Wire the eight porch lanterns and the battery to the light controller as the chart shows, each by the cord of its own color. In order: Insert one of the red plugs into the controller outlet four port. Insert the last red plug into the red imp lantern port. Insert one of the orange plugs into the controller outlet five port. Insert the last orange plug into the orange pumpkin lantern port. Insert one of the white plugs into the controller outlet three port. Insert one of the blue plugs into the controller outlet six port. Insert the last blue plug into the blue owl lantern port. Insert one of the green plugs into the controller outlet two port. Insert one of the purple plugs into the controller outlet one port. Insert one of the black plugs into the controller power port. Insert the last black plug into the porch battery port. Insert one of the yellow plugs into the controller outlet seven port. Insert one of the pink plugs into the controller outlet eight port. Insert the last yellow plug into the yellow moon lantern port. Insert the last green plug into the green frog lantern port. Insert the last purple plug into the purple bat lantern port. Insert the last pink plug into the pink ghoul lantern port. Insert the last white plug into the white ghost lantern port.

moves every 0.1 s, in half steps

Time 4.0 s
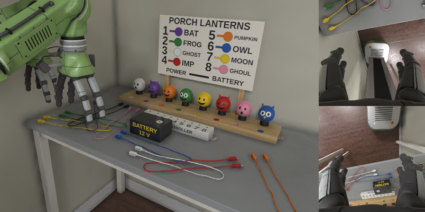C522 R450563405500600500427500568126t518426647i518574647m482574647r482426647e408528348 L405571456500600500573500432126t518574647i518426647m482426647r482574647e340529419

R498500499 L498500499t500499500i500501500m500501500r500499500
R507500495497498496500t500506500i500494500m500494500r500506500 L497500510504500500500t500494500i500506500m500506500r500494500
R523500490495496488500t500512500i500489500m500489500r500511500 L495500527512500502500t500488500i500512500m500512500r500488500
R549500480490492477500i500489500m500489500r500511500 L489498555526500502500t500488500i500512500m500512500r500488500
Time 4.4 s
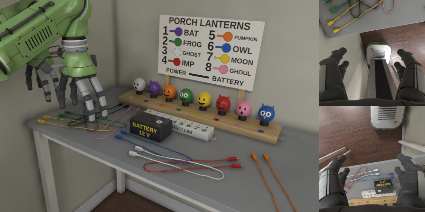C522 R453563404503600498426504567120t518432647i518568647m482568647r482432647e408528348 L405571458500600504573503432120t518568647i518432647m482432647r482568647e341529419

R577498470485488465500t500509499i500489499m500489499r500511499 L485494585540500505500t500491500i500511500m500511500r500489500
R605486463477482454500t500506500i500489500m500489500r500511500 L482480615556502505500t500494500i500511500m500511500r500489500
R630472455468476440500t500505500i500489500m500489500r500511500 L482462642571504508500t500495500i500511500m500511500r500489500
R642450457461472432500t500506500i500488500m500488500r500512500 L483438654581506509500t500495500i500511500m500511500r500489500
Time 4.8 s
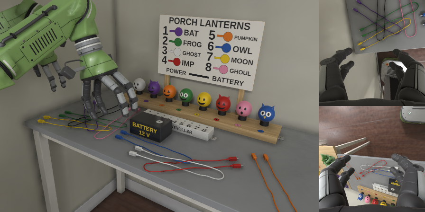C522 R478560396540590483426543552094t518443647i518553647m482553647r482447647e409532350 L401566486496589545571534439093t518557647i518448647m482448647r482552647e341532420

R641430463459468428500t500507500i500489500m500489500r500511500 L486416651586508509500t500494500i500511500m500511500r500489500
R633410475456468429500t500508500i500489500m500489500r500511500 L493396634586514509500t500492500i500511500m500511500r500489500
R620396486454466428500t500508500i500488500m500488500r500512500 L502380616586518509500t500492500i500511500m500511500r500489500
R603384502451466429500t500508500i500488500m500488500r500512500e501512503 L512370592583522510500t500491500i500512500m500512500r500488500
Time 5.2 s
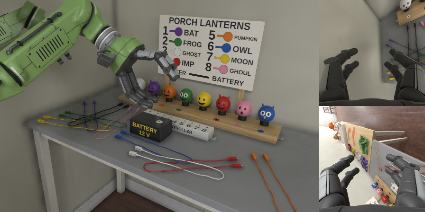C522 R506540391580554474449584516071t518452647i518539647m482539647r482461647e411536352 L401543514498550587563568462071t518548647i518460647m482460647r482540647e341537420

R588376517449464433500t500509500i500488500m500488500r500512500e502512501 L523366568582524512500t500491500i500512500m500512500r500488500e495514497
R568374534447464434500t500509500i500488500m500488500r500512500 L536366544578528514500t500491500i500512500m500512500r500488500
R551374549446464435500t500510500i500495500m500495500r500505500 L548370521575534517500t500491500i500513500m500513500r500488500
R530380568445464437500t500512500i500495500m500495500r500506500 L561378500571538519500t500488500i500511500m500511500r500489500
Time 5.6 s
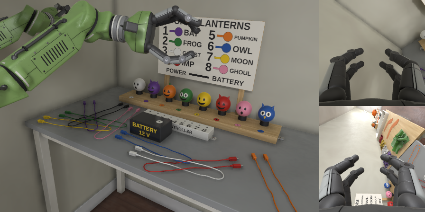C522 R520514400599506485490596473049t518464647i518528647m482528647r482472647e412539354 L410515523515501599550586491046t518537647i518474647m482474647r482526647e340540420

R514388580441462440500t500512500i500497500m500497500 L568392482568540522500t500488500i500506500m500506500r500494500
R498404594439462443500t500504499i500492498m500492498r500508498 L577412461563542526500t500487500i500504500m500504500r500496500
R484418604438462445500t500514496i500476492m500476492r500523492 L583430446560546532500t500496499i500507498m500507498r500493498
R468440612436460446500t500501500i500498500m500498500r500502500 L587456433554548535500t500486495i500522491m500522491r500478491
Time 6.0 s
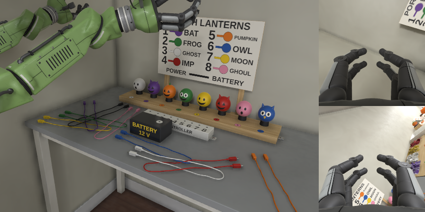C522 R519494420593468516535571439022t518476645i518515643m482515643r482485643e414540355 L427498514546468583534592517026t518524647i518482646m482482646r482518646e339542419

R459458616435460448500t500510498i500490497m500490497r500510497 L587480424549548539500t500496500i500500499m500500499r500499500
R449484618433462451500t500497502i500513504m500513504r500488504 L586506419544548546500t500491498i500508497m500508497r500492497
R441506620429462454500i500509502m500509502r500491502 L580532416539548550500t500503502i500488504m500488504r500512504
R437532616428462457500 L569560416533546553500t500502501i500492503m500492503
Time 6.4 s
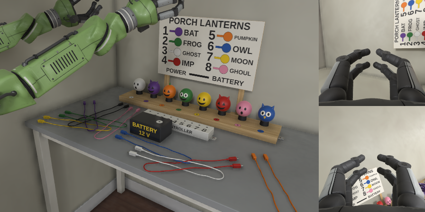C522 R509492446572459556568522430030t518476646i518522646m482522646r482478646e415541356 L445501497579468553513592537015t518518645i518486644m482486644r482514645e337538417

R436554609427460459500 L559582418528544558500
R436578595426460461500 L544604426524542562500e492460494
R437598582425462463500e504490502 L528624433521538568500e497484496
R441616564425464467500e506486505 L506640446516534572500e499508497
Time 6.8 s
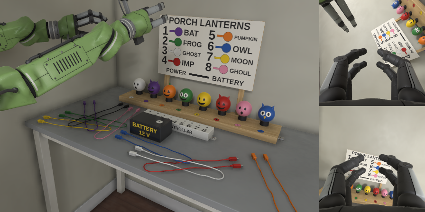C522 R495510466545481587582469451034t518475647i518525646m482525646r482475646e415537356 L454524482597501526486584552024t518520646i518480647m482480647r482520646e335531416

R447634549421464470500e505492503 L485654456512528576500e500510500
R453642525420464472500e508496506 L458654469511524578500e499502497
R461652502419466473500 L435658477507520581500e499502497
R467656476418468475500 L413646488506514580500
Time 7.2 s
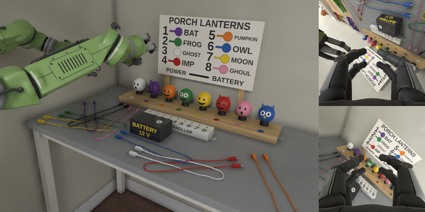C522 R486541470523526594579438498034t518475647i518525646m482525646r482475646e417536358 L444558476586550513454563562024t518520646i518480647m482480647r482520646e335533415

R476652456417468477500 L397634498506508580500
R485644433417470481500 L392612504507504573500e502502501
R495634416418472484500 L399586508505502564500e504506502
R499612411426476486500 L418558509503500549500
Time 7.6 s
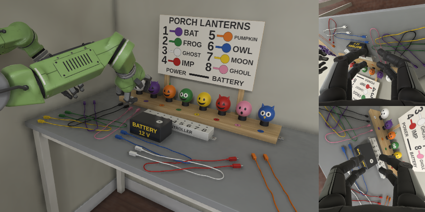C522 R483571455513571569565442548034t518475647i518525646m482525646r482475646e419534359 L423580477554583513433533566024t518520646i518480647m482480647r482520646e334533414

R502584415438480490500 L442534508502498535500
R503558429452486493500 L464518504501498519500
R504534450467490494500 L485504499501500507500
R501516471481496497500
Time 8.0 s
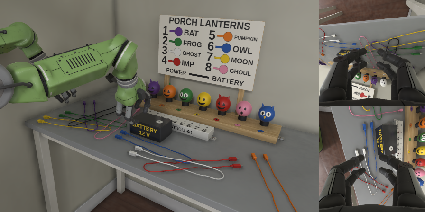C522 R484583442511588546557456570034t518475647i518525646m482525646r482475646e421533361 L416583478544589514429525566024t518520646i518480647m482480647r482520646e334532414

R499506488
hold
Re503478504
hold
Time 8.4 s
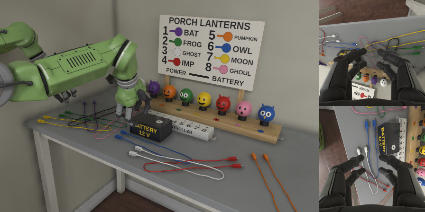C522 R484584441511589544557458570034t518475647i518525646m482525646r482475646e421532361 L416583478544589514429524566024t518520646i518480647m482480647r482520646e334532415

hold
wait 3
R496496498
L496498498
hold
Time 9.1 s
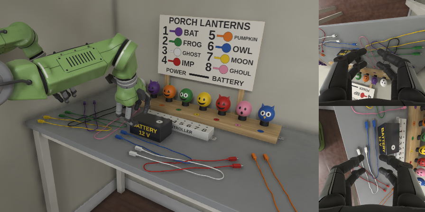C522 R484583441511589545557457570034t518475647i518525646m482525646r482475646e421531361 L416583478544589514429524566024t518520646i518480647m482480647r482520646e334532414

hold
hold
B501499500
B505496502
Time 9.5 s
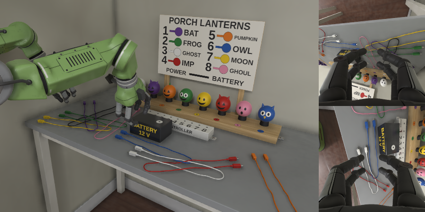C522 R484583441511589545557457570034t518475647i518525646m482525646r482475646e421531361 L416583478544589514429525566024t518520646i518480647m482480647r482520646e334532414

B513489506
B523481511
B532473515
L513504500 B540467517
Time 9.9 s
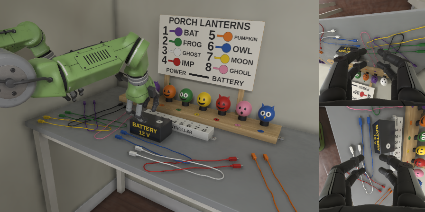C522 R494583447510589545554457572034t518475647i518525646m482525646r482475646e432531364 L425583481544588516427525564024t518520646i518480647m482480647r482520646e344532415

B546462520
L506502501499500502500 B550459522
B553458524
B554457524
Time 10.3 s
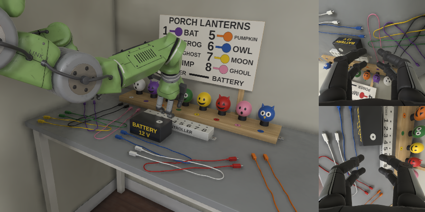C522 R516583460507589546550457575034t518475647i518525646m482525646r482475646e458531372 L445583490542589518423524559024t518520646i518480647m482480647r482520646e367532418

B553458523
B549460522
B545463520
B539468517
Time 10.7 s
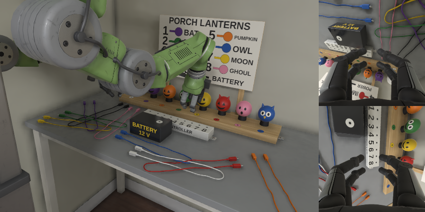C522 R536584473504589546545458578034t518475647i518525646m482525646r482475646e483531382 L464584499541589521419524554024t518520646i518480647m482480647r482520646e390532423

B532474514
B522481510
B513488506
hold
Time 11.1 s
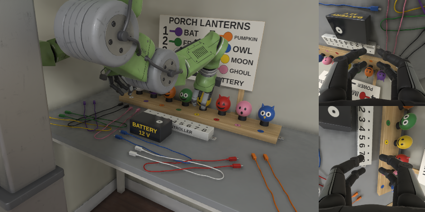C522 R545584479503589546543458580034t518475647i518525646m482525646r482475646e496531388 L471584503540589522418524552024t518520646i518480647m482480647r482520646e401532425

hold
hold
hold
hold
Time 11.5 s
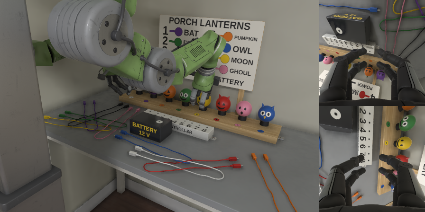C522 R543583479503589546543457579034t518475647i518525646m482525646r482475646e496531388 L470583502540589522418525552024t518520646i518480647m482480647r482520646e401532425

hold
hold
hold
hold
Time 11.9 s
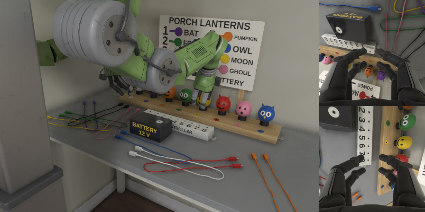C522 R544583479503589546543458580034t518475647i518525646m482525646r482475646e496531388 L471584503540589522418524552024t518520646i518480647m482480647r482520646e402532425

hold
B502495492
B505484476
B509472458
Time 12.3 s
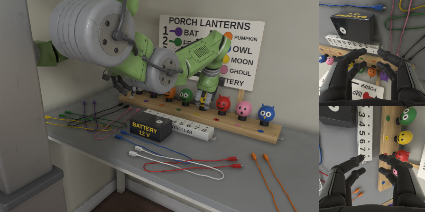C522 R550583474506589545546457578034t518475647i518525646m482525646r482475646e499531386 L477583501542589520421525555024t518520646i518480647m482480647r482520646e405532426

B511463444
B512459439
B511460442
B509469454
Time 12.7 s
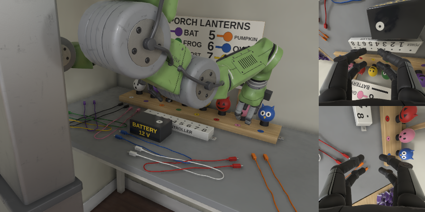C522 R582584447512589544559458569034t518475647i518525646m482525646r482475646e514531371 L515584486543589513430524568024t518520646i518480647m482480647r482520646e428532425

B505481472
hold
hold
hold
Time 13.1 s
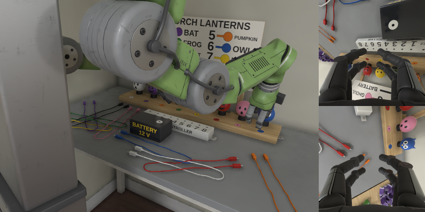C522 R584583442514589544561457567034t518475647i518525646m482525646r482475646e517531365 L519583483544589512433524570024t518520646i518480647m482480647r482520646e434532424

hold
hold
hold
hold
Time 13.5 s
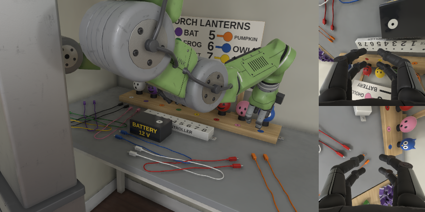C522 R585584442514589544561458567034t518475647i518525646m482525646r482475646e517531365 L520584483544589512433524570024t518520646i518480647m482480647r482520646e434532424

hold
hold
hold
R492508494493492496500 L504500505489490499500
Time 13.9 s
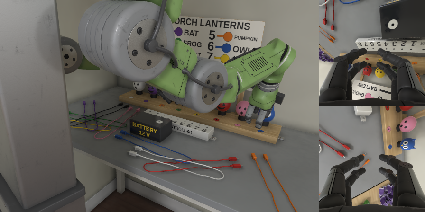C522 R585583442514589544560457567034t518475647i518525646m482525646r482475646e517531365 L519583483544589512432525569024t518520646i518480647m482480647r482520646e434532424

R488522485486482493500 L518502509477478497500
R479542471476466490500 L532502517459460496500
R472556463466454487500 L542504520445446498500
R465566459459444488500 L548504521435436500500
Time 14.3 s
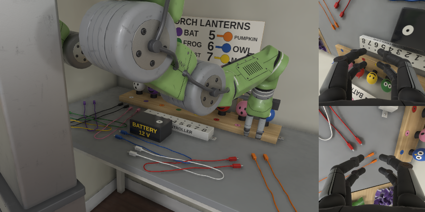C522 R581591437512594532542466584034t518475647i518525646m482525646r482475646e516532365 L525584485544590500418540541024t518520646i518480647m482480647r482520646e442530432

R463570463458440489500 L547506518430432504500
R471568473461440493500 L541506504428432507500
R481564485463444497500 L530506486427432514500
R490548497471458499500 L507506465427432518500e521484529
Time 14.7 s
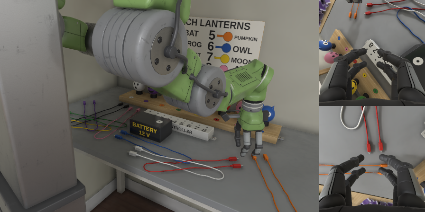C522 R575607430508599506496494600034t518475647i518525646m482525646r482475646e518535369 L535586485545585473412536469024t518520646i518480647m482480647r482520646e454525444

R496532500479472500500 L484504453429434524500e502494513
R497514501491486500500 L464504447430438526500e489504499
L457502448436446527500e485508494
R496498498500500500500 L461502459449460523500e487508495
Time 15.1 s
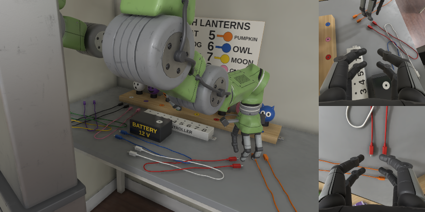C522 R575610431507600501487500599034t518475647i518525646m482525646r482475646e520535372 L528587475545576454432496427024t518520646i518480647m482480647r482520646e452525445

L474500473466474518500e492506498
L487500486482488509500
L497500494494496503500
hold
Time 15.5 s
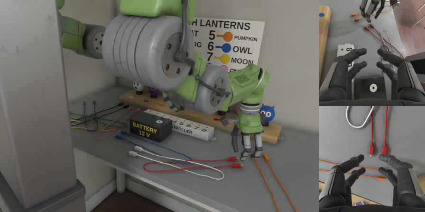C522 R575610431507600501487500599034t518475647i518525646m482525646r482475646e521535373 L526587472545573449439483422024t518520646i518480647m482480647r482520646e451526444

hold
hold
hold
R499508497500504500500t500505500i500496500m500496500r500505500
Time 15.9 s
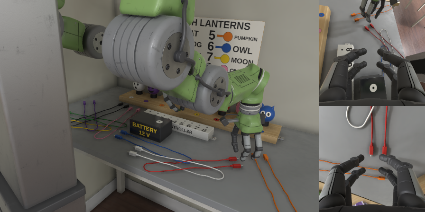C522 R575610431507600501488500599034t518475647i518525646m482525646r482475646e521535373 L526587472545574449439484423024t518520646i518480647m482480647r482520646e451526444

R500520496500508500500
R502532496500510500500t500501500i500499500m500499500r500501500
R502540496500510500500t500507498i500489497m500489497r500510497
R500538496t500501500i500498500m500498500r500501500
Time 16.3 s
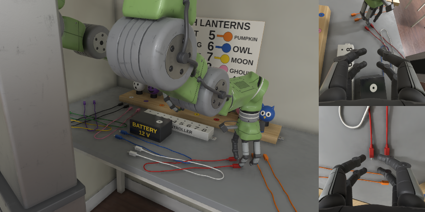C522 R575617430507600500494501600021t518481646i518518645m482518645r482482645e522537374 L526587472545574449439484423024t518520646i518480647m482480647r482520646e451526444

R497530496t500506498i500493498m500493498r500508498
R499518497t500500501i500502502m500502502r500498502
R500510500t500503501i500498501m500498501r500502501
R499506497i500498501m500498501r500502501
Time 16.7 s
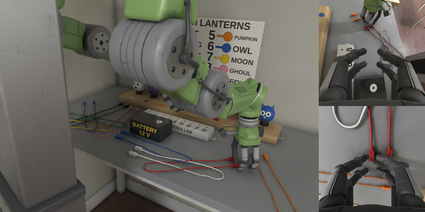C522 R575621430507600500494501600018t518483646i518517646m482517646r482483646e522538374 L526587472545574449439484423024t518520646i518480647m482480647r482520646e451526444

Rt500504500i500496500m500496500r500504500
Rt500505500i500496500m500495500r500505500
Rt500505500i500496500r500504500
Rt500506498i500491497m500491497r500509497
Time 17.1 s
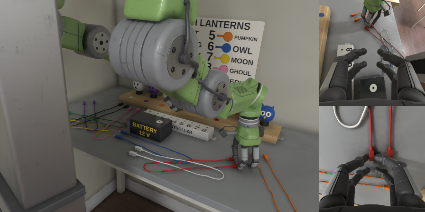C522 R575621430507600500494501600010t518487647i518513646m482512646r482488646e522538374 L526587472545574449439484423024t518520646i518480647m482480647r482520646e451526444

Rt500516492i500477488m500477488r500523488
R497502501t500522488i500469482m500471482r500529482
R497492501t500520490i500473485m500478487r500522487 L501506494
R496480500504502497500t500519491i500474487m500479489r500521489 L506514489
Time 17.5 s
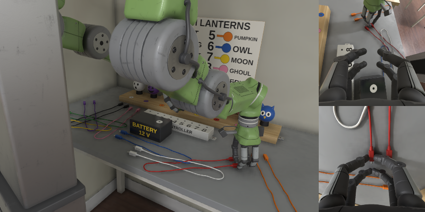C522 R575620430507600500495500600006t518489646i518511645m482505643r482495643e522538374 L526588471545574449439483423024t518520646i518480647m482480647r482520646e451526444

R492460498511510492500m500480489r500520489 L511526479
R487444500521518486500 L517534473
R476440503533530481500t500517491m500481489r500519489 L516530474
R463442510544538476500t500516492i500476488m500482490r500518490 L512520481
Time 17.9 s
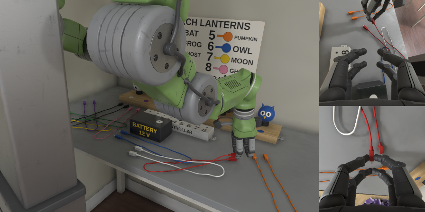C522 R573611431516598512506487599006t518489646i518511646m482505643r482495643e514537365 L529593467544574449439483423024t518520646i518480647m482480647r482520646e452528443

R456448515551542475500i500477488m500483491r500517491 L507510490
R450454521557542478500t500515493i500478489m500484492r500516492
R448460527560540480500
R444466529564538482500i500479490m500485492r500515492
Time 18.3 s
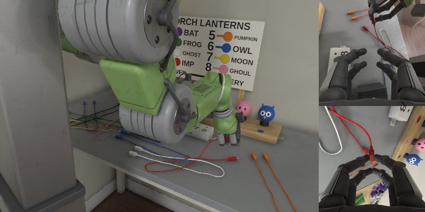C522 R563600437542581541530445578006t518489646i518511646m482506644r482495644e501538347 L530595466545573449439483423024t518520646i518480647m482480647r482520646e452529443

R443474531567534485500
R442478533569530489500t500514494i500480491m500486493
R442482537570526492500r500514493
R443484540569522493500t500513494i500481491
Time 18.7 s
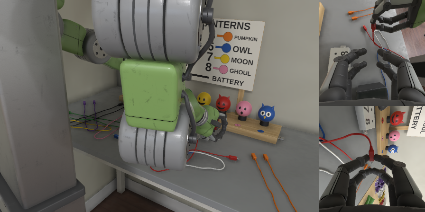C522 R553595444559553561538415537006t518489646i518511646m482506644r482495644e501541334 L530595466545574449439484423024t518520646i518480647m482480647r482520646e452529443

R446486542568516495500m500487493r500513493
R449486541567512497500t500512494i500482492m500488494r500512494
R459488535556508498500i500483492
R471490525539504498500
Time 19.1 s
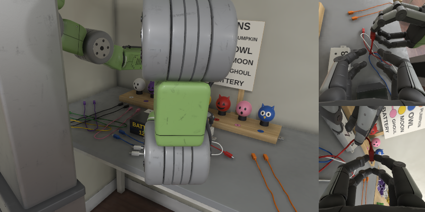C522 R544592452566523572537407496006t518489646i518511646m482506644r482495644e507550335 L530595466545574449439484423024t518520646i518480647m482480647r482520646e452529443

R485494512521502500500
hold
Ri500482492m500487494
R499500497
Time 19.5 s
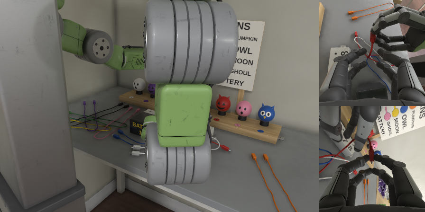C522 R543591453566518573536407490006t518489646i518511646m482506644r482495644e508551337 L530595466545574449439484423024t518520646i518480647m482480647r482520646e452529443

hold
hold
hold
R501500498
hold
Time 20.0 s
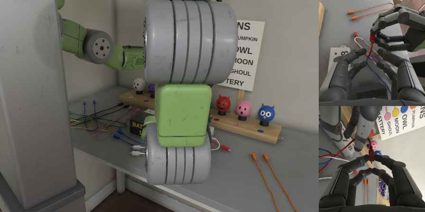C522 R543591453566519573536407491006t518489646i518511646m482506644r482495644e508551337 L530595466545574449439484423024t518520646i518480647m482480647r482520646e452529443

hold
hold
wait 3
L506498492
L515494485500502500500
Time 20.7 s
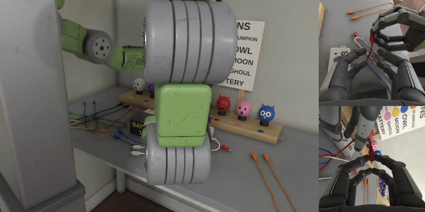C522 R543591453566519573536407491006t518489646i518511646m482506644r482495644e508551337 L531595466545574449439484423024t518520646i518480647m482480647r482520646e452529443

L521490482
L525486482t500498500i500503500m500503500r500498500
L521484486t500495500i500505500m500505500r500493500
L512484490i500505500m500505500r500491500
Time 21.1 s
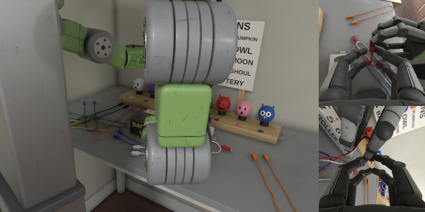C522 R544591453566519573536407491006t518489646i518511646m482506644r482495644e508551337 L535593463544574449438483423020t518518646i518482647m482482647r482518646e454528443

L505490496t500496500i500505500m500505500r500496500
Lt500496500i500505500m500505500r500496500
Lt500496500i500505500m500505500r500497500
Lt500493498i500511496m500511496r500489496
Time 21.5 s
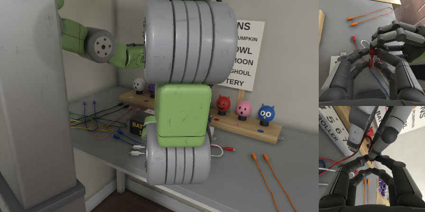C522 R543591453566519573536407491006t518489646i518511646m482506644r482495644e508551337 L536592462544574449438483423010t518513647i518487647m482487647r482512646e454528443

Lt500484492i500524488m500524488r500476488
Lt500478489i500531482m500530483r500470483
Lt500482491i500526486m500520489r500480489
Lt500484493i500524488m500517491r500483492
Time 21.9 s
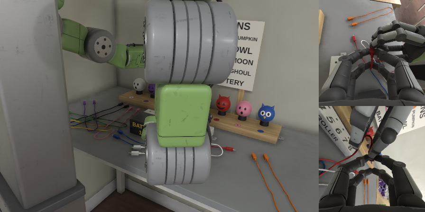C522 R543591453566519573537407491006t518489646i518511646m482506644r482495644e508551337 L536592462544574449438483423006t518511646i518489646m482494644r482504643e454528443

Lt500486493i500521489m500515492r500485493
Lt500487494i500520491m500514493r500486494
Lt500488495i500518492m500513494r500488494
Li500517492m500512494
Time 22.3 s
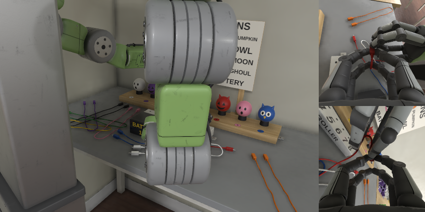C522 R543591453566519573537407491006t518489646i518511646m482506644r482495644e508551337 L536592462544574449438483423006t518511646i518489646m482494645r482504644e454528443

Lt500489496i500516493m500511495r500490495
Lt500490496i500515493m500510495r500491496
Li500514494m500509496r500492496
Lt500491496i500513495m500508496r500493497
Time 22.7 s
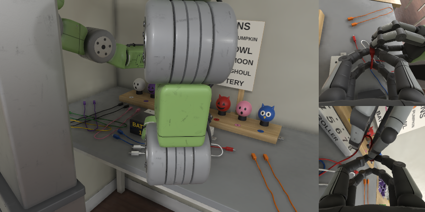C522 R543591453566519573536407491006t518489646i518511646m482506644r482495644e508551337 L536592462544574449438483423007t518512646i518489646m482493645r482504644e454528443

Lt500492497i500512495m500507497r500494498
Li500511496m500506498r500495498
Lt500493497r500496498
Li500510496m500505498
Rt500511496i499484493m500489495r500511495 Lt500494498i500509497m500504498r500497499
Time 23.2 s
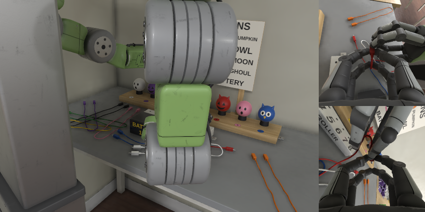C522 R544591453566519573536407491006t518489646i518511646m482506644r482495644e508551337 L536592462544574449438483423007t518512647i518488647m482493645r482505644e454528443

Rt500504498i500493497m500495498r500505498 Li500508497m500503498r500498499
Rt500499500i500501500m500501500r500499500 Lt500495498m500503499
Li500507497m500502499
Rt500499500i500502500m500502500r500498500 Lr500499500
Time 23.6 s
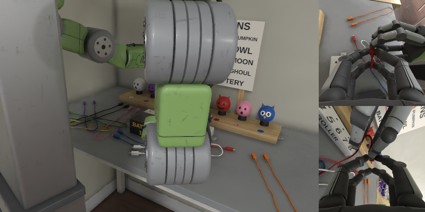C522 R543591453566519573536407491010t518487646i518513646m482507644r482493644e508551337 L536592462544574449438483423008t518512647i518488647m482493645r482505644e454528443

Rt500498500i500502500m500502500r500498500 Lm500502499
Rt500495500i500504500m500505500r500495500 Li500507498
Rt500493500i500506500m500509501r500491501
Rt500495500m500509502r500490502
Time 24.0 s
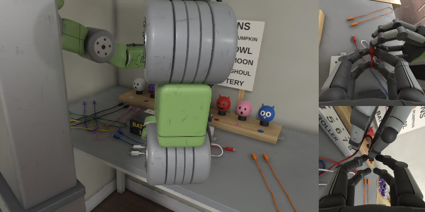C522 R544591453566519573536407491018t518482646i518516646m482512644r482489644e508551337 L536592462544574449438483423008t518512647i518488647m482493645r482506645e454528443

Rm500507502r500492502
Rm500505501 Lt500496498m500502499
hold
Rr500498500 Lt500496499r500499500
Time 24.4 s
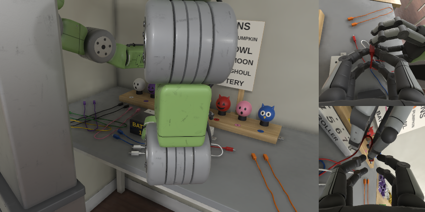C522 R544591453566519573536407491024t518480646i518520646m482519646r482481646e508551337 L536592462544574449438483423008t518512646i518488647m482492645r482506645e454528443

R497500489 Lt500495499i500508497m500504499r500497499
R495500479t500498500i500502500m500502500r500497500 Lt500492497i500511495m500507497r500494497
R497502467493500501500t500495500i500505500m500505500r500495500 L497494501506506497500t500483492i500524488m500520490r500481490
R506504463485498503500 L496490507516516490500t500472484i500538475m500533478r500468478
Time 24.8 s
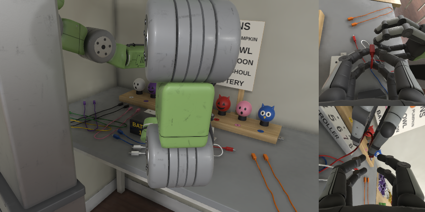C522 R543592450566520572537407492027t518478646i518521646m482521646r482479646e509550334 L536591463544574449437485424007t518512647i518489647m482494645r482505645e454528443

R524506472467496507500r500496500e484488471 L495486522531530480500t500467478i500545466m500539469r500461469
R544508489451494511500e469488495 L490486540546544472500
R557508507443490513500 L484492561555554468500
R561508516441488514500 L481500576559560470500
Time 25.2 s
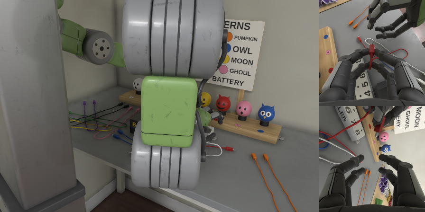C522 R551595446561546565543412521033t518475646i518525646m482525646r482475646e503547332 L535589471545579459418518445005t518510646i518489646m482495644r482504644e453529442

R563512522438484515500 L480508582560562473500t500469480
R565514523436480518500 L482506586563564474500
R568516522439476522500e532482619 L481506583564566477500
R568516522440474525500e555478631 L480506577565568480500
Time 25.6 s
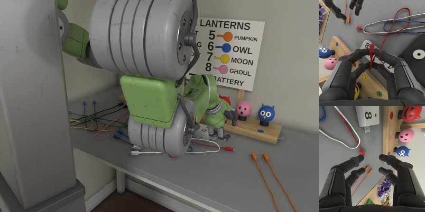C522 R564599451546577545547436561034t518475646i518525646m482525646r482475646e504544352 L531591489545585474412547500005t518510646i518489646m482495644r482504644e453533446

R561520521441474526500e572470633 L479508570565570484500
R552524521442472528500e583468634 L479510566565570489500e498514504
R538530518446472530500 L482514556564570491500
R525534513450472530500 L486520540564570495500
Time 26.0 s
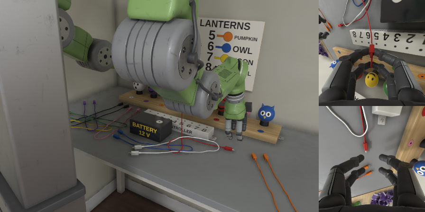C522 R575605454522596517541475588034t518475646i518525646m482525646r482475646e520538378 L527593503545589491432541561005t518510646i518489646m482495644r482504644e452537447

R511530506462478525500 L493528517562568499500
R505520503475484518500 L504536493561564500500
R500512500485492510500 L505534482549552501500
L506524480535538502500
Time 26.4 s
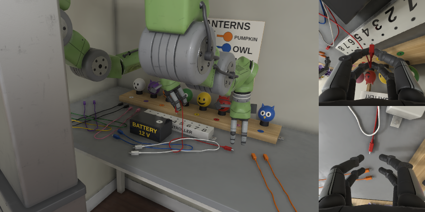C522 R577610455507600498531499595034t518475646i518525646m482525646r482475646e530532393 L527600505545589507469509595005t518510646i518489646m482495644r482504644e449543441

Re503496506 L504512488520520501500e495518488
R498498499500500500500 L501506494508508502500
hold
hold
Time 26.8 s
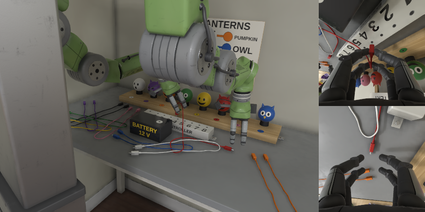C522 R576610455507600498531500595034t518475646i518525646m482525646r482475646e531532393 L527602504545589510478500598005t518510646i518489646m482495644r482504644e448545439

hold
R499498497
L500498496
R498496495 L500496496
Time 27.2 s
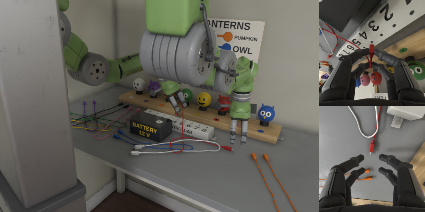C522 R576610455507600498531500595034t518475646i518525646m482525646r482475646e531532393 L527602504545589510478500597005t518510646i518489646m482495644r482504644e448545439

hold
hold
hold
L500504500499500497500
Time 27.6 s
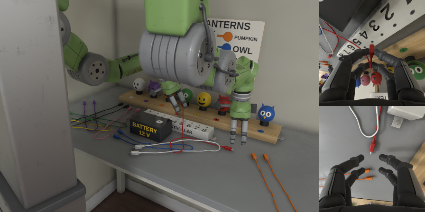C522 R576610455507600498531500595034t518475646i518525646m482525646r482475646e531532393 L528602504545589510478500597005t518510646i518489646m482495644r482504644e448545439

L502510501
L502514501499502497500
L502514501
L501514498498500499500
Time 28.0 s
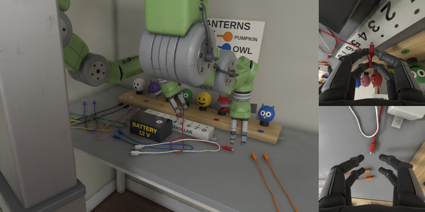C522 R576610455507600498531500595034t518475646i518525646m482525646r482475646e531532393 L528605504546588509478502598005t518510646i518489646m482495644r482504644e449545440

L501514498
L499516497
L497520496
L496522495
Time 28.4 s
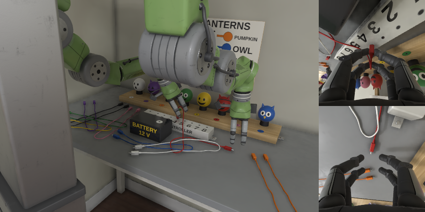C522 R576610455507600498531500595034t518475646i518525646m482525646r482475646e531532393 L529607504547588509478502598005t518509645i518489646m482495644r482504644e449546440

R500500500 L496522495
L497520496
hold
hold
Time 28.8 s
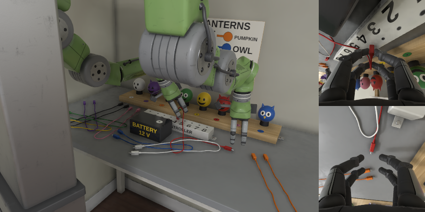C522 R576610455507600498531500595034t518475646i518525646m482525646r482475646e531532393 L529608504547588509478502598005t518509645i518489646m482495644r482504644e449546441

hold
R496508500500514500500t500504500i500496500m500496500r500504500 L496506495t500472483i500542471m500535474r500466474
R491520500500526500500 L497498496t500485492i500526486m500519489r500482489
R489532499500534500500t500504500i500496500r500504500 L496496498t500501500i500504498m500498500r500504500
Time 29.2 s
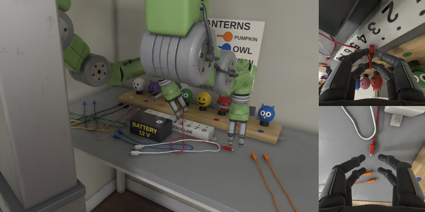C522 R575613455506600497542500591027t518478646i518522646m482522646r482478646e531532394 L529608504546588508478502598006t518510646i518489647m482494645r482504644e449546441

R490536497500534500500t500503499i500496499m500496499r500504499 Lt500507501i500495500m500489502r500513502
R493536496500522500500t500510497i500486496m500486496r500514496 Lt500507501i500494500
R496530498t500503500i500497500m500496500r500504500 L497496496t501506501i500495500r500509502
R497522496t500507501i500494501m500494501r500506501 L495486497t500502500
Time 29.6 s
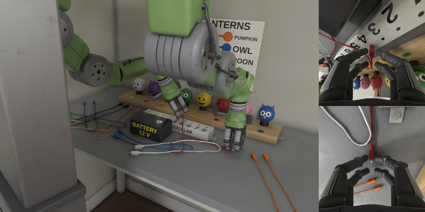C522 R574620455506600495553501585013t518485645i518514645m482514645r482486645e531533396 L528607504546588509478502598019t518518647i518483647m482484646r482516646e449546440

R499512497t500500502i500500502m500500502r500500502 L493472496i500499500
Rt500503501i500498501m500498501r500502501 L488456496t500499500i500501500
L485448494
Rt500513494i500482492m500483492r500518492 L486452497
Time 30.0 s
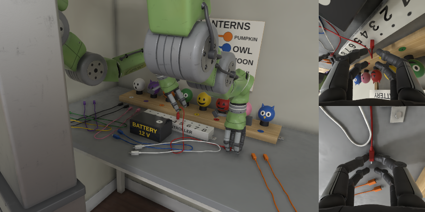C522 R574621455506600496553500585011t518487647i518513646m482513646r482487646e532533396 L526599503546588509478502598018t518517647i518483647m482484646r482516647e447545439

Rt500524487i500467481m500467481r500533481 L488466496
Rt500527484i500463475m500465476r500536476 L495480497
Rt500524487i500466479m500473483r500527483
Rt500523488i500468481m500475484r500525484
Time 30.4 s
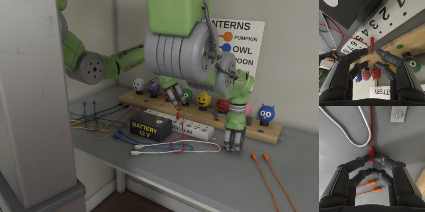C522 R574621455506600496553500585005t518489645i518511645m482505643r482495643e532533396 L525595503546588509478502598017t519517647i518484647m482484646r482516647e447544438

Rt500522489i500469482m500476485r500524485
R501500498501502498500t500521489i500470483m500477486r500523486 L499498497500498500500t500503500i500497500m500497500r500503500
R504496497507504495500t500520490i500471484m500478487r500522487 L500496496491490500500i500496500m500496500r500504500
R508490497515506488500i500472484 L503494490480478499500
R515478497527510478500t500519491i500472485m500479488r500521488 L505488482466458500500i500498500
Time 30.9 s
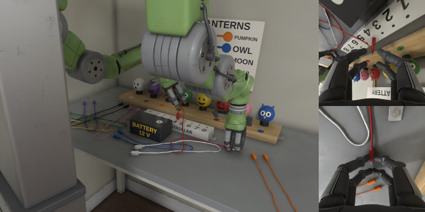C522 R575621455509600501555494583006t518489645i518511645m482505643r482495643e530535392 L525595503546589506471508595023t518520647i518481647m482481646r482519647e447543439

R517466493539514473500 L504484475453442503500
R512458490548518469500i500473486m500480489r500520489 L503484468444430504500
R502452492552520466500t500518491i500474486 L502484465440426507500
R481450492553518467500m500481490r500519490 L503486463440424511500
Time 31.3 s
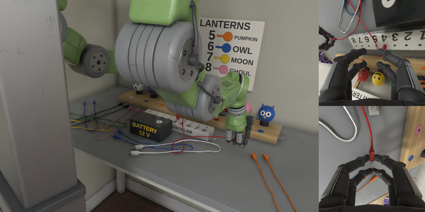C522 R578612454531591527560459569006t518489646i518511646m482505643r482495643e518542374 L526592496543590494432537563024t518520647i518480647m482480646r482520647e449538441

R461452493554516470500t500516492i500475487m500482490r500518490 L502488465441424514500
R437454492556516471500i500476488m500483491r500517491 L502490462442424517500
R418456493558514472500i500477488 L499488459442424519500
R406462494559510474500m500484491r500516491 L499488454442426524500
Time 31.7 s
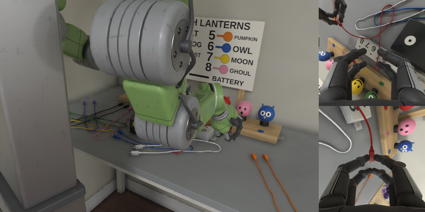C522 R568602454553567553554426540006t518489646i518511646m482505643r482495643e504545352 L526590489540589479409541502024t518520647i518480647m482480646r482520647e451533443

R403466494558508476500 L499488454443428527500
R406468498557506478500t500515493i500477489m500484492 L502486454446428530500
R411468501557504478500 L501486451447428533500
R431474502546502481500 L504492450451434533500
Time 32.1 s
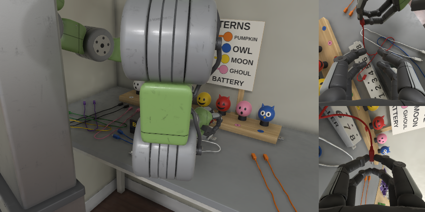C522 R550594453564534569542409505006t518489646i518511646m482505643r482495643e505551337 L526587478536586464418511444024t518520647i518480647m482480646r482520647e452527444

R452480502533500488500r500516492e514510496 L506500449457444530500e505490498
R474488502519500494500e508500502 L513516455471462521500e505506496
Rt500515493i500478489m500485492r500515492 L516534461483480511500
L515536472493492505500
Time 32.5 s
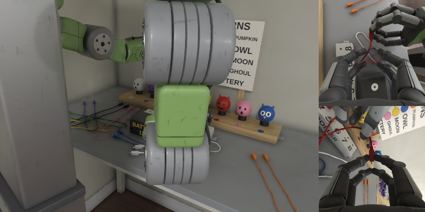C522 R544591454566519573537408490006t518489646i518511646m482505643r482495644e508552337 L529590469534583456438484423024t518520647i518480647m482480646r482520647e454527443

Rt500514494i500479490m500486493r500514493 L509526482
L505514491
R496498498
Ri500480490
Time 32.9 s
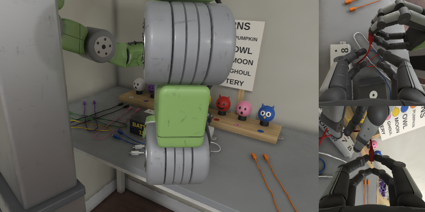C522 R544591454566519573537407490006t518489646i518511646m482505643r482495644e508552337 L530594467533583455439483423024t518520647i518480647m482480646r482520647e454528443

Rt500513494i500481491m500487494r500513494
hold
Ri500482491m500488494r500512494
R500500500i500482492
Rt500512494 L500500500
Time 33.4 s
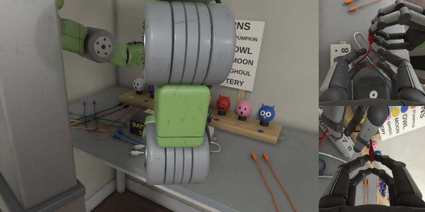C522 R544591454566519573537407490006t518489646i518511646m482505644r482494644e508552337 L530594467534583455439483423024t518520647i518480647m482480646r482520647e454528443

R498500499i500483492m500489494r500511494
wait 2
Rt500513494i500481491m500487494r500513494
Rt500514494i500480490m500486493r500514493
hold
L502498496
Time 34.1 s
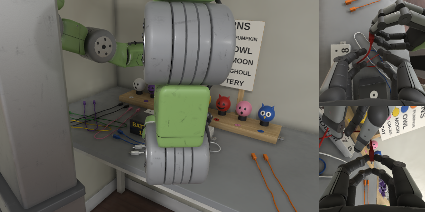C522 R544592454566519573537407490006t518489646i518511646m482505643r482494644e508552337 L530594467534583455439483423024t518520647i518480647m482480646r482520647e454528443

Rm500487493 L509496491498502499500
L518494487496504498500
Rt500513494i500481491m500488494r500513494 L524490485496504498500
L524486485498504499500t500495500i500505500m500504500r500496500
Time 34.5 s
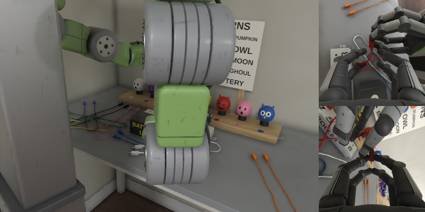C522 R544592454566519573537408490006t518489646i518511646m482505643r482494644e508552337 L534593465533582453437482424024t518520647i518480647m482480646r482520647e456528444

L517484489m500510500r500495500
L511486492t500495500i500505500m500505500
Rt500512494i500482492r500512494 Lt500495500i500505500m500505500r500495500
Rm500489494 Lt500496500i500505500m500504500r500495500
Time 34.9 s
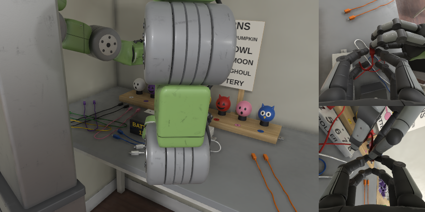C522 R544591454566519573537408490006t518489646i518511646m482505643r482494644e508552337 L537591463533582453436482425013t518514647i518485647m482486647r482515647e458527444

Lr500495500
Rm500488494 Lt500494497i500507497m500508497r500493497
Rt500513494i500481491m500487494r500513493 Lt500487495i500517493m500516493r500485494
Lt500485493i500521490m500519490r500482491
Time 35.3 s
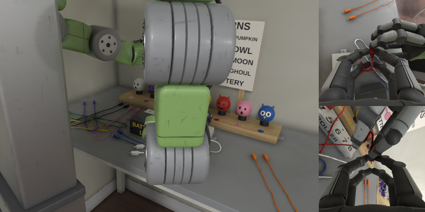C522 R544591454566519573537408490006t518489646i518511646m482505643r482494644e508552337 L536591463533582453436482425008t519512646i518488646m482493645r482507644e458527444

Li500518492m500513494r500488495
Lt500489495i500516493m500510495r500491496
Lt500490496i500514494m500508497r500493497
hold
Lt500491496i500513494m500507497r500494497
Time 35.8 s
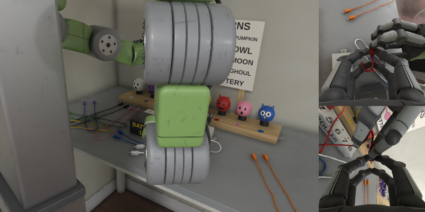C522 R544591454566519573537408490006t518489646i518511646m482505644r482494644e508552337 L536591463533582453436482425007t519511647i518488646m482494644r482506644e458527444

Li500512495m500506497r500495498
Lt500492497i500511496m500505498r500496499
Li500510496
Lr500497498
Lt500493497m500504498r500497498
Li500509497m500503499r500498499
Lt500494498i500508497
Lt500493498i500509497
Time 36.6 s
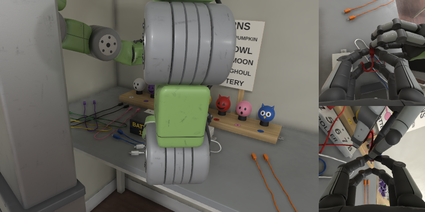C522 R544592454566519573537408490006t518489646i518511646m482505644r482494644e508552337 L536591463533582453436482425008t519511647i518488647m482494645r482507645e458527444

hold
hold
Lt500494498i500507498m500502500r500499500
Lt500495498i500506498m500501500r500500501
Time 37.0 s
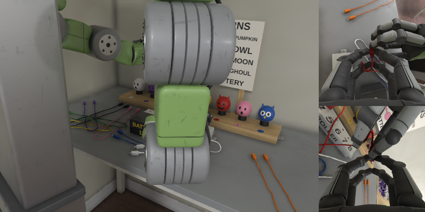C522 R544592454566519573537408490006t518489646i518511646m482505644r482494644e508552337 L536591463533582453436482425008t519511647i518487647m482493645r482507645e458527444

hold
Rm500488494r500512494 Lt500496498i500505498m500499500r500501500
Rt500506497i500491496m500494497r500506497
Rt500499500i500500501m500500501r500500501 Lr500501500
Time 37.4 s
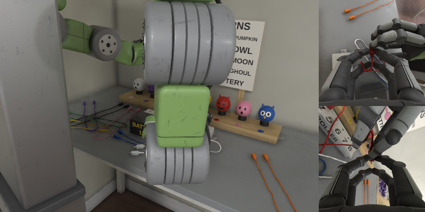C522 R544592454566519573537408490007t518489646i518511646m482506644r482494644e508552337 L536591463533582453436482425008t519512647i518487647m482493645r482508645e458527444

Ri500501500m500501500r500499500 Lt500496499i500504499
Rt500499500i500502500m500502500r500499500
Rt500498499i500502499m500502499r500498499 Li500505498m500501500
Rt500497500i500503500m500503500r500497500 Li500505498
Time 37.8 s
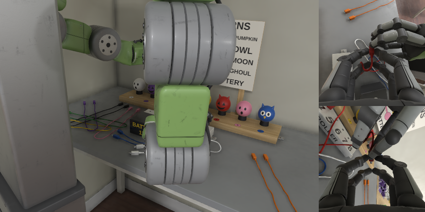C522 R544592454566519573537408490012t518485646i518514646m482508644r482492644e508552337 L536591463533582453436482425008t519511647i518487647m482492646r482509646e458527444

Rt500493500i500506500m500509501r500491501 Lm500500501
Rt500495501m500510502r500490502
Rm500509502 Lt500497499i500504499
Rr500495501
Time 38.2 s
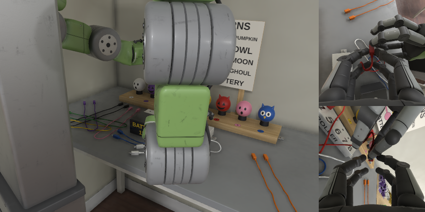C522 R544591454566519573537408490023t518480647i518519646m482518646r482483646e508552337 L536591463533582453436482425009t519511647i518487647m482492647r482509646e458527444

Rm500503501r500497501 Lr500501501
hold
R497500492
R496500482i500501500m500501500r500499500
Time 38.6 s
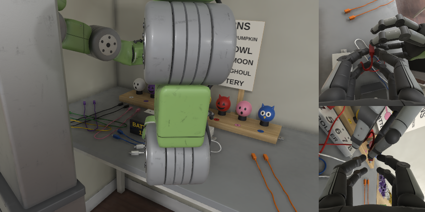C522 R544592453566519573537408490023t518480647i518519646m482519646r482481646e508552337 L536591464533582453436482425009t519511647i518487647m482492647r482510647e458527444

R500500470498500504500t500495500i500506501m500506500r500494500 L497494501505504498500t500488495i500517493m500512494r500488494
R510502460495500509500 L496488507514510494500t500477488i500532482m500527483r500472484
R535504464489502521500 L506484523529522488500t500467479i500545468m500539470r500461471
R561508478481504535500i500502500 L517486545544534485500t500466477i500546465m500539469r500461470
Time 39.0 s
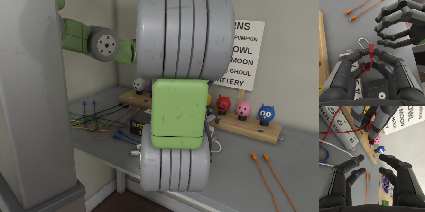C522 R548593447564530571547412495033t518475647i518525647m482525646r482475646e507549330 L537589467533586461428496431005t519509647i518488647m482496644r482505644e457527443

R580506494478506542500 L532490564554540483500
R586504504477508544500 L544500575555540486500
R588504508477508544500 L552506582556542489500
R595508509473510547500 L559508590560546493500
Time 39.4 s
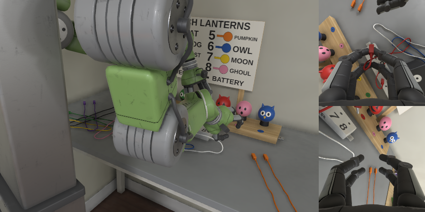C522 R564595447555556562569428504034t518475647i518525647m482525646r482475646e499543339 L545589481533593482413522455005t519509646i518488647m482496644r482505644e463529446

R601512510471512550500 L564508593565550496500
R603514511468514553500e576472626 L568510590568550500500
R604514509468514553500e604462629 L567514583568550504500
R596514507468516549500e617460620 L562520571564548507500e529508506
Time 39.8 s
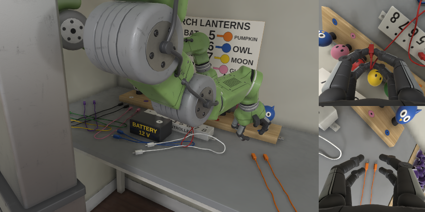C522 R587600449531586540592463508034t518475647i518525647m482525646r482475646e513538364 L560593503532593516405532508005t519509646i518488647m482496644r482505644e474530450

R585518506468516544500 L553526557561546512500
R565526505467516541500 L542532536560544516500
R547534505466516539500 L533538515557540516500
R528534503470514532500 L522540498548534516500
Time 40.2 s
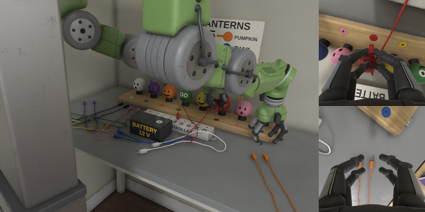C522 R599607449507598516600492502034t518475647i518525647m482525646r482475646e537529385 L569600510532585542411511545005t519509646i518488647m482496644r482505644e481533450

R512526502478512520500 L514528491536524512500
R502516501487508511500 L505516491521514507500
hold
L495500497503502499500
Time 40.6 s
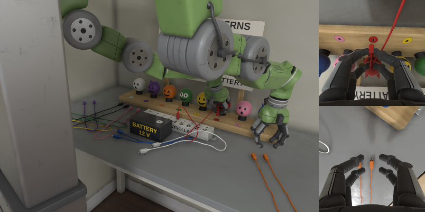C522 R600610449500600508600500498034t518475647i518525647m482525646r482475646e546523394 L571603509532581550415500553005t519509646i518488647m482496644r482505644e482535447

hold
hold
hold
hold
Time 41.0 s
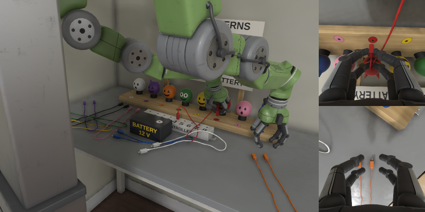C522 R600610449500600508600500498034t518475647i518525647m482525646r482475646e546524394 L570603509532580550415500553005t519509646i518488647m482496644r482505644e481536447

L497500501
hold
hold
hold
L498502504496500503500
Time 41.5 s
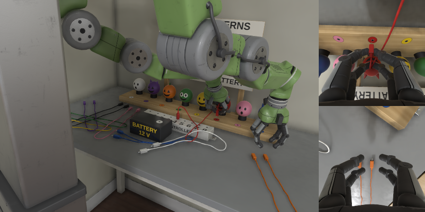C522 R600610449500600508600500498034t518475647i518525647m482525646r482475646e546524394 L570603509532580550415500553005t519509646i518488647m482496644r482505644e481536447

L499506506492498507500
L500508509492498507500
L500512504494500503500
L498512504
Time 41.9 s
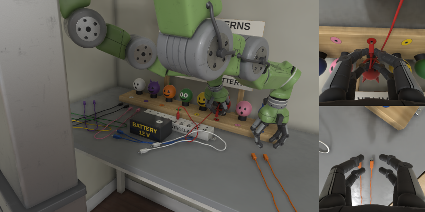C522 R600610449500600508600500498034t518475647i518525647m482525646r482475646e546524394 L571606511528584546415500553005t519509646i518488647m482496644r482505644e485533449

L496510500
L496508498
L496508498
hold
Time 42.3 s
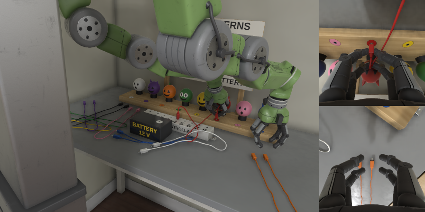C522 R600610449501600509600500498034t518475647i518525647m482525646r482475646e546524394 L570607511529584546415500553005t519509646i518488647m482496644r482505644e485533450

hold
L496510498
L496516498
L495520497
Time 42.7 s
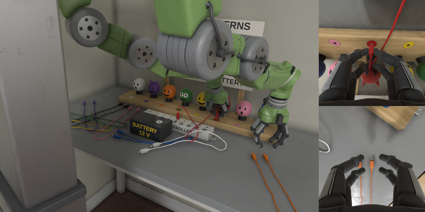C522 R600610449501600508600500498034t518475647i518525647m482525646r482475646e546524394 L571608511529584546415500553005t518508646i518488647m482496644r482505644e486533450

L494520499
L494520499
hold
hold
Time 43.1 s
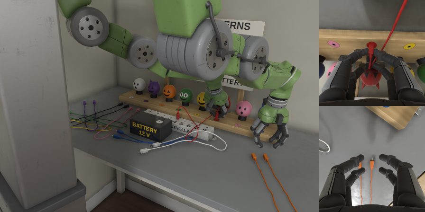C522 R600610449501600509600500498034t518475647i518525647m482525646r482475646e546524394 L571609511529584546415500553005t518508646i518488647m482496644r482505644e486533450

R500508500500502500500t500503500i500497500m500498500r500502500 L495506497t500469479i500546466m500537471r500463471
R500520500500506500500t500505500i500495500m500495500r500505500e504512505 L496498498t500477486i500537477m500528481r500472481e502498501
R500532500500508500500 L496498498t500494496i500515493m500506496r500492496
R500536500500508500500t500503499i500496499m500497499r500503499 L496498498t500506500i500498499m500490502r500509502
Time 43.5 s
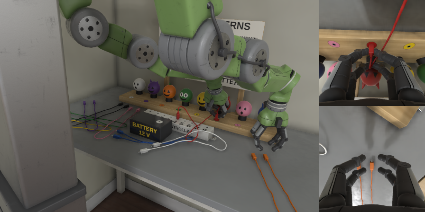C522 R601614449501600508600500495026t518479647i518521647m482522646r482478646e547525394 L571609511529584546415500553006t518510646i518488647m482496644r482506644e486533450

R499534497t500509497i500487496m500488496r500512496 Lt500508501i500495500m500488502r500511502
R499528497501502498500t500503500i500497500m500498500r500502500 L496496498t500507501i500494500
R496518498t500507501i500497501m500494501r500506501 L494484495
R496510498t500501502i500499502m500500502r500500502 L493472492t500503501i500499500
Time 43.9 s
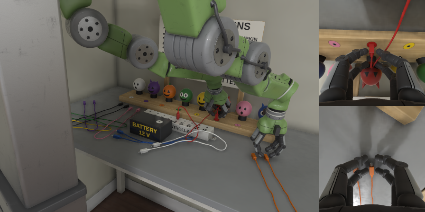C522 R601621449501600508600500492015t518484646i518515646m482517646r482484646e549527396 L570608511529584546415500553019t518517647i518483647m482485646r482516646e485533450

R498502499t500504501i500497501m500497501r500503501e502512501 L489458487t500501500e496496498
R496502498t500503500i500495500m500496501r500504501e500510500 L488448485t500499500e483502489
Re503504504 L490452485e483504489
Rt500502499i500498499m500499499r500501499 L492466489e492502494
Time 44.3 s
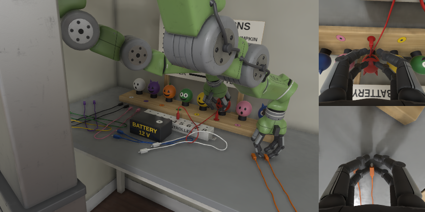C522 R601621449501600508600500492007t518489647i518511647m482513647r482486647e548528395 L568599508529584546415500553018t518517647i518483646m482484646r482517646e481534447

Rt500505498i500493497m500494497r500506497 L497482494t500499500e501496498
Rt500501500i500499500m500497499r500503499 Le504498502
Rt500499501i500501501m500497501r500504501
Rm500497501 L498498499
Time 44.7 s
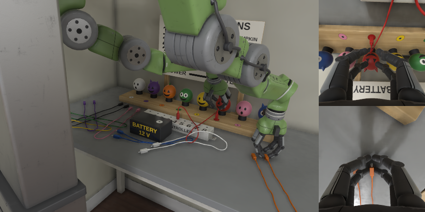C522 R601621449501600508600500492002t518491646i518509646m482512646r482487646e548528396 L568597507529584546415500553017t518516647i518483646m482484646r482517646e480534446

Rr500504501
Rm500496500r500504500
R496500498m500496499r500504500 L495498497495496497500t500504500i500497500m500496500r500503500
R496492498r500504499 L486496493486490493500
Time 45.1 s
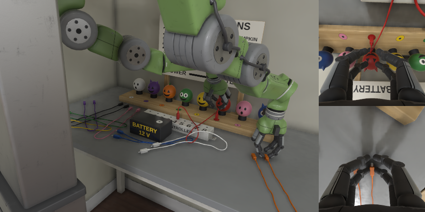C522 R601621449501600508600499492005t518490647i518510647m482512648r482488648e548528396 L568597507529584545415501552018t518517647i518483647m482483646r482517646e480534446

R492476498504490497500m500495498r500505499 L468490483472478485500t500503500r500503500
R485456499507474490500r500505498 L450484471455466479500
R470446498509454482500m500494498r500506498e443532454 L436480462441454476500
R456446497512434473500e428542444 L430480457433448476500e448502504
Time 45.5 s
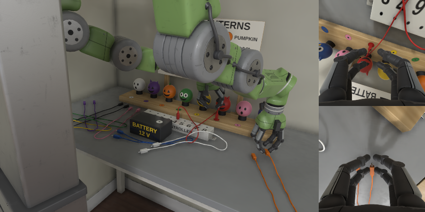C522 R599614450506599513599493509005t518490647i518511647m482512648r482488648e541531389 L559595501532591527407525528024t518520647i518480647m482480646r482520646e471534446

R445456498511420465500m500494497r500506497 L428482456430446479500
R439468500508416459500m500493497 L428488453429446485500
R436474501505416455500r500507497 L431486450426444490500
R436480498502416454500m500493497r500507497 L433488447425446497500
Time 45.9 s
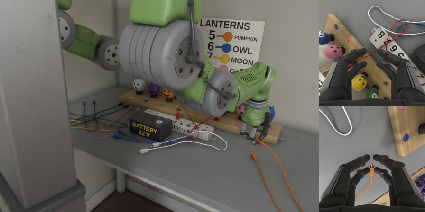C522 R587606450521594527574467559005t518489647i518511647m482512647r482488647e524539376 L545591491539592495410537475024t518520647i518480647m482480646r482520646e460534445

R437482496499418450500 L434488445424448503500
R437486494497420446500 L433488442422448506500
R441488496494424443500m500492497r500508497 L438488442426452511500
R441492496490426441500r500508496 L447494443432460514500
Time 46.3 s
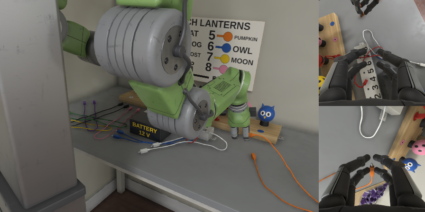C522 R576602450535585540515452587005t518489647i518511647m482512647r482488647e510544361 L532589479544582464427509432024t518520647i518480647m482480646r482520646e453530444

R445494498488428437500 L467508447446470512500
R447496497486432436500 L492528451466482509500
R452496497483434433500m500491497r500509497 L510534460481492506500
R454496498481438429500r500509497 L515528472
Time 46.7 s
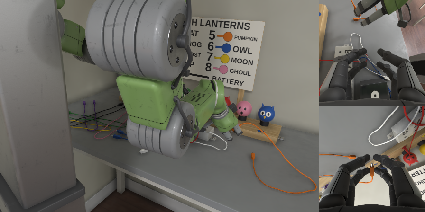C522 R565601450547571552454469583005t518489647i518511647m482512647r482488647e502546348 L529592468545574449438484423024t518520647i518480647m482480646r482520646e452530443

R454494501477442427500m500491496 L510516485
R456492502476446424500 L502508492
R456490502475450423500m500490496r500510496
R457488504473454423500
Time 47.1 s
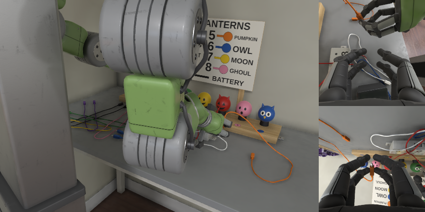C522 R557599450558553562421517559005t518489647i518511647m482512647r482488647e502547339 L531595467545573449439483423024t518520647i518480647m482480646r482520646e452531443

R458484507469458421500
R460482508469462418500m500490496
R460480508468468420500r500511496
R460478508468474422500
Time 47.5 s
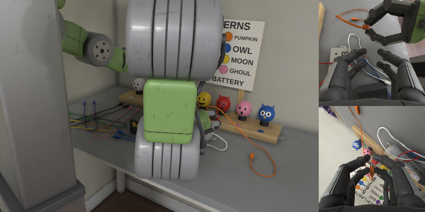C522 R549595452564534569434570528005t518489647i518511647m482512647r482488647e505549336 L531595467545573449439483423024t518520647i518480647m482480646r482520646e452531443

R464480508475480432500
R475486505482488452500m500489496r500511496
R485490503490494472500r500512496
R494494499496498486500
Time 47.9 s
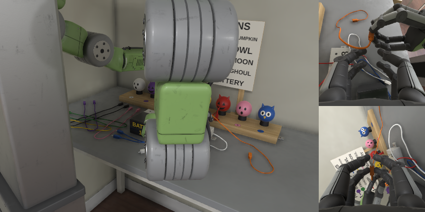C522 R544591454567520571462592510005t518489647i518511647m482512647r482488647e508550338 L531595467545573449439483423024t518520647i518480647m482480646r482520646e452531443

R496498498
Rm500488495r500512495
hold
hold
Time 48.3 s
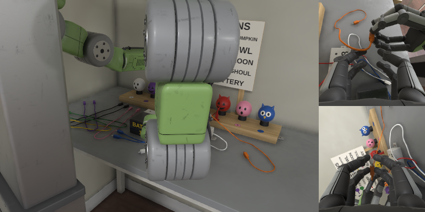C522 R544591454567519571464593510005t518489647i518511647m482512647r482489647e508550338 L531595467545573449439483423024t518520647i518480647m482480646r482520646e452531443

Rm500487495
L499498497
hold
Rr500513495
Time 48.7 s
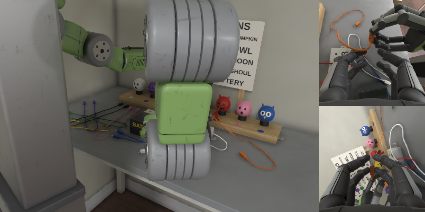C522 R544591454567519571464593510005t518489647i518511647m482512647r482489647e508550338 L531595467545573449439483423024t518520647i518480647m482480646r482520646e452531443

Rr500513494
Rm500486494
hold
hold
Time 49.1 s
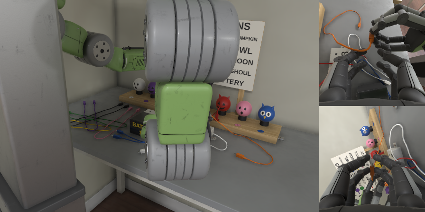C522 R544591454567519571464593510005t518489647i518511647m482512647r482489647e508550338 L531595467545573449439483423024t518520647i518480647m482480646r482520646e452531443

hold
Rm500485494r500513494
hold
hold
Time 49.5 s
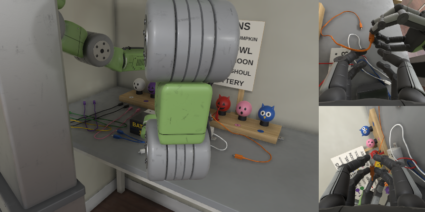C522 R544591454567519571464593510005t518489647i518511647m482512647r482489647e508550338 L531595467545573449439483423024t518520647i518480647m482480646r482520646e452531443

L508496493500502500500
L517494489499506502500
Rm500484494r500514494 L526490484497508501500
Rm500484493 L528486485497506501500t500497500i500503500m500502500r500498500
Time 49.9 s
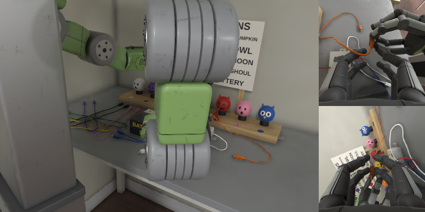C522 R544591454567519571464593510005t518489647i518511647m482512647r482489647e508550338 L534594465542573447436482425024t518520647i518480647m482480646r482520646e455531444

L523486487t500495500i500505500m500508500r500495500
L512486490t500495500m500509500
Lt500495500i500505500m500505500r500495500
Lt500495500i500505500m500504500r500495500
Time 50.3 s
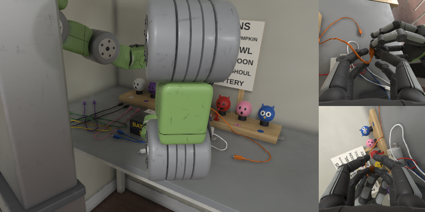C522 R544591454567519571464593510005t518489647i518511647m482511647r482489647e508550338 L537592463541573446435481426014t518515647i518485647m482487646r482515646e456530445

L500498500i500505500r500495500
Rr500515493 Lt500494498i500509497m500510497r500491497
Rm500484492 Lt500486494i500519491m500519491r500482492
Rt500498500i500502500m500486493r500513494 Lt500484492i500521489m500521490r500481490
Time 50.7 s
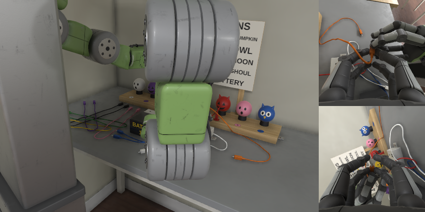C522 R544591454567519571464593510005t518489647i518511647m482511647r482488647e508550338 L537592463542573446435481426007t518512647i518488646m482494644r482507644e457530445

Rt500492500i500508500m500492494r500507494 Lt500487494i500518492m500513494r500488494
Rt500491500i500509500m500496494r500504495 Lt500489495i500515494m500510496r500491496
Rm500497495r500502495 Lt500490496i500514495m500509497r500492497
Rm500499496r500501497 Li500513495m500508497
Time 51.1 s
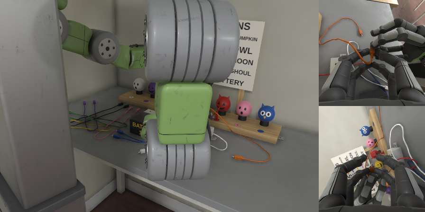C522 R544591454567519571464593510021t518481647i518518647m482512644r482487644e508550338 L537591463541573446435481426007t518512647i518489646m482495644r482507644e456530445

Rm500500498r500500498 Lt500490496i500512495r500493497
Rm500501500r500499500 Lt500491496i500511495m500506497r500494497
Rm500502501r500498501 Lt500492497i500510496m500505498r500495498
R497498496m500503502r500497502 Li500509496m500504498r500496498
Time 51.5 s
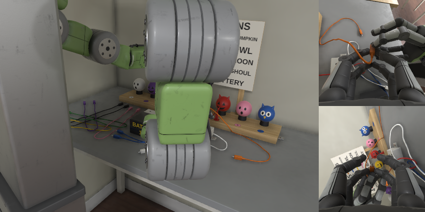C522 R544591454567519571464593510023t518480647i518520647m482514643r482486643e508550338 L537591463542573446435482426007t518512647i518489646m482495645r482507645e456530445

R498500487m500505503r500495503 Lt500493498i500508497m500503499r500497499
R494500477499500502500t500498500i500502500m500508503r500493503 L498498499501502498500t500490496i500512495m500507497r500492497
R494504463502502510500t500495500i500505500m500509502r500491502 L497494501508508493500t500480490i500527486m500521488r500478488
R500506457506504523500m500507501 L498490508518518487500t500470481i500540472m500535474r500465475
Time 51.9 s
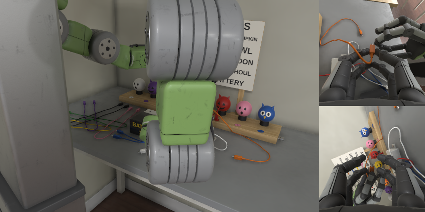C522 R543591450567521571461592510027t518478647i518521647m482521646r482479646e509549334 L537591463542573446433484427007t518511647i518488646m482495645r482507645e456530445

R514512465509510543500 L497486523534532477500t500467478i500545467m500538469r500462470
R526514477513516561500 L495486540548546469500
R532516487516522572500 L492494559556556466500
R534516491516528574500 L491502572561560466500
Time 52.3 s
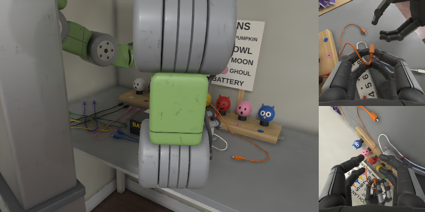C522 R548595444562540567431568523033t518475647i518525647m482524646r482475647e505546329 L537589471543580457415519451005t518510646i518489646m482496644r482506644e455531445

R535514494513534575500 L490506579561562469500
R534512495511538574500 L490508579564564473500
R534512495509542573500 L490508574564566477500
R536512496507546572500 L489508569565566480500
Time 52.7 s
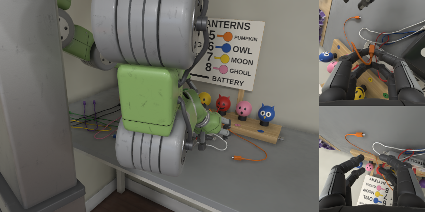C522 R555599443551565557416524549033t518475647i518525647m482525646r482475647e500544335 L535591488544586474412547507005t518510646i518489646m482496644r482506644e456535447

R536510496504550570500 L489508564563568483500
R535508498501552566500 L488512557564568486500
R537508499496556563500 L493518544564568491500
R538508500493560560500 L498524526565568493500
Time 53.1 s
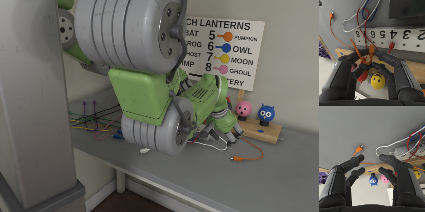C522 R562602442534584542438486577033t518475647i518525647m482525646r482475647e502543349 L533594501545589491435539565005t518509646i518489646m482497644r482506644e455540448

R539508503490562558500 L504530502563566497500
R537510503487564554500 L507536483558562501500
R529512506483566550500 L508530477546548504500
R519516508480566546500 L505522482530530502500
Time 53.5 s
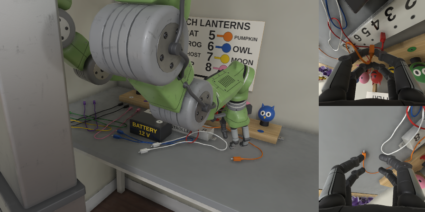C522 R568604442516595526480477595033t518475647i518525647m482525646r482475647e514539366 L534600501545589506468510594005t518509646i518489646m482496644r482506644e452545441

R512520511476566542500 L501512489515514501500
R507522513474562536500
R503518511480548526500
R502510505487534516500
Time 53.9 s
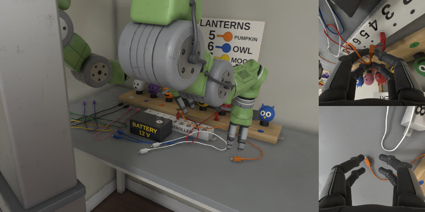C522 R570609445495600506531496595033t518475647i518525647m482525646r482475647e526534381 L535602499544589511477500597005t518509646i518489646m482496644r482506644e451546439

R500504500492516507500
hold
R496500498500500500500
hold
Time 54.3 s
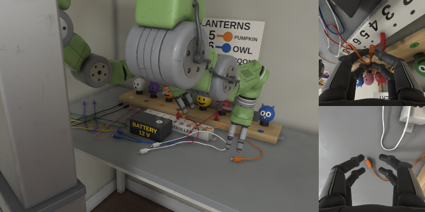C522 R570610445492600503538501592033t518475647i518525647m482525646r482475647e528532384 L535602499545589510477500597005t518509646i518489646m482496644r482506644e451546439

L500500500
L501504503496502498500
L501510503495504497500
L501512503492504498500
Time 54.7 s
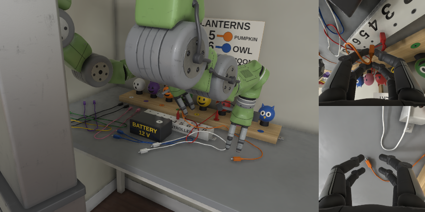C522 R570610445492600503538500592033t518475647i518525647m482525646r482475647e528532384 L535602500545589509478502597005t518509646i518489646m482496644r482506644e451546440

R499498497 L502514501494504499500
L500514500
L500514500
L498514499
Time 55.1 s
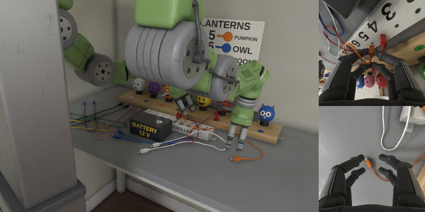C522 R570610444492600503538500592033t518475647i518525647m482525646r482475647e528532383 L536605500546589505480505598005t518509645i518488646m482496644r482506644e453546442

L497516496
L497518496
L496522498
L495522497
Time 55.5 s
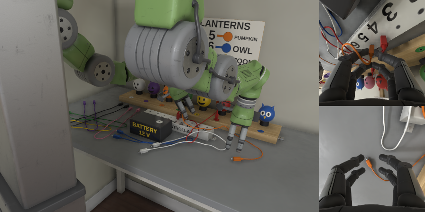C522 R570610444492600503538500592033t518475647i518525647m482525646r482475647e528532383 L536607500546589505480505598005t518509645i518488646m482496644r482506644e453546442

L495524497
hold
hold
hold
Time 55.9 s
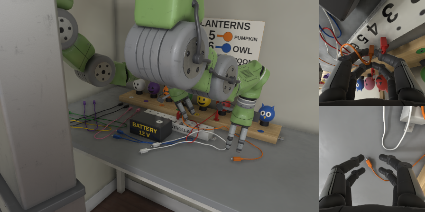C522 R570610444492600503538500592033t518475647i518525647m482525646r482475647e528532384 L536608500546589505480505598005t518509645i518488646m482496644r482506644e453546443

hold
R494506495500482500500t500504500i500497500m500497500r500503500 L495506497t501470481i500544468m500537471r500463472
R490514485500460500500t500504499i500495499m500496499r500505499 L495498497t501477487i500535478m500527481r500472482
R487524477500440500500t500514495i500481494m500482494r500519494 L496498498t501494497i500514493m500506496r500493496
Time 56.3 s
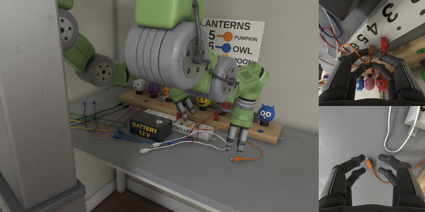C522 R569612443491600502526500597029t518478647i518523647m482523646r482477647e528533383 L536608500546589505480505598005t518509645i518488646m482496644r482506644e453546442

R486530475500434500500t500502500i500497500m500497500r500503500 L496498498t501506501i500497500m500489502r500509502
R488536480500452500500t500508498i500490497m500490497r500510497 Lt500507501i500495500m500488502r500511502
R492536489501476498500t500497502i500504503m500505503r500496503 L496496498t500507501i500495500
R497526496t500502501i500499502m500499502r500501502 L492488498t500506501i500496501r500506502
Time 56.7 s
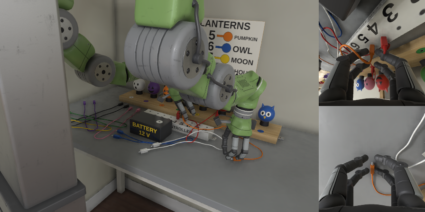C522 R567619439491600499492500600011t518486645i518513644m482513644r482487644e527537382 L536608500546589505480505598015t518515646i518484646m482486646r482514646e453546442

R498516499t500501501i500500502r500500502 L489476499t500505501i500499500m500497501r500502501
R500506500500500500500t500503501i500496501m500497501r500504501 L485458499
Rt500504500i500496500m500495500r500504500 L483446498i500501500
Rt500505498i500492497m500492497r500508497 L483450498t501500500
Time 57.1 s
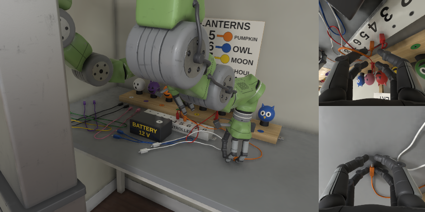C522 R568621440492600499491500600009t518487647i518512647m482514647r482487647e527537382 L533600500546589505480505598020t518520647i518483646m482484647r482517647e451545441

Rt500514493i500479489m500478489r500522489 L489462499t500498500
Rt500520489i500470482m500469482r500531482 L496478498t500497500
Rt500515492i500478487m500472484r500528484
Rt500508497i500488494m500481491r500520491
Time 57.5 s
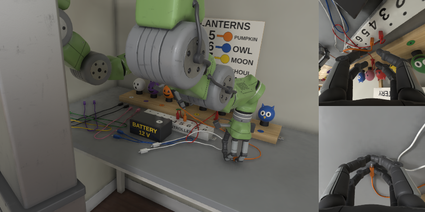C522 R568621440491600499491500600000t518493644i518503643m482511645r482489645e527537382 L532595500546589505480505598018t518517647i518483647m482483647r482517647e450544440

Rt500500499i500498499m500490496r500510496
Rt500495501i500506502m500497499r500503499 L496498498498498499500t500502499i500499499m500498500r500502500
R498492499m500497499r500503499 L498496495491490500500t500503500i500497499m500497500r500503500
R496480498501498498500t500497501 L497494492482478500500m500497500r500503500
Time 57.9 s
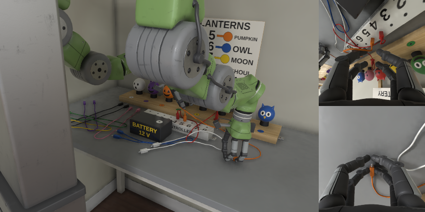C522 R567621440491600499491500600002t518489644i518507644m482512646r482488646e527537382 L532595499546589504477507597020t518518647i518482647m482482647r482518647e450544440

R495466497506488492500t500507497i500490495m500484493r500516493 L499488486468458501500t500502500
R491458495514476487500t500518491i500475486m500471484r500529484 L497486480452440504500i500498500
R484458496521460477500t500525485i500466476m500461473r500539473 L495484475444430507500i500499500
R479460498527448467500t500519489i500474483m500465478r500535478 L494484472441426510500i500500501
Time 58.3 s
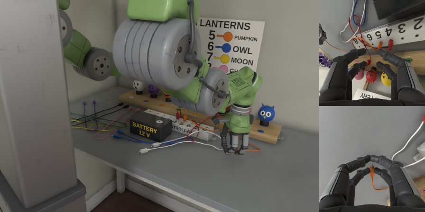C522 R566613440500600507475493597000t518493643i518503642m482511645r482489645e520538374 L532593496544590495443532576025t518520647i518479646m482480647r482520647e452541442

R472466501526440459500t500512493i500483490m500473485r500527485 L492486469442424512500i500501500
R469472504524440454500t500505497i500493496m500482492r500518492 L492486469442424517500
R469478508522440450500t500498500i500502501m500492497r500509497 L491488466442424519500
R468480510519442447500t500494502i500508503m500497499r500503499 L492488464443424522500
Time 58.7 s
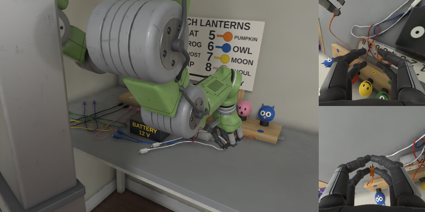C522 R561607441523593529436492576000t518491643i518503642m482511646r482489646e507542358 L530590489541589480412544518024t518520647i518480646m482480647r482520647e453536444

R468480513515444445500i500508503m500497499r500503499 L492488460443424527500
R467480515513446441500t500501500i500499500m500490496r500510496 L490488459444424529500
R468482517508450437500t500515493i500480489m500474487r500526487 L489486456445424532500
R468482517508454434500t500526484i500465475m500461473r500539473 L490486454448428534500
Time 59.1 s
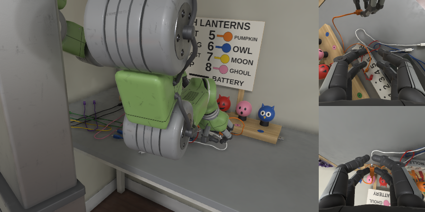C522 R556603445543576548414519547000t518491643i518504643m482512646r482489646e502544344 L528588480537587467413520455024t518520647i518480646m482480647r482520647e453530444

R467480519504456432500t500524485i500468476m500459471r500541471 L495490454453436534500
R467480519501460430500t500517490i500477484m500466478r500534478 L499502454459446530500
R466478521500464428500t500510495i500486492m500474486r500526486 L508520459472464519500
R467476523498468427500t500503498i500495497m500483492r500517492 L514534465485482510500
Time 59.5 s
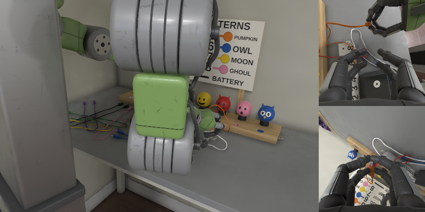C522 R550598449559551563423560523000t518493642i518503641m482511645r482489645e504547336 L528588471534583457436487424024t518520647i518480646m482480647r482520647e453527443

R467476523495474427500t500496501i500504502m500492497r500508497 L514536473
R468476522496480430500t500492502i500509503m500497499r500502499 L511526483499498502500
R474480516497486446500i500508503m500497499r500503499 L505512491
R483486511499492463500t500502500i500498500m500489496r500511496
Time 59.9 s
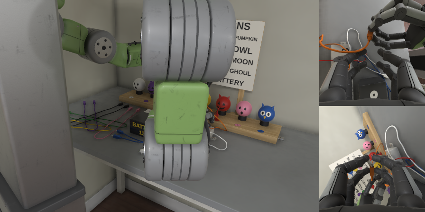C522 R545592454566525571456589510007t518486644i518509644m482512646r482488646e507550338 L531594467533583455439483423024t518520647i518480646m482480647r482520647e454529443

R491492504499498481500t500517492i500478488m500472485r500528485
Rt500529484i500463473m500459471r500541471
Rt500524484i500467474m500458468r500542468
Rt500517489i500476483m500464476r500536476
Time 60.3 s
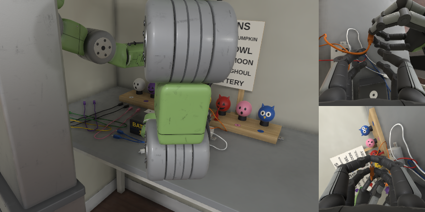C522 R544591455567520571463593509000t518493642i518503641m482510645r482489645e508551339 L530594467534583455439483423024t518520647i518480646m482480647r482520647e454529442

Rt500510494i500484490m500472484r500528484
Rt500503498i500493496m500481491r500519491
Rt500497501i500503501m500490496r500510496
Rt500492503i500510504m500498499r500503499
Rm500497499r500503499
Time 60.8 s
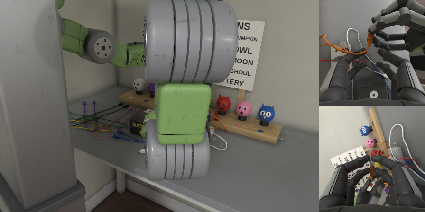C522 R544591455567520571463593509004t518488644i518508643m482512646r482488646e508551339 L530594467534583455439483423024t518520647i518480646m482480647r482520647e454529443

Rt500496502i500506503
Rt500513495i500484492m500478490r500522490 L501500498
Rt500526486i500466478m500463476r500537476 L509500496496506498500
Rt500529482i500462471m500457468r500543468 L517498493493512496500
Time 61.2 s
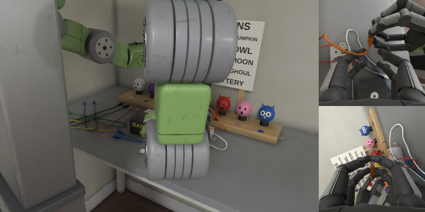C522 R544591455567520571463593509000t518493642i518503641m482511646r482489646e508551339 L531594467533582454438483424024t518520647i518480646m482480647r482520647e455529443

Rt500521487i500471479m500460472r500540472 L525492491490516497500
Rt500514492i500480487m500467480r500532480 L529488488490516497500t500498500i500502500m500502500r500498500
Rt500508496i500488494m500475487r500524487 L523484490t500495500i500507500m500505500r500495500
Rt500501499i500497499m500484493r500516493 L514486491i500506500m500505500
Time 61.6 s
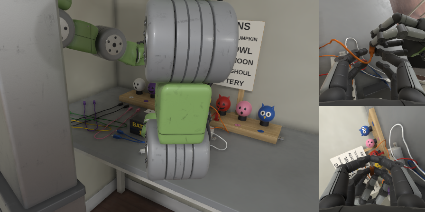C522 R544591455567520571463592509000t518492642i518503641m482511645r482489645e508551339 L537592465530579446430480431018t518517647i518483646m482483647r482517647e461527448

Rt500494502i500507503m500494498r500506498 L504490493t500495500m500505500r500495500
Rt500492502i500510504m500497499r500503499 Lt500495500i500504500m500505500r500495500
Rr500503499 Lt500499500i500501500m500501500r500499500
Rt500507497i500491496m500482492r500518492 Lt500493497i500512496m500511496r500489496
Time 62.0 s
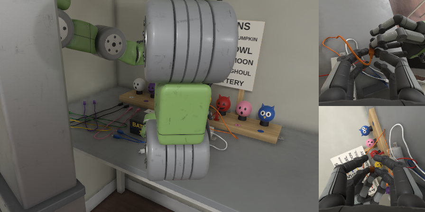C522 R544591455567520571463592509010t518485644i518511645m482512646r482488646e508551339 L537591464530579446430480431011t518513647i518486647m482487647r482513647e461527448

Rt500522488i500471481m500466479r500534479 Lt500486494i500523490m500522490r500478490
Rt500530482i500461471m500457468r500543468 Lt500481491i500528486m500526486r500474486
Rt500522487i500471478m500459470r500541470 Lm500520489r500480489
Rt500515491i500479486m500466478r500534478 Lt500483492i500525487m500519490
Rt500508496i500487493m500474486r500526486 Lt500485493i500523488m500517491r500483491
Rt500501499i500496498m500483492r500518492 Li500522489m500515492r500485492
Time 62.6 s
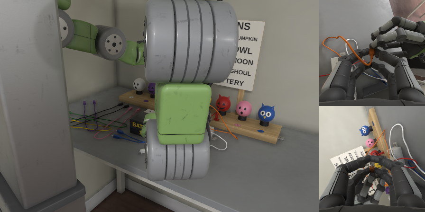C522 R544591455567520571463592509000t518492642i518503641m482511645r482489645e508551339 L537591464530579446430480431006t518511646i518489646m482495644r482505644e461527448

Rt500495502i500505503m500492497r500508497 Lt500486494i500521490m500514493r500486493
Rt500491503i500511505m500498499r500503499 Lt500487494
Rm500497499 Li500520490
Rt500506497i500492496m500482492r500518492 Li500519491m500513494r500487494
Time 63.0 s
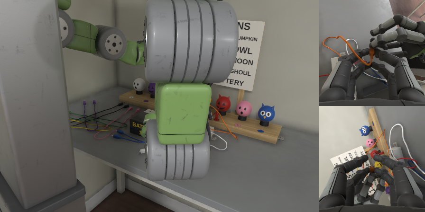C522 R544591455567520571463592509012t518484644i518512645m482512646r482488646e508551339 L537591464530579446430480431006t518511646i518489646m482495644r482505644e461527448

Rt500523488i500470481m500466479r500534479 Lt500488494m500512494r500488494
Rt500530482i500461470m500457468r500543468 Lt500488495i500518492
Rt500521488i500472479m500460472r500540471 Lm500512495r500489495
Rt500513492i500480487m500468480r500533479 Lt500489495m500511495
Rt500507496i500489494m500476487r500525487 Li500517492
Rt500500499i500498499m500484493r500516493
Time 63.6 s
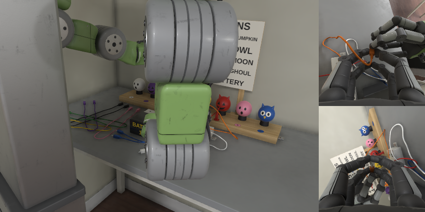C522 R544591455567520571463592509000t518492641i518503641m482511645r482489645e508551339 L537591464530579446430480431007t518511646i518489646m482494644r482506644e461527448

Rt500493503i500507504m500494498r500506498 Li500516493m500510495r500490495
Rt500491503i500511505m500498499r500503499 Lt500490496
Rt500492503m500498499r500503499 Lr500490496
Rt500494502i500510503m500501500r500499500 Lm500509496r500491496
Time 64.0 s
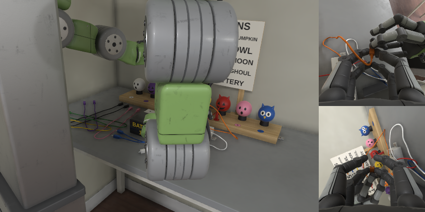C522 R544591455567520571463592509013t518483644i518512645m482513646r482488646e508551339 L537591464530579446430480431007t518511646i518488646m482494644r482506644e461527448

Rt500494502i500510502m500506501r500494501 Li500515494
Rt500494502i500510502m500507501r500493501
Rt500496501i500506501m500507501r500493501 Lt500491496i500514494m500508496r500492496
Rt500499500m500504500r500496500
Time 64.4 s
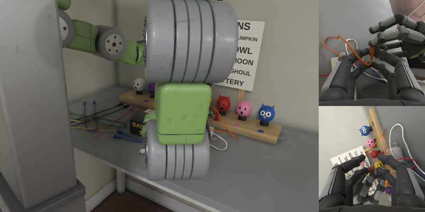C522 R544591455567520571463592509029t518477646i518522647m482519647r482481647e508551339 L537591464530579446430480431007t518511646i518488646m482494644r482506644e461527448

R497500494t500501500 Lm500507497r500492497
R495500484i500499500 Li500514495r500493497
R498498470500500504500t500496501i500504500m500505500r500495500 L497496501503502499500t500484493i500523489m500517491r500483491
R508498459498502512500t500496500 L494490508509506496500t500474486i500537477m500530480r500470480
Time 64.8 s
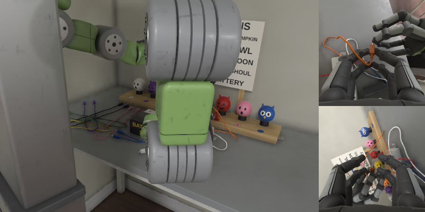C522 R544591451567522571461592509031t518476647i518523647m482522647r482478647e508550336 L537591464530579447429481432006t518511646i518489646m482495644r482505644e461527448

R529498461492504528500 L489486526521514491500t500468480i500544467m500538471r500462471
R557498473489510546500t500499500 L479484552533522485500t500468479i500545466
R576492488488514557500i500500499 L471486577542528484500m500537471r500463471
R584490499486518561500 L463494596544530485500
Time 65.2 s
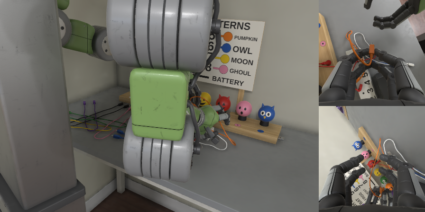C522 R556592446560548564434574507035t518474647i518526647m482525647r482475647e502545332 L533588477531587462418504442005t518510646i518489646m482495644r482505644e458527447

R586490504483522559500 L460500606545530487500
R589492506479526561500 L458502614547532488500
R592492505478528563500 L460502619550534490500
R590490505476530562500 L458502618553536494500
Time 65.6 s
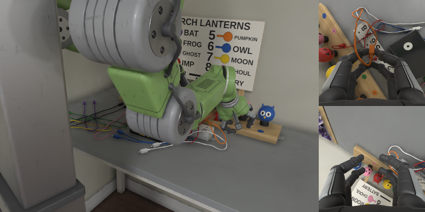C522 R574591446543578545410541514035t518474647i518525646m482525647r482475647e503540351 L525589501533593484409526468005t518510646i518489646m482495644r482505644e456530450

R581488504476530555500 L457502615554538497500
R562488503479524541500 L457500613555538499500
R540492501484516526500 L457500611554536501500
R517496498492508511500 L457504608554536504500
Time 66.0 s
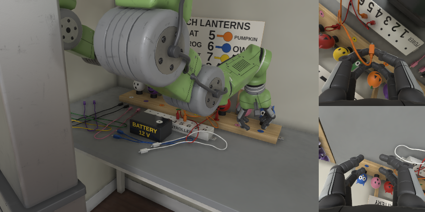C522 R586590447526592529405520524035t518474647i518525646m482525647r482475647e518535369 L517590526533594510405532504005t518510646i518489646m482496644r482505644e455534453

L457512604554536508500
L460524594553536510500
L469534581553536512500
L482546556552532514500
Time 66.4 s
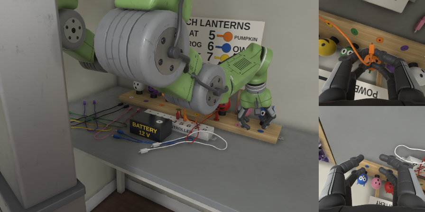C522 R586590446526592529405520525035t518474647i518525646m482525647r482475647e519534370 L510594543532589532409521535005t518510646i518489646m482496644r482505644e453539455

R501500498 L494552529549528514500
L502544505538522513500
L503530495525514509500
L504514493513506505500
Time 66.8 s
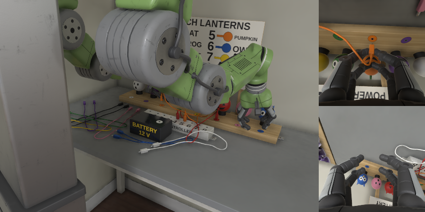C522 R586590446526592529405520525035t518474647i518525646m482525647r482475647e519534370 L510603547531581549415501553005t518510646i518489646m482496644r482505644e451545450

L500506496
hold
hold
L500504500499502497500
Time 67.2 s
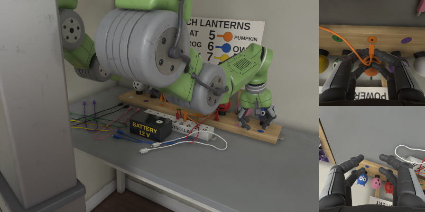C522 R586590446526592529405520524035t518474647i518525646m482525647r482475647e519534370 L510604547531581550415500553005t518510646i518489646m482496644r482505644e451545450

L499508502497502496500
L498512504497502496500
L498512504499502497500
L499514502
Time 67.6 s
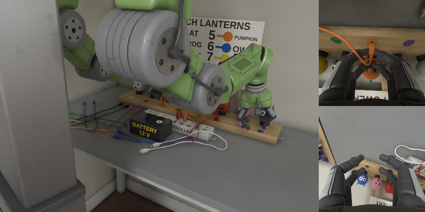C522 R586590446526592529405520524035t518474647i518525646m482525647r482475647e519534370 L510606548534581549416503554005t518510646i518489646m482496644r482505644e451545451

L500512500
L499510497
L497510496
hold
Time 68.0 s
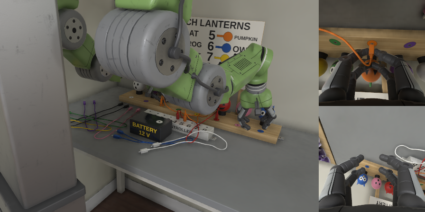C522 R586590446526592529405520525035t518474647i518525646m482525647r482475647e519534370 L510608548534580549416503554005t518509645i518489646m482496644r482505644e451546451

hold
hold
L499512497
L497516496
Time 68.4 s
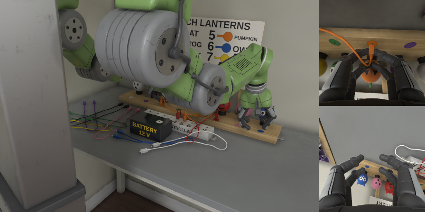C522 R586590446526592529405520525035t518474647i518525646m482525647r482475647e519534370 L510608548534580549416503554005t518509645i518488646m482496644r482505644e451546451

L497520496
L496524495
hold
hold
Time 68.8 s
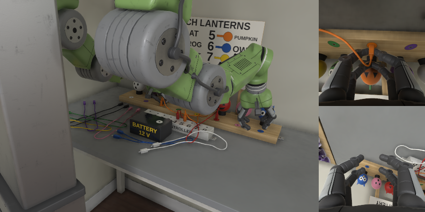C522 R586590446526592529405520525035t518474647i518525646m482525647r482475647e519534370 L510609549534580549416503554005t518509645i518488646m482496644r482505644e451546452

hold
R480502503499502502500 L497508496t500472483i500542471m500534475r500466475
R459504505497506505500 L497500496t500485492i500526486m500518489r500482489
R426510508494510511500 L499498497t500501499i500504497m500497500r500503500
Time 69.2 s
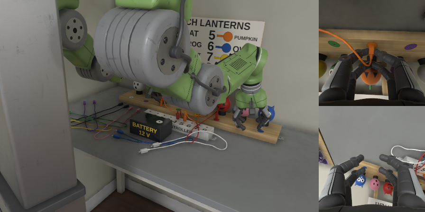C522 R581591447525593527405518527035t518474647i518525646m482525647r482475647e517534370 L510609548534581549416503554006t518510645i518488646m482495644r482505644e451546452

R400512510493512514500 Lt500507501i500495500m500488502r500512502
R379516511490514515500 Lt501507501i500494500
R372516512490516515500 L496496498t501506502
R369518513489516517500 L496486495t500502501i500497501
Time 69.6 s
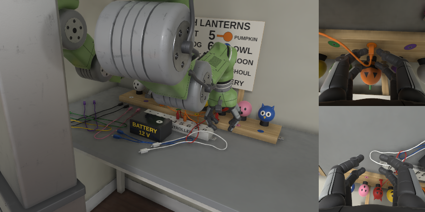C522 R556594450518597518407511536035t518474647i518525646m482525647r482475647e512533368 L510609548534581549416503554018t519518647i518483646m482484646r482516646e451546451

R371518513489516517500 L494474490i500500501m500499501r500501501
R371520513489516517500 L490458484
R372518512489516517500 L489450483i500501500
R372518512489516517500 L490452485
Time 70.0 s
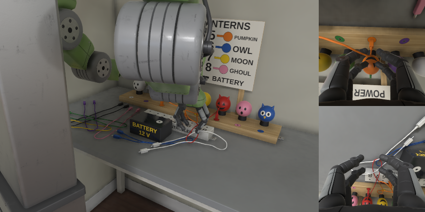C522 R530598452510599509411505546035t518474647i518525646m482525647r482475647e509531371 L508601546534580549416502554018t518517647i518483647m482484647r482516647e449545448

R371518513487516516500 L491464486498500499500t500502500i500498500m500497500r500502500
R373518514487516516500 L495476484489494494500t500503499i500496499m500496500r500504500
R380520514487516516500 L498486478479486489500t500503500
R401530511487516516500 L496486464462474482500i500497499r500502500
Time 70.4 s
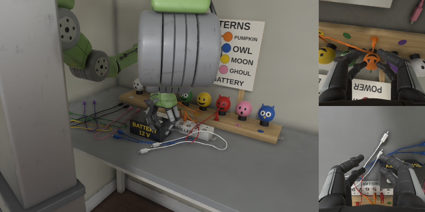C522 R505603455501600499417501556035t518474647i518525646m482525647r482475647e506529378 L507597542535583543413512548024t518520647i518480646m482480647r482520647e448544447

R430538508488516514500 L495484450446464478500
R461538505490512511500 L494482438435456477500i500499500
R484530501495508506500 L495484432430452479500i500501500
R496516498498504504500 L495484427428452482500
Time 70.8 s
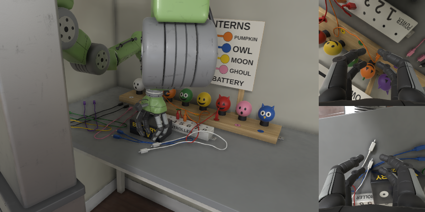C522 R497610456495600493422501562035t518474647i518525646m482525647r482475647e504529386 L506594529539591515408539506026t518520647i518479646m482480647r482520647e448540449

L495484427427452489500
L494484425426450495500
L495486423426450499500
L496486421424450503500
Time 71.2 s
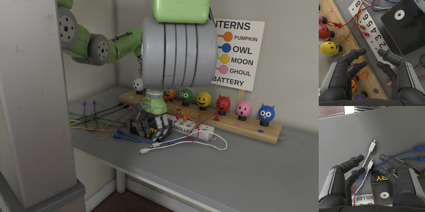C522 R497610456495600493422500562035t518474647i518525646m482525647r482475647e505529386 L505591513543589483416532455025t518520647i518480646m482480647r482520647e448533452

L496486421424452507500
L496484421425456513500
L497486424431462516500
L499488441446472512500
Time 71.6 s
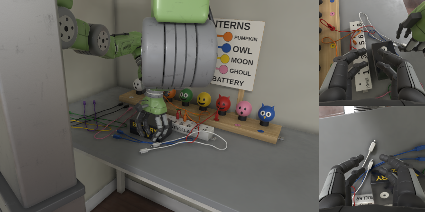C522 R497610456495600493422500562035t518474647i518525646m482525647r482475647e505529386 L504588497545578456434495425025t518520647i518480646m482480647r482520647e448526454

L499492459463482510500
L500494478481492506500
hold
L500498496
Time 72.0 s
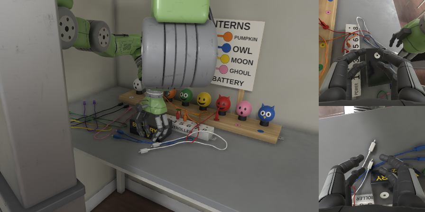C522 R497610456495600493422500562035t518474647i518525646m482525647r482475647e505529386 L504587494545574449439484423025t518520647i518480646m482480647r482520647e449523455

hold
R501500498t500503500i500498501m500497500r500503500
R504508497495498504500t500505500i500496501m500495500r500506500
R505518498492496507500t500505500i500496500m500495500
R509528500489494508500t500505500i500494500m500495500r500505500
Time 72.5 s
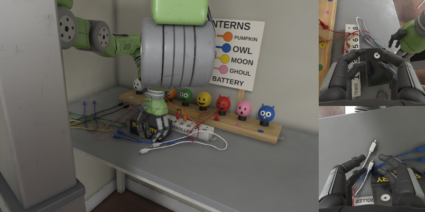C522 R498612456492599490421500561028t518479647i518523647m482521647r482479647e505530388 L504586493545574449438484423025t518520647i518480646m482480647r482520647e449523455

R509536500489494508500t500504499i500494498m500495498r500505498
R505536498493496505500t500511496i500483494m500484494r500516494
R501530498t500504500i500496500m500496500r500504500
R500520496t500502501i500498502m500499502r500502502
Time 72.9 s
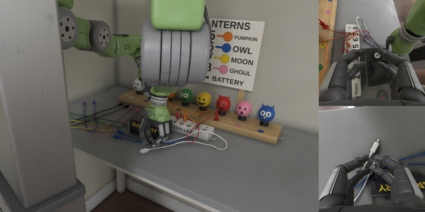C522 R499619457489598484419501559007t518487644i518511644m482512644r482489643e506531394 L504587494545574449438484423025t518520647i518480646m482480647r482520647e449523455

R500514496t500500502i500501503m500506503r500494503
Rt500503501i500497501
R501506498t500504498i500493497m500493498r500505498
Rt500512494i500482491m500480492r500519492
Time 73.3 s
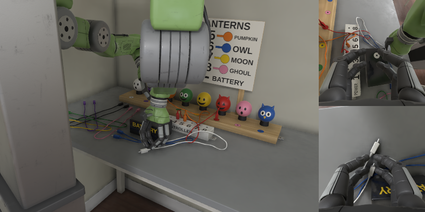C522 R499620456489598485419500559006t518489646i518511646m482514646r482486645e506531394 L504586493545574449438484423025t518520647i518480646m482480647r482520647e449523455

Rt500519488i500472482m500469483r500531483
Rt500519489i500473482m500468481r500532481
Rt500511495i500483491m500476488r500524488
Rt500504498i500494497m500486494r500515494
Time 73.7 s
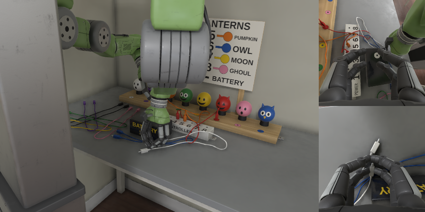C522 R499621457489598485419500559000t518493643i518503642m482510644r482489644e506531394 L504587493545574449438484423025t518520647i518480646m482480647r482520647e449523455

Rt500496501i500503502m500495499r500505499
Rt500493502i500508503m500500501r500501501
hold
Rt500499500i500502500m500495498r500505498
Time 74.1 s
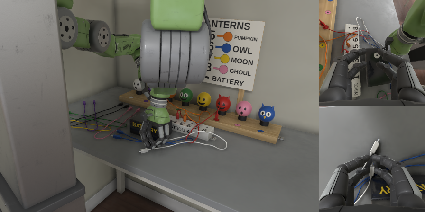C522 R499620457489598485419500559006t518487645i518509645m482512645r482488645e506531394 L504587493545574449438484423025t518520647i518480646m482480647r482520647e449523455

Rt500514493i500482490m500478489r500522489
Rt500526485i500466477m500464476r500536476
R500496496t500526484i500465474m500460471r500541471
R500486496t500519489i500474482m500465477r500536477
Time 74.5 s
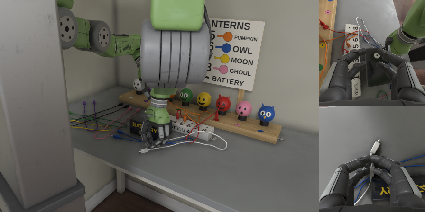C522 R499621456489598484419501559000t518493642i518503641m482509644r482490644e506531394 L504587493545574449438484423025t518520647i518480646m482480647r482520647e449523455

R502470496506494497500t500512493i500482489m500473485r500528485
R505456494515488490500t500506496i500491495m500481491r500519491
R515452490523478478500t500499500i500501500m500490497r500510497
R524454488528470467500t500492502i500510504m500500501r500501500
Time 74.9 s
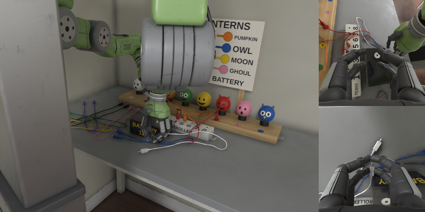C522 R501613456498600493415502552000t518492643i518504641m482511645r482489645e505531386 L504587494545573449438484423025t518520647i518480646m482480647r482520647e449523455

R534460486532464460500i500510504r500501500
R544466489533462459500t500495502i500507503m500497499r500503499
R550470490530462455500t500512494i500484491m500478488r500522489 L510500489
R552472491529464450500t500525486i500466477m500463475r500537476 L524500476
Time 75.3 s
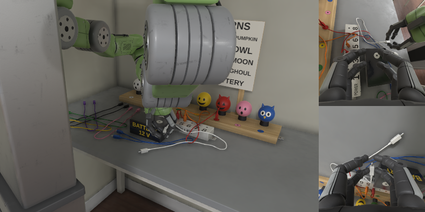C522 R510606455524595518407518531006t518488644i518509644m482512646r482488645e505534368 L505587493545573449438484423025t518520647i518480646m482480647r482520647e449524455

R555474490526466446500t500528483i500463473m500459470r500541471 L548500451500498500500
R558476492524466445500t500518489i500475483m500464476r500536476 L569498428
R560478493521468443500t500511494i500484491m500471484r500528484e506512463 L580502416e507516456
R561480491520470440500t500505497i500493496m500480490r500520490e512512447 L580508416e508518463
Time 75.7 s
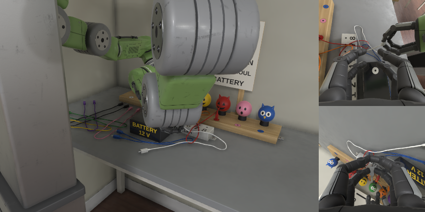C522 R523600454550577540414549514000t518493641i518503640m482511645r482489645e506537355 L517587480545574449439484423025t518520647i518480646m482480647r482520647e450525448

R560478493519472438500t500498501i500502501m500489496r500511496e509508466 L568522427e509520473
R561478496517476437500t500491503i500511505m500499500r500501500 L553532442
R558476497515480438500t500491503i500511505r500501500 L536534462
R554478497514482439500t500496502i500506503m500496499r500503499 L519528476
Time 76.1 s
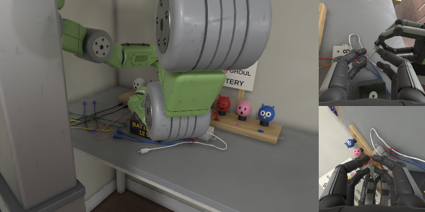C522 R536595454568546557440579508009t518486644i518510644m482513646r482488646e508539348 L529593468544574449439483423025t518520647i518480646m482480647r482520647e452529443

R542482497511488449500t500513495i500483491m500478489r500522489 L508516489
R529488497508492463500t500527486i500465477m500463476r500537476
R515492497504496480500t500528483i500463473m500459470r500541470e499522493 Le500498500
Rt500518489i500475483m500464476r500536476
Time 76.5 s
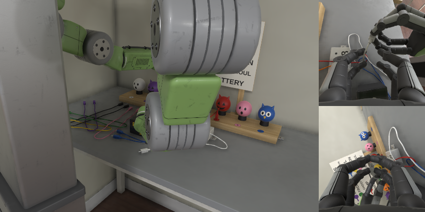C522 R543591454573524564462592509000t518493642i518502640m482511645r482490645e508543346 L530595467545573449439484422025t518520647i518480646m482480647r482520647e452530443

R501500498502500496500t500511493i500484490m500471483r500528483
Rt500505497i500493496m500480490r500520490
Rt500498500i500502501m500489495r500511495
R498498499t500492503i500512505m500499500r500501500
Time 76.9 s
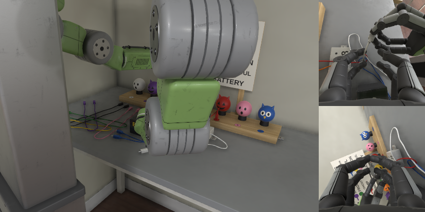C522 R543591454573522564464593509000t518491642i518503640m482511645r482489645e508544346 L530595467545573449439484422025t518520647i518480646m482480647r482520647e452529443

Rt500491503i500512505r500501500
Rt500499501i500502501m500491497r500509497
Rt500516492i500478488m500473485r500527485
Rt500529483i500462473m500460471r500540471
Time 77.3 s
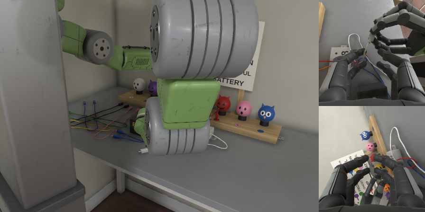C522 R543591454573522564464593510001t518489643i518507642m482512645r482489645e508544346 L530595467545573449439484422025t518520647i518480646m482480647r482520647e452530443

Rt500525484i500467475m500459470r500540470
Rt500516491i500478486m500466478r500534478 L499498497
Rt500509495i500487493m500474486r500525486 L505498496497506501500
Rt500503499i500496499m500482492r500517493 L512500495492514498500
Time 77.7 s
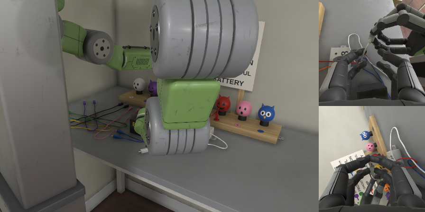C522 R543591454573522564464593510000t518493641i518503640m482511645r482490644e508544346 L530595466544573448438483423025t518520647i518480646m482480647r482520647e453529444

Rt500496502i500505503m500491497r500508497 L522502493486522497500
Rt500491503i500512505m500499500r500500501 L529502493482528495500
Rt500492503r500501500 L527496492487526495500
Rt500503498i500496498m500487494r500513494 L521488491492516498500t500498500m500501500r500499500
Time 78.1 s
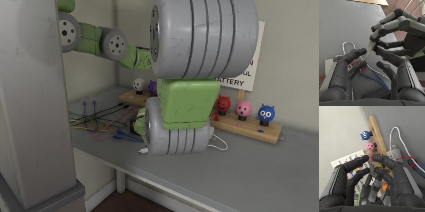C522 R543591454573522564463593509010t518485644i518511644m482512646r482487646e508544346 L536595465536566434425477437025t518520647i518480646m482480647r482520647e463528453

R497498496500500500500t500520491i500474485m500470483r500530483 L513484489496506498500t500494500i500506501m500505500r500495500
Rt500530483i500461472m500459470r500541470 L505486491i500510501
R497498496t500522487i500471479m500460472r500540472 L501490494t500494500i500505500m500505500r500495500
Rt500514492i500480487m500468480r500532480 Lt500499500i500506500m500505500r500495500
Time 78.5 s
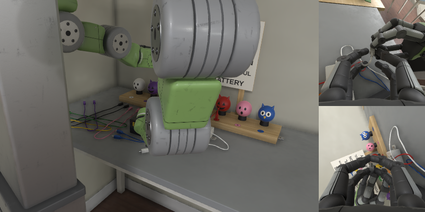C522 R543591454573522564463593510000t518493641i518503640m482511645r482489645e508544345 L537593463534565432423477440013t518515647i518486647m482484647r482515647e464527454

Rt500507495i500488493m500476487r500524487 Lt500500499i500503499m500505500r500495500
Rt500501499i500497499m500484493r500516493 Lt500494498i500508498m500506498r500494498
Rt500494502i500507503m500494498r500506498 Lt500490497i500512495m500510496r500490496
Rt500491503i500512505m500499500r500501500 Lt500489496i500513494m500510495r500491495
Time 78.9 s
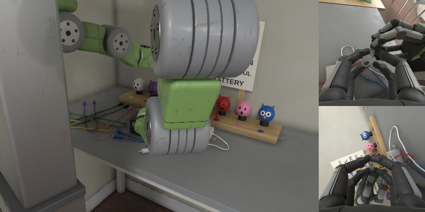C522 R543591454573523564463593509000t518491642i518504641m482511645r482489645e508544345 L538593463534564432424477440008t518513647i518489647m482490645r482509645e465527454

Rt500492503r500501500 Lt500490496i500514494m500509496r500491496
Rt500508496i500489494m500480490r500520490 Lt500489495i500516493m500508496r500493496
Rt500524487i500468479m500465477r500535477 Lt500488495i500517492m500509496r500492496
Rt500529483i500462472m500459470r500541470 Lt500487495i500518492m500510496r500491496
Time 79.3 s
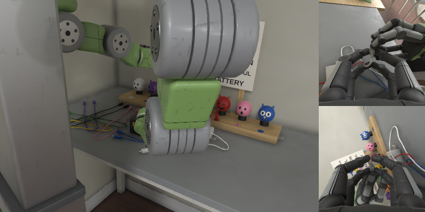C522 R543591454573522564463593509000t518492641i518503640m482511645r482489645e508544345 L537592463534565432424477440007t518512646i518489646m482493644r482505643e464527454

Rt500520487i500473480m500460471r500539472 Lt500486494i500519491m500511495r500490495
Rt500514492i500481488m500468480r500532480 Li500520491m500512495r500488495
Rt500507496i500490494m500475487r500524487 Lr500489495
Rt500500499i500498500m500484493r500515493 Li500519491m500510495r500490495
Rt500493503i500507504m500494498r500506498 Lt500487495i500518492m500509496r500491496
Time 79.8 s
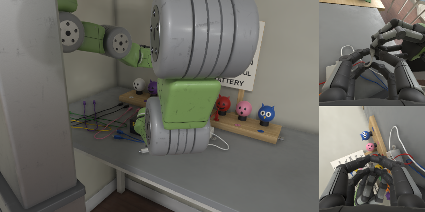C522 R543591454573523564463593509000t518492641i518503640m482511645r482489645e508544346 L538592463534564432423477440006t518512647i518490646m482494644r482505644e465527454

Rt500490504i500513506m500499500r500501500 Lt500488495i500516493m500508496r500492497
Rt500493503i500510504m500497499r500503499 Lt500489495r500493497
Rt500510495i500487493m500478489r500521490 Lt500489496i500515494m500506497r500494497
Rt500526486i500467478m500463476r500536477 Lt500490496i500514494
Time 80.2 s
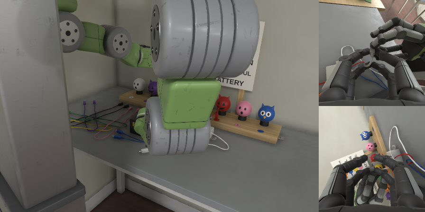C522 R543591454573523564463593509009t518486644i518511644m482512645r482488645e508544345 L538592463534564432424477440007t518512647i518489647m482494644r482506644e465527454

Rt500529483i500463473m500459470r500541471 Lm500505498r500495498
Rt500520488i500473480 Li500513495
Rt500515491i500479486m500465477r500534478 Lt500491496i500512495m500504498r500496498
Rt500510494i500485491m500471482r500529483 Lt500492497r500497499
Rt500497500i500502501m500487494r500512494 Li500511496m500503499
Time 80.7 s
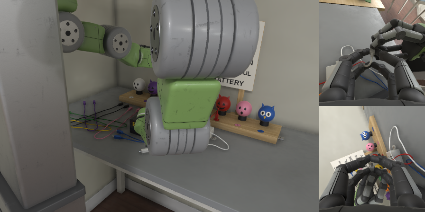C522 R543591454573523564463593509000t518493641i518503639m482511645r482489645e508544346 L538592463534564432423477440007t518512647i518489647m482493644r482506644e464527454

Rt500484505i500519507m500505501r500495501
Rt500482505i500523508m500509502r500491502 Lr500497499
Rt500486504i500519506m500510501r500490502 Li500511496m500503499
Rt500495501i500509502m500508501 Lt500493497i500510496r500498499
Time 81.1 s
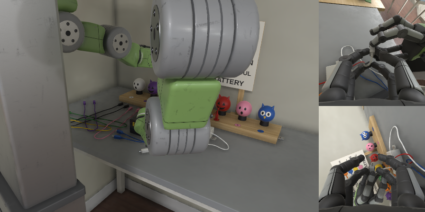C522 R543591454573523564463593509032t518475646i518523647m482519646r482481647e508544345 L538592463534564432424477440007t518512647i518489647m482493645r482506644e465527454

Rt500501500i500501500m500503500r500497500 Lm500502499
Ri500499500 Lr500499499
R496498491t500502501i500498500m500499500r500501500 Lr500499500
R492498480t500497501i500503500m500504500r500496500 Li500511496m500503499r500498499
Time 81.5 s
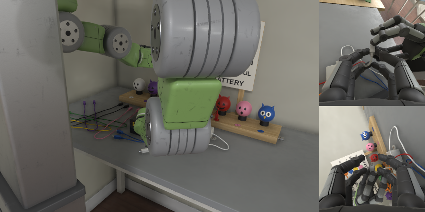C522 R542591453573523564463593509030t518477646i518523647m482521647r482480647e508544345 L538592463534564432424477440007t518512647i518489647m482493644r482507644e465527454

R499498468499502506500 L499496502506504497500t500483492i500523488m500515492r500485492
R510496460498502517500t500497500i500503500 L496490507515510490500t500473485i500538476m500529481r500470481
R536496465496508534500 L491486522529520479500t500466478i500545465m500537472r500463472
R566496478492512550500r500499500e472468476 L483484541544530469500i500545465
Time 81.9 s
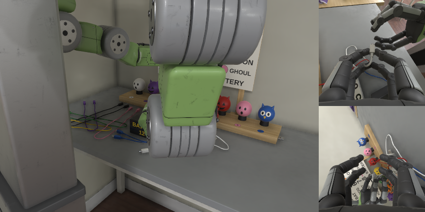C522 R547591446571537561448585509036t518474647i518526647m482525647r482476647e508540338 L537591467535570438416494446005t518511646i518490646m482495643r482504643e463527453

R585492493491518561500t500501500e460480504 L476488562554538465500e487502491
R595490500491522565500i500499500e464482538 L470498579559544465500
R598490506489528564500 L466504586562548467500
R600490507486530565500 L463504587563550470500
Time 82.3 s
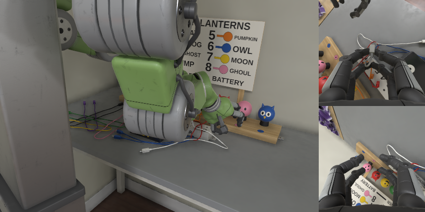C522 R567591446555569546418555516035t518475647i518525647m482525647r482475647e502535344 L531591484538583459407532481005t518510646i518489646m482495643r482504643e458529451

R598492506483532563500 L463504582563552474500
R592490505480532560500 L465504579563552479500
R573490502482528547500 L465506574565554484500
R549490501486520531500 L464508569566554487500
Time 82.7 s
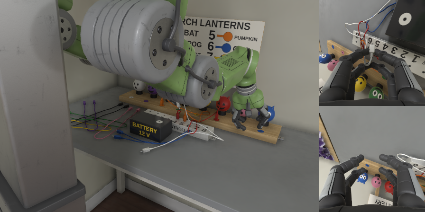C522 R583590446532590528408524530034t518475647i518525647m482525647r482475647e514530367 L524592501539590483416543533005t518510646i518489646m482495643r482504643e454534449

R526494498492512516500 L465514558565556491500
R508496497 L469520547565556496500
L483528525564554499500
R496500498500500500500 L496536503562550503500
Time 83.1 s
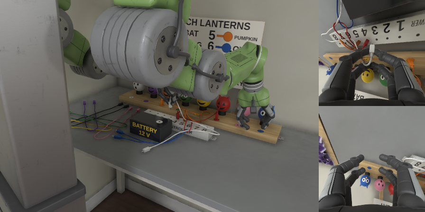C522 R585590446529592524408521532034t518475647i518525647m482525647r482475647e519528371 L519597510541591508439520577005t518510646i518489646m482495643r482504643e449541444

L504536488550540504500
L506530485536530505500
L506518489520516504500
R500498500
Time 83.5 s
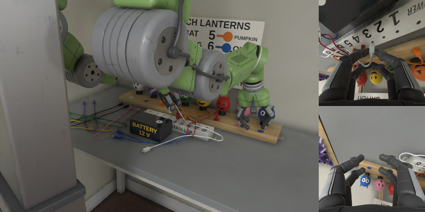C522 R585590446529593524408521532034t518475647i518525647m482525647r482475647e519528371 L520602508540589520455500589005t518510646i518489646m482495643r482504643e445546437

L499500497503500499500
hold
hold
hold
L502502501498500499500
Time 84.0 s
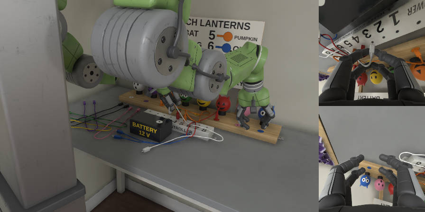C522 R585590446529593524408521532034t518475647i518525647m482525647r482475647e519528371 L520602508541589521454500589005t518510646i518489646m482495643r482504643e445546436

L503508504496502498500
L503512504
L501512503
L500512500
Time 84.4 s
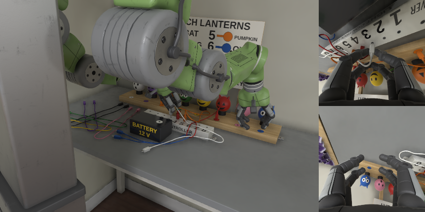C522 R586590447529593524408521532034t518475647i518525647m482525647r482475647e519528371 L521605509541589519455502589005t518510646i518489646m482495643r482504643e446546437

L500510500
L499510497
L496510498
L496508498
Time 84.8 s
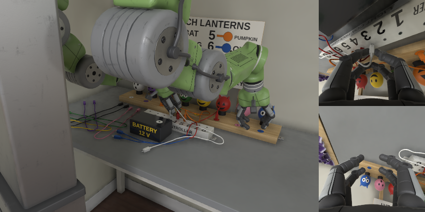C522 R585590446529593524408521532034t518475647i518525647m482525647r482475647e519528371 L521606509542589519455502589005t518510646i518489646m482495643r482504643e446546438

hold
hold
L496510498
L496514498
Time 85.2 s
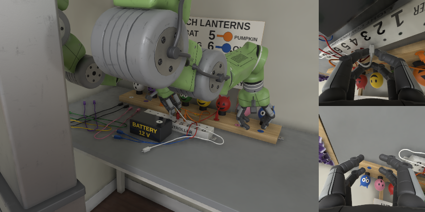C522 R585590446529593524408521532034t518475647i518525647m482525647r482475647e519528371 L521607509542589519455502589005t518510646i518489646m482495643r482504643e446546438

L496518498
L496522498
hold
L495514497
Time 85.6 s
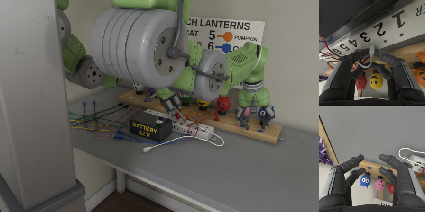C522 R585590446529593524408521532034t518475647i518525647m482525647r482475647e519528372 L521608509542589519455502589005t518510646i518489646m482495643r482504643e446547438

hold
hold
R481492490504498505500 L495506497t501483492i500526487m500520489r500480489
R458484478511498508500e471506460 L496498498t501500500i500501500m500501500r500499500
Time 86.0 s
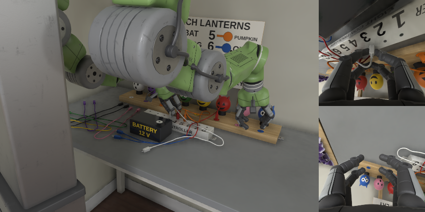C522 R583589445527593527407518532034t518475647i518525647m482525647r482475647e518528371 L521608509542589519455502589006t518510646i518489647m482494644r482504643e446547438

R428474460519496515500 Lt500501500i500499500m500499500r500501500
R410466448526494520500 L496498498t500501500i500499500m500499500r500501500
R417466452522494518500 Lt499502499i500499499m500499499r500501499
R441476467516494513500 L497496496t500502499i500499499m500498499r500502499
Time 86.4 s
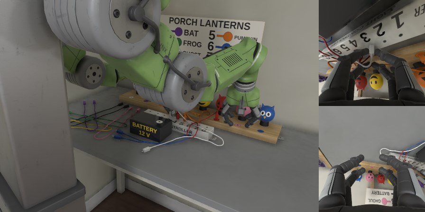C522 R567583437516590541405503531034t518475647i518525647m482525647r482475647e506527356 L521608509542589519455502589011t518513646i518486647m482492644r482507644e446547438

R471490482510496507500 L496488498t500503499i500498499
R489498494 L495476497t500502500
R498500499 L489456490i500498500m500497501r500504501
L486438479498500499500m500495502r500506502
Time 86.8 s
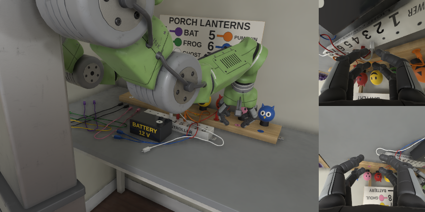C522 R565582436513589544404500529034t518475647i518525647m482525647r482475647e503526353 L519601508542589519455502589015t518516646i518484646m482490644r482509643e445546436

Re500498500 L487428455496502498500t501501501m500495503r500506503e482498475
L494428429494502499500m500495502r500505503e477498467
L500434405492502498500r500503502
L507440397490502497500
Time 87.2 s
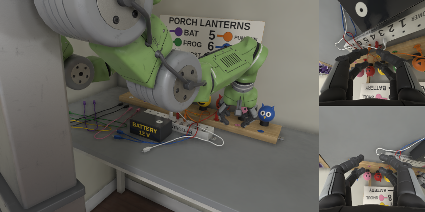C522 R565582436513589544404500529034t518475647i518525647m482525647r482475647e503526353 L518587493543589516456506589017t519517647i518484646m482484646r482515647e440545429

L504458414492504498500r500501500
L504472441494502499500r500501500
L502486470
Lr500501500
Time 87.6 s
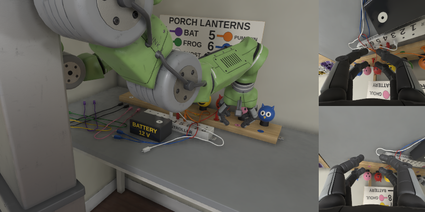C522 R565582436513589544404500529034t518475647i518525647m482525647r482475647e503526353 L519582482544589513456509590017t519517647i518484646m482484646r482516647e435543425

L499500497498502499500
L498500499
hold
B500500501
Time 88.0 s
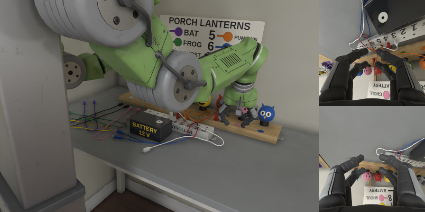C522 R565582436513589544404500529034t518475647i518525647m482525647r482475647e503526353 L519582482544589512457509590017t519517647i518484646m482484646r482516647e435543425

B499506510
B497516527
B494527546
B492533558
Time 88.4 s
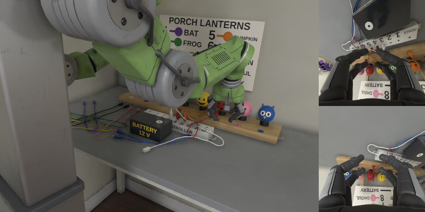C522 R554582449509589545402499521034t518475647i518525647m482525647r482475647e500526359 L505582491542589516449509586017t519517647i518484646m482484646r482516647e427543427

B492536561
B493533556
B495526544
B497514525
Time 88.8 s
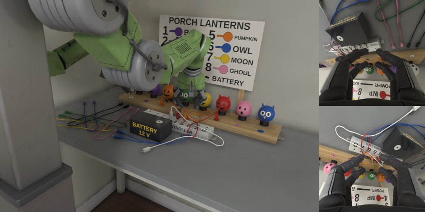C522 R529582470503589545400501506034t518475647i518525647m482525647r482475647e491526373 L474582505541589521437510577017t519517647i518484646m482484646r482516647e408543428

hold
hold
hold
hold
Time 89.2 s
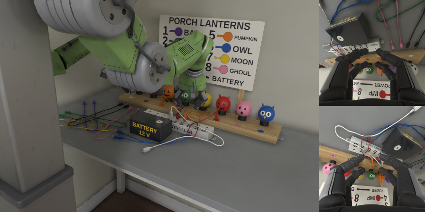C522 R531582469502589546400499506034t518475647i518525647m482525647r482475647e490526374 L476582503540589522437509577017t519517647i518484646m482484646r482516647e407543428

hold
hold
hold
hold
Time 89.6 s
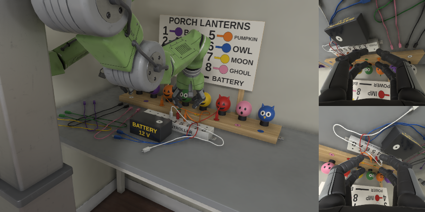C522 R529582470503589546400500506034t518475647i518525647m482525647r482475647e490526374 L474582504540589522437510577017t519517647i518484646m482484646r482516647e407543428

hold
hold
R502500505500510509500e506504510 L494506490503510506500t500503500i500496500m500496500r500504500
R503498515499522520500e513514523 L484518483506522514500t500508500i500491500m500491500r500509500e497502496
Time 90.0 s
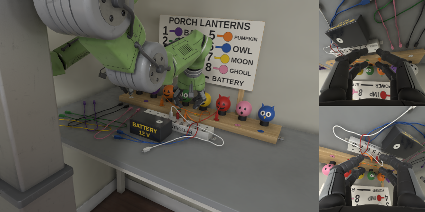C522 R530582471501589546401496510034t518475647i518525647m482525647r482475647e490526375 L474583503538590522440506580019t519518647i518482646m482483646r482518647e407543428

R508498527498538535500 L471534469508540527500t500508500r500508500
R513502536493554548500 L465544459511556535500
R513504543490564558500 L461552450510568541500
R515504544486568561500 L462556448507574542500
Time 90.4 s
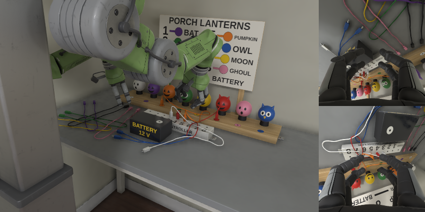C522 R532583478487589543419465548034t518475647i518525647m482525647r482475647e497526385 L466593494522596516478489597034t519525647i518475646m482475646r482525647e405544426

R512504542483568559500 L463556449503576542500
R506506537480568560500 L468556454499576540500
R491508529476568558500 L478556468495576536500
R481508519472568558500t500503500i500496500m500497500r500503500 L489554483492570532500
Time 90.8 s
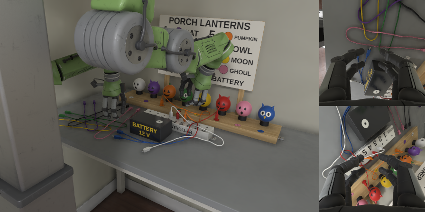C522 R532585486470587539470452583034t518475647i518525647m482525647r482475647e506522397 L460605487502600508534492594034t519525647i518475646m482475646r482525647e404545426

R470506505470568557500t500505500i500495500m500495500r500505500 L496542495491552525500
R468506488466566557500t500501500i500498499m500499500r500501500 L500528500493534517500
R465506468462564555500t500508498i500488496m500488497r500512497 L502512501496518507500
R464506456460562556500t500502500i500498500m500498500r500502500 L499502497
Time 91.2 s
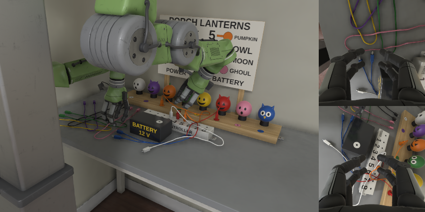C522 R525586483454581536528475593021t518481646i518518645m482518646r482482646e508518400 L460610487493600504555500584034t519525647i518475646m482475646r482525647e408547431

R463506451459560553500t500506499i500491498m500492498r500508498
R465504455459554548500t500498501i500504502m500503501r500497501
R473504465467540537500m500503501r500497501
R483500477478524525500
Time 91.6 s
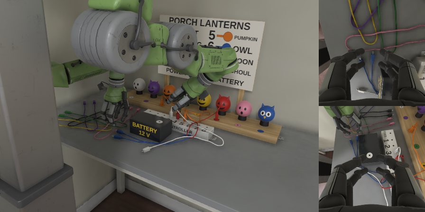C522 R518587474443575534561511579022t518481646i518519647m482519646r482482646e507519396 L460610486493600505555500584034t519525647i518475646m482475646r482525647e408547430

R490500488488512514500
Ri500501500
hold
hold
hold
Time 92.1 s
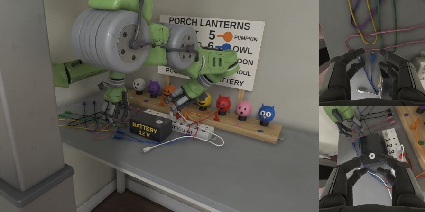C522 R518587474441573533563516576024t518480647i518520647m482520647r482480647e507519396 L460610486493600505554500584034t519525647i518475646m482475646r482525647e408547430

hold
L498500499
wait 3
R496498498 L498508499502502501500t500495500i500504500m500504500r500495500
L499520502502504501500
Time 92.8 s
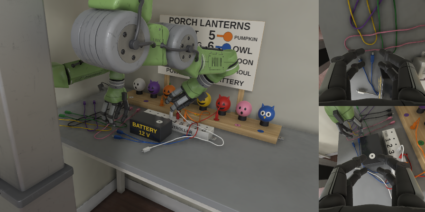C522 R517587474441573533563516576024t518480647i518520647m482520647r482480647e507519396 L460611486492600505555500583030t519523647i518476646m482476646r482523647e408547430

L501532503500504500500m500504500
L501538503500504500500t500497499i500504499m500504499r500496499
L500538500t500492497i500510497m500511497r500489496
L498532499t500497500i500501500m500502500r500497500
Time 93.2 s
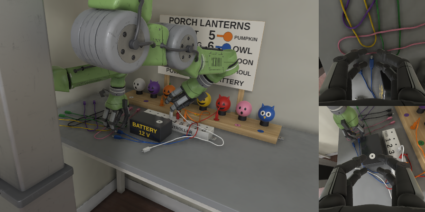C522 R517587474441573533563516576024t518480647i518520647m482520647r482480647e507520396 L460619487492600505557500582017t519516645i518483645m482484645r482515645e409549431

L499522497t500497501i500505501m500505501r500497501
L499510497t500499502i500501502m500501502r500500502
L499504497t500497501m500503501r500497501
Lt500495500i500504500m500504500r500496500
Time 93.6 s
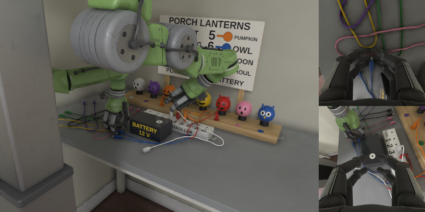C522 R517586473441573533563516576024t518480647i518520647m482520647r482480647e507519396 L460621487493600505557500582013t519514647i518485646m482485646r482514646e409550431

R500500500 Li500505500m500504500r500496500
Lt500493497i500509497m500509497r500491497
Lt500487493i500519491m500519491r500481491
Lt500484491i500523487m500525487r500475487
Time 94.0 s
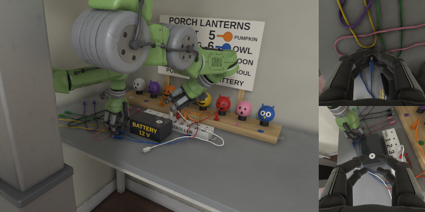C522 R518587474441573533563516576024t518480647i518520647m482520647r482480647e507520396 L461621487493600505557500582000t519506644i518494643m482488645r482511645e409550431

L497502496t500490495i500515492m500521490r500479490
R493504501e498514499 L497494496t500497499i500505498m500512496r500488496e500498500
R488514505e496520500 L497482496501500498500t500504502i500495502m500502500r500497500
R479528509e495530502 L502464496508498493500r500497499e496496495
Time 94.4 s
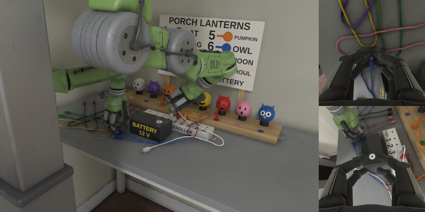C522 R516589475441573533563516576024t518480647i518520647m482520647r482480647e507522396 L460619487494600506557499582000t519507645i518493644m482488646r482512646e409549431

R472534515 L506448497518496487500t500503501m500503499
R471532512 L514440494530492477500t500499499i500501499m500507497r500493497
R480520508 L521438491537490468500t500493496i500510495m500515493r500485493
R490510502 L528440490542490463500t500488494i500518491m500522489r500478489
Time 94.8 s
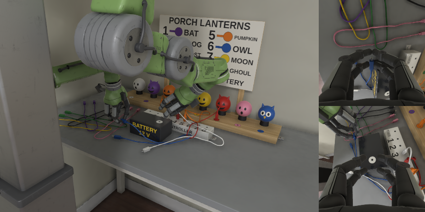C522 R511595477440573533563516576024t518480647i518520647m482520647r482480647e506526397 L464607486510596527549471582000t519506644i518494643m482488646r482511646e399548423

R496502500 L534442491544490460500t500487494i500518491m500524488r500476488
L538448493543490457500t500495498i500508497m500515494r500485494
L541454495543490457500t500502501i500497501m500505498r500495498
L549468497544492455500t500505501i500495502m500503499r500498499
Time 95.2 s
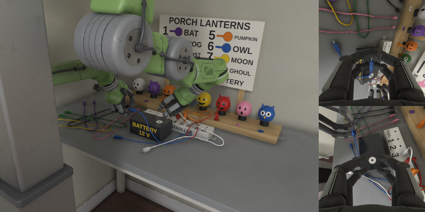C522 R511595477441573533563516576024t518480647i518520647m482520647r482480647e506526397 L473596486532577555530437571000t519507644i518493644m482488646r482511646e385546418

L558482497543494453500t500504501m500503499r500497499
Re497516496 L565494496543494453500t500499500i500501500m500507498r500493498e480508517
L570498496540496453500t500490496i500513494m500518492r500482492
L572496497539498455500t500482491i500524486m500529484r500471484
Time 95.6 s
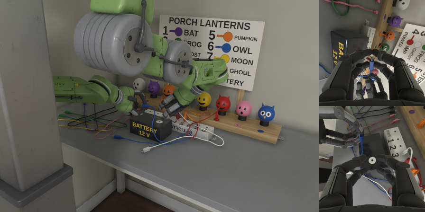C522 R511595477441573533563516576024t518480647i518520647m482520647r482480647e505528396 L487594487549545575503413550000t519506644i518494643m482488646r482511646e381549425

L566492499536498458500t500484491i500523486m500530483r500470482
L549490497527500467500t500491495i500514493m500522489r500478489
L533490497519502476500t500498499i500504499m500512495r500488495
L514494499t500506501i500494502m500502499r500498499
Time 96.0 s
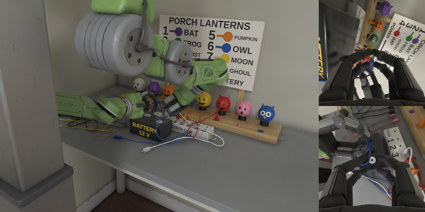C522 R511595477441573533563516576024t518480647i518520647m482520647r482480647e505528396 L496591487556520581484407534000t519506644i518494643m482488646r482511646e388554428

L504498497t500505501i500494502
L499498497501500498500t500504501m500503499
Lt500494498i500507497m500513495r500486494
L498500499t500484492i500522488m500526486r500474486
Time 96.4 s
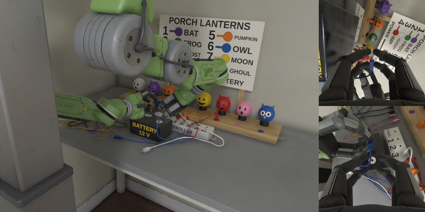C522 R511595477441573533563516576024t518480647i518520647m482520647r482480647e505528396 L497591487556519581483407534000t519508644i518493643m482488646r482511646e389555429

Lt500476486i500533478m500538475r500462475
Lt500483490i500524485m500533480r500467480
Lt500490495i500515492m500524488r500476488
Lt500498499i500505498m500515494r500485494
Lt500505501i500495502m500505498r500495498
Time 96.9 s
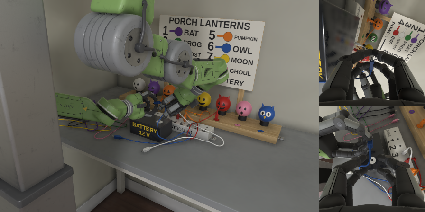C522 R511595477441573533563516576024t518480647i518520647m482520647r482480647e505528396 L497591487556519581483407534000t519506643i518495642m482489645r482511646e389555429

R497498501e501490503 Lt500506502i500492503m500503499r500498499e504486500
R491498504502500501500 Lm500503499r500497499
R482496509505500503500 Lt500498499i500502499m500509496r500491496
R475496514509498505500 Lt500486493i500520490m500524488r500476488
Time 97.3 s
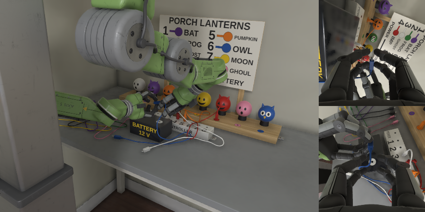C522 R510595478440572534563516576024t518480647i518520647m482520647r482480647e505527397 L497591487556519581483407534006t519511645i518489645m482488646r482512646e389553429

R476486517509498505500t500503500i500497500m500497500r500503500 Lt500476486i500533478m500537476r500463476
R479484514t500505500i500495500m500495500r500505500 Lt500478486i500531478m500539474r500461473
R486486509i500495500 Lt500485491i500522486m500531481r500468480
R494490503t500505500i500495500m500495500r500505500 Lt500492496i500513493m500523488r500476488
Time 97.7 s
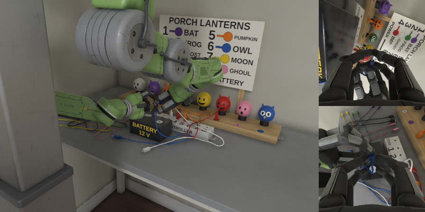C522 R506592482438570536562514578016t518484647i518516647m482516647r482484647e504527397 L497591487556519581483407534000t519505642i518496642m482490645r482511645e389553429

Rt500505500i500495500m500495500r500505500 Lt500499499i500503498m500514494r500485493
Rt500503499i500495498m500496498r500505498 Lt500506502i500494503m500504499r500495498
Rt500512495i500481492m500482492r500519492 Lt500502501i500498501m500508497r500491497
Rt500519490i500472485m500473486r500527485 Lt500490495i500514492m500523488r500476487
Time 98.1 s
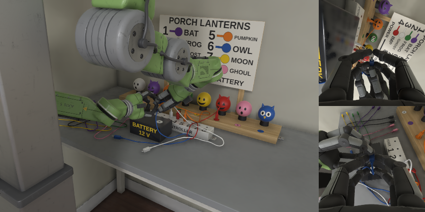C522 R505592482438570536562514577009t518488646i518513647m482511646r482488646e504527397 L497591487556519581483407534000t519509643i518493643m482488646r482512646e389553429

Ri500472486r500524487 Lt500478487i500530480m500537476r500463475
Ri500474486m500482490r500520489 Lt500477486i500531478m500539473r500460472
Rt500517492i500475487m500483491r500519490 Lt500483490i500523485m500534479r500466479
Ri500476488m500484492r500518491 Lt500490495i500515492m500525486r500474486
Rt500516493 Lt500497498i500506497m500517492r500483492
Ri500477488m500485492r500517491 Lt500504501i500496502m500507497r500492497
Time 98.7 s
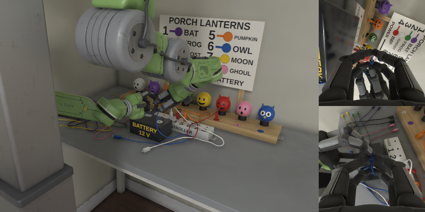C522 R505592482438570536562514577006t518489646i518511646m482505643r482494644e504527397 L497591487556519581483407534000t519507643i518495642m482489645r482511645e389553429

Rt500515493i500477489 Lt500507503i500491504m500502500r500497500
Rt500514493i500478489m500486493r500515492 Lt500506502
Rt500514494i500479490m500487494r500515493 Lt500495498i500506497m500515494r500485494
Rt500513494i500480491m500488494r500513494 Lt500481489i500526484m500531482r500469482
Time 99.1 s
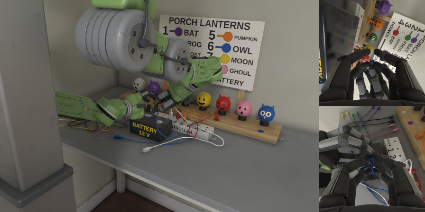C522 R505592482438570536562514577006t518489646i518511646m482505644r482494644e504527397 L497591487556519581483407534001t519509643i518492643m482488646r482511646e389553429

Rt500512495i500481492m500488495 Lt500472483i500537473m500541470r500458470
Ri500482492m500489495r500512494 Lt500479486i500529478m500540471r500460471
Rt500511495m500490495 Lt500486492i500521487m500532480r500467480
Ri500483493m500491496r500510495 Lt500492496i500512494m500524488r500476487
Rt500510496i500484494r500509496 Lt500499499i500503499m500515493r500485493
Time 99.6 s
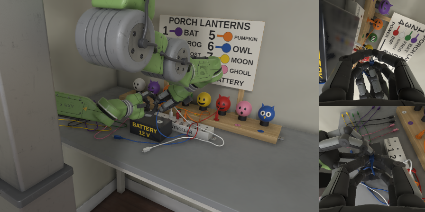C522 R505592482438570536562514577007t518489646i518512646m482505644r482494644e504527397 L497591487556519581483407534000t519506642i518495641m482489645r482511646e389553429

Ri500485494m500492497 Lt500506502i500493503m500505498r500494498
Rm500493497r500508496 Lt500508503i500490504m500502499r500497499
Rt500509496i500486494 Lr500497499
Ri500487494m500494497r500507497 Lt500491496i500513494m500521490r500479490
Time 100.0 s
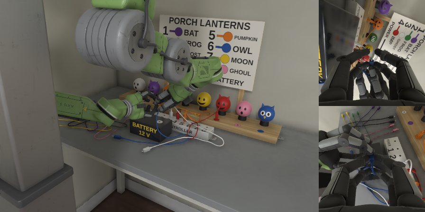C522 R506592482438570536562514577007t518489646i518512647m482505644r482494644e504527397 L497591487556519581483407534011t519513645i518487645m482487646r482512646e389553429

Rt500508497i500488495m500495498r500506498 Lt500476486i500532479m500536477r500464477
Lt500471481i500539471m500542469r500458468
Rt500507497 Lt500480488i500527481m500538474r500462473
Rm500496498r500506497 Lt500487493i500518489m500531482r500469481
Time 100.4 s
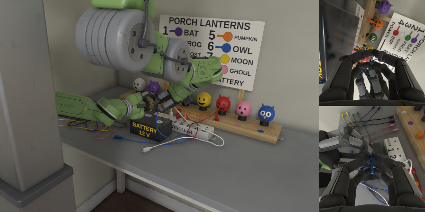C522 R505592482438570536562514578007t518489647i518512647m482506644r482493645e504527397 L497591487556519581483407534000t519506641i518496641m482489645r482510645e389553429

Rt500507497i500490496m500497499r500505498 Lt500494497i500510495m500523489r500478489
Rr500504498 Lt500501500i500501500m500514494r500486494
Rt500506498 Lt500508503i500491504m500504499r500496499
Lt500508503i500489504m500503499r500498499
Ri500491497m500497499 Li500491504m500503499r500497499
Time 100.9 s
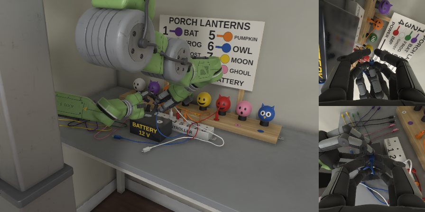C522 R506592482438570536562514577008t518488647i518512647m482506645r482493645e504527397 L497591487556519581483407534009t519513644i518488644m482488646r482512646e389553429

Lt500489495i500514493m500521490r500478490
Rm500498499r500503499 Lt500475486i500534478m500537476r500463476
Rt500505498i500492497 Lt500471482i500539471m500542469r500457468
Rr500502499 Lt500481488i500527481m500539473r500462473
Ri500493497m500499500 Lt500488493i500518489m500531481r500469481
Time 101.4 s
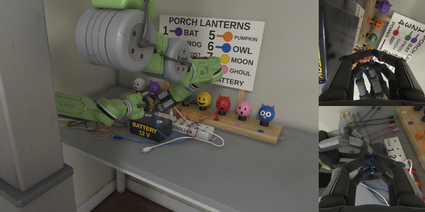C522 R505592482438570536562514578008t518488647i518512647m482506645r482493645e504527397 L497591487556519581483407534000t519506641i518496640m482489645r482510645e389553429

Rr500501499 Lt499494497i500510495m500523488r500477488
Lt500501500i500501500m500514494r500486494
Lt500508503i500491504m500504499r500496499
Lt500508503i500489504m500502499r500498499
Ri500491497m500498499r500503499 Li500491504m500503499r500497499
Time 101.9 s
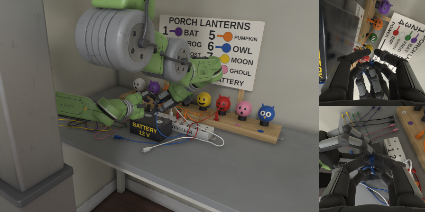C522 R506592482438570536562514577008t518489647i518513647m482507645r482492645e504527397 L497591487556519581483407534009t519513644i518488644m482487646r482512646e389553429

Rm500497499r500504499 Lt500489495i500514493m500522489r500478489
Rt500506498 Lt500475486i500533478m500537476r500463476
Lt500471482i500539471m500542469r500458468
Rt500505498m500498499r500503499 Lt500481489i500526482m500538474r500462474
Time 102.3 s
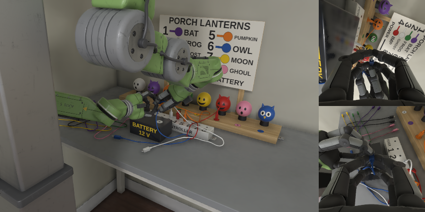C522 R505592482438570536562514578008t518488647i518512647m482506645r482493645e504527397 L497591487556519581483407534000t519505641i518496640m482489645r482510645e389553429

Ri500492497r500502499 Lt500488494i500518490m500531482r500469482
Ri500493498m500499500r500501500 Lt500495497i500510496m500523489r500477489
Rt500504499i500494498m500500501 Lt500501500i500501500m500514494r500486494
Lt500508503i500491504m500504499r500496499
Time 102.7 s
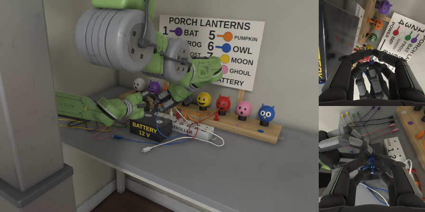C522 R506592482438570536562514577008t518488647i518513647m482507646r482493646e504527397 L497591487556519581483407534000t519507642i518495641m482488646r482511646e389553429

Rr500501500 Lt500509503i500490504m500503499r500497499
Lt500507503i500491504m500503499r500497499
Rt500503499i500495499m500500499r500499500 Lt500493497i500509496m500517493r500483493
Rm500501500 Lt500490496i500513494m500517492r500483492
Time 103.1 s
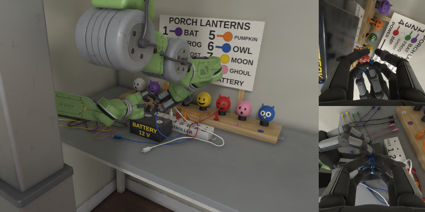C522 R506592482438570536562514577008t518488647i518513648m482507646r482492646e504527397 L497591487556519581483407534004t519510643i518491643m482488646r482511646e389553429

Lt500497499i500505498m500508496r500492496
Lt500511504i500488504m500497500r500504500
Lt500515505i500483506m500492501r500509501
Ri500495498 Lt500512503i500486504m500491501r500509501
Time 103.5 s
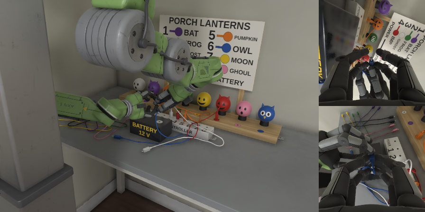C522 R505592482438570536562514577009t518488647i518513648m482508646r482491646e504527397 L497591487556519581483407534020t519519646i518483646m482484646r482516646e389553429

Lt500505501r500507501
Rm500501500 Li500498500m500497500r500503500
Lt500499500
L493498496
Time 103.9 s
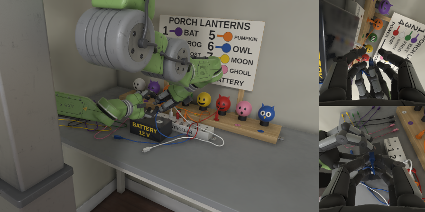C522 R505592482438570536562514577009t518488647i518513648m482509646r482491646e504527397 L497591487556519581483407534027t519522646i518479647m482480646r482520646e389553429

L484498492i500501500
R501496498505498496500t500509496i500486494m500491496r500509496 L471500487496500503500t500504500i500496500m500495500r500505500
R505492498510490489500t500520490i500471485m500476487r500524487 L454504480490498506500
R513488500521478477500t500530482i500457471m500463474r500537474 L443506475482498513500r500504500
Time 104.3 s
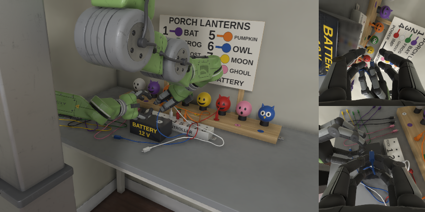C522 R507591482440571537558507581006t518490647i518512647m482505645r482495645e504527396 L490592484555525580486409538033t519525646i518476647m482476646r482524647e384551429

R529484506533464463500t500534478i500454465m500461469r500539469 L441510476470498523500
R546488511541452452500t500533478 L441514478460498529500
R564496520543444444500 L443516479454496532500
R574504523542440441500r500538470 L445518480452496536500
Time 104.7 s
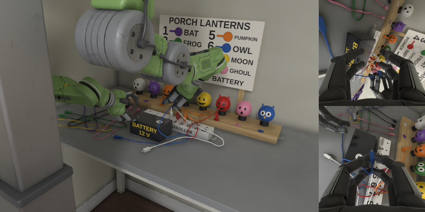C522 R515590484451578539529472592005t518491646i518511647m482504644r482495644e504529397 L478595480547552571500419559035t519525646i518475647m482475646r482525647e375545427

R576506527541438440500 L447518481449496537500
R576508527536436440500e508510511 L448518482449496537500e519496460
R573508525533436438500e510502512 L448520482449496537500e536506465
R567508524528434438500 L452522484451496537500
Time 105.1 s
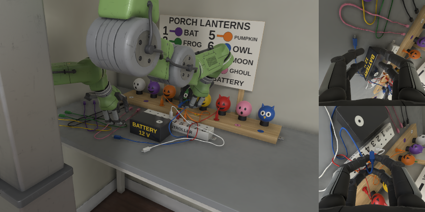C522 R533592490469585542463448577005t518491646i518511647m482504644r482495644e508531401 L466601475525586544517451585035t519525646i518475647m482475646r482525647e377543420

R561508521526432437500 L461524488451496537500
R551514520522432437500 L471530494451496537500
R534522518520432436500 L486532501451496537500
R510528515516434436500 L495528504458496532500
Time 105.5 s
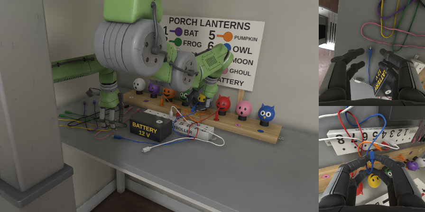C522 R543595494484588544419463545005t518491646i518511647m482504644r482495644e510535403 L460607473504598517523483596035t519525646i518475647m482475646r482525647e393544421

R490534511512434439500 L501520507471496525500
R477532506507444447500 L500512504483498516500
R477526501505460460500
R483516498502476474500
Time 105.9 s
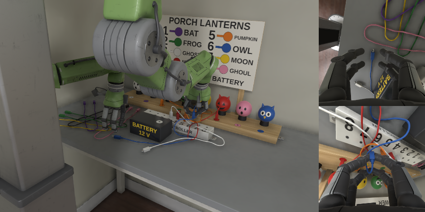C522 R541602496500589546400497504005t518491646i518511647m482504644r482495644e504540400 L460610473492600502523500597035t519525646i518475647m482475646r482525647e403545427

R492506498501488489500
hold
Re499510497
hold
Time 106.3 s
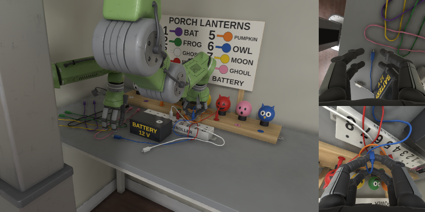C522 R540603496500589546400500501005t518491646i518511647m482504644r482495644e504541400 L460610473492600502523500597035t519525646i518475647m482475646r482525647e403545427

hold
hold
hold
hold
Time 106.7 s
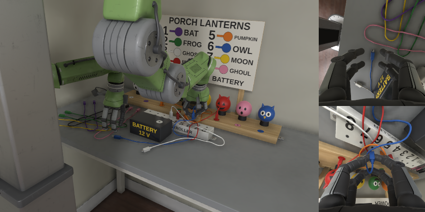C522 R540602496500589546400500501005t518491646i518511647m482504644r482495644e504542400 L460610473492600502523500597035t519525646i518475647m482475646r482525647e403545427

hold
hold
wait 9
R498502499504500502500
R498506499504498505500
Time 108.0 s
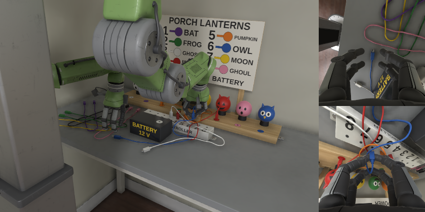C522 R540603497500588547400499501005t518491646i518511647m482504644r482495644e504542399 L460610473492600502523500597035t519525646i518475647m482475646r482525647e403545427

R498512499503496506500
R499512502
R499512502
R500512500502500501500
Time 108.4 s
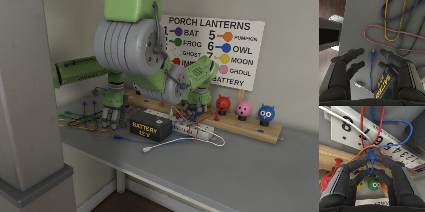C522 R540605497496588548400496499005t518491646i518511647m482504644r482495644e504542400 L460610473492600502523500597035t519525646i518475647m482475646r482525647e403545427

R498510499
R499508497
R496508498
hold
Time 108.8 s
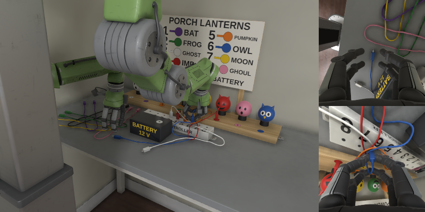C522 R540607497496587549400496499005t518491646i518512647m482504644r482495644e505543400 L460610473492600502523500597035t519525646i518475647m482475646r482525647e403545427

R498506499
hold
hold
R498510499
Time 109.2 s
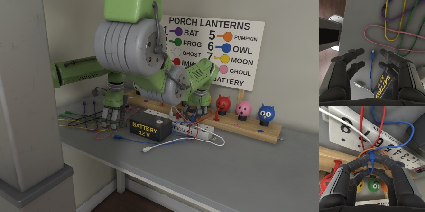C522 R540607497496587549400496499005t518491646i518512647m482504644r482495644e505543400 L460610473492600502523500597035t519525646i518475647m482475646r482525647e403545427

R496514498
R497518496
R497522496
hold
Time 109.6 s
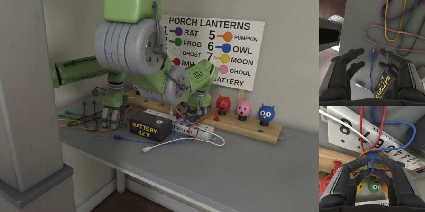C522 R540608497496587549400496499005t518491646i518512647m482504644r482495644e505543400 L460610473492600502523500597035t519525646i518475647m482475646r482525647e403545427

L500500500
R497514496
hold
R497512496t500531480i500454466m500463471r500538471 L500502500t500498500i500503500m500502500r500497500
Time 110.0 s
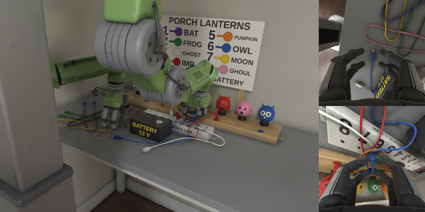C522 R540608497496587549400496499005t518491646i518512647m482504644r482495644e505543400 L460610473492600502523500597035t519525646i518475647m482475646r482525647e403545427

R497506496t500523487i500464477m500472481r500528481 L496510503500502500500t500495500i500505500m500504500r500495500
R498498499t500507496i500485492m500493495r500507495 L495520506500506500500i500505500m500504500
R498498499t500494500i500503499m500510502r500490502 L492530507500508500500t500498499i500504499m500504499r500496499
Rt500493501i500505500m500512502r500489502 L491538504500508500500t500490497i500516495m500516495r500484495
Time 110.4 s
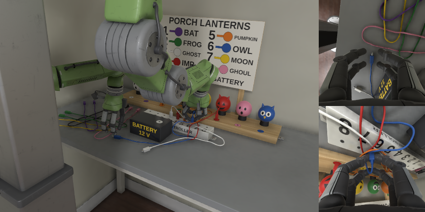C522 R540608497496587548400496500009t518488646i518513646m482508644r482492644e505543400 L459615475491600502527500596025t519521646i518480646m482479646r482520646e403546427

R499496497t501493501i500506500 L492538503500506500500t500498499i500503499m500503499r500497499
R499494497 L496532500t500492498i500511497m500510497r500489497
R498486495t501496501i500502500m500505501 L498522499t500503502i500496503m500496503r500504503
R498474490 L501512498t500497502i500500502m500499502r500500502
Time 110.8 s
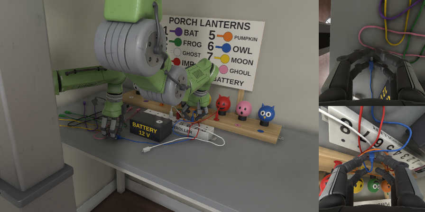C522 R540606497496587549400496499019t519482647i518517646m482516646r482484646e504543400 L459621475491600502529500596012t519516645i518487645m482485645r482513645e403548427

R501458485t500499500m500503501 Lt500500502i500500502m500495502r500506502
R500446482t499502500m500501501 Lt500497501i500503501
R501452485i500499500m500499500 Lt500498499i500503499m500501500r500499500
R499464488 Lt500485493i500519490m500519492r500480491
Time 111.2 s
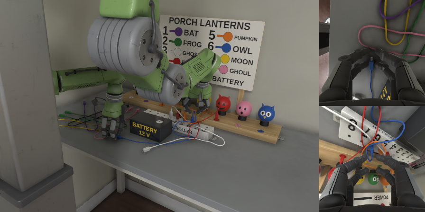C522 R540597493496587549400496500018t518483647i518517646m482518647r482484646e503541397 L459621475492600503529500596009t519514646i518489646m482484645r482514645e403548427

R501480494 Lt500474486i500534478m500535481r500464480
R499494497 L498502499t500471482i500538472m500541473r500459472
Lt500477485i500531477m500538474r500462474
Lt500479487i500529480m500536477r500464477
Lt499483489i500524484m500532481r500469481
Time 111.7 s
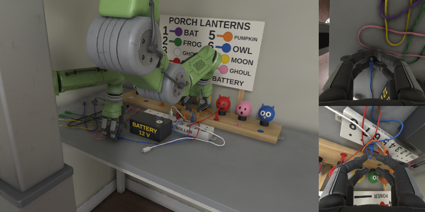C522 R540596493496587549400496499017t518483647i518516646m482517647r482484646e503541397 L459621475492600502529500596000t519507643i518497642m482488644r482509644e403548427

Lt499489494i500515491m500524488r500477488
Lt500496497i500506496m500515494r500485493
Lt500503500i500497501m500506498r500495498
Lt500507502i500491504m500500501r500500501
R497498496500506504500t500497500i500504501m500503500r500496501 L499496497
R496494495498514512500 L499488497t500499499i500501499m500508497r500491497
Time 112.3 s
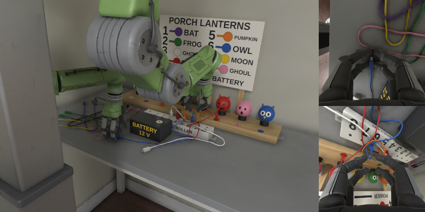C522 R540595493496587549400495501018t518483647i518517646m482517647r482484646e503541396 L459621475492600502529500596006t518513645i518490645m482486645r482512646e403548427

R491490491493530526500i500503500r500496500 L501474498506500497500t500483492i500523487m500526487r500474486
R486486488488550541500 L504456500514500491500t500472484i500537473m500540473r500461472
R482486482482564552500 L512448499523500483500t500476485i500532475m500541471r500460470
R480486478479572557500 L523448503535502473500t500483489i500524483m500534479r500467478
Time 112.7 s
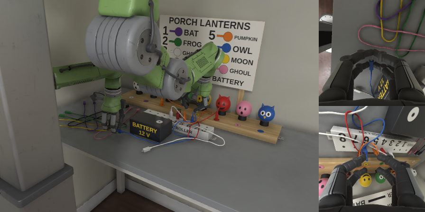C522 R537593491488589544410471533023t518480647i518519646m482520647r482480646e504537397 L460613475498599511528490595000t518507642i518497641m482488645r482510644e399546424

R478486477476574558500 L533452506542502468500t500490494i500515491m500526486r500474486
R476488476473576556500 L543456509546502463500t500497497i500507496m500517492r500483492
R475488475469576554500 L550464513547502462500t500503501i500497501m500508497r500492497
R471488473465576554500 L553468515549502463500t500508503i500489504m500500501r500499500
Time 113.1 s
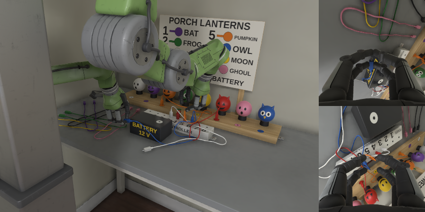C522 R532591486475589538457455578023t518480647i518520646m482520647r482480646e505532398 L469604478521589540523455586000t518509642i518496641m482488645r482510645e386545420

R469488473463574553500 L555472515549502463500m500501500r500499500
R467488472461574552500 L558474515547502462500t500499499i500501500m500509496r500491496
R466486471459574548500 L560476516547502462500t500483491i500523487m500527485r500474485
R462484469455574547500e499482497 L561476516549502463500t500471483i500538473m500540472r500460471e498510517
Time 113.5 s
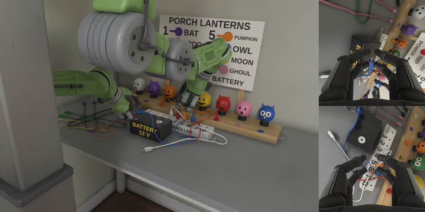C522 R525588480462587531518474595023t518480647i518520646m482520647r482480646e506526398 L481598483541563566508426566000t518509642i518495642m482488645r482510645e381547424

R460488472454568544500 L560478518549502463500m500540472r500460471
R460496477457560538500 L559478517546504463500t500484491i500523485m500534479r500467479
R459512488467544528500e496514500 L552482514538504470500t500491494i500515491m500526486r500475486e519516508
R460530499480526517500 L537488508527502478500t500497498i500506497m500517492r500483492
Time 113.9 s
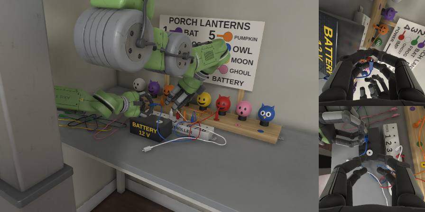C522 R517588476451584525559510580023t518480647i518520646m482520647r482480646e505525397 L493592487554529579489409541000t518507642i518497641m482488645r482509644e387551428

R466536505491512509500 L520492504516500486500t500504501i500497502m500508497r500493497
R477530506 L508496502t500509503i500489505m500501500r500500501
R486520504 Lt500508503m500501500
Lt500499500i500500499m500509497r500491497
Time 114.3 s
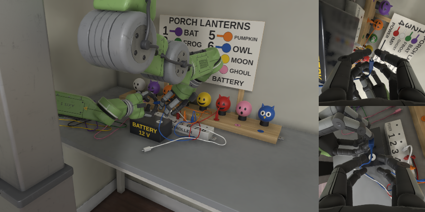C522 R512594477449583524563516576023t518480647i518520646m482520647r482480646e504529397 L496591488556520581483407534009t518515644i518489644m482487645r482512646e390553428

R498500499 Lt500483492i500523487m500526486r500473485
Lt500471484i500538473m500540473r500460471
Lt500475485m500540471r500460470
Lt500484491i500522486m500533480r500467479
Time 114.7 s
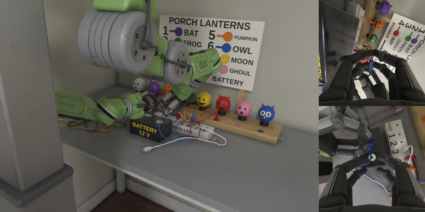C522 R512594477449583524563516576023t518480647i518520646m482520647r482480646e504529397 L496591488556520581483407534000t518507642i518498640m482488644r482510645e390553428

Lt500491495i500513493m500525487r500475486
Lt500497498i500505498m500516493r500484492
Lt500504501i500495502m500507497r500493497
Lt500508503i500489505m500501500r500499500
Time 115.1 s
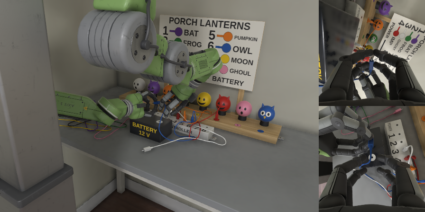C522 R512594477449583524563516576023t518480647i518520646m482520647r482480646e504529397 L496591488556520581483407534000t518510642i518495641m482487645r482511645e390553428

Lt500508503m500501500r500499500
R495498502500502500500 Lt500499500i500501500m500509497r500491497
R486498506501506503500 Lt500483492i500523487m500527486r500474485
R477494513500508504500 Lt500471482i500538472m500540472r500460471
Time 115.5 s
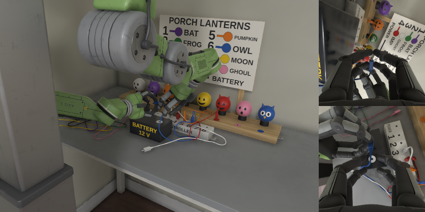C522 R510594478449582526564517575023t518480647i518520646m482520647r482480646e504529397 L496591488556520581483407534000t518508642i518497641m482488645r482510645e390553428

R474490516502510505500 Lt500475485i500533475m500541471r500460470
R477486517t500506500i500496500m500495500r500505500 Lt500483490i500523485m500534479r500467478
R485486512r500510500 Lt500490495i500514492m500526486r500474486
R494486508t500506500i500496500m500495500r500505500 Lt500497498i500506498m500517492r500483492
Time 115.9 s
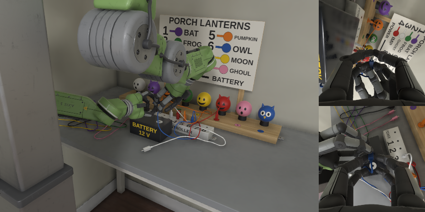C522 R506592482449581528567518572015t518485647i518517646m482516647r482484647e503528397 L496591488556520581483408534000t518507642i518497640m482488645r482510645e390553428

Rt500505500i500496501m500495500r500505500 Lt500504501i500496502m500508497r500492497
Ri500496501m500495500r500504500 Lt500509503i500489505m500500501r500499500
R498498499t500501499i500495500
Rt500506498i500494498m500494498r500507498 Lt500499500i500501500m500509497r500491496
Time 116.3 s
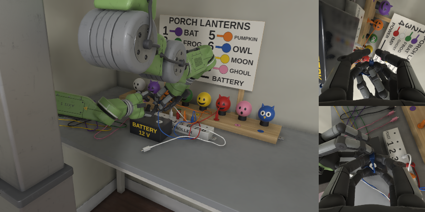C522 R506591482448581528567518572010t518487647i518514647m482511647r482488647e503528397 L496591488556520581483408534011t518516644i518488645m482486646r482512646e390553428

Rt500502499i500496499m500499500r500502499 Lt500482492i500523487m500527485r500473485
Ri500496499r500502499 Lt500471483i500538472m500540471r500460471
Rt501502499i500496499 Lt500476485i500532475m500540471r500459470
Rt501503499i500495499 Lt500483489i500524483m500535477r500465476
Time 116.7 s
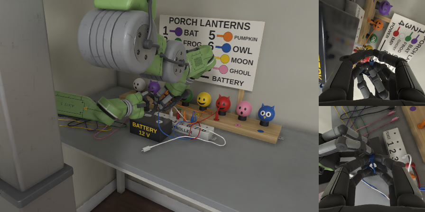C522 R506591482448581528567518572009t518488647i518513647m482510647r482490646e503528397 L496591488556520581483408534000t518507641i518497640m482489644r482510645e390553428

Lt500489494i500515491m500527485r500472484
Rt500504499i500495498 Lt500496498i500507497m500518491r500481491
Lt500503501i500498501m500509496r500490496
Rt500505499i500494498r500500501 Lt500509503i500489505m500499500r500499500
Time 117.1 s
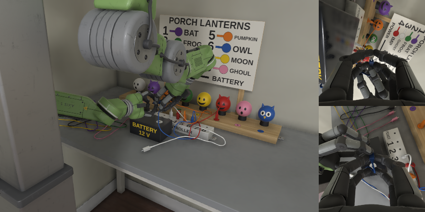C522 R506591482448581528567518572009t519488647i518512647m482511647r482490646e503528397 L496591488556520581483408534000t518509642i518496641m482488645r482511645e390553428

Ri500494498
Rt500505498 Lt500501501i500497502m500507498r500493498
Ri500493497 Lt500484493i500521488m500525487r500475486
Rr500501499 Lt500472484i500537474m500539474r500461473
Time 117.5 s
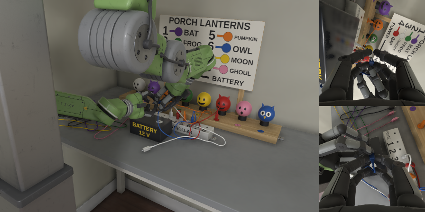C522 R506591482448581528567518572008t518488647i518512647m482511647r482489647e503528397 L496591488556520581483408534000t518508642i518496641m482488645r482511645e390553428

Rt500505498i500492497 Lt500474484i500534474m500540471r500459470
Lt500483490i500523484m500534478r500465477
Ri500492497 Lt500490495i500515492m500526486r500473485
Rt500506498 Lt500497498i500506497m500518492r500482491
Rt500506497i500491497 Lt500503501i500497502m500508497r500491496
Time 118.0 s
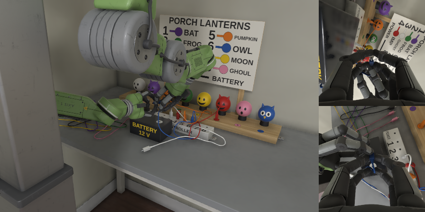C522 R506591482448581528567518572008t518488647i518512647m482511647r482490647e503528397 L496591488556520581483408534000t518508642i518497641m482488645r482511645e390553428

Rt500507497 Lt500509503i500489505m500500501r500499500
Ri500491496
Ri500490496 Lt500501501i500498501m500506498r500492497
Lt500484493i500521488m500525487r500474486
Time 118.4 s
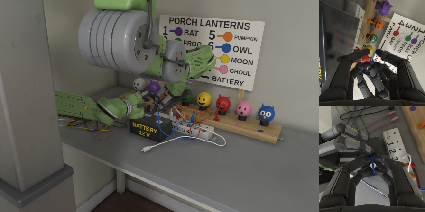C522 R506591482448581528567518572008t518489647i518512647m482511647r482490647e503528397 L496591488556520581483408534009t518514644i518489644m482487646r482512646e390553428

Rt500507497 Lt500472484i500537473m500539473r500461472
Ri500489496 Lt500474484i500534474m500540471r500459470
Rr500499500 Lt500483490i500523485m500534478r500465477
Lt500490494i500515492m500526485r500473485
Rt500508497 Lt500496498i500506498m500518492r500482491
Ri500488495 Lt500503501i500497502m500508497r500491496
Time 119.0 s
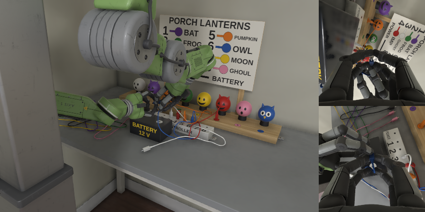C522 R506591482448581528567518572007t518489647i518512647m482511647r482489647e503528397 L496591488556520581483408534000t518508642i518497640m482489645r482510645e390553428

Rr500501500 Lt500509503i500489505m500499500r500499500
hold
Lt500501500i500498501m500506497r500493497
Rt500508497i500487495 Lt500484492i500521488m500525487r500475486
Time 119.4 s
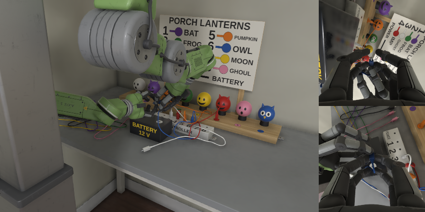C522 R506591482448581528567518572007t518489647i518512647m482511647r482489647e503528397 L496591488556520581483408534011t518515644i518488645m482487645r482512646e390553428

Rr500501499 Lt500483493m500524488r500475487
Rt500509496 Lt500496499i500507497m500513495r500488494
Ri500487494 Lt500510504i500488504m500498500r500503500
Lt500515505i500481506m500492502r500509502
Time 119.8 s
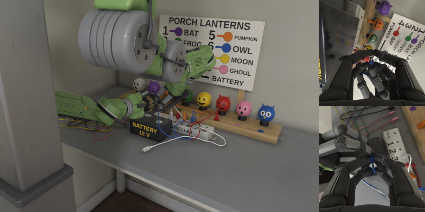C522 R506591482448581528567518572007t518489647i518512647m482511647r482490646e503528397 L496591488556520581483408534000t518509643i518495642m482488645r482512645e390553428

Ri500486494 Lm500491502r500510502
Lt500507502i500489503m500492502
Rt501510496 Li500496501m500497501r500504501
Rr500501500 Lt500499500r500501500
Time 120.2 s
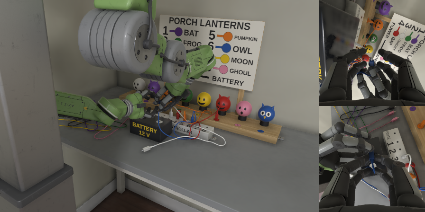C522 R506591482448581528567518572007t518489647i518512647m482511647r482489646e503528397 L496591488556520581483408534028t518522647i518478647m482479647r482521647e390553428

L496498495i500501500r500499500
Rt500510496i500485494 L484498492
R502496496503498499500t499503499i500495498m500495500r500504500 L471500494496500500500t500504500i500496500m500495500r500504500
R508490493505494494500t499501499i500498499 L460500504485498499500r500505500
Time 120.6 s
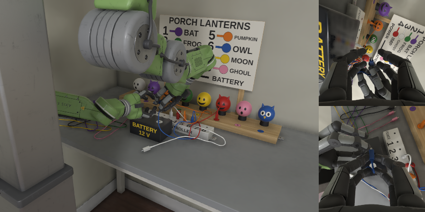C522 R506591482448581528566517573007t519489647i518512647m482510647r482490646e503528397 L494592487556521580483408535027t518522647i518478647m482479647r482520647e387552428

R526486484512488486500t499501500i500499500m500495500r500505500 L457498525469494499500i500497500m500496500
R554484470518478474500m500494500r500505500 L463498553452490502500i500499500
R580486456524470467500t500501500m500494500r500506500 L474494575441486501500
R598490447522468466500i500498499m500494499r500507499 L482488581439482500500
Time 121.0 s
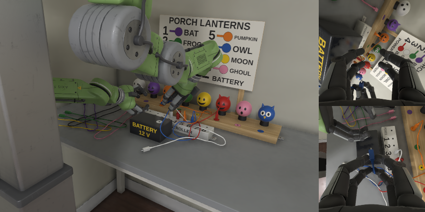C522 R514589478456584531559501581010t518488647i518513648m482506648r482493648e502529393 L487592495552541575481419556034t518525647i518475647m482475647r482525647e386547421

R608496444520468466500t500503499i500496498m500496498r500504498 L487490581438478501500
R618498440520466463500t500517493i500477489m500477487r500523487 L487492586435474507500
R619498436519464460500t500528484i500462476m500462472r500538472 L487492588435472509500
R620496434518462457500t500534477i500454465m500454460r500546461 L486488587435470511500
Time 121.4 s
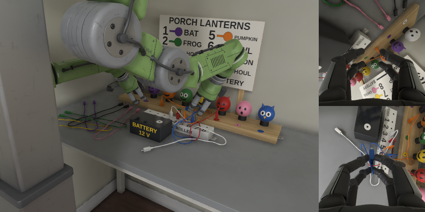C522 R540588465471589536532473591006t518490647i518512647m482504647r482494647e503531389 L483592514537575555469454583034t518525647i518475647m482475647r482525647e404544426

R618496435516460456500i500455466m500455461r500545462 L485488580442470512500e594464608
R617494442514462456500r500544463 L489490560458476512500e571464594
R615494454513462457500t500531479i500454466m500456462 L492492537473484508500e544470566
R613498483510462455500 L494496515486492504500
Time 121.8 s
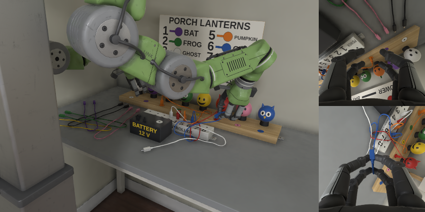C522 R565587454487590541496458591005t518491646i518512646m482504647r482495647e507534387 L480591527524591533457479588034t518525647i518475647m482475647r482525647e419538444

R611500517509462453500
R605504553508462455500
R603508575506462454500
R602510585505462453500
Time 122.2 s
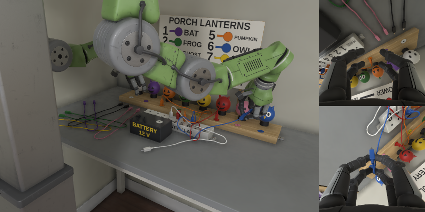C522 R587588462503589545459460582005t518491646i518512646m482504647r482495647e520536395 L480590527523592532456481588034t518525647i518475647m482475647r482525647e420537446

R599516586503464452500
R591524580501464451500
R577536572499466450500
R553546555498466452500
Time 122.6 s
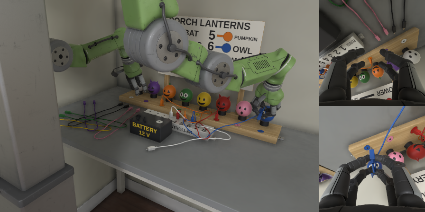C522 R607594479518586548429478567005t518491646i518512646m482504647r482495647e532535405 L480590528523592532456481588034t518525647i518475647m482475647r482525647e420537446

R527550539497470453500
R507544522498478465500
R495532509499486477500
R494514503500494487500
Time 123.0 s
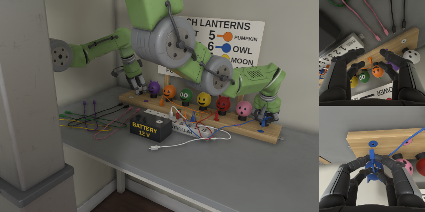C522 R611603484530581551415498553005t518491646i518512646m482504647r482495647e531538407 L480590527523592532456481588034t518525647i518475647m482475647r482525647e420537445

hold
hold
hold
hold
R497502501502500501500
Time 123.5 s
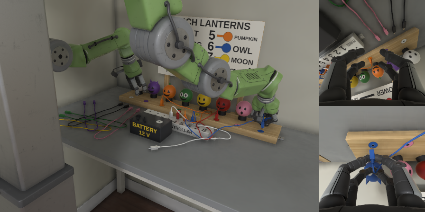C522 R611604484532580551415500553005t518491646i518512646m482504647r482495647e530539407 L480590527523592532456481588034t518525647i518475647m482475647r482525647e420537445

R496506503504498500500
R496510503504498500500
R497512501504498500500
R499510502
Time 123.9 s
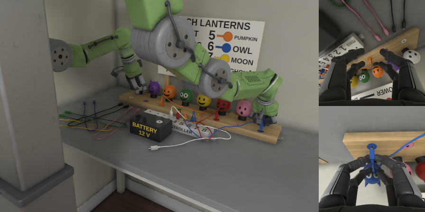C522 R611606485531579553414498552005t518491646i518512646m482504647r482495647e531539407 L480590527523592532456481588034t518525647i518475647m482475647r482525647e420537445

R499510502
R498510499
R496510498
R497510496
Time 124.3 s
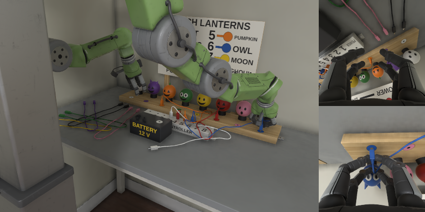C522 R611607486531578554414498552005t518491646i518512646m482504647r482495647e532539407 L480590527523592532456481588034t518525647i518475647m482475647r482525647e420537446

hold
hold
R496506498
hold
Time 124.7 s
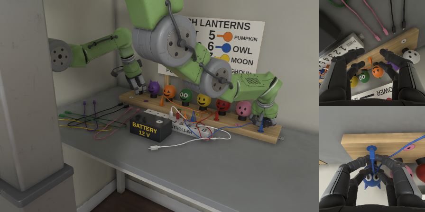C522 R611608486531578554414498552005t518491646i518512646m482504647r482495647e532539407 L480590527523592532456481588034t518525647i518475647m482475647r482525647e420537446

R497512496
R497516496
R496522495
R496524495
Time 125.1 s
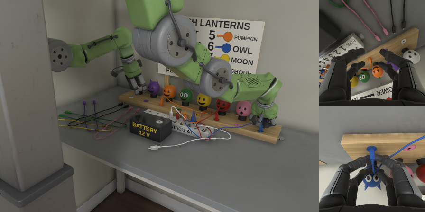C522 R611609486531578554414498552005t518491646i518512646m482504647r482495647e532539407 L480590527523592532456481588034t518525647i518475647m482475647r482525647e420537446

hold
hold
R497508496t501524486i500463477m500464474r500536475 L480502503495486497500
R496500498t500509496i500486494m500486493r500514493 L456506506489470494500
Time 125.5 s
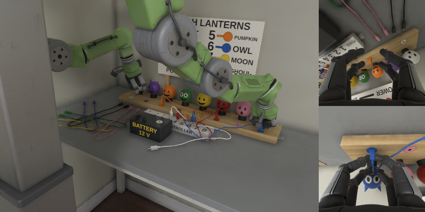C522 R611609486531578554414498552005t518491646i518512646m482504647r482495647e532539408 L479590528523592532453482586034t518525647i518475647m482475647r482525647e419537446

R496498498t500499500i500500501m500501500r500499500 L419510512482448491500
Rt500499500i500501500 L387514513474428489500
Rt500499500i500501500m500501500r500499500 L362518513471412487500
R496496498t500499499i500501499m500501499r500499499 L353520513473404488500
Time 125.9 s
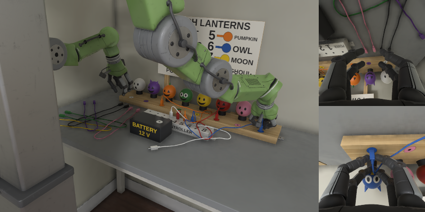C522 R611609486530579554414498552010t518489646i518514647m482506648r482492647e532539407 L458593530517595525418499557034t518525647i518475647m482475647r482525647e415536444

R496486495t500495499i500505499m500506499r500494499 L349520511475402491500
R494474490t500493500i500506499m500510499r500491499 L349522509476402494500
R490458484i500504500r500492500 L348522506478402495500
R488450480t501498501i500500501 L349520504481400497500
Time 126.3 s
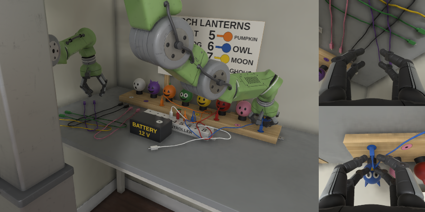C522 R610604484531579554414498552021t518482646i518519646m482514646r482485646e529540405 L427598533508598517401510490034t518525647i518475647m482475647r482525647e411534446

R489454483t501501500i500497500 L351520501484400501500
R489464487501500503500t500498500i500501500m500504500r500496500 L358524500485400503500
R480478492501506512500t500498500m500504500 L382532497486404504500
R464486495503516524500 L412542495489410508500
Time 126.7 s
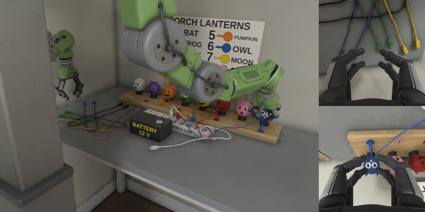C522 R607597481529579554415495553022t518481646i518519646m482518646r482481647e526540403 L399603532500600508431505427034t518525647i518475647m482475647r482525647e406532451

R433490494504528545500 L449542494494430508500
R404486493505540564500 L478532495496454507500
R386484490502550573500 L496516495500478504500
R378484488498554578500 L500504496501492503500
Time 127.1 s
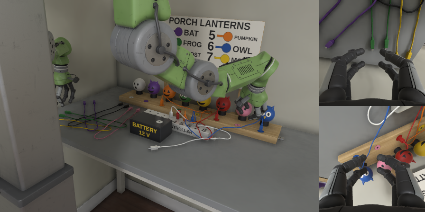C522 R589594480511586550441465572024t518480646i518520647m482520647r482480647e521539401 L392610532494600502462500407034t518525647i518475647m482475647r482525647e405533455

R373486488492554579500
R369488487487556581500 L500498500
R368488489480556580500
R364488487475556577500
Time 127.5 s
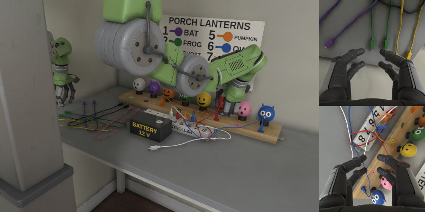C522 R562592477483588545498454589024t518480646i518520647m482520647r482480647e515535398 L392610531493600503463500407034t518525647i518475647m482475647r482525647e406533455

R363488486471554577500
R359488485467552575500
R363484486463550571500
R371484487461546565500
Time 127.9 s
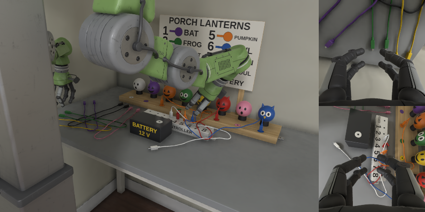C522 R533589475456581538548486586024t518480646i518520647m482520647r482480647e509530396 L392610532493600503463500407034t518525647i518475647m482475647r482525647e406533455

R402488489469534551500
R434492492477520535500
R466496496487510520500
hold
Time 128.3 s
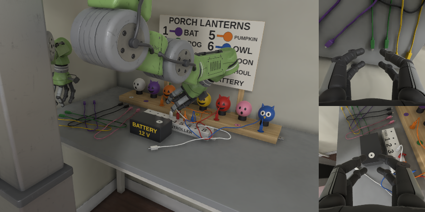C522 R518587474442574533563516576024t518480646i518520647m482520647r482480647e506527395 L392610532493600503463500407034t518525647i518475647m482475647r482525647e406533455

hold
R499498497
hold
hold
L500508496500496500500t500495500i500505500m500506500r500495500
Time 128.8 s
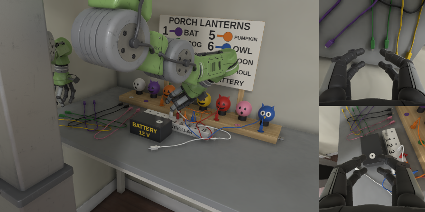C522 R518587474441574533563517576024t518480646i518520647m482520647r482480647e506527395 L392610532493600503463500407034t518525647i518475647m482475647r482525647e406533455

L500520496500492500500
L501532494500492500500t500495500i500505500m500506500r500495500
L501540494500492500500i500502500m500502500r500498500
L501538494t500493498i500510497m500511497r500489497
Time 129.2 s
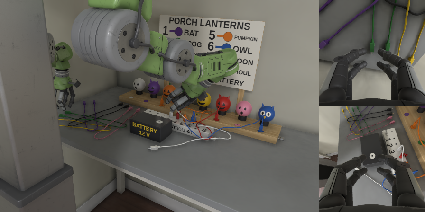C522 R518587474441574533563517576024t518480646i518520647m482520647r482480647e506527395 L392616531493600502468499405024t518520647i518480647m482481647r482520647e405534455

L499530497t500498500i500502500m500503500r500497500
L499520497t500496500i500504500m500505500r500495500
L499510497t500498501i500502501m500503501r500498501
L499504497t500496500r500496500
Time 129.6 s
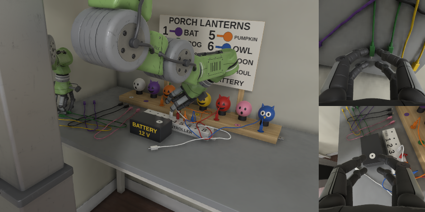C522 R518587474441574533563516576024t518480646i518520647m482520647r482480647e506527395 L392621531493600502468500405015t518516646i518485646m482486647r482515646e405536456

Lt500496500i500504500r500496500
Lt500495500i500504500
Lt500494497i500510496m500511495r500490496
Lt500485493i500522489m500524488r500478489
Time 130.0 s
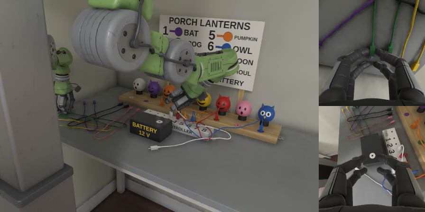C522 R518587473441574533563516576024t518480646i518520647m482520647r482480647e506527395 L392621531493600502468500405009t518513646i518488646m482491646r482510646e405536456

Lt500480489i500529484m500529483r500473484
Lt500482491i500525486m500523487r500478487
Re500498500 Lt500482491i500525486r500477487e500512496
Lm500522487
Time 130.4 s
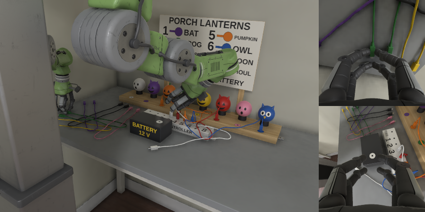C522 R518587473441574533563516576024t518480646i518520647m482520647r482480647e506527395 L392621531493600502468500405006t518512645i518490645m482496644r482506644e405537456

L501502498i500526486
L501494498t500482491m500523486
L501484498
L509462500506500497500
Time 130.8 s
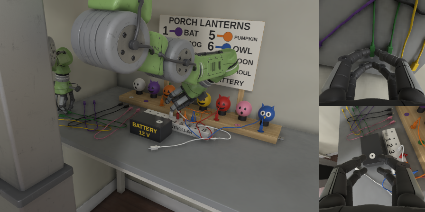C522 R518587474441574533563517576024t518480646i518520647m482520647r482480647e506527395 L392620531493600502468499405006t518511645i518490645m482496644r482506644e405537455

L520440506511500492500
L536434526515500488500
L550438556519500485500
L561450582521500482500
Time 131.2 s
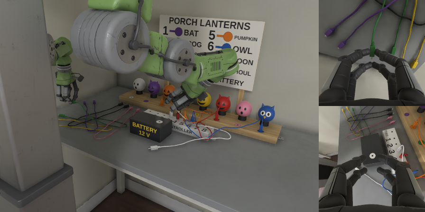C522 R518586473441574533563516576024t518480646i518520647m482520647r482480647e506527395 L399608537500599512469512406006t518511645i518490645m482496644r482506644e406534453

L567460596524500481500
L575470585525500479500
L586476556525500479500
L597480513526500480500
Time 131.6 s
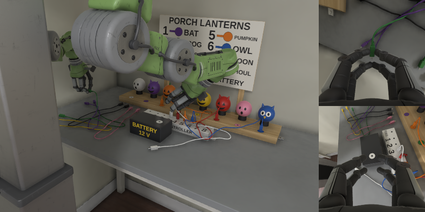C522 R518587474441574533563517576024t518480646i518520647m482520647r482480647e506527395 L415601554514595528472531409006t518511645i518490645m482496644r482506644e408533459

L611484473526500480500
L620488448526500480500
L624490441526502480500
L623494438525502479500
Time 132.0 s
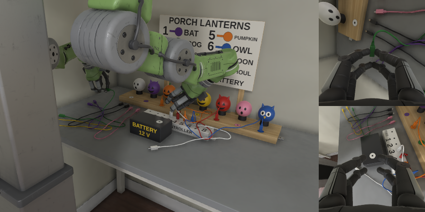C522 R518586473441574533563516576024t518480646i518520647m482520647r482480647e506527395 L439598547526586544477550416006t518511645i518490645m482496644r482506644e411537444

L624494441526502477500
L500500500500500500500
hold
hold
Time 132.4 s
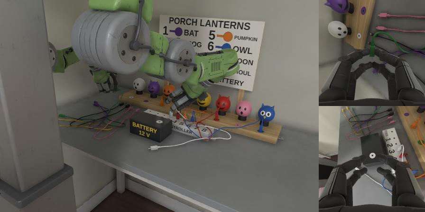C522 R518587473441573533563516576024t518480646i518520647m482520647r482480647e506527395 L446597544529583548479555419006t518511645i518490645m482496644r482506644e411538440

hold
hold
L498496495
R496504500 L508490493494500503500
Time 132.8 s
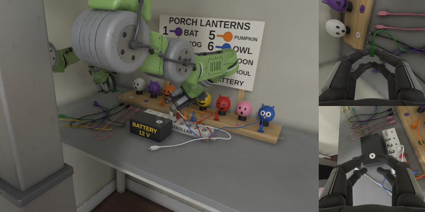C522 R518587474441574533563517576024t518480646i518520647m482520647r482480647e506527395 L446598544529583548479554419006t518511645i518490645m482496644r482506644e410538439

R489514508 L522484489484500510500
R479528514 L545474483471500516500
R471536516 L560466473461500522500
R475532514 L569462459467500519500
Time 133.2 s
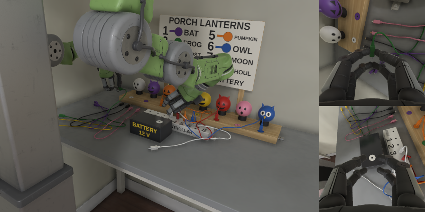C522 R514592476441574533563517576024t518480646i518520647m482520647r482480647e506529396 L454594540519593532474536411006t518511645i518490645m482496644r482506644e415532448

R482522509 L569468446482500509500
R490510502 L566482426507500490500
L562494413528500476500
L556502405542500468500
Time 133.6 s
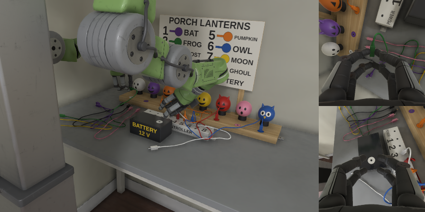C522 R512595478441574533563517576024t518480646i518520647m482520647r482480647e505530396 L467590527522591534475539411006t518511645i518490645m482496644r482506644e414531439

L556504407546500463500
L556508410549500463500
R499500502 L560510412549500463500
L561508414549502463500
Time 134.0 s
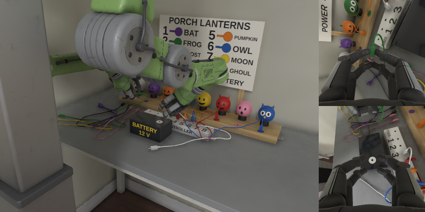C522 R511595477441573533563517576024t518480646i518520647m482520647r482480647e505530396 L479590509541568561490570429006t518511645i518490645m482496644r482506644e397536421

L558508415548502464500
L558508415545504465500
L559508418545504465500
L549504433536504469500
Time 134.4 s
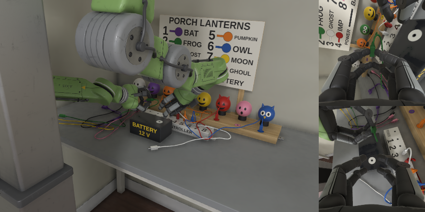C522 R511595478441574533563516576024t518480646i518520647m482520647r482480647e505530396 L491591494553535577508589455006t518511645i518490645m482496644r482506644e387547425

L536500453526502477500
L520500474515502488500
hold
hold
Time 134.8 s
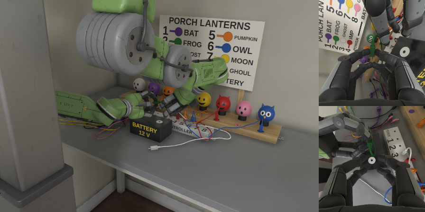C522 R511595478441574533563517576024t518480646i518520647m482520647r482480647e505530396 L497591487557518580517593467006t518511645i518490645m482496644r482506644e390551428

hold
R489498503504500502500
R481498510505500503500 L498498499
R476492517506502505500
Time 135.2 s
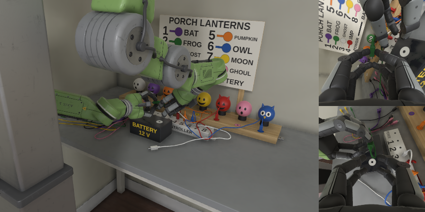C522 R510595478440573534563516576024t518480646i518520647m482520647r482480647e505531396 L496591487557518580517593467006t518511645i518490645m482496644r482506644e389551428

R475486518506502505500t500502500i500497500m500497500r500503500
R479484514t500504500i500495500m500495500r500505500
R486486509
Rt500504500i500495500m500495500r500505500
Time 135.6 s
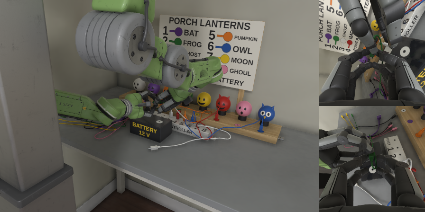C522 R506592482439570536563515576017t518483646i518517647m482517647r482484647e504530396 L496591488557518580517593466006t518511645i518490645m482496644r482506644e389551428

Rt500504500i500495500m500495500r500505500
Rt500504500i500495500m500495500r500505500
Rt500502500i500499500m500499500r500501500
Rt500507497i500489495m500489495r500511495 Lt501486494i499520491m500517491r500482491
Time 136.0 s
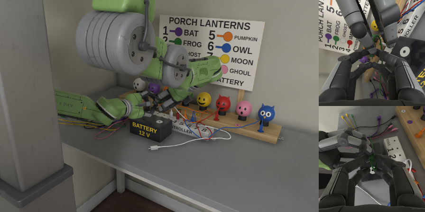C522 R506592482439570537563515576010t518486647i518513647m482512647r482489647e504530396 L496591488557519580517593466006t518512645i518490645m482496644r482506644e389551428

Rt500515493i500478489m500478489r500522489 Lt500495498i500507497m500506497r500494497
Rt500520490i500472484m500473485r500527485 Lt500501500i500499500m500499500r500501500
Ri500474486m500479488r500521488 Li500499500m500499500r500501500
Lt500502500i500498500m500499500r500501500
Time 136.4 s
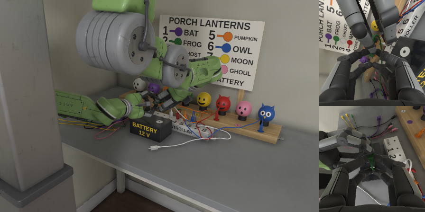C522 R506592482439570537563515576006t518488646i518510645m482505644r482495644e504530396 L496591487557518580517593466010t518513646i518488645m482494644r482508645e389551428

Rt500517491i500475487m500481489r500519489 Lt500502500i500498500m500498500r500502500
Rt500517492i500476488m500481490r500519490 Lt500505500i500495500m500493500r500507500
Rm500482490r500518490 Lt500506500i500494500m500489501r500509501
Rt500516492 Lt500504501i500495501m500489502r500509502
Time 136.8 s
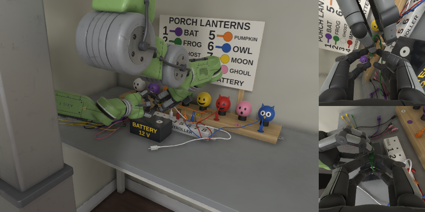C522 R506592482439570537563515576006t518488646i518510646m482505644r482495644e504530396 L496591488557519580517593466018t518518646i518484646m482489644r482513645e389551428

Lm500492502
Li500498501
Rt500516493i500477489m500483491r500517491 Lr500502500
L497500496m500498500
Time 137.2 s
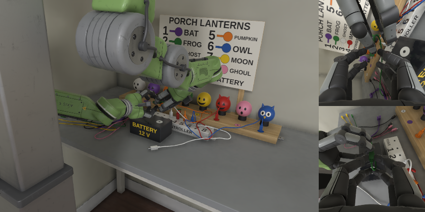C522 R506592482439570537563515576006t518488646i518510646m482505644r482495644e504530396 L496591488557519580517593466023t518520647i518480647m482481646r482519646e389551428

L488500493m500499500r500501500
R501498498503498499500t500519490i500473484m500478487r500522487 L477500492499500502500
R503494499508492493500t500529482i500461472m500466475r500534475 L467500503495500509500
R506490501517482484500t500531481i500458469m500464473r500536473 L464502522491502518500
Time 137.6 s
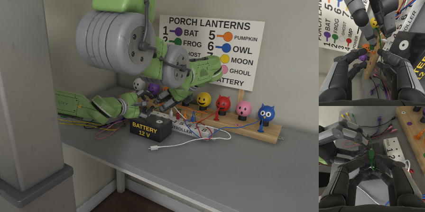C522 R506591482439570537560511579005t518489646i518510645m482505643r482495643e504530396 L491591488556523579513592464023t518520647i518480647m482480646r482520646e386550428

R511488506527472474500t500531480m500464472r500536472 L471506550485506528500
R515488510534462466500i500458469r500536472 L484508573481508535500
R518488518536458462500 L490506583478510538500
R519494528533458463500 L485504580478512538500
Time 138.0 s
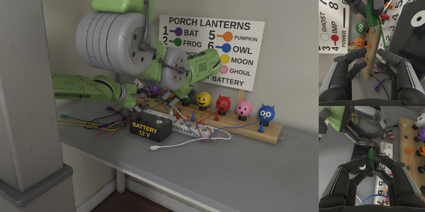C522 R510589485447575539536479591005t518489645i518510645m482505643r482496643e503532396 L488594503552547571488587452023t518520647i518480647m482480646r482520646e390544421

R521500534531458462500 L480504577479514536500
R520504540531456462500 L471508577479514536500
R518506548534450457500 L455510581474518541500
R518508557537442452500 L439512586470522545500
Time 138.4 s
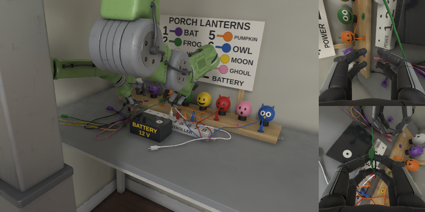C522 R514591493454580540501456590005t518489645i518510645m482505643r482496643e505534401 L482597517545567559465574443023t518520647i518480647m482480646r482520646e403535425

R515510562540434446500 L427512591464528547500
R513510566540430442500 L419516593461530548500t500502500i500498500m500498500r500502500
R508512563537428438500 L409520583460532547500t500505500i500495500m500495500r500505500
R502514556533426438500 L400526570456534545500
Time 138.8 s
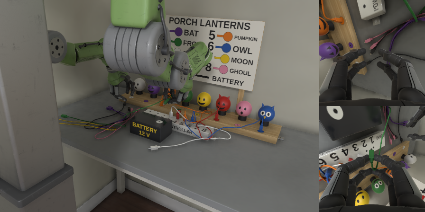C522 R517594508468585542435448556005t518489645i518510645m482505643r482496643e506536410 L463602537526593526430537439029t518523647i518478647m482478646r482522646e416531446

R491518543531424437500 L407532539456534540500
R481522528526424437500 L424534512456534536500
R471526512524424438500e484512501 L452532488465528529500e522488579
R469524504520428440500e485502499 L476520481476518519500e518502548
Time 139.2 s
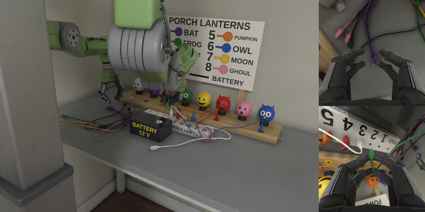C522 R514599514483588544402479502005t518489645i518510645m482505643r482496643e503539413 L448609539508600496413505451033t518525647i518475647m482475646r482525646e420526469

R474522498515444454500 L492512480487510511500e511508522
R482516495510462469500
R491510495505480482500
hold
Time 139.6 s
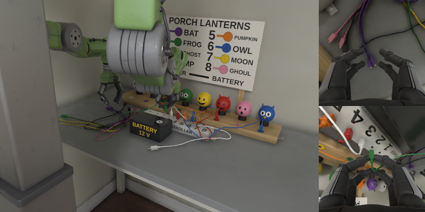C522 R511602514490588546403500477005t518489645i518510645m482505643r482496643e500541411 L448610537504600492411500454033t518525647i518475647m482475646r482525646e422527471

hold
hold
R499498497
hold
hold
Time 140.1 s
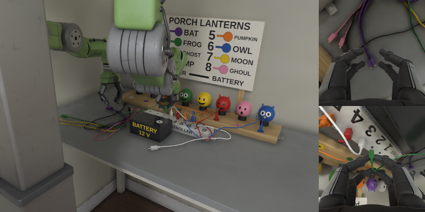C522 R511602514490588546403500478005t518489645i518510645m482505643r482496643e500541410 L448610537504600492411500454033t518525647i518475647m482475646r482525646e422527471

R500496496 L502498496
hold
hold
R501500498500498500500
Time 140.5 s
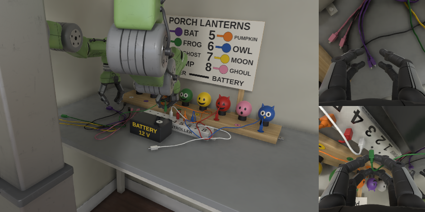C522 R511602514490588546403500478005t518489645i518510645m482505643r482496643e500541410 L448610537504600492411500453033t518525647i518475647m482475646r482525646e422527471

hold
R500500500497500501500e503484508 Le502488505
R497506501494500499500
R495510504491500500500
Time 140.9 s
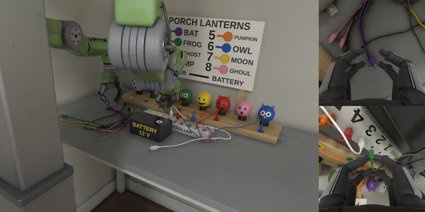C522 R510603514490590543403500477005t518489645i518510645m482505643r482496643e500539412 L448610537504600492411500454033t518525647i518475647m482475646r482525646e422526471

R495518504489500499500
R496512507
R497514501
R499514497
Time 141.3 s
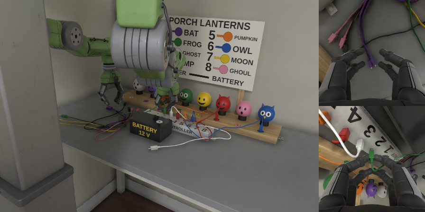C522 R510606516490591540403499477005t518490645i518510645m482505643r482496643e500538416 L448610537504600492411500454033t518525647i518475647m482475646r482525646e422526471

R501516494
R501520494
R501524494
R501524494
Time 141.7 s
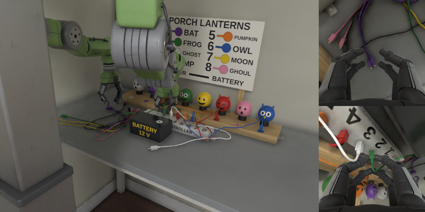C522 R510608516490591540403499477005t518490645i518511645m482505643r482496643e500538416 L448610537504600492411500453033t518525647i518475647m482475646r482525646e422526471

R501518494
hold
hold
R500506496t500519490i500471484m500476485r500524485 L492500507501492503500t500495500i500505500m500504500r500496500
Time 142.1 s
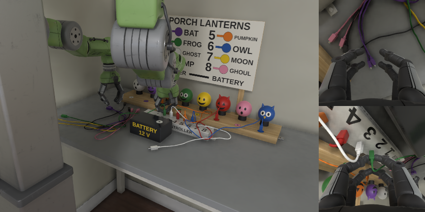C522 R510608516490591540403499477005t518490645i518511645m482505643r482496643e500538417 L448610537504600492412500453033t518524647i518475647m482475646r482525646e422526471

R500498496t500503498i500494498m500495498r500505498 L480500517504482505500r500495500
R499496497t500499500i500501500m500501500r500499500 L467502528508472506500t500495500i500505500m500504500
Rt500499500i500501500m500501500r500499500e500498500 L457504534509464509500t500495500i500505500m500504500r500495500e492510511
Rt500499500i500501500m500501500r500499500 L454502537509460509500m500504500r500496500
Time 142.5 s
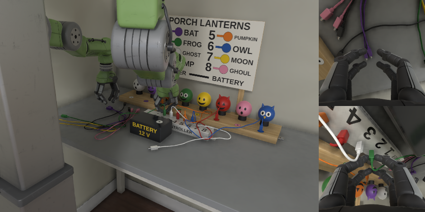C522 R510608516490591539403499477010t518487645i518513646m482507644r482493644e500538416 L441611544500600497424498435020t518518647i518481647m482480646r482519646e421526473

R500496496t500499500i500501500m500501500r500499500 L452502536511460510500t500496499i500505499m500505499r500495499
R501484494t500499499 L456508531511464508500t500490496i500514495m500514495r500486495
R503472490 L465514529511470506500t500499499i500502499m500502499r500498499
R504456488 L478526516507482504500t500503501i500498501m500498501r500502501
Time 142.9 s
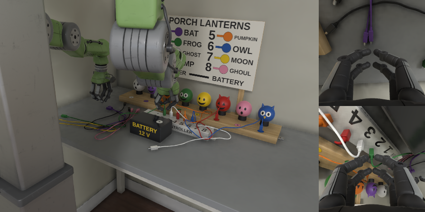C522 R510604515490591540403499477012t518486645i518514646m482508644r482492644e500538415 L432614551495600503442500419007t518512645i518489644m482488644r482511644e419527476

R503448486t500500501i500501500m500504501r500496501 L490534506504492502500m500494503
R503450486t500499501i500502500m500506501r500494501 L499538497
R504464488t500499502m500507502r500493502 L505530494
R502480492t500498501i500502501 L513516489502500501500
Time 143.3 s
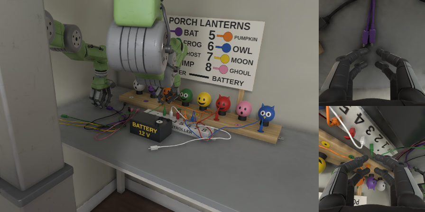C522 R511595513490591540403499477014t518485646i518515646m482514646r482487646e500536412 L432621551494600503443500418016t518517646i518484646m482483647r482516646e419529479

Rm500503501r500496501 L519506485i500499500
L525502479
Rm500501500 L527502478t501498500i500502500m500503500r500498500
L523502483t501496500i500504500m500505500r500496500
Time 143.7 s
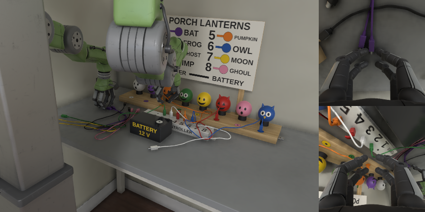C522 R511595512490591540403499477017t518484646i518516647m482516646r482484646e500536412 L437621548494600504443500418014t518515646i518485646m482484647r482515646e421530476

L515504488
L509504491t500496500i500504500m500504500r500496500
Lt500495498i500508497m500509496r500492497
Lt500484492i500524488m500524487r500476488
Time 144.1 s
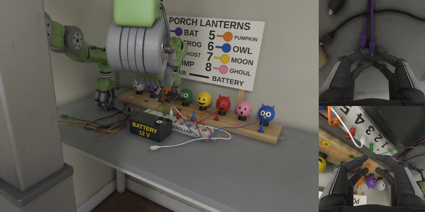C522 R511595512490591540403499477017t518484646i518516647m482516646r482484646e500536412 L438621547494600504443500418008t518512646i518488646m482492645r482509645e422530475

Lt500475485i500536476m500535476r500466477
Lt500478488i500532480m500526483r500473483
Li500531482m500525485r500475484
Lt500479489r500475485
hold
R500498500
hold
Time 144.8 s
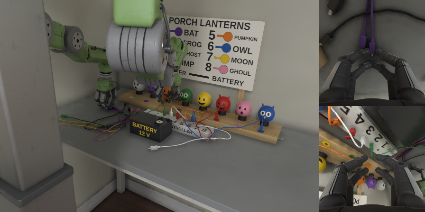C522 R511595512490591540403499477017t518484646i518516647m482516646r482484646e500536412 L438621547494600504443500418006t518511645i518489645m482496643r482505643e422530475

hold
R501500498
Lt500480490i500530483m500524486r500476485
hold
R503496495498504504500t500496500i500504499m500504500r500496500 L500496496
R505494491496514512500 L500486496
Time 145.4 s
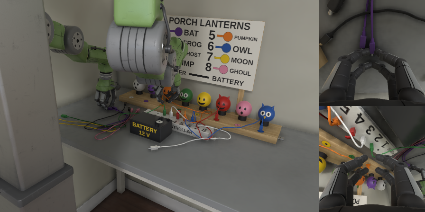C522 R511595512490591539402498478018t518483646i518517647m482516646r482483646e500536413 L438621547494600504443500418006t518511645i518489645m482496643r482505643e422530475

R509492482495532522500 L507464490i500529484m500523486r500477486e499498486
R515490472490552536500i500502500 L519438481500498500500t500481490
R518488462487566545500 L537422460i500528485m500522487r500478487
R521490457483572550500 L559416439500496500500t500481491
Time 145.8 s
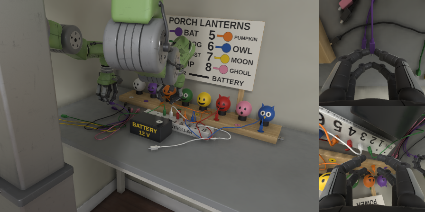C522 R513593508482591538404476512024t518480646i518520646m482520646r482480646e502534410 L442611543494600504444500417006t518511645i518489645m482496643r482506643e422528469

R520490454479574552500 L574420424500496500500
R520490454477574553500 L583426415501494498500
R518492453473574551500 L583440415508494493500t500482491i500527485m500521488r500479488
R515494454470574552500 L574456419518492482500e479516415
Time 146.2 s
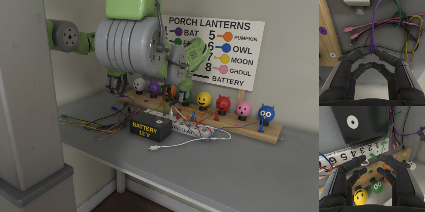C522 R517591498469587537438452562024t518480646i518520646m482520646r482480646e504531405 L458595527496600508447505415006t518511645i518489645m482496643r482506643e422524455

R512494452467572550500 L563474423530492473500t500483491i500526486m500519489r500480489
R508492450464570551500 L554488427540490462500t500483492i500525487m500519490r500481490
R506490449462570550500 L551496429546490456500t500484492m500518490
R505494448461570549500 L549500433549490454500
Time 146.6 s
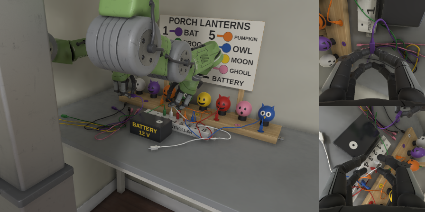C522 R518590490458583536488456589024t518480646i518520646m482520646r482480646e506528401 L469592515514594530456533417006t518511645i518489645m482495643r482506644e410530433

R503494447457568547500 L550502436549492454500i500524488r500482490
R502492449454566548500 L551504437550494452500
R496494455456560545500 L552504439548494451500
R489500465461550540500 L553506438547496450500m500517490
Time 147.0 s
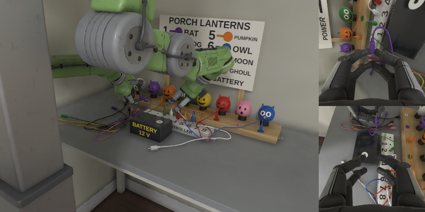C522 R518588478446577534548495588024t518480646i518520646m482520646r482480646e507524397 L481592502540566563481573435006t518511645i518489645m482495643r482506644e393535420

R482512479470538532500 L554506440544498451500i499523488
R472526497482522518500 L553508442543500453500i499523488
R469534507491510509500 L549506449538502457500t500485493i499523488m500517491
R475528509496502503500 L540502462528502467500
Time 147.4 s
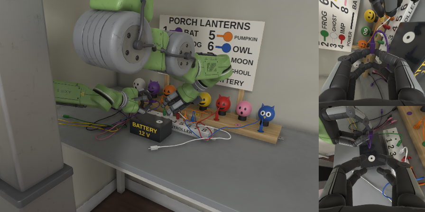C522 R513593477441574533563516576024t518480646i518520646m482520646r482480646e506524397 L492592491554530578509591459006t518511645i518489645m482495643r482506644e387547426

R486518506 L526500477517502480500
L511498488
hold
L499500497501500498500
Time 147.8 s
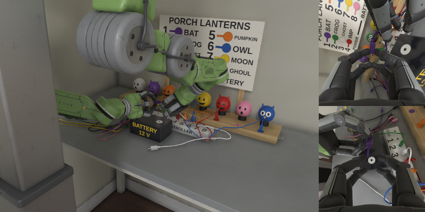C522 R512595478441573533563517576024t518480646i518520646m482520646r482480646e506525398 L495592488557519580516593466006t518511646i518489645m482495643r482506644e389550428

L498500499
R498500499
hold
hold
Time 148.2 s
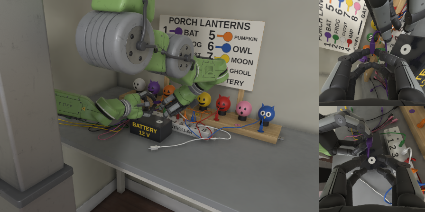C522 R511595478441574533563516576024t518480646i518520646m482520646r482480646e506525398 L495592489557519580517593466006t518511646i518489645m482495643r482506644e389550428

hold
hold
hold
L498500499
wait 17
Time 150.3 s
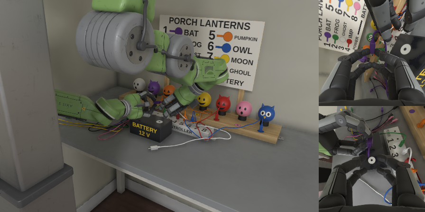C522 R511595478441574533563516576024t518480646i518520646m482520646r482480646e506525398 L495592489557519580517593466006t518511646i518489645m482495643r482506644e389550428

R487496502502506496500
R478492507503512495500e475506474
R472486510503514495500e471512469 Le498500499
R471482512503514495500t500502500i500498500m500498500r500502500e475514474
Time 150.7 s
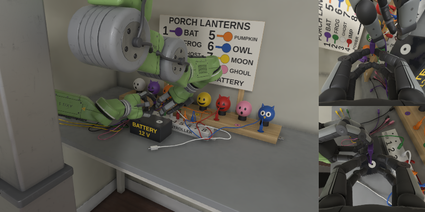C522 R508593480446575538569513571024t518480646i518520646m482520646r482480646e502526394 L495592489557519580517593466006t518511646i518489645m482495643r482506644e389551428

R478482511t500508500i500493500m500493500r500508500e483512484 Le500498500
R486488509t500503499i500496499m500496499r500504499e494508495
R495492504t500513494i500481492m500481492r500520492e500504500
R499498502t500503500i500498500m500498500r500502500
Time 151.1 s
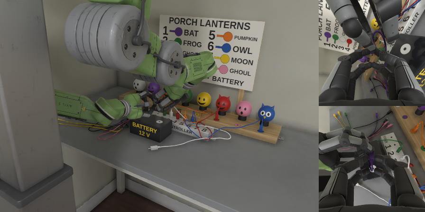C522 R505591481448575540571512570008t518488644i518512644m482509643r482491643e500528392 L495592489557519580517593466006t518511646i518489645m482495643r482506644e389550428

Rt500501502i500502502m500499502r500501502
Rt500495502i500505502m500504504r500497504
Rt500508496i500486494m500488495r500512495
Rt500523488i500467482m500469482r500532481 Li500523489m500516491r500483491
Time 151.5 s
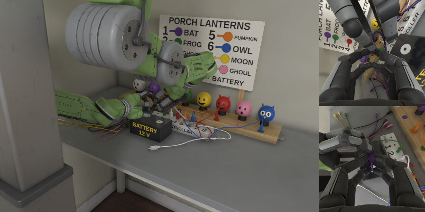C522 R505591482448575540571512570008t518488645i518512645m482507644r482494644e500528392 L495592489557519580517593466006t518511646i518489645m482495643r482506644e389551428

Rt500528485i500462476m500464476r500536475 Lt500490495i500516493m500509495r500490495
Rt500525486i500465479m500470480r500531479 Lt500501499i500502498m500496500r500503500
Rt500523487i500467480m500472481r500529481 Lt500508501i500492501m500486503r500513503
Rt501522488i500469482m500473483r500527483 Lt500508501i500490501m500486503r500514503
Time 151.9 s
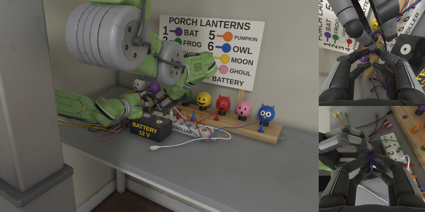C522 R505591482448575540571512570005t518489645i518510645m482505643r482495643e500528392 L495592489557519580517592466014t518516646i518486645m482489645r482512645e389551428

Rt501521489i500470483m500475484r500526484 Lt500508501i500490501
Rm500475485r500525484 Lt500503500i500495501
Rt500520490i500471484m500476486r500524485 Li500499500r500502500
Ri500472485m500477486r500524486
Rt500519490r500523486 Li500501500
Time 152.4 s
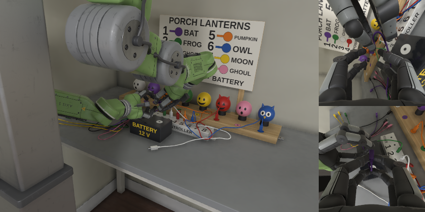C522 R505591482448575540571512570006t519489645i518511645m482505643r482495644e500528392 L495592489557519580517592466025t518520646i518479646m482481646r482519646e389551428

Rt500519491i500473486m500478487r500523487
Rt500518491i500474486m500478488r500522487
hold
Ri500475487m500479488r500521488
Rm500480488
Rt500517492i500476488m500480489r500520489
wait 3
Ri500477489m500481490r500519490
Rt500516493
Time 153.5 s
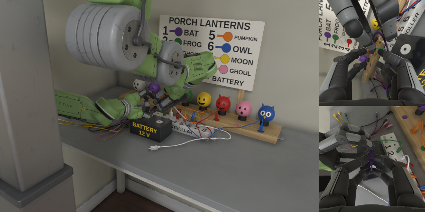C522 R505591482448575540571512570006t519489646i518511645m482505644r482495644e500528392 L495592489557519580517592466025t518520646i518480646m482481646r482519646e389551428

Rt500520490i500472484m500476486r500524485
Rt500529482i500460472m500465474r500536473
Rt500531480i500459470m500463472r500537471
Ri500458469
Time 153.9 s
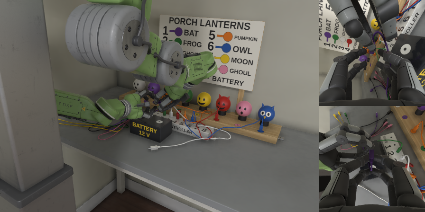C522 R505591482448575540571512570005t519489645i518510645m482505644r482495644e500528392 L495592489557519580517592466025t518520646i518480646m482481646r482519646e389551428

Rr500537471 L496498498
L488500493
R501498498501498498500 L477500492499500502500
R503494499507490490500e499512497 L467502503496502512500
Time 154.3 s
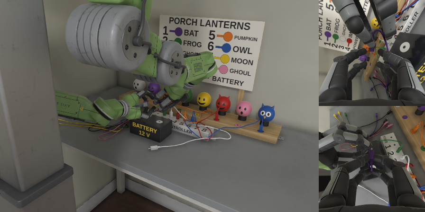C522 R506591482448575540570512570005t519489645i518510645m482505643r482495644e500528392 L493592488557519580517592466025t518520646i518480646m482481646r482520646e387550428

R506490501516478483500 L464502522493502521500
R510488507526464473500 L469504549489504535500
R516486513533454463500 L481504571484508544500
R517490524533448459500 L488502582482510547500
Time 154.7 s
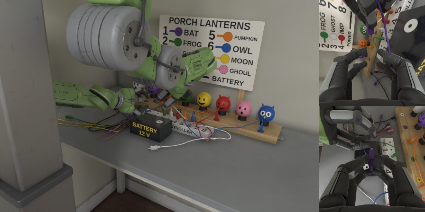C522 R507590483451577540556493582005t519489645i518510645m482505643r482495644e500530392 L487593495554534577499592460024t518520646i518480646m482481646r482520646e387544422

R514496537532448460500 L489502580483512545500
R513502545529448461500 L486502578483514545500
R510506555531446458500 L478504585480516546500
R507508565532440451500 L471504593476520551500
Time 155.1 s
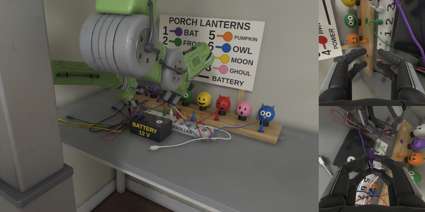C522 R511590492460582541510459591005t519489645i518510645m482505643r482495644e502533398 L484596514543562565463578450024t518520646i518480646m482481646r482520646e401534424

R501510571533434450500e504506527 L468508596473524551500e578486579
R498510573532428447500 L466512600469528551500
R497514571529428445500 L464516599467530550500t500505500i500495500m500494500r500505500
R493512564528432447500 L461516590467530546500
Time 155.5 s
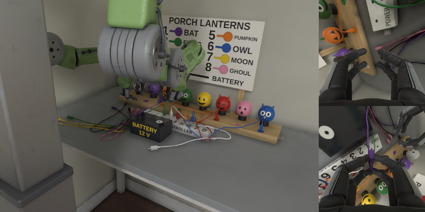C522 R511593507470585542450448569005t519489645i518510645m482505643r482495644e504534409 L476599535527586543430549447026t518521646i518479646m482480646r482520646e418531444

R488514553524434449500 L460524581469530542500m500495500
R483516541523432449500 L462528564468530540500
R477520531522428446500 L469534547466530539500
R473526517520424445500 L477530526470526532500
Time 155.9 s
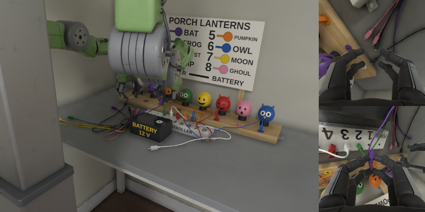C522 R509597517480588544410466526005t519489645i518510645m482505643r482495644e502537415 L468607548507598517410514458034t518525646i518475647m482475646r482525647e429525470

R469528507518424444500 L488522510479520523500
R475524500513438455500 L495512497489510512500
R481518497508458468500
R488510496505476482500 L500498496500500500500
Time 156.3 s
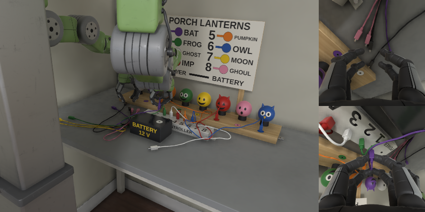C522 R504602519489589544402497481005t519490645i518510645m482505643r482495644e498540415 L466611549497600506406500465034t518525646i518475647m482475646r482525647e434522480

hold
hold
hold
R500504500e502486505 Le503486506
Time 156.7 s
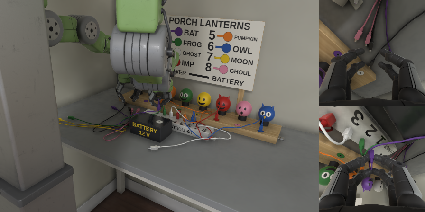C522 R503602519490589545403500477005t519490645i518510645m482505643r482495644e498540415 L466611549498600506406500465034t518525646i518475647m482475646r482525647e434522480

R499510502502500501500
R499512502
R498516499
R499512502
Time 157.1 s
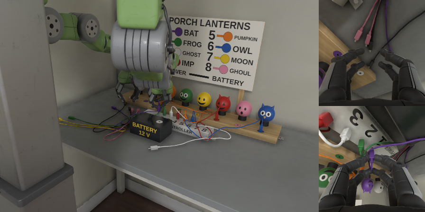C522 R503605519489589545403500477005t519490645i518510645m482505643r482495644e498539415 L466611549498600506406500465034t518525646i518475647m482475646r482525647e434520480

R500514500
R499514497
R500516496
hold
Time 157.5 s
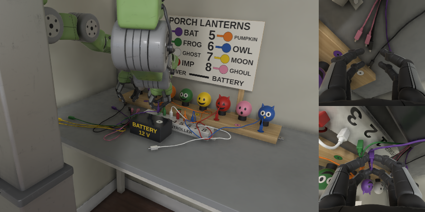C522 R503606520489588545403500477005t519490645i518511645m482505643r482495644e498539416 L466610549498600506406500465034t518525646i518475647m482475646r482525647e434520480

hold
hold
R501504494
R501500494
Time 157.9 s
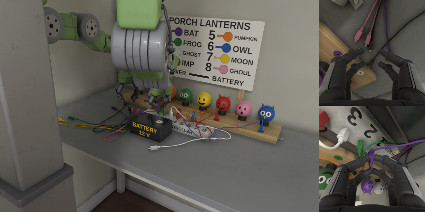C522 R503606520489589545403500477005t519490645i518511645m482505643r482495644e498539416 L466611549498600506406500465034t518525646i518475647m482475646r482525647e434520481

R502496496 L501498498
R501494498
R501498498
R500504500
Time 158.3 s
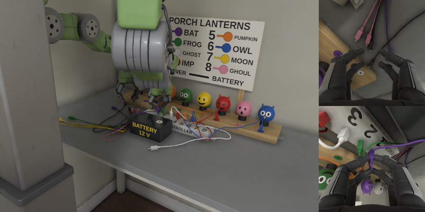C522 R503606520489589545403500477005t519490645i518511645m482505643r482495644e498539416 L466611549498600506406500465034t518525646i518475647m482475646r482525647e434520480

R501510498
R500514496
hold
hold
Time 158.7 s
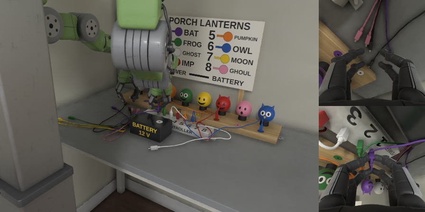C522 R503606520489588546403500477005t519490645i518511645m482505643r482495644e498539416 L466610548498600507406500465034t518525646i518475647m482475646r482525647e435520481

hold
R500516496
R501520494
R502524492
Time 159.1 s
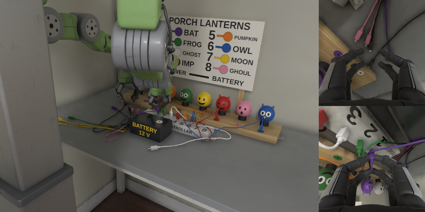C522 R503607520489588546403500477005t519490645i518511645m482505643r482495644e498539417 L466610549498600507406500465034t518525646i518475647m482475646r482525647e435520481

R502528492
hold
hold
R504518493500500504500
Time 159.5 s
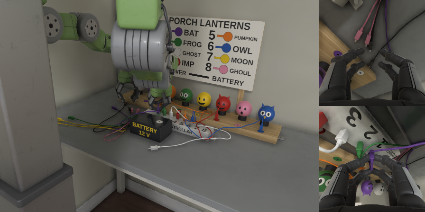C522 R503608520490588546403500477005t519490645i518511645m482505643r482495644e498539417 L466610548498600507406500465034t518525646i518475647m482475646r482525647e435520481

R505514494501500507500
R507512495501500507500
R506510497497500505500
R503512499495500502500
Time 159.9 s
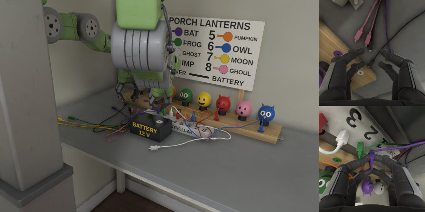C522 R503608520486588545403496477005t519490645i518511645m482505643r482495644e499539417 L466610549498600507406500465034t518525646i518475647m482475646r482525647e435520481

R500514500496500495500
R499516493503500495500
R499516488511500497500
R499516488510500498500
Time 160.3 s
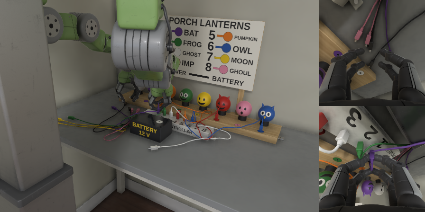C522 R503608520488588546403499478005t519490645i518511645m482505643r482495644e498540416 L466610549498600506406500465034t518525646i518475647m482475646r482525647e435520481

R500518491
R501520494497498501500
R502520496495498502500
R502520496496500500500
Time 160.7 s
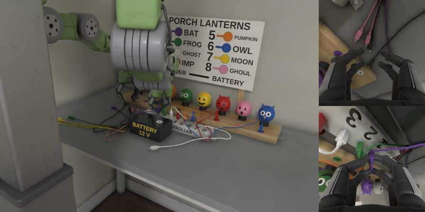C522 R503608520488588547403499477005t519490644i518511645m482505643r482495644e498540416 L466610548498600507406500465034t518525646i518475647m482475646r482525647e435520481

hold
hold
hold
R502508496t500529482i500458470r500537471e501502498 L501508503504486502500t500498500i500503500m500503500r500497500e502518496
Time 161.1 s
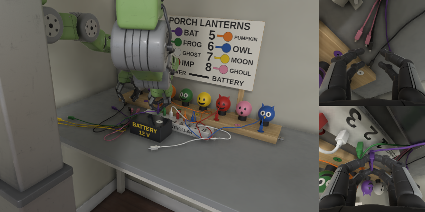C522 R503608520489588546403499477005t519490644i518511645m482505643r482495644e498539416 L466610548498600507406500465034t518525646i518475647m482475646r482525647e435520481

R502500496t500521488i500467480m500473482r500528481 L500518504506470505500t500496500i500505500m500505500r500495500
R501498498t500506497i500487494m500494496r500507496 L498530504510458507500
Rt500495502i500503501m500510503r500490503 L498532504512456507500t500496500i500505500m500505500r500495500
R502498496t500493502i500505501m500511503r500488503 L496536498509470505500t500496500
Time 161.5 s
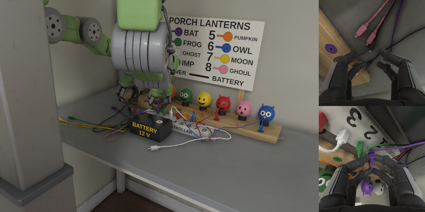C522 R503607520489588545403499477007t519489645i518512645m482507644r482494644e498539416 L466616550491599511418499443025t518521646i518480647m482480646r482520647e437523481

R502496496t499493502i500506501 L499530497t500494498i500509497m500509497r500491497
R501488494t499494501i500504501r500494501 L500522496t500499500i500502500m500502500r500498500
R503476490t499496501 L499512497501500498500t500497501i500504501m500504501r500496501
R503458486t500497501i500499500 L499504497
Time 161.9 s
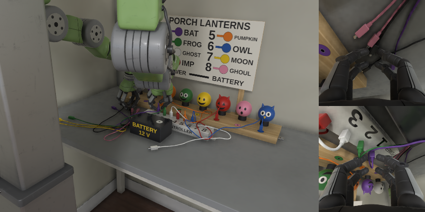C522 R503605519489588546403499477020t518482647i518518647m482516647r482484647e498539415 L466621550490599512421500438016t518518646i518486645m482484646r482515646e438524482

R503446481t500499501i500499500m500501500 Lt500497501i500502501m500504501r500496501
R503450486t501502500 Lt500495500i500503500m500505500r500496500
R503466490 Lt500494500
R503482495 Lt500496499m500503499r500497499
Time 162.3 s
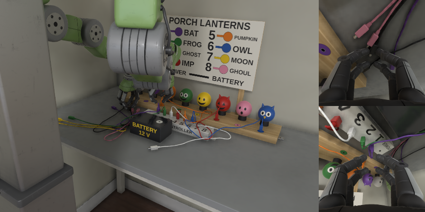C522 R504596516489588546403499477019t519482647i518517647m482516647r482484647e498538412 L466620550491599512421500438012t518515647i518487647m482489647r482511647e438524482

Rt500501499 Lt500487495i500518493m500518492r500482492
Lt500478489i500530483m500529483r500470483
hold
Lt500483492i500525487m500521488r500479488
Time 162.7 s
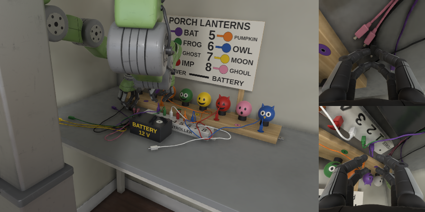C522 R504595516489588546403499477017t519483646i518517647m482516647r482484647e498538411 L466621550490599512421500438006t518512646i518490645m482495644r482505644e438524482

Lt500485493i500522489m500518490r500481490
Lt500486494i500520491m500517491r500482491
Lr500483491
Lt500487495i500519491m500516492
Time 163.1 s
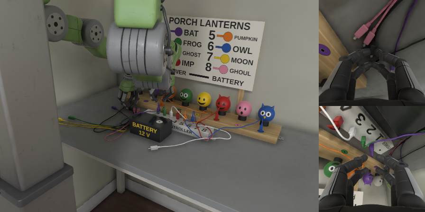C522 R504595516489588546403499477017t519483646i518517647m482516647r482484647e498538411 L466621550491599512421500438005t518512646i518491646m482495644r482505645e438524482

Lr500484492
Lt500488495i500518492m500515493
Li500517492m500514493r500486493
Lt500489495i500516492m500513493
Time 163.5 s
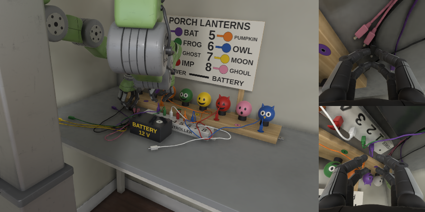C522 R504595516489588546403499477017t519483646i518517647m482516647r482484647e498538411 L466620550491599512422500438006t518512646i518490646m482494645r482505645e438524482

Li500516493m500513494r500487494
Lt500490496i500515493m500512494r500488494
Li500516493
Lt501489495m500513493r500487493
Li500517492
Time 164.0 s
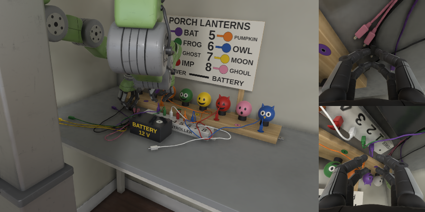C522 R504595516489588546403499477017t519483646i518517647m482516647r482484647e498538411 L466620550491599512422500438007t518513646i518490646m482494645r482505645e438524482

hold
R502498496500504504500t500497500i500503500m500504500r500496500 L498502495t500488495m500514493r500486493
R505496491496514512500 L498492495t500487495i500519491m500516492r500484492
R512494481492530523500m500503500 L501472489504500497500t500486494i500520490e486518470
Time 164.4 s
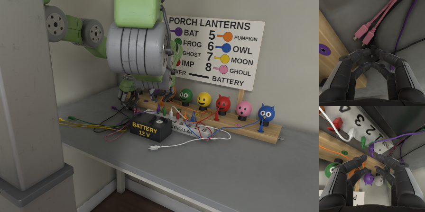C522 R505595515487588545402495481021t519481646i518519647m482519647r482481647e498538411 L466620550491599512422500438007t518513646i518490646m482495645r482505645e437524482

R519490472489548537500 L506442480511498492500t500488495i500517492m500514493r500486493
R523488460485558546500e509496491 L510424464519496485500t500491496i500512494m500510495r500489495e458540408
R522488458482560547500e515494485 L517414450526494480500i500513494m500511495e449552390
R522490458480560546500 L519414438531492476500t500491496m500512494r500488494
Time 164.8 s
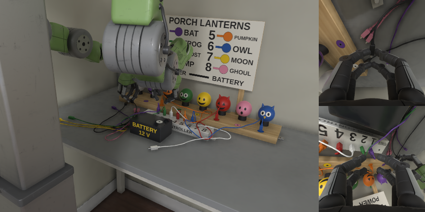C522 R509593509478588543408467520023t519480646i518520647m482520647r482480647e501536407 L468607545499597524424515437004t518511646i518492645m482494645r482505645e429533464

R522492458477562549500 L527420426534488470500i500514493r500487494
R524494454473568551500 L533434416537486463500r500488494
R523494451470570552500 L539454405538482457500i500514494
R523494449468570553500 L541476397539478452500
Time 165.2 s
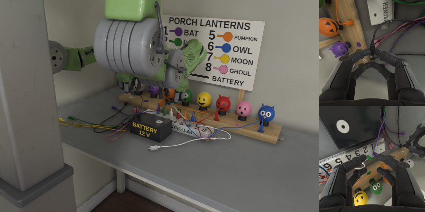C522 R513591500467585541444448565023t519480646i518520647m482520647r482480647e503534403 L475593529518586548438548438004t518511645i518492645m482494645r482505645e415538438

R519494447463570553500 L542492394537476447500
R517494446461568552500 L544500394537478443500
R513494446460566551500 L546504395535482442500t500492497i500513494m500511495r500489495
R512494447459564548500 L549506397532486443500
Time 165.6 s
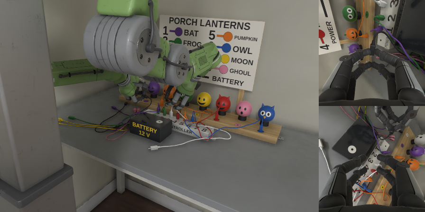C522 R516590488455581538502459591023t519480646i518520647m482520647r482480647e505530399 L484591508536560572473580447004t518512646i518491646m482494645r482505645e397542423

R509492448454564548500 L549506402529490441500
R508490446452564549500 L548506408529492441500i501512494m500510495r500490495
R501496451454556544500e505482494 L541504427523496451500t500492497i501511495m500509496r500490496e496546529
R494502461460548538500 L531500446517500464500i501511495r500491496
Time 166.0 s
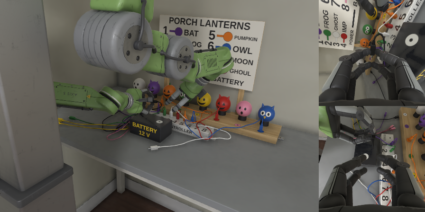C522 R517588478445576535551497586023t519480646i518520647m482520647r482480647e506525396 L493591491548529583509592463006t518513646i518491646m482494645r482506645e391550428

R481518481471532525500 L516500470508500480500i501512495
R471528499484516514500 Lt500495498i501508497m500505498r500495498
R470534509493506505500 Lt500497499i501505498m500501500r500498499
R477524508 Li501505498
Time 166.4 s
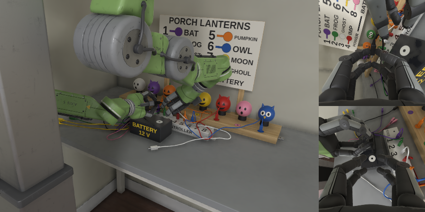C522 R513592476441574533562516576023t519480646i518520647m482520647r482480647e506526397 L496591487550522584517592466008t518513647i518490646m482494645r482506645e392553429

R488512505 Li501505498r500498499
Li501505498
R498500499
hold
hold
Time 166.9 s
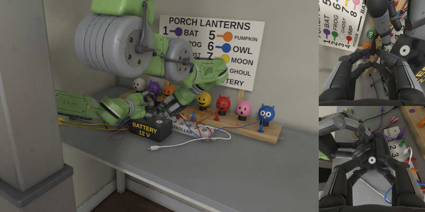C522 R511595477441574533563516576023t519480646i518520647m482520647r482480647e505527397 L496591487550522584517592466008t518514647i518490646m482493646r482507645e392553429

hold
hold
R498498499
hold
R498498499
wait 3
R490500506503500504500e503494506 Le506486501
R482500513505498507500
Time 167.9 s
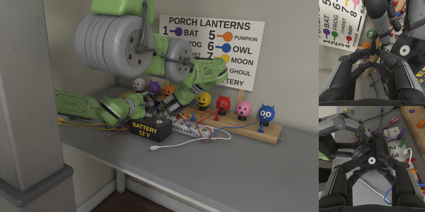C522 R511595478440573533563517576023t519480646i518520647m482520647r482480647e506527397 L496591487550522584517592466008t518514647i518490646m482493646r482507645e392552429

R477494517505498507500
R477490517506498505500t500502500i500497500m500497500r500503500
R483486516t500505500i500495500m500495500r500505500
R488486510i500495500m500495500
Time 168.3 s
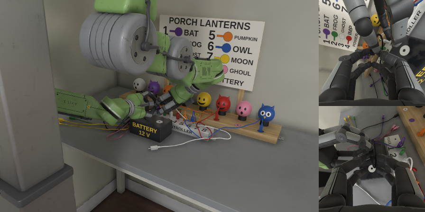C522 R506593482437569535561516578020t519482646i518518647m482518647r482482647e506526399 L496591488550522584517592466008t518514647i518490646m482493646r482507645e392551429

R494490503t500505500i500495500m500495500r500505500
Rt500505500i500495500m500495500r500505500
Rt500504500m500495500r500505500
Rt500506497i500490496m500490496r500510496
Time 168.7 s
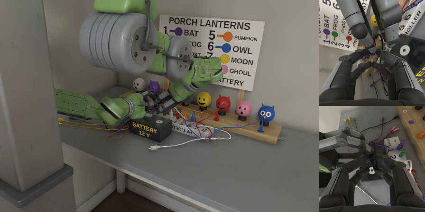C522 R506592483437569535561516578010t519487647i518513647m482512647r482487647e506526399 L496591487550522584517592466008t518514647i518490646m482493646r482507645e392551429

Rt500513493i500479489m500480490r500519490 B500501500
Rt500516492i500476487m500478488r500521488 L499498497 B503507501
Rt500515493i500479489m500484491r500515492 B508519503
Rt500517492i500477488m500482490r500518491 B514534506
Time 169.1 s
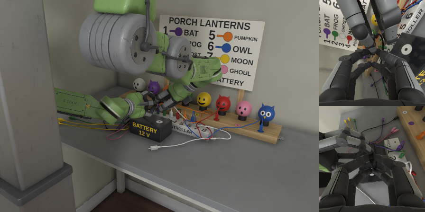C522 R504592484437569535561516578006t519488646i518511645m482505643r482494643e504526402 L494591489549521584517593466008t518514647i518489646m482493646r482507645e390551432

Rt500517491i500476487r500518490 B519546508
R489502512498500499500t500518491i500474486m500481489r500520489 B522554509
B523557509
B522556509
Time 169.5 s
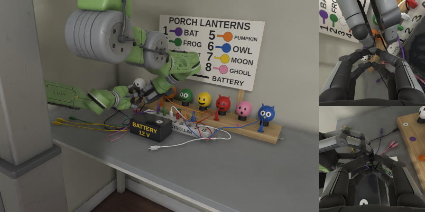C522 R487593506436569533559516579006t519488646i518510645m482505643r482495643e490526422 L477591510548522585518592466008t518514647i518489646m482493646r482507645e376551449

B520550508
B517540507
B512528505
B506514502
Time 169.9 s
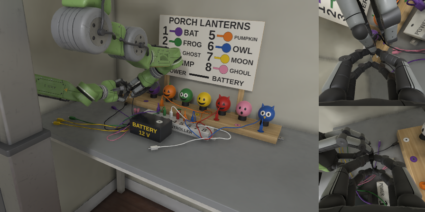C522 R474593522436570532557516580006t519488646i518510645m482505643r482495643e478526438 L463591526546522586519592466009t518514647i518489646m482493646r482507645e364551463

Ri500475487r500519490
hold
hold
hold
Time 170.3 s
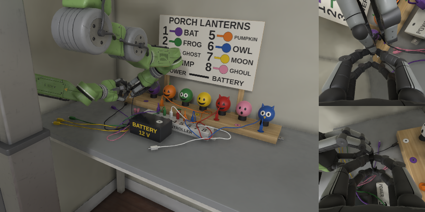C522 R474592522435569532557516580006t519488646i518510645m482505643r482495643e478526439 L464591526546522586519593467009t518514647i518489646m482493646r482507645e363551464

hold
hold
hold
hold
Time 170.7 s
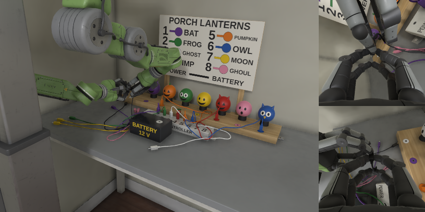C522 R474593523435569532557516580006t519488646i518510645m482505643r482495643e478526439 L463591527546522586519592467009t518514647i518489646m482493646r482507645e363551464

hold
Lt500497499i501505498r500498499
Lt500499500i500502500m500501500r500499500
Lt500501500i500499500m500499500r500501500
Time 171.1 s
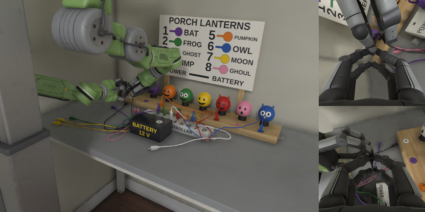C522 R474592522435569532557516580006t519488646i518510645m482505643r482495643e478526439 L464591526546522586519592467009t518514647i518489647m482493646r482507646e363551464

Lt500501500
Lt500502500i500498500m500498500r500502500
Lt500502500i500498500m500497500r500503500
Lt500505500i500495500m500494500r500506500
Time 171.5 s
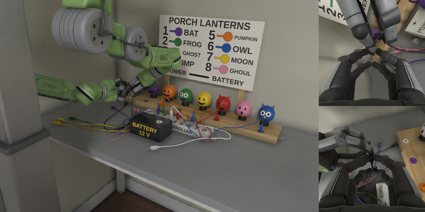C522 R474592523435569532557516580006t519489646i518511645m482505643r482495643e478526439 L464591527546522586519592467013t518516647i518487647m482491646r482509646e363551464

Lt500505500i500493500m500490501r500510501
Lt500503500m500491501r500509501
Lr500507501
Lm500496500
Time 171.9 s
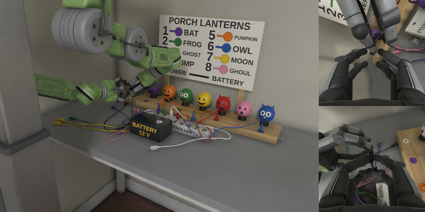C522 R474592522435569532557516580006t519489646i518511645m482505643r482495643e478526439 L464591526546522586519592467024t518521647i518481647m482482647r482518647e363551464

Lm500498500
hold
Lt500499499
hold
L491498495
Rt500519490i500473485m500479488r500521488 L481498490t500501500i500498500m500499500r500502500
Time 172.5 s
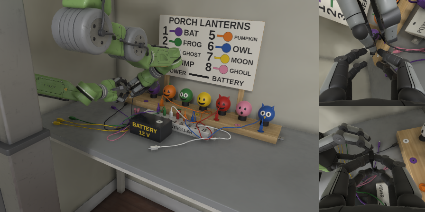C522 R474592522435569532557516580006t519489646i518511645m482505643r482495643e478526439 L463591526546522586519592467023t518520646i518480647m482480647r482519647e363551464

R501496498507494495500t500528483i500461473m500468477r500532477 L472502490491498500500t500505500i500495500m500495500r500506500
R506492501516484486500t500531480i500458469m500465473r500535473 L465506498479496498500r500505500
R516486504530468473500t500531481 L472510519462492496500t500504500
R525484504544454460500m500465473 L484516539446486496500
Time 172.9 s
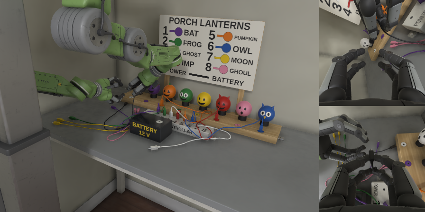C522 R476591523438572532548502588005t519489645i518510645m482505643r482495643e477526438 L457593527544534583521586454032t518524646i518476647m482476647r482524647e357548462

R539490503552444453500 L496518554437482496500
R551498502552438448500 L502518560434478497500
R557506503551434446500 L505518564433474499500
R557508503549430442500 L507518565431470502500
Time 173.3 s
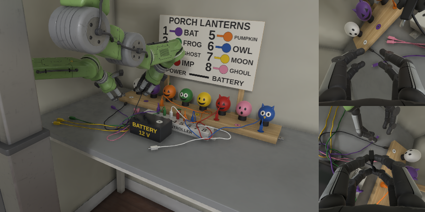C522 R486591524451579536501459591005t519489645i518510645m482504643r482495643e477530436 L457598539533567566532558425034t518525646i518475647m482475647r482525647e369546460

R554510501544430442500 L505518564434468506500
R550510499542430441500 L505516564435466509500
R541512495538428441500 L506518557437462512500
R533514493536426440500 L508518549439460513500
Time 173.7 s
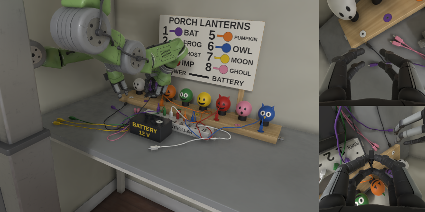C522 R497593524465585540440447560005t519489645i518510645m482504643r482495643e476535434 L458603551516592535550523416034t518525646i518475647m482475647r482525647e391541477

R518518496532426440500 L505524534443460518500
R502522496528426438500 L504528518449462520500
R483526498524426438500 L503524506460470520500
R471528499519430442500 L502516501472480515500
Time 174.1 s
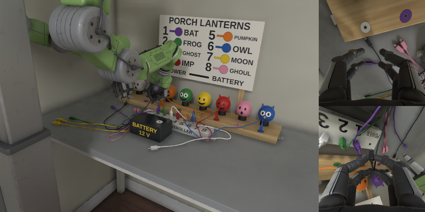C522 R499598524481588543404475509005t519489645i518510645m482504643r482495643e472540430 L459609555498600502569502428034t518525646i518475647m482475647r482525647e408532498

R473524499515444454500 L500506500485488508500
R479518498511462467500 L499500497
R488508498505480482500
hold
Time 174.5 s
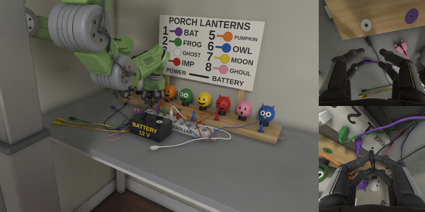C522 R495602524489589545403500478005t519489645i518510645m482504643r482495643e469543426 L459610555495600495573500431034t518525646i518475647m482475647r482525647e412529502

L498500499
hold
hold
hold
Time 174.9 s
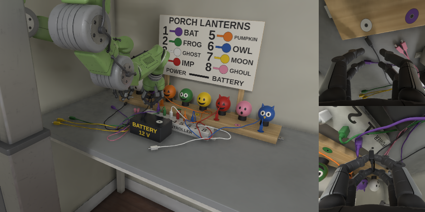C522 R495602524489589545403500477005t519489645i518510645m482504643r482495643e469543426 L459610555495600495573500431034t518525646i518475647m482475647r482525647e412529502

R497504501497498501500
R494508503492498503500
R494512508492498503500
R495514506495498502500
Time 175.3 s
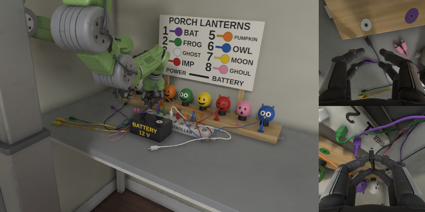C522 R494604525488590541403498477005t519489645i518510645m482504643r482495643e470543429 L459610555495600495573500431034t518525646i518475647m482475647r482525647e412529502

R496516503497498501500
R497514501
R496516498
R498520495
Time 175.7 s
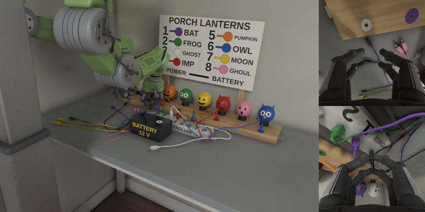C522 R494607526487591540403497476005t519490645i518510645m482504643r482495643e471544430 L459610555495600495573500431034t518525646i518475647m482475647r482525647e412529502

R499524493
R499526493
hold
hold
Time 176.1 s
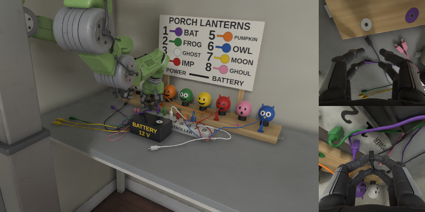C522 R494608526488591540403498476005t519490645i518511645m482504643r482495643e471544430 L458610555495600495573500431034t518525646i518475647m482475647r482525647e412529503

R498508495i500458470r500534474 L502500501500488500500
R499500497t500522488i500467480m500474483r500526484 L503500504500478500500
R499498497t500507497i500488495m500494497r500506497 L503498506500472500500
Rt500495501i500504501m500510503r500490503 L502496505500472500500
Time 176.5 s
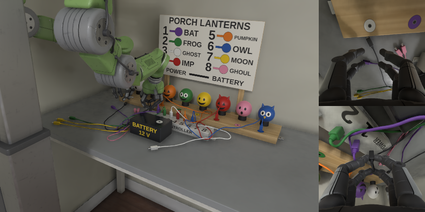C522 R494608526487591540403497476006t519489645i518511645m482505643r482495643e471544430 L459611556496600494581500441034t518525646i518475647m482475647r482525647e412528503

R499498497t500494501i500506501m500513503r500489503 L502496501501482498500
R499496497t500494501i500506501m500514503r500490503 L499498497
R501488494t500495501i500505501m500508502
R500474491i500502501m500502501
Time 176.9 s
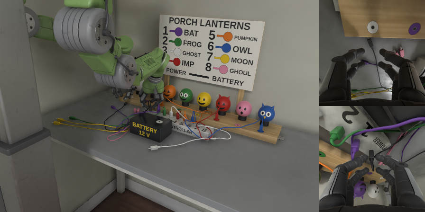C522 R494607525487591540403497476018t519483646i518517646m482518646r482484646e471544430 L459610556497600494585500448034t518525646i518475647m482475647r482525647e412528504

R502458488t500498501i500499500m500499500 L498500499
R505446487i500499500
R503452486t500501500m500499500
R501462489499502502500t500499500i500503500m500503500r500496500
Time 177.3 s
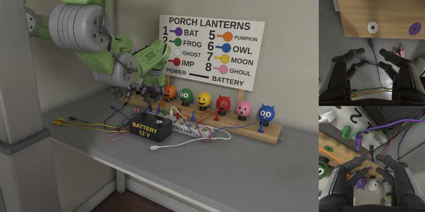C522 R495598523487591540403497476020t519481647i518517647m482517647r482484647e470542427 L459610556497600494585500447034t518525646i518475647m482475647r482525647e412528504

R501478494495510509500m500503500
R501486498493524517500
R500490500490544531500
R499490497486562544500
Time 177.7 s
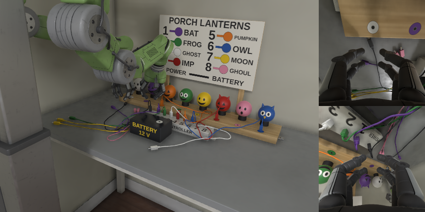C522 R495594522483591539401485493023t519480647i518520647m482520647r482480647e471539429 L459610556497600494585500447034t518525646i518475647m482475647r482525647e412528504

R500488496480574551500
R499488493474578554500
R498490490471578555500
R497490489469578554500
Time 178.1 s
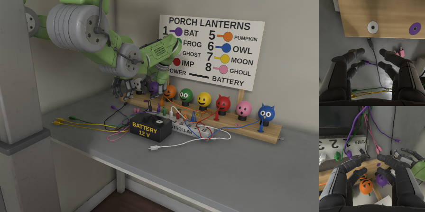C522 R494592521470588537425455548024t519480647i518520647m482520647r482480647e474535432 L459610556497600494585500447034t518525646i518475647m482475647r482525647e412528504

R493490487466576552500
R491492486463576553500
R490492485459576553500
R486492484457574552500
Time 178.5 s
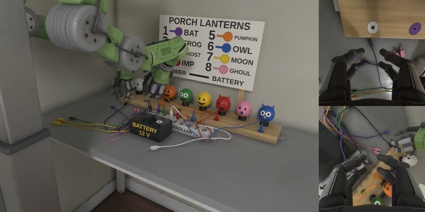C522 R492590518457584534481455587024t519480647i518520647m482520647r482480647e476530433 L459610556497600494585500447034t518525646i518475647m482475647r482525647e412528504

R484490483453572550500
R482490482452570549500e510486507
R482488484451566546500e509496505
R481488485453560543500e507500504
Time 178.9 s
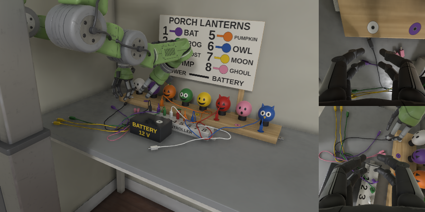C522 R489588515446578531538490592024t519480647i518520647m482520647r482480647e478527434 L459610556497600494585500447034t518525646i518475647m482475647r482525647e412528504

R483490489462546534500e505500503
R487492491474532523500e504504502
R492496494487516511500e502504501
Re503502504
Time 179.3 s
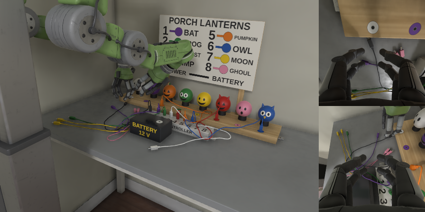C522 R486587513440574530559516579024t519480647i518520647m482520647r482480647e478528434 L459610556497600494585500447034t518525646i518475647m482475647r482525647e412528504

R498498499
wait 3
L498498499
hold
hold
R500498500 L496498498500506500500
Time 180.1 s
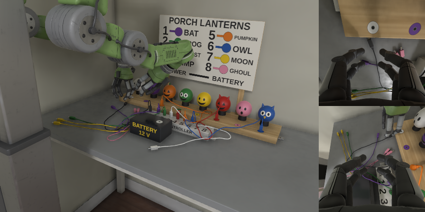C522 R486587514440574530559516579024t519480647i518520647m482520647r482480647e478528434 L459610556497600494585500447034t518525646i518475647m482475647r482525647e412528504

L495498497500516500500
R502500501 L493498496500528500500
L493498496502538501500
L494498499502534501500
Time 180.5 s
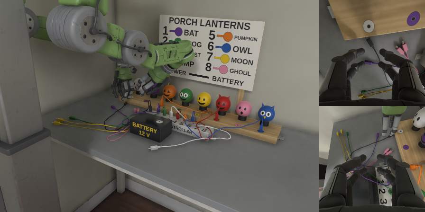C522 R487587514440574530559516579024t519480647i518520647m482520647r482480647e478528434 L458610556495600496572500430034t518525646i518475647m482475647r482525647e412529503

L495500497500524500500
L496500498500512500500
hold
hold
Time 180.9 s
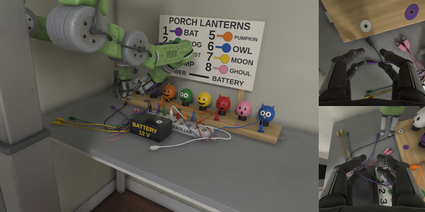C522 R487587514440574530559516579024t519480647i518520647m482520647r482480647e478528434 L458610556495600496566501425034t518525646i518475647m482475647r482525647e411529502

L499508497t500498500i500504500m500503500r500497500
L499518497500498500500t500495500i500505500m500505500r500495500
L498532499t500499500i500502500m500502500r500498500
L498538499500498500500t500492498i500512496m500512496r500488496
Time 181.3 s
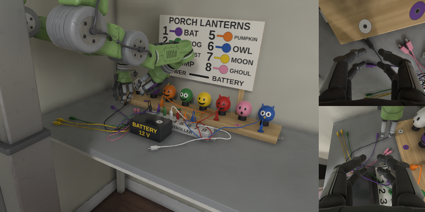C522 R487587514440574530559516579024t519480647i518520647m482520647r482480647e478528434 L458615556494600496567500426027t518522646i518479647m482479647r482521647e412530503

L498538499t500498500i500501500m500501500r500499500
L498530499t500494498i500509497m500508497r500491497
L498518499t500501501i500498502m500498502r500502502
L499510497t500497501i500503501m500502501r500497501
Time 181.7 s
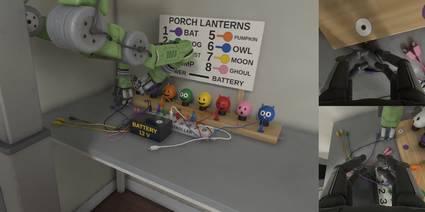C522 R487587514440574530559516579024t519480647i518520647m482520647r482480647e478528434 L458621556494600495567500426017t518517645i518485646m482484645r482516646e413531505

L499504497m500501502
Lt500497501i500503501m500504501r500496501
Lt500495500i500505500m500505500r500495500
Lt500495500
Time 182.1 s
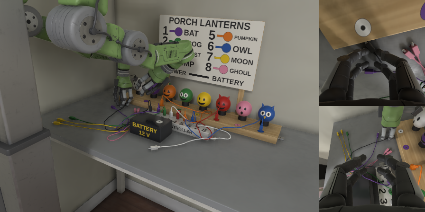C522 R487587514440574530559516579024t519480647i518520647m482520647r482480647e478528434 L458621556495600496567500426013t518515647i518486647m482487647r482512647e413531505

L496506498t500492497i500511495m500511495r500489495
L495506497t501481490i500527485m500525486r500475486
L489504492t501474485i500536477m500532479r500468479
L483502484t500476488i500533481m500526484r500474484
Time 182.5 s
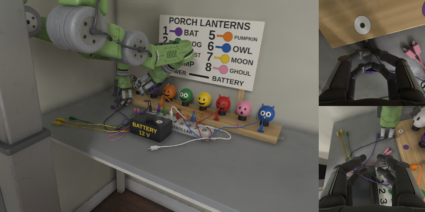C522 R487587514440574530559516579024t519480647i518520647m482520647r482480647e478528435 L457621555495600496567500426005t519512645i518491644m482495643r482505643e413532504

L479498475
R498498499 L473498465t499478489m500526484r500474484
L469500461t500479489m500526485r500475484
L469500461t500480490i500528484m500525486r500476486
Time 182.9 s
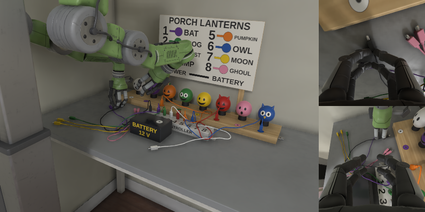C522 R487587514440574530559516579024t519480647i518520647m482520647r482480647e479528435 L452621549495600496567500426003t518510645i518492644m482495643r482505643e407535497

L476500469t500481490i500527485m500523487r500477487
L481502476t500482491i500526486m500522487r500478487
L489504487t500488494i500518491m500514492r500486492
Lt500500499i500502499m500498500r500502500
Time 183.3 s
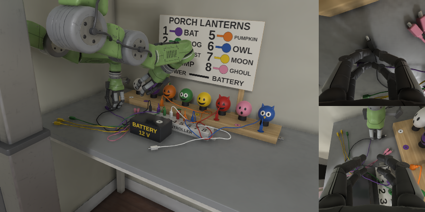C522 R487587514440574530559516579024t519480647i518520647m482520647r482480647e479528435 L449621546495600496567500426004t518511645i518491644m482495644r482505644e403536493

Lt500508501i500490502m500487503r500513503
Lt500509502i500488502m500486503r500514503
Lt500510502i500488502m500488503
Lt500509502i500489502r500508501
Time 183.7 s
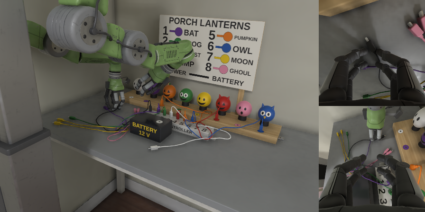C522 R487587514440574530559516579024t519480647i518520647m482520647r482480647e479528435 L449621546495600496567500426021t518518646i518481646m482482647r482518646e403536493

L497502496i500492501m500497500
Lt500505501i500494501r500502500
hold
L497502496t500507501i500493501m500496500r500504500
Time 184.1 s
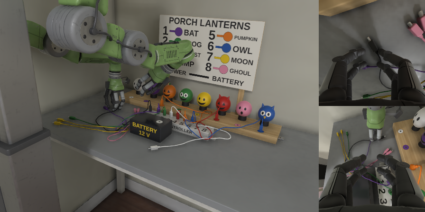C522 R487587514440574530559516579024t519480647i518520647m482520647r482480647e479528435 L449621546495600496567500426029t518522646i518477646m482480646r482520646e403536493

L497494496t500509501i500492501m500495500r500505500
L498486499500498500500
L502468505503492499500t500502500i500498500
L509456514506484497500t500497499i500503499
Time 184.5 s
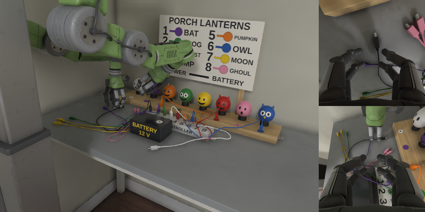C522 R487587514440574530559516579024t519480647i518520647m482520647r482480647e479528435 L449617547495600497570501429043t518530647i518470647m482475646r482525646e403535492

L518456530512470490500t500495499i500504499
L523466542515460488500
L523476542514462487500i500502500
L518486530510470489500e503504506
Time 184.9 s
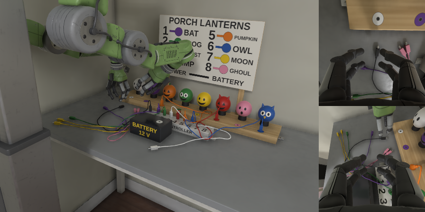C522 R487587514440574530559516579024t519480647i518520647m482520647r482480647e479528435 L454611554503600506586500448035t518525646i518474646m482475646r482525646e403533493

L508494515
L502496505503494499500
hold
hold
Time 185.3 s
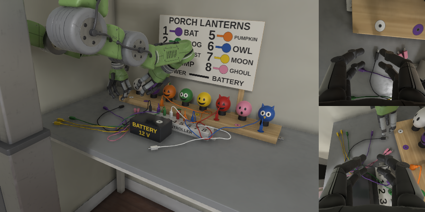C522 R487587514440574530559516579024t519480647i518520647m482520647r482480647e478528434 L455610556504600508588500453035t518525646i518475647m482475646r482525646e403534493

L506508497500508500500t500498500i500503500m500502500r500497500e506492505
L516518495500518500500t500495500i500505500m500505500r500495500
L525530495500526500500
L528538494500526500500t500496499i500506498m500506498r500494498
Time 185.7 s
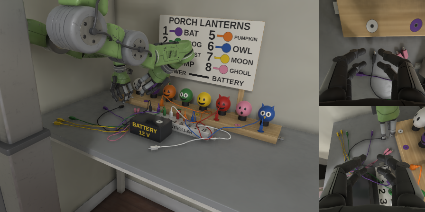C522 R487587514440574530559516579024t519480647i518520647m482520647r482480647e479528435 L459615555504600507581500441026t518521646i518479647m482479646r482521646e405533495

L520538497501518498500t500489496i500517494m500517494r500483494
L506534497501510498500t500497499i500505499m500505499r500495499
L499524497t500489496i500516494m500516494r500484494
L498512499t500502503i500496504m500492504r500507504
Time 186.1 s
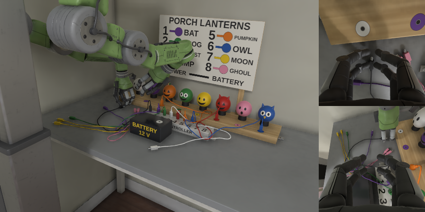C522 R487587514440574530559516579024t519480647i518520647m482520647r482480647e478528434 L461620555505600507577500436005t518512643i518491642m482489643r482511643e408535497

Lt500501502i500498503m500493503
L497508496t500502503i500496504
Lt500497501i500501502
L498504499i500502500
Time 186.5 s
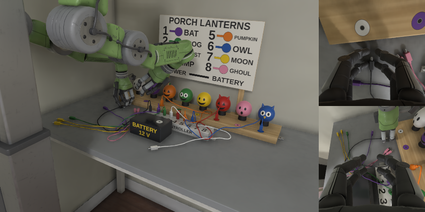C522 R487587514440574530559516579024t519480647i518520647m482520647r482480647e479528435 L461621555505600506577500436008t518513647i518488647m482484645r482514645e408535497

Lt500491496i500514494m500513496r500488496
Lt500480489i500531482m500530486r500470485
Lt500474484i500537474m500539477r500461476
Lt500481490i500527483m500530483r500469483
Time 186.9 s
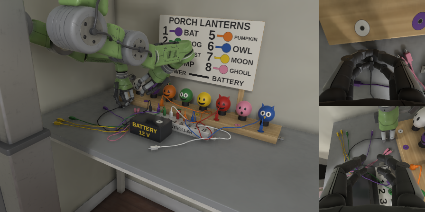C522 R487587514440574530559516579024t519480647i518520647m482520647r482480647e479528435 L461621555505600506577500436000t518507644i518497643m482489644r482510644e408535497

L496496498t500489494i500516491m500522490r500478490
L497486496t500496497i500507496m500513495r500487495
L501472494505512498500t500503501i500497501m500503500r500497500
L505462491510528498500t500505501i500494502m500501500r500499500
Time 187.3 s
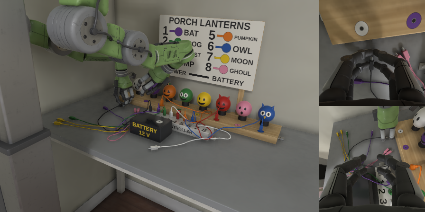C522 R487587514440574530559516579024t519480647i518520647m482520647r482480647e479528435 L461619555506600507575500434000t518509644i518496643m482488645r482511645e407535495

L507460483517548498500
L509464475523566499500t500497498i500504498m500509496r500490496
L507470470530578502500t500486493i500518490m500522489r500478489
L507472470534584504500t500478487i500530480m500533480r500467479
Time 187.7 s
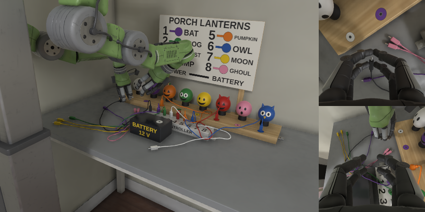C522 R487587514440574530559516579024t519480647i518520647m482520647r482480647e479528435 L463611550513597521534516407000t518508643i518497643m482488645r482511645e400538486

L506476467535584507500t500480488i500528481m500534479r500466478
L505478464537582511500t500487493i500519488m500526486r500474485
L503482463540580514500t500494497i500509495m500517492r500483492
L501484464541580517500t500501500i500499500m500507497r500493497
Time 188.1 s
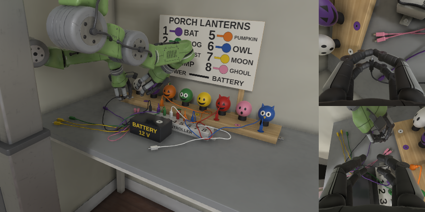C522 R487587514440574530559516579024t519480647i518520647m482520647r482480647e479528435 L465606544523590536477541412000t518508643i518497642m482488645r482511645e391541475

L499488463543578521500t500506502i500493503m500501500r500499500
L498490465547574522500
L496492469548572525500t500503501i500497502m500504499r500496499
L495492470549570528500t500487494i500517491m500522490r500478489
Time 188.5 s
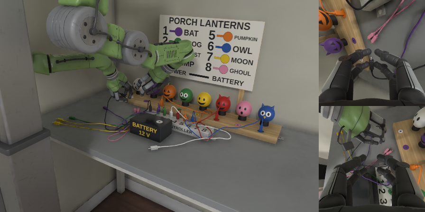C522 R487587514440574530559516579024t519480647i518520647m482520647r482480647e479528435 L465604537531581550431555454005t518513645i518492645m482487646r482512646e381544467

L494492472551568531500t500475486i500533477m500536477r500464476
L493494474552566534500t500473483i500536472m500541471r500459470
L493496478555564538500t500480487i500528479m500536476r500464475
L492496480556560540500t500487492i500520487m500528484r500472483
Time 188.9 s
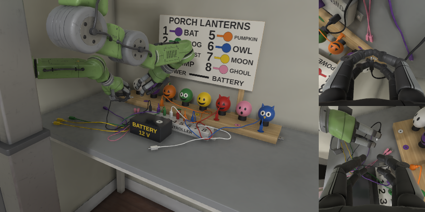C522 R487587514440574530559516579024t519480647i518520647m482520647r482480647e479528435 L464602533539568562410541511000t518507642i518497642m482489645r482510645e372545462

L494494481557556541500t500494496i500511493m500520490r500480490
L496492482558554544500t500501500i500502499m500511496r500489496
L495492484559550547500t500507503i500492504m500501500r500499500
L496490486559546547500t500504502i500495503m500503499r500497499
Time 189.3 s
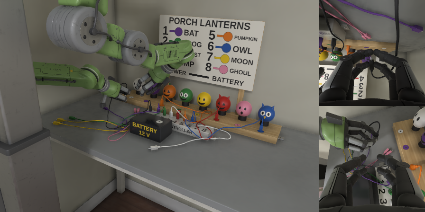C522 R487587514440574530559516579024t519480647i518520647m482520647r482480647e479528435 L463600530544554572416497554001t518511644i518494643m482487646r482512646e366546461

L497488489563544549500t500489495i500514492m500521489r500478489
L498484490564540550500t500475486i500532477m500537476r500463476
R494504499 L498480490565536552500t500473483i500535472m500541470r500459470
R488510501 L501478489564532554500t500476486i500532476m500539473r500461472
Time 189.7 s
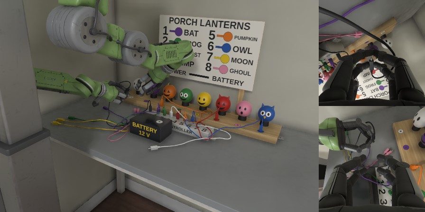C522 R486588514440574530559516579024t519480647i518520647m482520647r482480647e479528435 L463597528549537579444444561000t518507642i518497641m482489645r482510645e362547461

R478522507 L501478489562528553500t500478487i500531478m500538474r500462473
R469534511500500500500 L502478488561524552500m500537475r500463474
R469534511 L503480490550516542500i500530479m500536476r500464475
R477526508 L502484492537510528500t500479488i500529480m500535477r500465476
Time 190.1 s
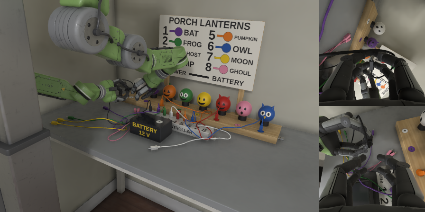C522 R481594517439574530559516579024t519480647i518520647m482520647r482480647e477530435 L464592527552522583477410538000t518506642i518497642m482489645r482510645e362548463

R486514504 L500490496519506515500t500480489i500529481m500534478r500466477
L499496497508502506500m500534479r500466478
Lt500481489i500528482m500533480r500467479
Lt500482490i500526483m500531481r500469481
Lt500483491i500525485m500530483r500470483
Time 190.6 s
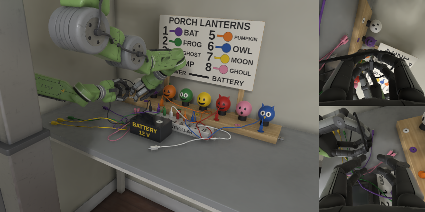C522 R480595517439574530559516579024t519480647i518520647m482520647r482480647e477531435 L464591526552519583482407533000t518507643i518497643m482489645r482510645e362548463

Lt501484492i500523486m500528484r500472484
R493498501500504500500 Lm500527485
R487498502501508498500 Lt500484492i500522487m500526486r500473485
R478496504505512496500 Lt500485493i500521488m500525487r500475486
R471492507505516494500 Lt500486493i500520489m500524488r500476487
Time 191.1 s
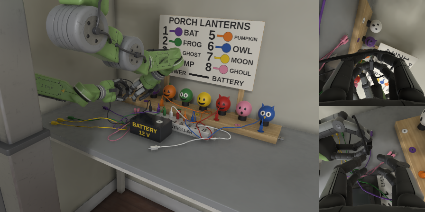C522 R478595518442574534563515576024t519480647i518520647m482520647r482480647e475532433 L464591527552519583482407533000t518507644i518497643m482489645r482510645e362548463

R472488510505514496500 Lt500487494i500519490m500523489r500477489
R479486509503510499500t500502500i500498500m500499500r500501500 Lt500488494i500517491m500521490r500479490
R488486510t500506500i500494500m500495500r500505500 Lt500490495i500516492m500519491r500481491
R492488507 Lt500490496i500514493m500518492r500482492
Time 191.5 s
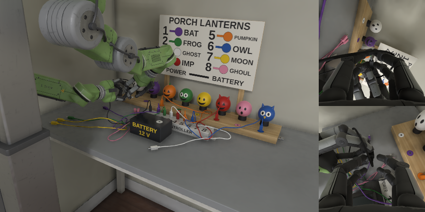C522 R473592520446575539569512571020t519482647i518518647m482519647r482481647e472531429 L464591526552519583481407533000t518507645i518496644m482488645r482511645e362548463

Rt500506500i500494500m500495500r500505500 Lt500492496i500512494m500516493r500484493
R497496501t500505500i500495500m500495500r500505500 Lt500492497i500511495m500515494r500485494
Rm500495500r500505500 Lt500503501i500493502m500501501r500500501
Rt500506497i500491496m500492497r500508497
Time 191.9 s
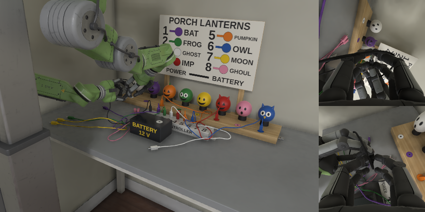C522 R473592521446574539569512571010t519488647i518513647m482513647r482487647e472531429 L464591526552519583481407533000t518508645i518496644m482488646r482511646e362548463

Rt500512494i500481491m500484492r500516492 Lt500505501i500492502m500500501r500501501
Ri500480490m500485492r500515492 Lt500509501i500490501m500495500r500506500
Ri500483493m500490496r500510496 Lt500510501i500490501m500492501r500509500
Rt500512495i500482492m500491496r500509496 Lm500491500r500509499
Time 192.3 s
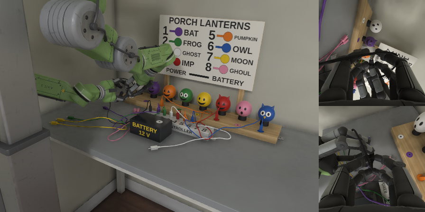C522 R473592521446574539569512571007t519489646i518512646m482506643r482494643e472531429 L464591526552519583481407533015t518516647i518485646m482484647r482516647e362548463

Rm500490496r500510496 Lm500496500r500504500
Rm500491496r500509496 Li500498500
Lr500499500
Rt500511495i500484493m500492496r500508496
Rm500493497r500507497
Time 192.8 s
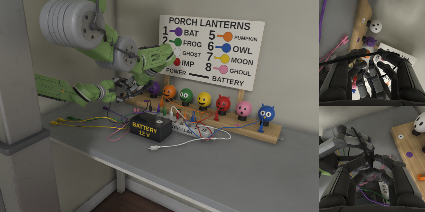C522 R473592521446574539569512571007t519489646i518512646m482506644r482494644e472531429 L464591526552519583481407533023t518520647i518480647m482479647r482520647e362548463

Rt500510496i500485494 L494498490
L488496480
L474492464
L463486446
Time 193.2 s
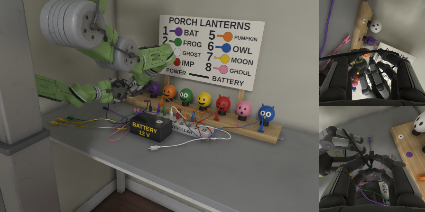C522 R473592521446574539569512571007t519489647i518512646m482506644r482494644e472531429 L460590521552519583482407533023t518520647i518480647m482479647r482520647e359547464

Rt500510496i500486495m500494498r500506498 L451488434495500502500
R499498497501500498500i500486494m500493497r500507497 L442494429487498502500
R504494497502496492500t500520489i500473485m500481489r500519489 L430508431474496507500
R491502509498500499500t500530481i500460472m500468477r500532477 L493502510498500499500
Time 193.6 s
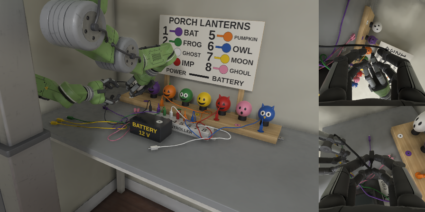C522 R474591520447575540568509573006t519489646i518511646m482505643r482495643e471531429 L455589512551522583482408536023t518520647i518480647m482480647r482520647e352544468

Rt500532479i500457469m500466474r500534474
R493504505t500531480
Rr500533476 L491500500
Rt500530481m500467476
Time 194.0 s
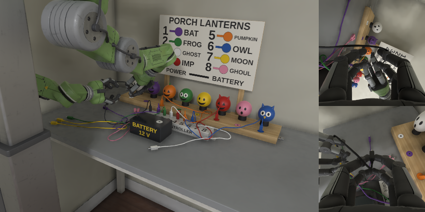C522 R474591520446574540569512572005t519490646i518511646m482505643r482495643e472531429 L455589512552523583483408536023t518520647i518480647m482480647r482520647e352544468

Rt500531481i500457469m500466475r500534475
L495500506
hold
hold
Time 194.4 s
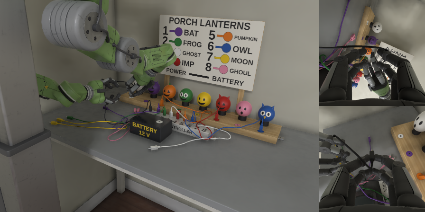C522 R474591520446574540569512572005t519490646i518511646m482505643r482495643e472531429 L455589512552523583483409536023t518520647i518480647m482480647r482520647e351544468

hold
hold
Rt500531480i500456468m500466474r500534474 L498502512495500502500
L501502519490500506500
L502498522480500512500
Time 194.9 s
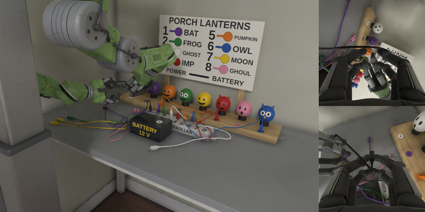C522 R474592521446574539569512572005t519490646i518511646m482505643r482495643e472531429 L456589514551525582483409538023t518520647i518480647m482480647r482520647e351543468

L493500501500500500500
hold
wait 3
B500497499
B499487499
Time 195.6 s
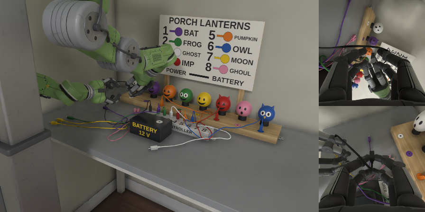C522 R474592520446574539569512571005t519490646i518511646m482505643r482495643e472531429 L456589513551525582484409538023t518520647i518480647m482480647r482520647e352543468

B499474500
B499467500
R511498492 B499471500
B499483500
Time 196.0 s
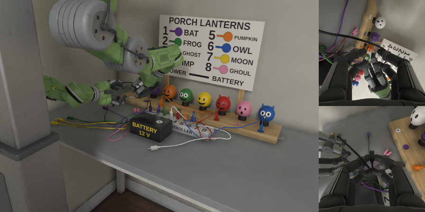C522 R483592515446575539569512571005t519490646i518511646m482505643r482495643e481531423 L464589508552525582483409538024t518520647i518480647m482480647r482520647e362544462

hold
hold
L479500509
hold
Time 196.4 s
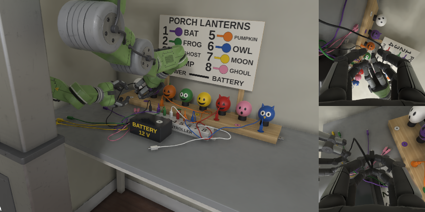C522 R483591515446575539569512571005t519490646i518511646m482505643r482495643e482531423 L465589507551525582483409538024t518520647i518480647m482480647r482520647e362543461

hold
hold
hold
hold
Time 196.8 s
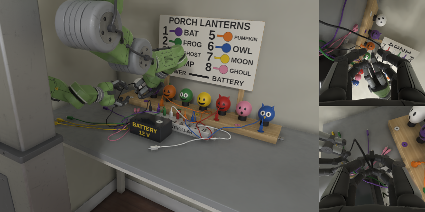C522 R484592514446574539569512571005t519490646i518511646m482505643r482495643e482531423 L466589507551525582483409538024t518520647i518480647m482480647r482520647e363544461

hold
hold
L494492499494500503500
L496482495484500510500
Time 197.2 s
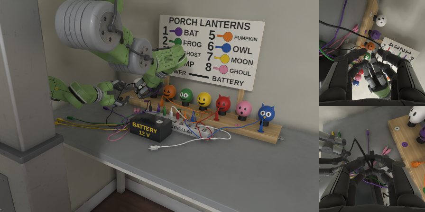C522 R483592514446575539569512571005t519490646i518511646m482505643r482495643e482531423 L465589507551526582484409539024t518520647i518480647m482480647r482520647e362543461

L496468491470500518500e481482492
R502498496501500498500 L494458490460500524500t500502500i500498500m500498500r500502500e482486484
R504490497503496490500 L486456493454500528500t500505500i500495500m500495500r500505500e490490472
R506482497506488480500 L474460498450500530500
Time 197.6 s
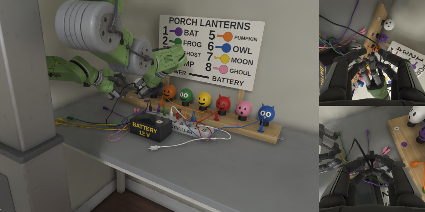C522 R484591514448576539569510572005t519490646i518511646m482505643r482495643e482531422 L463582506545554572497421561027t518522647i518479647m482478647r482522647e359540458

R514474487510478464500e489502483 L456474506449500532500
R524472472510470451500 L444488516449500532500
R534476452510462442500 L440498520450500530500
R543488435508458438500 L441500518454500528500
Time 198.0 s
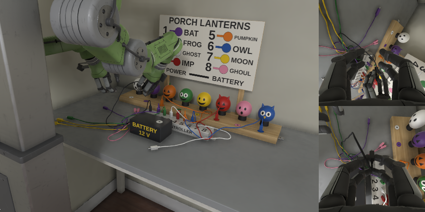C522 R489586509466587536552485584005t519490646i518511646m482505643r482495643e479531416 L453580508530583547512448585034t518525647i518475647m482475647r482525647e364534448

R549496424506456437500i500456467m500465474 L454500514466500523500
R549502420501454437500 L469500511476500517500
R546504420496454439500 L483500507
R543506423491454439500e476546438 Le519562510
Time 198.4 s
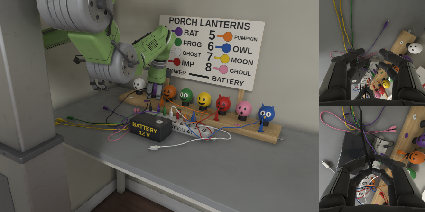C522 R500586493495595532512469594005t519490646i518511646m482504643r482495643e473532403 L446580510520593530517467593034t518525647i518475647m482475647r482525647e372532446

R535512430487454439500e485560442 Le512564511
R529516441484454440500e494552447 Le512564511
R514528465481456442500e509532462 Le512564511
R502538488478460448500 Le512564511
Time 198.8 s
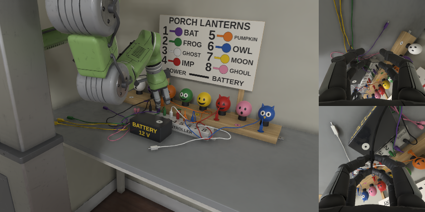C522 R507588482522594527474479594005t519490646i518511646m482504643r482495643e471542392 L445580510520593530517467593034t518525647i518475647m482475647r482525647e372532446

R494536503480468460500 Le512564511
R493526505487480473500 Le512564511
R494516503493490487500 Le512564511
Le512564511
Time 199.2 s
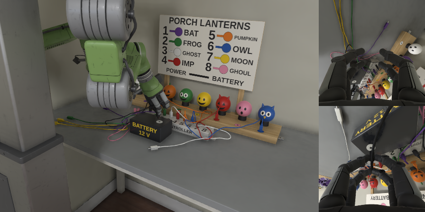C522 R506595482541589522453500588005t519490646i518511646m482504643r482495643e475544392 L445580510519593530517467593034t518525647i518475647m482475647r482525647e372532446

R500500500 Le512564511
Le512564511
Le512564511
Le512564511
L503502499
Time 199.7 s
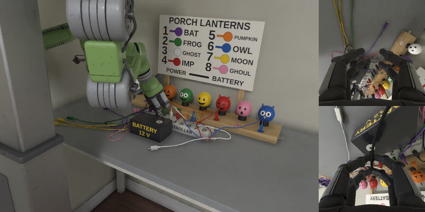C522 R506595482541589522453500588005t519490646i518511646m482504643r482495643e474544392 L445580510520593530517467593034t518525647i518475647m482475647r482525647e372532446

R501502498 Le514564512
hold
Le512564511
Le512564511
Le512564511
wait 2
R503502499
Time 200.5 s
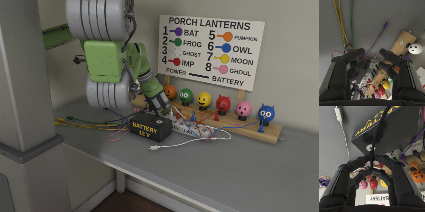C522 R506595482541589522453500588005t519490646i518511646m482504643r482495643e474544392 L446581510520593530517467593034t518525647i518475647m482475647r482525647e372532446

R505506498
R507510499
R507514499502500501500
R504514500
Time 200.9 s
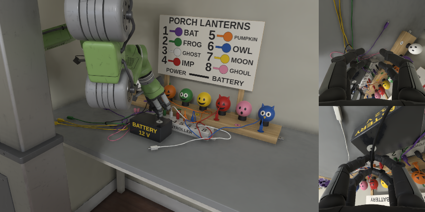C522 R508597482540589522453500588005t519490646i518511646m482504643r482495643e474544392 L446581510520593530517467593034t518525647i518475647m482475647r482525647e372532446

R502512501
R500510500
R501510498
hold
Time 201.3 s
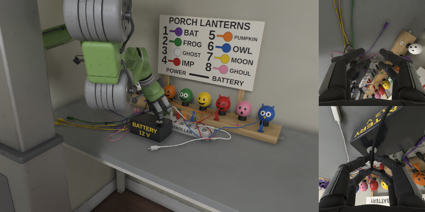C522 R508599482540589522453499588005t519490646i518511646m482504643r482495643e474545392 L445581510520593530517467593034t518525647i518475647m482475647r482525647e372532446

R500506500
hold
hold
R501510498
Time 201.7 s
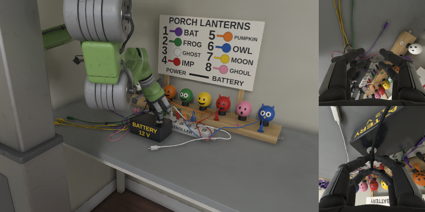C522 R508599482540589522453499588005t519490646i518511646m482504643r482495643e474545392 L445581510520593530517467593034t518525647i518475647m482475647r482525647e372532446

R501516498
R499520497
R499522497
hold
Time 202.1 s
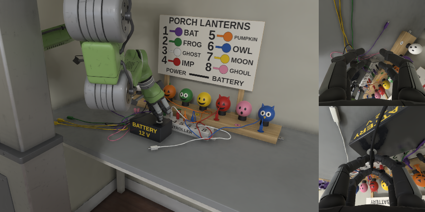C522 R508601482540589523453499588005t518490646i518511646m482504643r482495643e474545392 L445581509520593530517466593034t518525647i518475647m482475647r482525647e372532446

hold
hold
R501506498t500524487i501464478m500472482r500528482 L489506503498502504500e501506498
R500498500t500509496i500486494m500490495r500510495e501502498 L476514503496504507500e501516494
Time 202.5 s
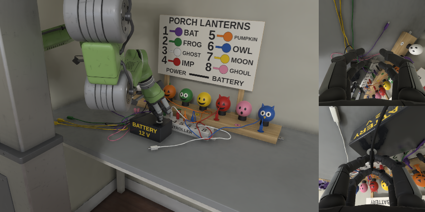C522 R508601482540589522453499588005t518490646i518511646m482505643r482495643e474545392 L444581510518594529519467593034t518525647i518475647m482475647r482525647e372533446

R502498501t500499500i500500501m500500501r500500501e500498500 L455526504495506513500
Rt500499500i500501500m500501500r500499500 L439534504492508519500
Rt500499500i500501500m500501500r500499500 L423544505491510522500
R499498497t500499499i500502499m500501499r500499499 L420546506491512522500
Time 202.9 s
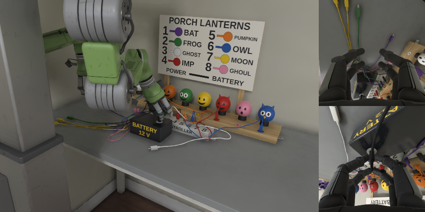C522 R508600482540589522453499588010t518487646i518514647m482507644r482493644e474545392 L430589511508597523528476593034t518525647i518475647m482475647r482525647e372534442

R496486495t500498499m500502499r500498499 L418546505492512523500
R493474496i500501499 L420546506491512522500
R489458494t500499500m500501500r500499500 L423550505490512524500
R486448493m500502500r500499500 L429550506491512522500
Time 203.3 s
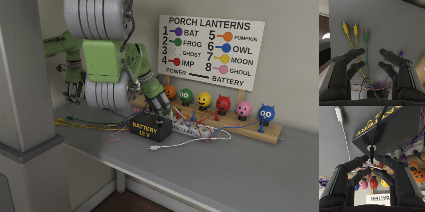C522 R506594481540589522453499588013t518486645i518515646m482509643r482491643e474544391 L414599512494599516540488591034t518525647i518475647m482475647r482525647e375536437

R488452493t500499501i500501501m500504502r500496502 L446552503491510522500
R490464497499500502500t500498501m500506503r500494503 L466550505490510519500
R491480504503504508500i500501501m500506503r500494503 L485542503492508516500
R489492517507512517500 L496530503494506511500
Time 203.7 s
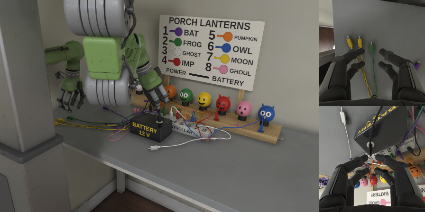C522 R504588481537590523454496589016t518484646i518516647m482514646r482486646e474542390 L407609512483598510546499589034t518525647i518475647m482475647r482525647e379539440

R483498532510524532500r500497501 L502516501
R479498545513532545500 L500504500
R472500553512538554500m500501500
R470500557512542558500
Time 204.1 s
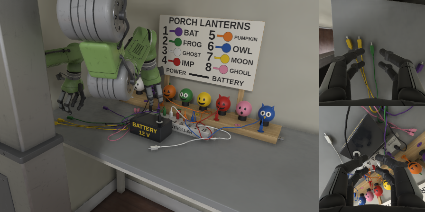C522 R498588491513596525481478596016t518484646i518516647m482516646r482484647e474541400 L407610512482598510547500588034t518525647i518475647m482475647r482525647e379539441

R478498559507544560500
R490498558504544561500t500497500i500503500m500503500r500497500
R509496557500542561500t500496500i500504500m500504500r500496500
R528498551495542561500
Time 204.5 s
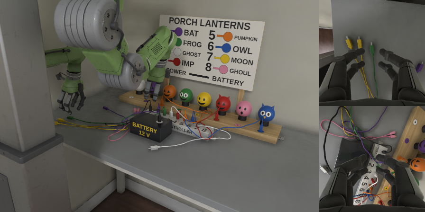C522 R497588503480594527522477595022t518481646i518519647m482519646r482481647e477539414 L407610513482598510547500588034t518525647i518475647m482475647r482525647e379539441

R548496539493542560500
R561498521489540560500
R569498507485536558500
R565498500485532553500
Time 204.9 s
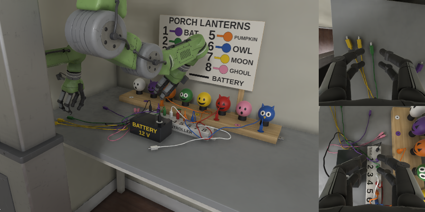C522 R508587507450582529552502585024t518480646i518520647m482520646r482480647e489535428 L408610513482598510547500588034t518525647i518475647m482475647r482525647e379539441

R550498499488526541500
R532498499491516527500
R513498498493508512500
hold
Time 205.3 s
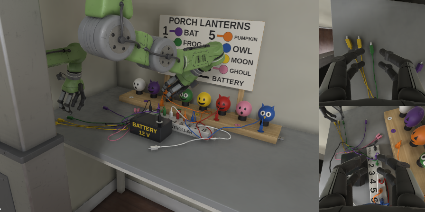C522 R514587507439574530559516579024t518480646i518520647m482520646r482480647e498531433 L408610513482598510547500588034t518525647i518475647m482475647r482525647e379539441

hold
hold
hold
R501500498
B500501505
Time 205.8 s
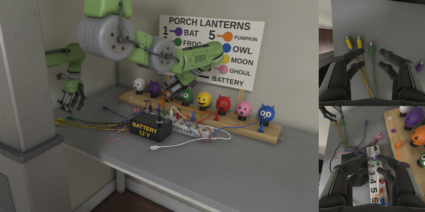C522 R514587507440574530559516579024t518480646i518520647m482520646r482480647e498531433 L408610513482598510547500588034t518525647i518475647m482475647r482525647e379539441

B499503519
B498507537
B497509548
B497509547
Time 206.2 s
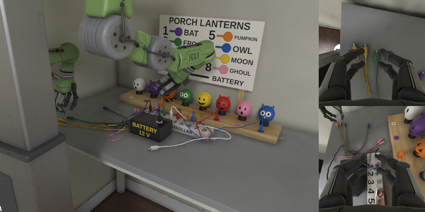C522 R504587515437574525552516584024t518480646i518520647m482520646r482480647e494531440 L398610511481598508539500592034t518525647i518475647m482475647r482525647e375539438

B497506534
B499503515
hold
hold
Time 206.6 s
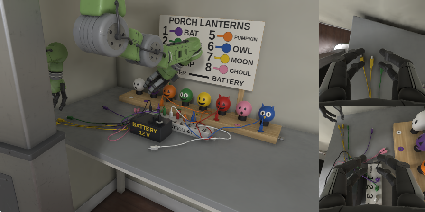C522 R495586520436574521547516587024t518480646i518520647m482520646r482480647e491531445 L389610510481598507533500594034t518525647i518475647m482475647r482525647e372539435

hold
hold
hold
hold
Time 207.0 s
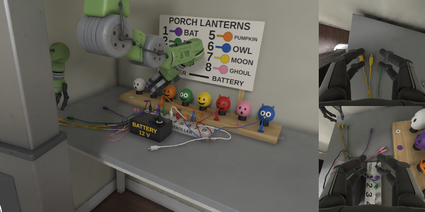C522 R496587520436574521547516587024t518480646i518520647m482520646r482480647e491531445 L390610510481598507533500594034t518525647i518475647m482475647r482525647e372539435

hold
hold
hold
L504508497500502500500t500495500i500504500m500505500r500496500
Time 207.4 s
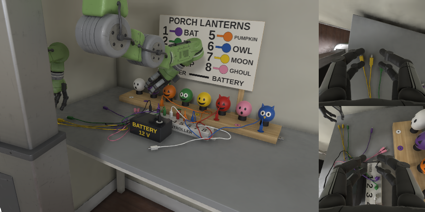C522 R496587520436574521547516587024t518480646i518520647m482520646r482480647e491531445 L390610510481598507533500594034t518525647i518475647m482475647r482525647e372539435

L504520497500504500500t500494500i500505500m500506500r500495500
L503532495500506500500i500505500m500506500r500495500
L503540495500506500500t500499500i500502500m500502500r500498500
L502538496t500493498i500509497m500510497r500491497
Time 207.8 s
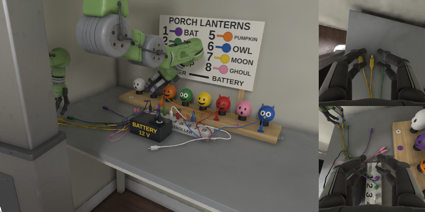C522 R496587520436574521547516587024t518480646i518520647m482520646r482480647e491531445 L391616509481598507537500593023t518519647i518480647m482480647r482520647e372541436

L501532498t500497500i500502500m500503500r500498500
L501520498t500495500i500504500m500505500r500496500
L499512497t500497501i500502501m500503501r500498501
Re500498500 L499508497t500495500i500504501r500497501e497514496
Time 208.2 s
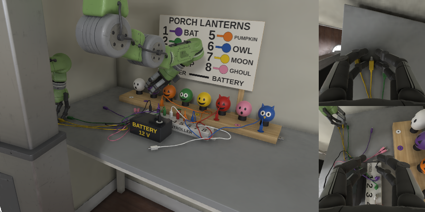C522 R496587520436574521547516587024t518480646i518520647m482520646r482480647e491531445 L391620510481598508537500593014t518514647i518484646m482485646r482516646e372542436

Li500504500m500504500r500496500
Li500504500r500496500
Lt500497499i500505498m500503499r500496499
Lt500490496i500514494m500513495r500486495
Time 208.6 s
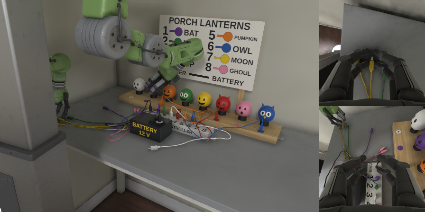C522 R496587520436574521547516587024t518480646i518520647m482520646r482480647e491531445 L391620510481598508537500593006t518510646i518488647m482487646r482514646e372544436

Lt500485493i500521489m500522490r500478490
Lm500521490r500479490
R495498497 L496504495t500493497i500510495m500515494r500486494
R480498496 L497496496t500501500i500499500m500504499r500496499
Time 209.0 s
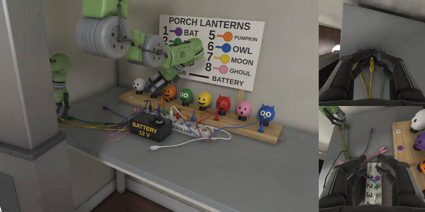C522 R496587520436574521547516587024t518480646i518520647m482520646r482480647e491531445 L391620510482598508537500593000t518505645i518494644m482489645r482512645e372544436

R459500492 L500482496503500499500t500503501i500497502m500502500r500498500
R429506490 L510454498514498494500i500497501
R409514488 L525434500527496487500
R412524492 L550428504541492478500t500497498i500504498m500508497r500492497
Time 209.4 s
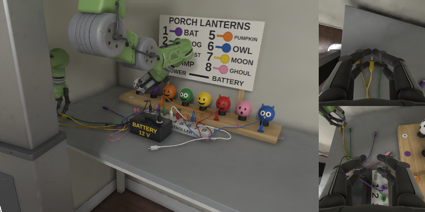C522 R483588519436574521547516587024t518480646i518520647m482520646r482480647e484533439 L394613510485598517535490593001t518508645i518492645m482488646r482513646e368541431

R430534499 L574430510551490472500t500493496i500510495m500513494r500487494
R454534505 L593442517558488467500m500514494r500486494
R474526507 L603454523560488464500t500497499i500505498m500510496r500490496
R490514506 L611466525559490461500t500502501i500497501m500502499r500498499
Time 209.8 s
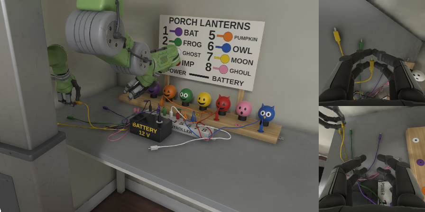C522 R472594519436574521547516587024t518480646i518520647m482520646r482480647e481536437 L411600514502586552522449583000t518506644i518494643m482489646r482512646e354539430

L618474526558492458500
L619480527559494456500
L619480527557496456500t500498500i500502500m500506498r500493498
L618482526555498456500t500492497i500512495m500515494r500485494
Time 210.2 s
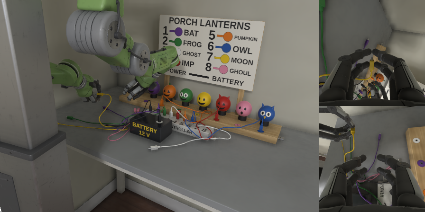C522 R472595520436574521547516587024t518480646i518520647m482520646r482480647e481536437 L435595521519555581498418557000t518508645i518492644m482488646r482513646e352546445

L610482524550500461500t500486493i500520490m500523488r500476488
L586486518539500469500t500488494i500517491m500521490r500479490
L559490513527502478500t500496498i500507497m500512495r500488495
L529496506513502489500t500503501i500496502m500502500r500498500
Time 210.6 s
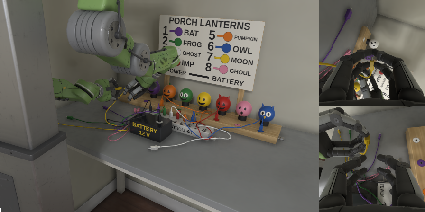C522 R472595520436574521547516587024t518480646i518520647m482520646r482480647e481536437 L454591525528525593478408532000t518506644i518495644m482489645r482512645e364553451

Lt500498499i500503499m500509497r500491497
L499498497501500498500t500494497i500509496m500514494r500486494
Li500509496m500514494r500486494
Lm500513495r500487495
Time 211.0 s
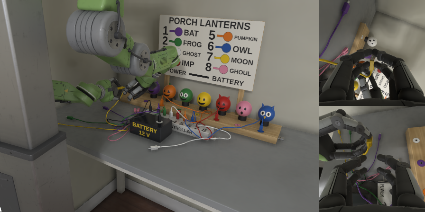C522 R472595520436574521547516587023t518481646i518520647m482520646r482480647e481536437 L455591526528523593476408530000t518506644i518494644m482489646r482512646e365554451

Rt500499501 Lt500504502i500495503m500501501r500498501
hold
R496498498 L498498499t500504502
Rt501499500
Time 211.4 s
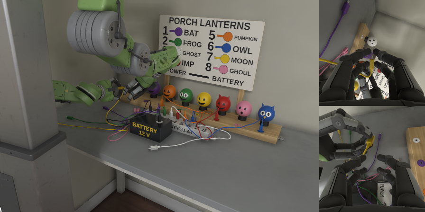C522 R472595520436574521547516587024t518480647i518520647m482520646r482480647e481536437 L455591526528523593476408530003t518510646i518490647m482487647r482513648e365554451

L496498498i500499500m500503499r500496499
Lm500504499r500495499
Lr500495498
Lm500504499r500495498
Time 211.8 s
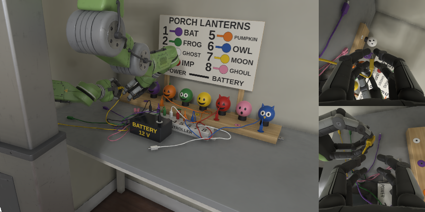C522 R472595520436574521547516587025t519479647i518520647m482520646r482480647e481536437 L455591526528523593476408530005t518510647i518489647m482488648r482512648e365554451

Rt500501500 Lr500495498
Lm500505498r500495498
Rt499501500 Lr500494498
Lm500506498r500494497
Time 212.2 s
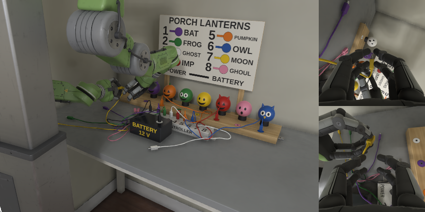C522 R472595520436574521547516587024t519480647i518520647m482520646r482480647e481536437 L455591526528523593476408530005t518510647i518489647m482488647r482512648e365554451

Lm500506498
hold
Lm500506497r500493497
Lm500507497
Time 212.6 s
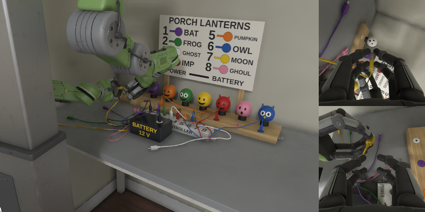C522 R472595520436574521547516587024t518480647i518520647m482520646r482480647e481536437 L455591526528523593476408530005t518510647i518489647m482488647r482512647e365554451

hold
hold
Lm500508497r500492497
hold
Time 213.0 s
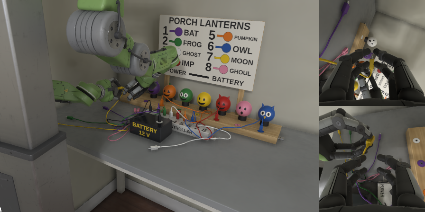C522 R472595520436574521547516587024t518480647i518520647m482520646r482480647e481536437 L455591526528523593476408530005t518510647i518489647m482488647r482512647e365554451

Rt501501499
hold
Lm500509497
Lr500491497
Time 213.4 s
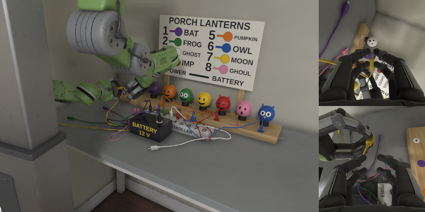C522 R472595520436574521547516587023t519481646i518520647m482520646r482480647e481536437 L455591526528523593476408530005t518510647i518489647m482488647r482512647e365554451

hold
Lm500509496
Rt500499501 Lm500509496r500490496
hold
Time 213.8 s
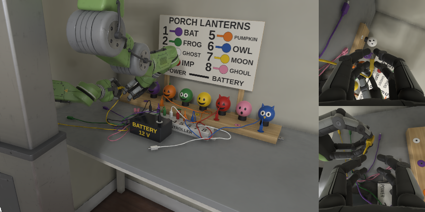C522 R472595520436574521547516587023t519481646i518520647m482520646r482480647e481536437 L455591526528523593476408530005t518510647i518489647m482489647r482512647e365554451

Lr500490496
hold
Lm500508497r500491496
hold
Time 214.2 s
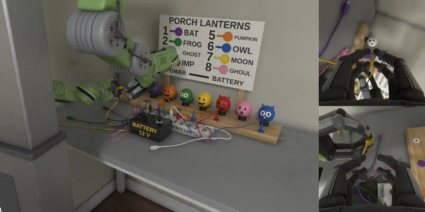C522 R472595520436574521547516587024t519480647i518520647m482520646r482480647e481536437 L455591526528523593476408530005t518510647i518489647m482490646r482510646e365554451

Rt499500500
hold
Lr500491497
hold
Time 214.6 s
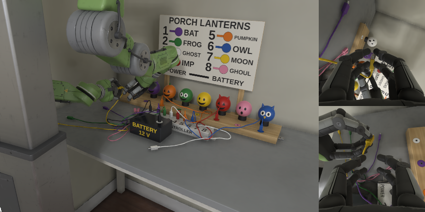C522 R472595520436574521547516587024t518480647i518520647m482520646r482480647e481536437 L455591526528523593476408530005t518510647i518489647m482489646r482510646e365554451

hold
hold
hold
Rt501500500
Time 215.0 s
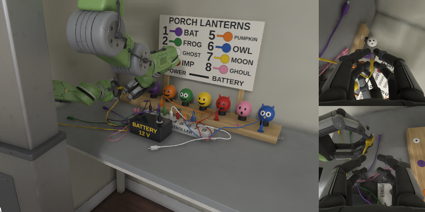C522 R472595520436574521547516587024t518480647i518520647m482520646r482480647e481536437 L455591526528523593476408530005t518510647i518489647m482489646r482510647e365554451

Lm500509497
Lr500492496
Rt500501499
hold
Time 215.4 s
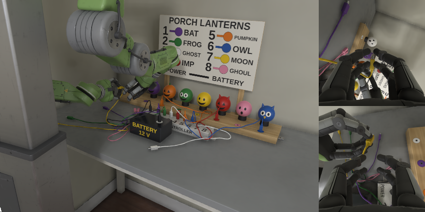C522 R472595520436574521547516587024t519480647i518520647m482520646r482480647e481536437 L455591526528523593476408530005t518510647i518489647m482490647r482510646e365554451

hold
Lm500508497
hold
Rt500500501
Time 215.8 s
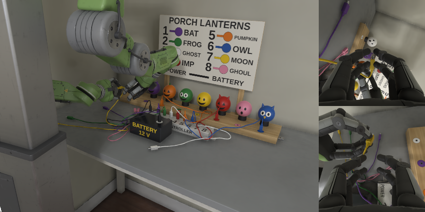C522 R472595520436574521547516587023t518481646i518520647m482520646r482480647e481536437 L455591526528523593476408530005t518510647i518489647m482490647r482511646e365554451

Lr500491497
hold
Rt500499500
hold
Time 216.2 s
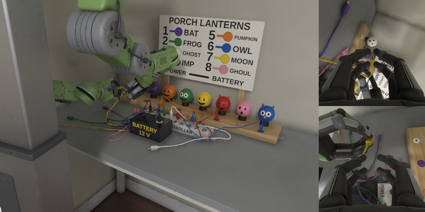C522 R472595520436574521547516587024t518480647i518520647m482520646r482480647e481536437 L455591526528523593476408530005t518510647i518489647m482490647r482511647e365554451

hold
R491498500501506498500t500501500i500499500r500501500e494490490 Le504486500
R483494502500514496500
R474492502501522494500
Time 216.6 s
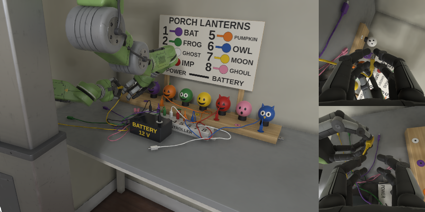C522 R470594520438575524551515585023t518480647i518520647m482520646r482480647e479535435 L455591526528523593476408530005t518510647i518489647m482490647r482511647e366552451

R469490504502526492500
R473484508503518495500t501500500
R477480513503510499500t501502500i500497500m500498500r500503500 Lm500506497r500488495
R483482516t502503501i500495500m500495500r500505500 Lr500486494
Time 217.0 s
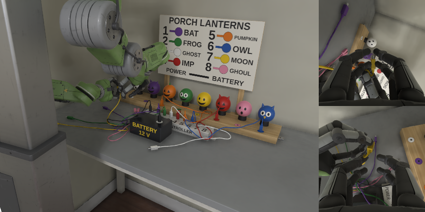C522 R466593521445577531562513578020t517483646i518519647m482520646r482481647e476535430 L454591526528523593477407530005t518510647i518489647m482493646r482515648e365552451

R486486513t502503501i500495500r500505500 Lm500503498r500485494
R493492510500502500500t502504501i500495500m500495500r500505500 Lr500484493
Rt501505500i500495500m500495500r500505500 Lr500484493
Rt501500500m500495500 Lr500485493
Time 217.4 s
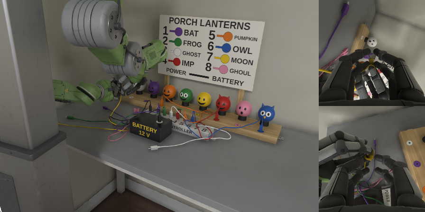C522 R465591523445577532562513577011t518486647i518513647m482514646r482487647e476535430 L454591526528523593476408530005t518510647i518489647m482488647r482512647e366552451

Rt500505498i500495498m500495498r500505498
Rt500512495i500485494m500487494r500514494 Lr500485494
Rt500518492i500478489m500480490r500521489
Rt500518492i500477488m500481490r500519490 Lm500509496r500485493
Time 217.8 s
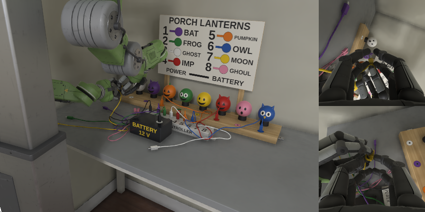C522 R465591523445577532562513577007t518487646i518510646m482506644r482495644e476535430 L454591526528523593476408530005t518510647i518489647m482487647r482511647e366552451

Rt501514494i500482491m500488494r500512494 Lm500510496
R499498502t501507497i500492496m500498499r500502499
R502498501t501496500i500506500m500510503r500489502 Lm500511496
R504496500t500499500i500504501m500508503r500491503
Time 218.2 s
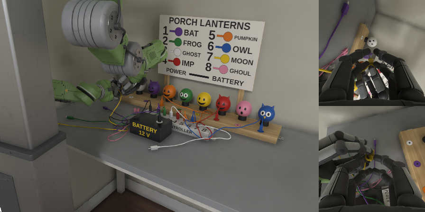C522 R465591523445577532562513577009t518486646i518511646m482508644r482493644e476535430 L454591526528523593476408530005t518510647i518489647m482487647r482511647e366552451

R511494497497500496500t500493500i500510500m500512502r500487502 Lm500512495
R516492490493500492500t500494500i500508501m500508501
R524488481490498485500t500494499i500506500 Lm500513495
R529480475487498482500t500497500
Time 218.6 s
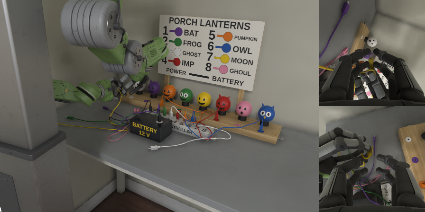C522 R468590521449581529563512577025t518479647i518520646m482519646r482481646e476533430 L455591526528523593476408530005t518510647i518489647m482487647r482511646e366552451

R528470476484498483500
R520462483487498486500m500501500 Lm500514495
R507464495491496491500t500502500 Lm500514494
R496472503496498495500e501494512 Lm500515494
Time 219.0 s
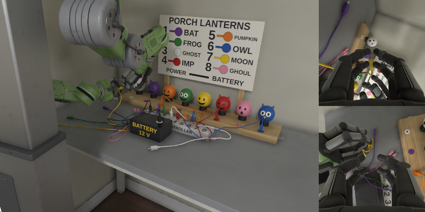C522 R473584518457588521563512577027t518478647i518521646m482520646r482480646e476529431 L454591526528523593476408530005t518510647i518489647m482487647r482510646e366552451

R493482505t500502500i500499500e500500509
Re500502504 Lm500516493r500486494
hold
Lm500517493
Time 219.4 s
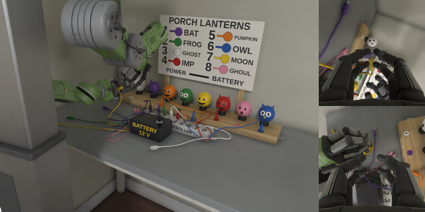C522 R472581519457588520563513577024t518480647i518520646m482520646r482480646e476529432 L455591526528523593476408530005t518510647i518489647m482487647r482510646e365553451

Rt500501500m500499500
R496504500502500501500 Lm500517493
R492510503504502502500 Lm500518493r500487495
R486516506507504504500 Lm500518492
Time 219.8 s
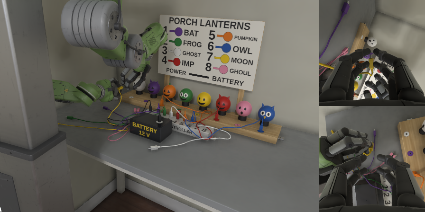C522 R471583519457587522563512577023t518480647i518520646m482519646r482480646e476530432 L455591526528523593476408530005t518510647i518489647m482488647r482511647e365553451

R480522508509506505500 Lm500518492
R477524508508504506500 Lm500518492r500486494
R477524508506504505500
R482520509505502503500 Lm500519492
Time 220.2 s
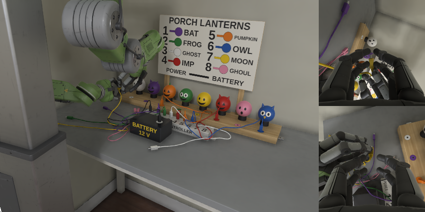C522 R466588522454585527565511575023t518481647i518520646m482519646r482480646e475533430 L454591526528523593476408530005t518510647i518489647m482488647r482511647e365553451

R486518506t500501500i500499500m500499500r500501500
R491514504t500505500i500495500m500496500r500506500
R492508503r500504500 Lm500519491r500485494
R495504502t500505500i500495500m500496500r500504500
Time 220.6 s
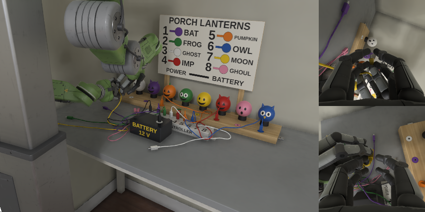C522 R465591523454584528565510575015t518485647i518516646m482516646r482484646e475534431 L455591526528523593476408530005t518510647i518489647m482489647r482512647e365553451

Rt500505500i500495500m500495500r500504500 Lr500484493
Ri500495500r500504500
Rt500499500m500496500r500504500
Rt500505498i500494498m500494498r500505498
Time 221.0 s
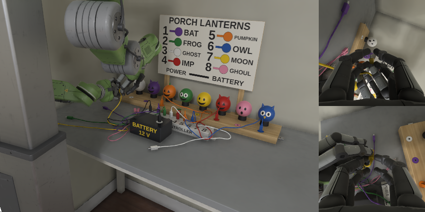C522 R464591523454584528565510575010t518486647i518512647m482512646r482488646e475534431 L455591526528523593476408530005t518510647i518489647m482489647r482512647e365553451

Rt500512494i500485492m500486493r500514493 B499499491
Rt500519491i500478488m500479488r500521489 Lr500483493 B496496475
Rt500517492m500483491r500517491 B494493459
Rt500518491i500478488m500484491r500516491 Lm500519490r500483492 B493492453
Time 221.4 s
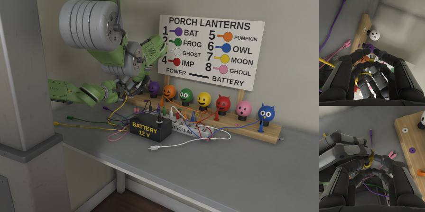C522 R473591517457585531571510570006t518488646i518510645m482505643r482494643e477534425 L464591521536523590479408532005t518510647i518489647m482489647r482512647e368553452

Ri500477488m500483491r500517491 B494493459
B496495476
Lr500482492
Rt500518491
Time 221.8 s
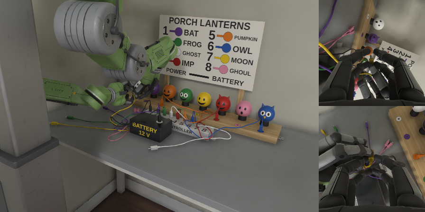C522 R481591511458584534575510566006t518488646i518510645m482505643r482495643e479534418 L472591515541523588481407533005t518510647i518489647m482489647r482512647e373553454

Lm500520490
hold
hold
Lr500481492
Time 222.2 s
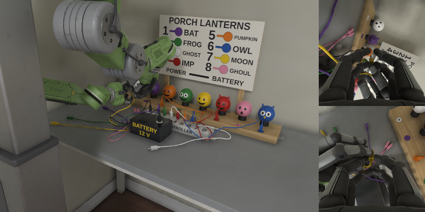C522 R480591512458584534575510566006t518488646i518510645m482505643r482495643e478534419 L471591516541523588481408533005t518510647i518489647m482489647r482512647e373553454

hold
hold
Lr500481491
hold
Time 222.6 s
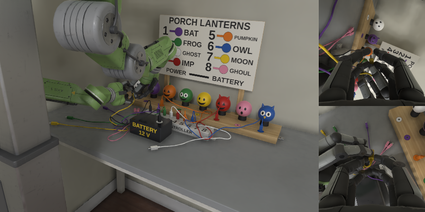C522 R481591511458584534575510566006t518488646i518510645m482505643r482495643e478534419 L471591516541523588481408533005t518510647i518489647m482489647r482512647e373553454

hold
Lr500480491
hold
hold
hold
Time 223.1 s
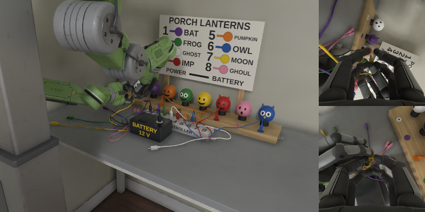C522 R481591511458584534575510566006t518488646i518510645m482505643r482495643e478534419 L471591516541523588481408533005t518510647i518489647m482489647r482512647e373553454

hold
Lm500521490
Lr500479491
hold
Lr500479490
hold
Lm500521489
hold
Lr500479490
Lr500478490
hold
Lr500478489
Lm500522489
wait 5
Lr500477489
hold
hold
hold
Lm500523488
hold
Lr500477488
hold
hold
Lt500504500i500496500m500519489r500480489
Lt500510500i500491500m500513491r500487491
Lt500509500i500491500m500511491r500489491
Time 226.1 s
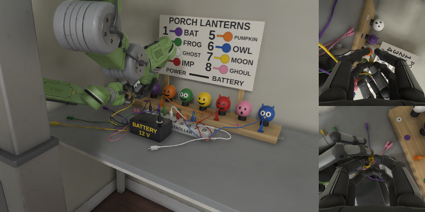C522 R480591511458584534575510566006t518488646i518510645m482505643r482495643e478534419 L471591516541523588481408533012t518514647i518487647m482488646r482511646e373553454

Lm500510492r500490492
Lm500508493r500492494
R500498500 Lm500507494r500493495
Lm500506496r500495497
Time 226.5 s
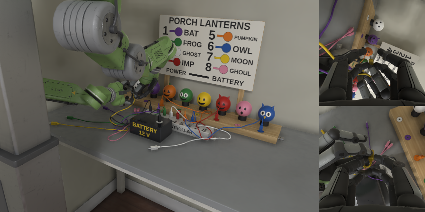C522 R480591511458584534574510566006t518488646i518510645m482505643r482495643e478534418 L471591516541523588481408533024t518520647i518480647m482487642r482512643e373553454

Lm500505497r500496498
L497498494m500503499r500497499
L489498490m500502500r500499500
R502496501501498498500t501524487i500470482m500476485r500524485 L480500487499500502500t500504500i500496500m500497501r500504501
R509492500508488493500t501531480i500461472m500467475r500533476 L472504492493502510500t500505500i500495500m500494501r500507501
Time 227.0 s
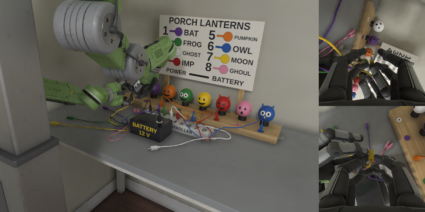C522 R481590511459584534574509567006t518488646i518510645m482505643r482495643e478534419 L469591515540524588482408534027t518522647i518479647m482486644r482514644e371552454

R524490501516474483500t500532480i500460471m500466475r500534475 L473506504485504519500m500492501r500509502
R553490503527454471500i500459470m500466474r500534474 L485510528474504532500m500491503r500509503
R584490508535436460500 L498512546467506541500m500493502r500507502
R613498508538426454500 L507512560462510546500
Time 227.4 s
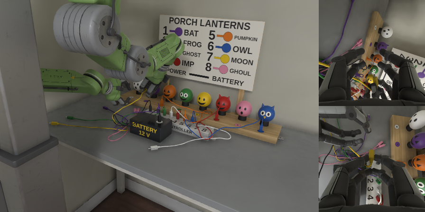C522 R494589513464586537544480588005t518489645i518510645m482504643r482495643e480535420 L466595521535550580505414551034t518525647i518475647m482477646r482524646e371549451

R628504502535422451500 L511514565460514547500m500498501
R630506489534422448500 L512514567458516546500
R624502479535420446500 L513516566457518543500
R616498468532420444500 L510516566455520542500
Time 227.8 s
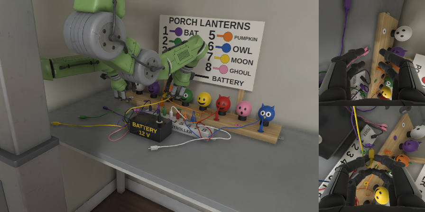C522 R520590510473587541480453586005t518489645i518510645m482504643r482495643e487538425 L468599535522579557536439571034t518525647i518475647m482475647r482525646e387547455

R609496465530420443500 L509518564455522542500
R604500462525420443500 L510522557454524539500
R597508458524420442500 L510528546454522537500
R584520447522420441500 L508532531454522532500
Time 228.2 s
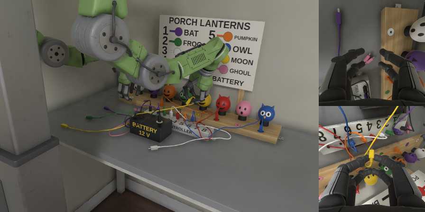C522 R539590503482588545428457554005t518489645i518510645m482504643r482495643e493541425 L470605545507595530558471576034t518525647i518475647m482475647r482525646e408541474

R566530442520420440500 L505532516458520528500
R537540447517422441500 L501524507467516519500
R511542458515432447500 L499512502480510512500
R490538472508448459500 L498504499491504504500
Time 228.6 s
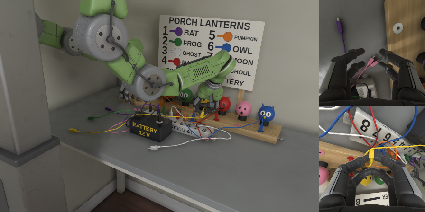C522 R549599493492587549400491498005t518489645i518510645m482504643r482495643e491547419 L471610547493600506569500572034t518525647i518475647m482475647r482525646e420533488

R483524484505468473500
R487510495503484486500
L498500499
hold
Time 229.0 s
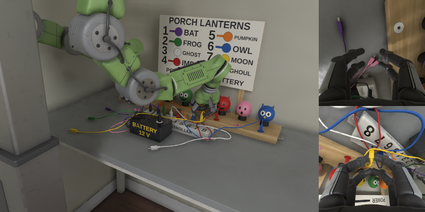C522 R547602492494587550401500487005t518489645i518510645m482504643r482495643e487549417 L471610547494600506569500572034t518525647i518475647m482475647r482525646e421533489

R500500500
hold
hold
hold
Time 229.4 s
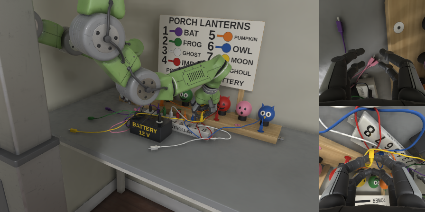C522 R547602492494587550401500487005t518489645i518510645m482504643r482495643e487549417 L471610547494600506569500572034t518525647i518475647m482475647r482525646e421533489

R501490503 L498510499t500497500i500503500m500503500r500498500
R503480506 L498522499t500495500i500505500m500506500r500496500
R513468518500506500500 L498532499t500495500i500505500
R522462527498514499500 L498534499i500504500r500496500
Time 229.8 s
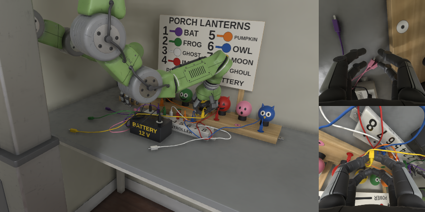C522 R549598494495587550400500490005t518489645i518510645m482504643r482495643e489549418 L471615547494600506569500572025t518520647i518479647m482480647r482522646e422534490

R534460538498528499500 L498534499t500497499i500504498m500504498r500497499
R543462543498540499500 L499528497t500493498i500510497m500510497r500490498
R540470539498554499500 L499518497t500499500i500501500m500499500r500498500
R532478530499562497500 L497512496t500501501i500498501m500497501r500500501
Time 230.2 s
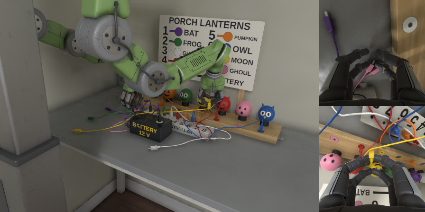C522 R557592502508588548401500516005t518489645i518510645m482504643r482495643e493546423 L471620547493600506569500572014t518516645i518486645m482486645r482516645e423535490

R520484517500568496500 L493504496
R511488508502574496500 L488502493r500503501
R502494501502578496500 L482502491t500501500r500503501
R498498495501578498500 L479502489m500497501r500502501
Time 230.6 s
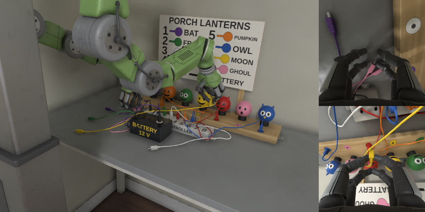C522 R561590504535587535427502568005t518489645i518510645m482504643r482495643e489546424 L469621546494600506569499572021t518519647i518481646m482482646r482519646e421536489

R492498489501578498500 L478502491
R485502481501576498500 L478502491m500497501
R470510471500572496500 L481498492m500498501
R460518463500568496500 L488490493t500503500i500497500m500495501r500503500
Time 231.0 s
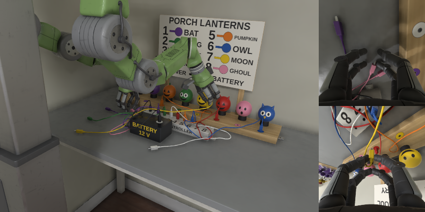C522 R558591499550586512471503596005t518489645i518510645m482504643r482495643e486545426 L466620544494600506569500572022t518519647i518481646m482480647r482520647e418537487

R455528461502554496500 L498474495t500504500i500496500m500494501r500504500
R460534463501538498500 L508460493m500497500r500503500
R468538470500520500500 L511458492r500501500
R478538477 L509466491m500501499
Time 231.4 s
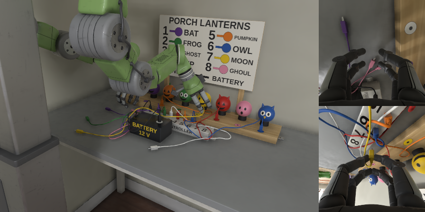C522 R551598492552585500494503600005t518489645i518510645m482504643r482495643e482546423 L467613543494600506569500572029t518523647i518478646m482476647r482523647e417536485

R486532484 L505480496
R491520491 L503490499
R494510495
R496502498
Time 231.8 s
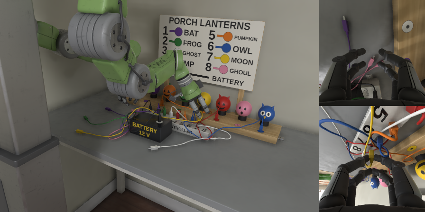C522 R549602490552585500494503600005t518489645i518510645m482504643r482495643e481548421 L468612543494600506569500572029t518523647i518477646m482477646r482523647e418535485

hold
hold
hold
hold
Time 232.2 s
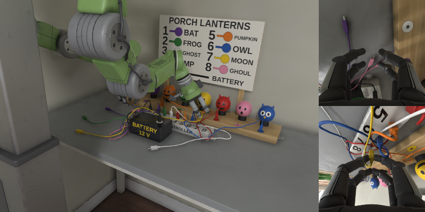C522 R549602490552585501494503600005t518489645i518510645m482504643r482495643e481548421 L468612543494600506569500572029t518523647i518477646m482477646r482523647e418535485

hold
hold
hold
hold
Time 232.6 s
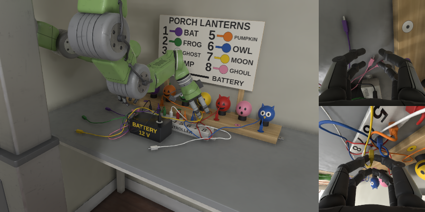C522 R549602490552585501494503600005t518489645i518510645m482504643r482495643e481548421 L468612543494600506569500572029t518523647i518477646m482477646r482523647e418535485

hold
hold
R499502497
R501508498503500499500
R504512497
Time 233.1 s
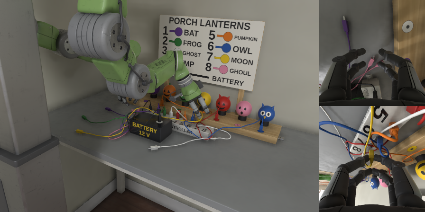C522 R549603490552585501494502600005t518489645i518510645m482504643r482495643e481548421 L468612543494600506569500572029t518523647i518477646m482477646r482523647e418535485

R504512497503498499500
R503512499
R501512498
R499512497
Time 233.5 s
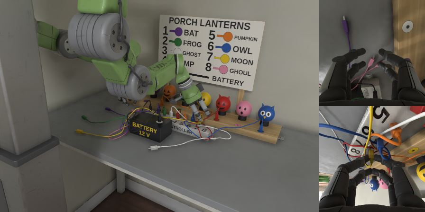C522 R550605490552585502493501600005t518489645i518510645m482504643r482495643e481548421 L468612543494600506569500572029t518523647i518477646m482477646r482523647e418535485

R497510496
hold
R499508497
hold
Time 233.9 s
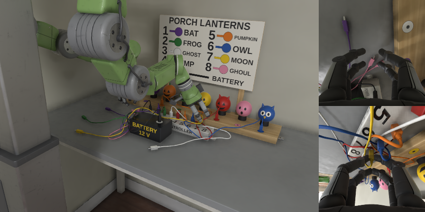C522 R550606490552585503493501600005t518489645i518510645m482504643r482495643e481549421 L468612543494600506569500572029t518523647i518477646m482477646r482523647e418535485

hold
R497512496
R497516496
R497520496
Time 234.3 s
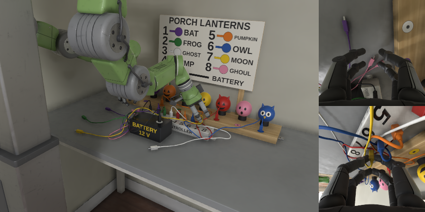C522 R550607490553585503493501600005t518490645i518510645m482504643r482495643e481549421 L468612543494600506569500572029t518523647i518477646m482477646r482523647e418535486

R497522496
R497520496
R497516496
hold
hold
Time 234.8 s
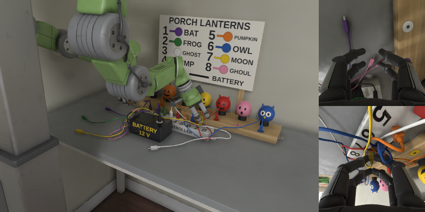C522 R550608490553585503493501600005t517489645i518510645m482504643r482495643e481549421 L468612543494600506569500572029t518523647i518477646m482477646r482523647e418535486

R499506497t501528483i500462473m500469478r500531478 L502500505500520500500t500495500i500504500m500505500r500494500
R499498497t501516492i500477487m500484491r500516491 L505502512500540500500
R498496499t501500500i500498499m500504502r500496502 L507508517500554500500t500495500i500504500
Rt501494501i500506501m500512504r500489504 L508516515500556500500t500497499i500503499m500503499r500495498
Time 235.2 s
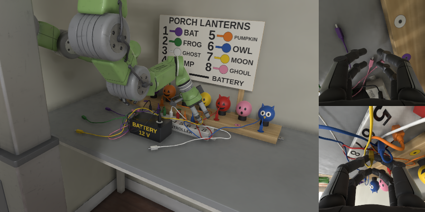C522 R550607490552585502493501600006t518489645i518511645m482505643r482494643e481549421 L469613545495600507584500554021t518518647i518481646m482481646r482518647e418536487

Rt501494501i500507501 L504528509500538500500t500491497i500512496m500512496r500487495
R499496497t500495501i500507501e502498501 L501536503500516500500t500498500i500502500m500502500r500497500e504518505
R499484497i500503501r500496501 L500534496t500495498i500507498m500507498r500493498
R499470497t500497501 L502526492t500504501i500495502m500495502r500506502
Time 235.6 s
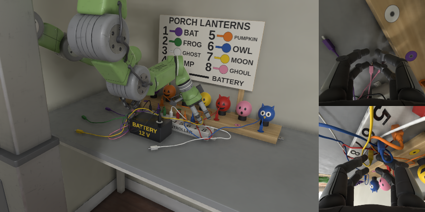C522 R550606490552585502493501600018t518483646i518518646m482516647r482485647e481548420 L470619546496600507592501539011t518513645i518487645m482487645r482512645e420539488

R498450499i500499500e501500503 L504514484t500504501e503500499
R498438499t500499500 L507506479t500501502i500498502m500499502r500501502
R498442499t500501500 L505504478t500497501i500502501m500502501
R499458497t500502500 L502504483
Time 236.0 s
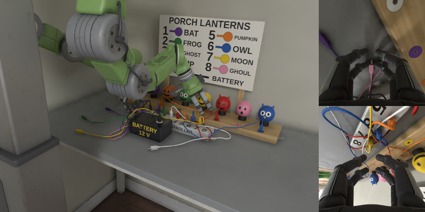C522 R550595490552585503493501600020t519481647i518517647m482516647r482484647e481548420 L471621543497600508592500539014t518514647i518485646m482486646r482513646e420539487

R501480498 L501506489500500500500t500496500i500505500m500498501r500502501
R500492500 Lt500497499i500504499m500504499r500496499
Lt500492496i500512495m500513495r500487495
Lt500487493i500520490m500522490r500479490
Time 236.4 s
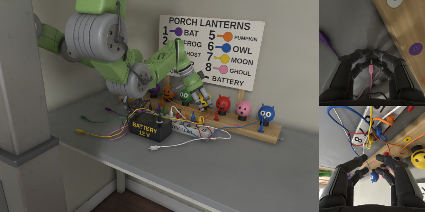C522 R550593490552585503493501600018t519483647i518517647m482516647r482484647e481547421 L472621543497600508592500539003t518509645i518491645m482487646r482511646e420539486

Lt500488493i500518490m500523489r500478489
Lt500493497i500510495m500518492r500483492
Lt500498499i500504498m500512495r500488495
Lt500502500i500499500m500508497r500492497
Lt500508502i500491502m500500499r500501500
Lt500512502i500486503m500494501r500507501
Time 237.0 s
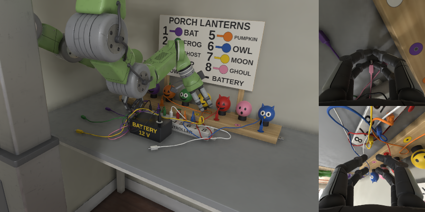C522 R550593490552585503493501600018t519483647i518517647m482516647r482484647e481547421 L472621542497600508592500539000t518509644i518493644m482487645r482511645e420539486

Lm500494501r500508501
Lt500506501i500492502m500493502r500509502
L496504495m500493502r500509502
L497502492m500493502r500508502
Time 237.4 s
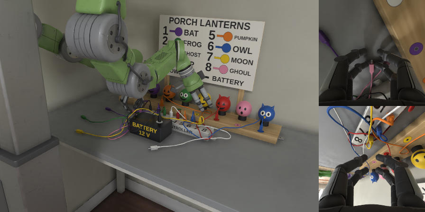C522 R550593490552585503493501600018t519483647i518517647m482516647r482484647e481547421 L472621542497600508592500539022t518519646i518481646m482485645r482515645e420539486

L499502488t500499500i500501500m500493502r500508502
L500504487i500501500m500494502
L500506487m500495502r500505502
hold
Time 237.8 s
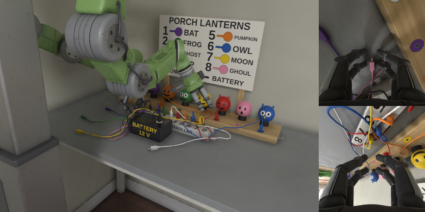C522 R550593490552585503493501600018t519483647i518517647m482516647r482484647e481547421 L473621541497600508592500539021t518518646i518482647m482481646r482520646e420539485

Lm500496502r500503502
Lt500496501i500505500m500503501r500496501
Lm500504500r500493500
Lt500496500i500505500m500505500r500494500
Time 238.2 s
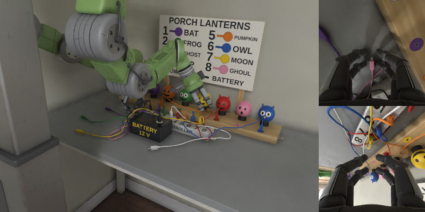C522 R550593490552585503493501600018t519483647i518517647m482516647r482484647e481547421 L473620541497600508592500539015t518515647i518485647m482481647r482519647e420539485

Lt500495500i500505500m500506500r500493500
L496508495m500506500r500494500
Lt500497500m500505500r500494500
Lt500497499i500505498m500505498r500494498
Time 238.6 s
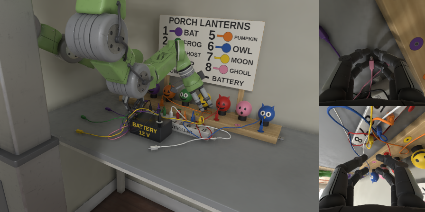C522 R550593490552585503493501600018t519483647i518517647m482516647r482484647e481547421 L473621540497600508592500539006t518511647i518489647m482486647r482514647e420539485

Lt500499500i500501500m500503500r500496500
Lm500503500r500496499
Lt500501500i500498501m500503500
Lm500504500
Lr500495499
hold
Lm500504499
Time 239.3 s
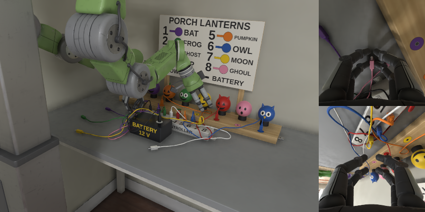C522 R550593490552585503493501600018t519483647i518517647m482516647r482484647e481547421 L473621540497600508592500539005t518510646i518490647m482488647r482513647e420539485

Lr500494499
R492498507502502501500 L495504497r500493499
R480494517503502504500 L495496497502500501500m500505499
R460488533505506512500 L494480495506496497500r500493498
R438482549509510521500 L494462490514488491500r500493497
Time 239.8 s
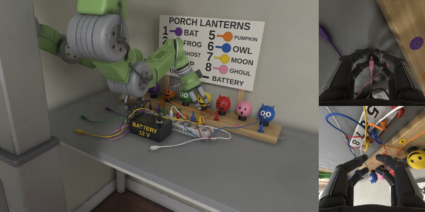C522 R546592494549587503495499600018t519483647i518517647m482516647r482484647e481546423 L473619540498600509592498539005t518510646i518490647m482487648r482512648e418540483

R420478553515514531500 L492450480524480481500m500506498r500493497
R411480546519518542500 L490450472534472470500m500507497r500493497
R410482534519524550500 L489452465538466461500
R413484524520528556500 L491454461540464458500m500508497r500493497
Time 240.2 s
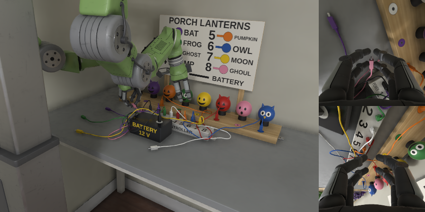C522 R529589504526596509510488599018t519483647i518517647m482516647r482484647e483541428 L472609536513594531581472552005t518511646i518490647m482487648r482512647e403545468

R419488516518528559500t500497500i500503500m500504500r500496500 L493460462539466452500m500508497
R426494508515528562500 L494464461538468450500r500492497
R434498501510528562500m500503500 L494466461535470446500
R439500495508528563500 L496468460534472443500m500509496
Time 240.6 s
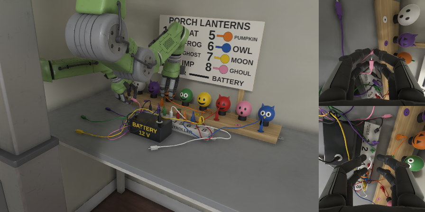C522 R512587506489598519535487593023t519480647i518519647m482520647r482480647e484537427 L471601529532575558551435556005t518511646i518490647m482488648r482511647e384548453

R444500491505528564500 L497472458533474441500
R446502487502528564500 L500476457532478440500r500492496
R446504492501524559500 L503478456530484439500m500510496
R446510496499520554500 L505480460528488438500r500491496
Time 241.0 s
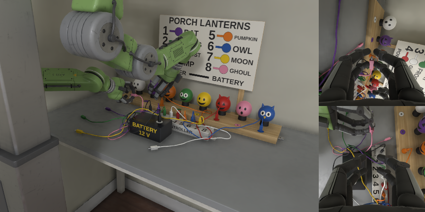C522 R500587505453585526555504584024t519480647i518520647m482520647r482480647e486535425 L471595521545544577511411545005t518511646i518490647m482488647r482512647e371551450

R449522503499514540500 L506482467523492447500
R452534509499508524500 L506488476517496459500m500510496
R460536511501504512500 L503492486510498476500
R471528507 Lm500511496r500490496
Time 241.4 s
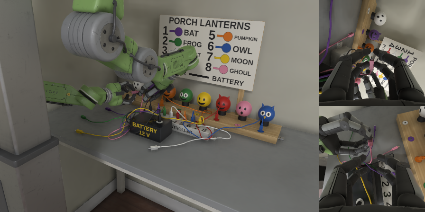C522 R490593507439574529558517580024t519480647i518520647m482520647r482480647e486538425 L472591517551520583483407533005t518511646i518490647m482488647r482512647e368554452

R485516503
R493506501 L499498497501500498500
hold
Lm500512495
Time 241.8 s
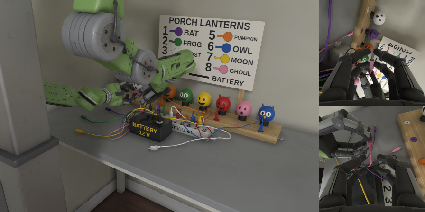C522 R488595508439574530558516579024t519480647i518520647m482520647r482480647e485539425 L472591516551519584481407533005t518511646i518490647m482488647r482512647e368554452

Lr500489496
hold
hold
Lm500512495
Lr500488496
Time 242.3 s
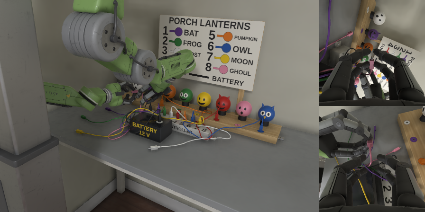C522 R488595508439574530558516579024t519480647i518520647m482520647r482480647e485539425 L472591516551519584481407533005t518511646i518490647m482488647r482512647e368554452

Lm500513495
hold
Lr500488495
hold
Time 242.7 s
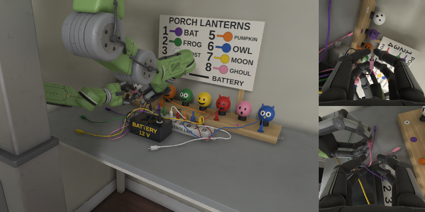C522 R488595508439574530558516579024t519480647i518520647m482520647r482480647e485539425 L472591516551519584481407533005t518511646i518490647m482489647r482512647e368554452

R497498501500498500500e503488506 Lr500487495e504486500
R490498506498494504500
R482496513497488510500 Lr500487494
R476496517498486512500 Lm500514494
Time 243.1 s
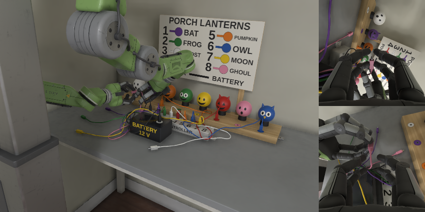C522 R485595510434571525553520582024t519480647i518520647m482520647r482480647e487537428 L472591516551519584481407533005t518511646i518490647m482488647r482512647e368553452

R475486521499488511500t500504500i500497500m500497500r500504500
R479486514499492506500t500506500i500495500m500495500r500505500 Lr500487494
R486486509t500506500i500495500m500495500r500505500
Rt500506500i500495500m500495500r500505500 Lr500486494
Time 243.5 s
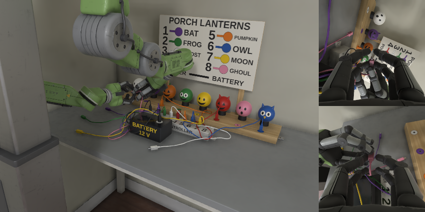C522 R482592513431569521548522585014t519486647i518516647m482516647r482484647e488535433 L472591516551519584481407533005t518511646i518490647m482488647r482511647e368553452

R498496499i500495500m500495500r500505500
Rt500504498i500495498m500495498r500505498 Lm500515494
Rt500511495i500486494m500486494r500514494
Rt500511494i500486493m500487493r500513493
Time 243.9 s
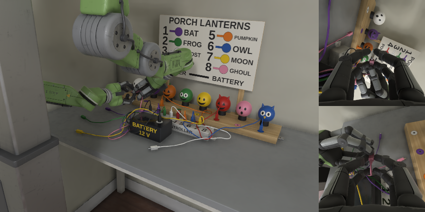C522 R482592513430569522548522585008t519488647i518512646m482507644r482493644e488535433 L472591516551519584481407533005t518511646i518490647m482489647r482511647e368553452

Rt500513494i500484493m500487494r500513494 Lt500501500i500499500m500514494
Rt500514493i500482491m500488494r500513494 Lt500506500i500493500m500508495r500492495
Rt500515493i500480490m500486493r500514493 Lt500509500i500491500m500504495r500497495
Rt500516492m500485492r500515492 Li500492500m500502495r500498495
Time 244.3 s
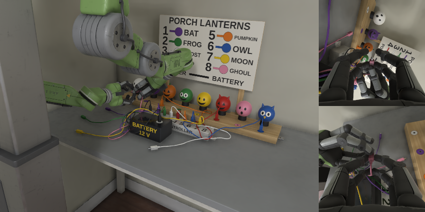C522 R481592512431569521548522585006t519488646i518511645m482506643r482495643e488535433 L472591516551519584481407533018t518517646i518483647m482488645r482512645e368553452

Rt500518492i500479490m500484492r500516492 Li500495500m500501496r500500496
Lm500500498r500500498
Rt500517492r500515492 Lm500498499r500501499
Lm500497500r500502501
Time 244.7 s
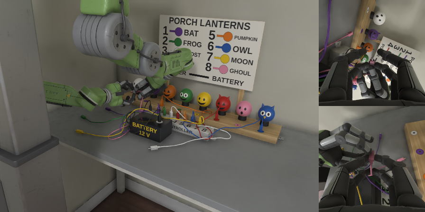C522 R482592513431569522548522585006t519489646i518511646m482505643r482495643e488535433 L472591516551519584481407533023t518520646i518480647m482486643r482514643e368553452

Rt500515493i500480491m500486494r500513494 Lm500496501r500503501
Rt500514493i500481491m500487494r500512494 L492498494m500496502r500505503
Ri500482491m500488494 L483498489t500502500i500499500m500494503r500506503
R502496496505496498500t500523487i500469482m500476485r500524485 L470500493493498501500t500505500i500495500m500492502r500509502
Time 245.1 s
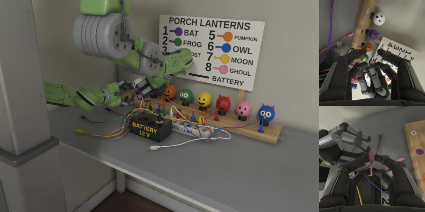C522 R482592513431569522548522585006t519489646i518511646m482505644r482494644e488535433 L471591515552519584481407533024t518520646i518480647m482482645r482518645e367552452

R509490496511492492500t500531480i500459470m500466474r500534474 L457500500484498501500t500505500m500493502
R530484491523482483500t500531480i500458470m500465474r500535474 L455498526467494498500
R551482484535470473500t500532479i500458469m500465473r500535473 L460498554449490498500
R570484478541462470500t500531480m500466474 L472492575438484497500
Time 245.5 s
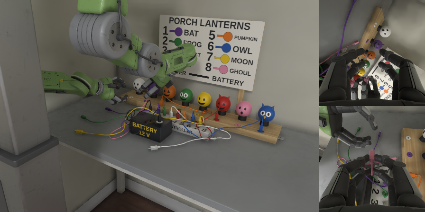C522 R489589511437573524535499594005t519490645i518511645m482504643r482495643e488535431 L461592523547542578478420556034t518525646i518475647m482475647r482525646e362548446

R579490474542460468500 L480490582438480497500
R587492471541460465500 L482492586437478499500
R591494469540456462500 L482492590436474502500
R591490469539452460500 L484490591434472506500
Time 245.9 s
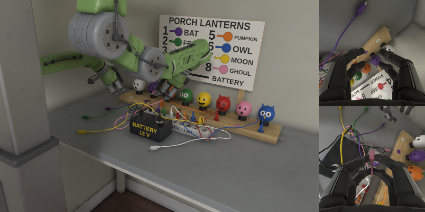C522 R505588505446579529507470595005t519490645i518511645m482504643r482495643e490537428 L457592538537569562467447578034t518525646i518475647m482475647r482525646e378544446

R589488468538450457500 L484490591435470507500
R585488468537450456500 L483490579443472509500
R580488468533450454500 L486490556460476508500
R577486466531448453500 L489492533474484507500
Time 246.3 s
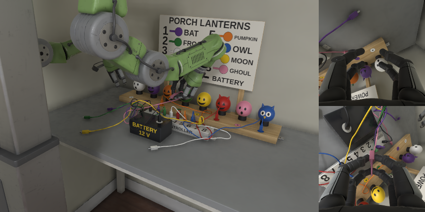C522 R526586499462586535457450575005t519490645i518511645m482504643r482495643e493539425 L454591555523591535452479585034t518525646i518475647m482475647r482525646e396540467

R574486467529448454500 L493496512
R574492467527448453500 L497498501496498503500
R579502467525446452500
R581518466523446451500
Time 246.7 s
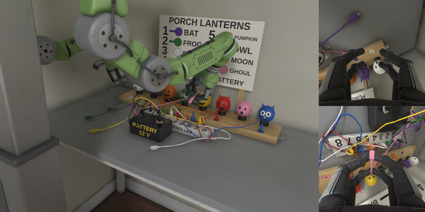C522 R542586492476589540419459542005t519490645i518511645m482504643r482495643e495542423 L454590556521592533451481585034t518525646i518475647m482475647r482525646e398538471

R582536469522446450500
R570552474517446450500
R543560482514448451500
R516560490513456455500
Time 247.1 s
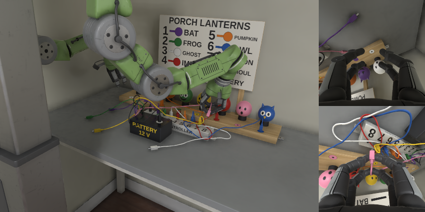C522 R555597488489589544401486504005t519490645i518511645m482504643r482495643e496548421 L454590556521592533451481585034t518525646i518475647m482475647r482525646e398538471

R497546496509468466500
R489528499505480478500
R491514500
R496504500500498496500
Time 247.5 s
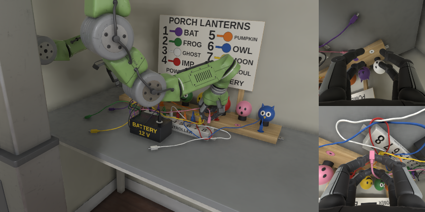C522 R554602488495589546400500491005t519490645i518511645m482504643r482495643e492551418 L454590556521592533451481585034t518525646i518475647m482475647r482525646e398538471

hold
hold
hold
R496498498
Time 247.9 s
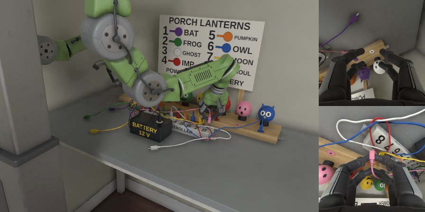C522 R554602488496589546400500491005t519490645i518511645m482504643r482495643e492551418 L454590556521592533451481585034t518525646i518475647m482475647r482525646e398538471

hold
hold
hold
hold
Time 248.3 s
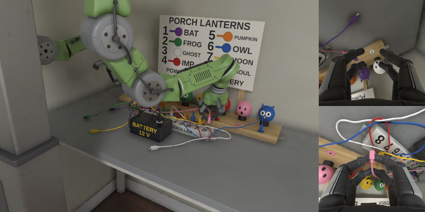C522 R554602488496589546400500491005t519490645i518511645m482504643r482495643e491551418 L454590556521592533451481585034t518525646i518475647m482475647r482525646e398538471

hold
hold
hold
hold
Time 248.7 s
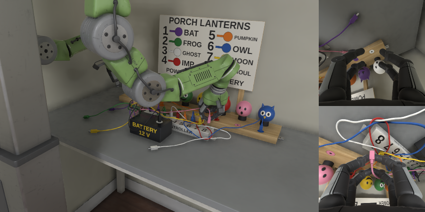C522 R554602488496589546400500491005t519490645i518511645m482504643r482495643e491551418 L454590556521592533451481585034t518525646i518475647m482475647r482525646e398538471

R501502498510502498500
R504506497517502498500
R502512496514502499500
R501514498508500497500
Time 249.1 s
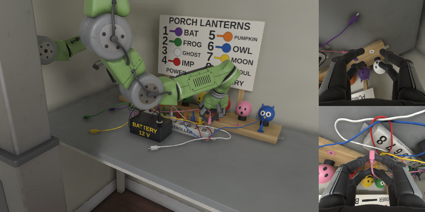C522 R555604488497585553400502492005t519490645i518511645m482504643r482495643e490552416 L454590556521592533451481585034t518525646i518475647m482475647r482525646e398538471

R500514500
R498510499
R494504495
R489500490
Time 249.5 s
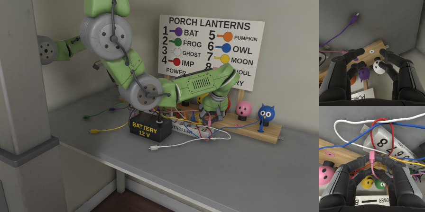C522 R555606487498584554400502492005t518490645i518511645m482504643r482495643e489553416 L454590556521592533451481585034t518525646i518475647m482475647r482525646e398538471

R486500488
R484500487
R486498488
R491496491
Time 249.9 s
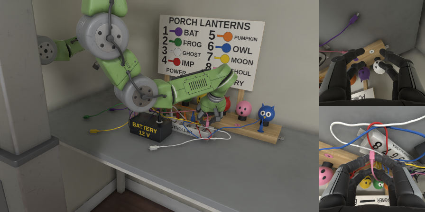C522 R552606485498584554400502492005t518490645i518511645m482504643r482495643e486553414 L454590556521592533451481585034t518525646i518475647m482475647r482525646e398538471

R498490499
R503484506
R506482510
R506486510
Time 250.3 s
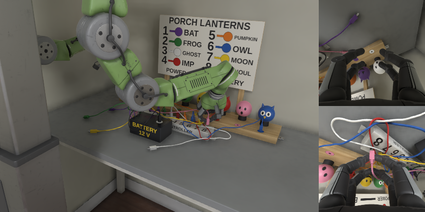C522 R553603486498584554400502492005t519490645i518511645m482504643r482495643e487553415 L454590556521592533451481585034t518525646i518475647m482475647r482525646e398538471

R503492506502500501500
R501496503
hold
hold
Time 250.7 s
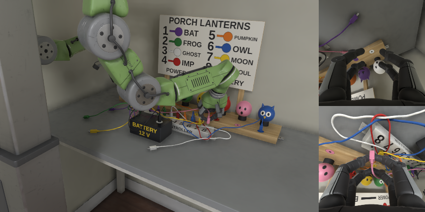C522 R554603487497584555400502492005t519490645i518511645m482504643r482495643e488553415 L454590556521592533451481585034t518525646i518475647m482475647r482525646e398538471

R498504504491500500500
R499508506482500500500
R500510509485500499500
R499510506489500499500
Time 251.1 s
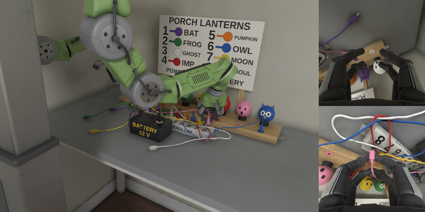C522 R554605488497588547400501492005t519490645i518511645m482504643r482495643e490552418 L454590556521592533451481585034t518525646i518475647m482475647r482525646e398538471

R496514503
R497512501
R498510499
R497508496
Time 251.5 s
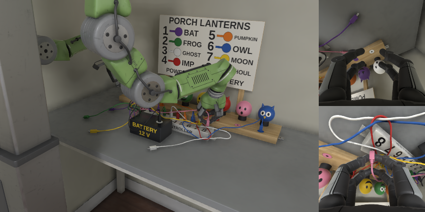C522 R554607489498589545400502492005t518490645i518511645m482504643r482495643e491552418 L454590556521592533451481585034t518525646i518475647m482475647r482525646e398538471

hold
hold
R498506499
hold
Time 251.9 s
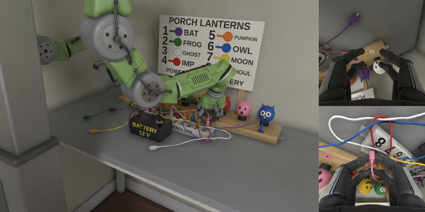C522 R554607489498589545400502492005t518490645i518511645m482504643r482495643e491552418 L454590556521592533451481585034t518525646i518475647m482475647r482525646e398538471

hold
R497510496
R497514496
R496518495
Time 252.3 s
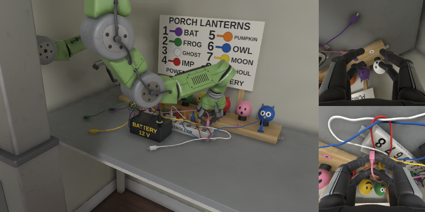C522 R554608489498589545400502492005t518491645i518511645m482504643r482495643e491552418 L454590556521592533451481585034t518525646i518475647m482475647r482525646e398538471

R496522495
hold
hold
hold
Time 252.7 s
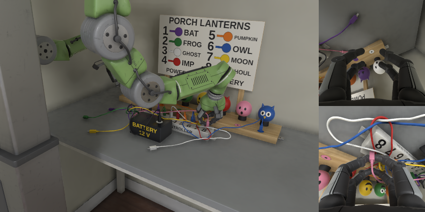C522 R554609489498589545400502492005t518491645i518511645m482504643r482495643e491552418 L454590556521592533451481585034t518525646i518475647m482475647r482525646e398538471

hold
hold
hold
hold
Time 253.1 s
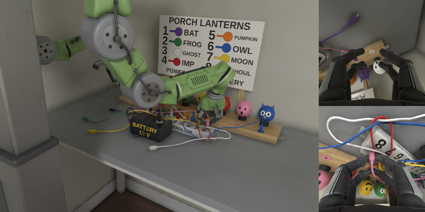C522 R554609489498589545400502492005t518491645i518511645m482504643r482495643e491552418 L454590556521592533451481585034t518525646i518475647m482475647r482525646e398538471

hold
hold
hold
hold
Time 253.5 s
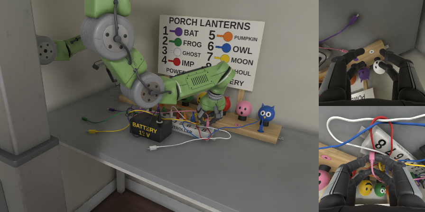C522 R554609489498589545400502492005t518491645i518511645m482504643r482495643e491552418 L454590556521592533451481585034t518525646i518475647m482475647r482525646e398538471

hold
hold
hold
hold
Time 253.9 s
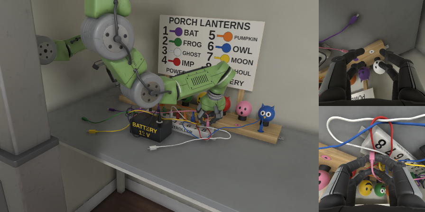C522 R554609489498589545400502492005t518491645i518511645m482504643r482495643e491552418 L454590556521592533451481585034t518525646i518475647m482475647r482525646e398538471

R497504496t500529482i500459472m500467476r500533476 L496502482499502502500
R499498497t500518490i500472485m500480488r500521488 L489506460497506505500
R499496497t500502498i500493497m500501500r500500499 L479510428494510511500
Rt500493501i500505501m500512503r500489503 L471514401490514515500
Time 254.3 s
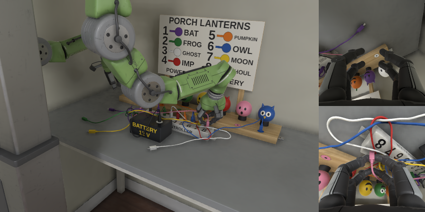C522 R554608489497589545400501492006t518490645i518512646m482505643r482495643e491552418 L452592549519593530455481587034t518525646i518475647m482475647r482525646e395539466

Rt500493501i500505501m500511503r500489503 L462518383489516517500
R499496497t500494501i500505501m500510503 L460520378488518519500
R498490499t500497501i500504501m500507502 L461522376486518518500
R500478500t500497501i500505501m500506501r500495501 L463522377484518517500
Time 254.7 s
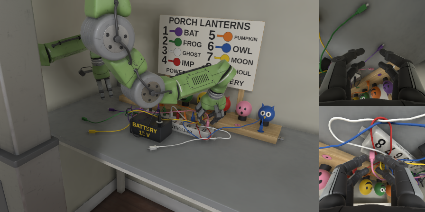C522 R554608488497589545400501492018t518483646i518517646m482516646r482484646e491552418 L444595524510597522468483593034t518525646i518475647m482475647r482525646e386538453

R502462501t500494500i500508500m500507500r500493500 L461524376484520517500
R504450500t500495500i500508500r500493500 L462524378484520517500e447498463
R505440498i500507500 L462526378483518516500
R505438498i500501500m500503500 L464528384483518516500
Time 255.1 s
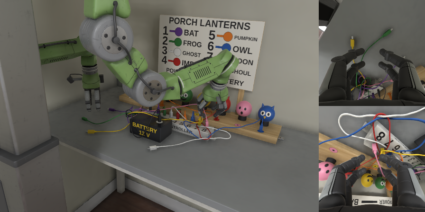C522 R555598488498589545400502492032t518477647i518525647m482522647r482477646e492551419 L435601496500600510484490598034t518525646i518475647m482475647r482525646e374536445

R506442501 L469534405483518516500
R503452504i500498500 L475544431484518514500
R501466503 L484542462486514509500
Ri500499500m500499500 L492534485491508504500
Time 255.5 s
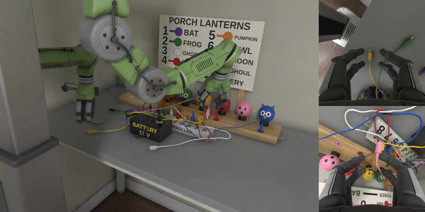C522 R556590489498589545400502492031t518477647i518524647m482524647r482477646e493549420 L431609484492600501495498600034t518525646i518475647m482475647r482525646e369535445

L499518497495504502500
Rm500498500
hold
hold
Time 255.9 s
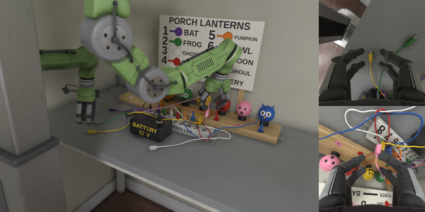C522 R556590489498589545400501492030t518477647i518523647m482524647r482477646e494549420 L431610484491600500496500600034t518525646i518475647m482475647r482525646e371536445

hold
hold
hold
R498498499m500498500 L497500496
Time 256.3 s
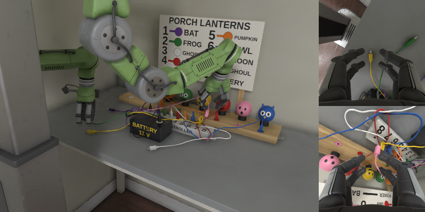C522 R556590489498589545400501492030t518477647i518523647m482523647r482477646e494549420 L431610484491600500496500600034t518525646i518475647m482475647r482525646e371536445

hold
hold
Rm500499499
hold
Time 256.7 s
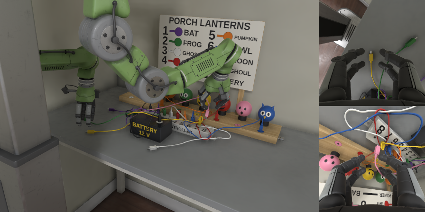C522 R556590489498589545400501492030t518477647i518523647m482522647r482477646e494549420 L431610483491600500496500600034t518525646i518475647m482475647r482525646e370536445

hold
hold
R499502497
R501506498
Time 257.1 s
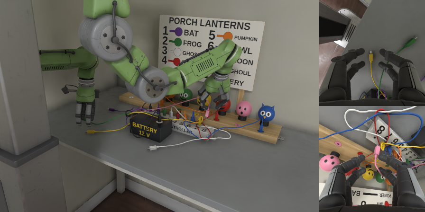C522 R556591488498589545400501492030t518477647i518523647m482522646r482477646e494549420 L431610483491600500496500600034t518525646i518475647m482475647r482525646e370536445

R503512499
R504516502
R504518500m500500501
R504520500
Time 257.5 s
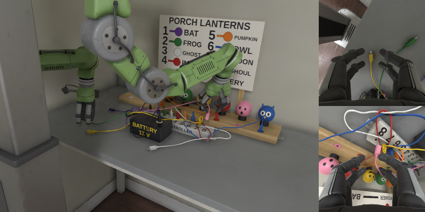C522 R557594489497589545400501492030t518477647i518523647m482523647r482477646e494549420 L431610483491600500496500600034t518525646i518475647m482475647r482525646e370536445

R504520500
R504518502
R504514502
R502508501
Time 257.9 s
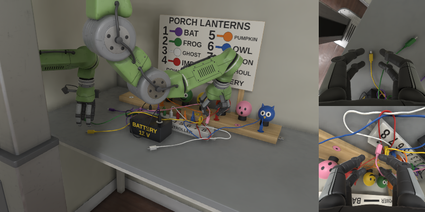C522 R558598489497589545400501492030t518477647i518523647m482523647r482477646e495550421 L431610483491600500496500600034t518525646i518475647m482475647r482525646e370536445

Rm500500499
R499500497
hold
hold
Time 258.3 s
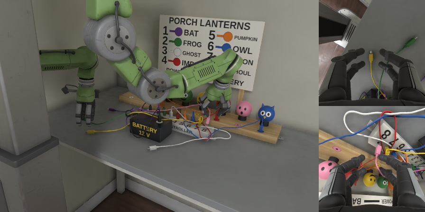C522 R558599489497589545400501492030t518477647i518523647m482523646r482477646e495550421 L431610483491600500496500600034t518525646i518475647m482475647r482525646e370536445

Rm500499500
hold
R499500502
R503502504
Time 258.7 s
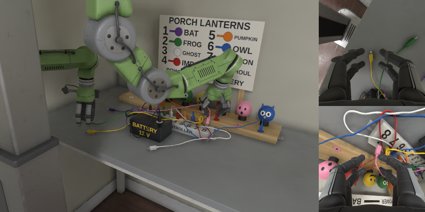C522 R558599490497589545400501492030t518477647i518523647m482523646r482477646e495550421 L431610483491600500496500600034t518525646i518475647m482475647r482525646e370536445

R504506505
R504508505
R501508503
R499506497
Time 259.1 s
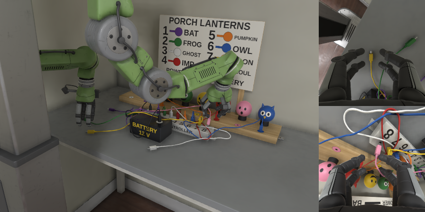C522 R559601491497589545400501492030t518477647i518523647m482523647r482477646e496550421 L431610483491600500496500600034t518525646i518475647m482475647r482525646e370536445

R497506496
R497504496
R497502496
hold
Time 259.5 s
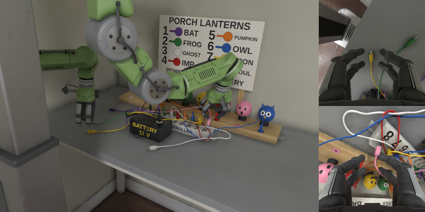C522 R559602490497589545400501492030t518477647i518523647m482523647r482477646e496550421 L431610483491600500496500600034t518525646i518475647m482475647r482525646e370536445

hold
hold
hold
R496500503498500499500t500501500i500499500
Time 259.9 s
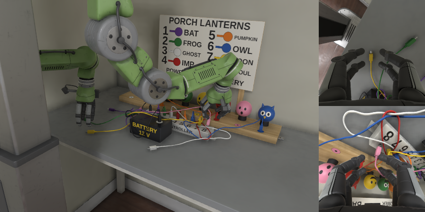C522 R559602490498589545400501492030t518477647i518523647m482523647r482477646e495550421 L431610483491600500496500600034t518525646i518475647m482475647r482525646e370536445

R494504503496500500500t500505498i500493498m500493498r500506498
R490506506493500501500t500502500i500498500m500498500r500501500
R490508506491500500500t500504499i500495499m500495499r500505499
R491510509490500497500t500508498i500489496m500489497r500511497
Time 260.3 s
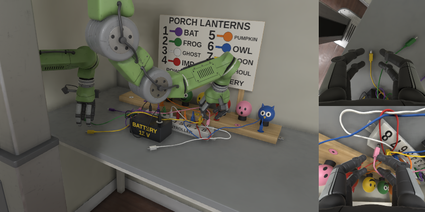C522 R558603491498592540400501492022t518481646i518519646m482519646r482480646e496550422 L431610483491600500496500600034t518525646i518475647m482475647r482525646e370536445

R491512509492500498500t501500500i500499500m500500501r500500501
R494512508491500500500t500498501i500503501
R495510506491500500500t500495502i500507503m500506502
R495510506492500498500i500507503r500498501
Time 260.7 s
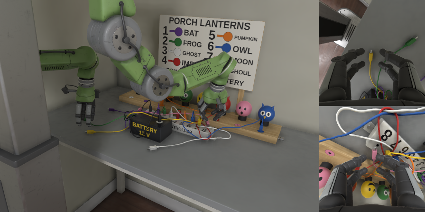C522 R557606493498594535400501492020t518481646i518517646m482519647r482481646e497549425 L431610483491600500496500600034t518525646i518475647m482475647r482525646e370536445

R495510504494500499500i500506502
R496506503i500506502
Ri500506501
hold
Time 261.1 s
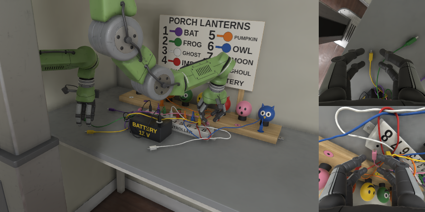C522 R557607493498595532400501491023t518480647i518519647m482520647r482480647e497549426 L431610483491600500496500600034t518525646i518475647m482475647r482525646e370536445

hold
hold
hold
R500498509496510507500t500502499i500498499m500497499r500503499
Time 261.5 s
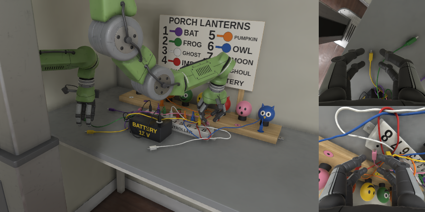C522 R557607493498595532400501492024t518480647i518520647m482520647r482480647e497549426 L431610483491600500496500600034t518525646i518475647m482475647r482525646e370536445

R503496515490518515500t500506498i500491497m500492497r500508497
R506498519485526524500t500502499i500497499m500497499r500503499
R504502518482530526500t500505499i500492498m500493498r500508498
R497508514483528523500t500498501i500504502m500503502r500497502
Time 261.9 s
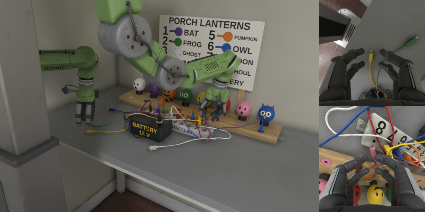C522 R558607497487597523402484511012t518485645i518513645m482514645r482487645e505544433 L431610483491600500496500600034t518525646i518475647m482475647r482525646e370536445

R492514507487522516500i500505502
R491518500493512510500
R495514497i500502501
R496512495
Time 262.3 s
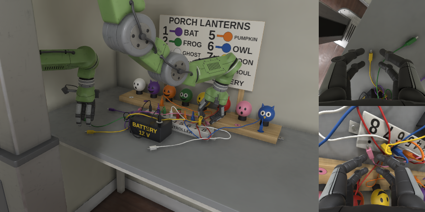C522 R556611497483597519404479519020t518482646i518518647m482517647r482483647e508542436 L431610483491600500496500600034t518525646i518475647m482475647r482525646e370536445

R497510496t500502500i500497500m500497500r500503500
Rt500504500i500494499m500495500r500505500
Ri500494499m500495500r500505500
R498500499t500504501i500499500m500495500r500505500
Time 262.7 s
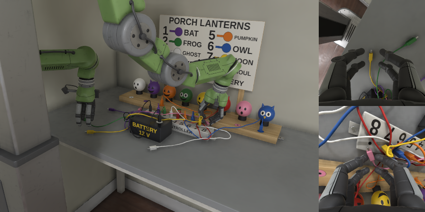C522 R556612497483597519404479519012t518486646i518514646m482513647r482487647e508542436 L431610483491600500496500600034t518525646i518475647m482475647r482525646e370536445

Rt500502500i500499500m500499500r500501500
Rt500510496i500485494m500485494r500515494
Rt500517491i500474487m500476487r500524487
Rt500510495i500482492m500485492r500515492
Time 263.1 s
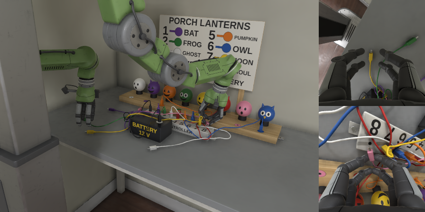C522 R556612497483597519404479519007t518489646i518511646m482505644r482495644e508542436 L431610483491600500496500600034t518525646i518475647m482475647r482525646e370536445

Rt500510496i500484494m500489495r500511495
Ri500485494m500491496r500510496
Rt500509496i500486494r500509496
Ri500487494m500491496r500509496
Rt500509497i500487495m500492497r500508497
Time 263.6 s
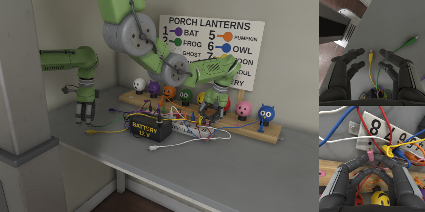C522 R556612497483597519404479519007t518488646i518511646m482506644r482494644e508542436 L431610483491600500496500600034t518525646i518475647m482475647r482525646e370536445

Rt500508497i500488495r500507497
R501492498510506498500m500493497
R506488497522510496500i500489496
R515484492539516495500r500507497
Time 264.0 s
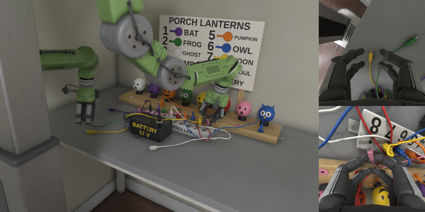C522 R557611497486594530405479521008t518488646i518512646m482506644r482494645e506544433 L431611483491600500496500600034t518525646i518475647m482475647r482525646e370536445

R521484491549522497500
R523486490554524497500t500506497i500491496m500495498r500505498
R525490491553522498500t500507497i500489496m500494497r500506497
R523492492546518499500t500508497i500488495m500493497r500507497
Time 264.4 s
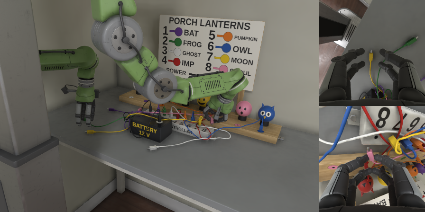C522 R562608497493580560408472526008t518488646i518512646m482506645r482494645e500550422 L431610483492600500496500600034t518525646i518475647m482475647r482525646e370536445

R517496493534514500500t500509496i500486494m500491496r500509496
R509498496520508501500t500508497i500487495m500492497r500508497
Rt500507498i500489496m500494498r500506498
Rt500504498i500493497m500498499r500502499
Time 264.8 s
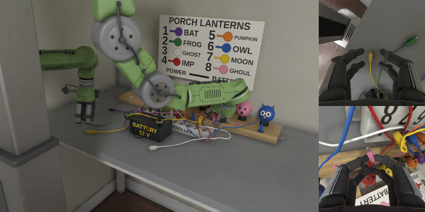C522 R564607496497569572410467527008t518488647i518512646m482506645r482494645e498552419 L431610483491600500496500600034t518525646i518475647m482475647r482525646e370536445

R498498499i500493498
Rt501504498i500494498m500499499r500501499
R496502498
R492508498i500492497m500497499r500503499
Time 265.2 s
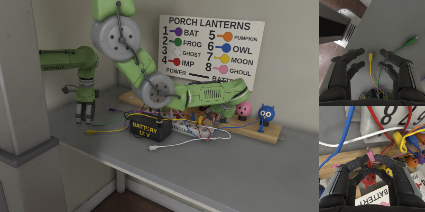C522 R564608496497569572410467527009t519488646i518512647m482507645r482493645e498552419 L431610483491600500496500600034t518525646i518475647m482475647r482525646e370536445

R489510494t500505498m500496498r500504498
R490508493i500491496
R494500490i500491497r500504498
R496494486t500506498
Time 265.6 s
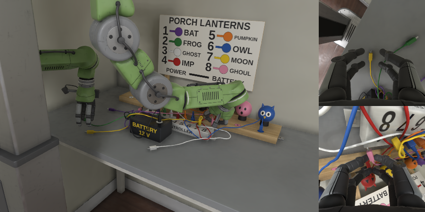C522 R563609495497569572409467527009t518487646i518512646m482507644r482494645e496552418 L431610483491600500496500600034t518525646i518475647m482475647r482525646e370536445

R497490485m500495499r500505499
R495490484t500507497i500490496m500494498r500506498
R496490482t501508497i500489496
R496492482t501507497i500490496
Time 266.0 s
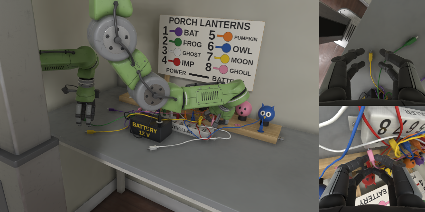C522 R562607492497569572410467527008t518488646i518512647m482506645r482494645e495553417 L431610483491600500496500600034t518525646i518475647m482475647r482525646e370536445

R496494482t501505498i500492497m500497498r500503498
R495496484i500493497m500498499r500502499
R496498486t500504499
R495498488
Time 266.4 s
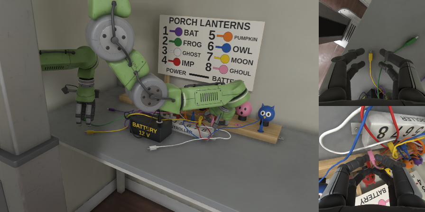C522 R561607489497569572410467527009t518488646i518513647m482507645r482493645e493553415 L431610483491600500496500600034t518525646i518475647m482475647r482525646e370536445

R497498492i500491497
R498498495i500492497
hold
Rt500503498m500498499r500502499
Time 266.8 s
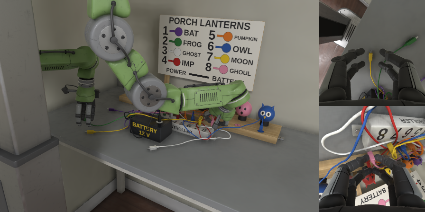C522 R561607489497569572410467527009t518488647i518513647m482507645r482493645e493553415 L431610483491600500496500600034t518525646i518475647m482475647r482525646e370536445

Ri500493497r500501499
Rt500504498i500491496m500497499r500503499
R500492500497494501500t500509496i500484492m500490495r500510495
R499484502495486502500t500515494i500476488m500483491r500518491
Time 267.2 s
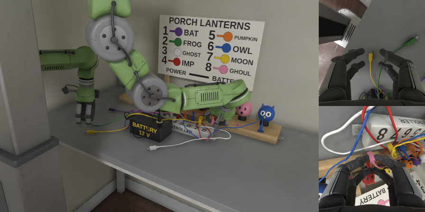C522 R561606489495570571409467525008t518488646i518512646m482506644r482494644e493553415 L431610483491600500496500600034t518525646i518475647m482475647r482525646e370536445

R496478503492478503500t500517492i500474486m500480489r500520489
R488478501490472502500t501519490i500470483m500477486r500524486
R482484495489468503500t501522489i500466480m500473483r500527483
R473490491491468504500t500525486i500463476m500469479r500531479
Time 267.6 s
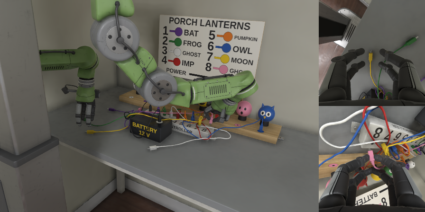C522 R559603488480574564406467509006t519489646i518511646m482505644r482495644e499550418 L431610483491600500496500600034t518525646i518475647m482475647r482525646e370536445

R476494490493472505500t500528483i500460472m500466475r500534475
R481496492495480504500t499530481i500457468m500463471r500537471
R488496496
R492498498500496500500t500526485i500463476m500468478r500531478
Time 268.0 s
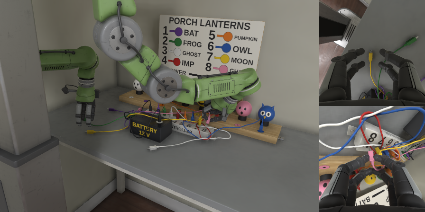C522 R555603487472575559406465500005t518489646i518510646m482505644r482496644e503549420 L431610483491600500496500600034t518525646i518475647m482475647r482525646e370536445

R496498498500498500500t500520489i500470483m500476485r500524485
Rt500514494i500478490m500484492r500516492
hold
Rt500515493i500478489
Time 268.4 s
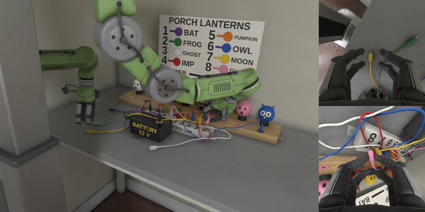C522 R555603487471575559406465499007t518488646i518511646m482505644r482495644e503548420 L431610483491600500496500600034t518525646i518475647m482475647r482525646e370536445

R498498499501500498500
R496500498506498489500
R493502496512498481500
R492502494516498474500
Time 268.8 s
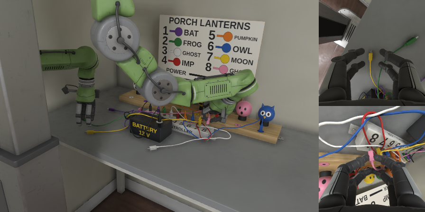C522 R555603487477575563404473496006t519488646i518511646m482505644r482495644e500550418 L431611483491600500496500600034t518525646i518475647m482475647r482525646e370536445

R492502494517498473500
R496502495510498481500
hold
R500498500
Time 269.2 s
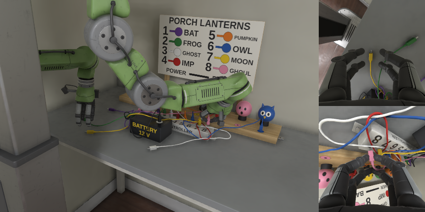C522 R554603486484573567401485494006t519488646i518511646m482505644r482495645e493552416 L431610483491600500496500600034t518525646i518475647m482475647r482525646e370536445

hold
hold
hold
hold
hold
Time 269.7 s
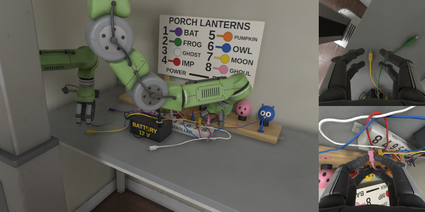C522 R554603486484573567401484494006t519488646i518511646m482505644r482495645e493552415 L431610483491600500496500600034t518525646i518475647m482475647r482525646e370536445

R496502500
R494506503499502497500
R494510503
R496512503
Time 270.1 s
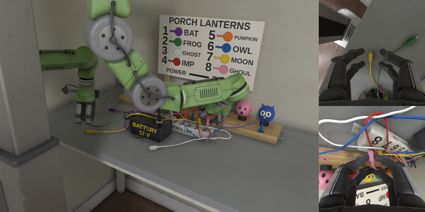C522 R554605487486573567401485495006t519488646i518511646m482505644r482495645e492553415 L431610483491600500496500600034t518525646i518475647m482475647r482525646e370536445

R497512501
R496510498
R496508498t500519490i500473485m500478487r500522487
Rt500522488i500469482m500474484r500526484
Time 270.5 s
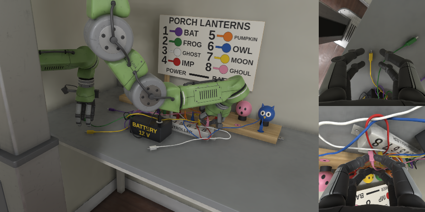C522 R554606487486573567401486495006t518489646i518511646m482505644r482495644e492553415 L431610483492600500496500600034t518525646i518475647m482475647r482525646e370536445

Rt500525486i500465478m500470480r500530480
Rt500528483i500461474m500467476r500533476
Rt500530481i500458470m500464472r500536472
Rt500531480i500457468m500462470r500538470
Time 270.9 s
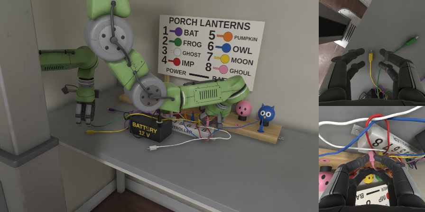C522 R554606487486573567401486495005t518489645i518511646m482505644r482495644e492553415 L431610483491600500496500600034t518525646i518475647m482475647r482525646e370536445

R496510498
R496514498
R496518498
R496522500
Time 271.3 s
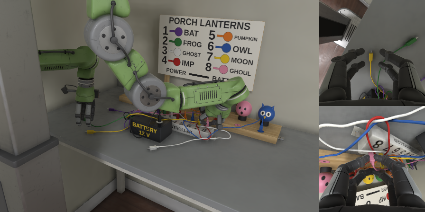C522 R554607487486573567401486495005t518490645i518511646m482505644r482496644e493553415 L431610483492600500496500600034t518525646i518475647m482475647r482525646e370536445

hold
hold
R495514497
hold
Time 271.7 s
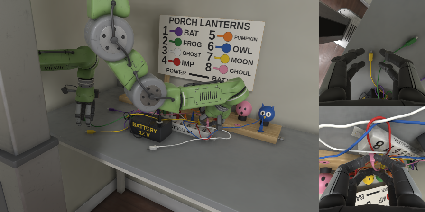C522 R554608487486573567401486495005t518490645i518511645m482505644r482496644e493553416 L431610483492600500496500600034t518525646i518475647m482475647r482525646e370536445

hold
R496506500m500463471 L498510499t500499500i500501500m500502500
R496498500t500526485i500462475m500468477r500532477 L495520497t500495500i500505500m500505500r500496500
R496496500t500512494i500480490m500486492r500514492e498498499 L493532496500502500500e495522497
Rt500498500i500500499m500506501r500494501e498500499 L493538496
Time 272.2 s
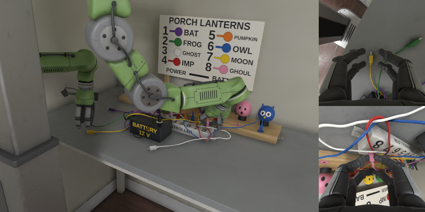C522 R554608487486573566401485495006t518489645i518511646m482505644r482495644e493553415 L430614483491600500497500600027t518521646i518478647m482479647r482523646e370538445

Rt500495501i500505501m500511503r500489502 L495536497i500503499m500504499r500498500
R498496499t500495501i500506501m500513503r500490502 L496530498t500493498i500511496m500512496r500490497
R500486500i500506501m500512503 L496522498t500496500i500505500m500505500r500496500
R503476499i500503501m500509502 L498514499t500496501m500503501r500492501
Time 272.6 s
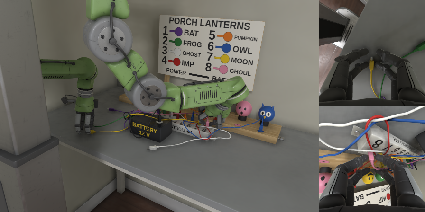C522 R554606487486573567401485495016t518484646i518516646m482516647r482485646e493553415 L429621483491600500497500600014t518516645i518486645m482487645r482516645e370541445

R503456499t501500500i500501500m500506501 L498506499t500498501i500501502m500501502r500499502
R503444499t500501500i500499500m500499500 Lt500496501i500503501m500502502r500498502
R503444499m500496499 Lt500495500i500504500m500503501r500496501
R502458501
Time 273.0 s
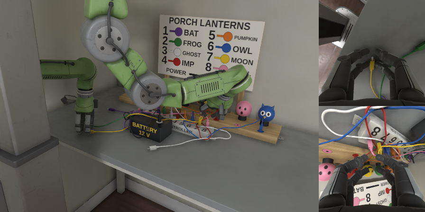C522 R555597487486573566401486495017t518484647i518517647m482519647r482485646e493552415 L430621483492600500497500600009t518512647i518487647m482488647r482515647e370541445

R502474501 Lt500492496i500512495m500512495r500487495
Lt500499500i500501500m500502500r500496500
Lt500501501r500496500
hold
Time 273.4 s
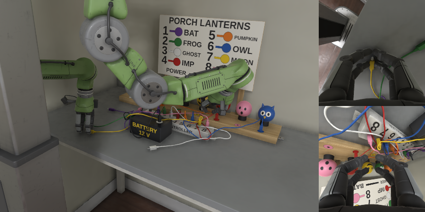C522 R555594487486573566401486495016t518484646i518516647m482516647r482485646e493551416 L430621483492600500497500600002t518509646i518492646m482489646r482513647e370541445

Lr500496500
Lm500502500
R499500502
Lr500495499
R500500500
Lm500503500
Lr500494499
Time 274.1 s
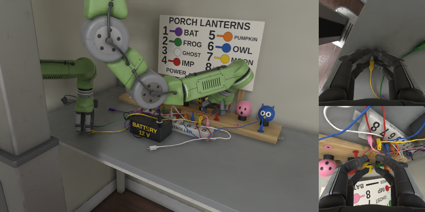C522 R555594487486573567401485495016t518484646i518516647m482516647r482485646e493551416 L430621483492600500497500600005t518510647i518490646m482488647r482512647e370541445

hold
R494498503497504505500t500496500i500504500m500504500r500495500 L497504496
R485496508494512515500 L497494496r500493499
R467492515486526531500r500496500 L500478500505502498500m500504499
R448490522478540547500 L506456505513504493500r500493498e474498493
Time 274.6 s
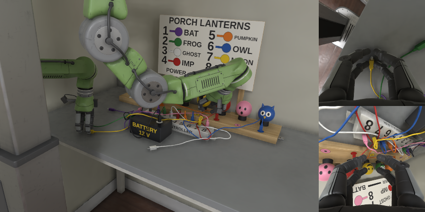C522 R552593489484575564403475505023t518480647i518519647m482520647r482480646e493550416 L430619483493600501498498600005t518510647i518490646m482487648r482512648e369540445

R433488528469552558500 L515444510524506485500m500506498e457504491
R426488529463558562500 L526442518537510477500r500493497
R423488530460562563500e493486514 L539448529546512472500m500507497
R422490529458564562500e493486514 L548456537550512470500
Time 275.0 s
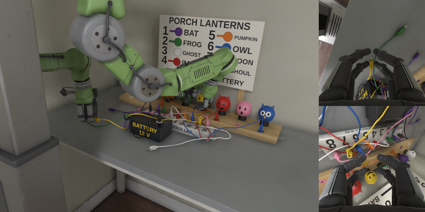C522 R538591495475581553432446550024t518480647i518520647m482520647r482480646e490547418 L435608487508597525502475597005t518510647i518490646m482487648r482511648e359540444

R419492525455566560500 L556462543551510468500r500493496
R419490525452566556500 L562468546553510469500m500508496
R416490522451566554500 L564472550554510470500
R415488521450566553500 L564476550553510472500m500509496
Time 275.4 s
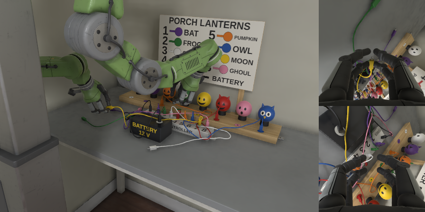C522 R521589500464584540487453587024t518480647i518520647m482520647r482480646e488543421 L448600498529578555500442582005t518510647i518490646m482488647r482511647e355542449

R411488519447568549500 L564478550555510472500r500492497
R408486520445568545500 L567478549555510472500m500509497
R410490521445564541500 L567478549555508472500
R416496519450556535500 L563480549554506474500m500510497
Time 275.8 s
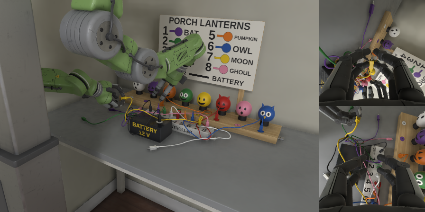C522 R502587504454584527540493591024t518480647i518520647m482520647r482480646e486537424 L463595509545546577490417555005t518510647i518490646m482488647r482512647e360548452

R427510518462542525500 L553484541545506479500
R442528517476526515500 L540488528533504485500r500491496
R458536512489512508500 L524492515520502492500m500510496
R472532506
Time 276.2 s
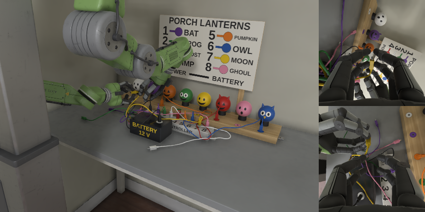C522 R490592507449583521558516580024t518480646i518520647m482520647r482480646e485536427 L472591516551521583482408534005t518510647i518490646m482488647r482512647e368553452

R485520503 L502498501504500497500m500510496r500490496
Lm500511496
hold
Rt501498501 Lr500489496e494508499
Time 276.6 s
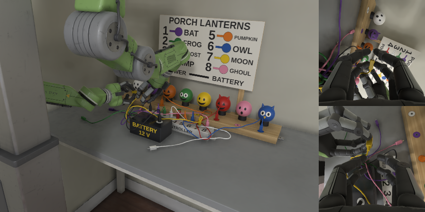C522 R488594508448583521558516580023t518481646i518520647m482520647r482480646e484537427 L472591516551519584481407533005t518510647i518490646m482488647r482512647e368553452

hold
Lm500512495
hold
hold
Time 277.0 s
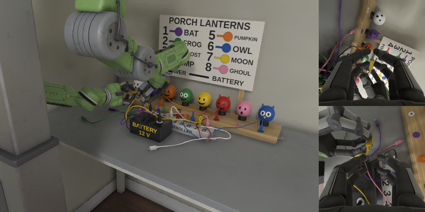C522 R488594508448583521558516580024t519480647i518520647m482520647r482480646e484537427 L472591516551519584481407533005t518510647i518490646m482488647r482512647e368554452

Lr500488496
Lm500513495
hold
hold
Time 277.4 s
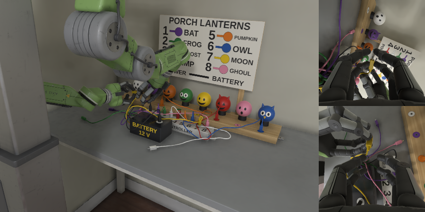C522 R488594508448583521558516580024t519480647i518520647m482520647r482480646e484537427 L472591516551519584481407533005t518510647i518490646m482488647r482512647e368554452

Lm500513494
Rt499499500 Lm500514494r500487495
hold
hold
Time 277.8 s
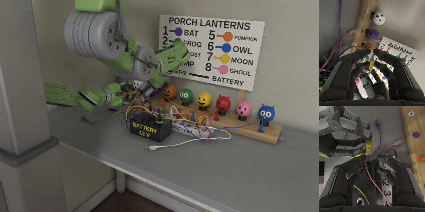C522 R488594508448583521558516580024t518480647i518520647m482520647r482480646e484537427 L472591516551519584481407533005t518510647i518490646m482488647r482512647e368554452

hold
Lm500514494
Lr500486494
hold
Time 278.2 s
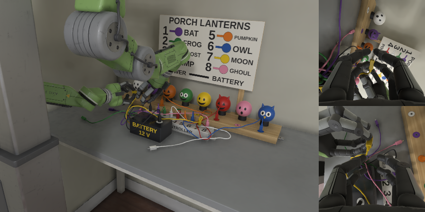C522 R488594508448583521558516580024t518480646i518520647m482520647r482480646e484537427 L472591516551519584481407533005t518510647i518490646m482488647r482512647e368554452

hold
Lm500515493
Rt501499500
Rt501499501
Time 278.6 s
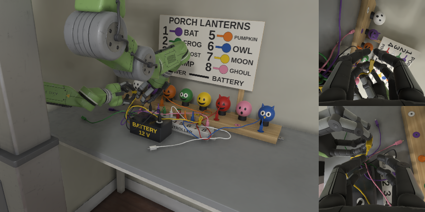C522 R488594508448583521558516580024t518480646i518520647m482520647r482480646e484537427 L472591516551519584481407533005t518510647i518490646m482489647r482512647e368554452

Lr500485493
Rt500500501 Lm500515493
hold
Lm500516493
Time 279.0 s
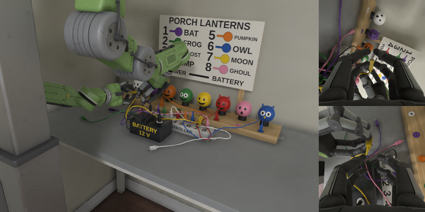C522 R488594508448583521558516580024t519480647i518520647m482520647r482480646e484537427 L472591516551519584481407533005t518510647i518490646m482488647r482511647e368554452

hold
hold
Rt500499499 Lr500485493
hold
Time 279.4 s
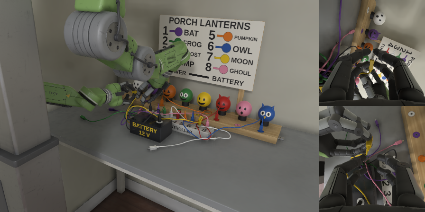C522 R488594508448583521558516580024t519480647i518520647m482520647r482480646e484537427 L472591516551519584481407533005t518510647i518490646m482488647r482511647e368554452

Lm500517492
Lr500484493
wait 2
Rt500500501
Rt500499501i500501500m500501500r500499500 Lm500518492
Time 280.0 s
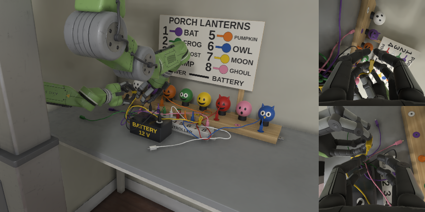C522 R488594508448583521558516580024t519480646i518520647m482520647r482480646e484537427 L472591516551519584481407533005t518510647i518490646m482488647r482511647e368554452

R500494496
R503488495
R499480493 Lr500483493
R491472495500502500500t500501500i500499500m500499500
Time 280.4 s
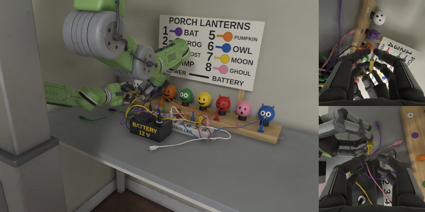C522 R488592507448583521558516580026t519479647i518521647m482521647r482479646e484536426 L472591516551519584481407533005t518510647i518490646m482489647r482511647e368554452

R484476501503506504500r500501500
R476490508507510508500 Lm500518492
R473502513511512510500
R475510514511512510500t500501500
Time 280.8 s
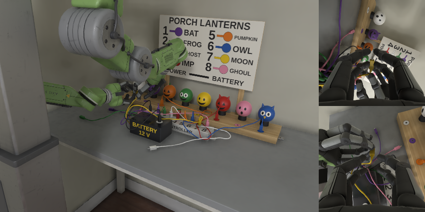C522 R483590509446579529563515576024t519480647i518520647m482520647r482480646e482536423 L472591516551519584481407533005t518510647i518490646m482489647r482512647e368554452

R480512512509512509500t500506500i500495500m500495500r500505500 Lr500482492
R486512506506508505500r500510500 Lm500519492
R490508502505504503500t500506500i500495500m500495500r500504500
Rt500505500i500495500m500495500r500505500
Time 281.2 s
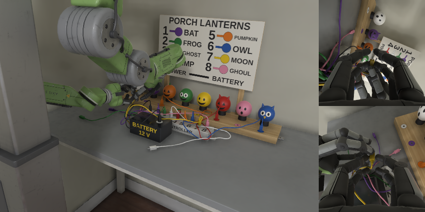C522 R481592511445576535566515574013t519487647i518515647m482515647r482487646e481538421 L472591516551519584481407533005t518510647i518490646m482489647r482512647e368554452

Ri500495500m500495500r500503500
Rt500504498i500494498m500494498r500506498
Rt500510495i500485493m500486494r500515494 Lm500519491
Rt500514494i500480491m500483492r500518492 Lr500481491
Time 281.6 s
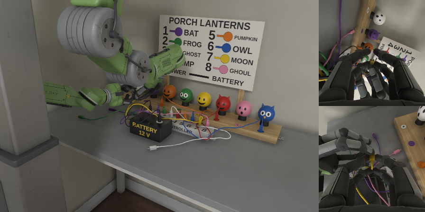C522 R481592511445576535566515573007t519489646i518513646m482507644r482494644e481539421 L472591516551519584481407533005t518510647i518490646m482489647r482512647e368554452

hold
hold
Rt500511496i500483493m500490496r500510496
Ri500484493m500491496r500509496
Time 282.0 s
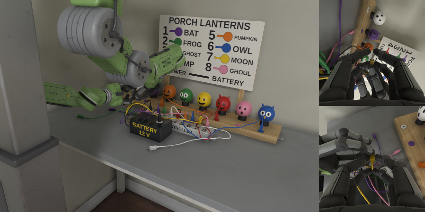C522 R481592511445576535566515573007t519490646i518513646m482506644r482495644e481539421 L472591516551519584481407533005t518510647i518490646m482489647r482512647e368554452

Rt500509496i500485494m500493497r500508497 Lr500480491
Rt500508497i500487496m500495498r500506498
Rt500506498i500490497m500497499r500503499
Rt500505498i500492497m500499500r500502500 Lm500520490
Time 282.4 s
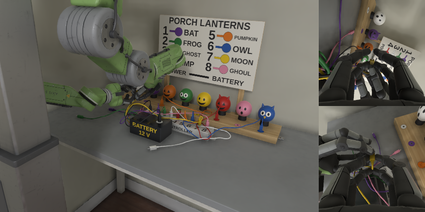C522 R481592511445576535566515573007t519490647i518513647m482507645r482494645e481539421 L472591516551519584481407533005t518510647i518490646m482489647r482511647e368554452

Rt500504498i500493497m500499500r500501500 Lt500503499i500497500m500517491r500483491
Ri500494498m500501500r500500501 Lt500508499i500492500m500511492r500489492
Rt500503499i500495498m500501500r500499500 Lt500509500i500491500m500508493r500492493
Lt500507500m500506493r500493493
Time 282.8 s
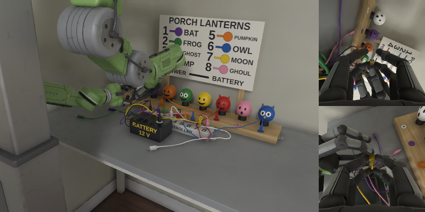C522 R481592511445576535566515574008t518489647i518513647m482509645r482493646e481539421 L472591516551519584481407533019t518518647i518483646m482488645r482512644e368554452

Ri500496499m500501501r500499500 Lm500505494r500495495
Lm500504496r500496497
R500498500 Lm500503498r500498499
Rt500504499 Lm500502499r500499500
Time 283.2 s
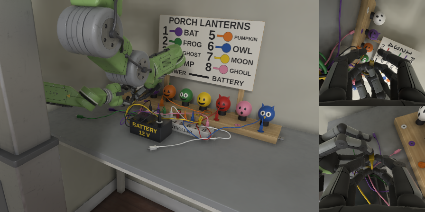C522 R481592511445576535566515574009t518488647i518513647m482509646r482492646e481539421 L472591516551519584481407533024t518520646i518480647m482487643r482512643e368554452

Ri500497499r500499500 L496498495m500501500r500501501
Rm500501500 L487498491m500500501r500502501
R501498498t500507497i500492497m500496498r500505498 L475498487499500502500t500504500i500496500m500495502r500507502
R508494497505494496500t500518491i500477488m500481490r500520490 L456500484493500505500t500505500i500495500m500492502r500510502
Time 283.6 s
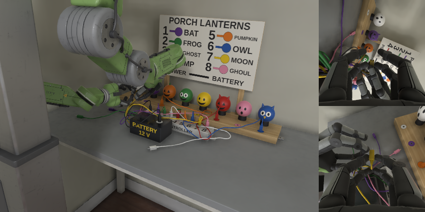C522 R481592511445576535566514574008t518489647i518513647m482508645r482493645e481539421 L469591515551520584482407533027t518522646i518479647m482483645r482516644e366553452

R522492498513484489500t500529483i500462476m500466478r500534478 L441502483485500512500i500495500m500492501r500510502
R550492499523470478500t500534478i500454466m500461470r500539469e514510512 L430508488471500521500m500493501
R582498503530460468500e511508510 L426514495463498528500m500495501r500504501e448470466
R609504508536452462500e535506532 L426516499455498533500e465472450
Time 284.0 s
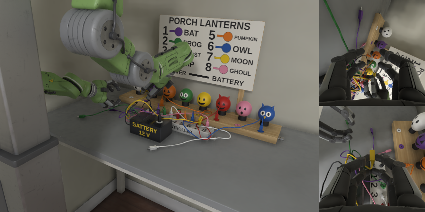C522 R494591511450578537548490587005t518491646i518512646m482505644r482496644e483540423 L454594513545546577496415553034t518525646i518475647m482476646r482524646e354547448

R621508510536448458500m500463471r500537470e544506537 L429516501452500536500m500499501e491474439
R621498514535446451500e540506532 L433514503452500536500e517474437
R613494512533446441500 L431518502452500536500e542490445
R603486511532444435500e511508508 L431520502451500537500e561506462
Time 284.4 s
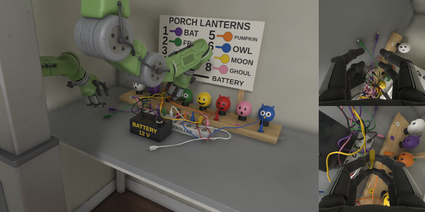C522 R518592514464585539502459591005t518491646i518512646m482505644r482496644e492541429 L439599513529578556515439578034t518525646i518475647m482475647r482525646e356543436

R596484510528444433500e507500504 L431522502449500537500e576514484
R593488508525446432500e511510506 L438522506449502537500e552508500
R591502507518452431500e504512500 L447528506449502537500e585514545
R588518504514460431500 L467534507449500537500
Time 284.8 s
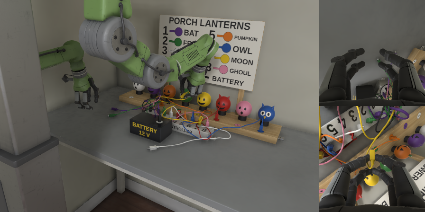C522 R539591516490589545450457575005t518491646i518512646m482505644r482496644e494543431 L427605513508597524527474593034t518525646i518475647m482475647r482525646e371545436

R577530504509466430500 L484534510455500533500
R552544505508468429500 L493530505465500527500
R524548506504470432500 L498520504477500517500
R501544507502476440500 L498508499488500510500
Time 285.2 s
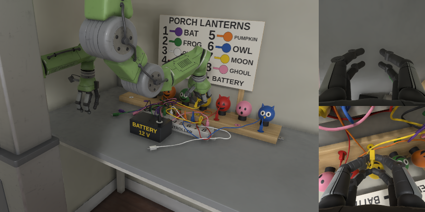C522 R550600518520585549420485558005t518491646i518512646m482505644r482496644e490548427 L426610514492600503529499596034t518525646i518475647m482475647r482525646e383547449

R491534513500482453500
R492524519501490471500
R502512522501496485500
R507504517
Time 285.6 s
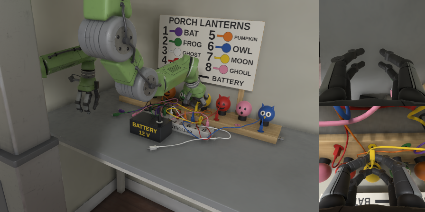C522 R550604521531580550415500553005t518491646i518512646m482505644r482496644e487551426 L425610514492600502529500596034t518525646i518475647m482475647r482525646e384547451

R505500512
L498500499
R498498499
hold
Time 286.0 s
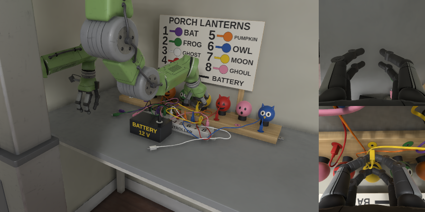C522 R550604523532580550415500553005t518491646i518512646m482505644r482496644e487551427 L425610514491600502529500596034t518525646i518475647m482475647r482525646e384547451

hold
hold
hold
L501500498
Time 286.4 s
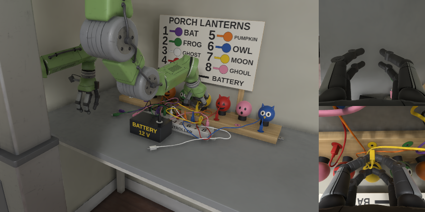C522 R550604523532580550415500553005t518491646i518512646m482505644r482496644e487551427 L425610514491600502529500596034t518525646i518475647m482475647r482525646e384547451

L503500499
hold
hold
hold
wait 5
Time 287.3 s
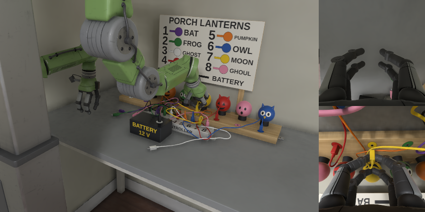C522 R550604523532580550415500553005t518491646i518512646m482505644r482496644e487551427 L426610514491600502529500596034t518525646i518475647m482475647r482525646e384547451

R500498500499514502500 L516494508500492500500
R500500500496532503500 L538486518500484500500
R500500500495552504500 L570476535501472498500
R500500500496562503500 L593474547501462498500
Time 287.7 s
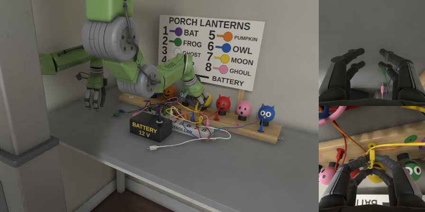C522 R551604522542582539432500573005t518491646i518512646m482505644r482496644e487550430 L436607519491600501515500599034t518525646i518475647m482475647r482525646e389546457

R501498498498558499500 L593486547500456500500
R499498497501544498500 L576502536500456500500
R497498496501524498500 L544518516501466498500
L517522502501476498500
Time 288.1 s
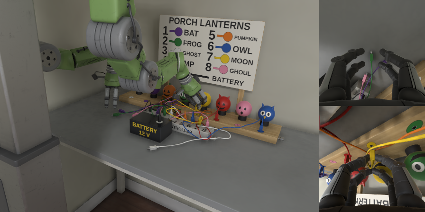C522 R551604522551582527453501588005t518491646i518512646m482505644r482496644e487548435 L450609525491600499488500599034t518525646i518475647m482475647r482525646e401544470

L500516496
hold
hold
hold
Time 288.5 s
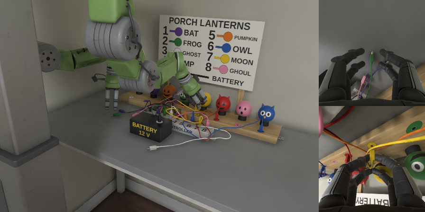C522 R551604522551582527453501588005t518491646i518512646m482505644r482496644e487548435 L449610525491600499485500599034t518525646i518475647m482475647r482525646e402544470

hold
hold
R499500497
hold
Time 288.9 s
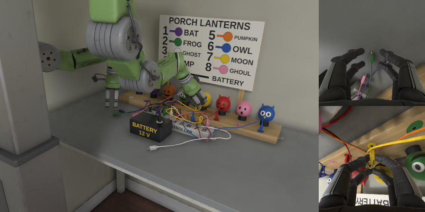C522 R551604522551582527453501588005t518491646i518512646m482505644r482496644e487548435 L449610525491600499485500599034t518525646i518475647m482475647r482525646e402544470

hold
R499498497
hold
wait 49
R501502498
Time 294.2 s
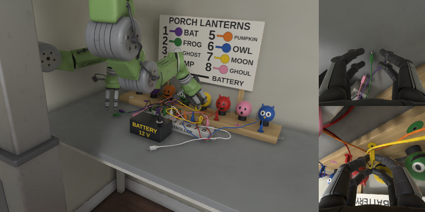C522 R551604521551582527453501588005t518491646i518512646m482505644r482496644e487548435 L449610525491600499485500599034t518525646i518475647m482475647r482525646e402544470

R501506498502500501500
R503510499
R503510499
R500510500
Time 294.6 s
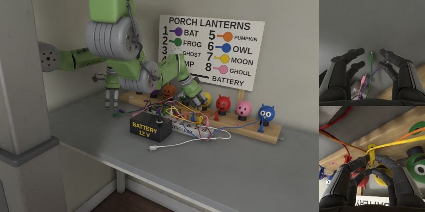C522 R552606522551582527453500588005t518491646i518512646m482505644r482496644e487548435 L449610525491600499485500599034t518525646i518475647m482475647r482525646e402544470

R498510499
R498508499
R499508497
R497508496
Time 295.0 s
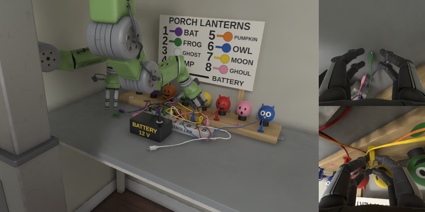C522 R552608522551582527453500588005t518491646i518512646m482505644r482496644e487549435 L449610525491600499485500599034t518525646i518475647m482475647r482525646e402544470

hold
hold
hold
R499510497
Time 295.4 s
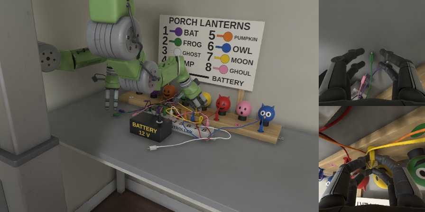C522 R552608522551582527453500588005t518491646i518512646m482505644r482496644e487549435 L449610525491600499485500599034t518525646i518475647m482475647r482525646e402544470

R497516496
R497520496
R497522496
R497520496
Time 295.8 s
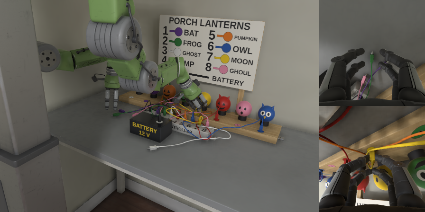C522 R552609522551581528453500588005t518492646i518512646m482505644r482496644e487549436 L449610525491600499485500599034t518525646i518475647m482475647r482525646e402544470

hold
hold
L500500500
R498514495
R498508495
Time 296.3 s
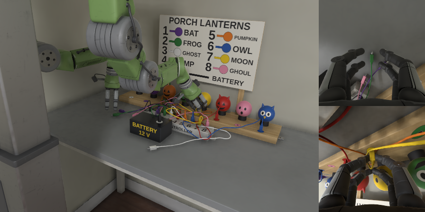C522 R552609522551581528453500588005t518492646i518512646m482505644r482496644e487549436 L449610525491600499485500599034t518525646i518475647m482475647r482525646e402544470

R498500495
R497492496
R499486497
R498480499501500498500
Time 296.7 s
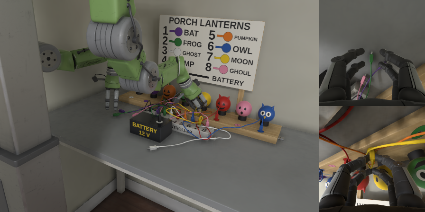C522 R552609522551582527453500588005t518492646i518512646m482505644r482496644e487549435 L449611525491600498485500599034t518525646i518475647m482475647r482525646e402544470

R496480500502498496500
R488484501504494497500
R479498500504488497500
R476506508504484493500
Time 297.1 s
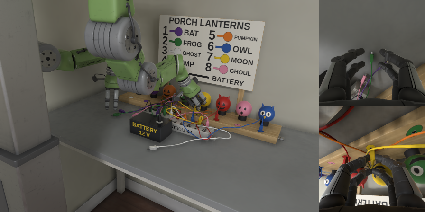C522 R550606522551580531449499586005t518492646i518512646m482505644r482496644e486549433 L449610525491600499485500599034t518525646i518475647m482475647r482525646e402544470

R476504517505482491500
R481502519506482492500
R484500521505484494500
R487498520506484492500
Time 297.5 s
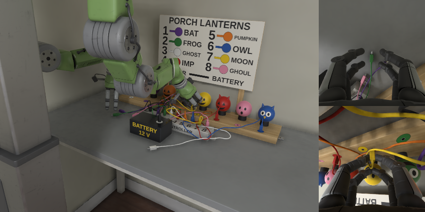C522 R546607526551576540439500579005t518492646i518512646m482505644r482496644e484551431 L449610525491600499485500599034t518525646i518475647m482475647r482525646e402544470

R489498517504488493500
R494498508502492496500
R498498499500500500500
R503498490498506504500
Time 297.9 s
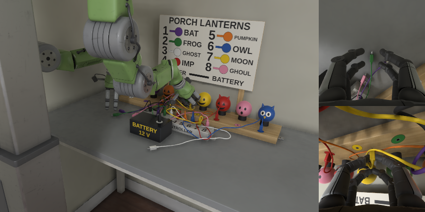C522 R545607529551574544435500576005t518492646i518512646m482505644r482496644e484551431 L449610525491600499485500599034t518525646i518475647m482475647r482525646e402544470

R508498481497512505500
R511496474496516507500
R515494472495518509500
R521492477494520508500
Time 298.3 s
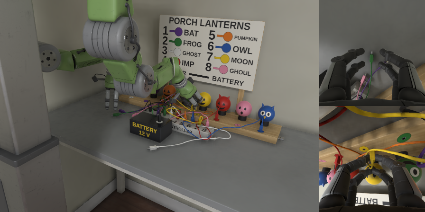C522 R547606524551578536443499582005t518492646i518512646m482505644r482496644e484550431 L449610525491600499485500599034t518525646i518475647m482475647r482525646e402544470

R521494482494518508500
R520494488495516506500
R514496491495512504500
hold
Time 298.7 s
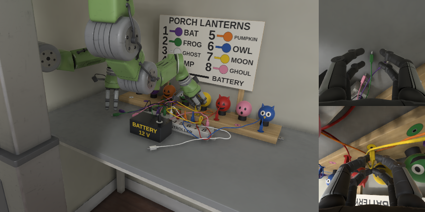C522 R551605521551581528452500588005t518492646i518512646m482505644r482496644e486549434 L449610525491600499485500599034t518525646i518475647m482475647r482525646e402544470

hold
hold
hold
hold
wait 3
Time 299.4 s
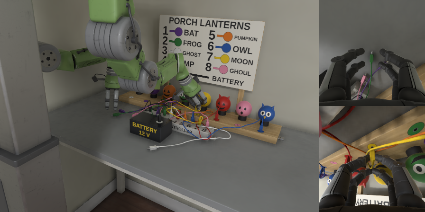C522 R551605521551582527453501588005t518492646i518512646m482505644r482496644e487548435 L449610525491600499485500599034t518525646i518475647m482475647r482525646e402544470

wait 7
R501500498504498497500
R501504498505498496500
R501508498505500496500
R502510501
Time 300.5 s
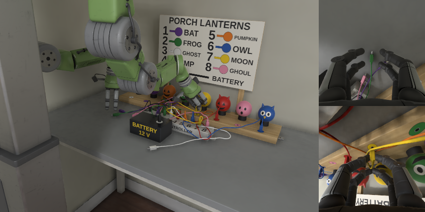C522 R552606521553580529452499588005t518492646i518512646m482505644r482496644e486549433 L449610525491600499485500599034t518525646i518475647m482475647r482525646e402544470

R500512500
R498510499
R497508496
R499506497
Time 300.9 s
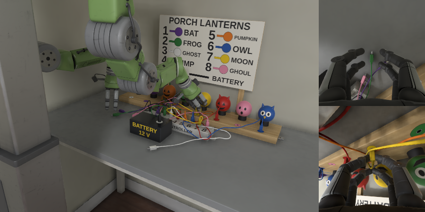C522 R552608522553579529452499588005t518492646i518512646m482505644r482496644e486549434 L449610525491600499485500599034t518525646i518475647m482475647r482525646e402544470

hold
hold
R499510497
R497514496
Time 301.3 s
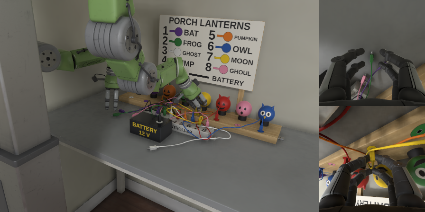C522 R552608522553579530452499588005t518492646i518512646m482505644r482496644e486549434 L449610525491600499485500599034t518525646i518475647m482475647r482525646e402544470

R497518496
R497522496
hold
R498516495
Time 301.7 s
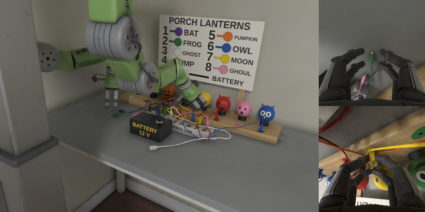C522 R552609522553579530452499588005t518492646i518512646m482505644r482496644e486549434 L449610525491600499485500599034t518525646i518475647m482475647r482525646e402544470

hold
hold
R497506496t501531479i500455467m500463472r500537471 L501510498t500498500i500503500m500503500r500498500
R499498497t501523486i500464477m500472481r500528481 L501520498t500495500i500505500m500505500r500496500
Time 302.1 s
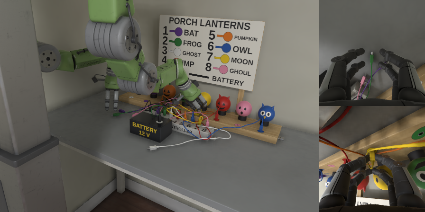C522 R552609522553579530452499588005t518492646i518512646m482505644r482496644e486549434 L449612525491600499485500599032t518524646i518476647m482476647r482524646e402544470

Rt500507496i500484493m500492496r500507496 L501532498r500496500
R498498499t500495500i500501499m500508502r500491502 L498538499t500493498i500511497m500511497r500489497
Rt500493500i500503500m500510502r500489502 L496538498t500499500i500501500m500501500r500499500
R499496497t500494500i500504500m500509502 L499530497t500494498i500508497m500509497r500492497
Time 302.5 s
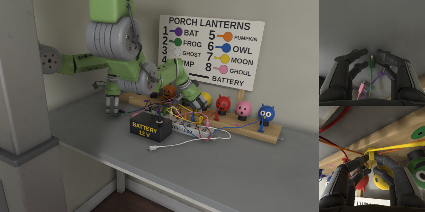C522 R552609522553580529452499588012t518486646i518514646m482512646r482488646e486549434 L449619525491600498485500599020t518518646i518483645m482483646r482517645e402546471

R497486496t500495501 L499520497t500485494i500520491m500520491r500481492
R496472495 L501510498t500498501i500502501m500503501r500498501
R496452495 L498504499t500501503i500498503m500494503r500507503
R494436495t500500501i500499500 Lt500504504i500495506r500507503
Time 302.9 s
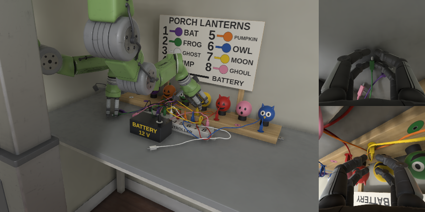C522 R551602521553579530452499588018t518482647i518516646m482515646r482485646e486549433 L450621525491600499485500599010t518514646i518488645m482488645r482515645e402547471

R495438497t500502500 Lt500498501i500500502
R495452497 Lt500492497i500511496m500510497r500489497
R498474499 Lt500480490i500528484m500528487r500472487
R498490499 Lt500472483i500538472m500540474r500459475
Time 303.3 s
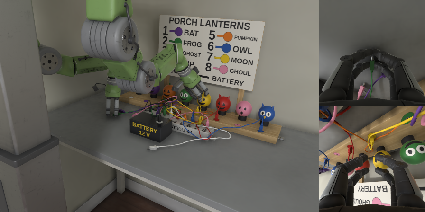C522 R550594521553579530452499588015t518484647i518515646m482515646r482485646e485548432 L450621525492600499485500599000t518507644i518496643m482490644r482512644e402547471

Lt500480488i500528481m500534479r500466480
Lt500487493i500518489m500525487r500475488
R498498499501500503500 Lt500494496i500509495m500516493r500484493
R490490497503504508500 L499494497t500502500i500499500m500507498r500493498
R480480492506512519500e504502502 L499484497503502499500t500506501i500493502m500501500r500499500e502496501
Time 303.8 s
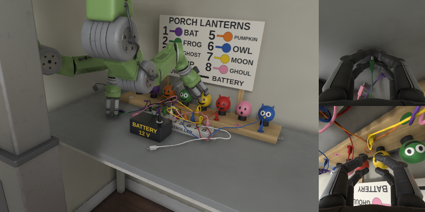C522 R550594521551581529453497588015t518484647i518515646m482515646r482485646e485547432 L450621525491600499485500599000t518508644i518496643m482490645r482512645e402547471

R464466488510522537500e507494504 L502468496510504494500r500498500e483500480
R449454480513530552500e512482507 L504456493518506487500i500495502e468506463
R437448478512538563500e514472507 L508452489531510480500t500491496i500512495m500516493r500484493e448512441
R428456473509542565500 L513456484543514475500t500479489i500528483m500531482r500468482
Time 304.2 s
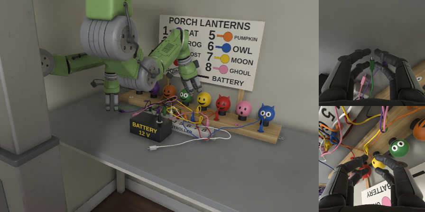C522 R540586518529591529476478595015t518484647i518515646m482515646r482485646e487545432 L451613525500599511489489599003t518511644i518492644m482489645r482513646e396548463

R421472474503544567500 L518460482549516471500t500472482i500538471m500541469r500458470
R415492473499544567500 L523464483552516471500t500479487i500529478m500538474r500462475
R409502475494544567500 L527466483553516472500t500486492i500521487m500530482r500470483
R406508473490546567500t500497500i500503500m500503500r500497500 L531468485555516472500t500493496i500512493m500522489r500478489
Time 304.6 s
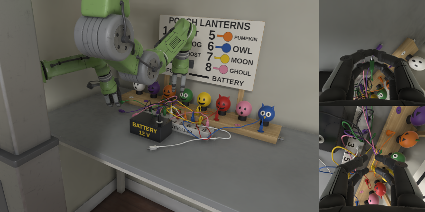C522 R522583512495596526518475595015t518484647i518515646m482515646r482485646e488540431 L456605522521587544494457590000t518506642i518497642m482490645r482512645e380550450

R403510474485546567500t500496500i500505500m500505500r500495500 L533468484557516473500t500499500i500503499m500513495r500487495
R401512473481542567500 L534470482559514474500t500506502i500493503m500503499r500497499
R406514478480536560500 L537472481558512476500t500507502i500491503m500502499r500499499
R413522481480532551500 L539474482558512476500m500502499r500498499
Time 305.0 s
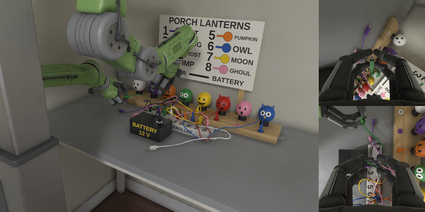C522 R501585507461589522551501586023t518480647i518520646m482520646r482480646e486537428 L463598520539559570491426567003t518511644i518492644m482489646r482513646e368551447

R428534491486522535500 L538474484557512478500t500492496i500511494m500518492r500483492
R445542501492510520500 L536476483553510481500t500478488i500530481m500533480r500467480
R463538506 L530482486541506483500t500471482i500538471m500541469r500458470
R479528505 L521486491527504487500t500479487i500528479m500538473r500461474
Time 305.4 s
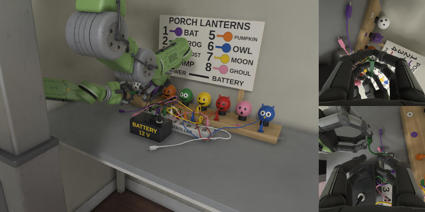C522 R489592507448583520558517580024t518480647i518520646m482520646r482480646e485539427 L471592518550526583483409539000t518507642i518497641m482491645r482512645e367554451

R490514502 L510492494514502494500t500486492i500520487m500530481r500469482
R496504498502502501500 Lt500493496i500511494m500522488r500477489
Lt500500499i500502500m500513495r500486495
Lt500506502i500492504m500504499r500496499
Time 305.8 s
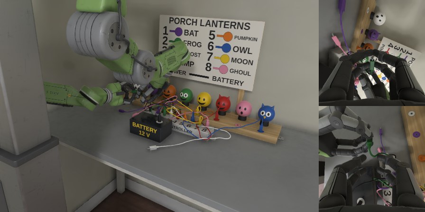C522 R488594508448583521558516579024t518480647i518520646m482520646r482480646e484539427 L472591517551520584481408533000t518508642i518497641m482490645r482512645e368555452

Lt500508503i500490505m500501500r500498500
hold
Lt500490496i500514493m500521490r500479490
Lt500475486i500533477m500536476r500464477
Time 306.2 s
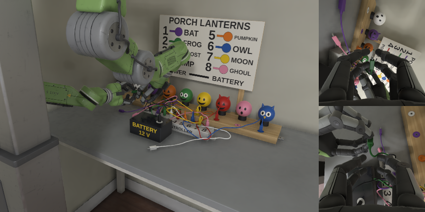C522 R488594508448583521558516579024t518480647i518520646m482520646r482480646e484539427 L472591517551520584481408533007t518513644i518490645m482489646r482513646e368555452

Lt500471482i500538470m500542469r500458469
Ri500500501 Lt500480488i500527481m500537474r500462475
Lt500487493i500518489m500530482r500470483
Lt500494497i500509495m500522489r500478489
Lt500501500i500501500m500513495r500487495
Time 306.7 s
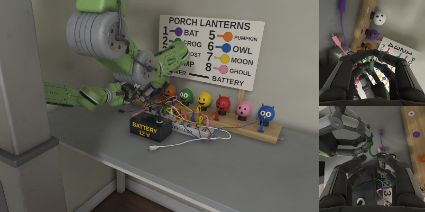C522 R488594508448583521558516579024t518480647i518520647m482520646r482480646e484539427 L472591517551520584481408533000t518507642i518497641m482490645r482512645e368555452

Lt500507503i500491504m500503499r500497499
Lt500508503i500490505m500502500r500499500
Li500491504m500502499r500498499
Ri500500499 Lt500489495i500514492m500521489r500479490
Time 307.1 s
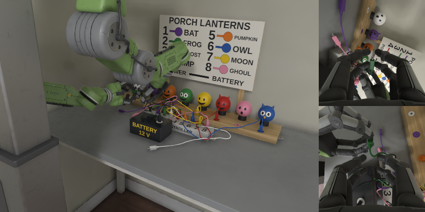C522 R488594508448583521558516579024t518480647i518520647m482520646r482480646e484539427 L472591517551520584481408533011t518515645i518488645m482489646r482514646e368555452

Lt500475486i500533477m500536476r500464477
Lt500471482i500538471m500541469r500458470
Lt500481488i500526481m500537474r500462475
Lt500487493i500518490m500530482r500470483
Lt500494497i500509496m500522489r500478490
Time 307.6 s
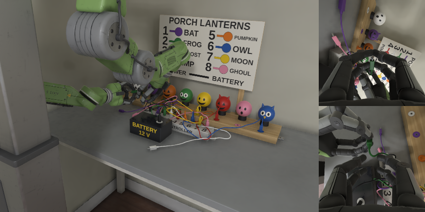C522 R488594508448583521558516579024t518480647i518520646m482520646r482480646e484539427 L472591517551520584481408533000t518507641i518497640m482490645r482512645e368555452

Lt500501500i500500501m500513495r500487495
Lt500508503i500491504m500503499r500497499
Lt500508503i500490505m500501500r500498500
Li500491504m500502499r500498499
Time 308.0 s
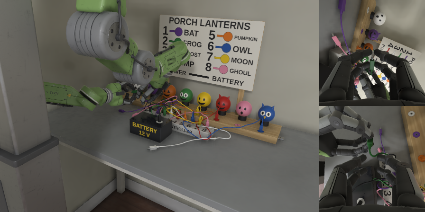C522 R488594508448583521558516579024t518480647i518520646m482520646r482480646e484539427 L472591517551520584481408533006t518513644i518491644m482489646r482513646e368555452

Lt500489495i500514492m500521489r500479490
Ri500500501 Lt500475486i500533478m500536476r500464477
Lt500471482i500538471m500541469r500458470
Lt500481489i500526482m500537475r500462475
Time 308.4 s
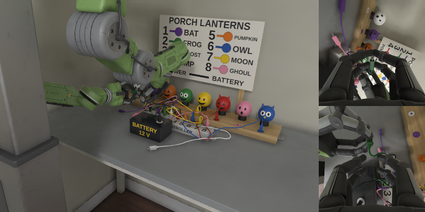C522 R488594508448583521558516579024t518480647i518520647m482520646r482480646e484539427 L472591517551520584481408533000t518507641i518497640m482490645r482512645e368555452

Lt500488493i500518489m500530482r500470482
Lt500494497i500509496m500522489r500478489
Lt500501500i500500501m500513495r500487495
Lt500508503i500491505m500503499r500497499
Lt500508503i500489505m500502500r500499500
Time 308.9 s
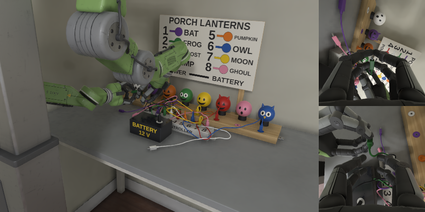C522 R488594508448583521558516579024t518480647i518520647m482520646r482480646e484539427 L472591517551520584481408533000t518510642i518495642m482489646r482513646e368555452

Ri500500499 Lm500502499
Lt500489495i500514492m500521490r500479490
Lt500475486i500534477m500536476r500464477
Lt500471482i500539470m500541469r500458469
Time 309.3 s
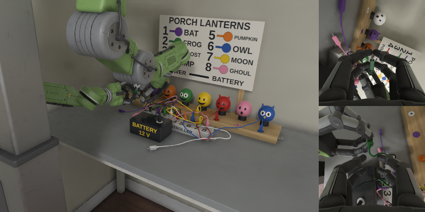C522 R488594508448583521558516579023t518480647i518520646m482520646r482480646e484539427 L472591517551520584481408533000t518509642i518494642m482490645r482512645e368555452

Lt500479487i500529478m500540470r500460471
Lt500485492i500521487m500533479r500467480
Ri500500501 Lt500492496i500513493m500525486r500475487
Lt500499499i500504499m500516493r500484493
Lt500505502i500495503m500507498r500493498
Lt500509503i500489505m500501500r500499500
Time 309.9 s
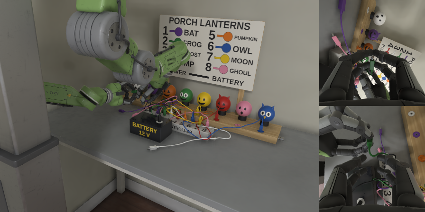C522 R488594508448583521558516579024t518480647i518520647m482520646r482480646e484539427 L472591517551520584481408533000t518508641i518496641m482490645r482512645e368555452

hold
Lt500494497i500508495m500517491r500483492
Lt500478489i500529481m500533479r500466480
Ri500500499 Lt500470483i500539471m500541469r500458470
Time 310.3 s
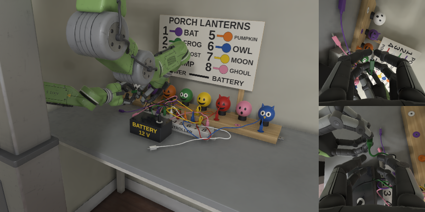C522 R488594508448583521558516579024t518480647i518520647m482520646r482480646e484539427 L472591517551520584481408533000t518508641i518497640m482490645r482512645e368555452

Lt500479488i500527480m500539473r500461473
Lt500486492i500519488m500531481r500469481
Lt501493496i500511495m500523488r500477488
Lt501500500i500502500m500514494r500485494
Lt500507502i500493504m500505498r500495498
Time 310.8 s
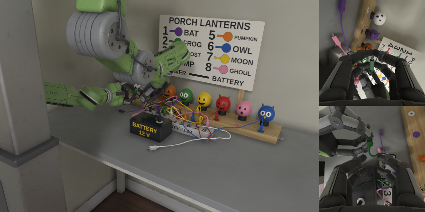C522 R488594508448583521558516579023t518480647i518520646m482520646r482480646e484539427 L472591517551520584481408533000t518508642i518496641m482490645r482512645e368555452

Lt500509503i500489505m500501500r500499500
R498498499t500499499i500501500m500501500r500499500 Lt500507502
R501492498t500499499 Lt500492497i500509495m500517492r500483492
R503484499t500499500 Lt500477489i500530481m500533480r500466480
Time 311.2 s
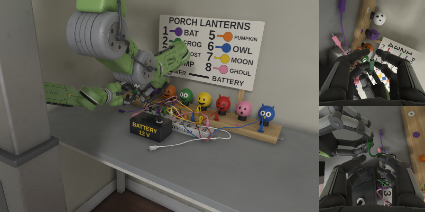C522 R488594508448583521558516579025t518480646i518520646m482521646r482479646e484539427 L472591517551520584481408533010t518514644i518489645m482489646r482513646e368555452

R499474502 Lt500470482i500539470m500542469r500458469
R494466508t500501500i500499500m500499500r500501500 Lt500480487i500528479m500539472r500461473
R486470513498496499500t500503499i500496499m500495499r500505499 Lt500487492i500520488m500531481r500468481
R479482514496494498500t500501500i500499500m500499500r500501500 Lt500493496i500511494m500523487r500477488
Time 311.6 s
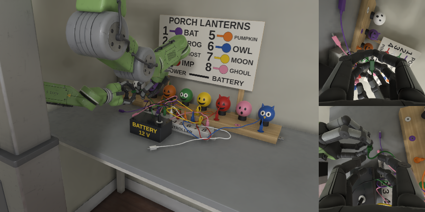C522 R487588509448583520558516580025t518480646i518521646m482520646r482480646e485537428 L472591517551520584481408533000t518507641i518497640m482490645r482512645e368555452

R476496515496492500500t500502499i500496499m500496499r500503499 Lt500500499i500502500m500514494r500485494
R478508511496492500500t500500501i500499501m500499501r500501501 Lt500507503i500493504m500505499r500495499
R482512509496492500500t500504501i500494501m500496501r500503501 Lt500509503i500489505m500501500r500499500
R489510503t500503501r500503501 Lt500507503m500502499
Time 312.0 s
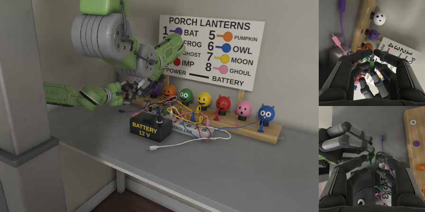C522 R483589512448584515554519582021t518482647i518519647m482517647r482482647e485536432 L472591517551520584481408533005t518513643i518492643m482489646r482513646e368555452

R493504501t500505500i500495500m500495500r500505500 Lt500492497i500510495m500517491r500483492
Rt500506500i500494500m500495500r500506500 Lt500477488i500530481m500533479r500466480
Rt500504499i500494498m500495498r500505498 Lt500470482i500539471m500542469r500458470
Rt500513495i500482493m500483493r500517493 Lt500479488i500528480m500539473r500461473
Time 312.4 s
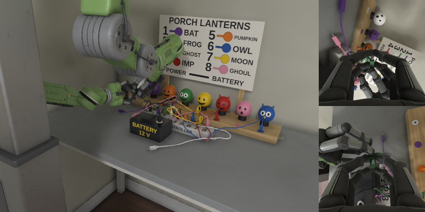C522 R482590512448584514553519583011t518486647i518514647m482512647r482488647e485536433 L472591517551520584481408533000t518507641i518497640m482490645r482512645e368555452

Rt500521489i500471484m500472485r500527485 Lt500486493i500519488m500532481r500469481
Ri500472485m500476487r500523488 Lt500493496i500511494m500523488r500477488
Rt500516493i500480491m500485493r500514493 Lt500498500i500504500m500514494r500485494
Rm500486493 Lt500493497i500511495m500521489r500479489
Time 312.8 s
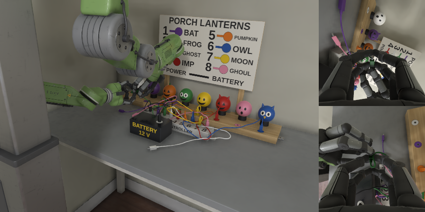C522 R482590512448584514553519583006t518488646i518510645m482505644r482494644e485536433 L472591517551520584481408533000t518508642i518496641m482490645r482512645e368555452

Ri500481491 Lt500481489i500526482m500536476r500464476
Rt500514494m500487494r500513494 Lt500476485i500532476m500541470r500459470
Ri500482492 Lt500476485
Ri500483492m500488494r500512495 Lt500477486i500530478m500539471r500460472
Rt500513495i500483493m500489495r500511495 Li500530479m500538472r500461473
Ri500484493r500510495 Lt500478487i500529480m500538473r500462474
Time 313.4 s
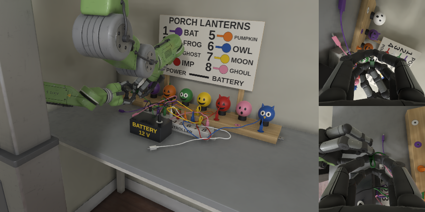C522 R482590512448584514553519583007t518487647i518510646m482505644r482494644e485536433 L472591517551520584481408533000t518506642i518497641m482491645r482512645e368555452

Rt500512495i500485494m500490496 Lm500537474
Rm500491496r500509496 Li500529480r500463475
Rt500511496i500487495m500492497r500508497 Lt500479488i500529481m500536476r500464476
Rt500510496i500488495m500493497r500507497 Li500528482m500535477r500465477
Rr500506497 Lt500480489i500527483m500534478r500465478
Rt500509496i500489496m500494497r500505498 Lt500481489i500526483m500533479r500466479
Rt500508497i500491497m500496498r500504498 Lt500482490i500525484m500532480r500468480
Rr500504499 Lt500488494i500517491m500523487r500476487
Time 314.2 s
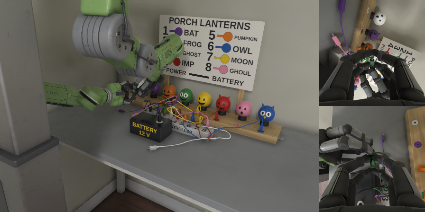C522 R482590512448584514553519583007t518487647i518511646m482506645r482493645e485536433 L472591517551520584481408533000t518507643i518497642m482490645r482512645e368555452

Lt500502500i500498500m500505497r500493497
Rt500507497i500492497m500496499r500503499 Lt500512503i500485504m500491501r500506501
Rm500497499 Lt500513503i500484504m500490502r500509502
Lm500489502r500510502
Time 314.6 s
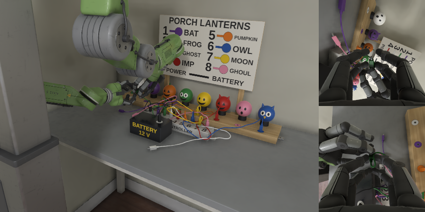C522 R482590512448584514553519582008t518487647i518511646m482506645r482493645e485536433 L472591517551520584481408533013t518516646i518487645m482485646r482515646e368555452

Ri500493498m500497499r500502499 Lm500494501r500506501
Rt500506498m500498499 Lt500501500m500498500r500501500
Lm500501500
Rr500502499 Li500499500
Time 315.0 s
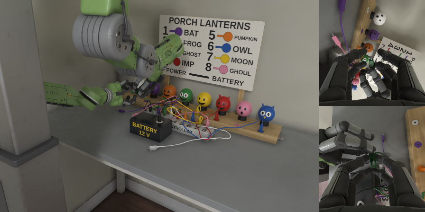C522 R482590512448584514553519583008t518487647i518511647m482506645r482493645e485536433 L472591517551520584481408533023t518520647i518481646m482479647r482521647e368555452

hold
Rt500505498i500494498m500499500r500501500 L490500493
R501498498501498498500t500508497i500490496m500495498r500505498 L479500489t500503500i500497500m500498500r500502500
R507492499508490493500t500518492i500475488m500481490r500519490 L466502487497502505500t500505500i500495500m500495500r500505500
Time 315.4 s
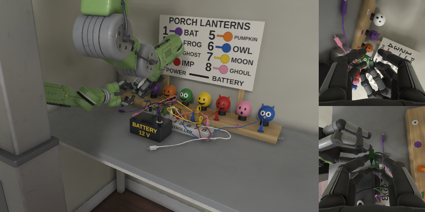C522 R483590512448584514552518583008t518488647i518511647m482506645r482493645e485536433 L470592516551520584482408533026t518521647i518479646m482479647r482521647e366554452

R518486500518480487500t500529483i500461474m500467477r500533477 L459506492491502513500
R545482508534464475500t500534478i500455466m500461469r500539470 L459510510480500526500
R576480515544450464500 L466512530470502536500
R606480526550438456500 L474514545463504544500
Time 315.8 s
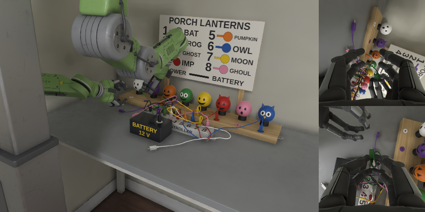C522 R494586515460589523527488596005t518490646i518510646m482504644r482495644e486538432 L462595519546543578500412548033t518525647i518475646m482475647r482525647e361551448

R622486535548434451500i500455466 L479514552460506547500
R626488544547432445500 L483516554459510548500
R621490550542432441500 L485516555457512547500
R609494555537432438500 L483518554455514547500
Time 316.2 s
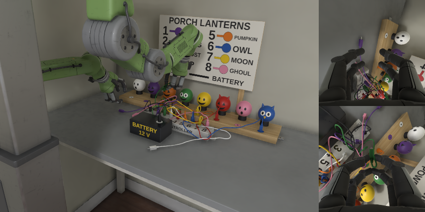C522 R520585525479591536470459586005t518490646i518510646m482504644r482495644e492540437 L458599531530576558530435569034t518525647i518475646m482475647r482525647e375548446

R594504554534432434500 L484520552453514546500
R564530542531434433500 L487522547453516543500
R533558528527434431500 L491526538454516541500
R501576516521438430500 L496530525454516539500
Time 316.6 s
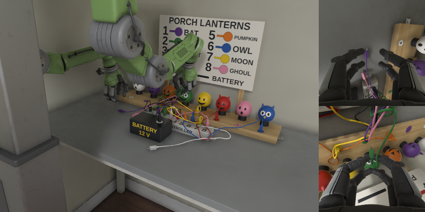C522 R533593533500587549419471551005t518490646i518510646m482504644r482495644e493545438 L455606539509596527553472580034t518525647i518475646m482475647r482525647e394546463

R483576507517444432500 L500530513456514536500
R477558501513458446500 L502522505465510527500
R482536500509472462500 L501514503477506517500
R488516501506486480500 L500508500489504508500
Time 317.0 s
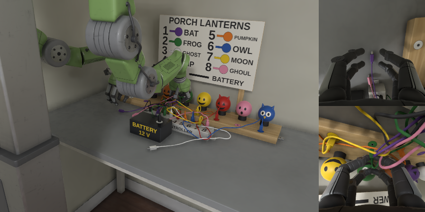C522 R530603535514581557403499524005t518490646i518511646m482504644r482495644e486551430 L455610540494600506561499579034t518525647i518475646m482475647r482525647e407541478

L499502497496502503500
hold
hold
hold
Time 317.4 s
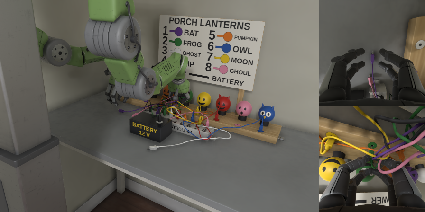C522 R529604535514580558403500524005t518490646i518511646m482504644r482495644e485552430 L455610540493600505562500579034t518525647i518475646m482475647r482525647e408541479

R499502502
R498506504502500501500 L500498500
R498508504
R499510502503498499500
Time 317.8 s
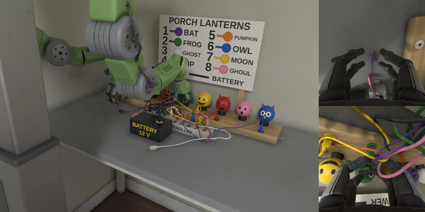C522 R529605536514580559403499524005t518490646i518511646m482504644r482495644e486552430 L455610540493600505562500579034t518525647i518475646m482475647r482525647e408541479

R499510502
R498510499
R497514496
R497516496
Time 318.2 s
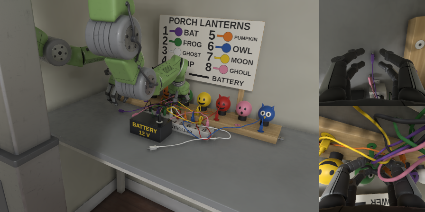C522 R529606536514579560403500523005t518490646i518511646m482504644r482495644e486552430 L455610540493600506562500579034t518525647i518475646m482475647r482525647e408541479

hold
hold
R498510495
R498504495499500502500 L500500500
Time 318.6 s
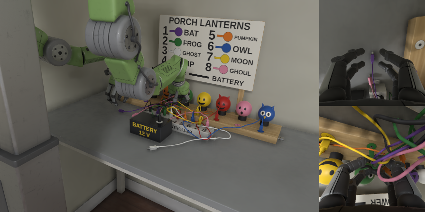C522 R529606536514579559403500523005t517490646i518511646m482504644r482495644e486552430 L455610540493600505562500579034t518525647i518475646m482475647r482525647e409541479

R498498495
R498494495
hold
R498498499
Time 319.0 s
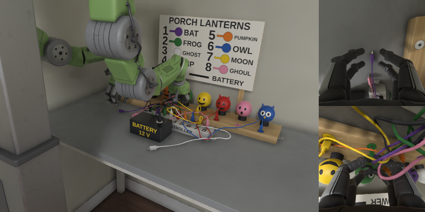C522 R529605535513579559403499523005t518490646i518511646m482504644r482495644e485552429 L455610540493600505562500579034t518525647i518475646m482475647r482525647e408541479

R498504499
R498508499
R499510497
R499512497
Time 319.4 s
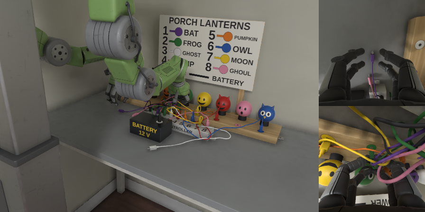C522 R529606535513579560403499523005t518490646i518511646m482504644r482495644e485552430 L455610540493600505562500579034t518525647i518475646m482475647r482525647e408541479

hold
hold
hold
R499512497
R499518497
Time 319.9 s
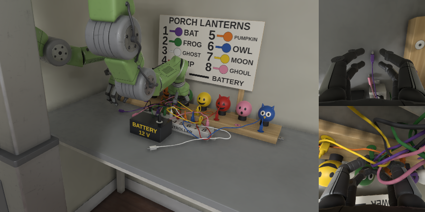C522 R529607535513579560403499523005t518490646i518511646m482504644r482495644e486552430 L455610540493600505562500579034t518525647i518475646m482475647r482525647e408541479

R500522496
R498524495
R500518496
hold
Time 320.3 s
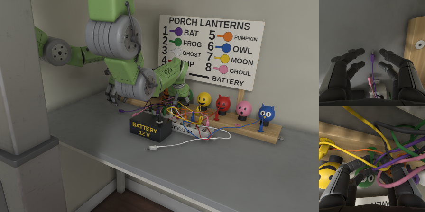C522 R529608535513579560403499523005t518490646i518511646m482504644r482495644e486552430 L455610540493600506562500579034t518525647i518475646m482475647r482525647e408541479

hold
R499508497i500455467m500463471r500537472 L501510503500498500500t500497500i500502500m500503500r500497500
R501500498t501524486i500465477m500472480r500528481 L501522503t500497499i500505499m500506498r500494498
R500498500t501508496i500486493m500493496r500507496 L499534502500496500500t500486495i500520493m500521492r500479492
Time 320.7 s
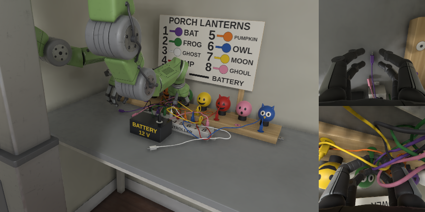C522 R529608535513579559403499523005t518490646i518511646m482504644r482495644e486552430 L455613541493600505561500579030t518523646i518477646m482477647r482523647e409541480

Rt501496500i500503500m500509502r500491502 L499538502500496500500t500497500i500503500m500503500r500497500
Rt500494500i500505500m500511502r500489502 L498536499t500492498i500511497m500511497r500489497
R499496497t500494501i500505500 L499528497t500504503i500495504m500494504r500506504
R499484497i500504500 L499520497t500497501i500500502m500500502r500500502
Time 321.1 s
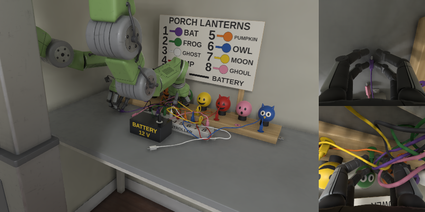C522 R529608535513579559403499523014t518485646i518515646m482514646r482486646e486552430 L455620541493600505559500580012t518515645i518487644m482488644r482513644e410543480

R497468496t500499501r500498501 L498512499t500500502i500500503m500495503r500506503
R496446495i500500501 Lt500497501i500503501m500497501r500503501
R496430495i500499500 Lt500496500i500504500
R499430497 Lt500499500i500503499m500500501r500500501
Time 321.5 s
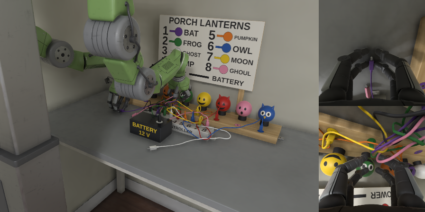C522 R529598535514579560403499523018t518483647i518517647m482516646r482484647e485552429 L455621541493600505560500580011t518514647i518487647m482485645r482515646e410543481

R499448497 Lt500489495i500517492m500516494r500484494
R498470499 Lt500479489i500531482m500530485r500470485
Lt500474484i500536475m500537476r500463476
Lt500481489i500526483m500532481r500468481
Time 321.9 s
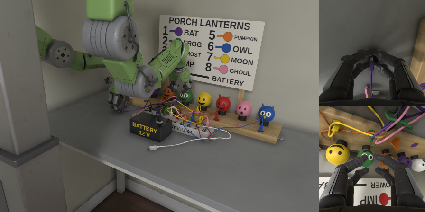C522 R529591534513579559403499523017t518484647i518516646m482516646r482484647e485551429 L455621541493600505560500580000t518507644i518497642m482489644r482511644e410543481

Lt500489493i500516490m500523488r500477488
Lt500496497i500507496m500514494r500486494
Lt500503500i500497501m500504499r500496499
Lt500505502i500493503m500501501r500499501
hold
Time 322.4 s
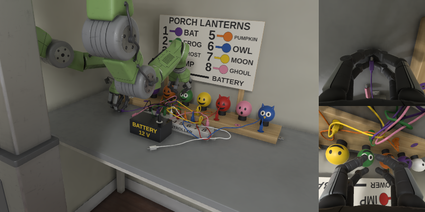C522 R529591534513579559403499523017t518484647i518516646m482516646r482484647e485551429 L455621541493600505560500580000t518510644i518495643m482488645r482512645e410543481

Lt500499500i500501500m500507498r500493498
Lt500485492i500521488m500524488r500476488
Lt500474484i500535475m500537475r500463475
Lm500538474r500462474
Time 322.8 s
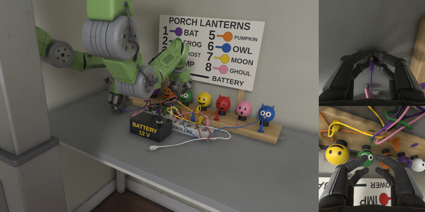C522 R529591534513579559403499523017t518484647i518516646m482516646r482484647e485551429 L455621541493600505560500580000t518508643i518498642m482489645r482511645e410543481

Lt500483490i500523484m500531481r500469481
Lt500490494i500514491m500523488r500477488
Lt500497498i500505497m500514494r500486494
R497494496499506506500 L497498496t500504501i500495502m500505499r500495499
R494488495499514515500 L497490496t500507502i500491503m500501500r500499500
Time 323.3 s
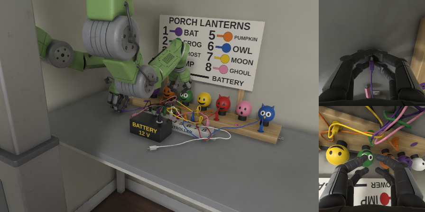C522 R529590534513580559403496526017t518484647i518516646m482516646r482484647e485550429 L455621541493600505560500580000t518510643i518496642m482488645r482512645e409543481

R486478488497526532500 L500474496506498497500i500492503m500501500
R480468483492540550500 L503456490515496490500t500497499i500504498m500511495r500489495
R475460475488552561500e517482520 L505448482525492482500t500481491i500525485m500528484r500472484
R472456472483558566500e520482522 L505448473535488473500t500470482i500538471m500541470r500459470
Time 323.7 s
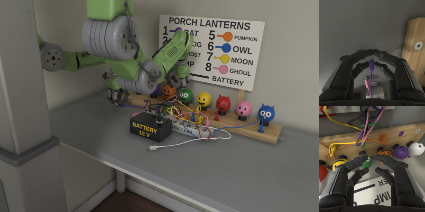C522 R524584530500585552422467554017t518484647i518516646m482516646r482484647e487548431 L456613539502598518555484582000t518508642i518497641m482489645r482511645e404544473

R467462469481560567500 L509452466543486466500t500476485i500531476
R463472467477562565500 L515456463545486462500t500483490i500523485m500533480r500467480e419526410
R456488463471562564500 L520462461546486461500t500490494i500515492m500525487r500475487
R451498461467562562500r500499500 L521466459545486458500t500497498i500506497m500517493r500484493
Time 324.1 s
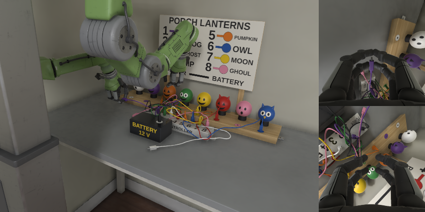C522 R515580523481589541472455585017t518484647i518516646m482516646r482484647e489544433 L460604532523585547538447576000t518508642i518497641m482489645r482511645e388549456

R446502460464564560500t500496500i500504500m500504500r500496500 L524468458544488455500t500504501i500497502m500507498r500493498
R441504458461564556500 L525470457544490455500t500508502i500490504m500501500r500499500
R439498457458562555500 L527474458544492455500t500507502i500490504
R439492457454562553500 L528476456543494453500t500497499i500502499m500511495r500489495
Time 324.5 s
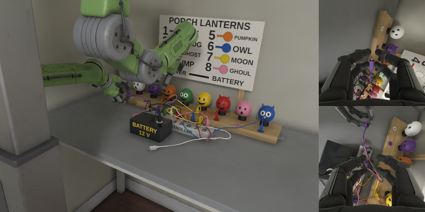C522 R503580514463588530528480594024t518480647i518520646m482519646r482481647e488540431 L465597525540557572512419558010t518515644i518489644m482487646r482512646e373550448

R441492462455558547500 L531478458540496453500t500481491i500524486m500529484r500472484
R441500467458550541500 L532478460538496454500t500470482i500539471m500541470r500459470
R447516481468536531500 L528482467532498460500t500477485i500532475
R455532495480520517500 L519486476525500470500t500484490i500523484m500533479r500467479
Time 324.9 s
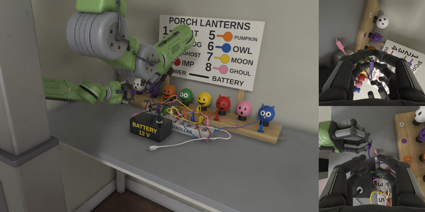C522 R491581509450584522557514581024t518480647i518520646m482520646r482480647e486536429 L471592518550525583486408537000t518507641i518498640m482489644r482511644e368553451

R465536502492508507500 L512492486514500482500t500491495i500514492m500525487r500475487
R476530503 Lt500497499i500505498m500516493r500483493
R486518501 Lt500504502i500496503m500507498r500493498
Lt500508503i500490505m500501500r500499500
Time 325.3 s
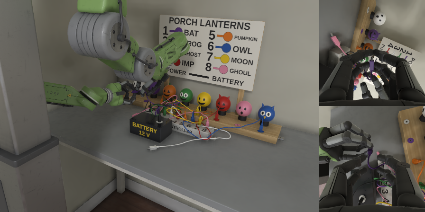C522 R487587510448583521558516580025t518480647i518520646m482520646r482480647e485538429 L472591517551520584481408533000t518510643i518496642m482488645r482512646e368555452

Lm500501500
Lt500498499i500503498m500511495r500489495
Lt500482491i500525485m500528484r500471484
Lt500470482i500539470m500541470r500458470
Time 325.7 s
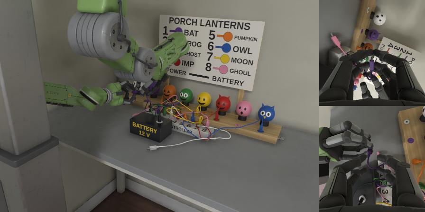C522 R487587510448583521558516580025t518480647i518520646m482520646r482480647e485538428 L472591517551520584481408533000t518508642i518498641m482489645r482511645e368555452

Lt500476485i500531475m500540471
Lt500483490i500523484m500534479r500466478
Lt500490494i500514491m500526486r500474485
Lt500497498i500506497m500517492r500483492
Lt500503501i500497502m500508497r500492497
Lt500509503i500489505m500501500r500499500
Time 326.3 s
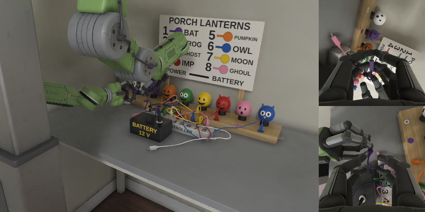C522 R487587510448583521558516580025t518480647i518520646m482520646r482480647e485538428 L472591517551520584481408533000t518510642i518496642m482488645r482511645e368555452

Lm500501500
Lt500499500i500501500m500509497r500491496
Lt500482492i500523487m500527486r500473485
Lt500470483i500538472m500540472r500460471
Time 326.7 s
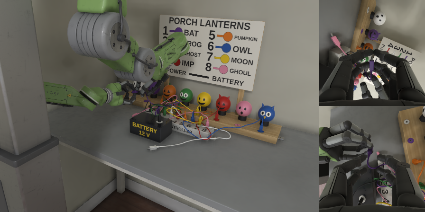C522 R487587510448583521558516580025t518480647i518520646m482520646r482480647e485538428 L472591517551520584481408533000t518508642i518497641m482489645r482511645e368555452

Li500532475m500541471r500459471
Lt500483490i500523484m500534478r500466478
Lt500490495i500515491m500526486r500474486
Lt500497498i500506497m500518492r500483492
Lt500504501i500497502m500508497r500492497
Lt500509503i500490505m500501500r500499500
hold
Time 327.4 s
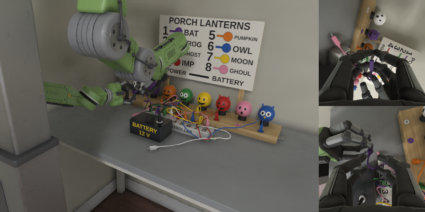C522 R487587510448583521558516580025t518480647i518520646m482520646r482480647e485538428 L472591517551520584481408533001t518511643i518495642m482488646r482512645e368555452

Lt500499500i500501500m500509496r500491496
Lt500482492i500523486m500527485r500473485
Lt500470483i500538471m500540471r500460471
Li500532475m500541471r500460471
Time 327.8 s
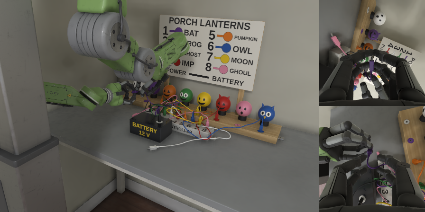C522 R487587510448583521558516580025t518480647i518520646m482520646r482480647e485538428 L472591517551520584481408533000t518508642i518498641m482489645r482511645e368555452

Lt500483490i500523484m500534478r500466478
Lt500490494i500515491m500526486r500474486
Lt500497498i500506497m500517492r500483492
Lt500504501i500497502m500508497r500492497
Lt500508503i500489505m500501500r500499500
Lm500501500r500499500
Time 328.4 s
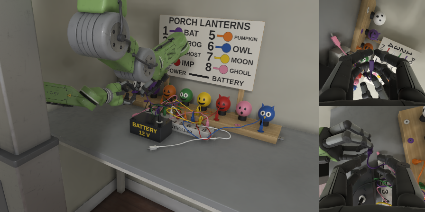C522 R487587510448583521558516580025t518480647i518520646m482520646r482480647e485538428 L472591517551520584481408533005t518513643i518492643m482487645r482512645e368555452

Lt500502501i500497501m500506498r500495498
Lt500485493i500520489m500524488r500476488
Lt500473485i500537475m500538475r500462475
Lt500473483i500536473m500541470r500459470
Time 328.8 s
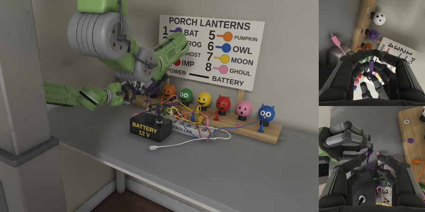C522 R487587510448583521558516580025t518480647i518520646m482520646r482480647e485538428 L472591517551520584481408533000t518508641i518498640m482489645r482510645e368555452

Lt500480488i500527480m500538474r500463474
Lt500486492i500519488m500530482r500470482
Lt500493496i500510494m500522489r500478489
Lt500499500i500501500m500513495r500487495
Lt500506503i500492504m500504499r500497499
Lt500508503i500490505m500501500r500499500
hold
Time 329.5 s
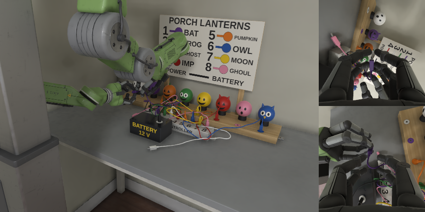C522 R487587510448583521558516580025t518480647i518520646m482520646r482480647e485538428 L472591517551520584481408533008t518514644i518491644m482487646r482512646e368555452

Lt500495497i500507496m500513494r500487494
Lt500479490i500527483m500530483r500470483
Lt500470482i500539470m500542469r500459469
Lt500478486i500530477m500540471r500460471
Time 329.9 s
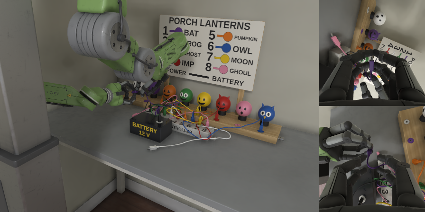C522 R487587510448583521558516580025t518480647i518520646m482520646r482480647e485538428 L472591517551520584481408533000t518507641i518498640m482489645r482510645e368555452

Lt500485491i500522486m500533480r500468480
Lt500492495i500513493m500525487r500476487
Lt500498499i500504498m500516493r500485493
Lt500505502i500495503m500506498r500494498
Lt500508503i500489505m500501500r500499500
Lr500499500
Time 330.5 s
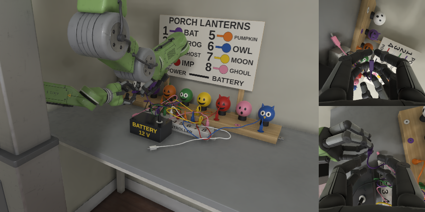C522 R487587510448583521558516580025t518480647i518520646m482520646r482480647e485538428 L472591517551520584481408533006t518514644i518491644m482487646r482512645e368555452

Lt500497499i500503498m500511495r500489495
Lt500481491i500525485m500529484r500472484
Lt500470482i500539470m500541470r500459470
Lt500477485i500531476r500460471
Lt500484491i500522486m500533479r500467480
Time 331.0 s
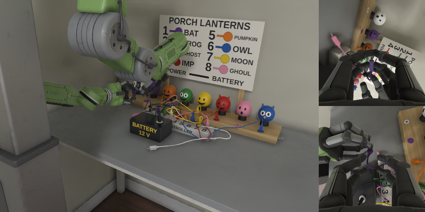C522 R487587510448583521558516580025t518480647i518520646m482520646r482480647e485538428 L472591517551520584481408533000t518507641i518498640m482489645r482510644e368555452

Lt500491495i500514493m500525486r500475487
Lt500498499i500505499m500517493r500484493
Lt500504502i500496503m500507498r500493498
Lt500509503i500490505m500501500r500499500
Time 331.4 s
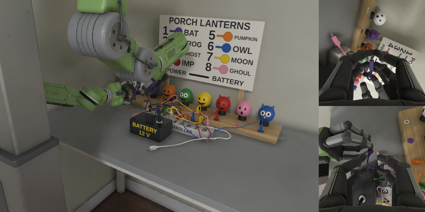C522 R487587510448583521558516580025t518480647i518520646m482520646r482480647e485538428 L472591517551520584481408533000t518510643i518496642m482488646r482511645e368555452

hold
Lt500498499i500503498m500511495r500489495
Lt500481491i500525485m500529484r500472484
Lt500470482i500539470m500541470r500459470
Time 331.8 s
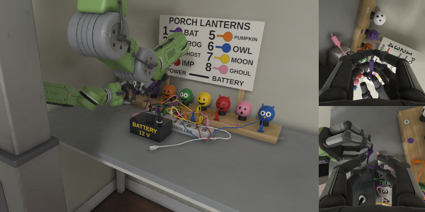C522 R487587510448583521558516580025t518480647i518520646m482520646r482480647e485538428 L472591517551520584481408533000t518508642i518498641m482489645r482511645e368555452

Lt500476485i500531476
Lt500484491i500522485m500533479r500467479
Lt500490495i500513492m500525486r500475486
Lt500497498i500505498m500517492r500483492
Lt500504502i500495503m500507498r500493498
Lt500509503i500489505m500501500r500499500
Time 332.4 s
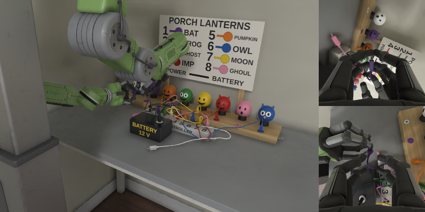C522 R487587510448583521558516580025t518480647i518520646m482520646r482480647e485538428 L472591517551520584481408533000t518510643i518496642m482488645r482511645e368555452

Lr500499500
Lt500495498i500506497m500515494r500485494
Lt500479489i500528482m500532481r500469481
Lt500470482i500539471m500542470r500459470
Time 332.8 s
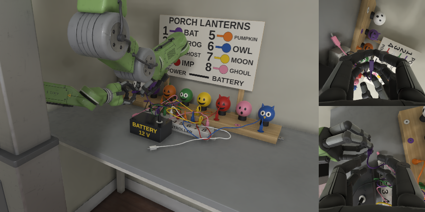C522 R487587510448583521558516580025t518480647i518520646m482520646r482480647e485538428 L472591517551520584481408533000t518508641i518498640m482489645r482511645e368555452

Lt500477486i500530477
Lt500484491i500521486m500533479r500467479
Lt500491495i500513493m500525486r500475487
Lt500498498i500505498m500517492r500484492
Lt500505502i500495503m500507497r500493498
Lt500509503i500489505m500501500r500499500
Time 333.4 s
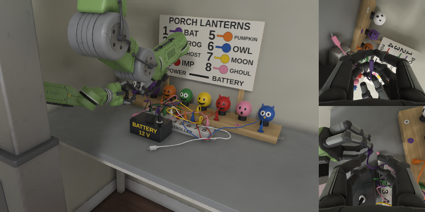C522 R487587510448583521558516580025t518480647i518520646m482520646r482480647e485538428 L472591517551520584481408533000t518510642i518497641m482488645r482511645e368555452

Lr500499500
Lt500496499i500504498m500513495r500487495
Lt500479490i500526484m500530482r500470483
Lt500469482i500539470m500542469r500459469
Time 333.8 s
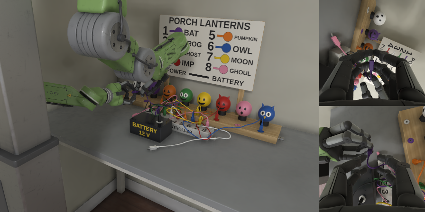C522 R487587510448583521558516580025t518480647i518520646m482520646r482480647e485538428 L472591517551520584481408533000t518508641i518497640m482489645r482510645e368555452

Lt500477485i500530476m500541470r500460470
Lt500484490i500522485m500534478r500466478
Lt500491495i500514492m500526486r500475486
Lt500497499i500506498m500518492r500483492
Lt500504502i500496503m500509497r500492497
Lt500509503i500489505m500501500r500499500
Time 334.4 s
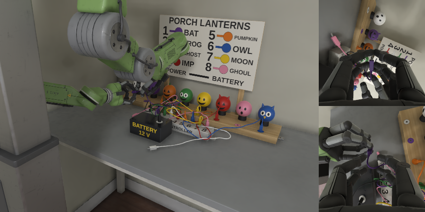C522 R487587510448583521558516580025t518480647i518520646m482520646r482480647e485538428 L472591517551520584481408533000t518509642i518497641m482488645r482511645e368555452

Lr500499500
Lt500501500i500499500m500508497r500493497
Lt500483493i500522488m500526487r500475487
Lt500471484i500537474m500539473r500461473
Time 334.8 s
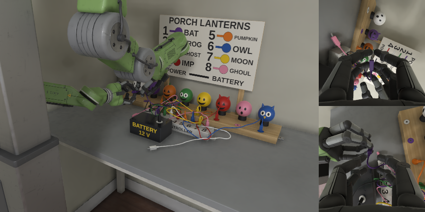C522 R487587510448583521558516580025t518480647i518520646m482520646r482480647e485538428 L472591517551520584481408533000t518508642i518497641m482489645r482511645e368555452

Lt500473484i500534474m500541470r500459470
Lt500482490i500524484m500535477r500465478
Lt500489494i500516491m500527485r500473485
Lt500496497i500507497m500519491r500482491
Lt500503500i500498501m500509496r500491496
Lt500508503i500490505m500501500r500499500
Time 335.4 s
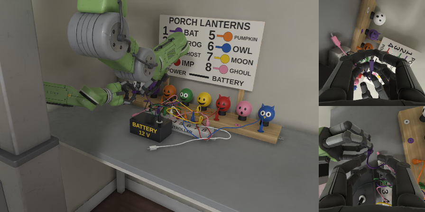C522 R487587510448583521558516580025t518480647i518520646m482520646r482480647e485538428 L472591517551520584481408533000t518509642i518497641m482489645r482511645e368555452

Lt500507503r500499500
Lt500500501i500498501m500507497r500493497
Lt500484493i500521488m500525487r500475487
Lt500472484i500537473m500539473r500461473
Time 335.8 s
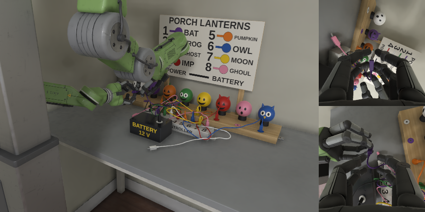C522 R487587510448583521558516580025t518480647i518520646m482520646r482480647e485538428 L472591517551520584481408533000t518510643i518494642m482488645r482511645e368555452

Lt500474484i500534474m500541471r500460471
Lt500482489i500524483m500535477r500466477
Lt500488494i500516491m500527485r500473485
Lt500495497i500507496m500519491r500482491
Lt500502500i500498501m500509496r500491496
Lt500508503i500490505m500501500r500499500
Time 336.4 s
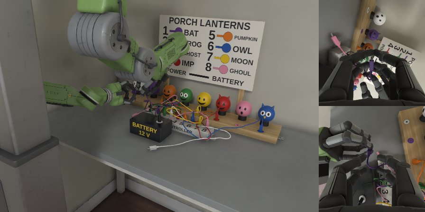C522 R487587510448583521558516580025t518480647i518520646m482520646r482480647e485538428 L472591517551520584481408533000t518510642i518496641m482488645r482511645e368555452

Lr500499500
Lt500501500i500499501m500508497r500493497
Lt500484493i500521488m500526487r500475487
Lt500472483i500537473m500539473r500461473
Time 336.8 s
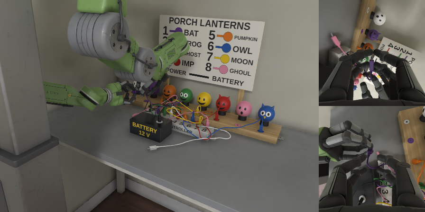C522 R487587510448583521558516580025t518480647i518520646m482520646r482480647e485538428 L472591517551520584481408533000t518508642i518497641m482489645r482511645e368555452

Lt500474485i500534474m500541471r500460471
Lt500482490i500524484m500534478r500466479
Lt500489495i500516491m500526486r500474486
Lt500496498i500507497m500518492r500483492
Lt500503501i500498501m500508497r500492497
Lt500508503i500490504m500501500r500499500
Lt500507502r500499500
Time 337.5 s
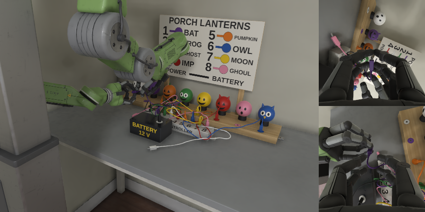C522 R487587510448583521558516580025t518480647i518520646m482520646r482480647e485538428 L472591517551520584481408533000t518511643i518495642m482488646r482512645e368555452

Lt500501500i500499501m500508497r500493497
Lt500484492i500521488m500526486r500475487
Lt500472484i500537474m500539473r500461473
Lt500474484i500534473m500541470r500459470
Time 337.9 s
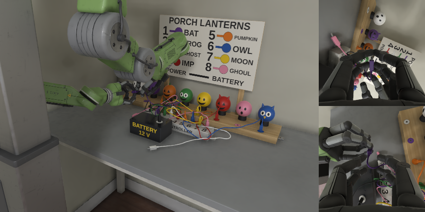C522 R487587510448583521558516580025t518480647i518520646m482520646r482480647e485538428 L472591517551520584481408533000t518508642i518498641m482489645r482511645e368555452

Lt500481489i500526482m500536476r500464476
Lt500487493i500518489m500529484r500472484
Lt500494497i500509495m500520490r500480490
Lt500501500i500501500m500511495r500489495
Lt500508503i500491504m500502500r500499500
Lt500508503i500490504m500501500r500499500
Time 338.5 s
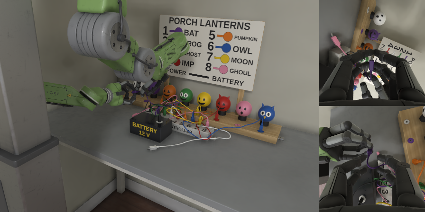C522 R487587510448583521558516580025t518480647i518520646m482520646r482480647e485538428 L472591517551520584481408533000t518510643i518496642m482488645r482511645e368555452

Lr500499500
R496500498500502500500 Lt500491496i500511494m500517492r500483492
R490504497499510497500 Lt500476488i500531481m500533480r500467480
R481508497501518494500 Lt500470482i500539471m500542470r500459470
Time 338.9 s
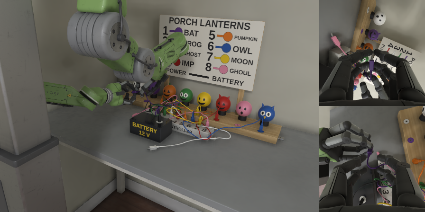C522 R486587510449583522561516578025t518480647i518520646m482520646r482480647e484538427 L472591517551520584481408533000t518508642i518497641m482488645r482511645e368555452

R474512498502524492500 Lt500478486i500530477m500541471r500460471
R471514499504524493500t500505500i500497500m500497500r500504500 Lt500484490i500522485m500534479r500467479
R479512500502518496500t500506500i500491500m500495500r500505500 Lt500491494i500514492m500525486r500475486
R490508502501510498500t500506500i500495500r500505500 Lt500497498i500505497m500517492r500484492
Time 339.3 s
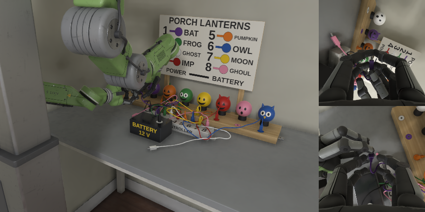C522 R482590510457585530572512568019t518483647i518518647m482518647r482483647e479541421 L472591517551519584481408533000t518508642i518498640m482489645r482510645e368555452

Rt500506500i500495500m500495500r500505500 Lt500504501i500495502m500507497r500493497
Ri500496500m500495500r500505500 Lt500508503i500489505m500501500r500499500
R498500499t500501499m500495500 Lr500499500
Rt500505498i500496498m500496498r500505498 Lt500498499i500503499m500511495r500489495
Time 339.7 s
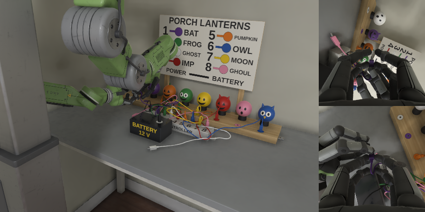C522 R482591511458585531574512567010t518487647i518513647m482513647r482488647e479541420 L472591517551520584481408533009t518515644i518490644m482487646r482512646e368555452

Rt500510496i500489496m500490496r500510496 Lt500481491i500525485m500529484r500472484
Rt500514495i500484493m500485493r500515493 Lt500470482i500539471m500541470r500459470
Rt500515494i500481492m500484493r500515493 Lt500476485i500531476
Rt500514494i500482492m500488495r500511495 Lt500483490i500523484m500534478r500466478
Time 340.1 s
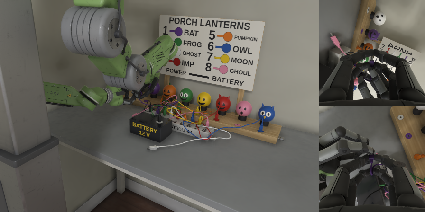C522 R481591511458585531574512567007t518489647i518512646m482507644r482495644e479541420 L472591517551520584481408533000t518508641i518498640m482489645r482510645e369555452

Rt500512495i500485493m500491496r500508496 Lt500490495i500514492m500526486r500474486
Rt500511495i500487494m500493497r500506497 Lt500497498i500506497m500518492r500483492
Rt500510496i500489495m500495498r500505498 Lt500504501i500496502m500508497r500492497
Rt500509497i500490496m500496499r500503499 Lt500509503i500489505m500501500r500499500
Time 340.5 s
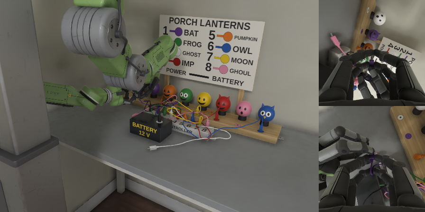C522 R482591511458585531574512567007t518489647i518512646m482507644r482495644e479541420 L472591517551520584481408533000t518510642i518496641m482488645r482511645e369555452

Rm500497499 Lr500499500
Rt500508497r500503499 Lt500499500i500501500m500509496r500491496
Ri500491497m500498499r500502499 Lt500482492i500523487m500527485r500473485
Rt500506498i500493498m500499500r500501500 Lt500470483i500538472m500540472r500460472
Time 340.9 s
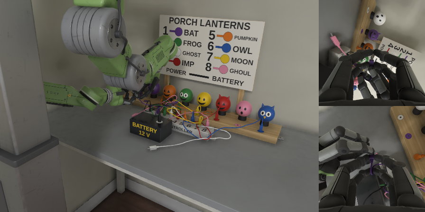C522 R482591511458585531574512567007t518489647i518512646m482507645r482495644e479541420 L472591517551520584481408533000t518508642i518497641m482488645r482511645e368555452

Rt500505498i500494498m500501500r500499500 Lt500475485i500532475m500541471r500460471
Ri500495499m500501501r500498501 Lt500482490i500524483m500536477r500465477
Lt500489493i500516490m500528484r500473484
Rt500504499i500496499m500501501r500498501 Lt500496497i500508496m500520490r500481490
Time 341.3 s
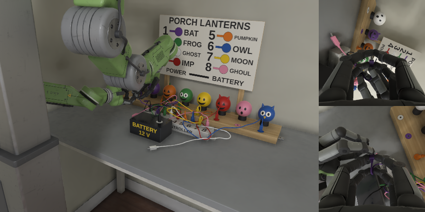C522 R482591511458585531573512567008t518489647i518513647m482509646r482493645e479541420 L472591517551520584481408533000t518508642i518498640m482489645r482510645e369555452

Rm500501500 Lt500502500i500499501m500510496r500490496
Ri500496499 Lt500509503i500489505m500501500r500499500
Rm500501500 Lr500499500
Ri500497499 Lt500503502i500494503m500504499r500497499
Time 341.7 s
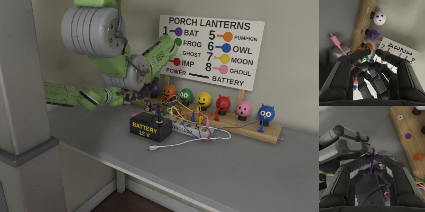C522 R482590511458585531574512567008t518489648i518513647m482510646r482492646e479541420 L472591517551520584481408533008t518515644i518491644m482487646r482512646e368555452

Rr500499501 Lt500486495i500518491m500522489r500478489
Lt500473486i500535477m500537476r500464476
Lt500472483i500537472m500541470r500459470
Lt500481489i500525482m500536476r500465476
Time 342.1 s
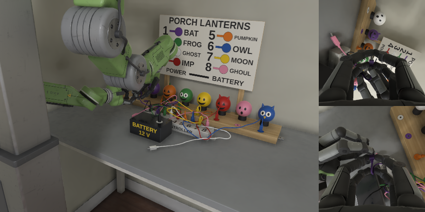C522 R482591511458585531574512567008t518489648i518513647m482511646r482491647e479541420 L472591517551520584481408533000t518507642i518498640m482489645r482510645e369555452

Lt500488493i500517490m500528484r500473484
Lt500495497i500508496m500520491r500481491
Lt500502500i500499501m500511496r500490496
Lt500508503i500490505m500501500r500499500
Lr500499500
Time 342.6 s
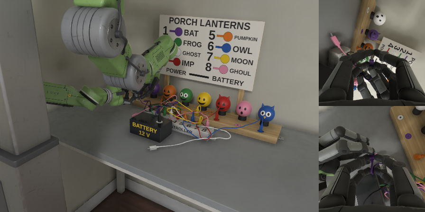C522 R482591511458585531574512567009t518489648i518513647m482511646r482491647e479541420 L472591517551520584481408533000t518511643i518496642m482488646r482511645e368555452

Lt500503502i500495503m500504499r500497499
Lt500486494i500518490m500523489r500478489
Lt500473485i500535475m500537475r500464475
Lt500472483i500537472m500542470r500459470
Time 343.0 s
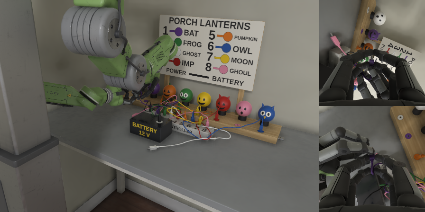C522 R482591511458585531574512567009t518489648i518513647m482511646r482491647e479541420 L472591517551520584481408533000t518508642i518497641m482488645r482510645e368555452

Lt500481488i500526481m500537475r500464475
Lt500487493i500518489m500529483r500472484
Lt500494497i500509495m500521490r500480490
Lt500501500i500501500m500512495r500489495
Lt500508503i500491504m500502500r500499500
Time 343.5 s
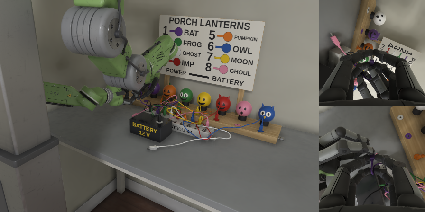C522 R482591511458585531574512567009t518489648i518513647m482511646r482491647e479541420 L472591517551520584481408533000t518509643i518497641m482488645r482511645e369555452

Lt500508502i500490504m500501499r500499500
Lt500503501i500495502m500506498r500495498
Lt500486494i500518490m500524488r500477488
Lt500473485i500535475m500538474r500462474
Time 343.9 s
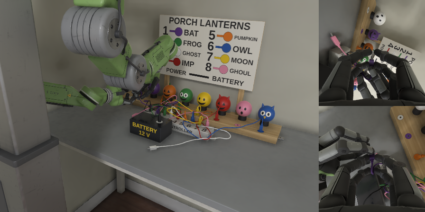C522 R482591511458585531574512567009t518489648i518513647m482511646r482491647e479541420 L472591517551520584481408533000t518508642i518497641m482488645r482511645e368555452

Lt500473484i500536473m500541470r500460471
Lt500482489i500525483m500536476r500465477
Lt500489493i500517490m500528484r500473484
Lt500495497i500508496m500520490r500481490
Lt500502500i500499501m500511496r500490496
Lt500508503i500489505m500501500r500499500
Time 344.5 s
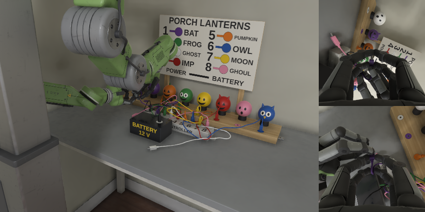C522 R482591511458585531574512567009t518489648i518513647m482511646r482491647e479541420 L472591517551520584481408533000t518509642i518497641m482488645r482511645e369555452

Lr500499500
Lt500502501i500496502m500506498r500495498
Lt500485494i500519490m500524488r500477488
Lt500473485i500536475m500538475r500462475
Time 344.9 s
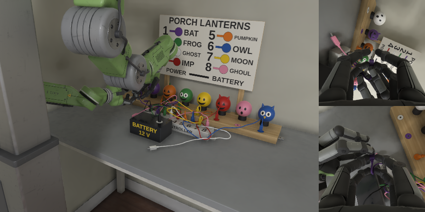C522 R482591511458585531574512567009t518489648i518513647m482511646r482491647e479541420 L472591517551520584481408533003t518511643i518493643m482488646r482511645e368555452

Lt500473484i500536473m500541470r500460471
Lt500482489i500526482m500536476r500465477
Lt500488493i500517489m500528483r500473484
Lt500495497i500508496m500520490r500481491
Lt500502501i500499501m500511496r500490496
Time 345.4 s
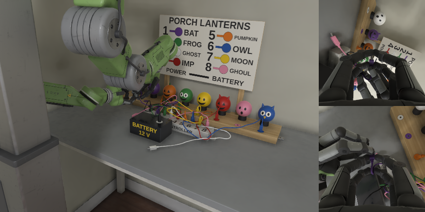C522 R482591511458585531574512567009t518489648i518513647m482511646r482491647e479541420 L472591517551520584481408533000t518508642i518497641m482488645r482510645e369555452

Lt500508503i500490505m500501500r500499500
Lr500499500
Lt500499500i500501500m500510496r500491496
Lt500483491i500523486m500527485r500474485
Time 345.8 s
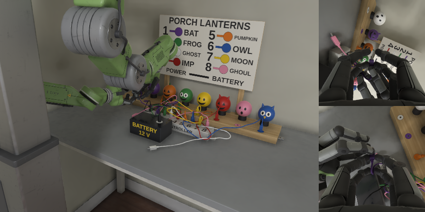C522 R482591511458585531574512567009t518489648i518514647m482511646r482491647e479541420 L472591517551520584481408533009t518514645i518490645m482487646r482512646e368555452

Lt500471483i500538472m500541471r500460472
Lm500541470r500460471
Lt500483490i500523484m500535478r500467478
Lt500490494i500515491m500527485r500475486
Lt500497498i500506497m500518492r500483492
Lt500503501i500497502m500509497r500492497
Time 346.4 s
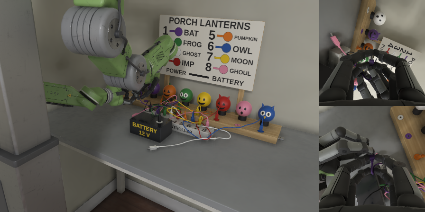C522 R482591511458585531574512567009t518489648i518514647m482511646r482491647e479541420 L472591517551520584481408533000t518508642i518498641m482488645r482510645e369555452

Lt500508503i500489505m500501500r500500501
Lr500499500
Lt500499500i500501500m500510496r500491496
Lt500483492i500523486m500527485r500473485
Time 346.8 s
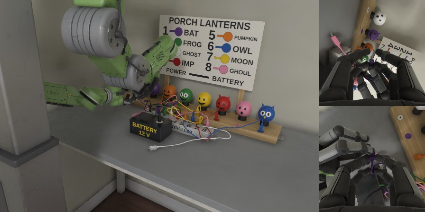C522 R482591511458585531574512567009t518489648i518514647m482511646r482491647e479541420 L472591517551520584481408533010t518515644i518489645m482487646r482512646e368555452

Lt500471483i500538471m500541471r500460471
Lt500475484i500533474m500541470r500460470
Lt500483490i500523484m500535478r500467478
Lt500490495i500515492m500527486r500475486
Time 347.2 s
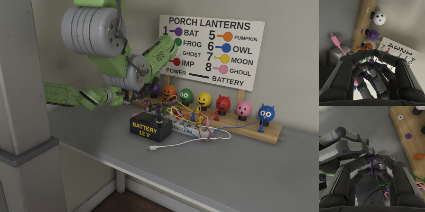C522 R482591511458585531574512567009t518489648i518514647m482511646r482491647e479541420 L472591517551520584481408533000t518507642i518498640m482489645r482510644e369555452

Lt500497498i500506497m500518491r500483492
Lt500503501i500497502m500509497r500492497
Lt500508503i500490505m500501500r500500501
Lr500499500
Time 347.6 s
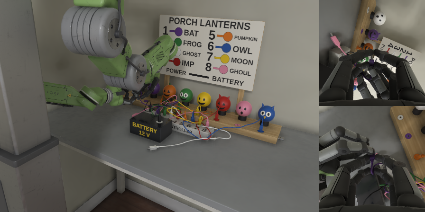C522 R482591511458585531574512567009t518489648i518514647m482511646r482491647e479541420 L472591517551520584481408533000t518511643i518495642m482488646r482511645e368555452

Lt500499500i500501500m500510496r500491496
Lt500483492i500523487m500527485r500473485
Lt500471483i500538472m500541471r500460471
Lm500541470r500460470
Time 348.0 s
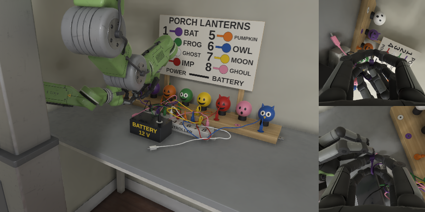C522 R482591511458585531574512567009t518489648i518514647m482511646r482491647e479541420 L472591517551520584481408533000t518508642i518498641m482488645r482510645e368555452

Lt500482489i500525482m500536477r500465477
Lt500489493i500516489m500528484r500473484
Lt500495497i500508496m500520490r500481491
Lt500502500i500499501m500511496r500491496
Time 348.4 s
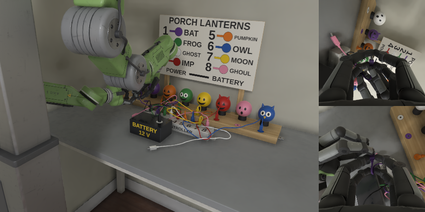C522 R482591511458585531574512567009t518489648i518514647m482511646r482491647e479541420 L472591517551520584481408533000t518509642i518497641m482488645r482510645e369555452

Lt500508503i500489505m500501500r500500501
Lt500508503r500499500
Lt500503502i500494503m500504499r500497499
Lt500486494i500518490m500522488r500478488
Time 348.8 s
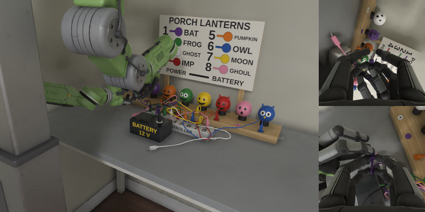C522 R482591511458585531574512567009t518489648i518514647m482511646r482491647e479541420 L472591517551520584481408533010t518515644i518489645m482487646r482512646e368555452

Lt500473486i500535476m500537476r500463476
Lt500472483i500537471m500541470r500459470
Lt500481489i500526481m500537476r500464476
Lt500488493i500518489m500529484r500472484
Lt500495497i500510495m500521490r500481490
Lt500501500i500501500m500512495r500490495
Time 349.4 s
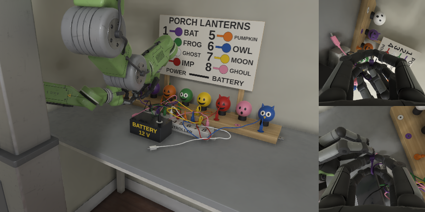C522 R482591511458585531574512567009t518489648i518514647m482511646r482491647e479541420 L472591517551520584481408533000t518508642i518497641m482488645r482510645e369555452

Lt500508503i500491505m500502500r500499500
Lt500508503i500490505m500501500r500499500
Lt500505502i500493503m500504499r500497499
Lt500487494i500516490m500522489r500478489
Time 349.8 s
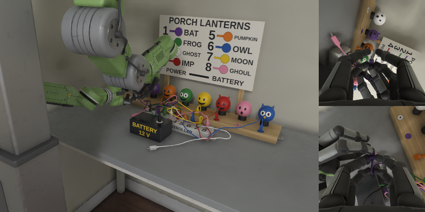C522 R482591511458585531574512567009t518489648i518514647m482511646r482491647e479541420 L472591517551520584481408533009t518515645i518490645m482487646r482512646e368555452

Lt500474485i500534476m500537476r500464476
Lt500472483i500537472m500541470r500459471
Lt500481489i500526482m500537475r500464476
Lt500488494i500517490m500529484r500472484
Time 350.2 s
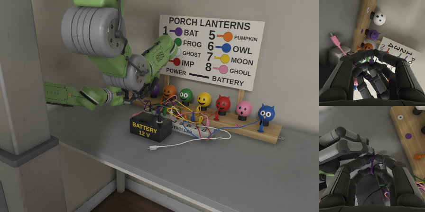C522 R482591511458585531574512567009t518489648i518514647m482511646r482491647e479541420 L472591517551520584481408533000t518508642i518498640m482489645r482510645e369555452

Lt500494497i500508496m500521490r500480490
Lt500501500i500499501m500512495r500489496
Lt500508503i500490505m500502500r500499500
Lt500508503i500490505m500501500r500499500
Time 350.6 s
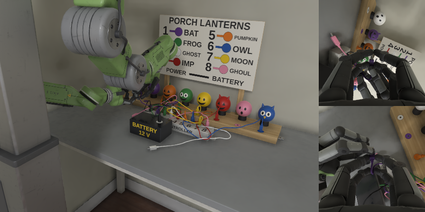C522 R482591511458585531574512567009t518489648i518514647m482511646r482491647e479541420 L472591517551520584481408533003t518512643i518493643m482487646r482512646e368555452

Lm500502499r500499499
Lt500490495i500513493m500519491r500482491
Lt500476487i500532479m500535479r500466479
Lt500470482i500539470m500542470r500459470
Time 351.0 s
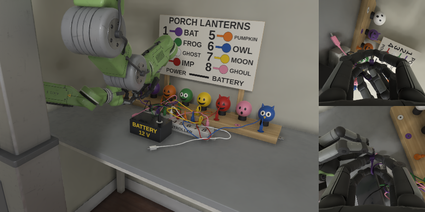C522 R482591511458585531574512567009t518489648i518514647m482511646r482491647e479541420 L472591517551520584481408533000t518508641i518498640m482489645r482510645e368555452

Lt500480489i500526481m500537475r500463475
Lt500487493i500518489m500530482r500471483
Lt500494497i500510495m500521489r500479490
Lt500501500i500501500m500512495r500488495
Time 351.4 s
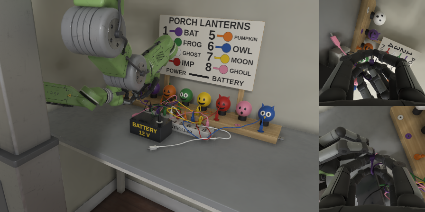C522 R482591511458585531574512567009t518489648i518514647m482511646r482491647e479541420 L472591517551520584481408533000t518508642i518497641m482489645r482511645e368555452

Lt500508503i500491504m500503499r500498499
Lt500508503i500490505m500501500r500499500
Li500491504
Lt500492496i500511494m500517492r500483492
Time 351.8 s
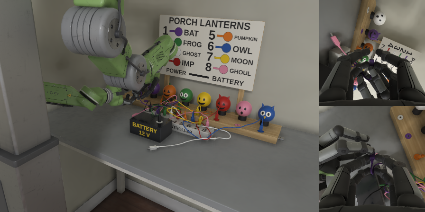C522 R482591511458585531574512567009t518489648i518514647m482511646r482491647e479541420 L472591517551520584481408533012t518516645i518488645m482487646r482512646e368555452

Lt500477488i500531480m500533480r500467480
Lt500470482i500539470m500542470r500459470
Lt500478487i500529478m500540471r500461472
Lt500485491i500521486m500533479r500468480
Lt500492495i500513493m500525487r500476487
Lt500498499i500504499m500516493r500485493
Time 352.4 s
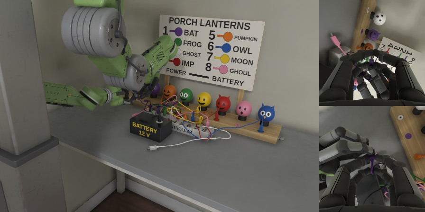C522 R482591511458585531574512567009t518489648i518514647m482511646r482491647e479541420 L472591517551520584481408533000t518508641i518498640m482488645r482510645e368555452

Lt500505502i500494503m500507498r500494498
Lt500509503i500489505m500501500r500499500
hold
Lt500496498i500505497m500513494r500487494
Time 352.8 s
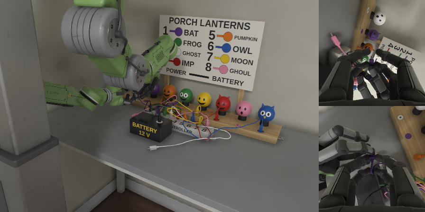C522 R482591511458585531574512567009t518489648i518514647m482511646r482491647e479541420 L472591517551520584481408533010t518516644i518489645m482487646r482512646e368555452

Lt500479490i500527483m500530482r500471482
Lt500469482i500539470m500542469r500459470
Lt500478487i500530478m500540472r500461472
Lt500485492i500521487m500533480r500468481
Lt500492495i500513493m500525487r500476487
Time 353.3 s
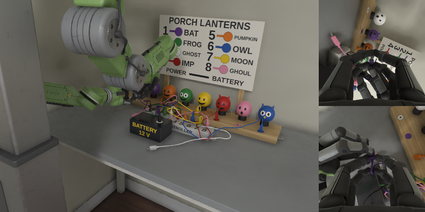C522 R482591511458585531574512567009t518489648i518514647m482511646r482491647e479541420 L472591517551520584481408533000t518508641i518498640m482489645r482510644e369555452

Lt500498499i500504499m500516493r500485494
Lt500505502i500495503m500507498r500494498
Lt500509503i500489505m500501500r500499500
hold
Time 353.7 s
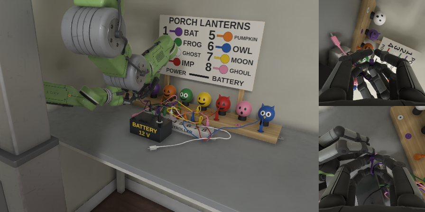C522 R482591511458585531574512567009t518489648i518514647m482511646r482491647e479541420 L472591517551520584481408533007t518514644i518492644m482487646r482512645e368555452

Lt500496498i500505497m500513494r500487494
Lt500479490i500526484m500530483r500471483
Lt500470482i500539470m500542470r500459470
Lt500480488i500527480m500537476r500465476
Lt500496497i500507495m500519490r500482490
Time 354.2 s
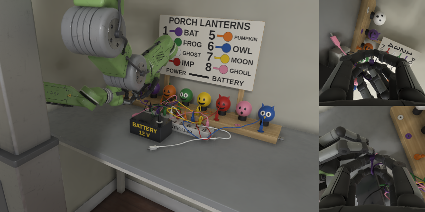C522 R482591511458585531574512567009t518489648i518514647m482511646r482491647e479541420 L472591517551520584481408533000t518507641i518498640m482489645r482510644e368555452

Lt500512504i500484506m500498500r500503500
Lt500517505i500477508m500491502r500510502
Li500478507m500490502r500511502
Lt500508502i500488503m500491502r500510502
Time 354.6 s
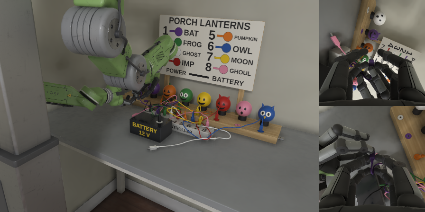C522 R482591511458585531574512567009t518489648i518514647m482511646r482491647e479541420 L472591517551520584481408533026t518522646i518480647m482482646r482517646e368555452

Lt500501501m500497501r500504501
Lt500499500i500501500r500500501
L494500495t500498500r500498500
L484500492t500501500i500499500m500498499r500502500
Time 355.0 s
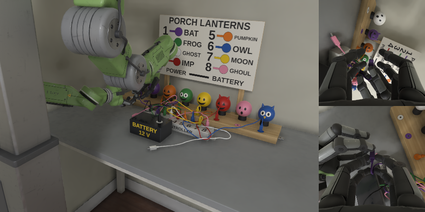C522 R482591511458585531574512567009t518489648i518514647m482511646r482491647e479541420 L472591517551520584481408533030t518523646i518477647m482479647r482521647e368554452

R501494498503494495500t500512495i500484493m500488495r500512494 L467500485495500504500t500503500i500497499m500496499r500504499
R504488497507488486500t500523488i500468483m500473485r500527484 L447498481489500508500i500497500
R511486508515474472500t500533479i500455469m500461472r500539471 L432498483477500517500m500497500r500503500
R517486524521462457500t500534477i500454466m500462471r500537471 L424496490466500525500
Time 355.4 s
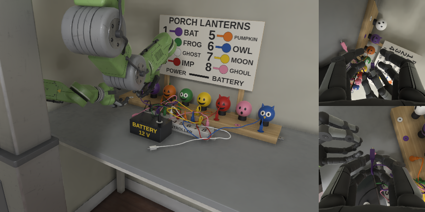C522 R483589511464588532568501574005t518491647i518512647m482505644r482497643e479541420 L462592514549530582487410541035t518526646i518474647m482476646r482524646e359551450

R522492552523450447500 L424494494458498532500
R525502581522444441500i500454466 L422494498455498535500t500499500i500501500
R525512599519442438500e504502540 L424496498452500536500e499476436
R523514607516442436500e498494535 L425496501452500536500e526496437
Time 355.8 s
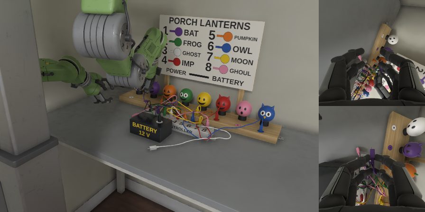C522 R489590526487592536529469590005t518491646i518512647m482506644r482497643e479542430 L446592513538564567506426567035t518525646i518475647m482475646r482525647e353543440

R518516607509440435500 L428496500452500536500e553504451
R513516609503440434500 L428496500451500537500
R504522599501442433500 L432500500449502537500
R498530585499444434500 L437506503449502537500
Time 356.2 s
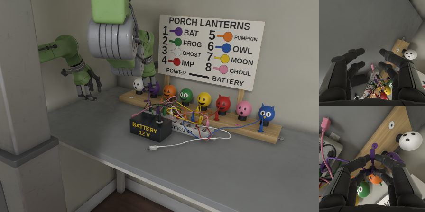C522 R493594548513591539474465590005t518491646i518512647m482506644r482497643e477539447 L431592512519589540522456587034t518525646i518475647m482475646r482525647e365543432

R491536565494446434500e472502553 L454516505449500537500e553502528
R484538544491448436500 L472528506452500536500
R481536524489456447500 L488530505459500530500
R485528510493470462500 L497522505472500524500
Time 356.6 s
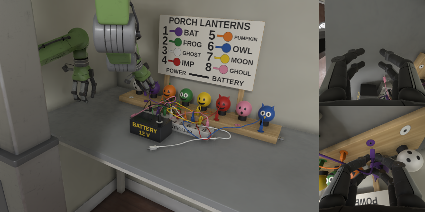C522 R491601559536583542434492574005t518492646i518512647m482506644r482497643e472539456 L424597513498600510529491595034t518525646i518475647m482475646r482525647e380543445

R492516503496484478500 L499512502484500514500
L501504498
hold
R500498496
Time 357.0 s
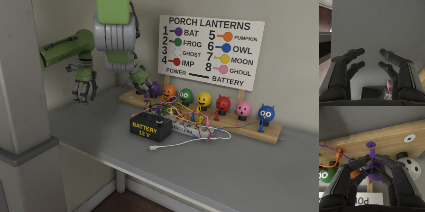C522 R490603560541580543428500569005t518492646i518512647m482506644r482497643e470539457 L424599513492600502529500596034t518525646i518475647m482475646r482525647e383543449

hold
hold
hold
hold
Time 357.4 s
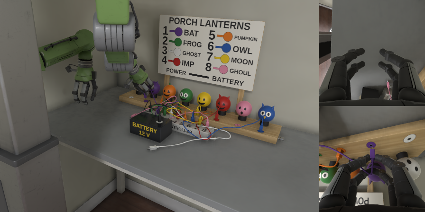C522 R490604560541580543428500569005t518492646i518512647m482506644r482497643e470539457 L424599513492600503529500596034t518525646i518475647m482475646r482525647e383543449

hold
R504502497
R506506497
R508510497
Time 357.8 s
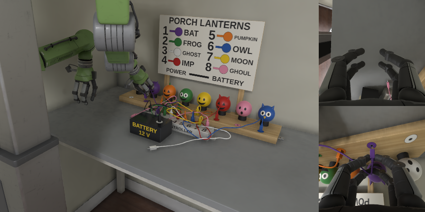C522 R490604559541580543428500569005t518492646i518512647m482506644r482497643e470539457 L424599513492600503529500596034t518525646i518475647m482475646r482525647e383543449

R505510498501500498500
R504512500
R501512498
R502510496
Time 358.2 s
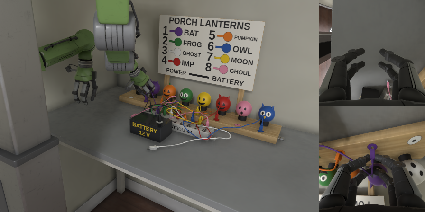C522 R491607560542580543428500570005t518492646i518512647m482506644r482497643e470539458 L424599513492600503529500596034t518525646i518475647m482475646r482525647e383543449

R500512496
R502510496
hold
hold
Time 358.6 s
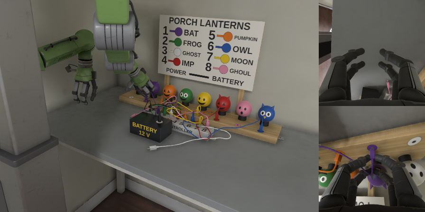C522 R491607560542580543428500569005t518492646i518512647m482506644r482497643e470539458 L423599513492600503529500596034t518525646i518475647m482475646r482525647e383543449

R503512495e500486504 Le500490500
R501518494e499486506
R501522494e500492504
R500526491e499504502
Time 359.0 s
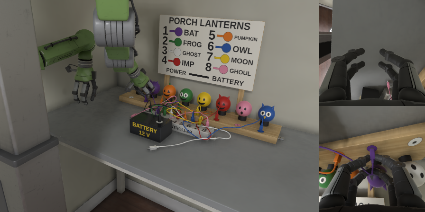C522 R491608560542580543428500570005t518492646i518513647m482506644r482497643e470537459 L423599513492600502529500596034t518525646i518475647m482475646r482525647e383542449

R503520495e499504502
Re500502500
R503518495
hold
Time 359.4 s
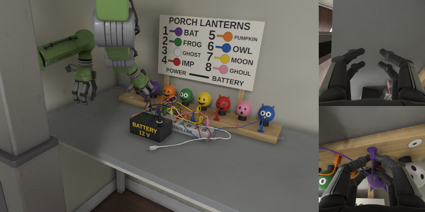C522 R491609560542580544428500569005t518492646i518512646m482506644r482497643e470537459 L423599513492600503529500596034t518525646i518475647m482475646r482525647e383542449

R503516495t501532479i500454467m500463472r500536472
R502508496t501524486i500463477m500472482r500527482
R504500497498500499500t501506496i500485493m500493496r500506496
R504500497t500493500i500502499m500509502r500489502
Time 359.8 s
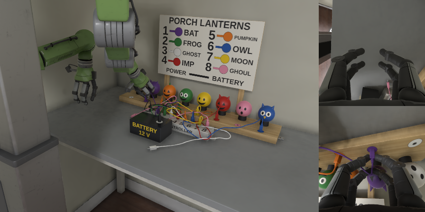C522 R491608560542580543428500569006t519490646i518513647m482506644r482495644e470537459 L423599513492600503529500596034t518525646i518475647m482475646r482525647e383542449

R504500497t500492501i500504500m500511503r500488503
Rt500492501i500505501r500489503
R500496496t500496501i500504501
R497484494t500499500i500502500m500502500
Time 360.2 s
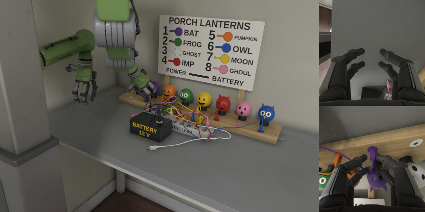C522 R491608560542580543428501569019t519482647i518517647m482516647r482484647e470537459 L424599513492600503529500596034t518525646i518475647m482475646r482525647e383542449

R494472490t500501500i500500499
R490460485i500499500
R486452484
R487454486
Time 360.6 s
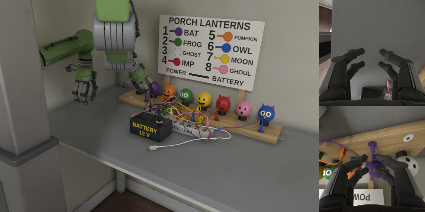C522 R489600557542580543428500569018t519483647i518517647m482516646r482484647e470538455 L424599513492600503529500596034t518525646i518475647m482475646r482525647e383542449

R491464486499502502500
R500472482502506510500
R509472478505514521500
R521464459506526537500
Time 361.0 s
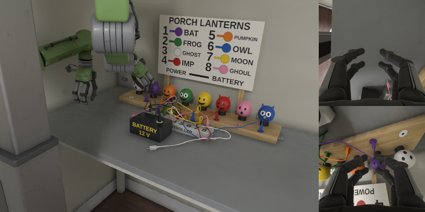C522 R489594554537583542433492574017t519483647i518517647m482517646r482484647e471538451 L423599513492600502529500596034t518525646i518475647m482475646r482525647e383542449

R529452445506538553500 L501498498
R533446434503546563500e537500460
R535446428501550566500 L504498497
R536458422497552566500 L518500500
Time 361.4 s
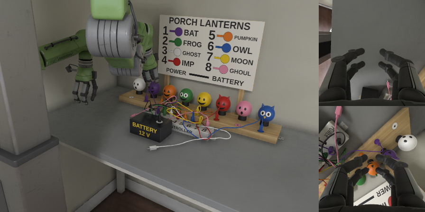C522 R495583540511592538469467589017t519483647i518517647m482517646r482484647e477539442 L424599513492600502529500596034t518525646i518475647m482475646r482525647e383542449

R535476417491552565500 L539502507
R534494409486552565500 L571506515
R534502405482554565500t500498500i500502500m500502500r500497500 L597508522
R532500404475554564500t500497500i500503500m500503500r500496500 L618508526
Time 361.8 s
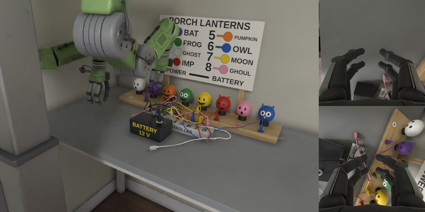C522 R500582521481593531519473594019t519482647i518517647m482517646r482483647e483537433 L440601517491600502529500596034t518525646i518475647m482475646r482525647e390542458

R531494406472552562500i500503500m500503500 L625508525
R528486408469548558500 L625508525
R522482415468544553500 L617512523
R517482434472534540500 L594522518
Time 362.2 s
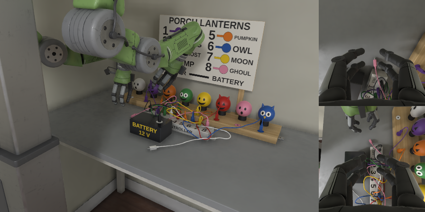C522 R505578504455586523554505584023t519480647i518520647m482520646r482480647e488531427 L465603522491600502529501596034t518525646i518475647m482475646r482525647e408540471

R510488455481522528500 L567532515
R502494479490510515500 L535536507
R497498492 L512530504
R496500498497500501500 L498518499
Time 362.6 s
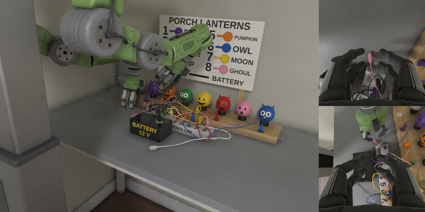C522 R506577500448583522558516580023t519480647i518520647m482520646r482480647e489528426 L472610523491600502529501596034t518525646i518475647m482475646r482525647e416540476

R496498498
hold
hold
hold
hold
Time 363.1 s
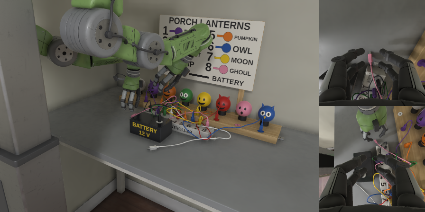C522 R506577500448583521558516579023t519480647i518520647m482520646r482480647e489528427 L472610523492600503529500596034t518525646i518475647m482475646r482525647e415540476

hold
R496498500
hold
hold
hold
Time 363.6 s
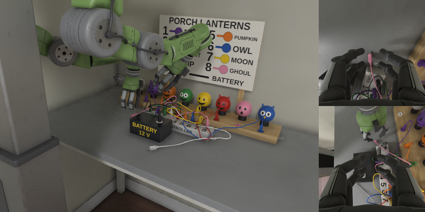C522 R505577500448583521558516579023t519480647i518520647m482520646r482480647e489528427 L472610523492600503529500596034t518525646i518475647m482475646r482525647e415540476

L496512495500492500500t500496500i500505500m500505500r500495500
L493524492500486500500
L491536491500484500500t500496500
L494538495500488500500t500497500i500506499m500505499r500495499
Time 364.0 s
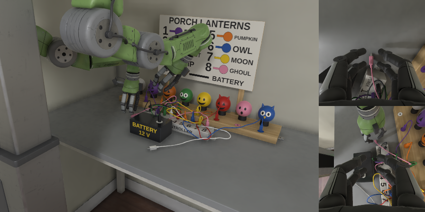C522 R505577500448583521558516579023t519480647i518520647m482520646r482480647e489528427 L471614522491600502523500597027t518522646i518479647m482479646r482521647e415541475

L496532495500492500500t500492498i500514496m500513496r500487496
L496520498t500499500i500503499m500502499r500497499
L498506499501500498500t500501501i500496501m500497501r500503501
L498500499m500493502r500507502
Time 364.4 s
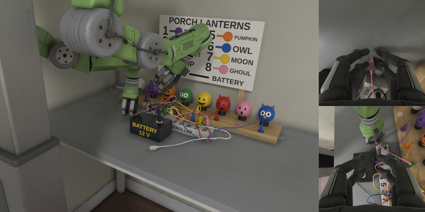C522 R505577500448583521558516579023t519480647i518520647m482520646r482480647e489528427 L471620522491600501519500598017t518518646i518485645m482484645r482515645e415542476

hold
Lt500497500i500503500m500501501r500498500
Lt500494500i500505500m500504500r500495500
hold
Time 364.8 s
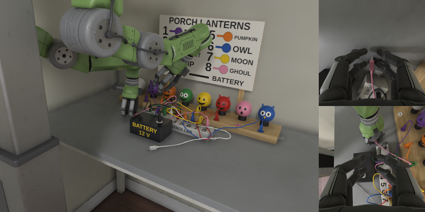C522 R505577500448583521558516580023t519480647i518520647m482520646r482480647e489528427 L471620522492600502519500598018t518517647i518483647m482482647r482518646e415542476

Lt500495500i500505500m500505500r500496500
Lt500496500i500505500m500505500r500495500
hold
Lt500497499i500504499m500503499r500497499
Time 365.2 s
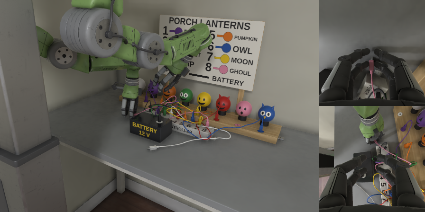C522 R505577500448583521558516579023t519480647i518520647m482520646r482480647e489528427 L471620522492600502519500598007t518511647i518488647m482486647r482513647e415542476

Lt500493497i500510496m500510496r500490496
Lt500499500i500501500m500503500r500498500
L501502498t500501501i500498501m500503500r500498500
L503506499r500497500
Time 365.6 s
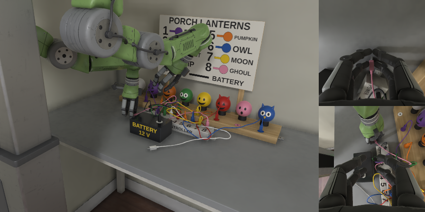C522 R505577500448583521558516579023t519480647i518520647m482520646r482480647e489528427 L471620522492600502519500598001t518509646i518492646m482487647r482513647e415542476

L503510499m500504500
L501510498t500501500
Lr500496499
L497508496m500505499
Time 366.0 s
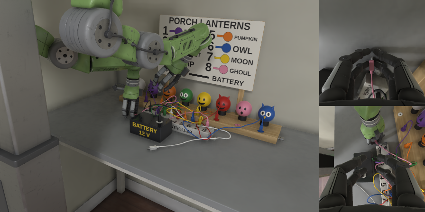C522 R505577500448583521558516580023t519480647i518520647m482520646r482480647e489528427 L471620522492600502519500598005t518510647i518490647m482488647r482512647e416542476

hold
Lr500495499
Lm500505499
Lr500494499
hold
L497510496m500506498r500494498
L499514497r500494498
L500516496m500507498r500493498
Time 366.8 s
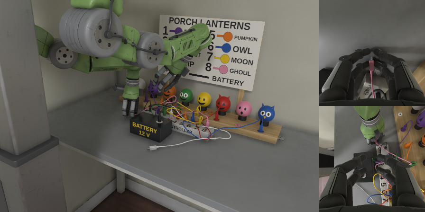C522 R505577500448583521558516580023t519480647i518520647m482520646r482480647e489528427 L472621522492600502519500598005t518510647i518490647m482488647r482512647e416542476

hold
L498512495
L498508495m500508498
L497506496r500493498
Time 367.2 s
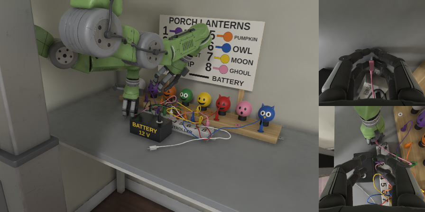C522 R505577500448583521558516580023t519480647i518520647m482520646r482480647e490528427 L472621522493600502519500598005t518510647i518490647m482488647r482512647e416542476

hold
Lm500508498
hold
Lm500509498r500492498
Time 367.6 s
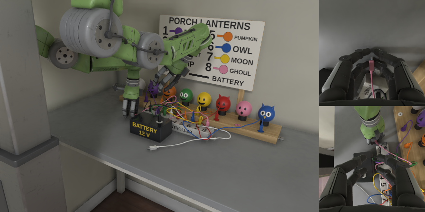C522 R505577500448583521558516579023t519480647i518520647m482520646r482480647e489528427 L472621522492600502519500598005t518510647i518490647m482488647r482512647e416542476

hold
L499500497r500492497
L498490495502500501500m500509497r500491497
L499474493510498498500
L498458487522496496500
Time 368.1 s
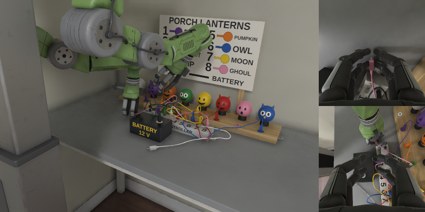C522 R506577500448583521558516579023t519480647i518520647m482520646r482480647e489528427 L472618521492600504519497598005t518510647i518490647m482488648r482512647e414542474

R486498506500498500500 L497454480538494493500m500510496r500490496
R470498518499494502500 L498456474549492488500
R450506535498490504500 L498458474556490484500
R436516548497486505500 L499458481559490482500m500510495r500489495
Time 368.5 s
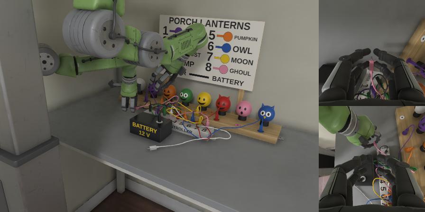C522 R500578503446582518555518582023t519480647i518520647m482520646r482480647e490527429 L472609518499594535512466593005t518511647i518490647m482489648r482512647e403546463

R436530545498488504500 L499458486562490481500
R445540532499494502500 L499460488560490480500
R460538515 L499460488561492478500
R475528505 L498462487562494476500m500511495r500489495
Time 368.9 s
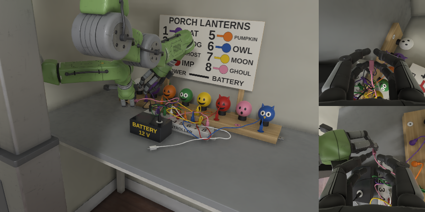C522 R489585511444581513550520584023t519480647i518520647m482520646r482480647e488530434 L472600517507571570498430571005t518511647i518489647m482488647r482512647e392548456

R488514498 L498462487560496477500
R495506497 L500466491557496478500
R498500499 L501472494546498481500m500512495
L502480496533500485500r500489495
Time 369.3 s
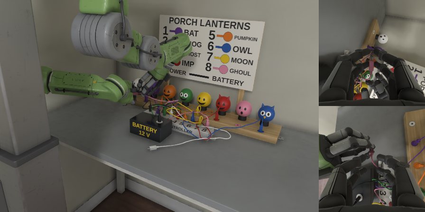C522 R488587511444581514550520584023t519480647i518520647m482519646r482480647e488531434 L472592515513538591484410540005t518511647i518489647m482488647r482511647e389551455

L499490497517500493500r500488495
hold
Lm500513495
Rm500501501
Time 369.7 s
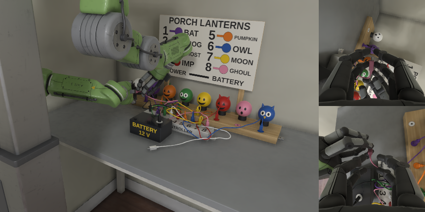C522 R488587511444581514550520584023t519480647i518520647m482519646r482480647e488531434 L472591515514531594482407533005t518511647i518489647m482488647r482511646e389552455

hold
Lm500514495
Rm500501500 L498498499501500498500
Lm500514494
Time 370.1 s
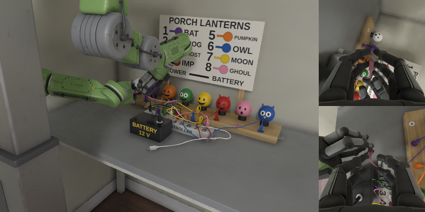C522 R488587511444581514550520584023t519480647i518520647m482520647r482480647e488531434 L472591515514531594481407533005t518511647i518489647m482488647r482511646e389552455

hold
Lr500487496
Lm500515494
hold
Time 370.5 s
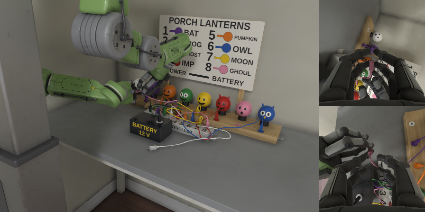C522 R488587511444581514550520584023t519480647i518520647m482520647r482480647e488531434 L472591515514530594481407533005t518511647i518489647m482488647r482511647e389552455

Lr500487495
hold
R496500498 Lm500515493r500486494
R491504500500498500500
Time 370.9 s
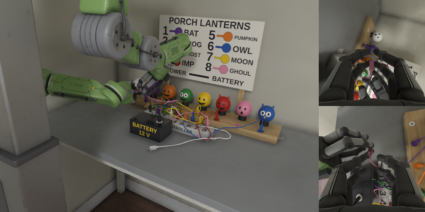C522 R487587511444581514550520584023t519480647i518520647m482520647r482480647e488531434 L472591515514530594481407533005t518511647i518489647m482488647r482511647e389552455

R486510501
R480514503500498500500 Lm500516493
R480516503500498500500t500505500i500495500m500496500r500504500 Lr500486493
R483512502t500506500i500494500m500495500r500505500
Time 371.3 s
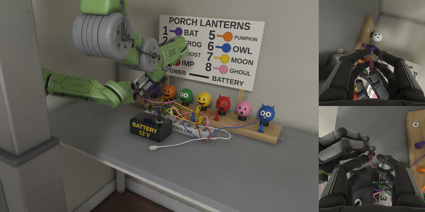C522 R484590512443581513549520585019t519483647i518518647m482518646r482481647e487532434 L472591515514530594481407533005t518511647i518489647m482489647r482511647e389552455

R487506502t500506500m500495500r500505500
R493502501t500506500i500494500m500495500r500506500 Lr500485493
Rt500501500m500495500r500506500
Rt500502499i500498499m500499500r500502499
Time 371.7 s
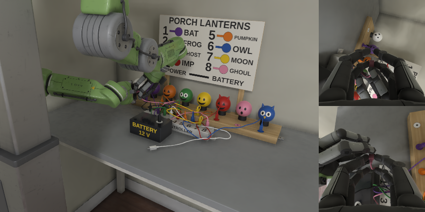C522 R483591512443581513548520585010t519487647i518513647m482514647r482487647e486532434 L472591515514530594481407533005t518511647i518489647m482489647r482511647e389552455

Rt500508497i500490496m500491497r500509497
Rt500514494i500484492m500485493r500514493 Lm500517492
Rt500517493i500478490m500480491r500519491 Lt500504500i500496500m500512493r500489494
Ri500480491m500486493r500513493 Lt500509500i500491500m500506494r500495494
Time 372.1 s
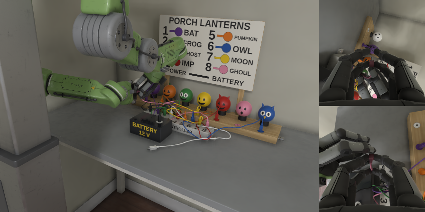C522 R483591512443581513548520585006t519488647i518510646m482506644r482495643e486532434 L472591515514530594481407533008t518512647i518488647m482489646r482512646e389552455

Rt500514494i500482492m500489495r500510495 Lt500509500i500491500m500504494r500497495
Ri500484493m500491496r500509496 Lm500503495r500498496
Rt500513494i500485493m500492496r500508496 Lm500502497r500499498
Rt500512495i500486494m500492497r500507497 Lm500501499r500500499
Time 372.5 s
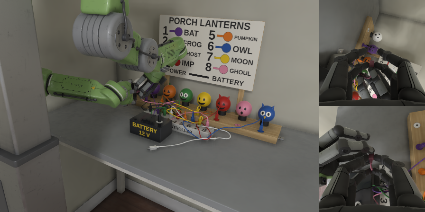C522 R483591512443581513548520585007t519488647i518510646m482506644r482495644e486532434 L472591515514530594481407533024t518520647i518480647m482487643r482513643e389552455

Rm500493497r500506497 Lm500499500r500502500
Ri500487494 Lm500498501r500503501
Rt500511496m500494498r500505498 L497500496m500497501r500503501
Ri500487495 L490498488m500495502r500505502
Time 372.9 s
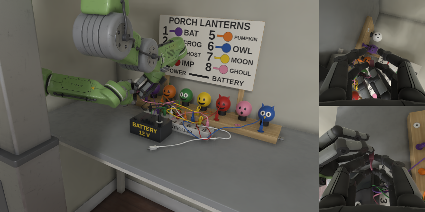C522 R483591512443581513549520585007t519488647i518511646m482506644r482495644e486532434 L472591515515530594481407533024t518520647i518480647m482485644r482516644e389552455

R501498498500498500500t500515493i500480490m500487493r500512494 L484498474496500500500t500504500i500496500m500491503r500508503
R508492497505496496500t500526486i500466479m500474483r500526484 L488500451486498501500t500505500i500495500m500491502r500509502
R523486494509492491500t500534478i500456467m500463472r500536472 L493502440479498500500
R552484491517484484500i500456467m500463472 L499502459m500496501
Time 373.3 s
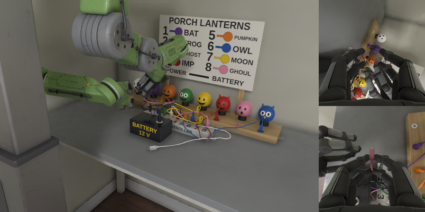C522 R487589512446583514546514588005t519490646i518511646m482506644r482496643e487532434 L470591505514539591481411541033t518525647i518476647m482476646r482524646e386551455

R583486492523478478500e517510498 L499502484r500501500e503498499
R613494492525476475500
R631498492524474472500
R629500491522472471500
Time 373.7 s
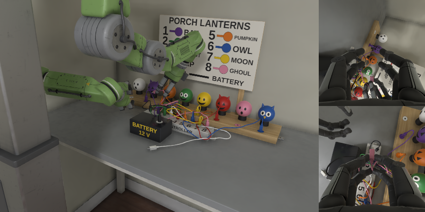C522 R511588510458588521529492595005t519490646i518511646m482505644r482496643e492534434 L470592505514540591481411542034t518525647i518475647m482475647r482525646e387551455

R619498488523472469500
R604496482521472468500
R592494480519472467500
R585492479519472467500
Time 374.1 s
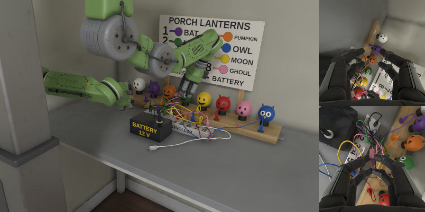C522 R532588507472592527506474596005t519490646i518511646m482505644r482496643e497535434 L470591505514540591481411542034t518525647i518475647m482475647r482525646e387551455

R581494479517472468500
R578494480515472467500
R576494481516472465500
R570496483514472465500
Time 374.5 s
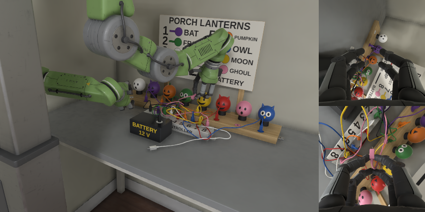C522 R549587503487593534480464591005t519490646i518511646m482505644r482496643e500538432 L470592505514540591481411542034t518525647i518475647m482475647r482525646e387551455

R563498483513472466500
R558498485511472465500
R558500485510472464500
R558502485508472463500
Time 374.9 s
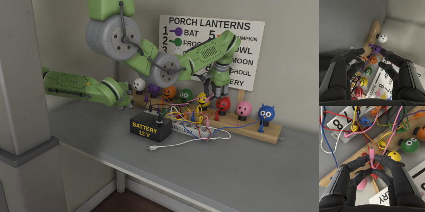C522 R562587501502592540453466581005t519490646i518511646m482505644r482496643e501541429 L470591505514540591481411542034t518525647i518475647m482475647r482525646e387551455

R552502487506476467500
R531500492504486480500
hold
hold
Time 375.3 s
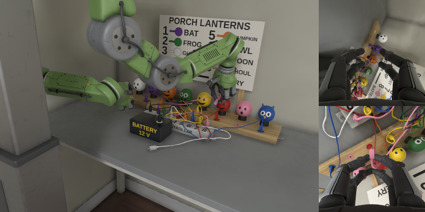C522 R568588499509590542442470576005t519490646i518511646m482505644r482496643e502542428 L470592505514540591481411542034t518525647i518475647m482475647r482525646e387551455

hold
hold
hold
R496498500 L496498500
hold
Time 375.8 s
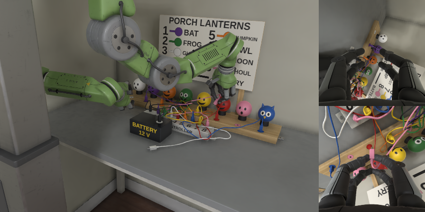C522 R568588500509590542442470576005t519490646i518511646m482505644r482496643e501543428 L470591505514540591481411542034t518525647i518475647m482475647r482525646e386551455

hold
hold
R508500497501496494500
R522502496501490489500
R540506492503486481500
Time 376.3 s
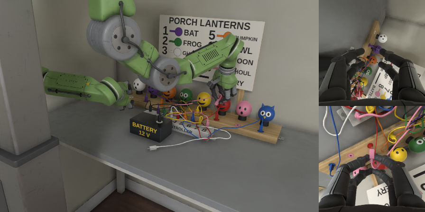C522 R570588499511590543439472574005t519490646i518511646m482505644r482496643e502543428 L470591505514540591481411542034t518525647i518475647m482475647r482525646e386551455

R551512489504482475500
R557516487504478471500
R556518489503478468500
R549528489502480467500
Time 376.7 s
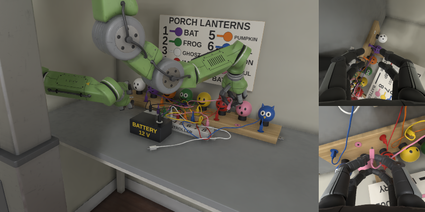C522 R582591498521586547425483563005t519490646i518511646m482505644r482496643e504545427 L470591505514540591481411542034t518525647i518475647m482475647r482525646e386551455

R540536492501480469500
R531542496501484473500
R523542499500488478500
R512536499500494487500
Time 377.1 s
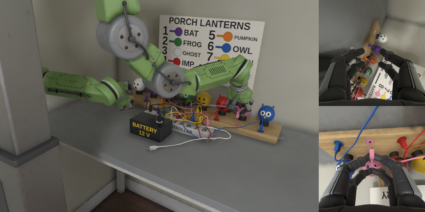C522 R590600497530581551416498554005t519490646i518511646m482505644r482496643e505547426 L470591505514540591481411542034t518525647i518475647m482475647r482525646e386551455

R504524500
R500512500499500497500
hold
hold
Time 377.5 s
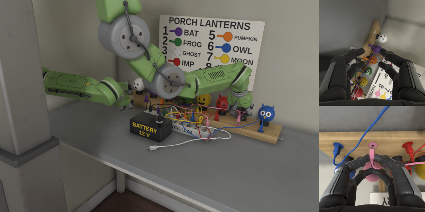C522 R590604497532580551415500553005t519490646i518511646m482505644r482496643e505548426 L470591505514540591481411542034t518525647i518475647m482475647r482525646e386551455

hold
hold
hold
R496502503501502498500
R497506505502502496500
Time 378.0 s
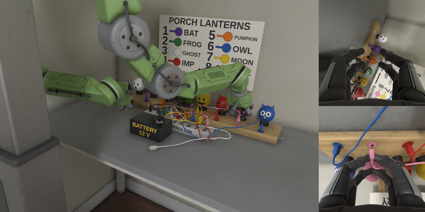C522 R590604498533580551415501553005t519490646i518511646m482505644r482496643e504548426 L470591505514540591481411542034t518525647i518475647m482475647r482525646e386551455

R497510505500502496500
R498510504500502496500
R498512504
R499512502
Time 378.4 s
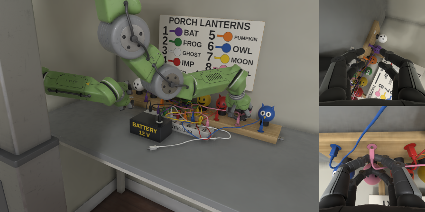C522 R591606498535579550416502554005t519491646i518511646m482505644r482496643e504548426 L470591505514540591481411542034t518525647i518475647m482475647r482525646e386551455

R498510499
R496510498
R496510498
hold
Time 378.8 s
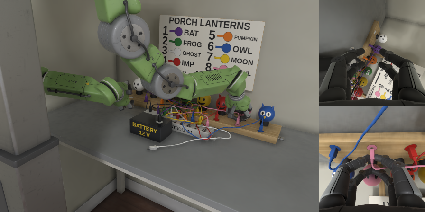C522 R590607498535579551416503554005t518491646i518511646m482505644r482496643e504548426 L470591505514540591481411542034t518525647i518475647m482475647r482525646e386551455

hold
hold
R496512498
R496518498
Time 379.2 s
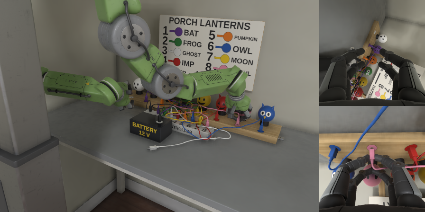C522 R591607499535579551416503554005t518491646i518511646m482505644r482496643e504548426 L470591505514540591481411542034t518525647i518475647m482475647r482525646e386551455

R495522497
R496526495
R496526495
hold
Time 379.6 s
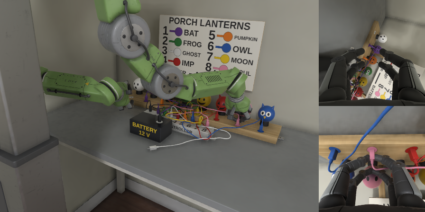C522 R590609498535579551416503554005t518491646i518511646m482505644r482496643e504548426 L470591505514540591481411542034t518525647i518475647m482475647r482525646e386551455

hold
R497508501t500517492i500474487m500480489r500520489 L504498493490498502500
R497498501t500499500i500499500m500499500r500501500 L507498483478498502500
R499496502i500501500m500501500r500499500 L511498470463496501500
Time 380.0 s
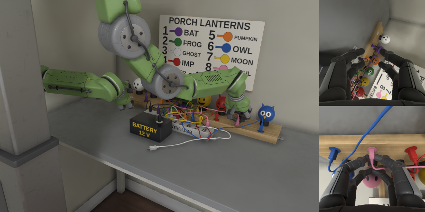C522 R590608498535579550416502554008t518489646i518513647m482507645r482495644e504548426 L470592502512549587482415550034t518525647i518475647m482475647r482525646e387550455

Rt500499500i500501500m500501500r500499500 L513496457451494503500
Rt500499499i500501499m500501499r500499499 L516494448442492503500
R496496498t500498499i500501499m500502499r500498499 L516494443438490506500
R494486495t500497500i500502500 L515494445437488508500e548484503
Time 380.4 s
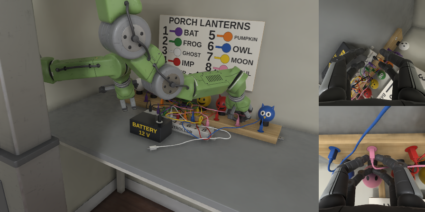C522 R591608499535579550416502554011t518487646i518515646m482508644r482493644e504548426 L473592493507575565480437575034t518525647i518475647m482475647r482525646e392547455

R492474489t500498500i500502500r500498500 L518494444437488508500
R488458485 L520498445437488508500
R484448478500498500500t500497501i500503500m500506502r500494502 L522502441442488508500
R485436465500490500500t500495500i500504500m500509502r500491502 L532512431451490508500
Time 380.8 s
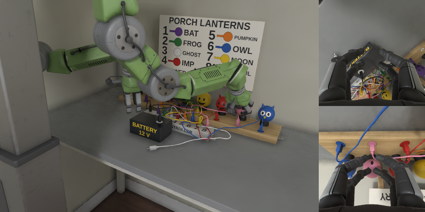C522 R588599495534579551415503553017t518484646i518517646m482512644r482489644e501549424 L478592478498597525475476594034t518525647i518475647m482475647r482525646e402542456

R488430451499478502500t500495500m500509502r500491502 L543524419461492506500
R491422435499466502500t500497500r500493502 L556536407470492505500
R495420427500458500500m500503501 L562546404478494504500
R496432435500462500500m500502501 L554554415483494502500
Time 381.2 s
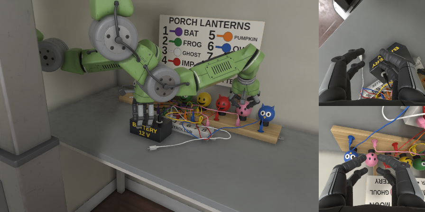C522 R586584482522579557405503532024t518480646i518520646m482519646r482481646e501547419 L490601459493600506471493595034t518525647i518475647m482475647r482525646e415539456

R497448449500470500500 L540558437484494501500
R496470473502482501500r500499500 L520552466487496500500
R496486491 L507536488491498500500
L496520498
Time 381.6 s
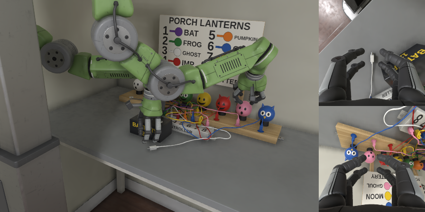C522 R586579477516579560403502522024t518480646i518520646m482520647r482481646e504545417 L494609453491600498469499595034t518525647i518475647m482475647r482525646e422540455

hold
hold
hold
hold
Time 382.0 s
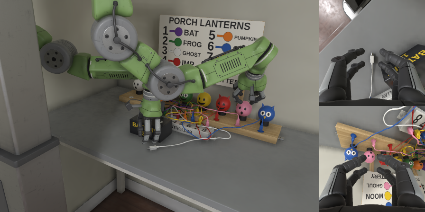C522 R586579477515579560403502522024t518480646i518520646m482520647r482480646e504545417 L494610453492600498469500595034t518525647i518475647m482475647r482525646e422540455

hold
L500508500500496500500t500495500i500505500m500505500r500495500
L500520500500494500500
L500532500500494500500t500499500i500501500m500502500r500499500
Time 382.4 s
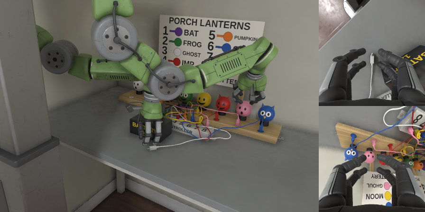C522 R586579477515579560403502522024t518480646i518520646m482520647r482480646e504545417 L494613453491600497466499594026t518521647i518479647m482479647r482521646e423540455

L499540502500494500500t500493498i500510497m500511497r500490497
L500538500t500499500i500501500m500501500r500499500
L498532499t500498500i500502500m500503500r500499500
L498520499499500497500t500497501i500502501m500503501r500498501
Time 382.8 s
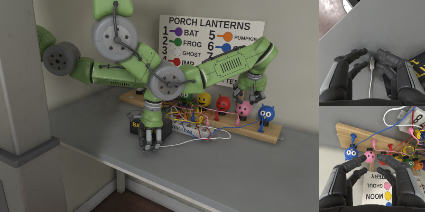C522 R586579477515579560403502522024t518480646i518520646m482520647r482480646e504545417 L495621453491600497464500593021t518519646i518482646m482482646r482519646e424542455

L496512500r500497501
L496506500t500496500i500504500
Lt500495500i500505500m500504500r500496500
Lt500495500m500505500r500495500
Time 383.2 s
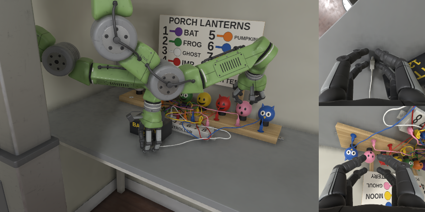C522 R586579477515579560403502522024t518480646i518520646m482520647r482480646e504545417 L495621453493600497464500593011t518513647i518486646m482486646r482516646e424542455

Li500504500
Lr500496500
Lt500498499i500503499m500503499r500497499
Lt500495498i500508497m500508497r500492497
L496498500t500492496i500512494m500513494r500487494
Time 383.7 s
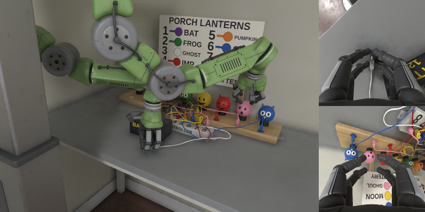C522 R586579477515579560403502522024t518480646i518520646m482520647r482480646e504545417 L495621453493600497464500593002t518509646i518491646m482488646r482513646e424542455

L499486502i500510495r500488495
L504464505502500501500t500498499i500503498m500508497r500492497
L511444510504504497500t500502501i500498501m500503499r500497499
L517426520511508492500
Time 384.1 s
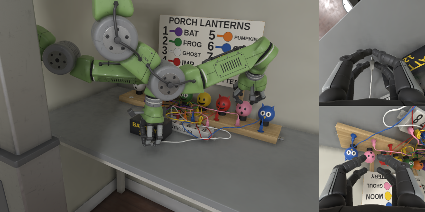C522 R586579477515579560402502522024t518480646i518520646m482520647r482480646e504545417 L496615454493600498465499594000t518507645i518494644m482489646r482513646e424541455

R493496501499502502500 L521412534517514489500r500497499
R481494506497508510500 L525404547526520484500t500497498i500505498m500509496r500492497
R463490514498516521500 L525402560533524484500t500493496i500510495m500514494r500486494
R434484526495532540500 L517410575536524483500
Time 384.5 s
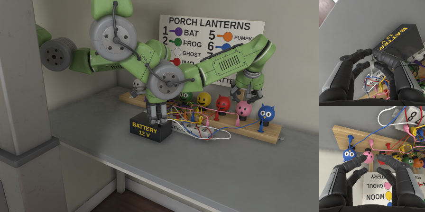C522 R583578479513580558404495528024t518480646i518520646m482520647r482480646e503545418 L502596464504599515477487596000t518507644i518494644m482489646r482513646e422538455

R411480537494544555500 L504424590538524484500t500497499i500505498m500509496r500490496e474514507
R392486543489554564500e478486516 L489442603540524485500t500502501i500498501m500502499r500497499e460526508
R383494542484558569500e476486515 L477456608542522484500
R377500544480562568500 L462478598545520483500i500498501m500503499
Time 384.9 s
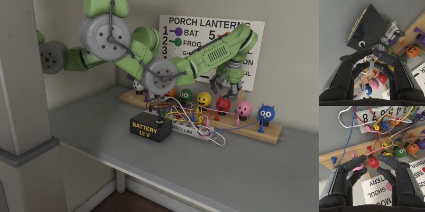C522 R562576487498587550430463561024t518480646i518520646m482520647r482480646e498542420 L502583485520590538490463592000t518508645i518493644m482488646r482513646e414542457

R376502543476562567500 L448500581550518481500t500498499i500502499m500507498r500494498
R375504540474562563500 L433518567556516480500t500492497i500510496m500514494r500486495
R373504539470562561500 L426526558560514477500t500488495i500516492m500520491r500480491
R369504539467564559500 L424532555560512475500t500490495r500481491
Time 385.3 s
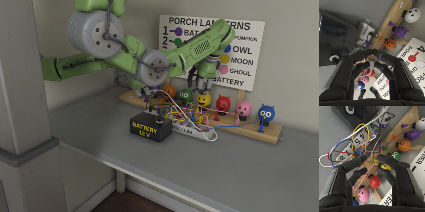C522 R537577495479590539483457589024t518480646i518520646m482520647r482480646e492537423 L491584501536568564492434575000t518506645i518495644m482489646r482512646e391550456

R369504539463564557500 L424534555560510477500t500497499i500505498m500511496r500490496
R367502538459564557500 L426534554559510479500t500506502i500494503m500500501r500499501
R367504538456562554500 L434532549555508481500r500498501
R372508537457556547500 L448526534541506486500i500494502m500501501
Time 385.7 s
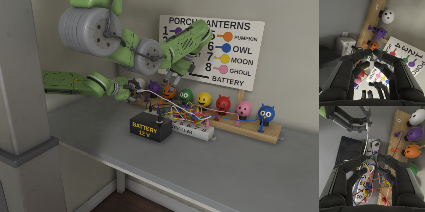C522 R510577503460587528537488592024t518480646i518520646m482520647r482480646e488531425 L477589513548532581485412544002t518510646i518492646m482488647r482513647e372552454

R384514532462546539500 L466518521528506490500i500497501r500496500
R410526525473530526500 L482510509514504494500m500503500
R433538519485518515500 Lm500504499
R458538512e492522503 Lt500499500i500501500m500505498r500496499e500498500
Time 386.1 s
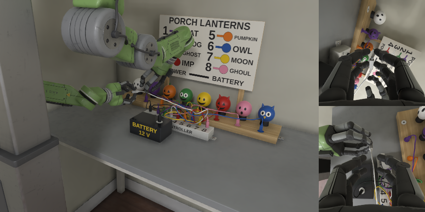C522 R490583509449584521558515580024t518480646i518520646m482520647r482480646e485530428 L472591516552520583481408534007t518512646i518489647m482487648r482512648e368553452

R477528506
R490514502502500501500 Lm500505498r500495498
R496506500 Lm500506498
hold
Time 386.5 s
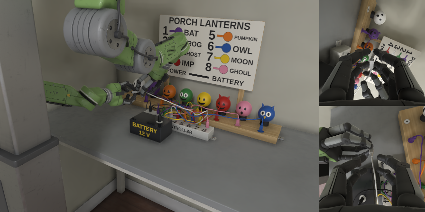C522 R487587510448583521558516580024t518480646i518520646m482520647r482480646e485532428 L472591516552520583481408533005t518511646i518490647m482487648r482512648e368553452

Lm500506497
Lm500507497r500494497
R499498497
hold
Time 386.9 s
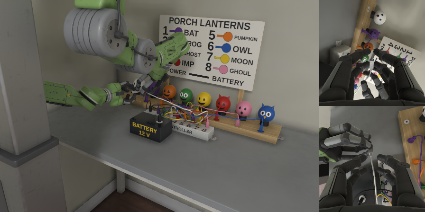C522 R487587510448583521558516580024t518480646i518520646m482520647r482480646e485532428 L472591516552520583481408533005t518511646i518490647m482488647r482512647e368553452

Lm500507497r500493497
hold
Lm500508497
hold
Lr500492497
hold
Lm500509497
R496500498 Lr500491497
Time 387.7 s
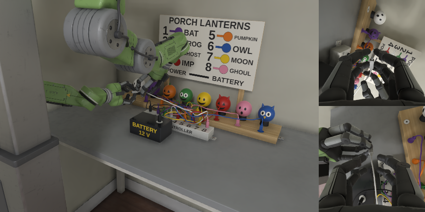C522 R487586510448583521558516580024t518480646i518520646m482520647r482480646e485532428 L472591516552520583481408533005t518511646i518490647m482488647r482512647e368553452

R492506503499498502500
R486512504499496502500
R481516506499494502500 Lm500510496r500491496
R481514506t500504500i500495500m500495500r500505500
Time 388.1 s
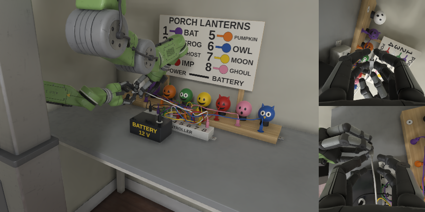C522 R485588511447583520557517581024t518480646i518520646m482520647r482480646e485533430 L472591516552520583481408533005t518511646i518490647m482488647r482512647e368553452

R486510504t500509500 Lr500490496
R490506502500498500500t500504500m500495500
Rt500504500i500495500m500495500r500505500 Lm500511496
Rt500503500i500495500m500495500r500505500
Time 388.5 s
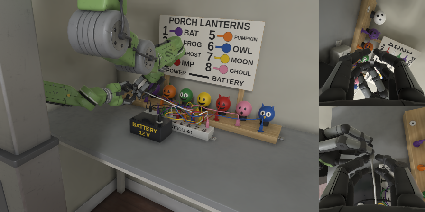C522 R483590512447583518555518582013t518486646i518515646m482514647r482485646e484533431 L472591516552520583481408533005t518511646i518490647m482488647r482512647e368553452

Lr500489496
Rt500506497i500491496m500491496r500508496
Rt500513494i500480490m500481490r500519491
Rt500517491i500475486m500477487r500522487 Lm500512495
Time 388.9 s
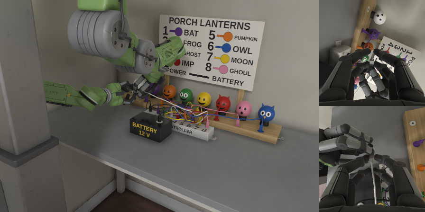C522 R483591512447583518555518582007t518489646i518512646m482506644r482493644e484533430 L472591516552520583481408533005t518511646i518490647m482488647r482512647e368553452

R501500498t500515492i500477488m500483490r500517491
Rt500516492m500483491r500517491 Lr500488495
R502498496i500477489m500482491
Rt500517492i500475488m500481490r500518491 Lm500513495
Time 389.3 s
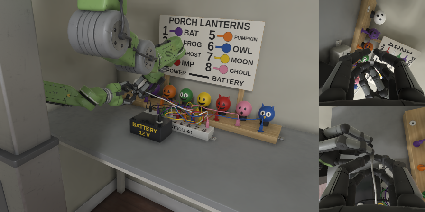C522 R483591512447583518555518582006t518489645i518511646m482505643r482495643e485533430 L472591516552520583481408533005t518511646i518490647m482488647r482512647e368553452

hold
Lt500502500i500497500m500510495r500491495
Rt500516492i500477488m500483491r500517491 Lt500508500i500492500m500504496r500497496
Rt500515493i500478489m500484492r500516492 Lt500509500i500491500m500501496r500500496
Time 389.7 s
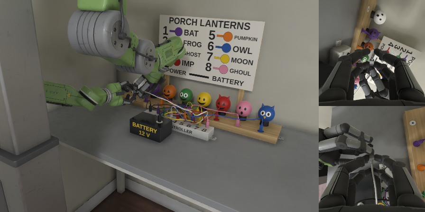C522 R483591511447583518555518582006t518489646i518511646m482505644r482494644e485533430 L473591516552520583481408533010t518513646i518487647m482488646r482512646e368553452

Ri500480490m500485492r500515492 Lm500500496r500501497
Rt500514494r500514493 Li500496500m500499497r500502498
Ri500481491m500486493 Lm500498499r500503500
Rr500513493 Lm500497501r500504501
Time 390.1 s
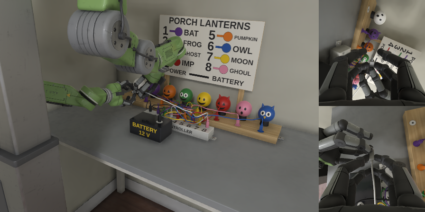C522 R483591511447583518555518582006t518489646i518511646m482505644r482494644e485533430 L472591516552520583481408533023t518520646i518480647m482486643r482514643e368553452

Rt500513494m500487494r500513494 Lm500495503r500505503
Ri500482492m500488494r500512494 Lm500495503r500505503
Rt500512494i500483492 L493498496r500503502
Rt500515493i500480490m500485492r500515492 L484500492m500498501
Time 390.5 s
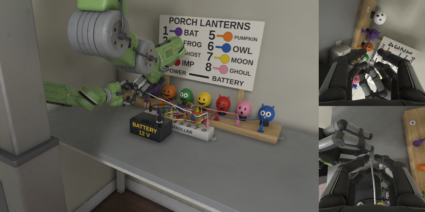C522 R483591511447583518555518582006t518489646i518511646m482505644r482494644e485533430 L472591516552520583481408533024t518520646i518480647m482481646r482519646e368553452

R502494501507494495500t500524487i500467480m500472482r500527483 L469502481
R504488505514486487500t500531480i500458469m500464472r500536473 L454504476t500502500i500498500m500497500r500503500
R505484521525474475500 L441512474t500505500i500495500m500494500r500506500
R503482542532464465500t500531480i500457469m500464472r500536473 L434518475r500505500
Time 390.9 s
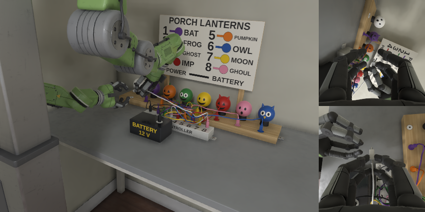C522 R484589513452585521548505588005t518490645i518511646m482504643r482495643e484534430 L463592512552520583481408534027t518522646i518479647m482479646r482522646e360551453

R495488570536454458500i500457468r500536472 L445518480
R487494588537450452500 L459516488
R482500594535448451500 L479508493
R481500592533448450500
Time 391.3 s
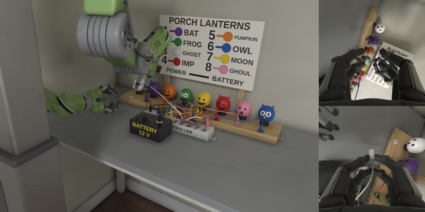C522 R483588530472591530511473595005t518490645i518511646m482504643r482495643e482536437 L455596509552520583481408534033t518525646i518475647m482475646r482525647e354549454

R479500588531448446500
R476500584527448444500 L501500498
R471500589524448442500
R468504591518450444500
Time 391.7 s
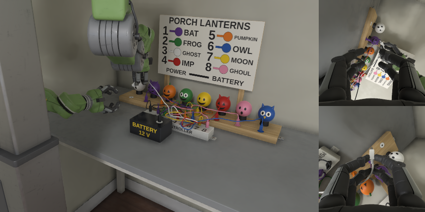C522 R479589549494592540463461584005t518490645i518511646m482504643r482495643e477536448 L455596509552520583481408533034t518525646i518475647m482475646r482525647e354549454

R475504564512468461500
R489500526507486483500
L501498498502500501500
hold
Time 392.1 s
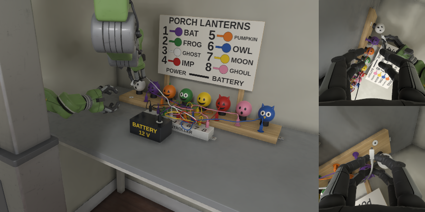C522 R476589558503590544444465575005t518490645i518511646m482504643r482495643e474535453 L454596509552520583481408533034t518525646i518475647m482475646r482525647e354549454

hold
hold
L499500497
R501502498 L502500496
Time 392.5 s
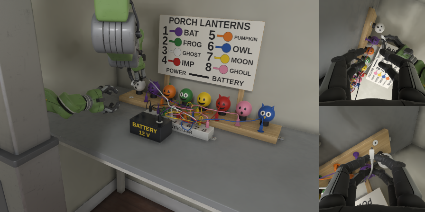C522 R477589558503590544445465575005t518490645i518511646m482504643r482495643e474535453 L455596509552519583481407533034t518525646i518475647m482475646r482525647e354549454

hold
hold
hold
hold
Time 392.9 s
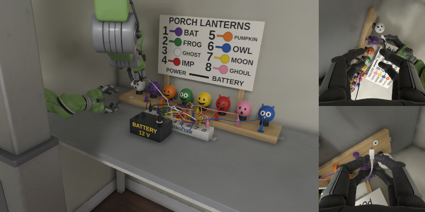C522 R477589558503590544445465575005t518490645i518511646m482504643r482495643e474535453 L455596509552519583481407533034t518525646i518475647m482475646r482525647e354549454

hold
hold
hold
hold
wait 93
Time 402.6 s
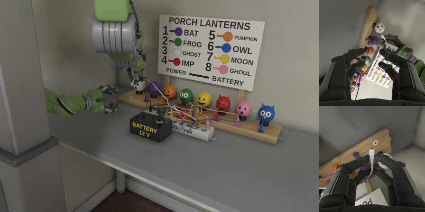C522 R477589558503590544445465575005t518490645i518511646m482504643r482495643e474535453 L455596509552519583481407533034t518525646i518475647m482475646r482525647e354549454

hold
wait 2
R496502507502494492500
R491508518502486483500
R483516532504476471500
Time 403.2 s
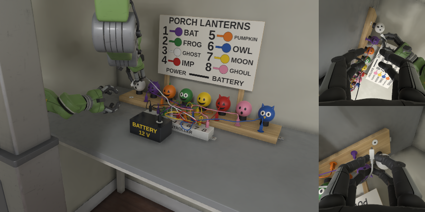C522 R476591560507589545437469571005t518490645i518511646m482504643r482495643e473535454 L455596509552519583481407533034t518525646i518475647m482475646r482525647e354549454

R479524541505468460500
R471530541505462453500
R472532537505462453500
R475536530504470459500
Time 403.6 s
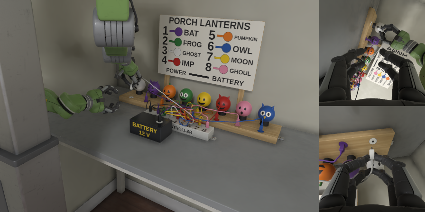C522 R471597569522583551415491552005t518490645i518511646m482504643r482495643e468533461 L455596509552519584481407533034t518525646i518475647m482475646r482525647e354549454

R483536520502478470500
R490530511500488482500
R495520504
R499508502501498498500
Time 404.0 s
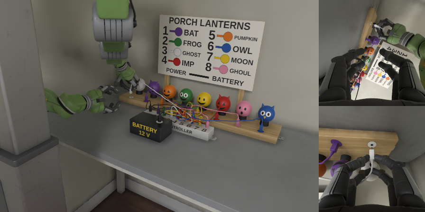C522 R469603572527580553411500546005t518490645i518511646m482504643r482495643e464531466 L455596509552519583481407533034t518525646i518475647m482475646r482525647e354549454

hold
hold
hold
hold
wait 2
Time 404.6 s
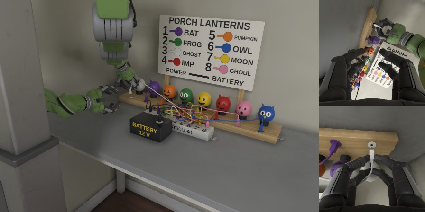C522 R469603572527580553411500545005t518490645i518511646m482504643r482495643e465531466 L455596509552519583481407533034t518525646i518475647m482475646r482525647e354549454

R501502498506500497500
R501508498512500495500
R501512498513500493500
R500510500510500494500
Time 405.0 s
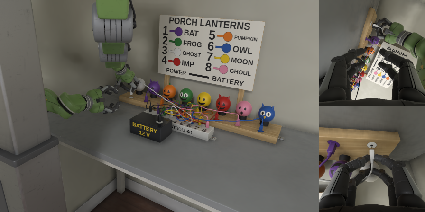C522 R470605573530575558411500545005t518490645i518511646m482504643r482495643e464534464 L455596509552519583481407533034t518525646i518475647m482475646r482525647e354549454

R501514498506500497500
R501512498
R501512498
R502512496
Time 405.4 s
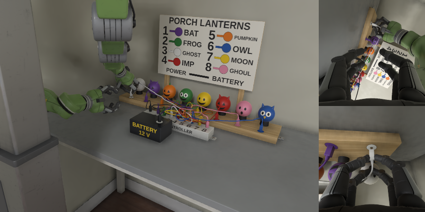C522 R470607573531574560411500545005t518490645i518511646m482504643r482495643e464534464 L455596509552519583481407533034t518525646i518475647m482475646r482525647e354549454

hold
hold
hold
hold
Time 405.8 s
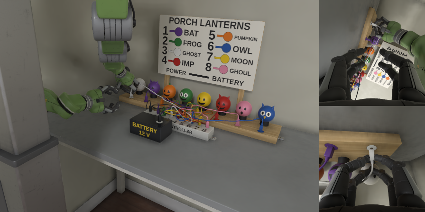C522 R470607573530574560411500545005t518490645i518511646m482504643r482495643e464534464 L455596509552519583481407533034t518525646i518475647m482475646r482525647e354549454

hold
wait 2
R500512496
R501518494
R501522494
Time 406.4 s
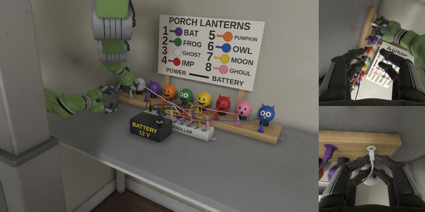C522 R469608573531574560411500545005t518491645i518511646m482504643r482495643e464534465 L455596509552519583481407533034t518525646i518475647m482475646r482525647e354549454

R503524495
hold
R503518495
hold
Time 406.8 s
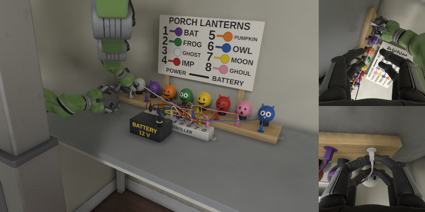C522 R469609573530574560411500545005t518490645i518511645m482504643r482495643e463533465 L455596508552519584481407533034t518525646i518475647m482475646r482525647e354549454

hold
R504506497t501526484i500461474m500468477r500532477
R504498497t501509494i500482489m500489492r500511492
R503498499t501487501i500509500m500516502r500484502
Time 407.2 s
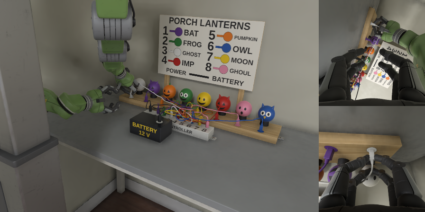C522 R470608573530574560411500545005t518490645i518511646m482505644r482495643e464534465 L455596509552519583481407533034t518525646i518475647m482475646r482525647e354549454

Rt500479501i500520501m500526503r500474503
R501496498t500478502i500523502m500525504r500471504
Rt500487501i500517502r500475502
Rt500497500i500506500r500483500
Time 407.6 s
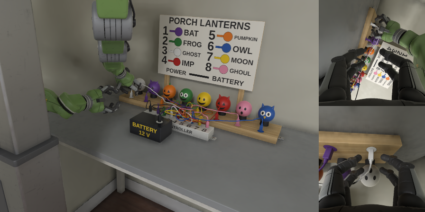C522 R470608573531574560411500545047t519468647i518531646m482528647r482469647e464534465 L455596509552519583481407533034t518525646i518475647m482475646r482525647e354549454

R502496496r500489500
Ri500499500r500494500
Rr500499500
R498496490r500502500
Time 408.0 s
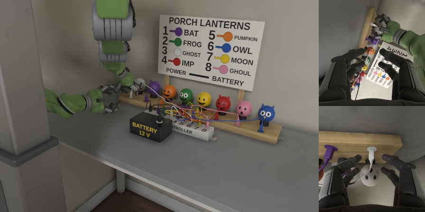C522 R470608573531574560411500545047t519469646i518531646m482531647r482459646e464534465 L455596509552519583481407533034t518525646i518475647m482475646r482525647e354549454

R492492480r500504500
R487488468r500505500
R483482464r500506500
R484476458r500506500
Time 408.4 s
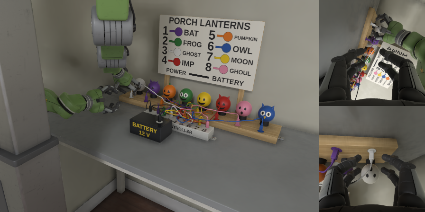C522 R467606568530574560411500545046t519469646i518531647m482531647r482464646e463538458 L455596509552519583481407533034t518525646i518475647m482475646r482525647e354549454

R482472457r500505500
R484476462r500504500
R488482471r500502500
R495490484
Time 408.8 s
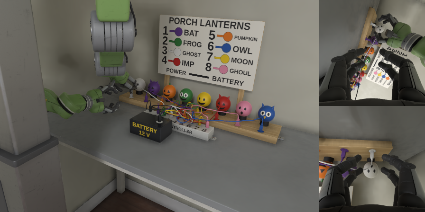C522 R464601560530574560411500545046t519469646i518531647m482531647r482469647e463542449 L455596509552519583481407533034t518525646i518475647m482475646r482525647e354549454

hold
hold
hold
hold
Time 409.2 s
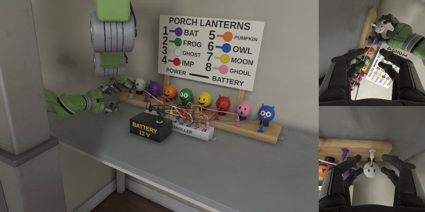C522 R464601560531574560411500545046t519469646i518531647m482531647r482469647e463542449 L455596509552519583481407533034t518525646i518475647m482475646r482525647e354549454

R498488495
R497474492
R496454486
R498440478t500497500i500503500m500504500r500497500
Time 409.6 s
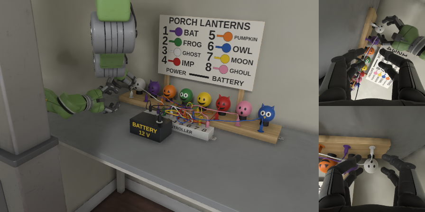C522 R463594558530574560411500545046t519469646i518531647m482531647r482469647e464542447 L455596509552519583481407533034t518525646i518475647m482475646r482525647e354549454

R513430466501502498500t500491500i500509500m500509500r500491500
R534430448t500489500i500512500m500512500r500488500
R560434430501504498500t500491500
R578440417503504499500i500505500
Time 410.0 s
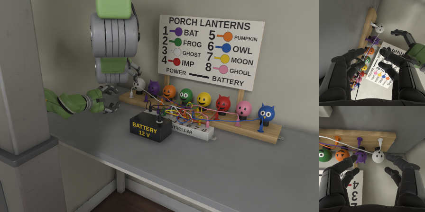C522 R471581547532573560411500546068t519458646i518542647m482542647r482458647e467543437 L455596509552519583481407533034t518525646i518475647m482475646r482525647e354549454

R590452410503506499500
R595464405501506498500e529516411
R599482405501506498500e523516408
R604498405501506498500e518512406
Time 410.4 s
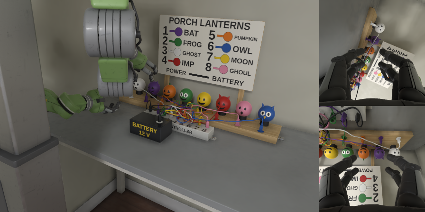C522 R487574531533573560412500548069t519457646i518543647m482543647r482457647e473546418 L455596509552519583482407533034t518525646i518475647m482475646r482525647e354549454

R606504406501506498500e508506407
R604506405502506496500e497502410
R600506408502506496500e486498420
R594506416e475496435
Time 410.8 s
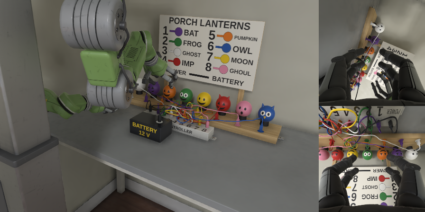C522 R511575509536572560414500551069t519457646i518543647m482543647r482457647e473547400 L455596509552519583481407533034t518525646i518475647m482475646r482525647e354549454

R572504436503504499500e476496456
R547504457e482498475
R523502478e490500488
R508502493499502497500
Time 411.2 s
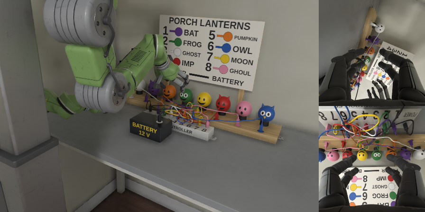C522 R519576502536571560415499552069t519457646i518543647m482543647r482457647e469546394 L455596509552519583481407533034t518525646i518475647m482475646r482525647e354549454

hold
hold
hold
hold
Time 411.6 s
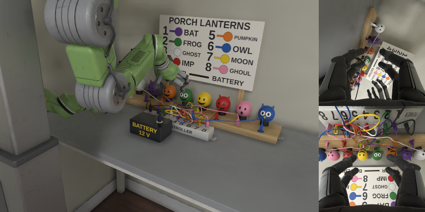C522 R519576502537571560415500553069t519457646i518543647m482543647r482457647e469546394 L455596509552519583481407533034t518525646i518475647m482475646r482525647e354549454

hold
hold
hold
hold
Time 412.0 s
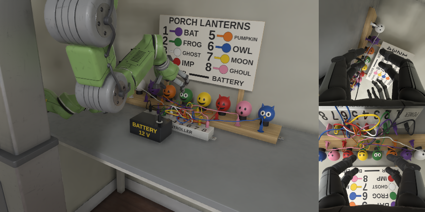C522 R519576502537571560415500553069t519457646i518543647m482543647r482457647e469547394 L455596509552519583481407533034t518525646i518475647m482475646r482525647e354549454

done
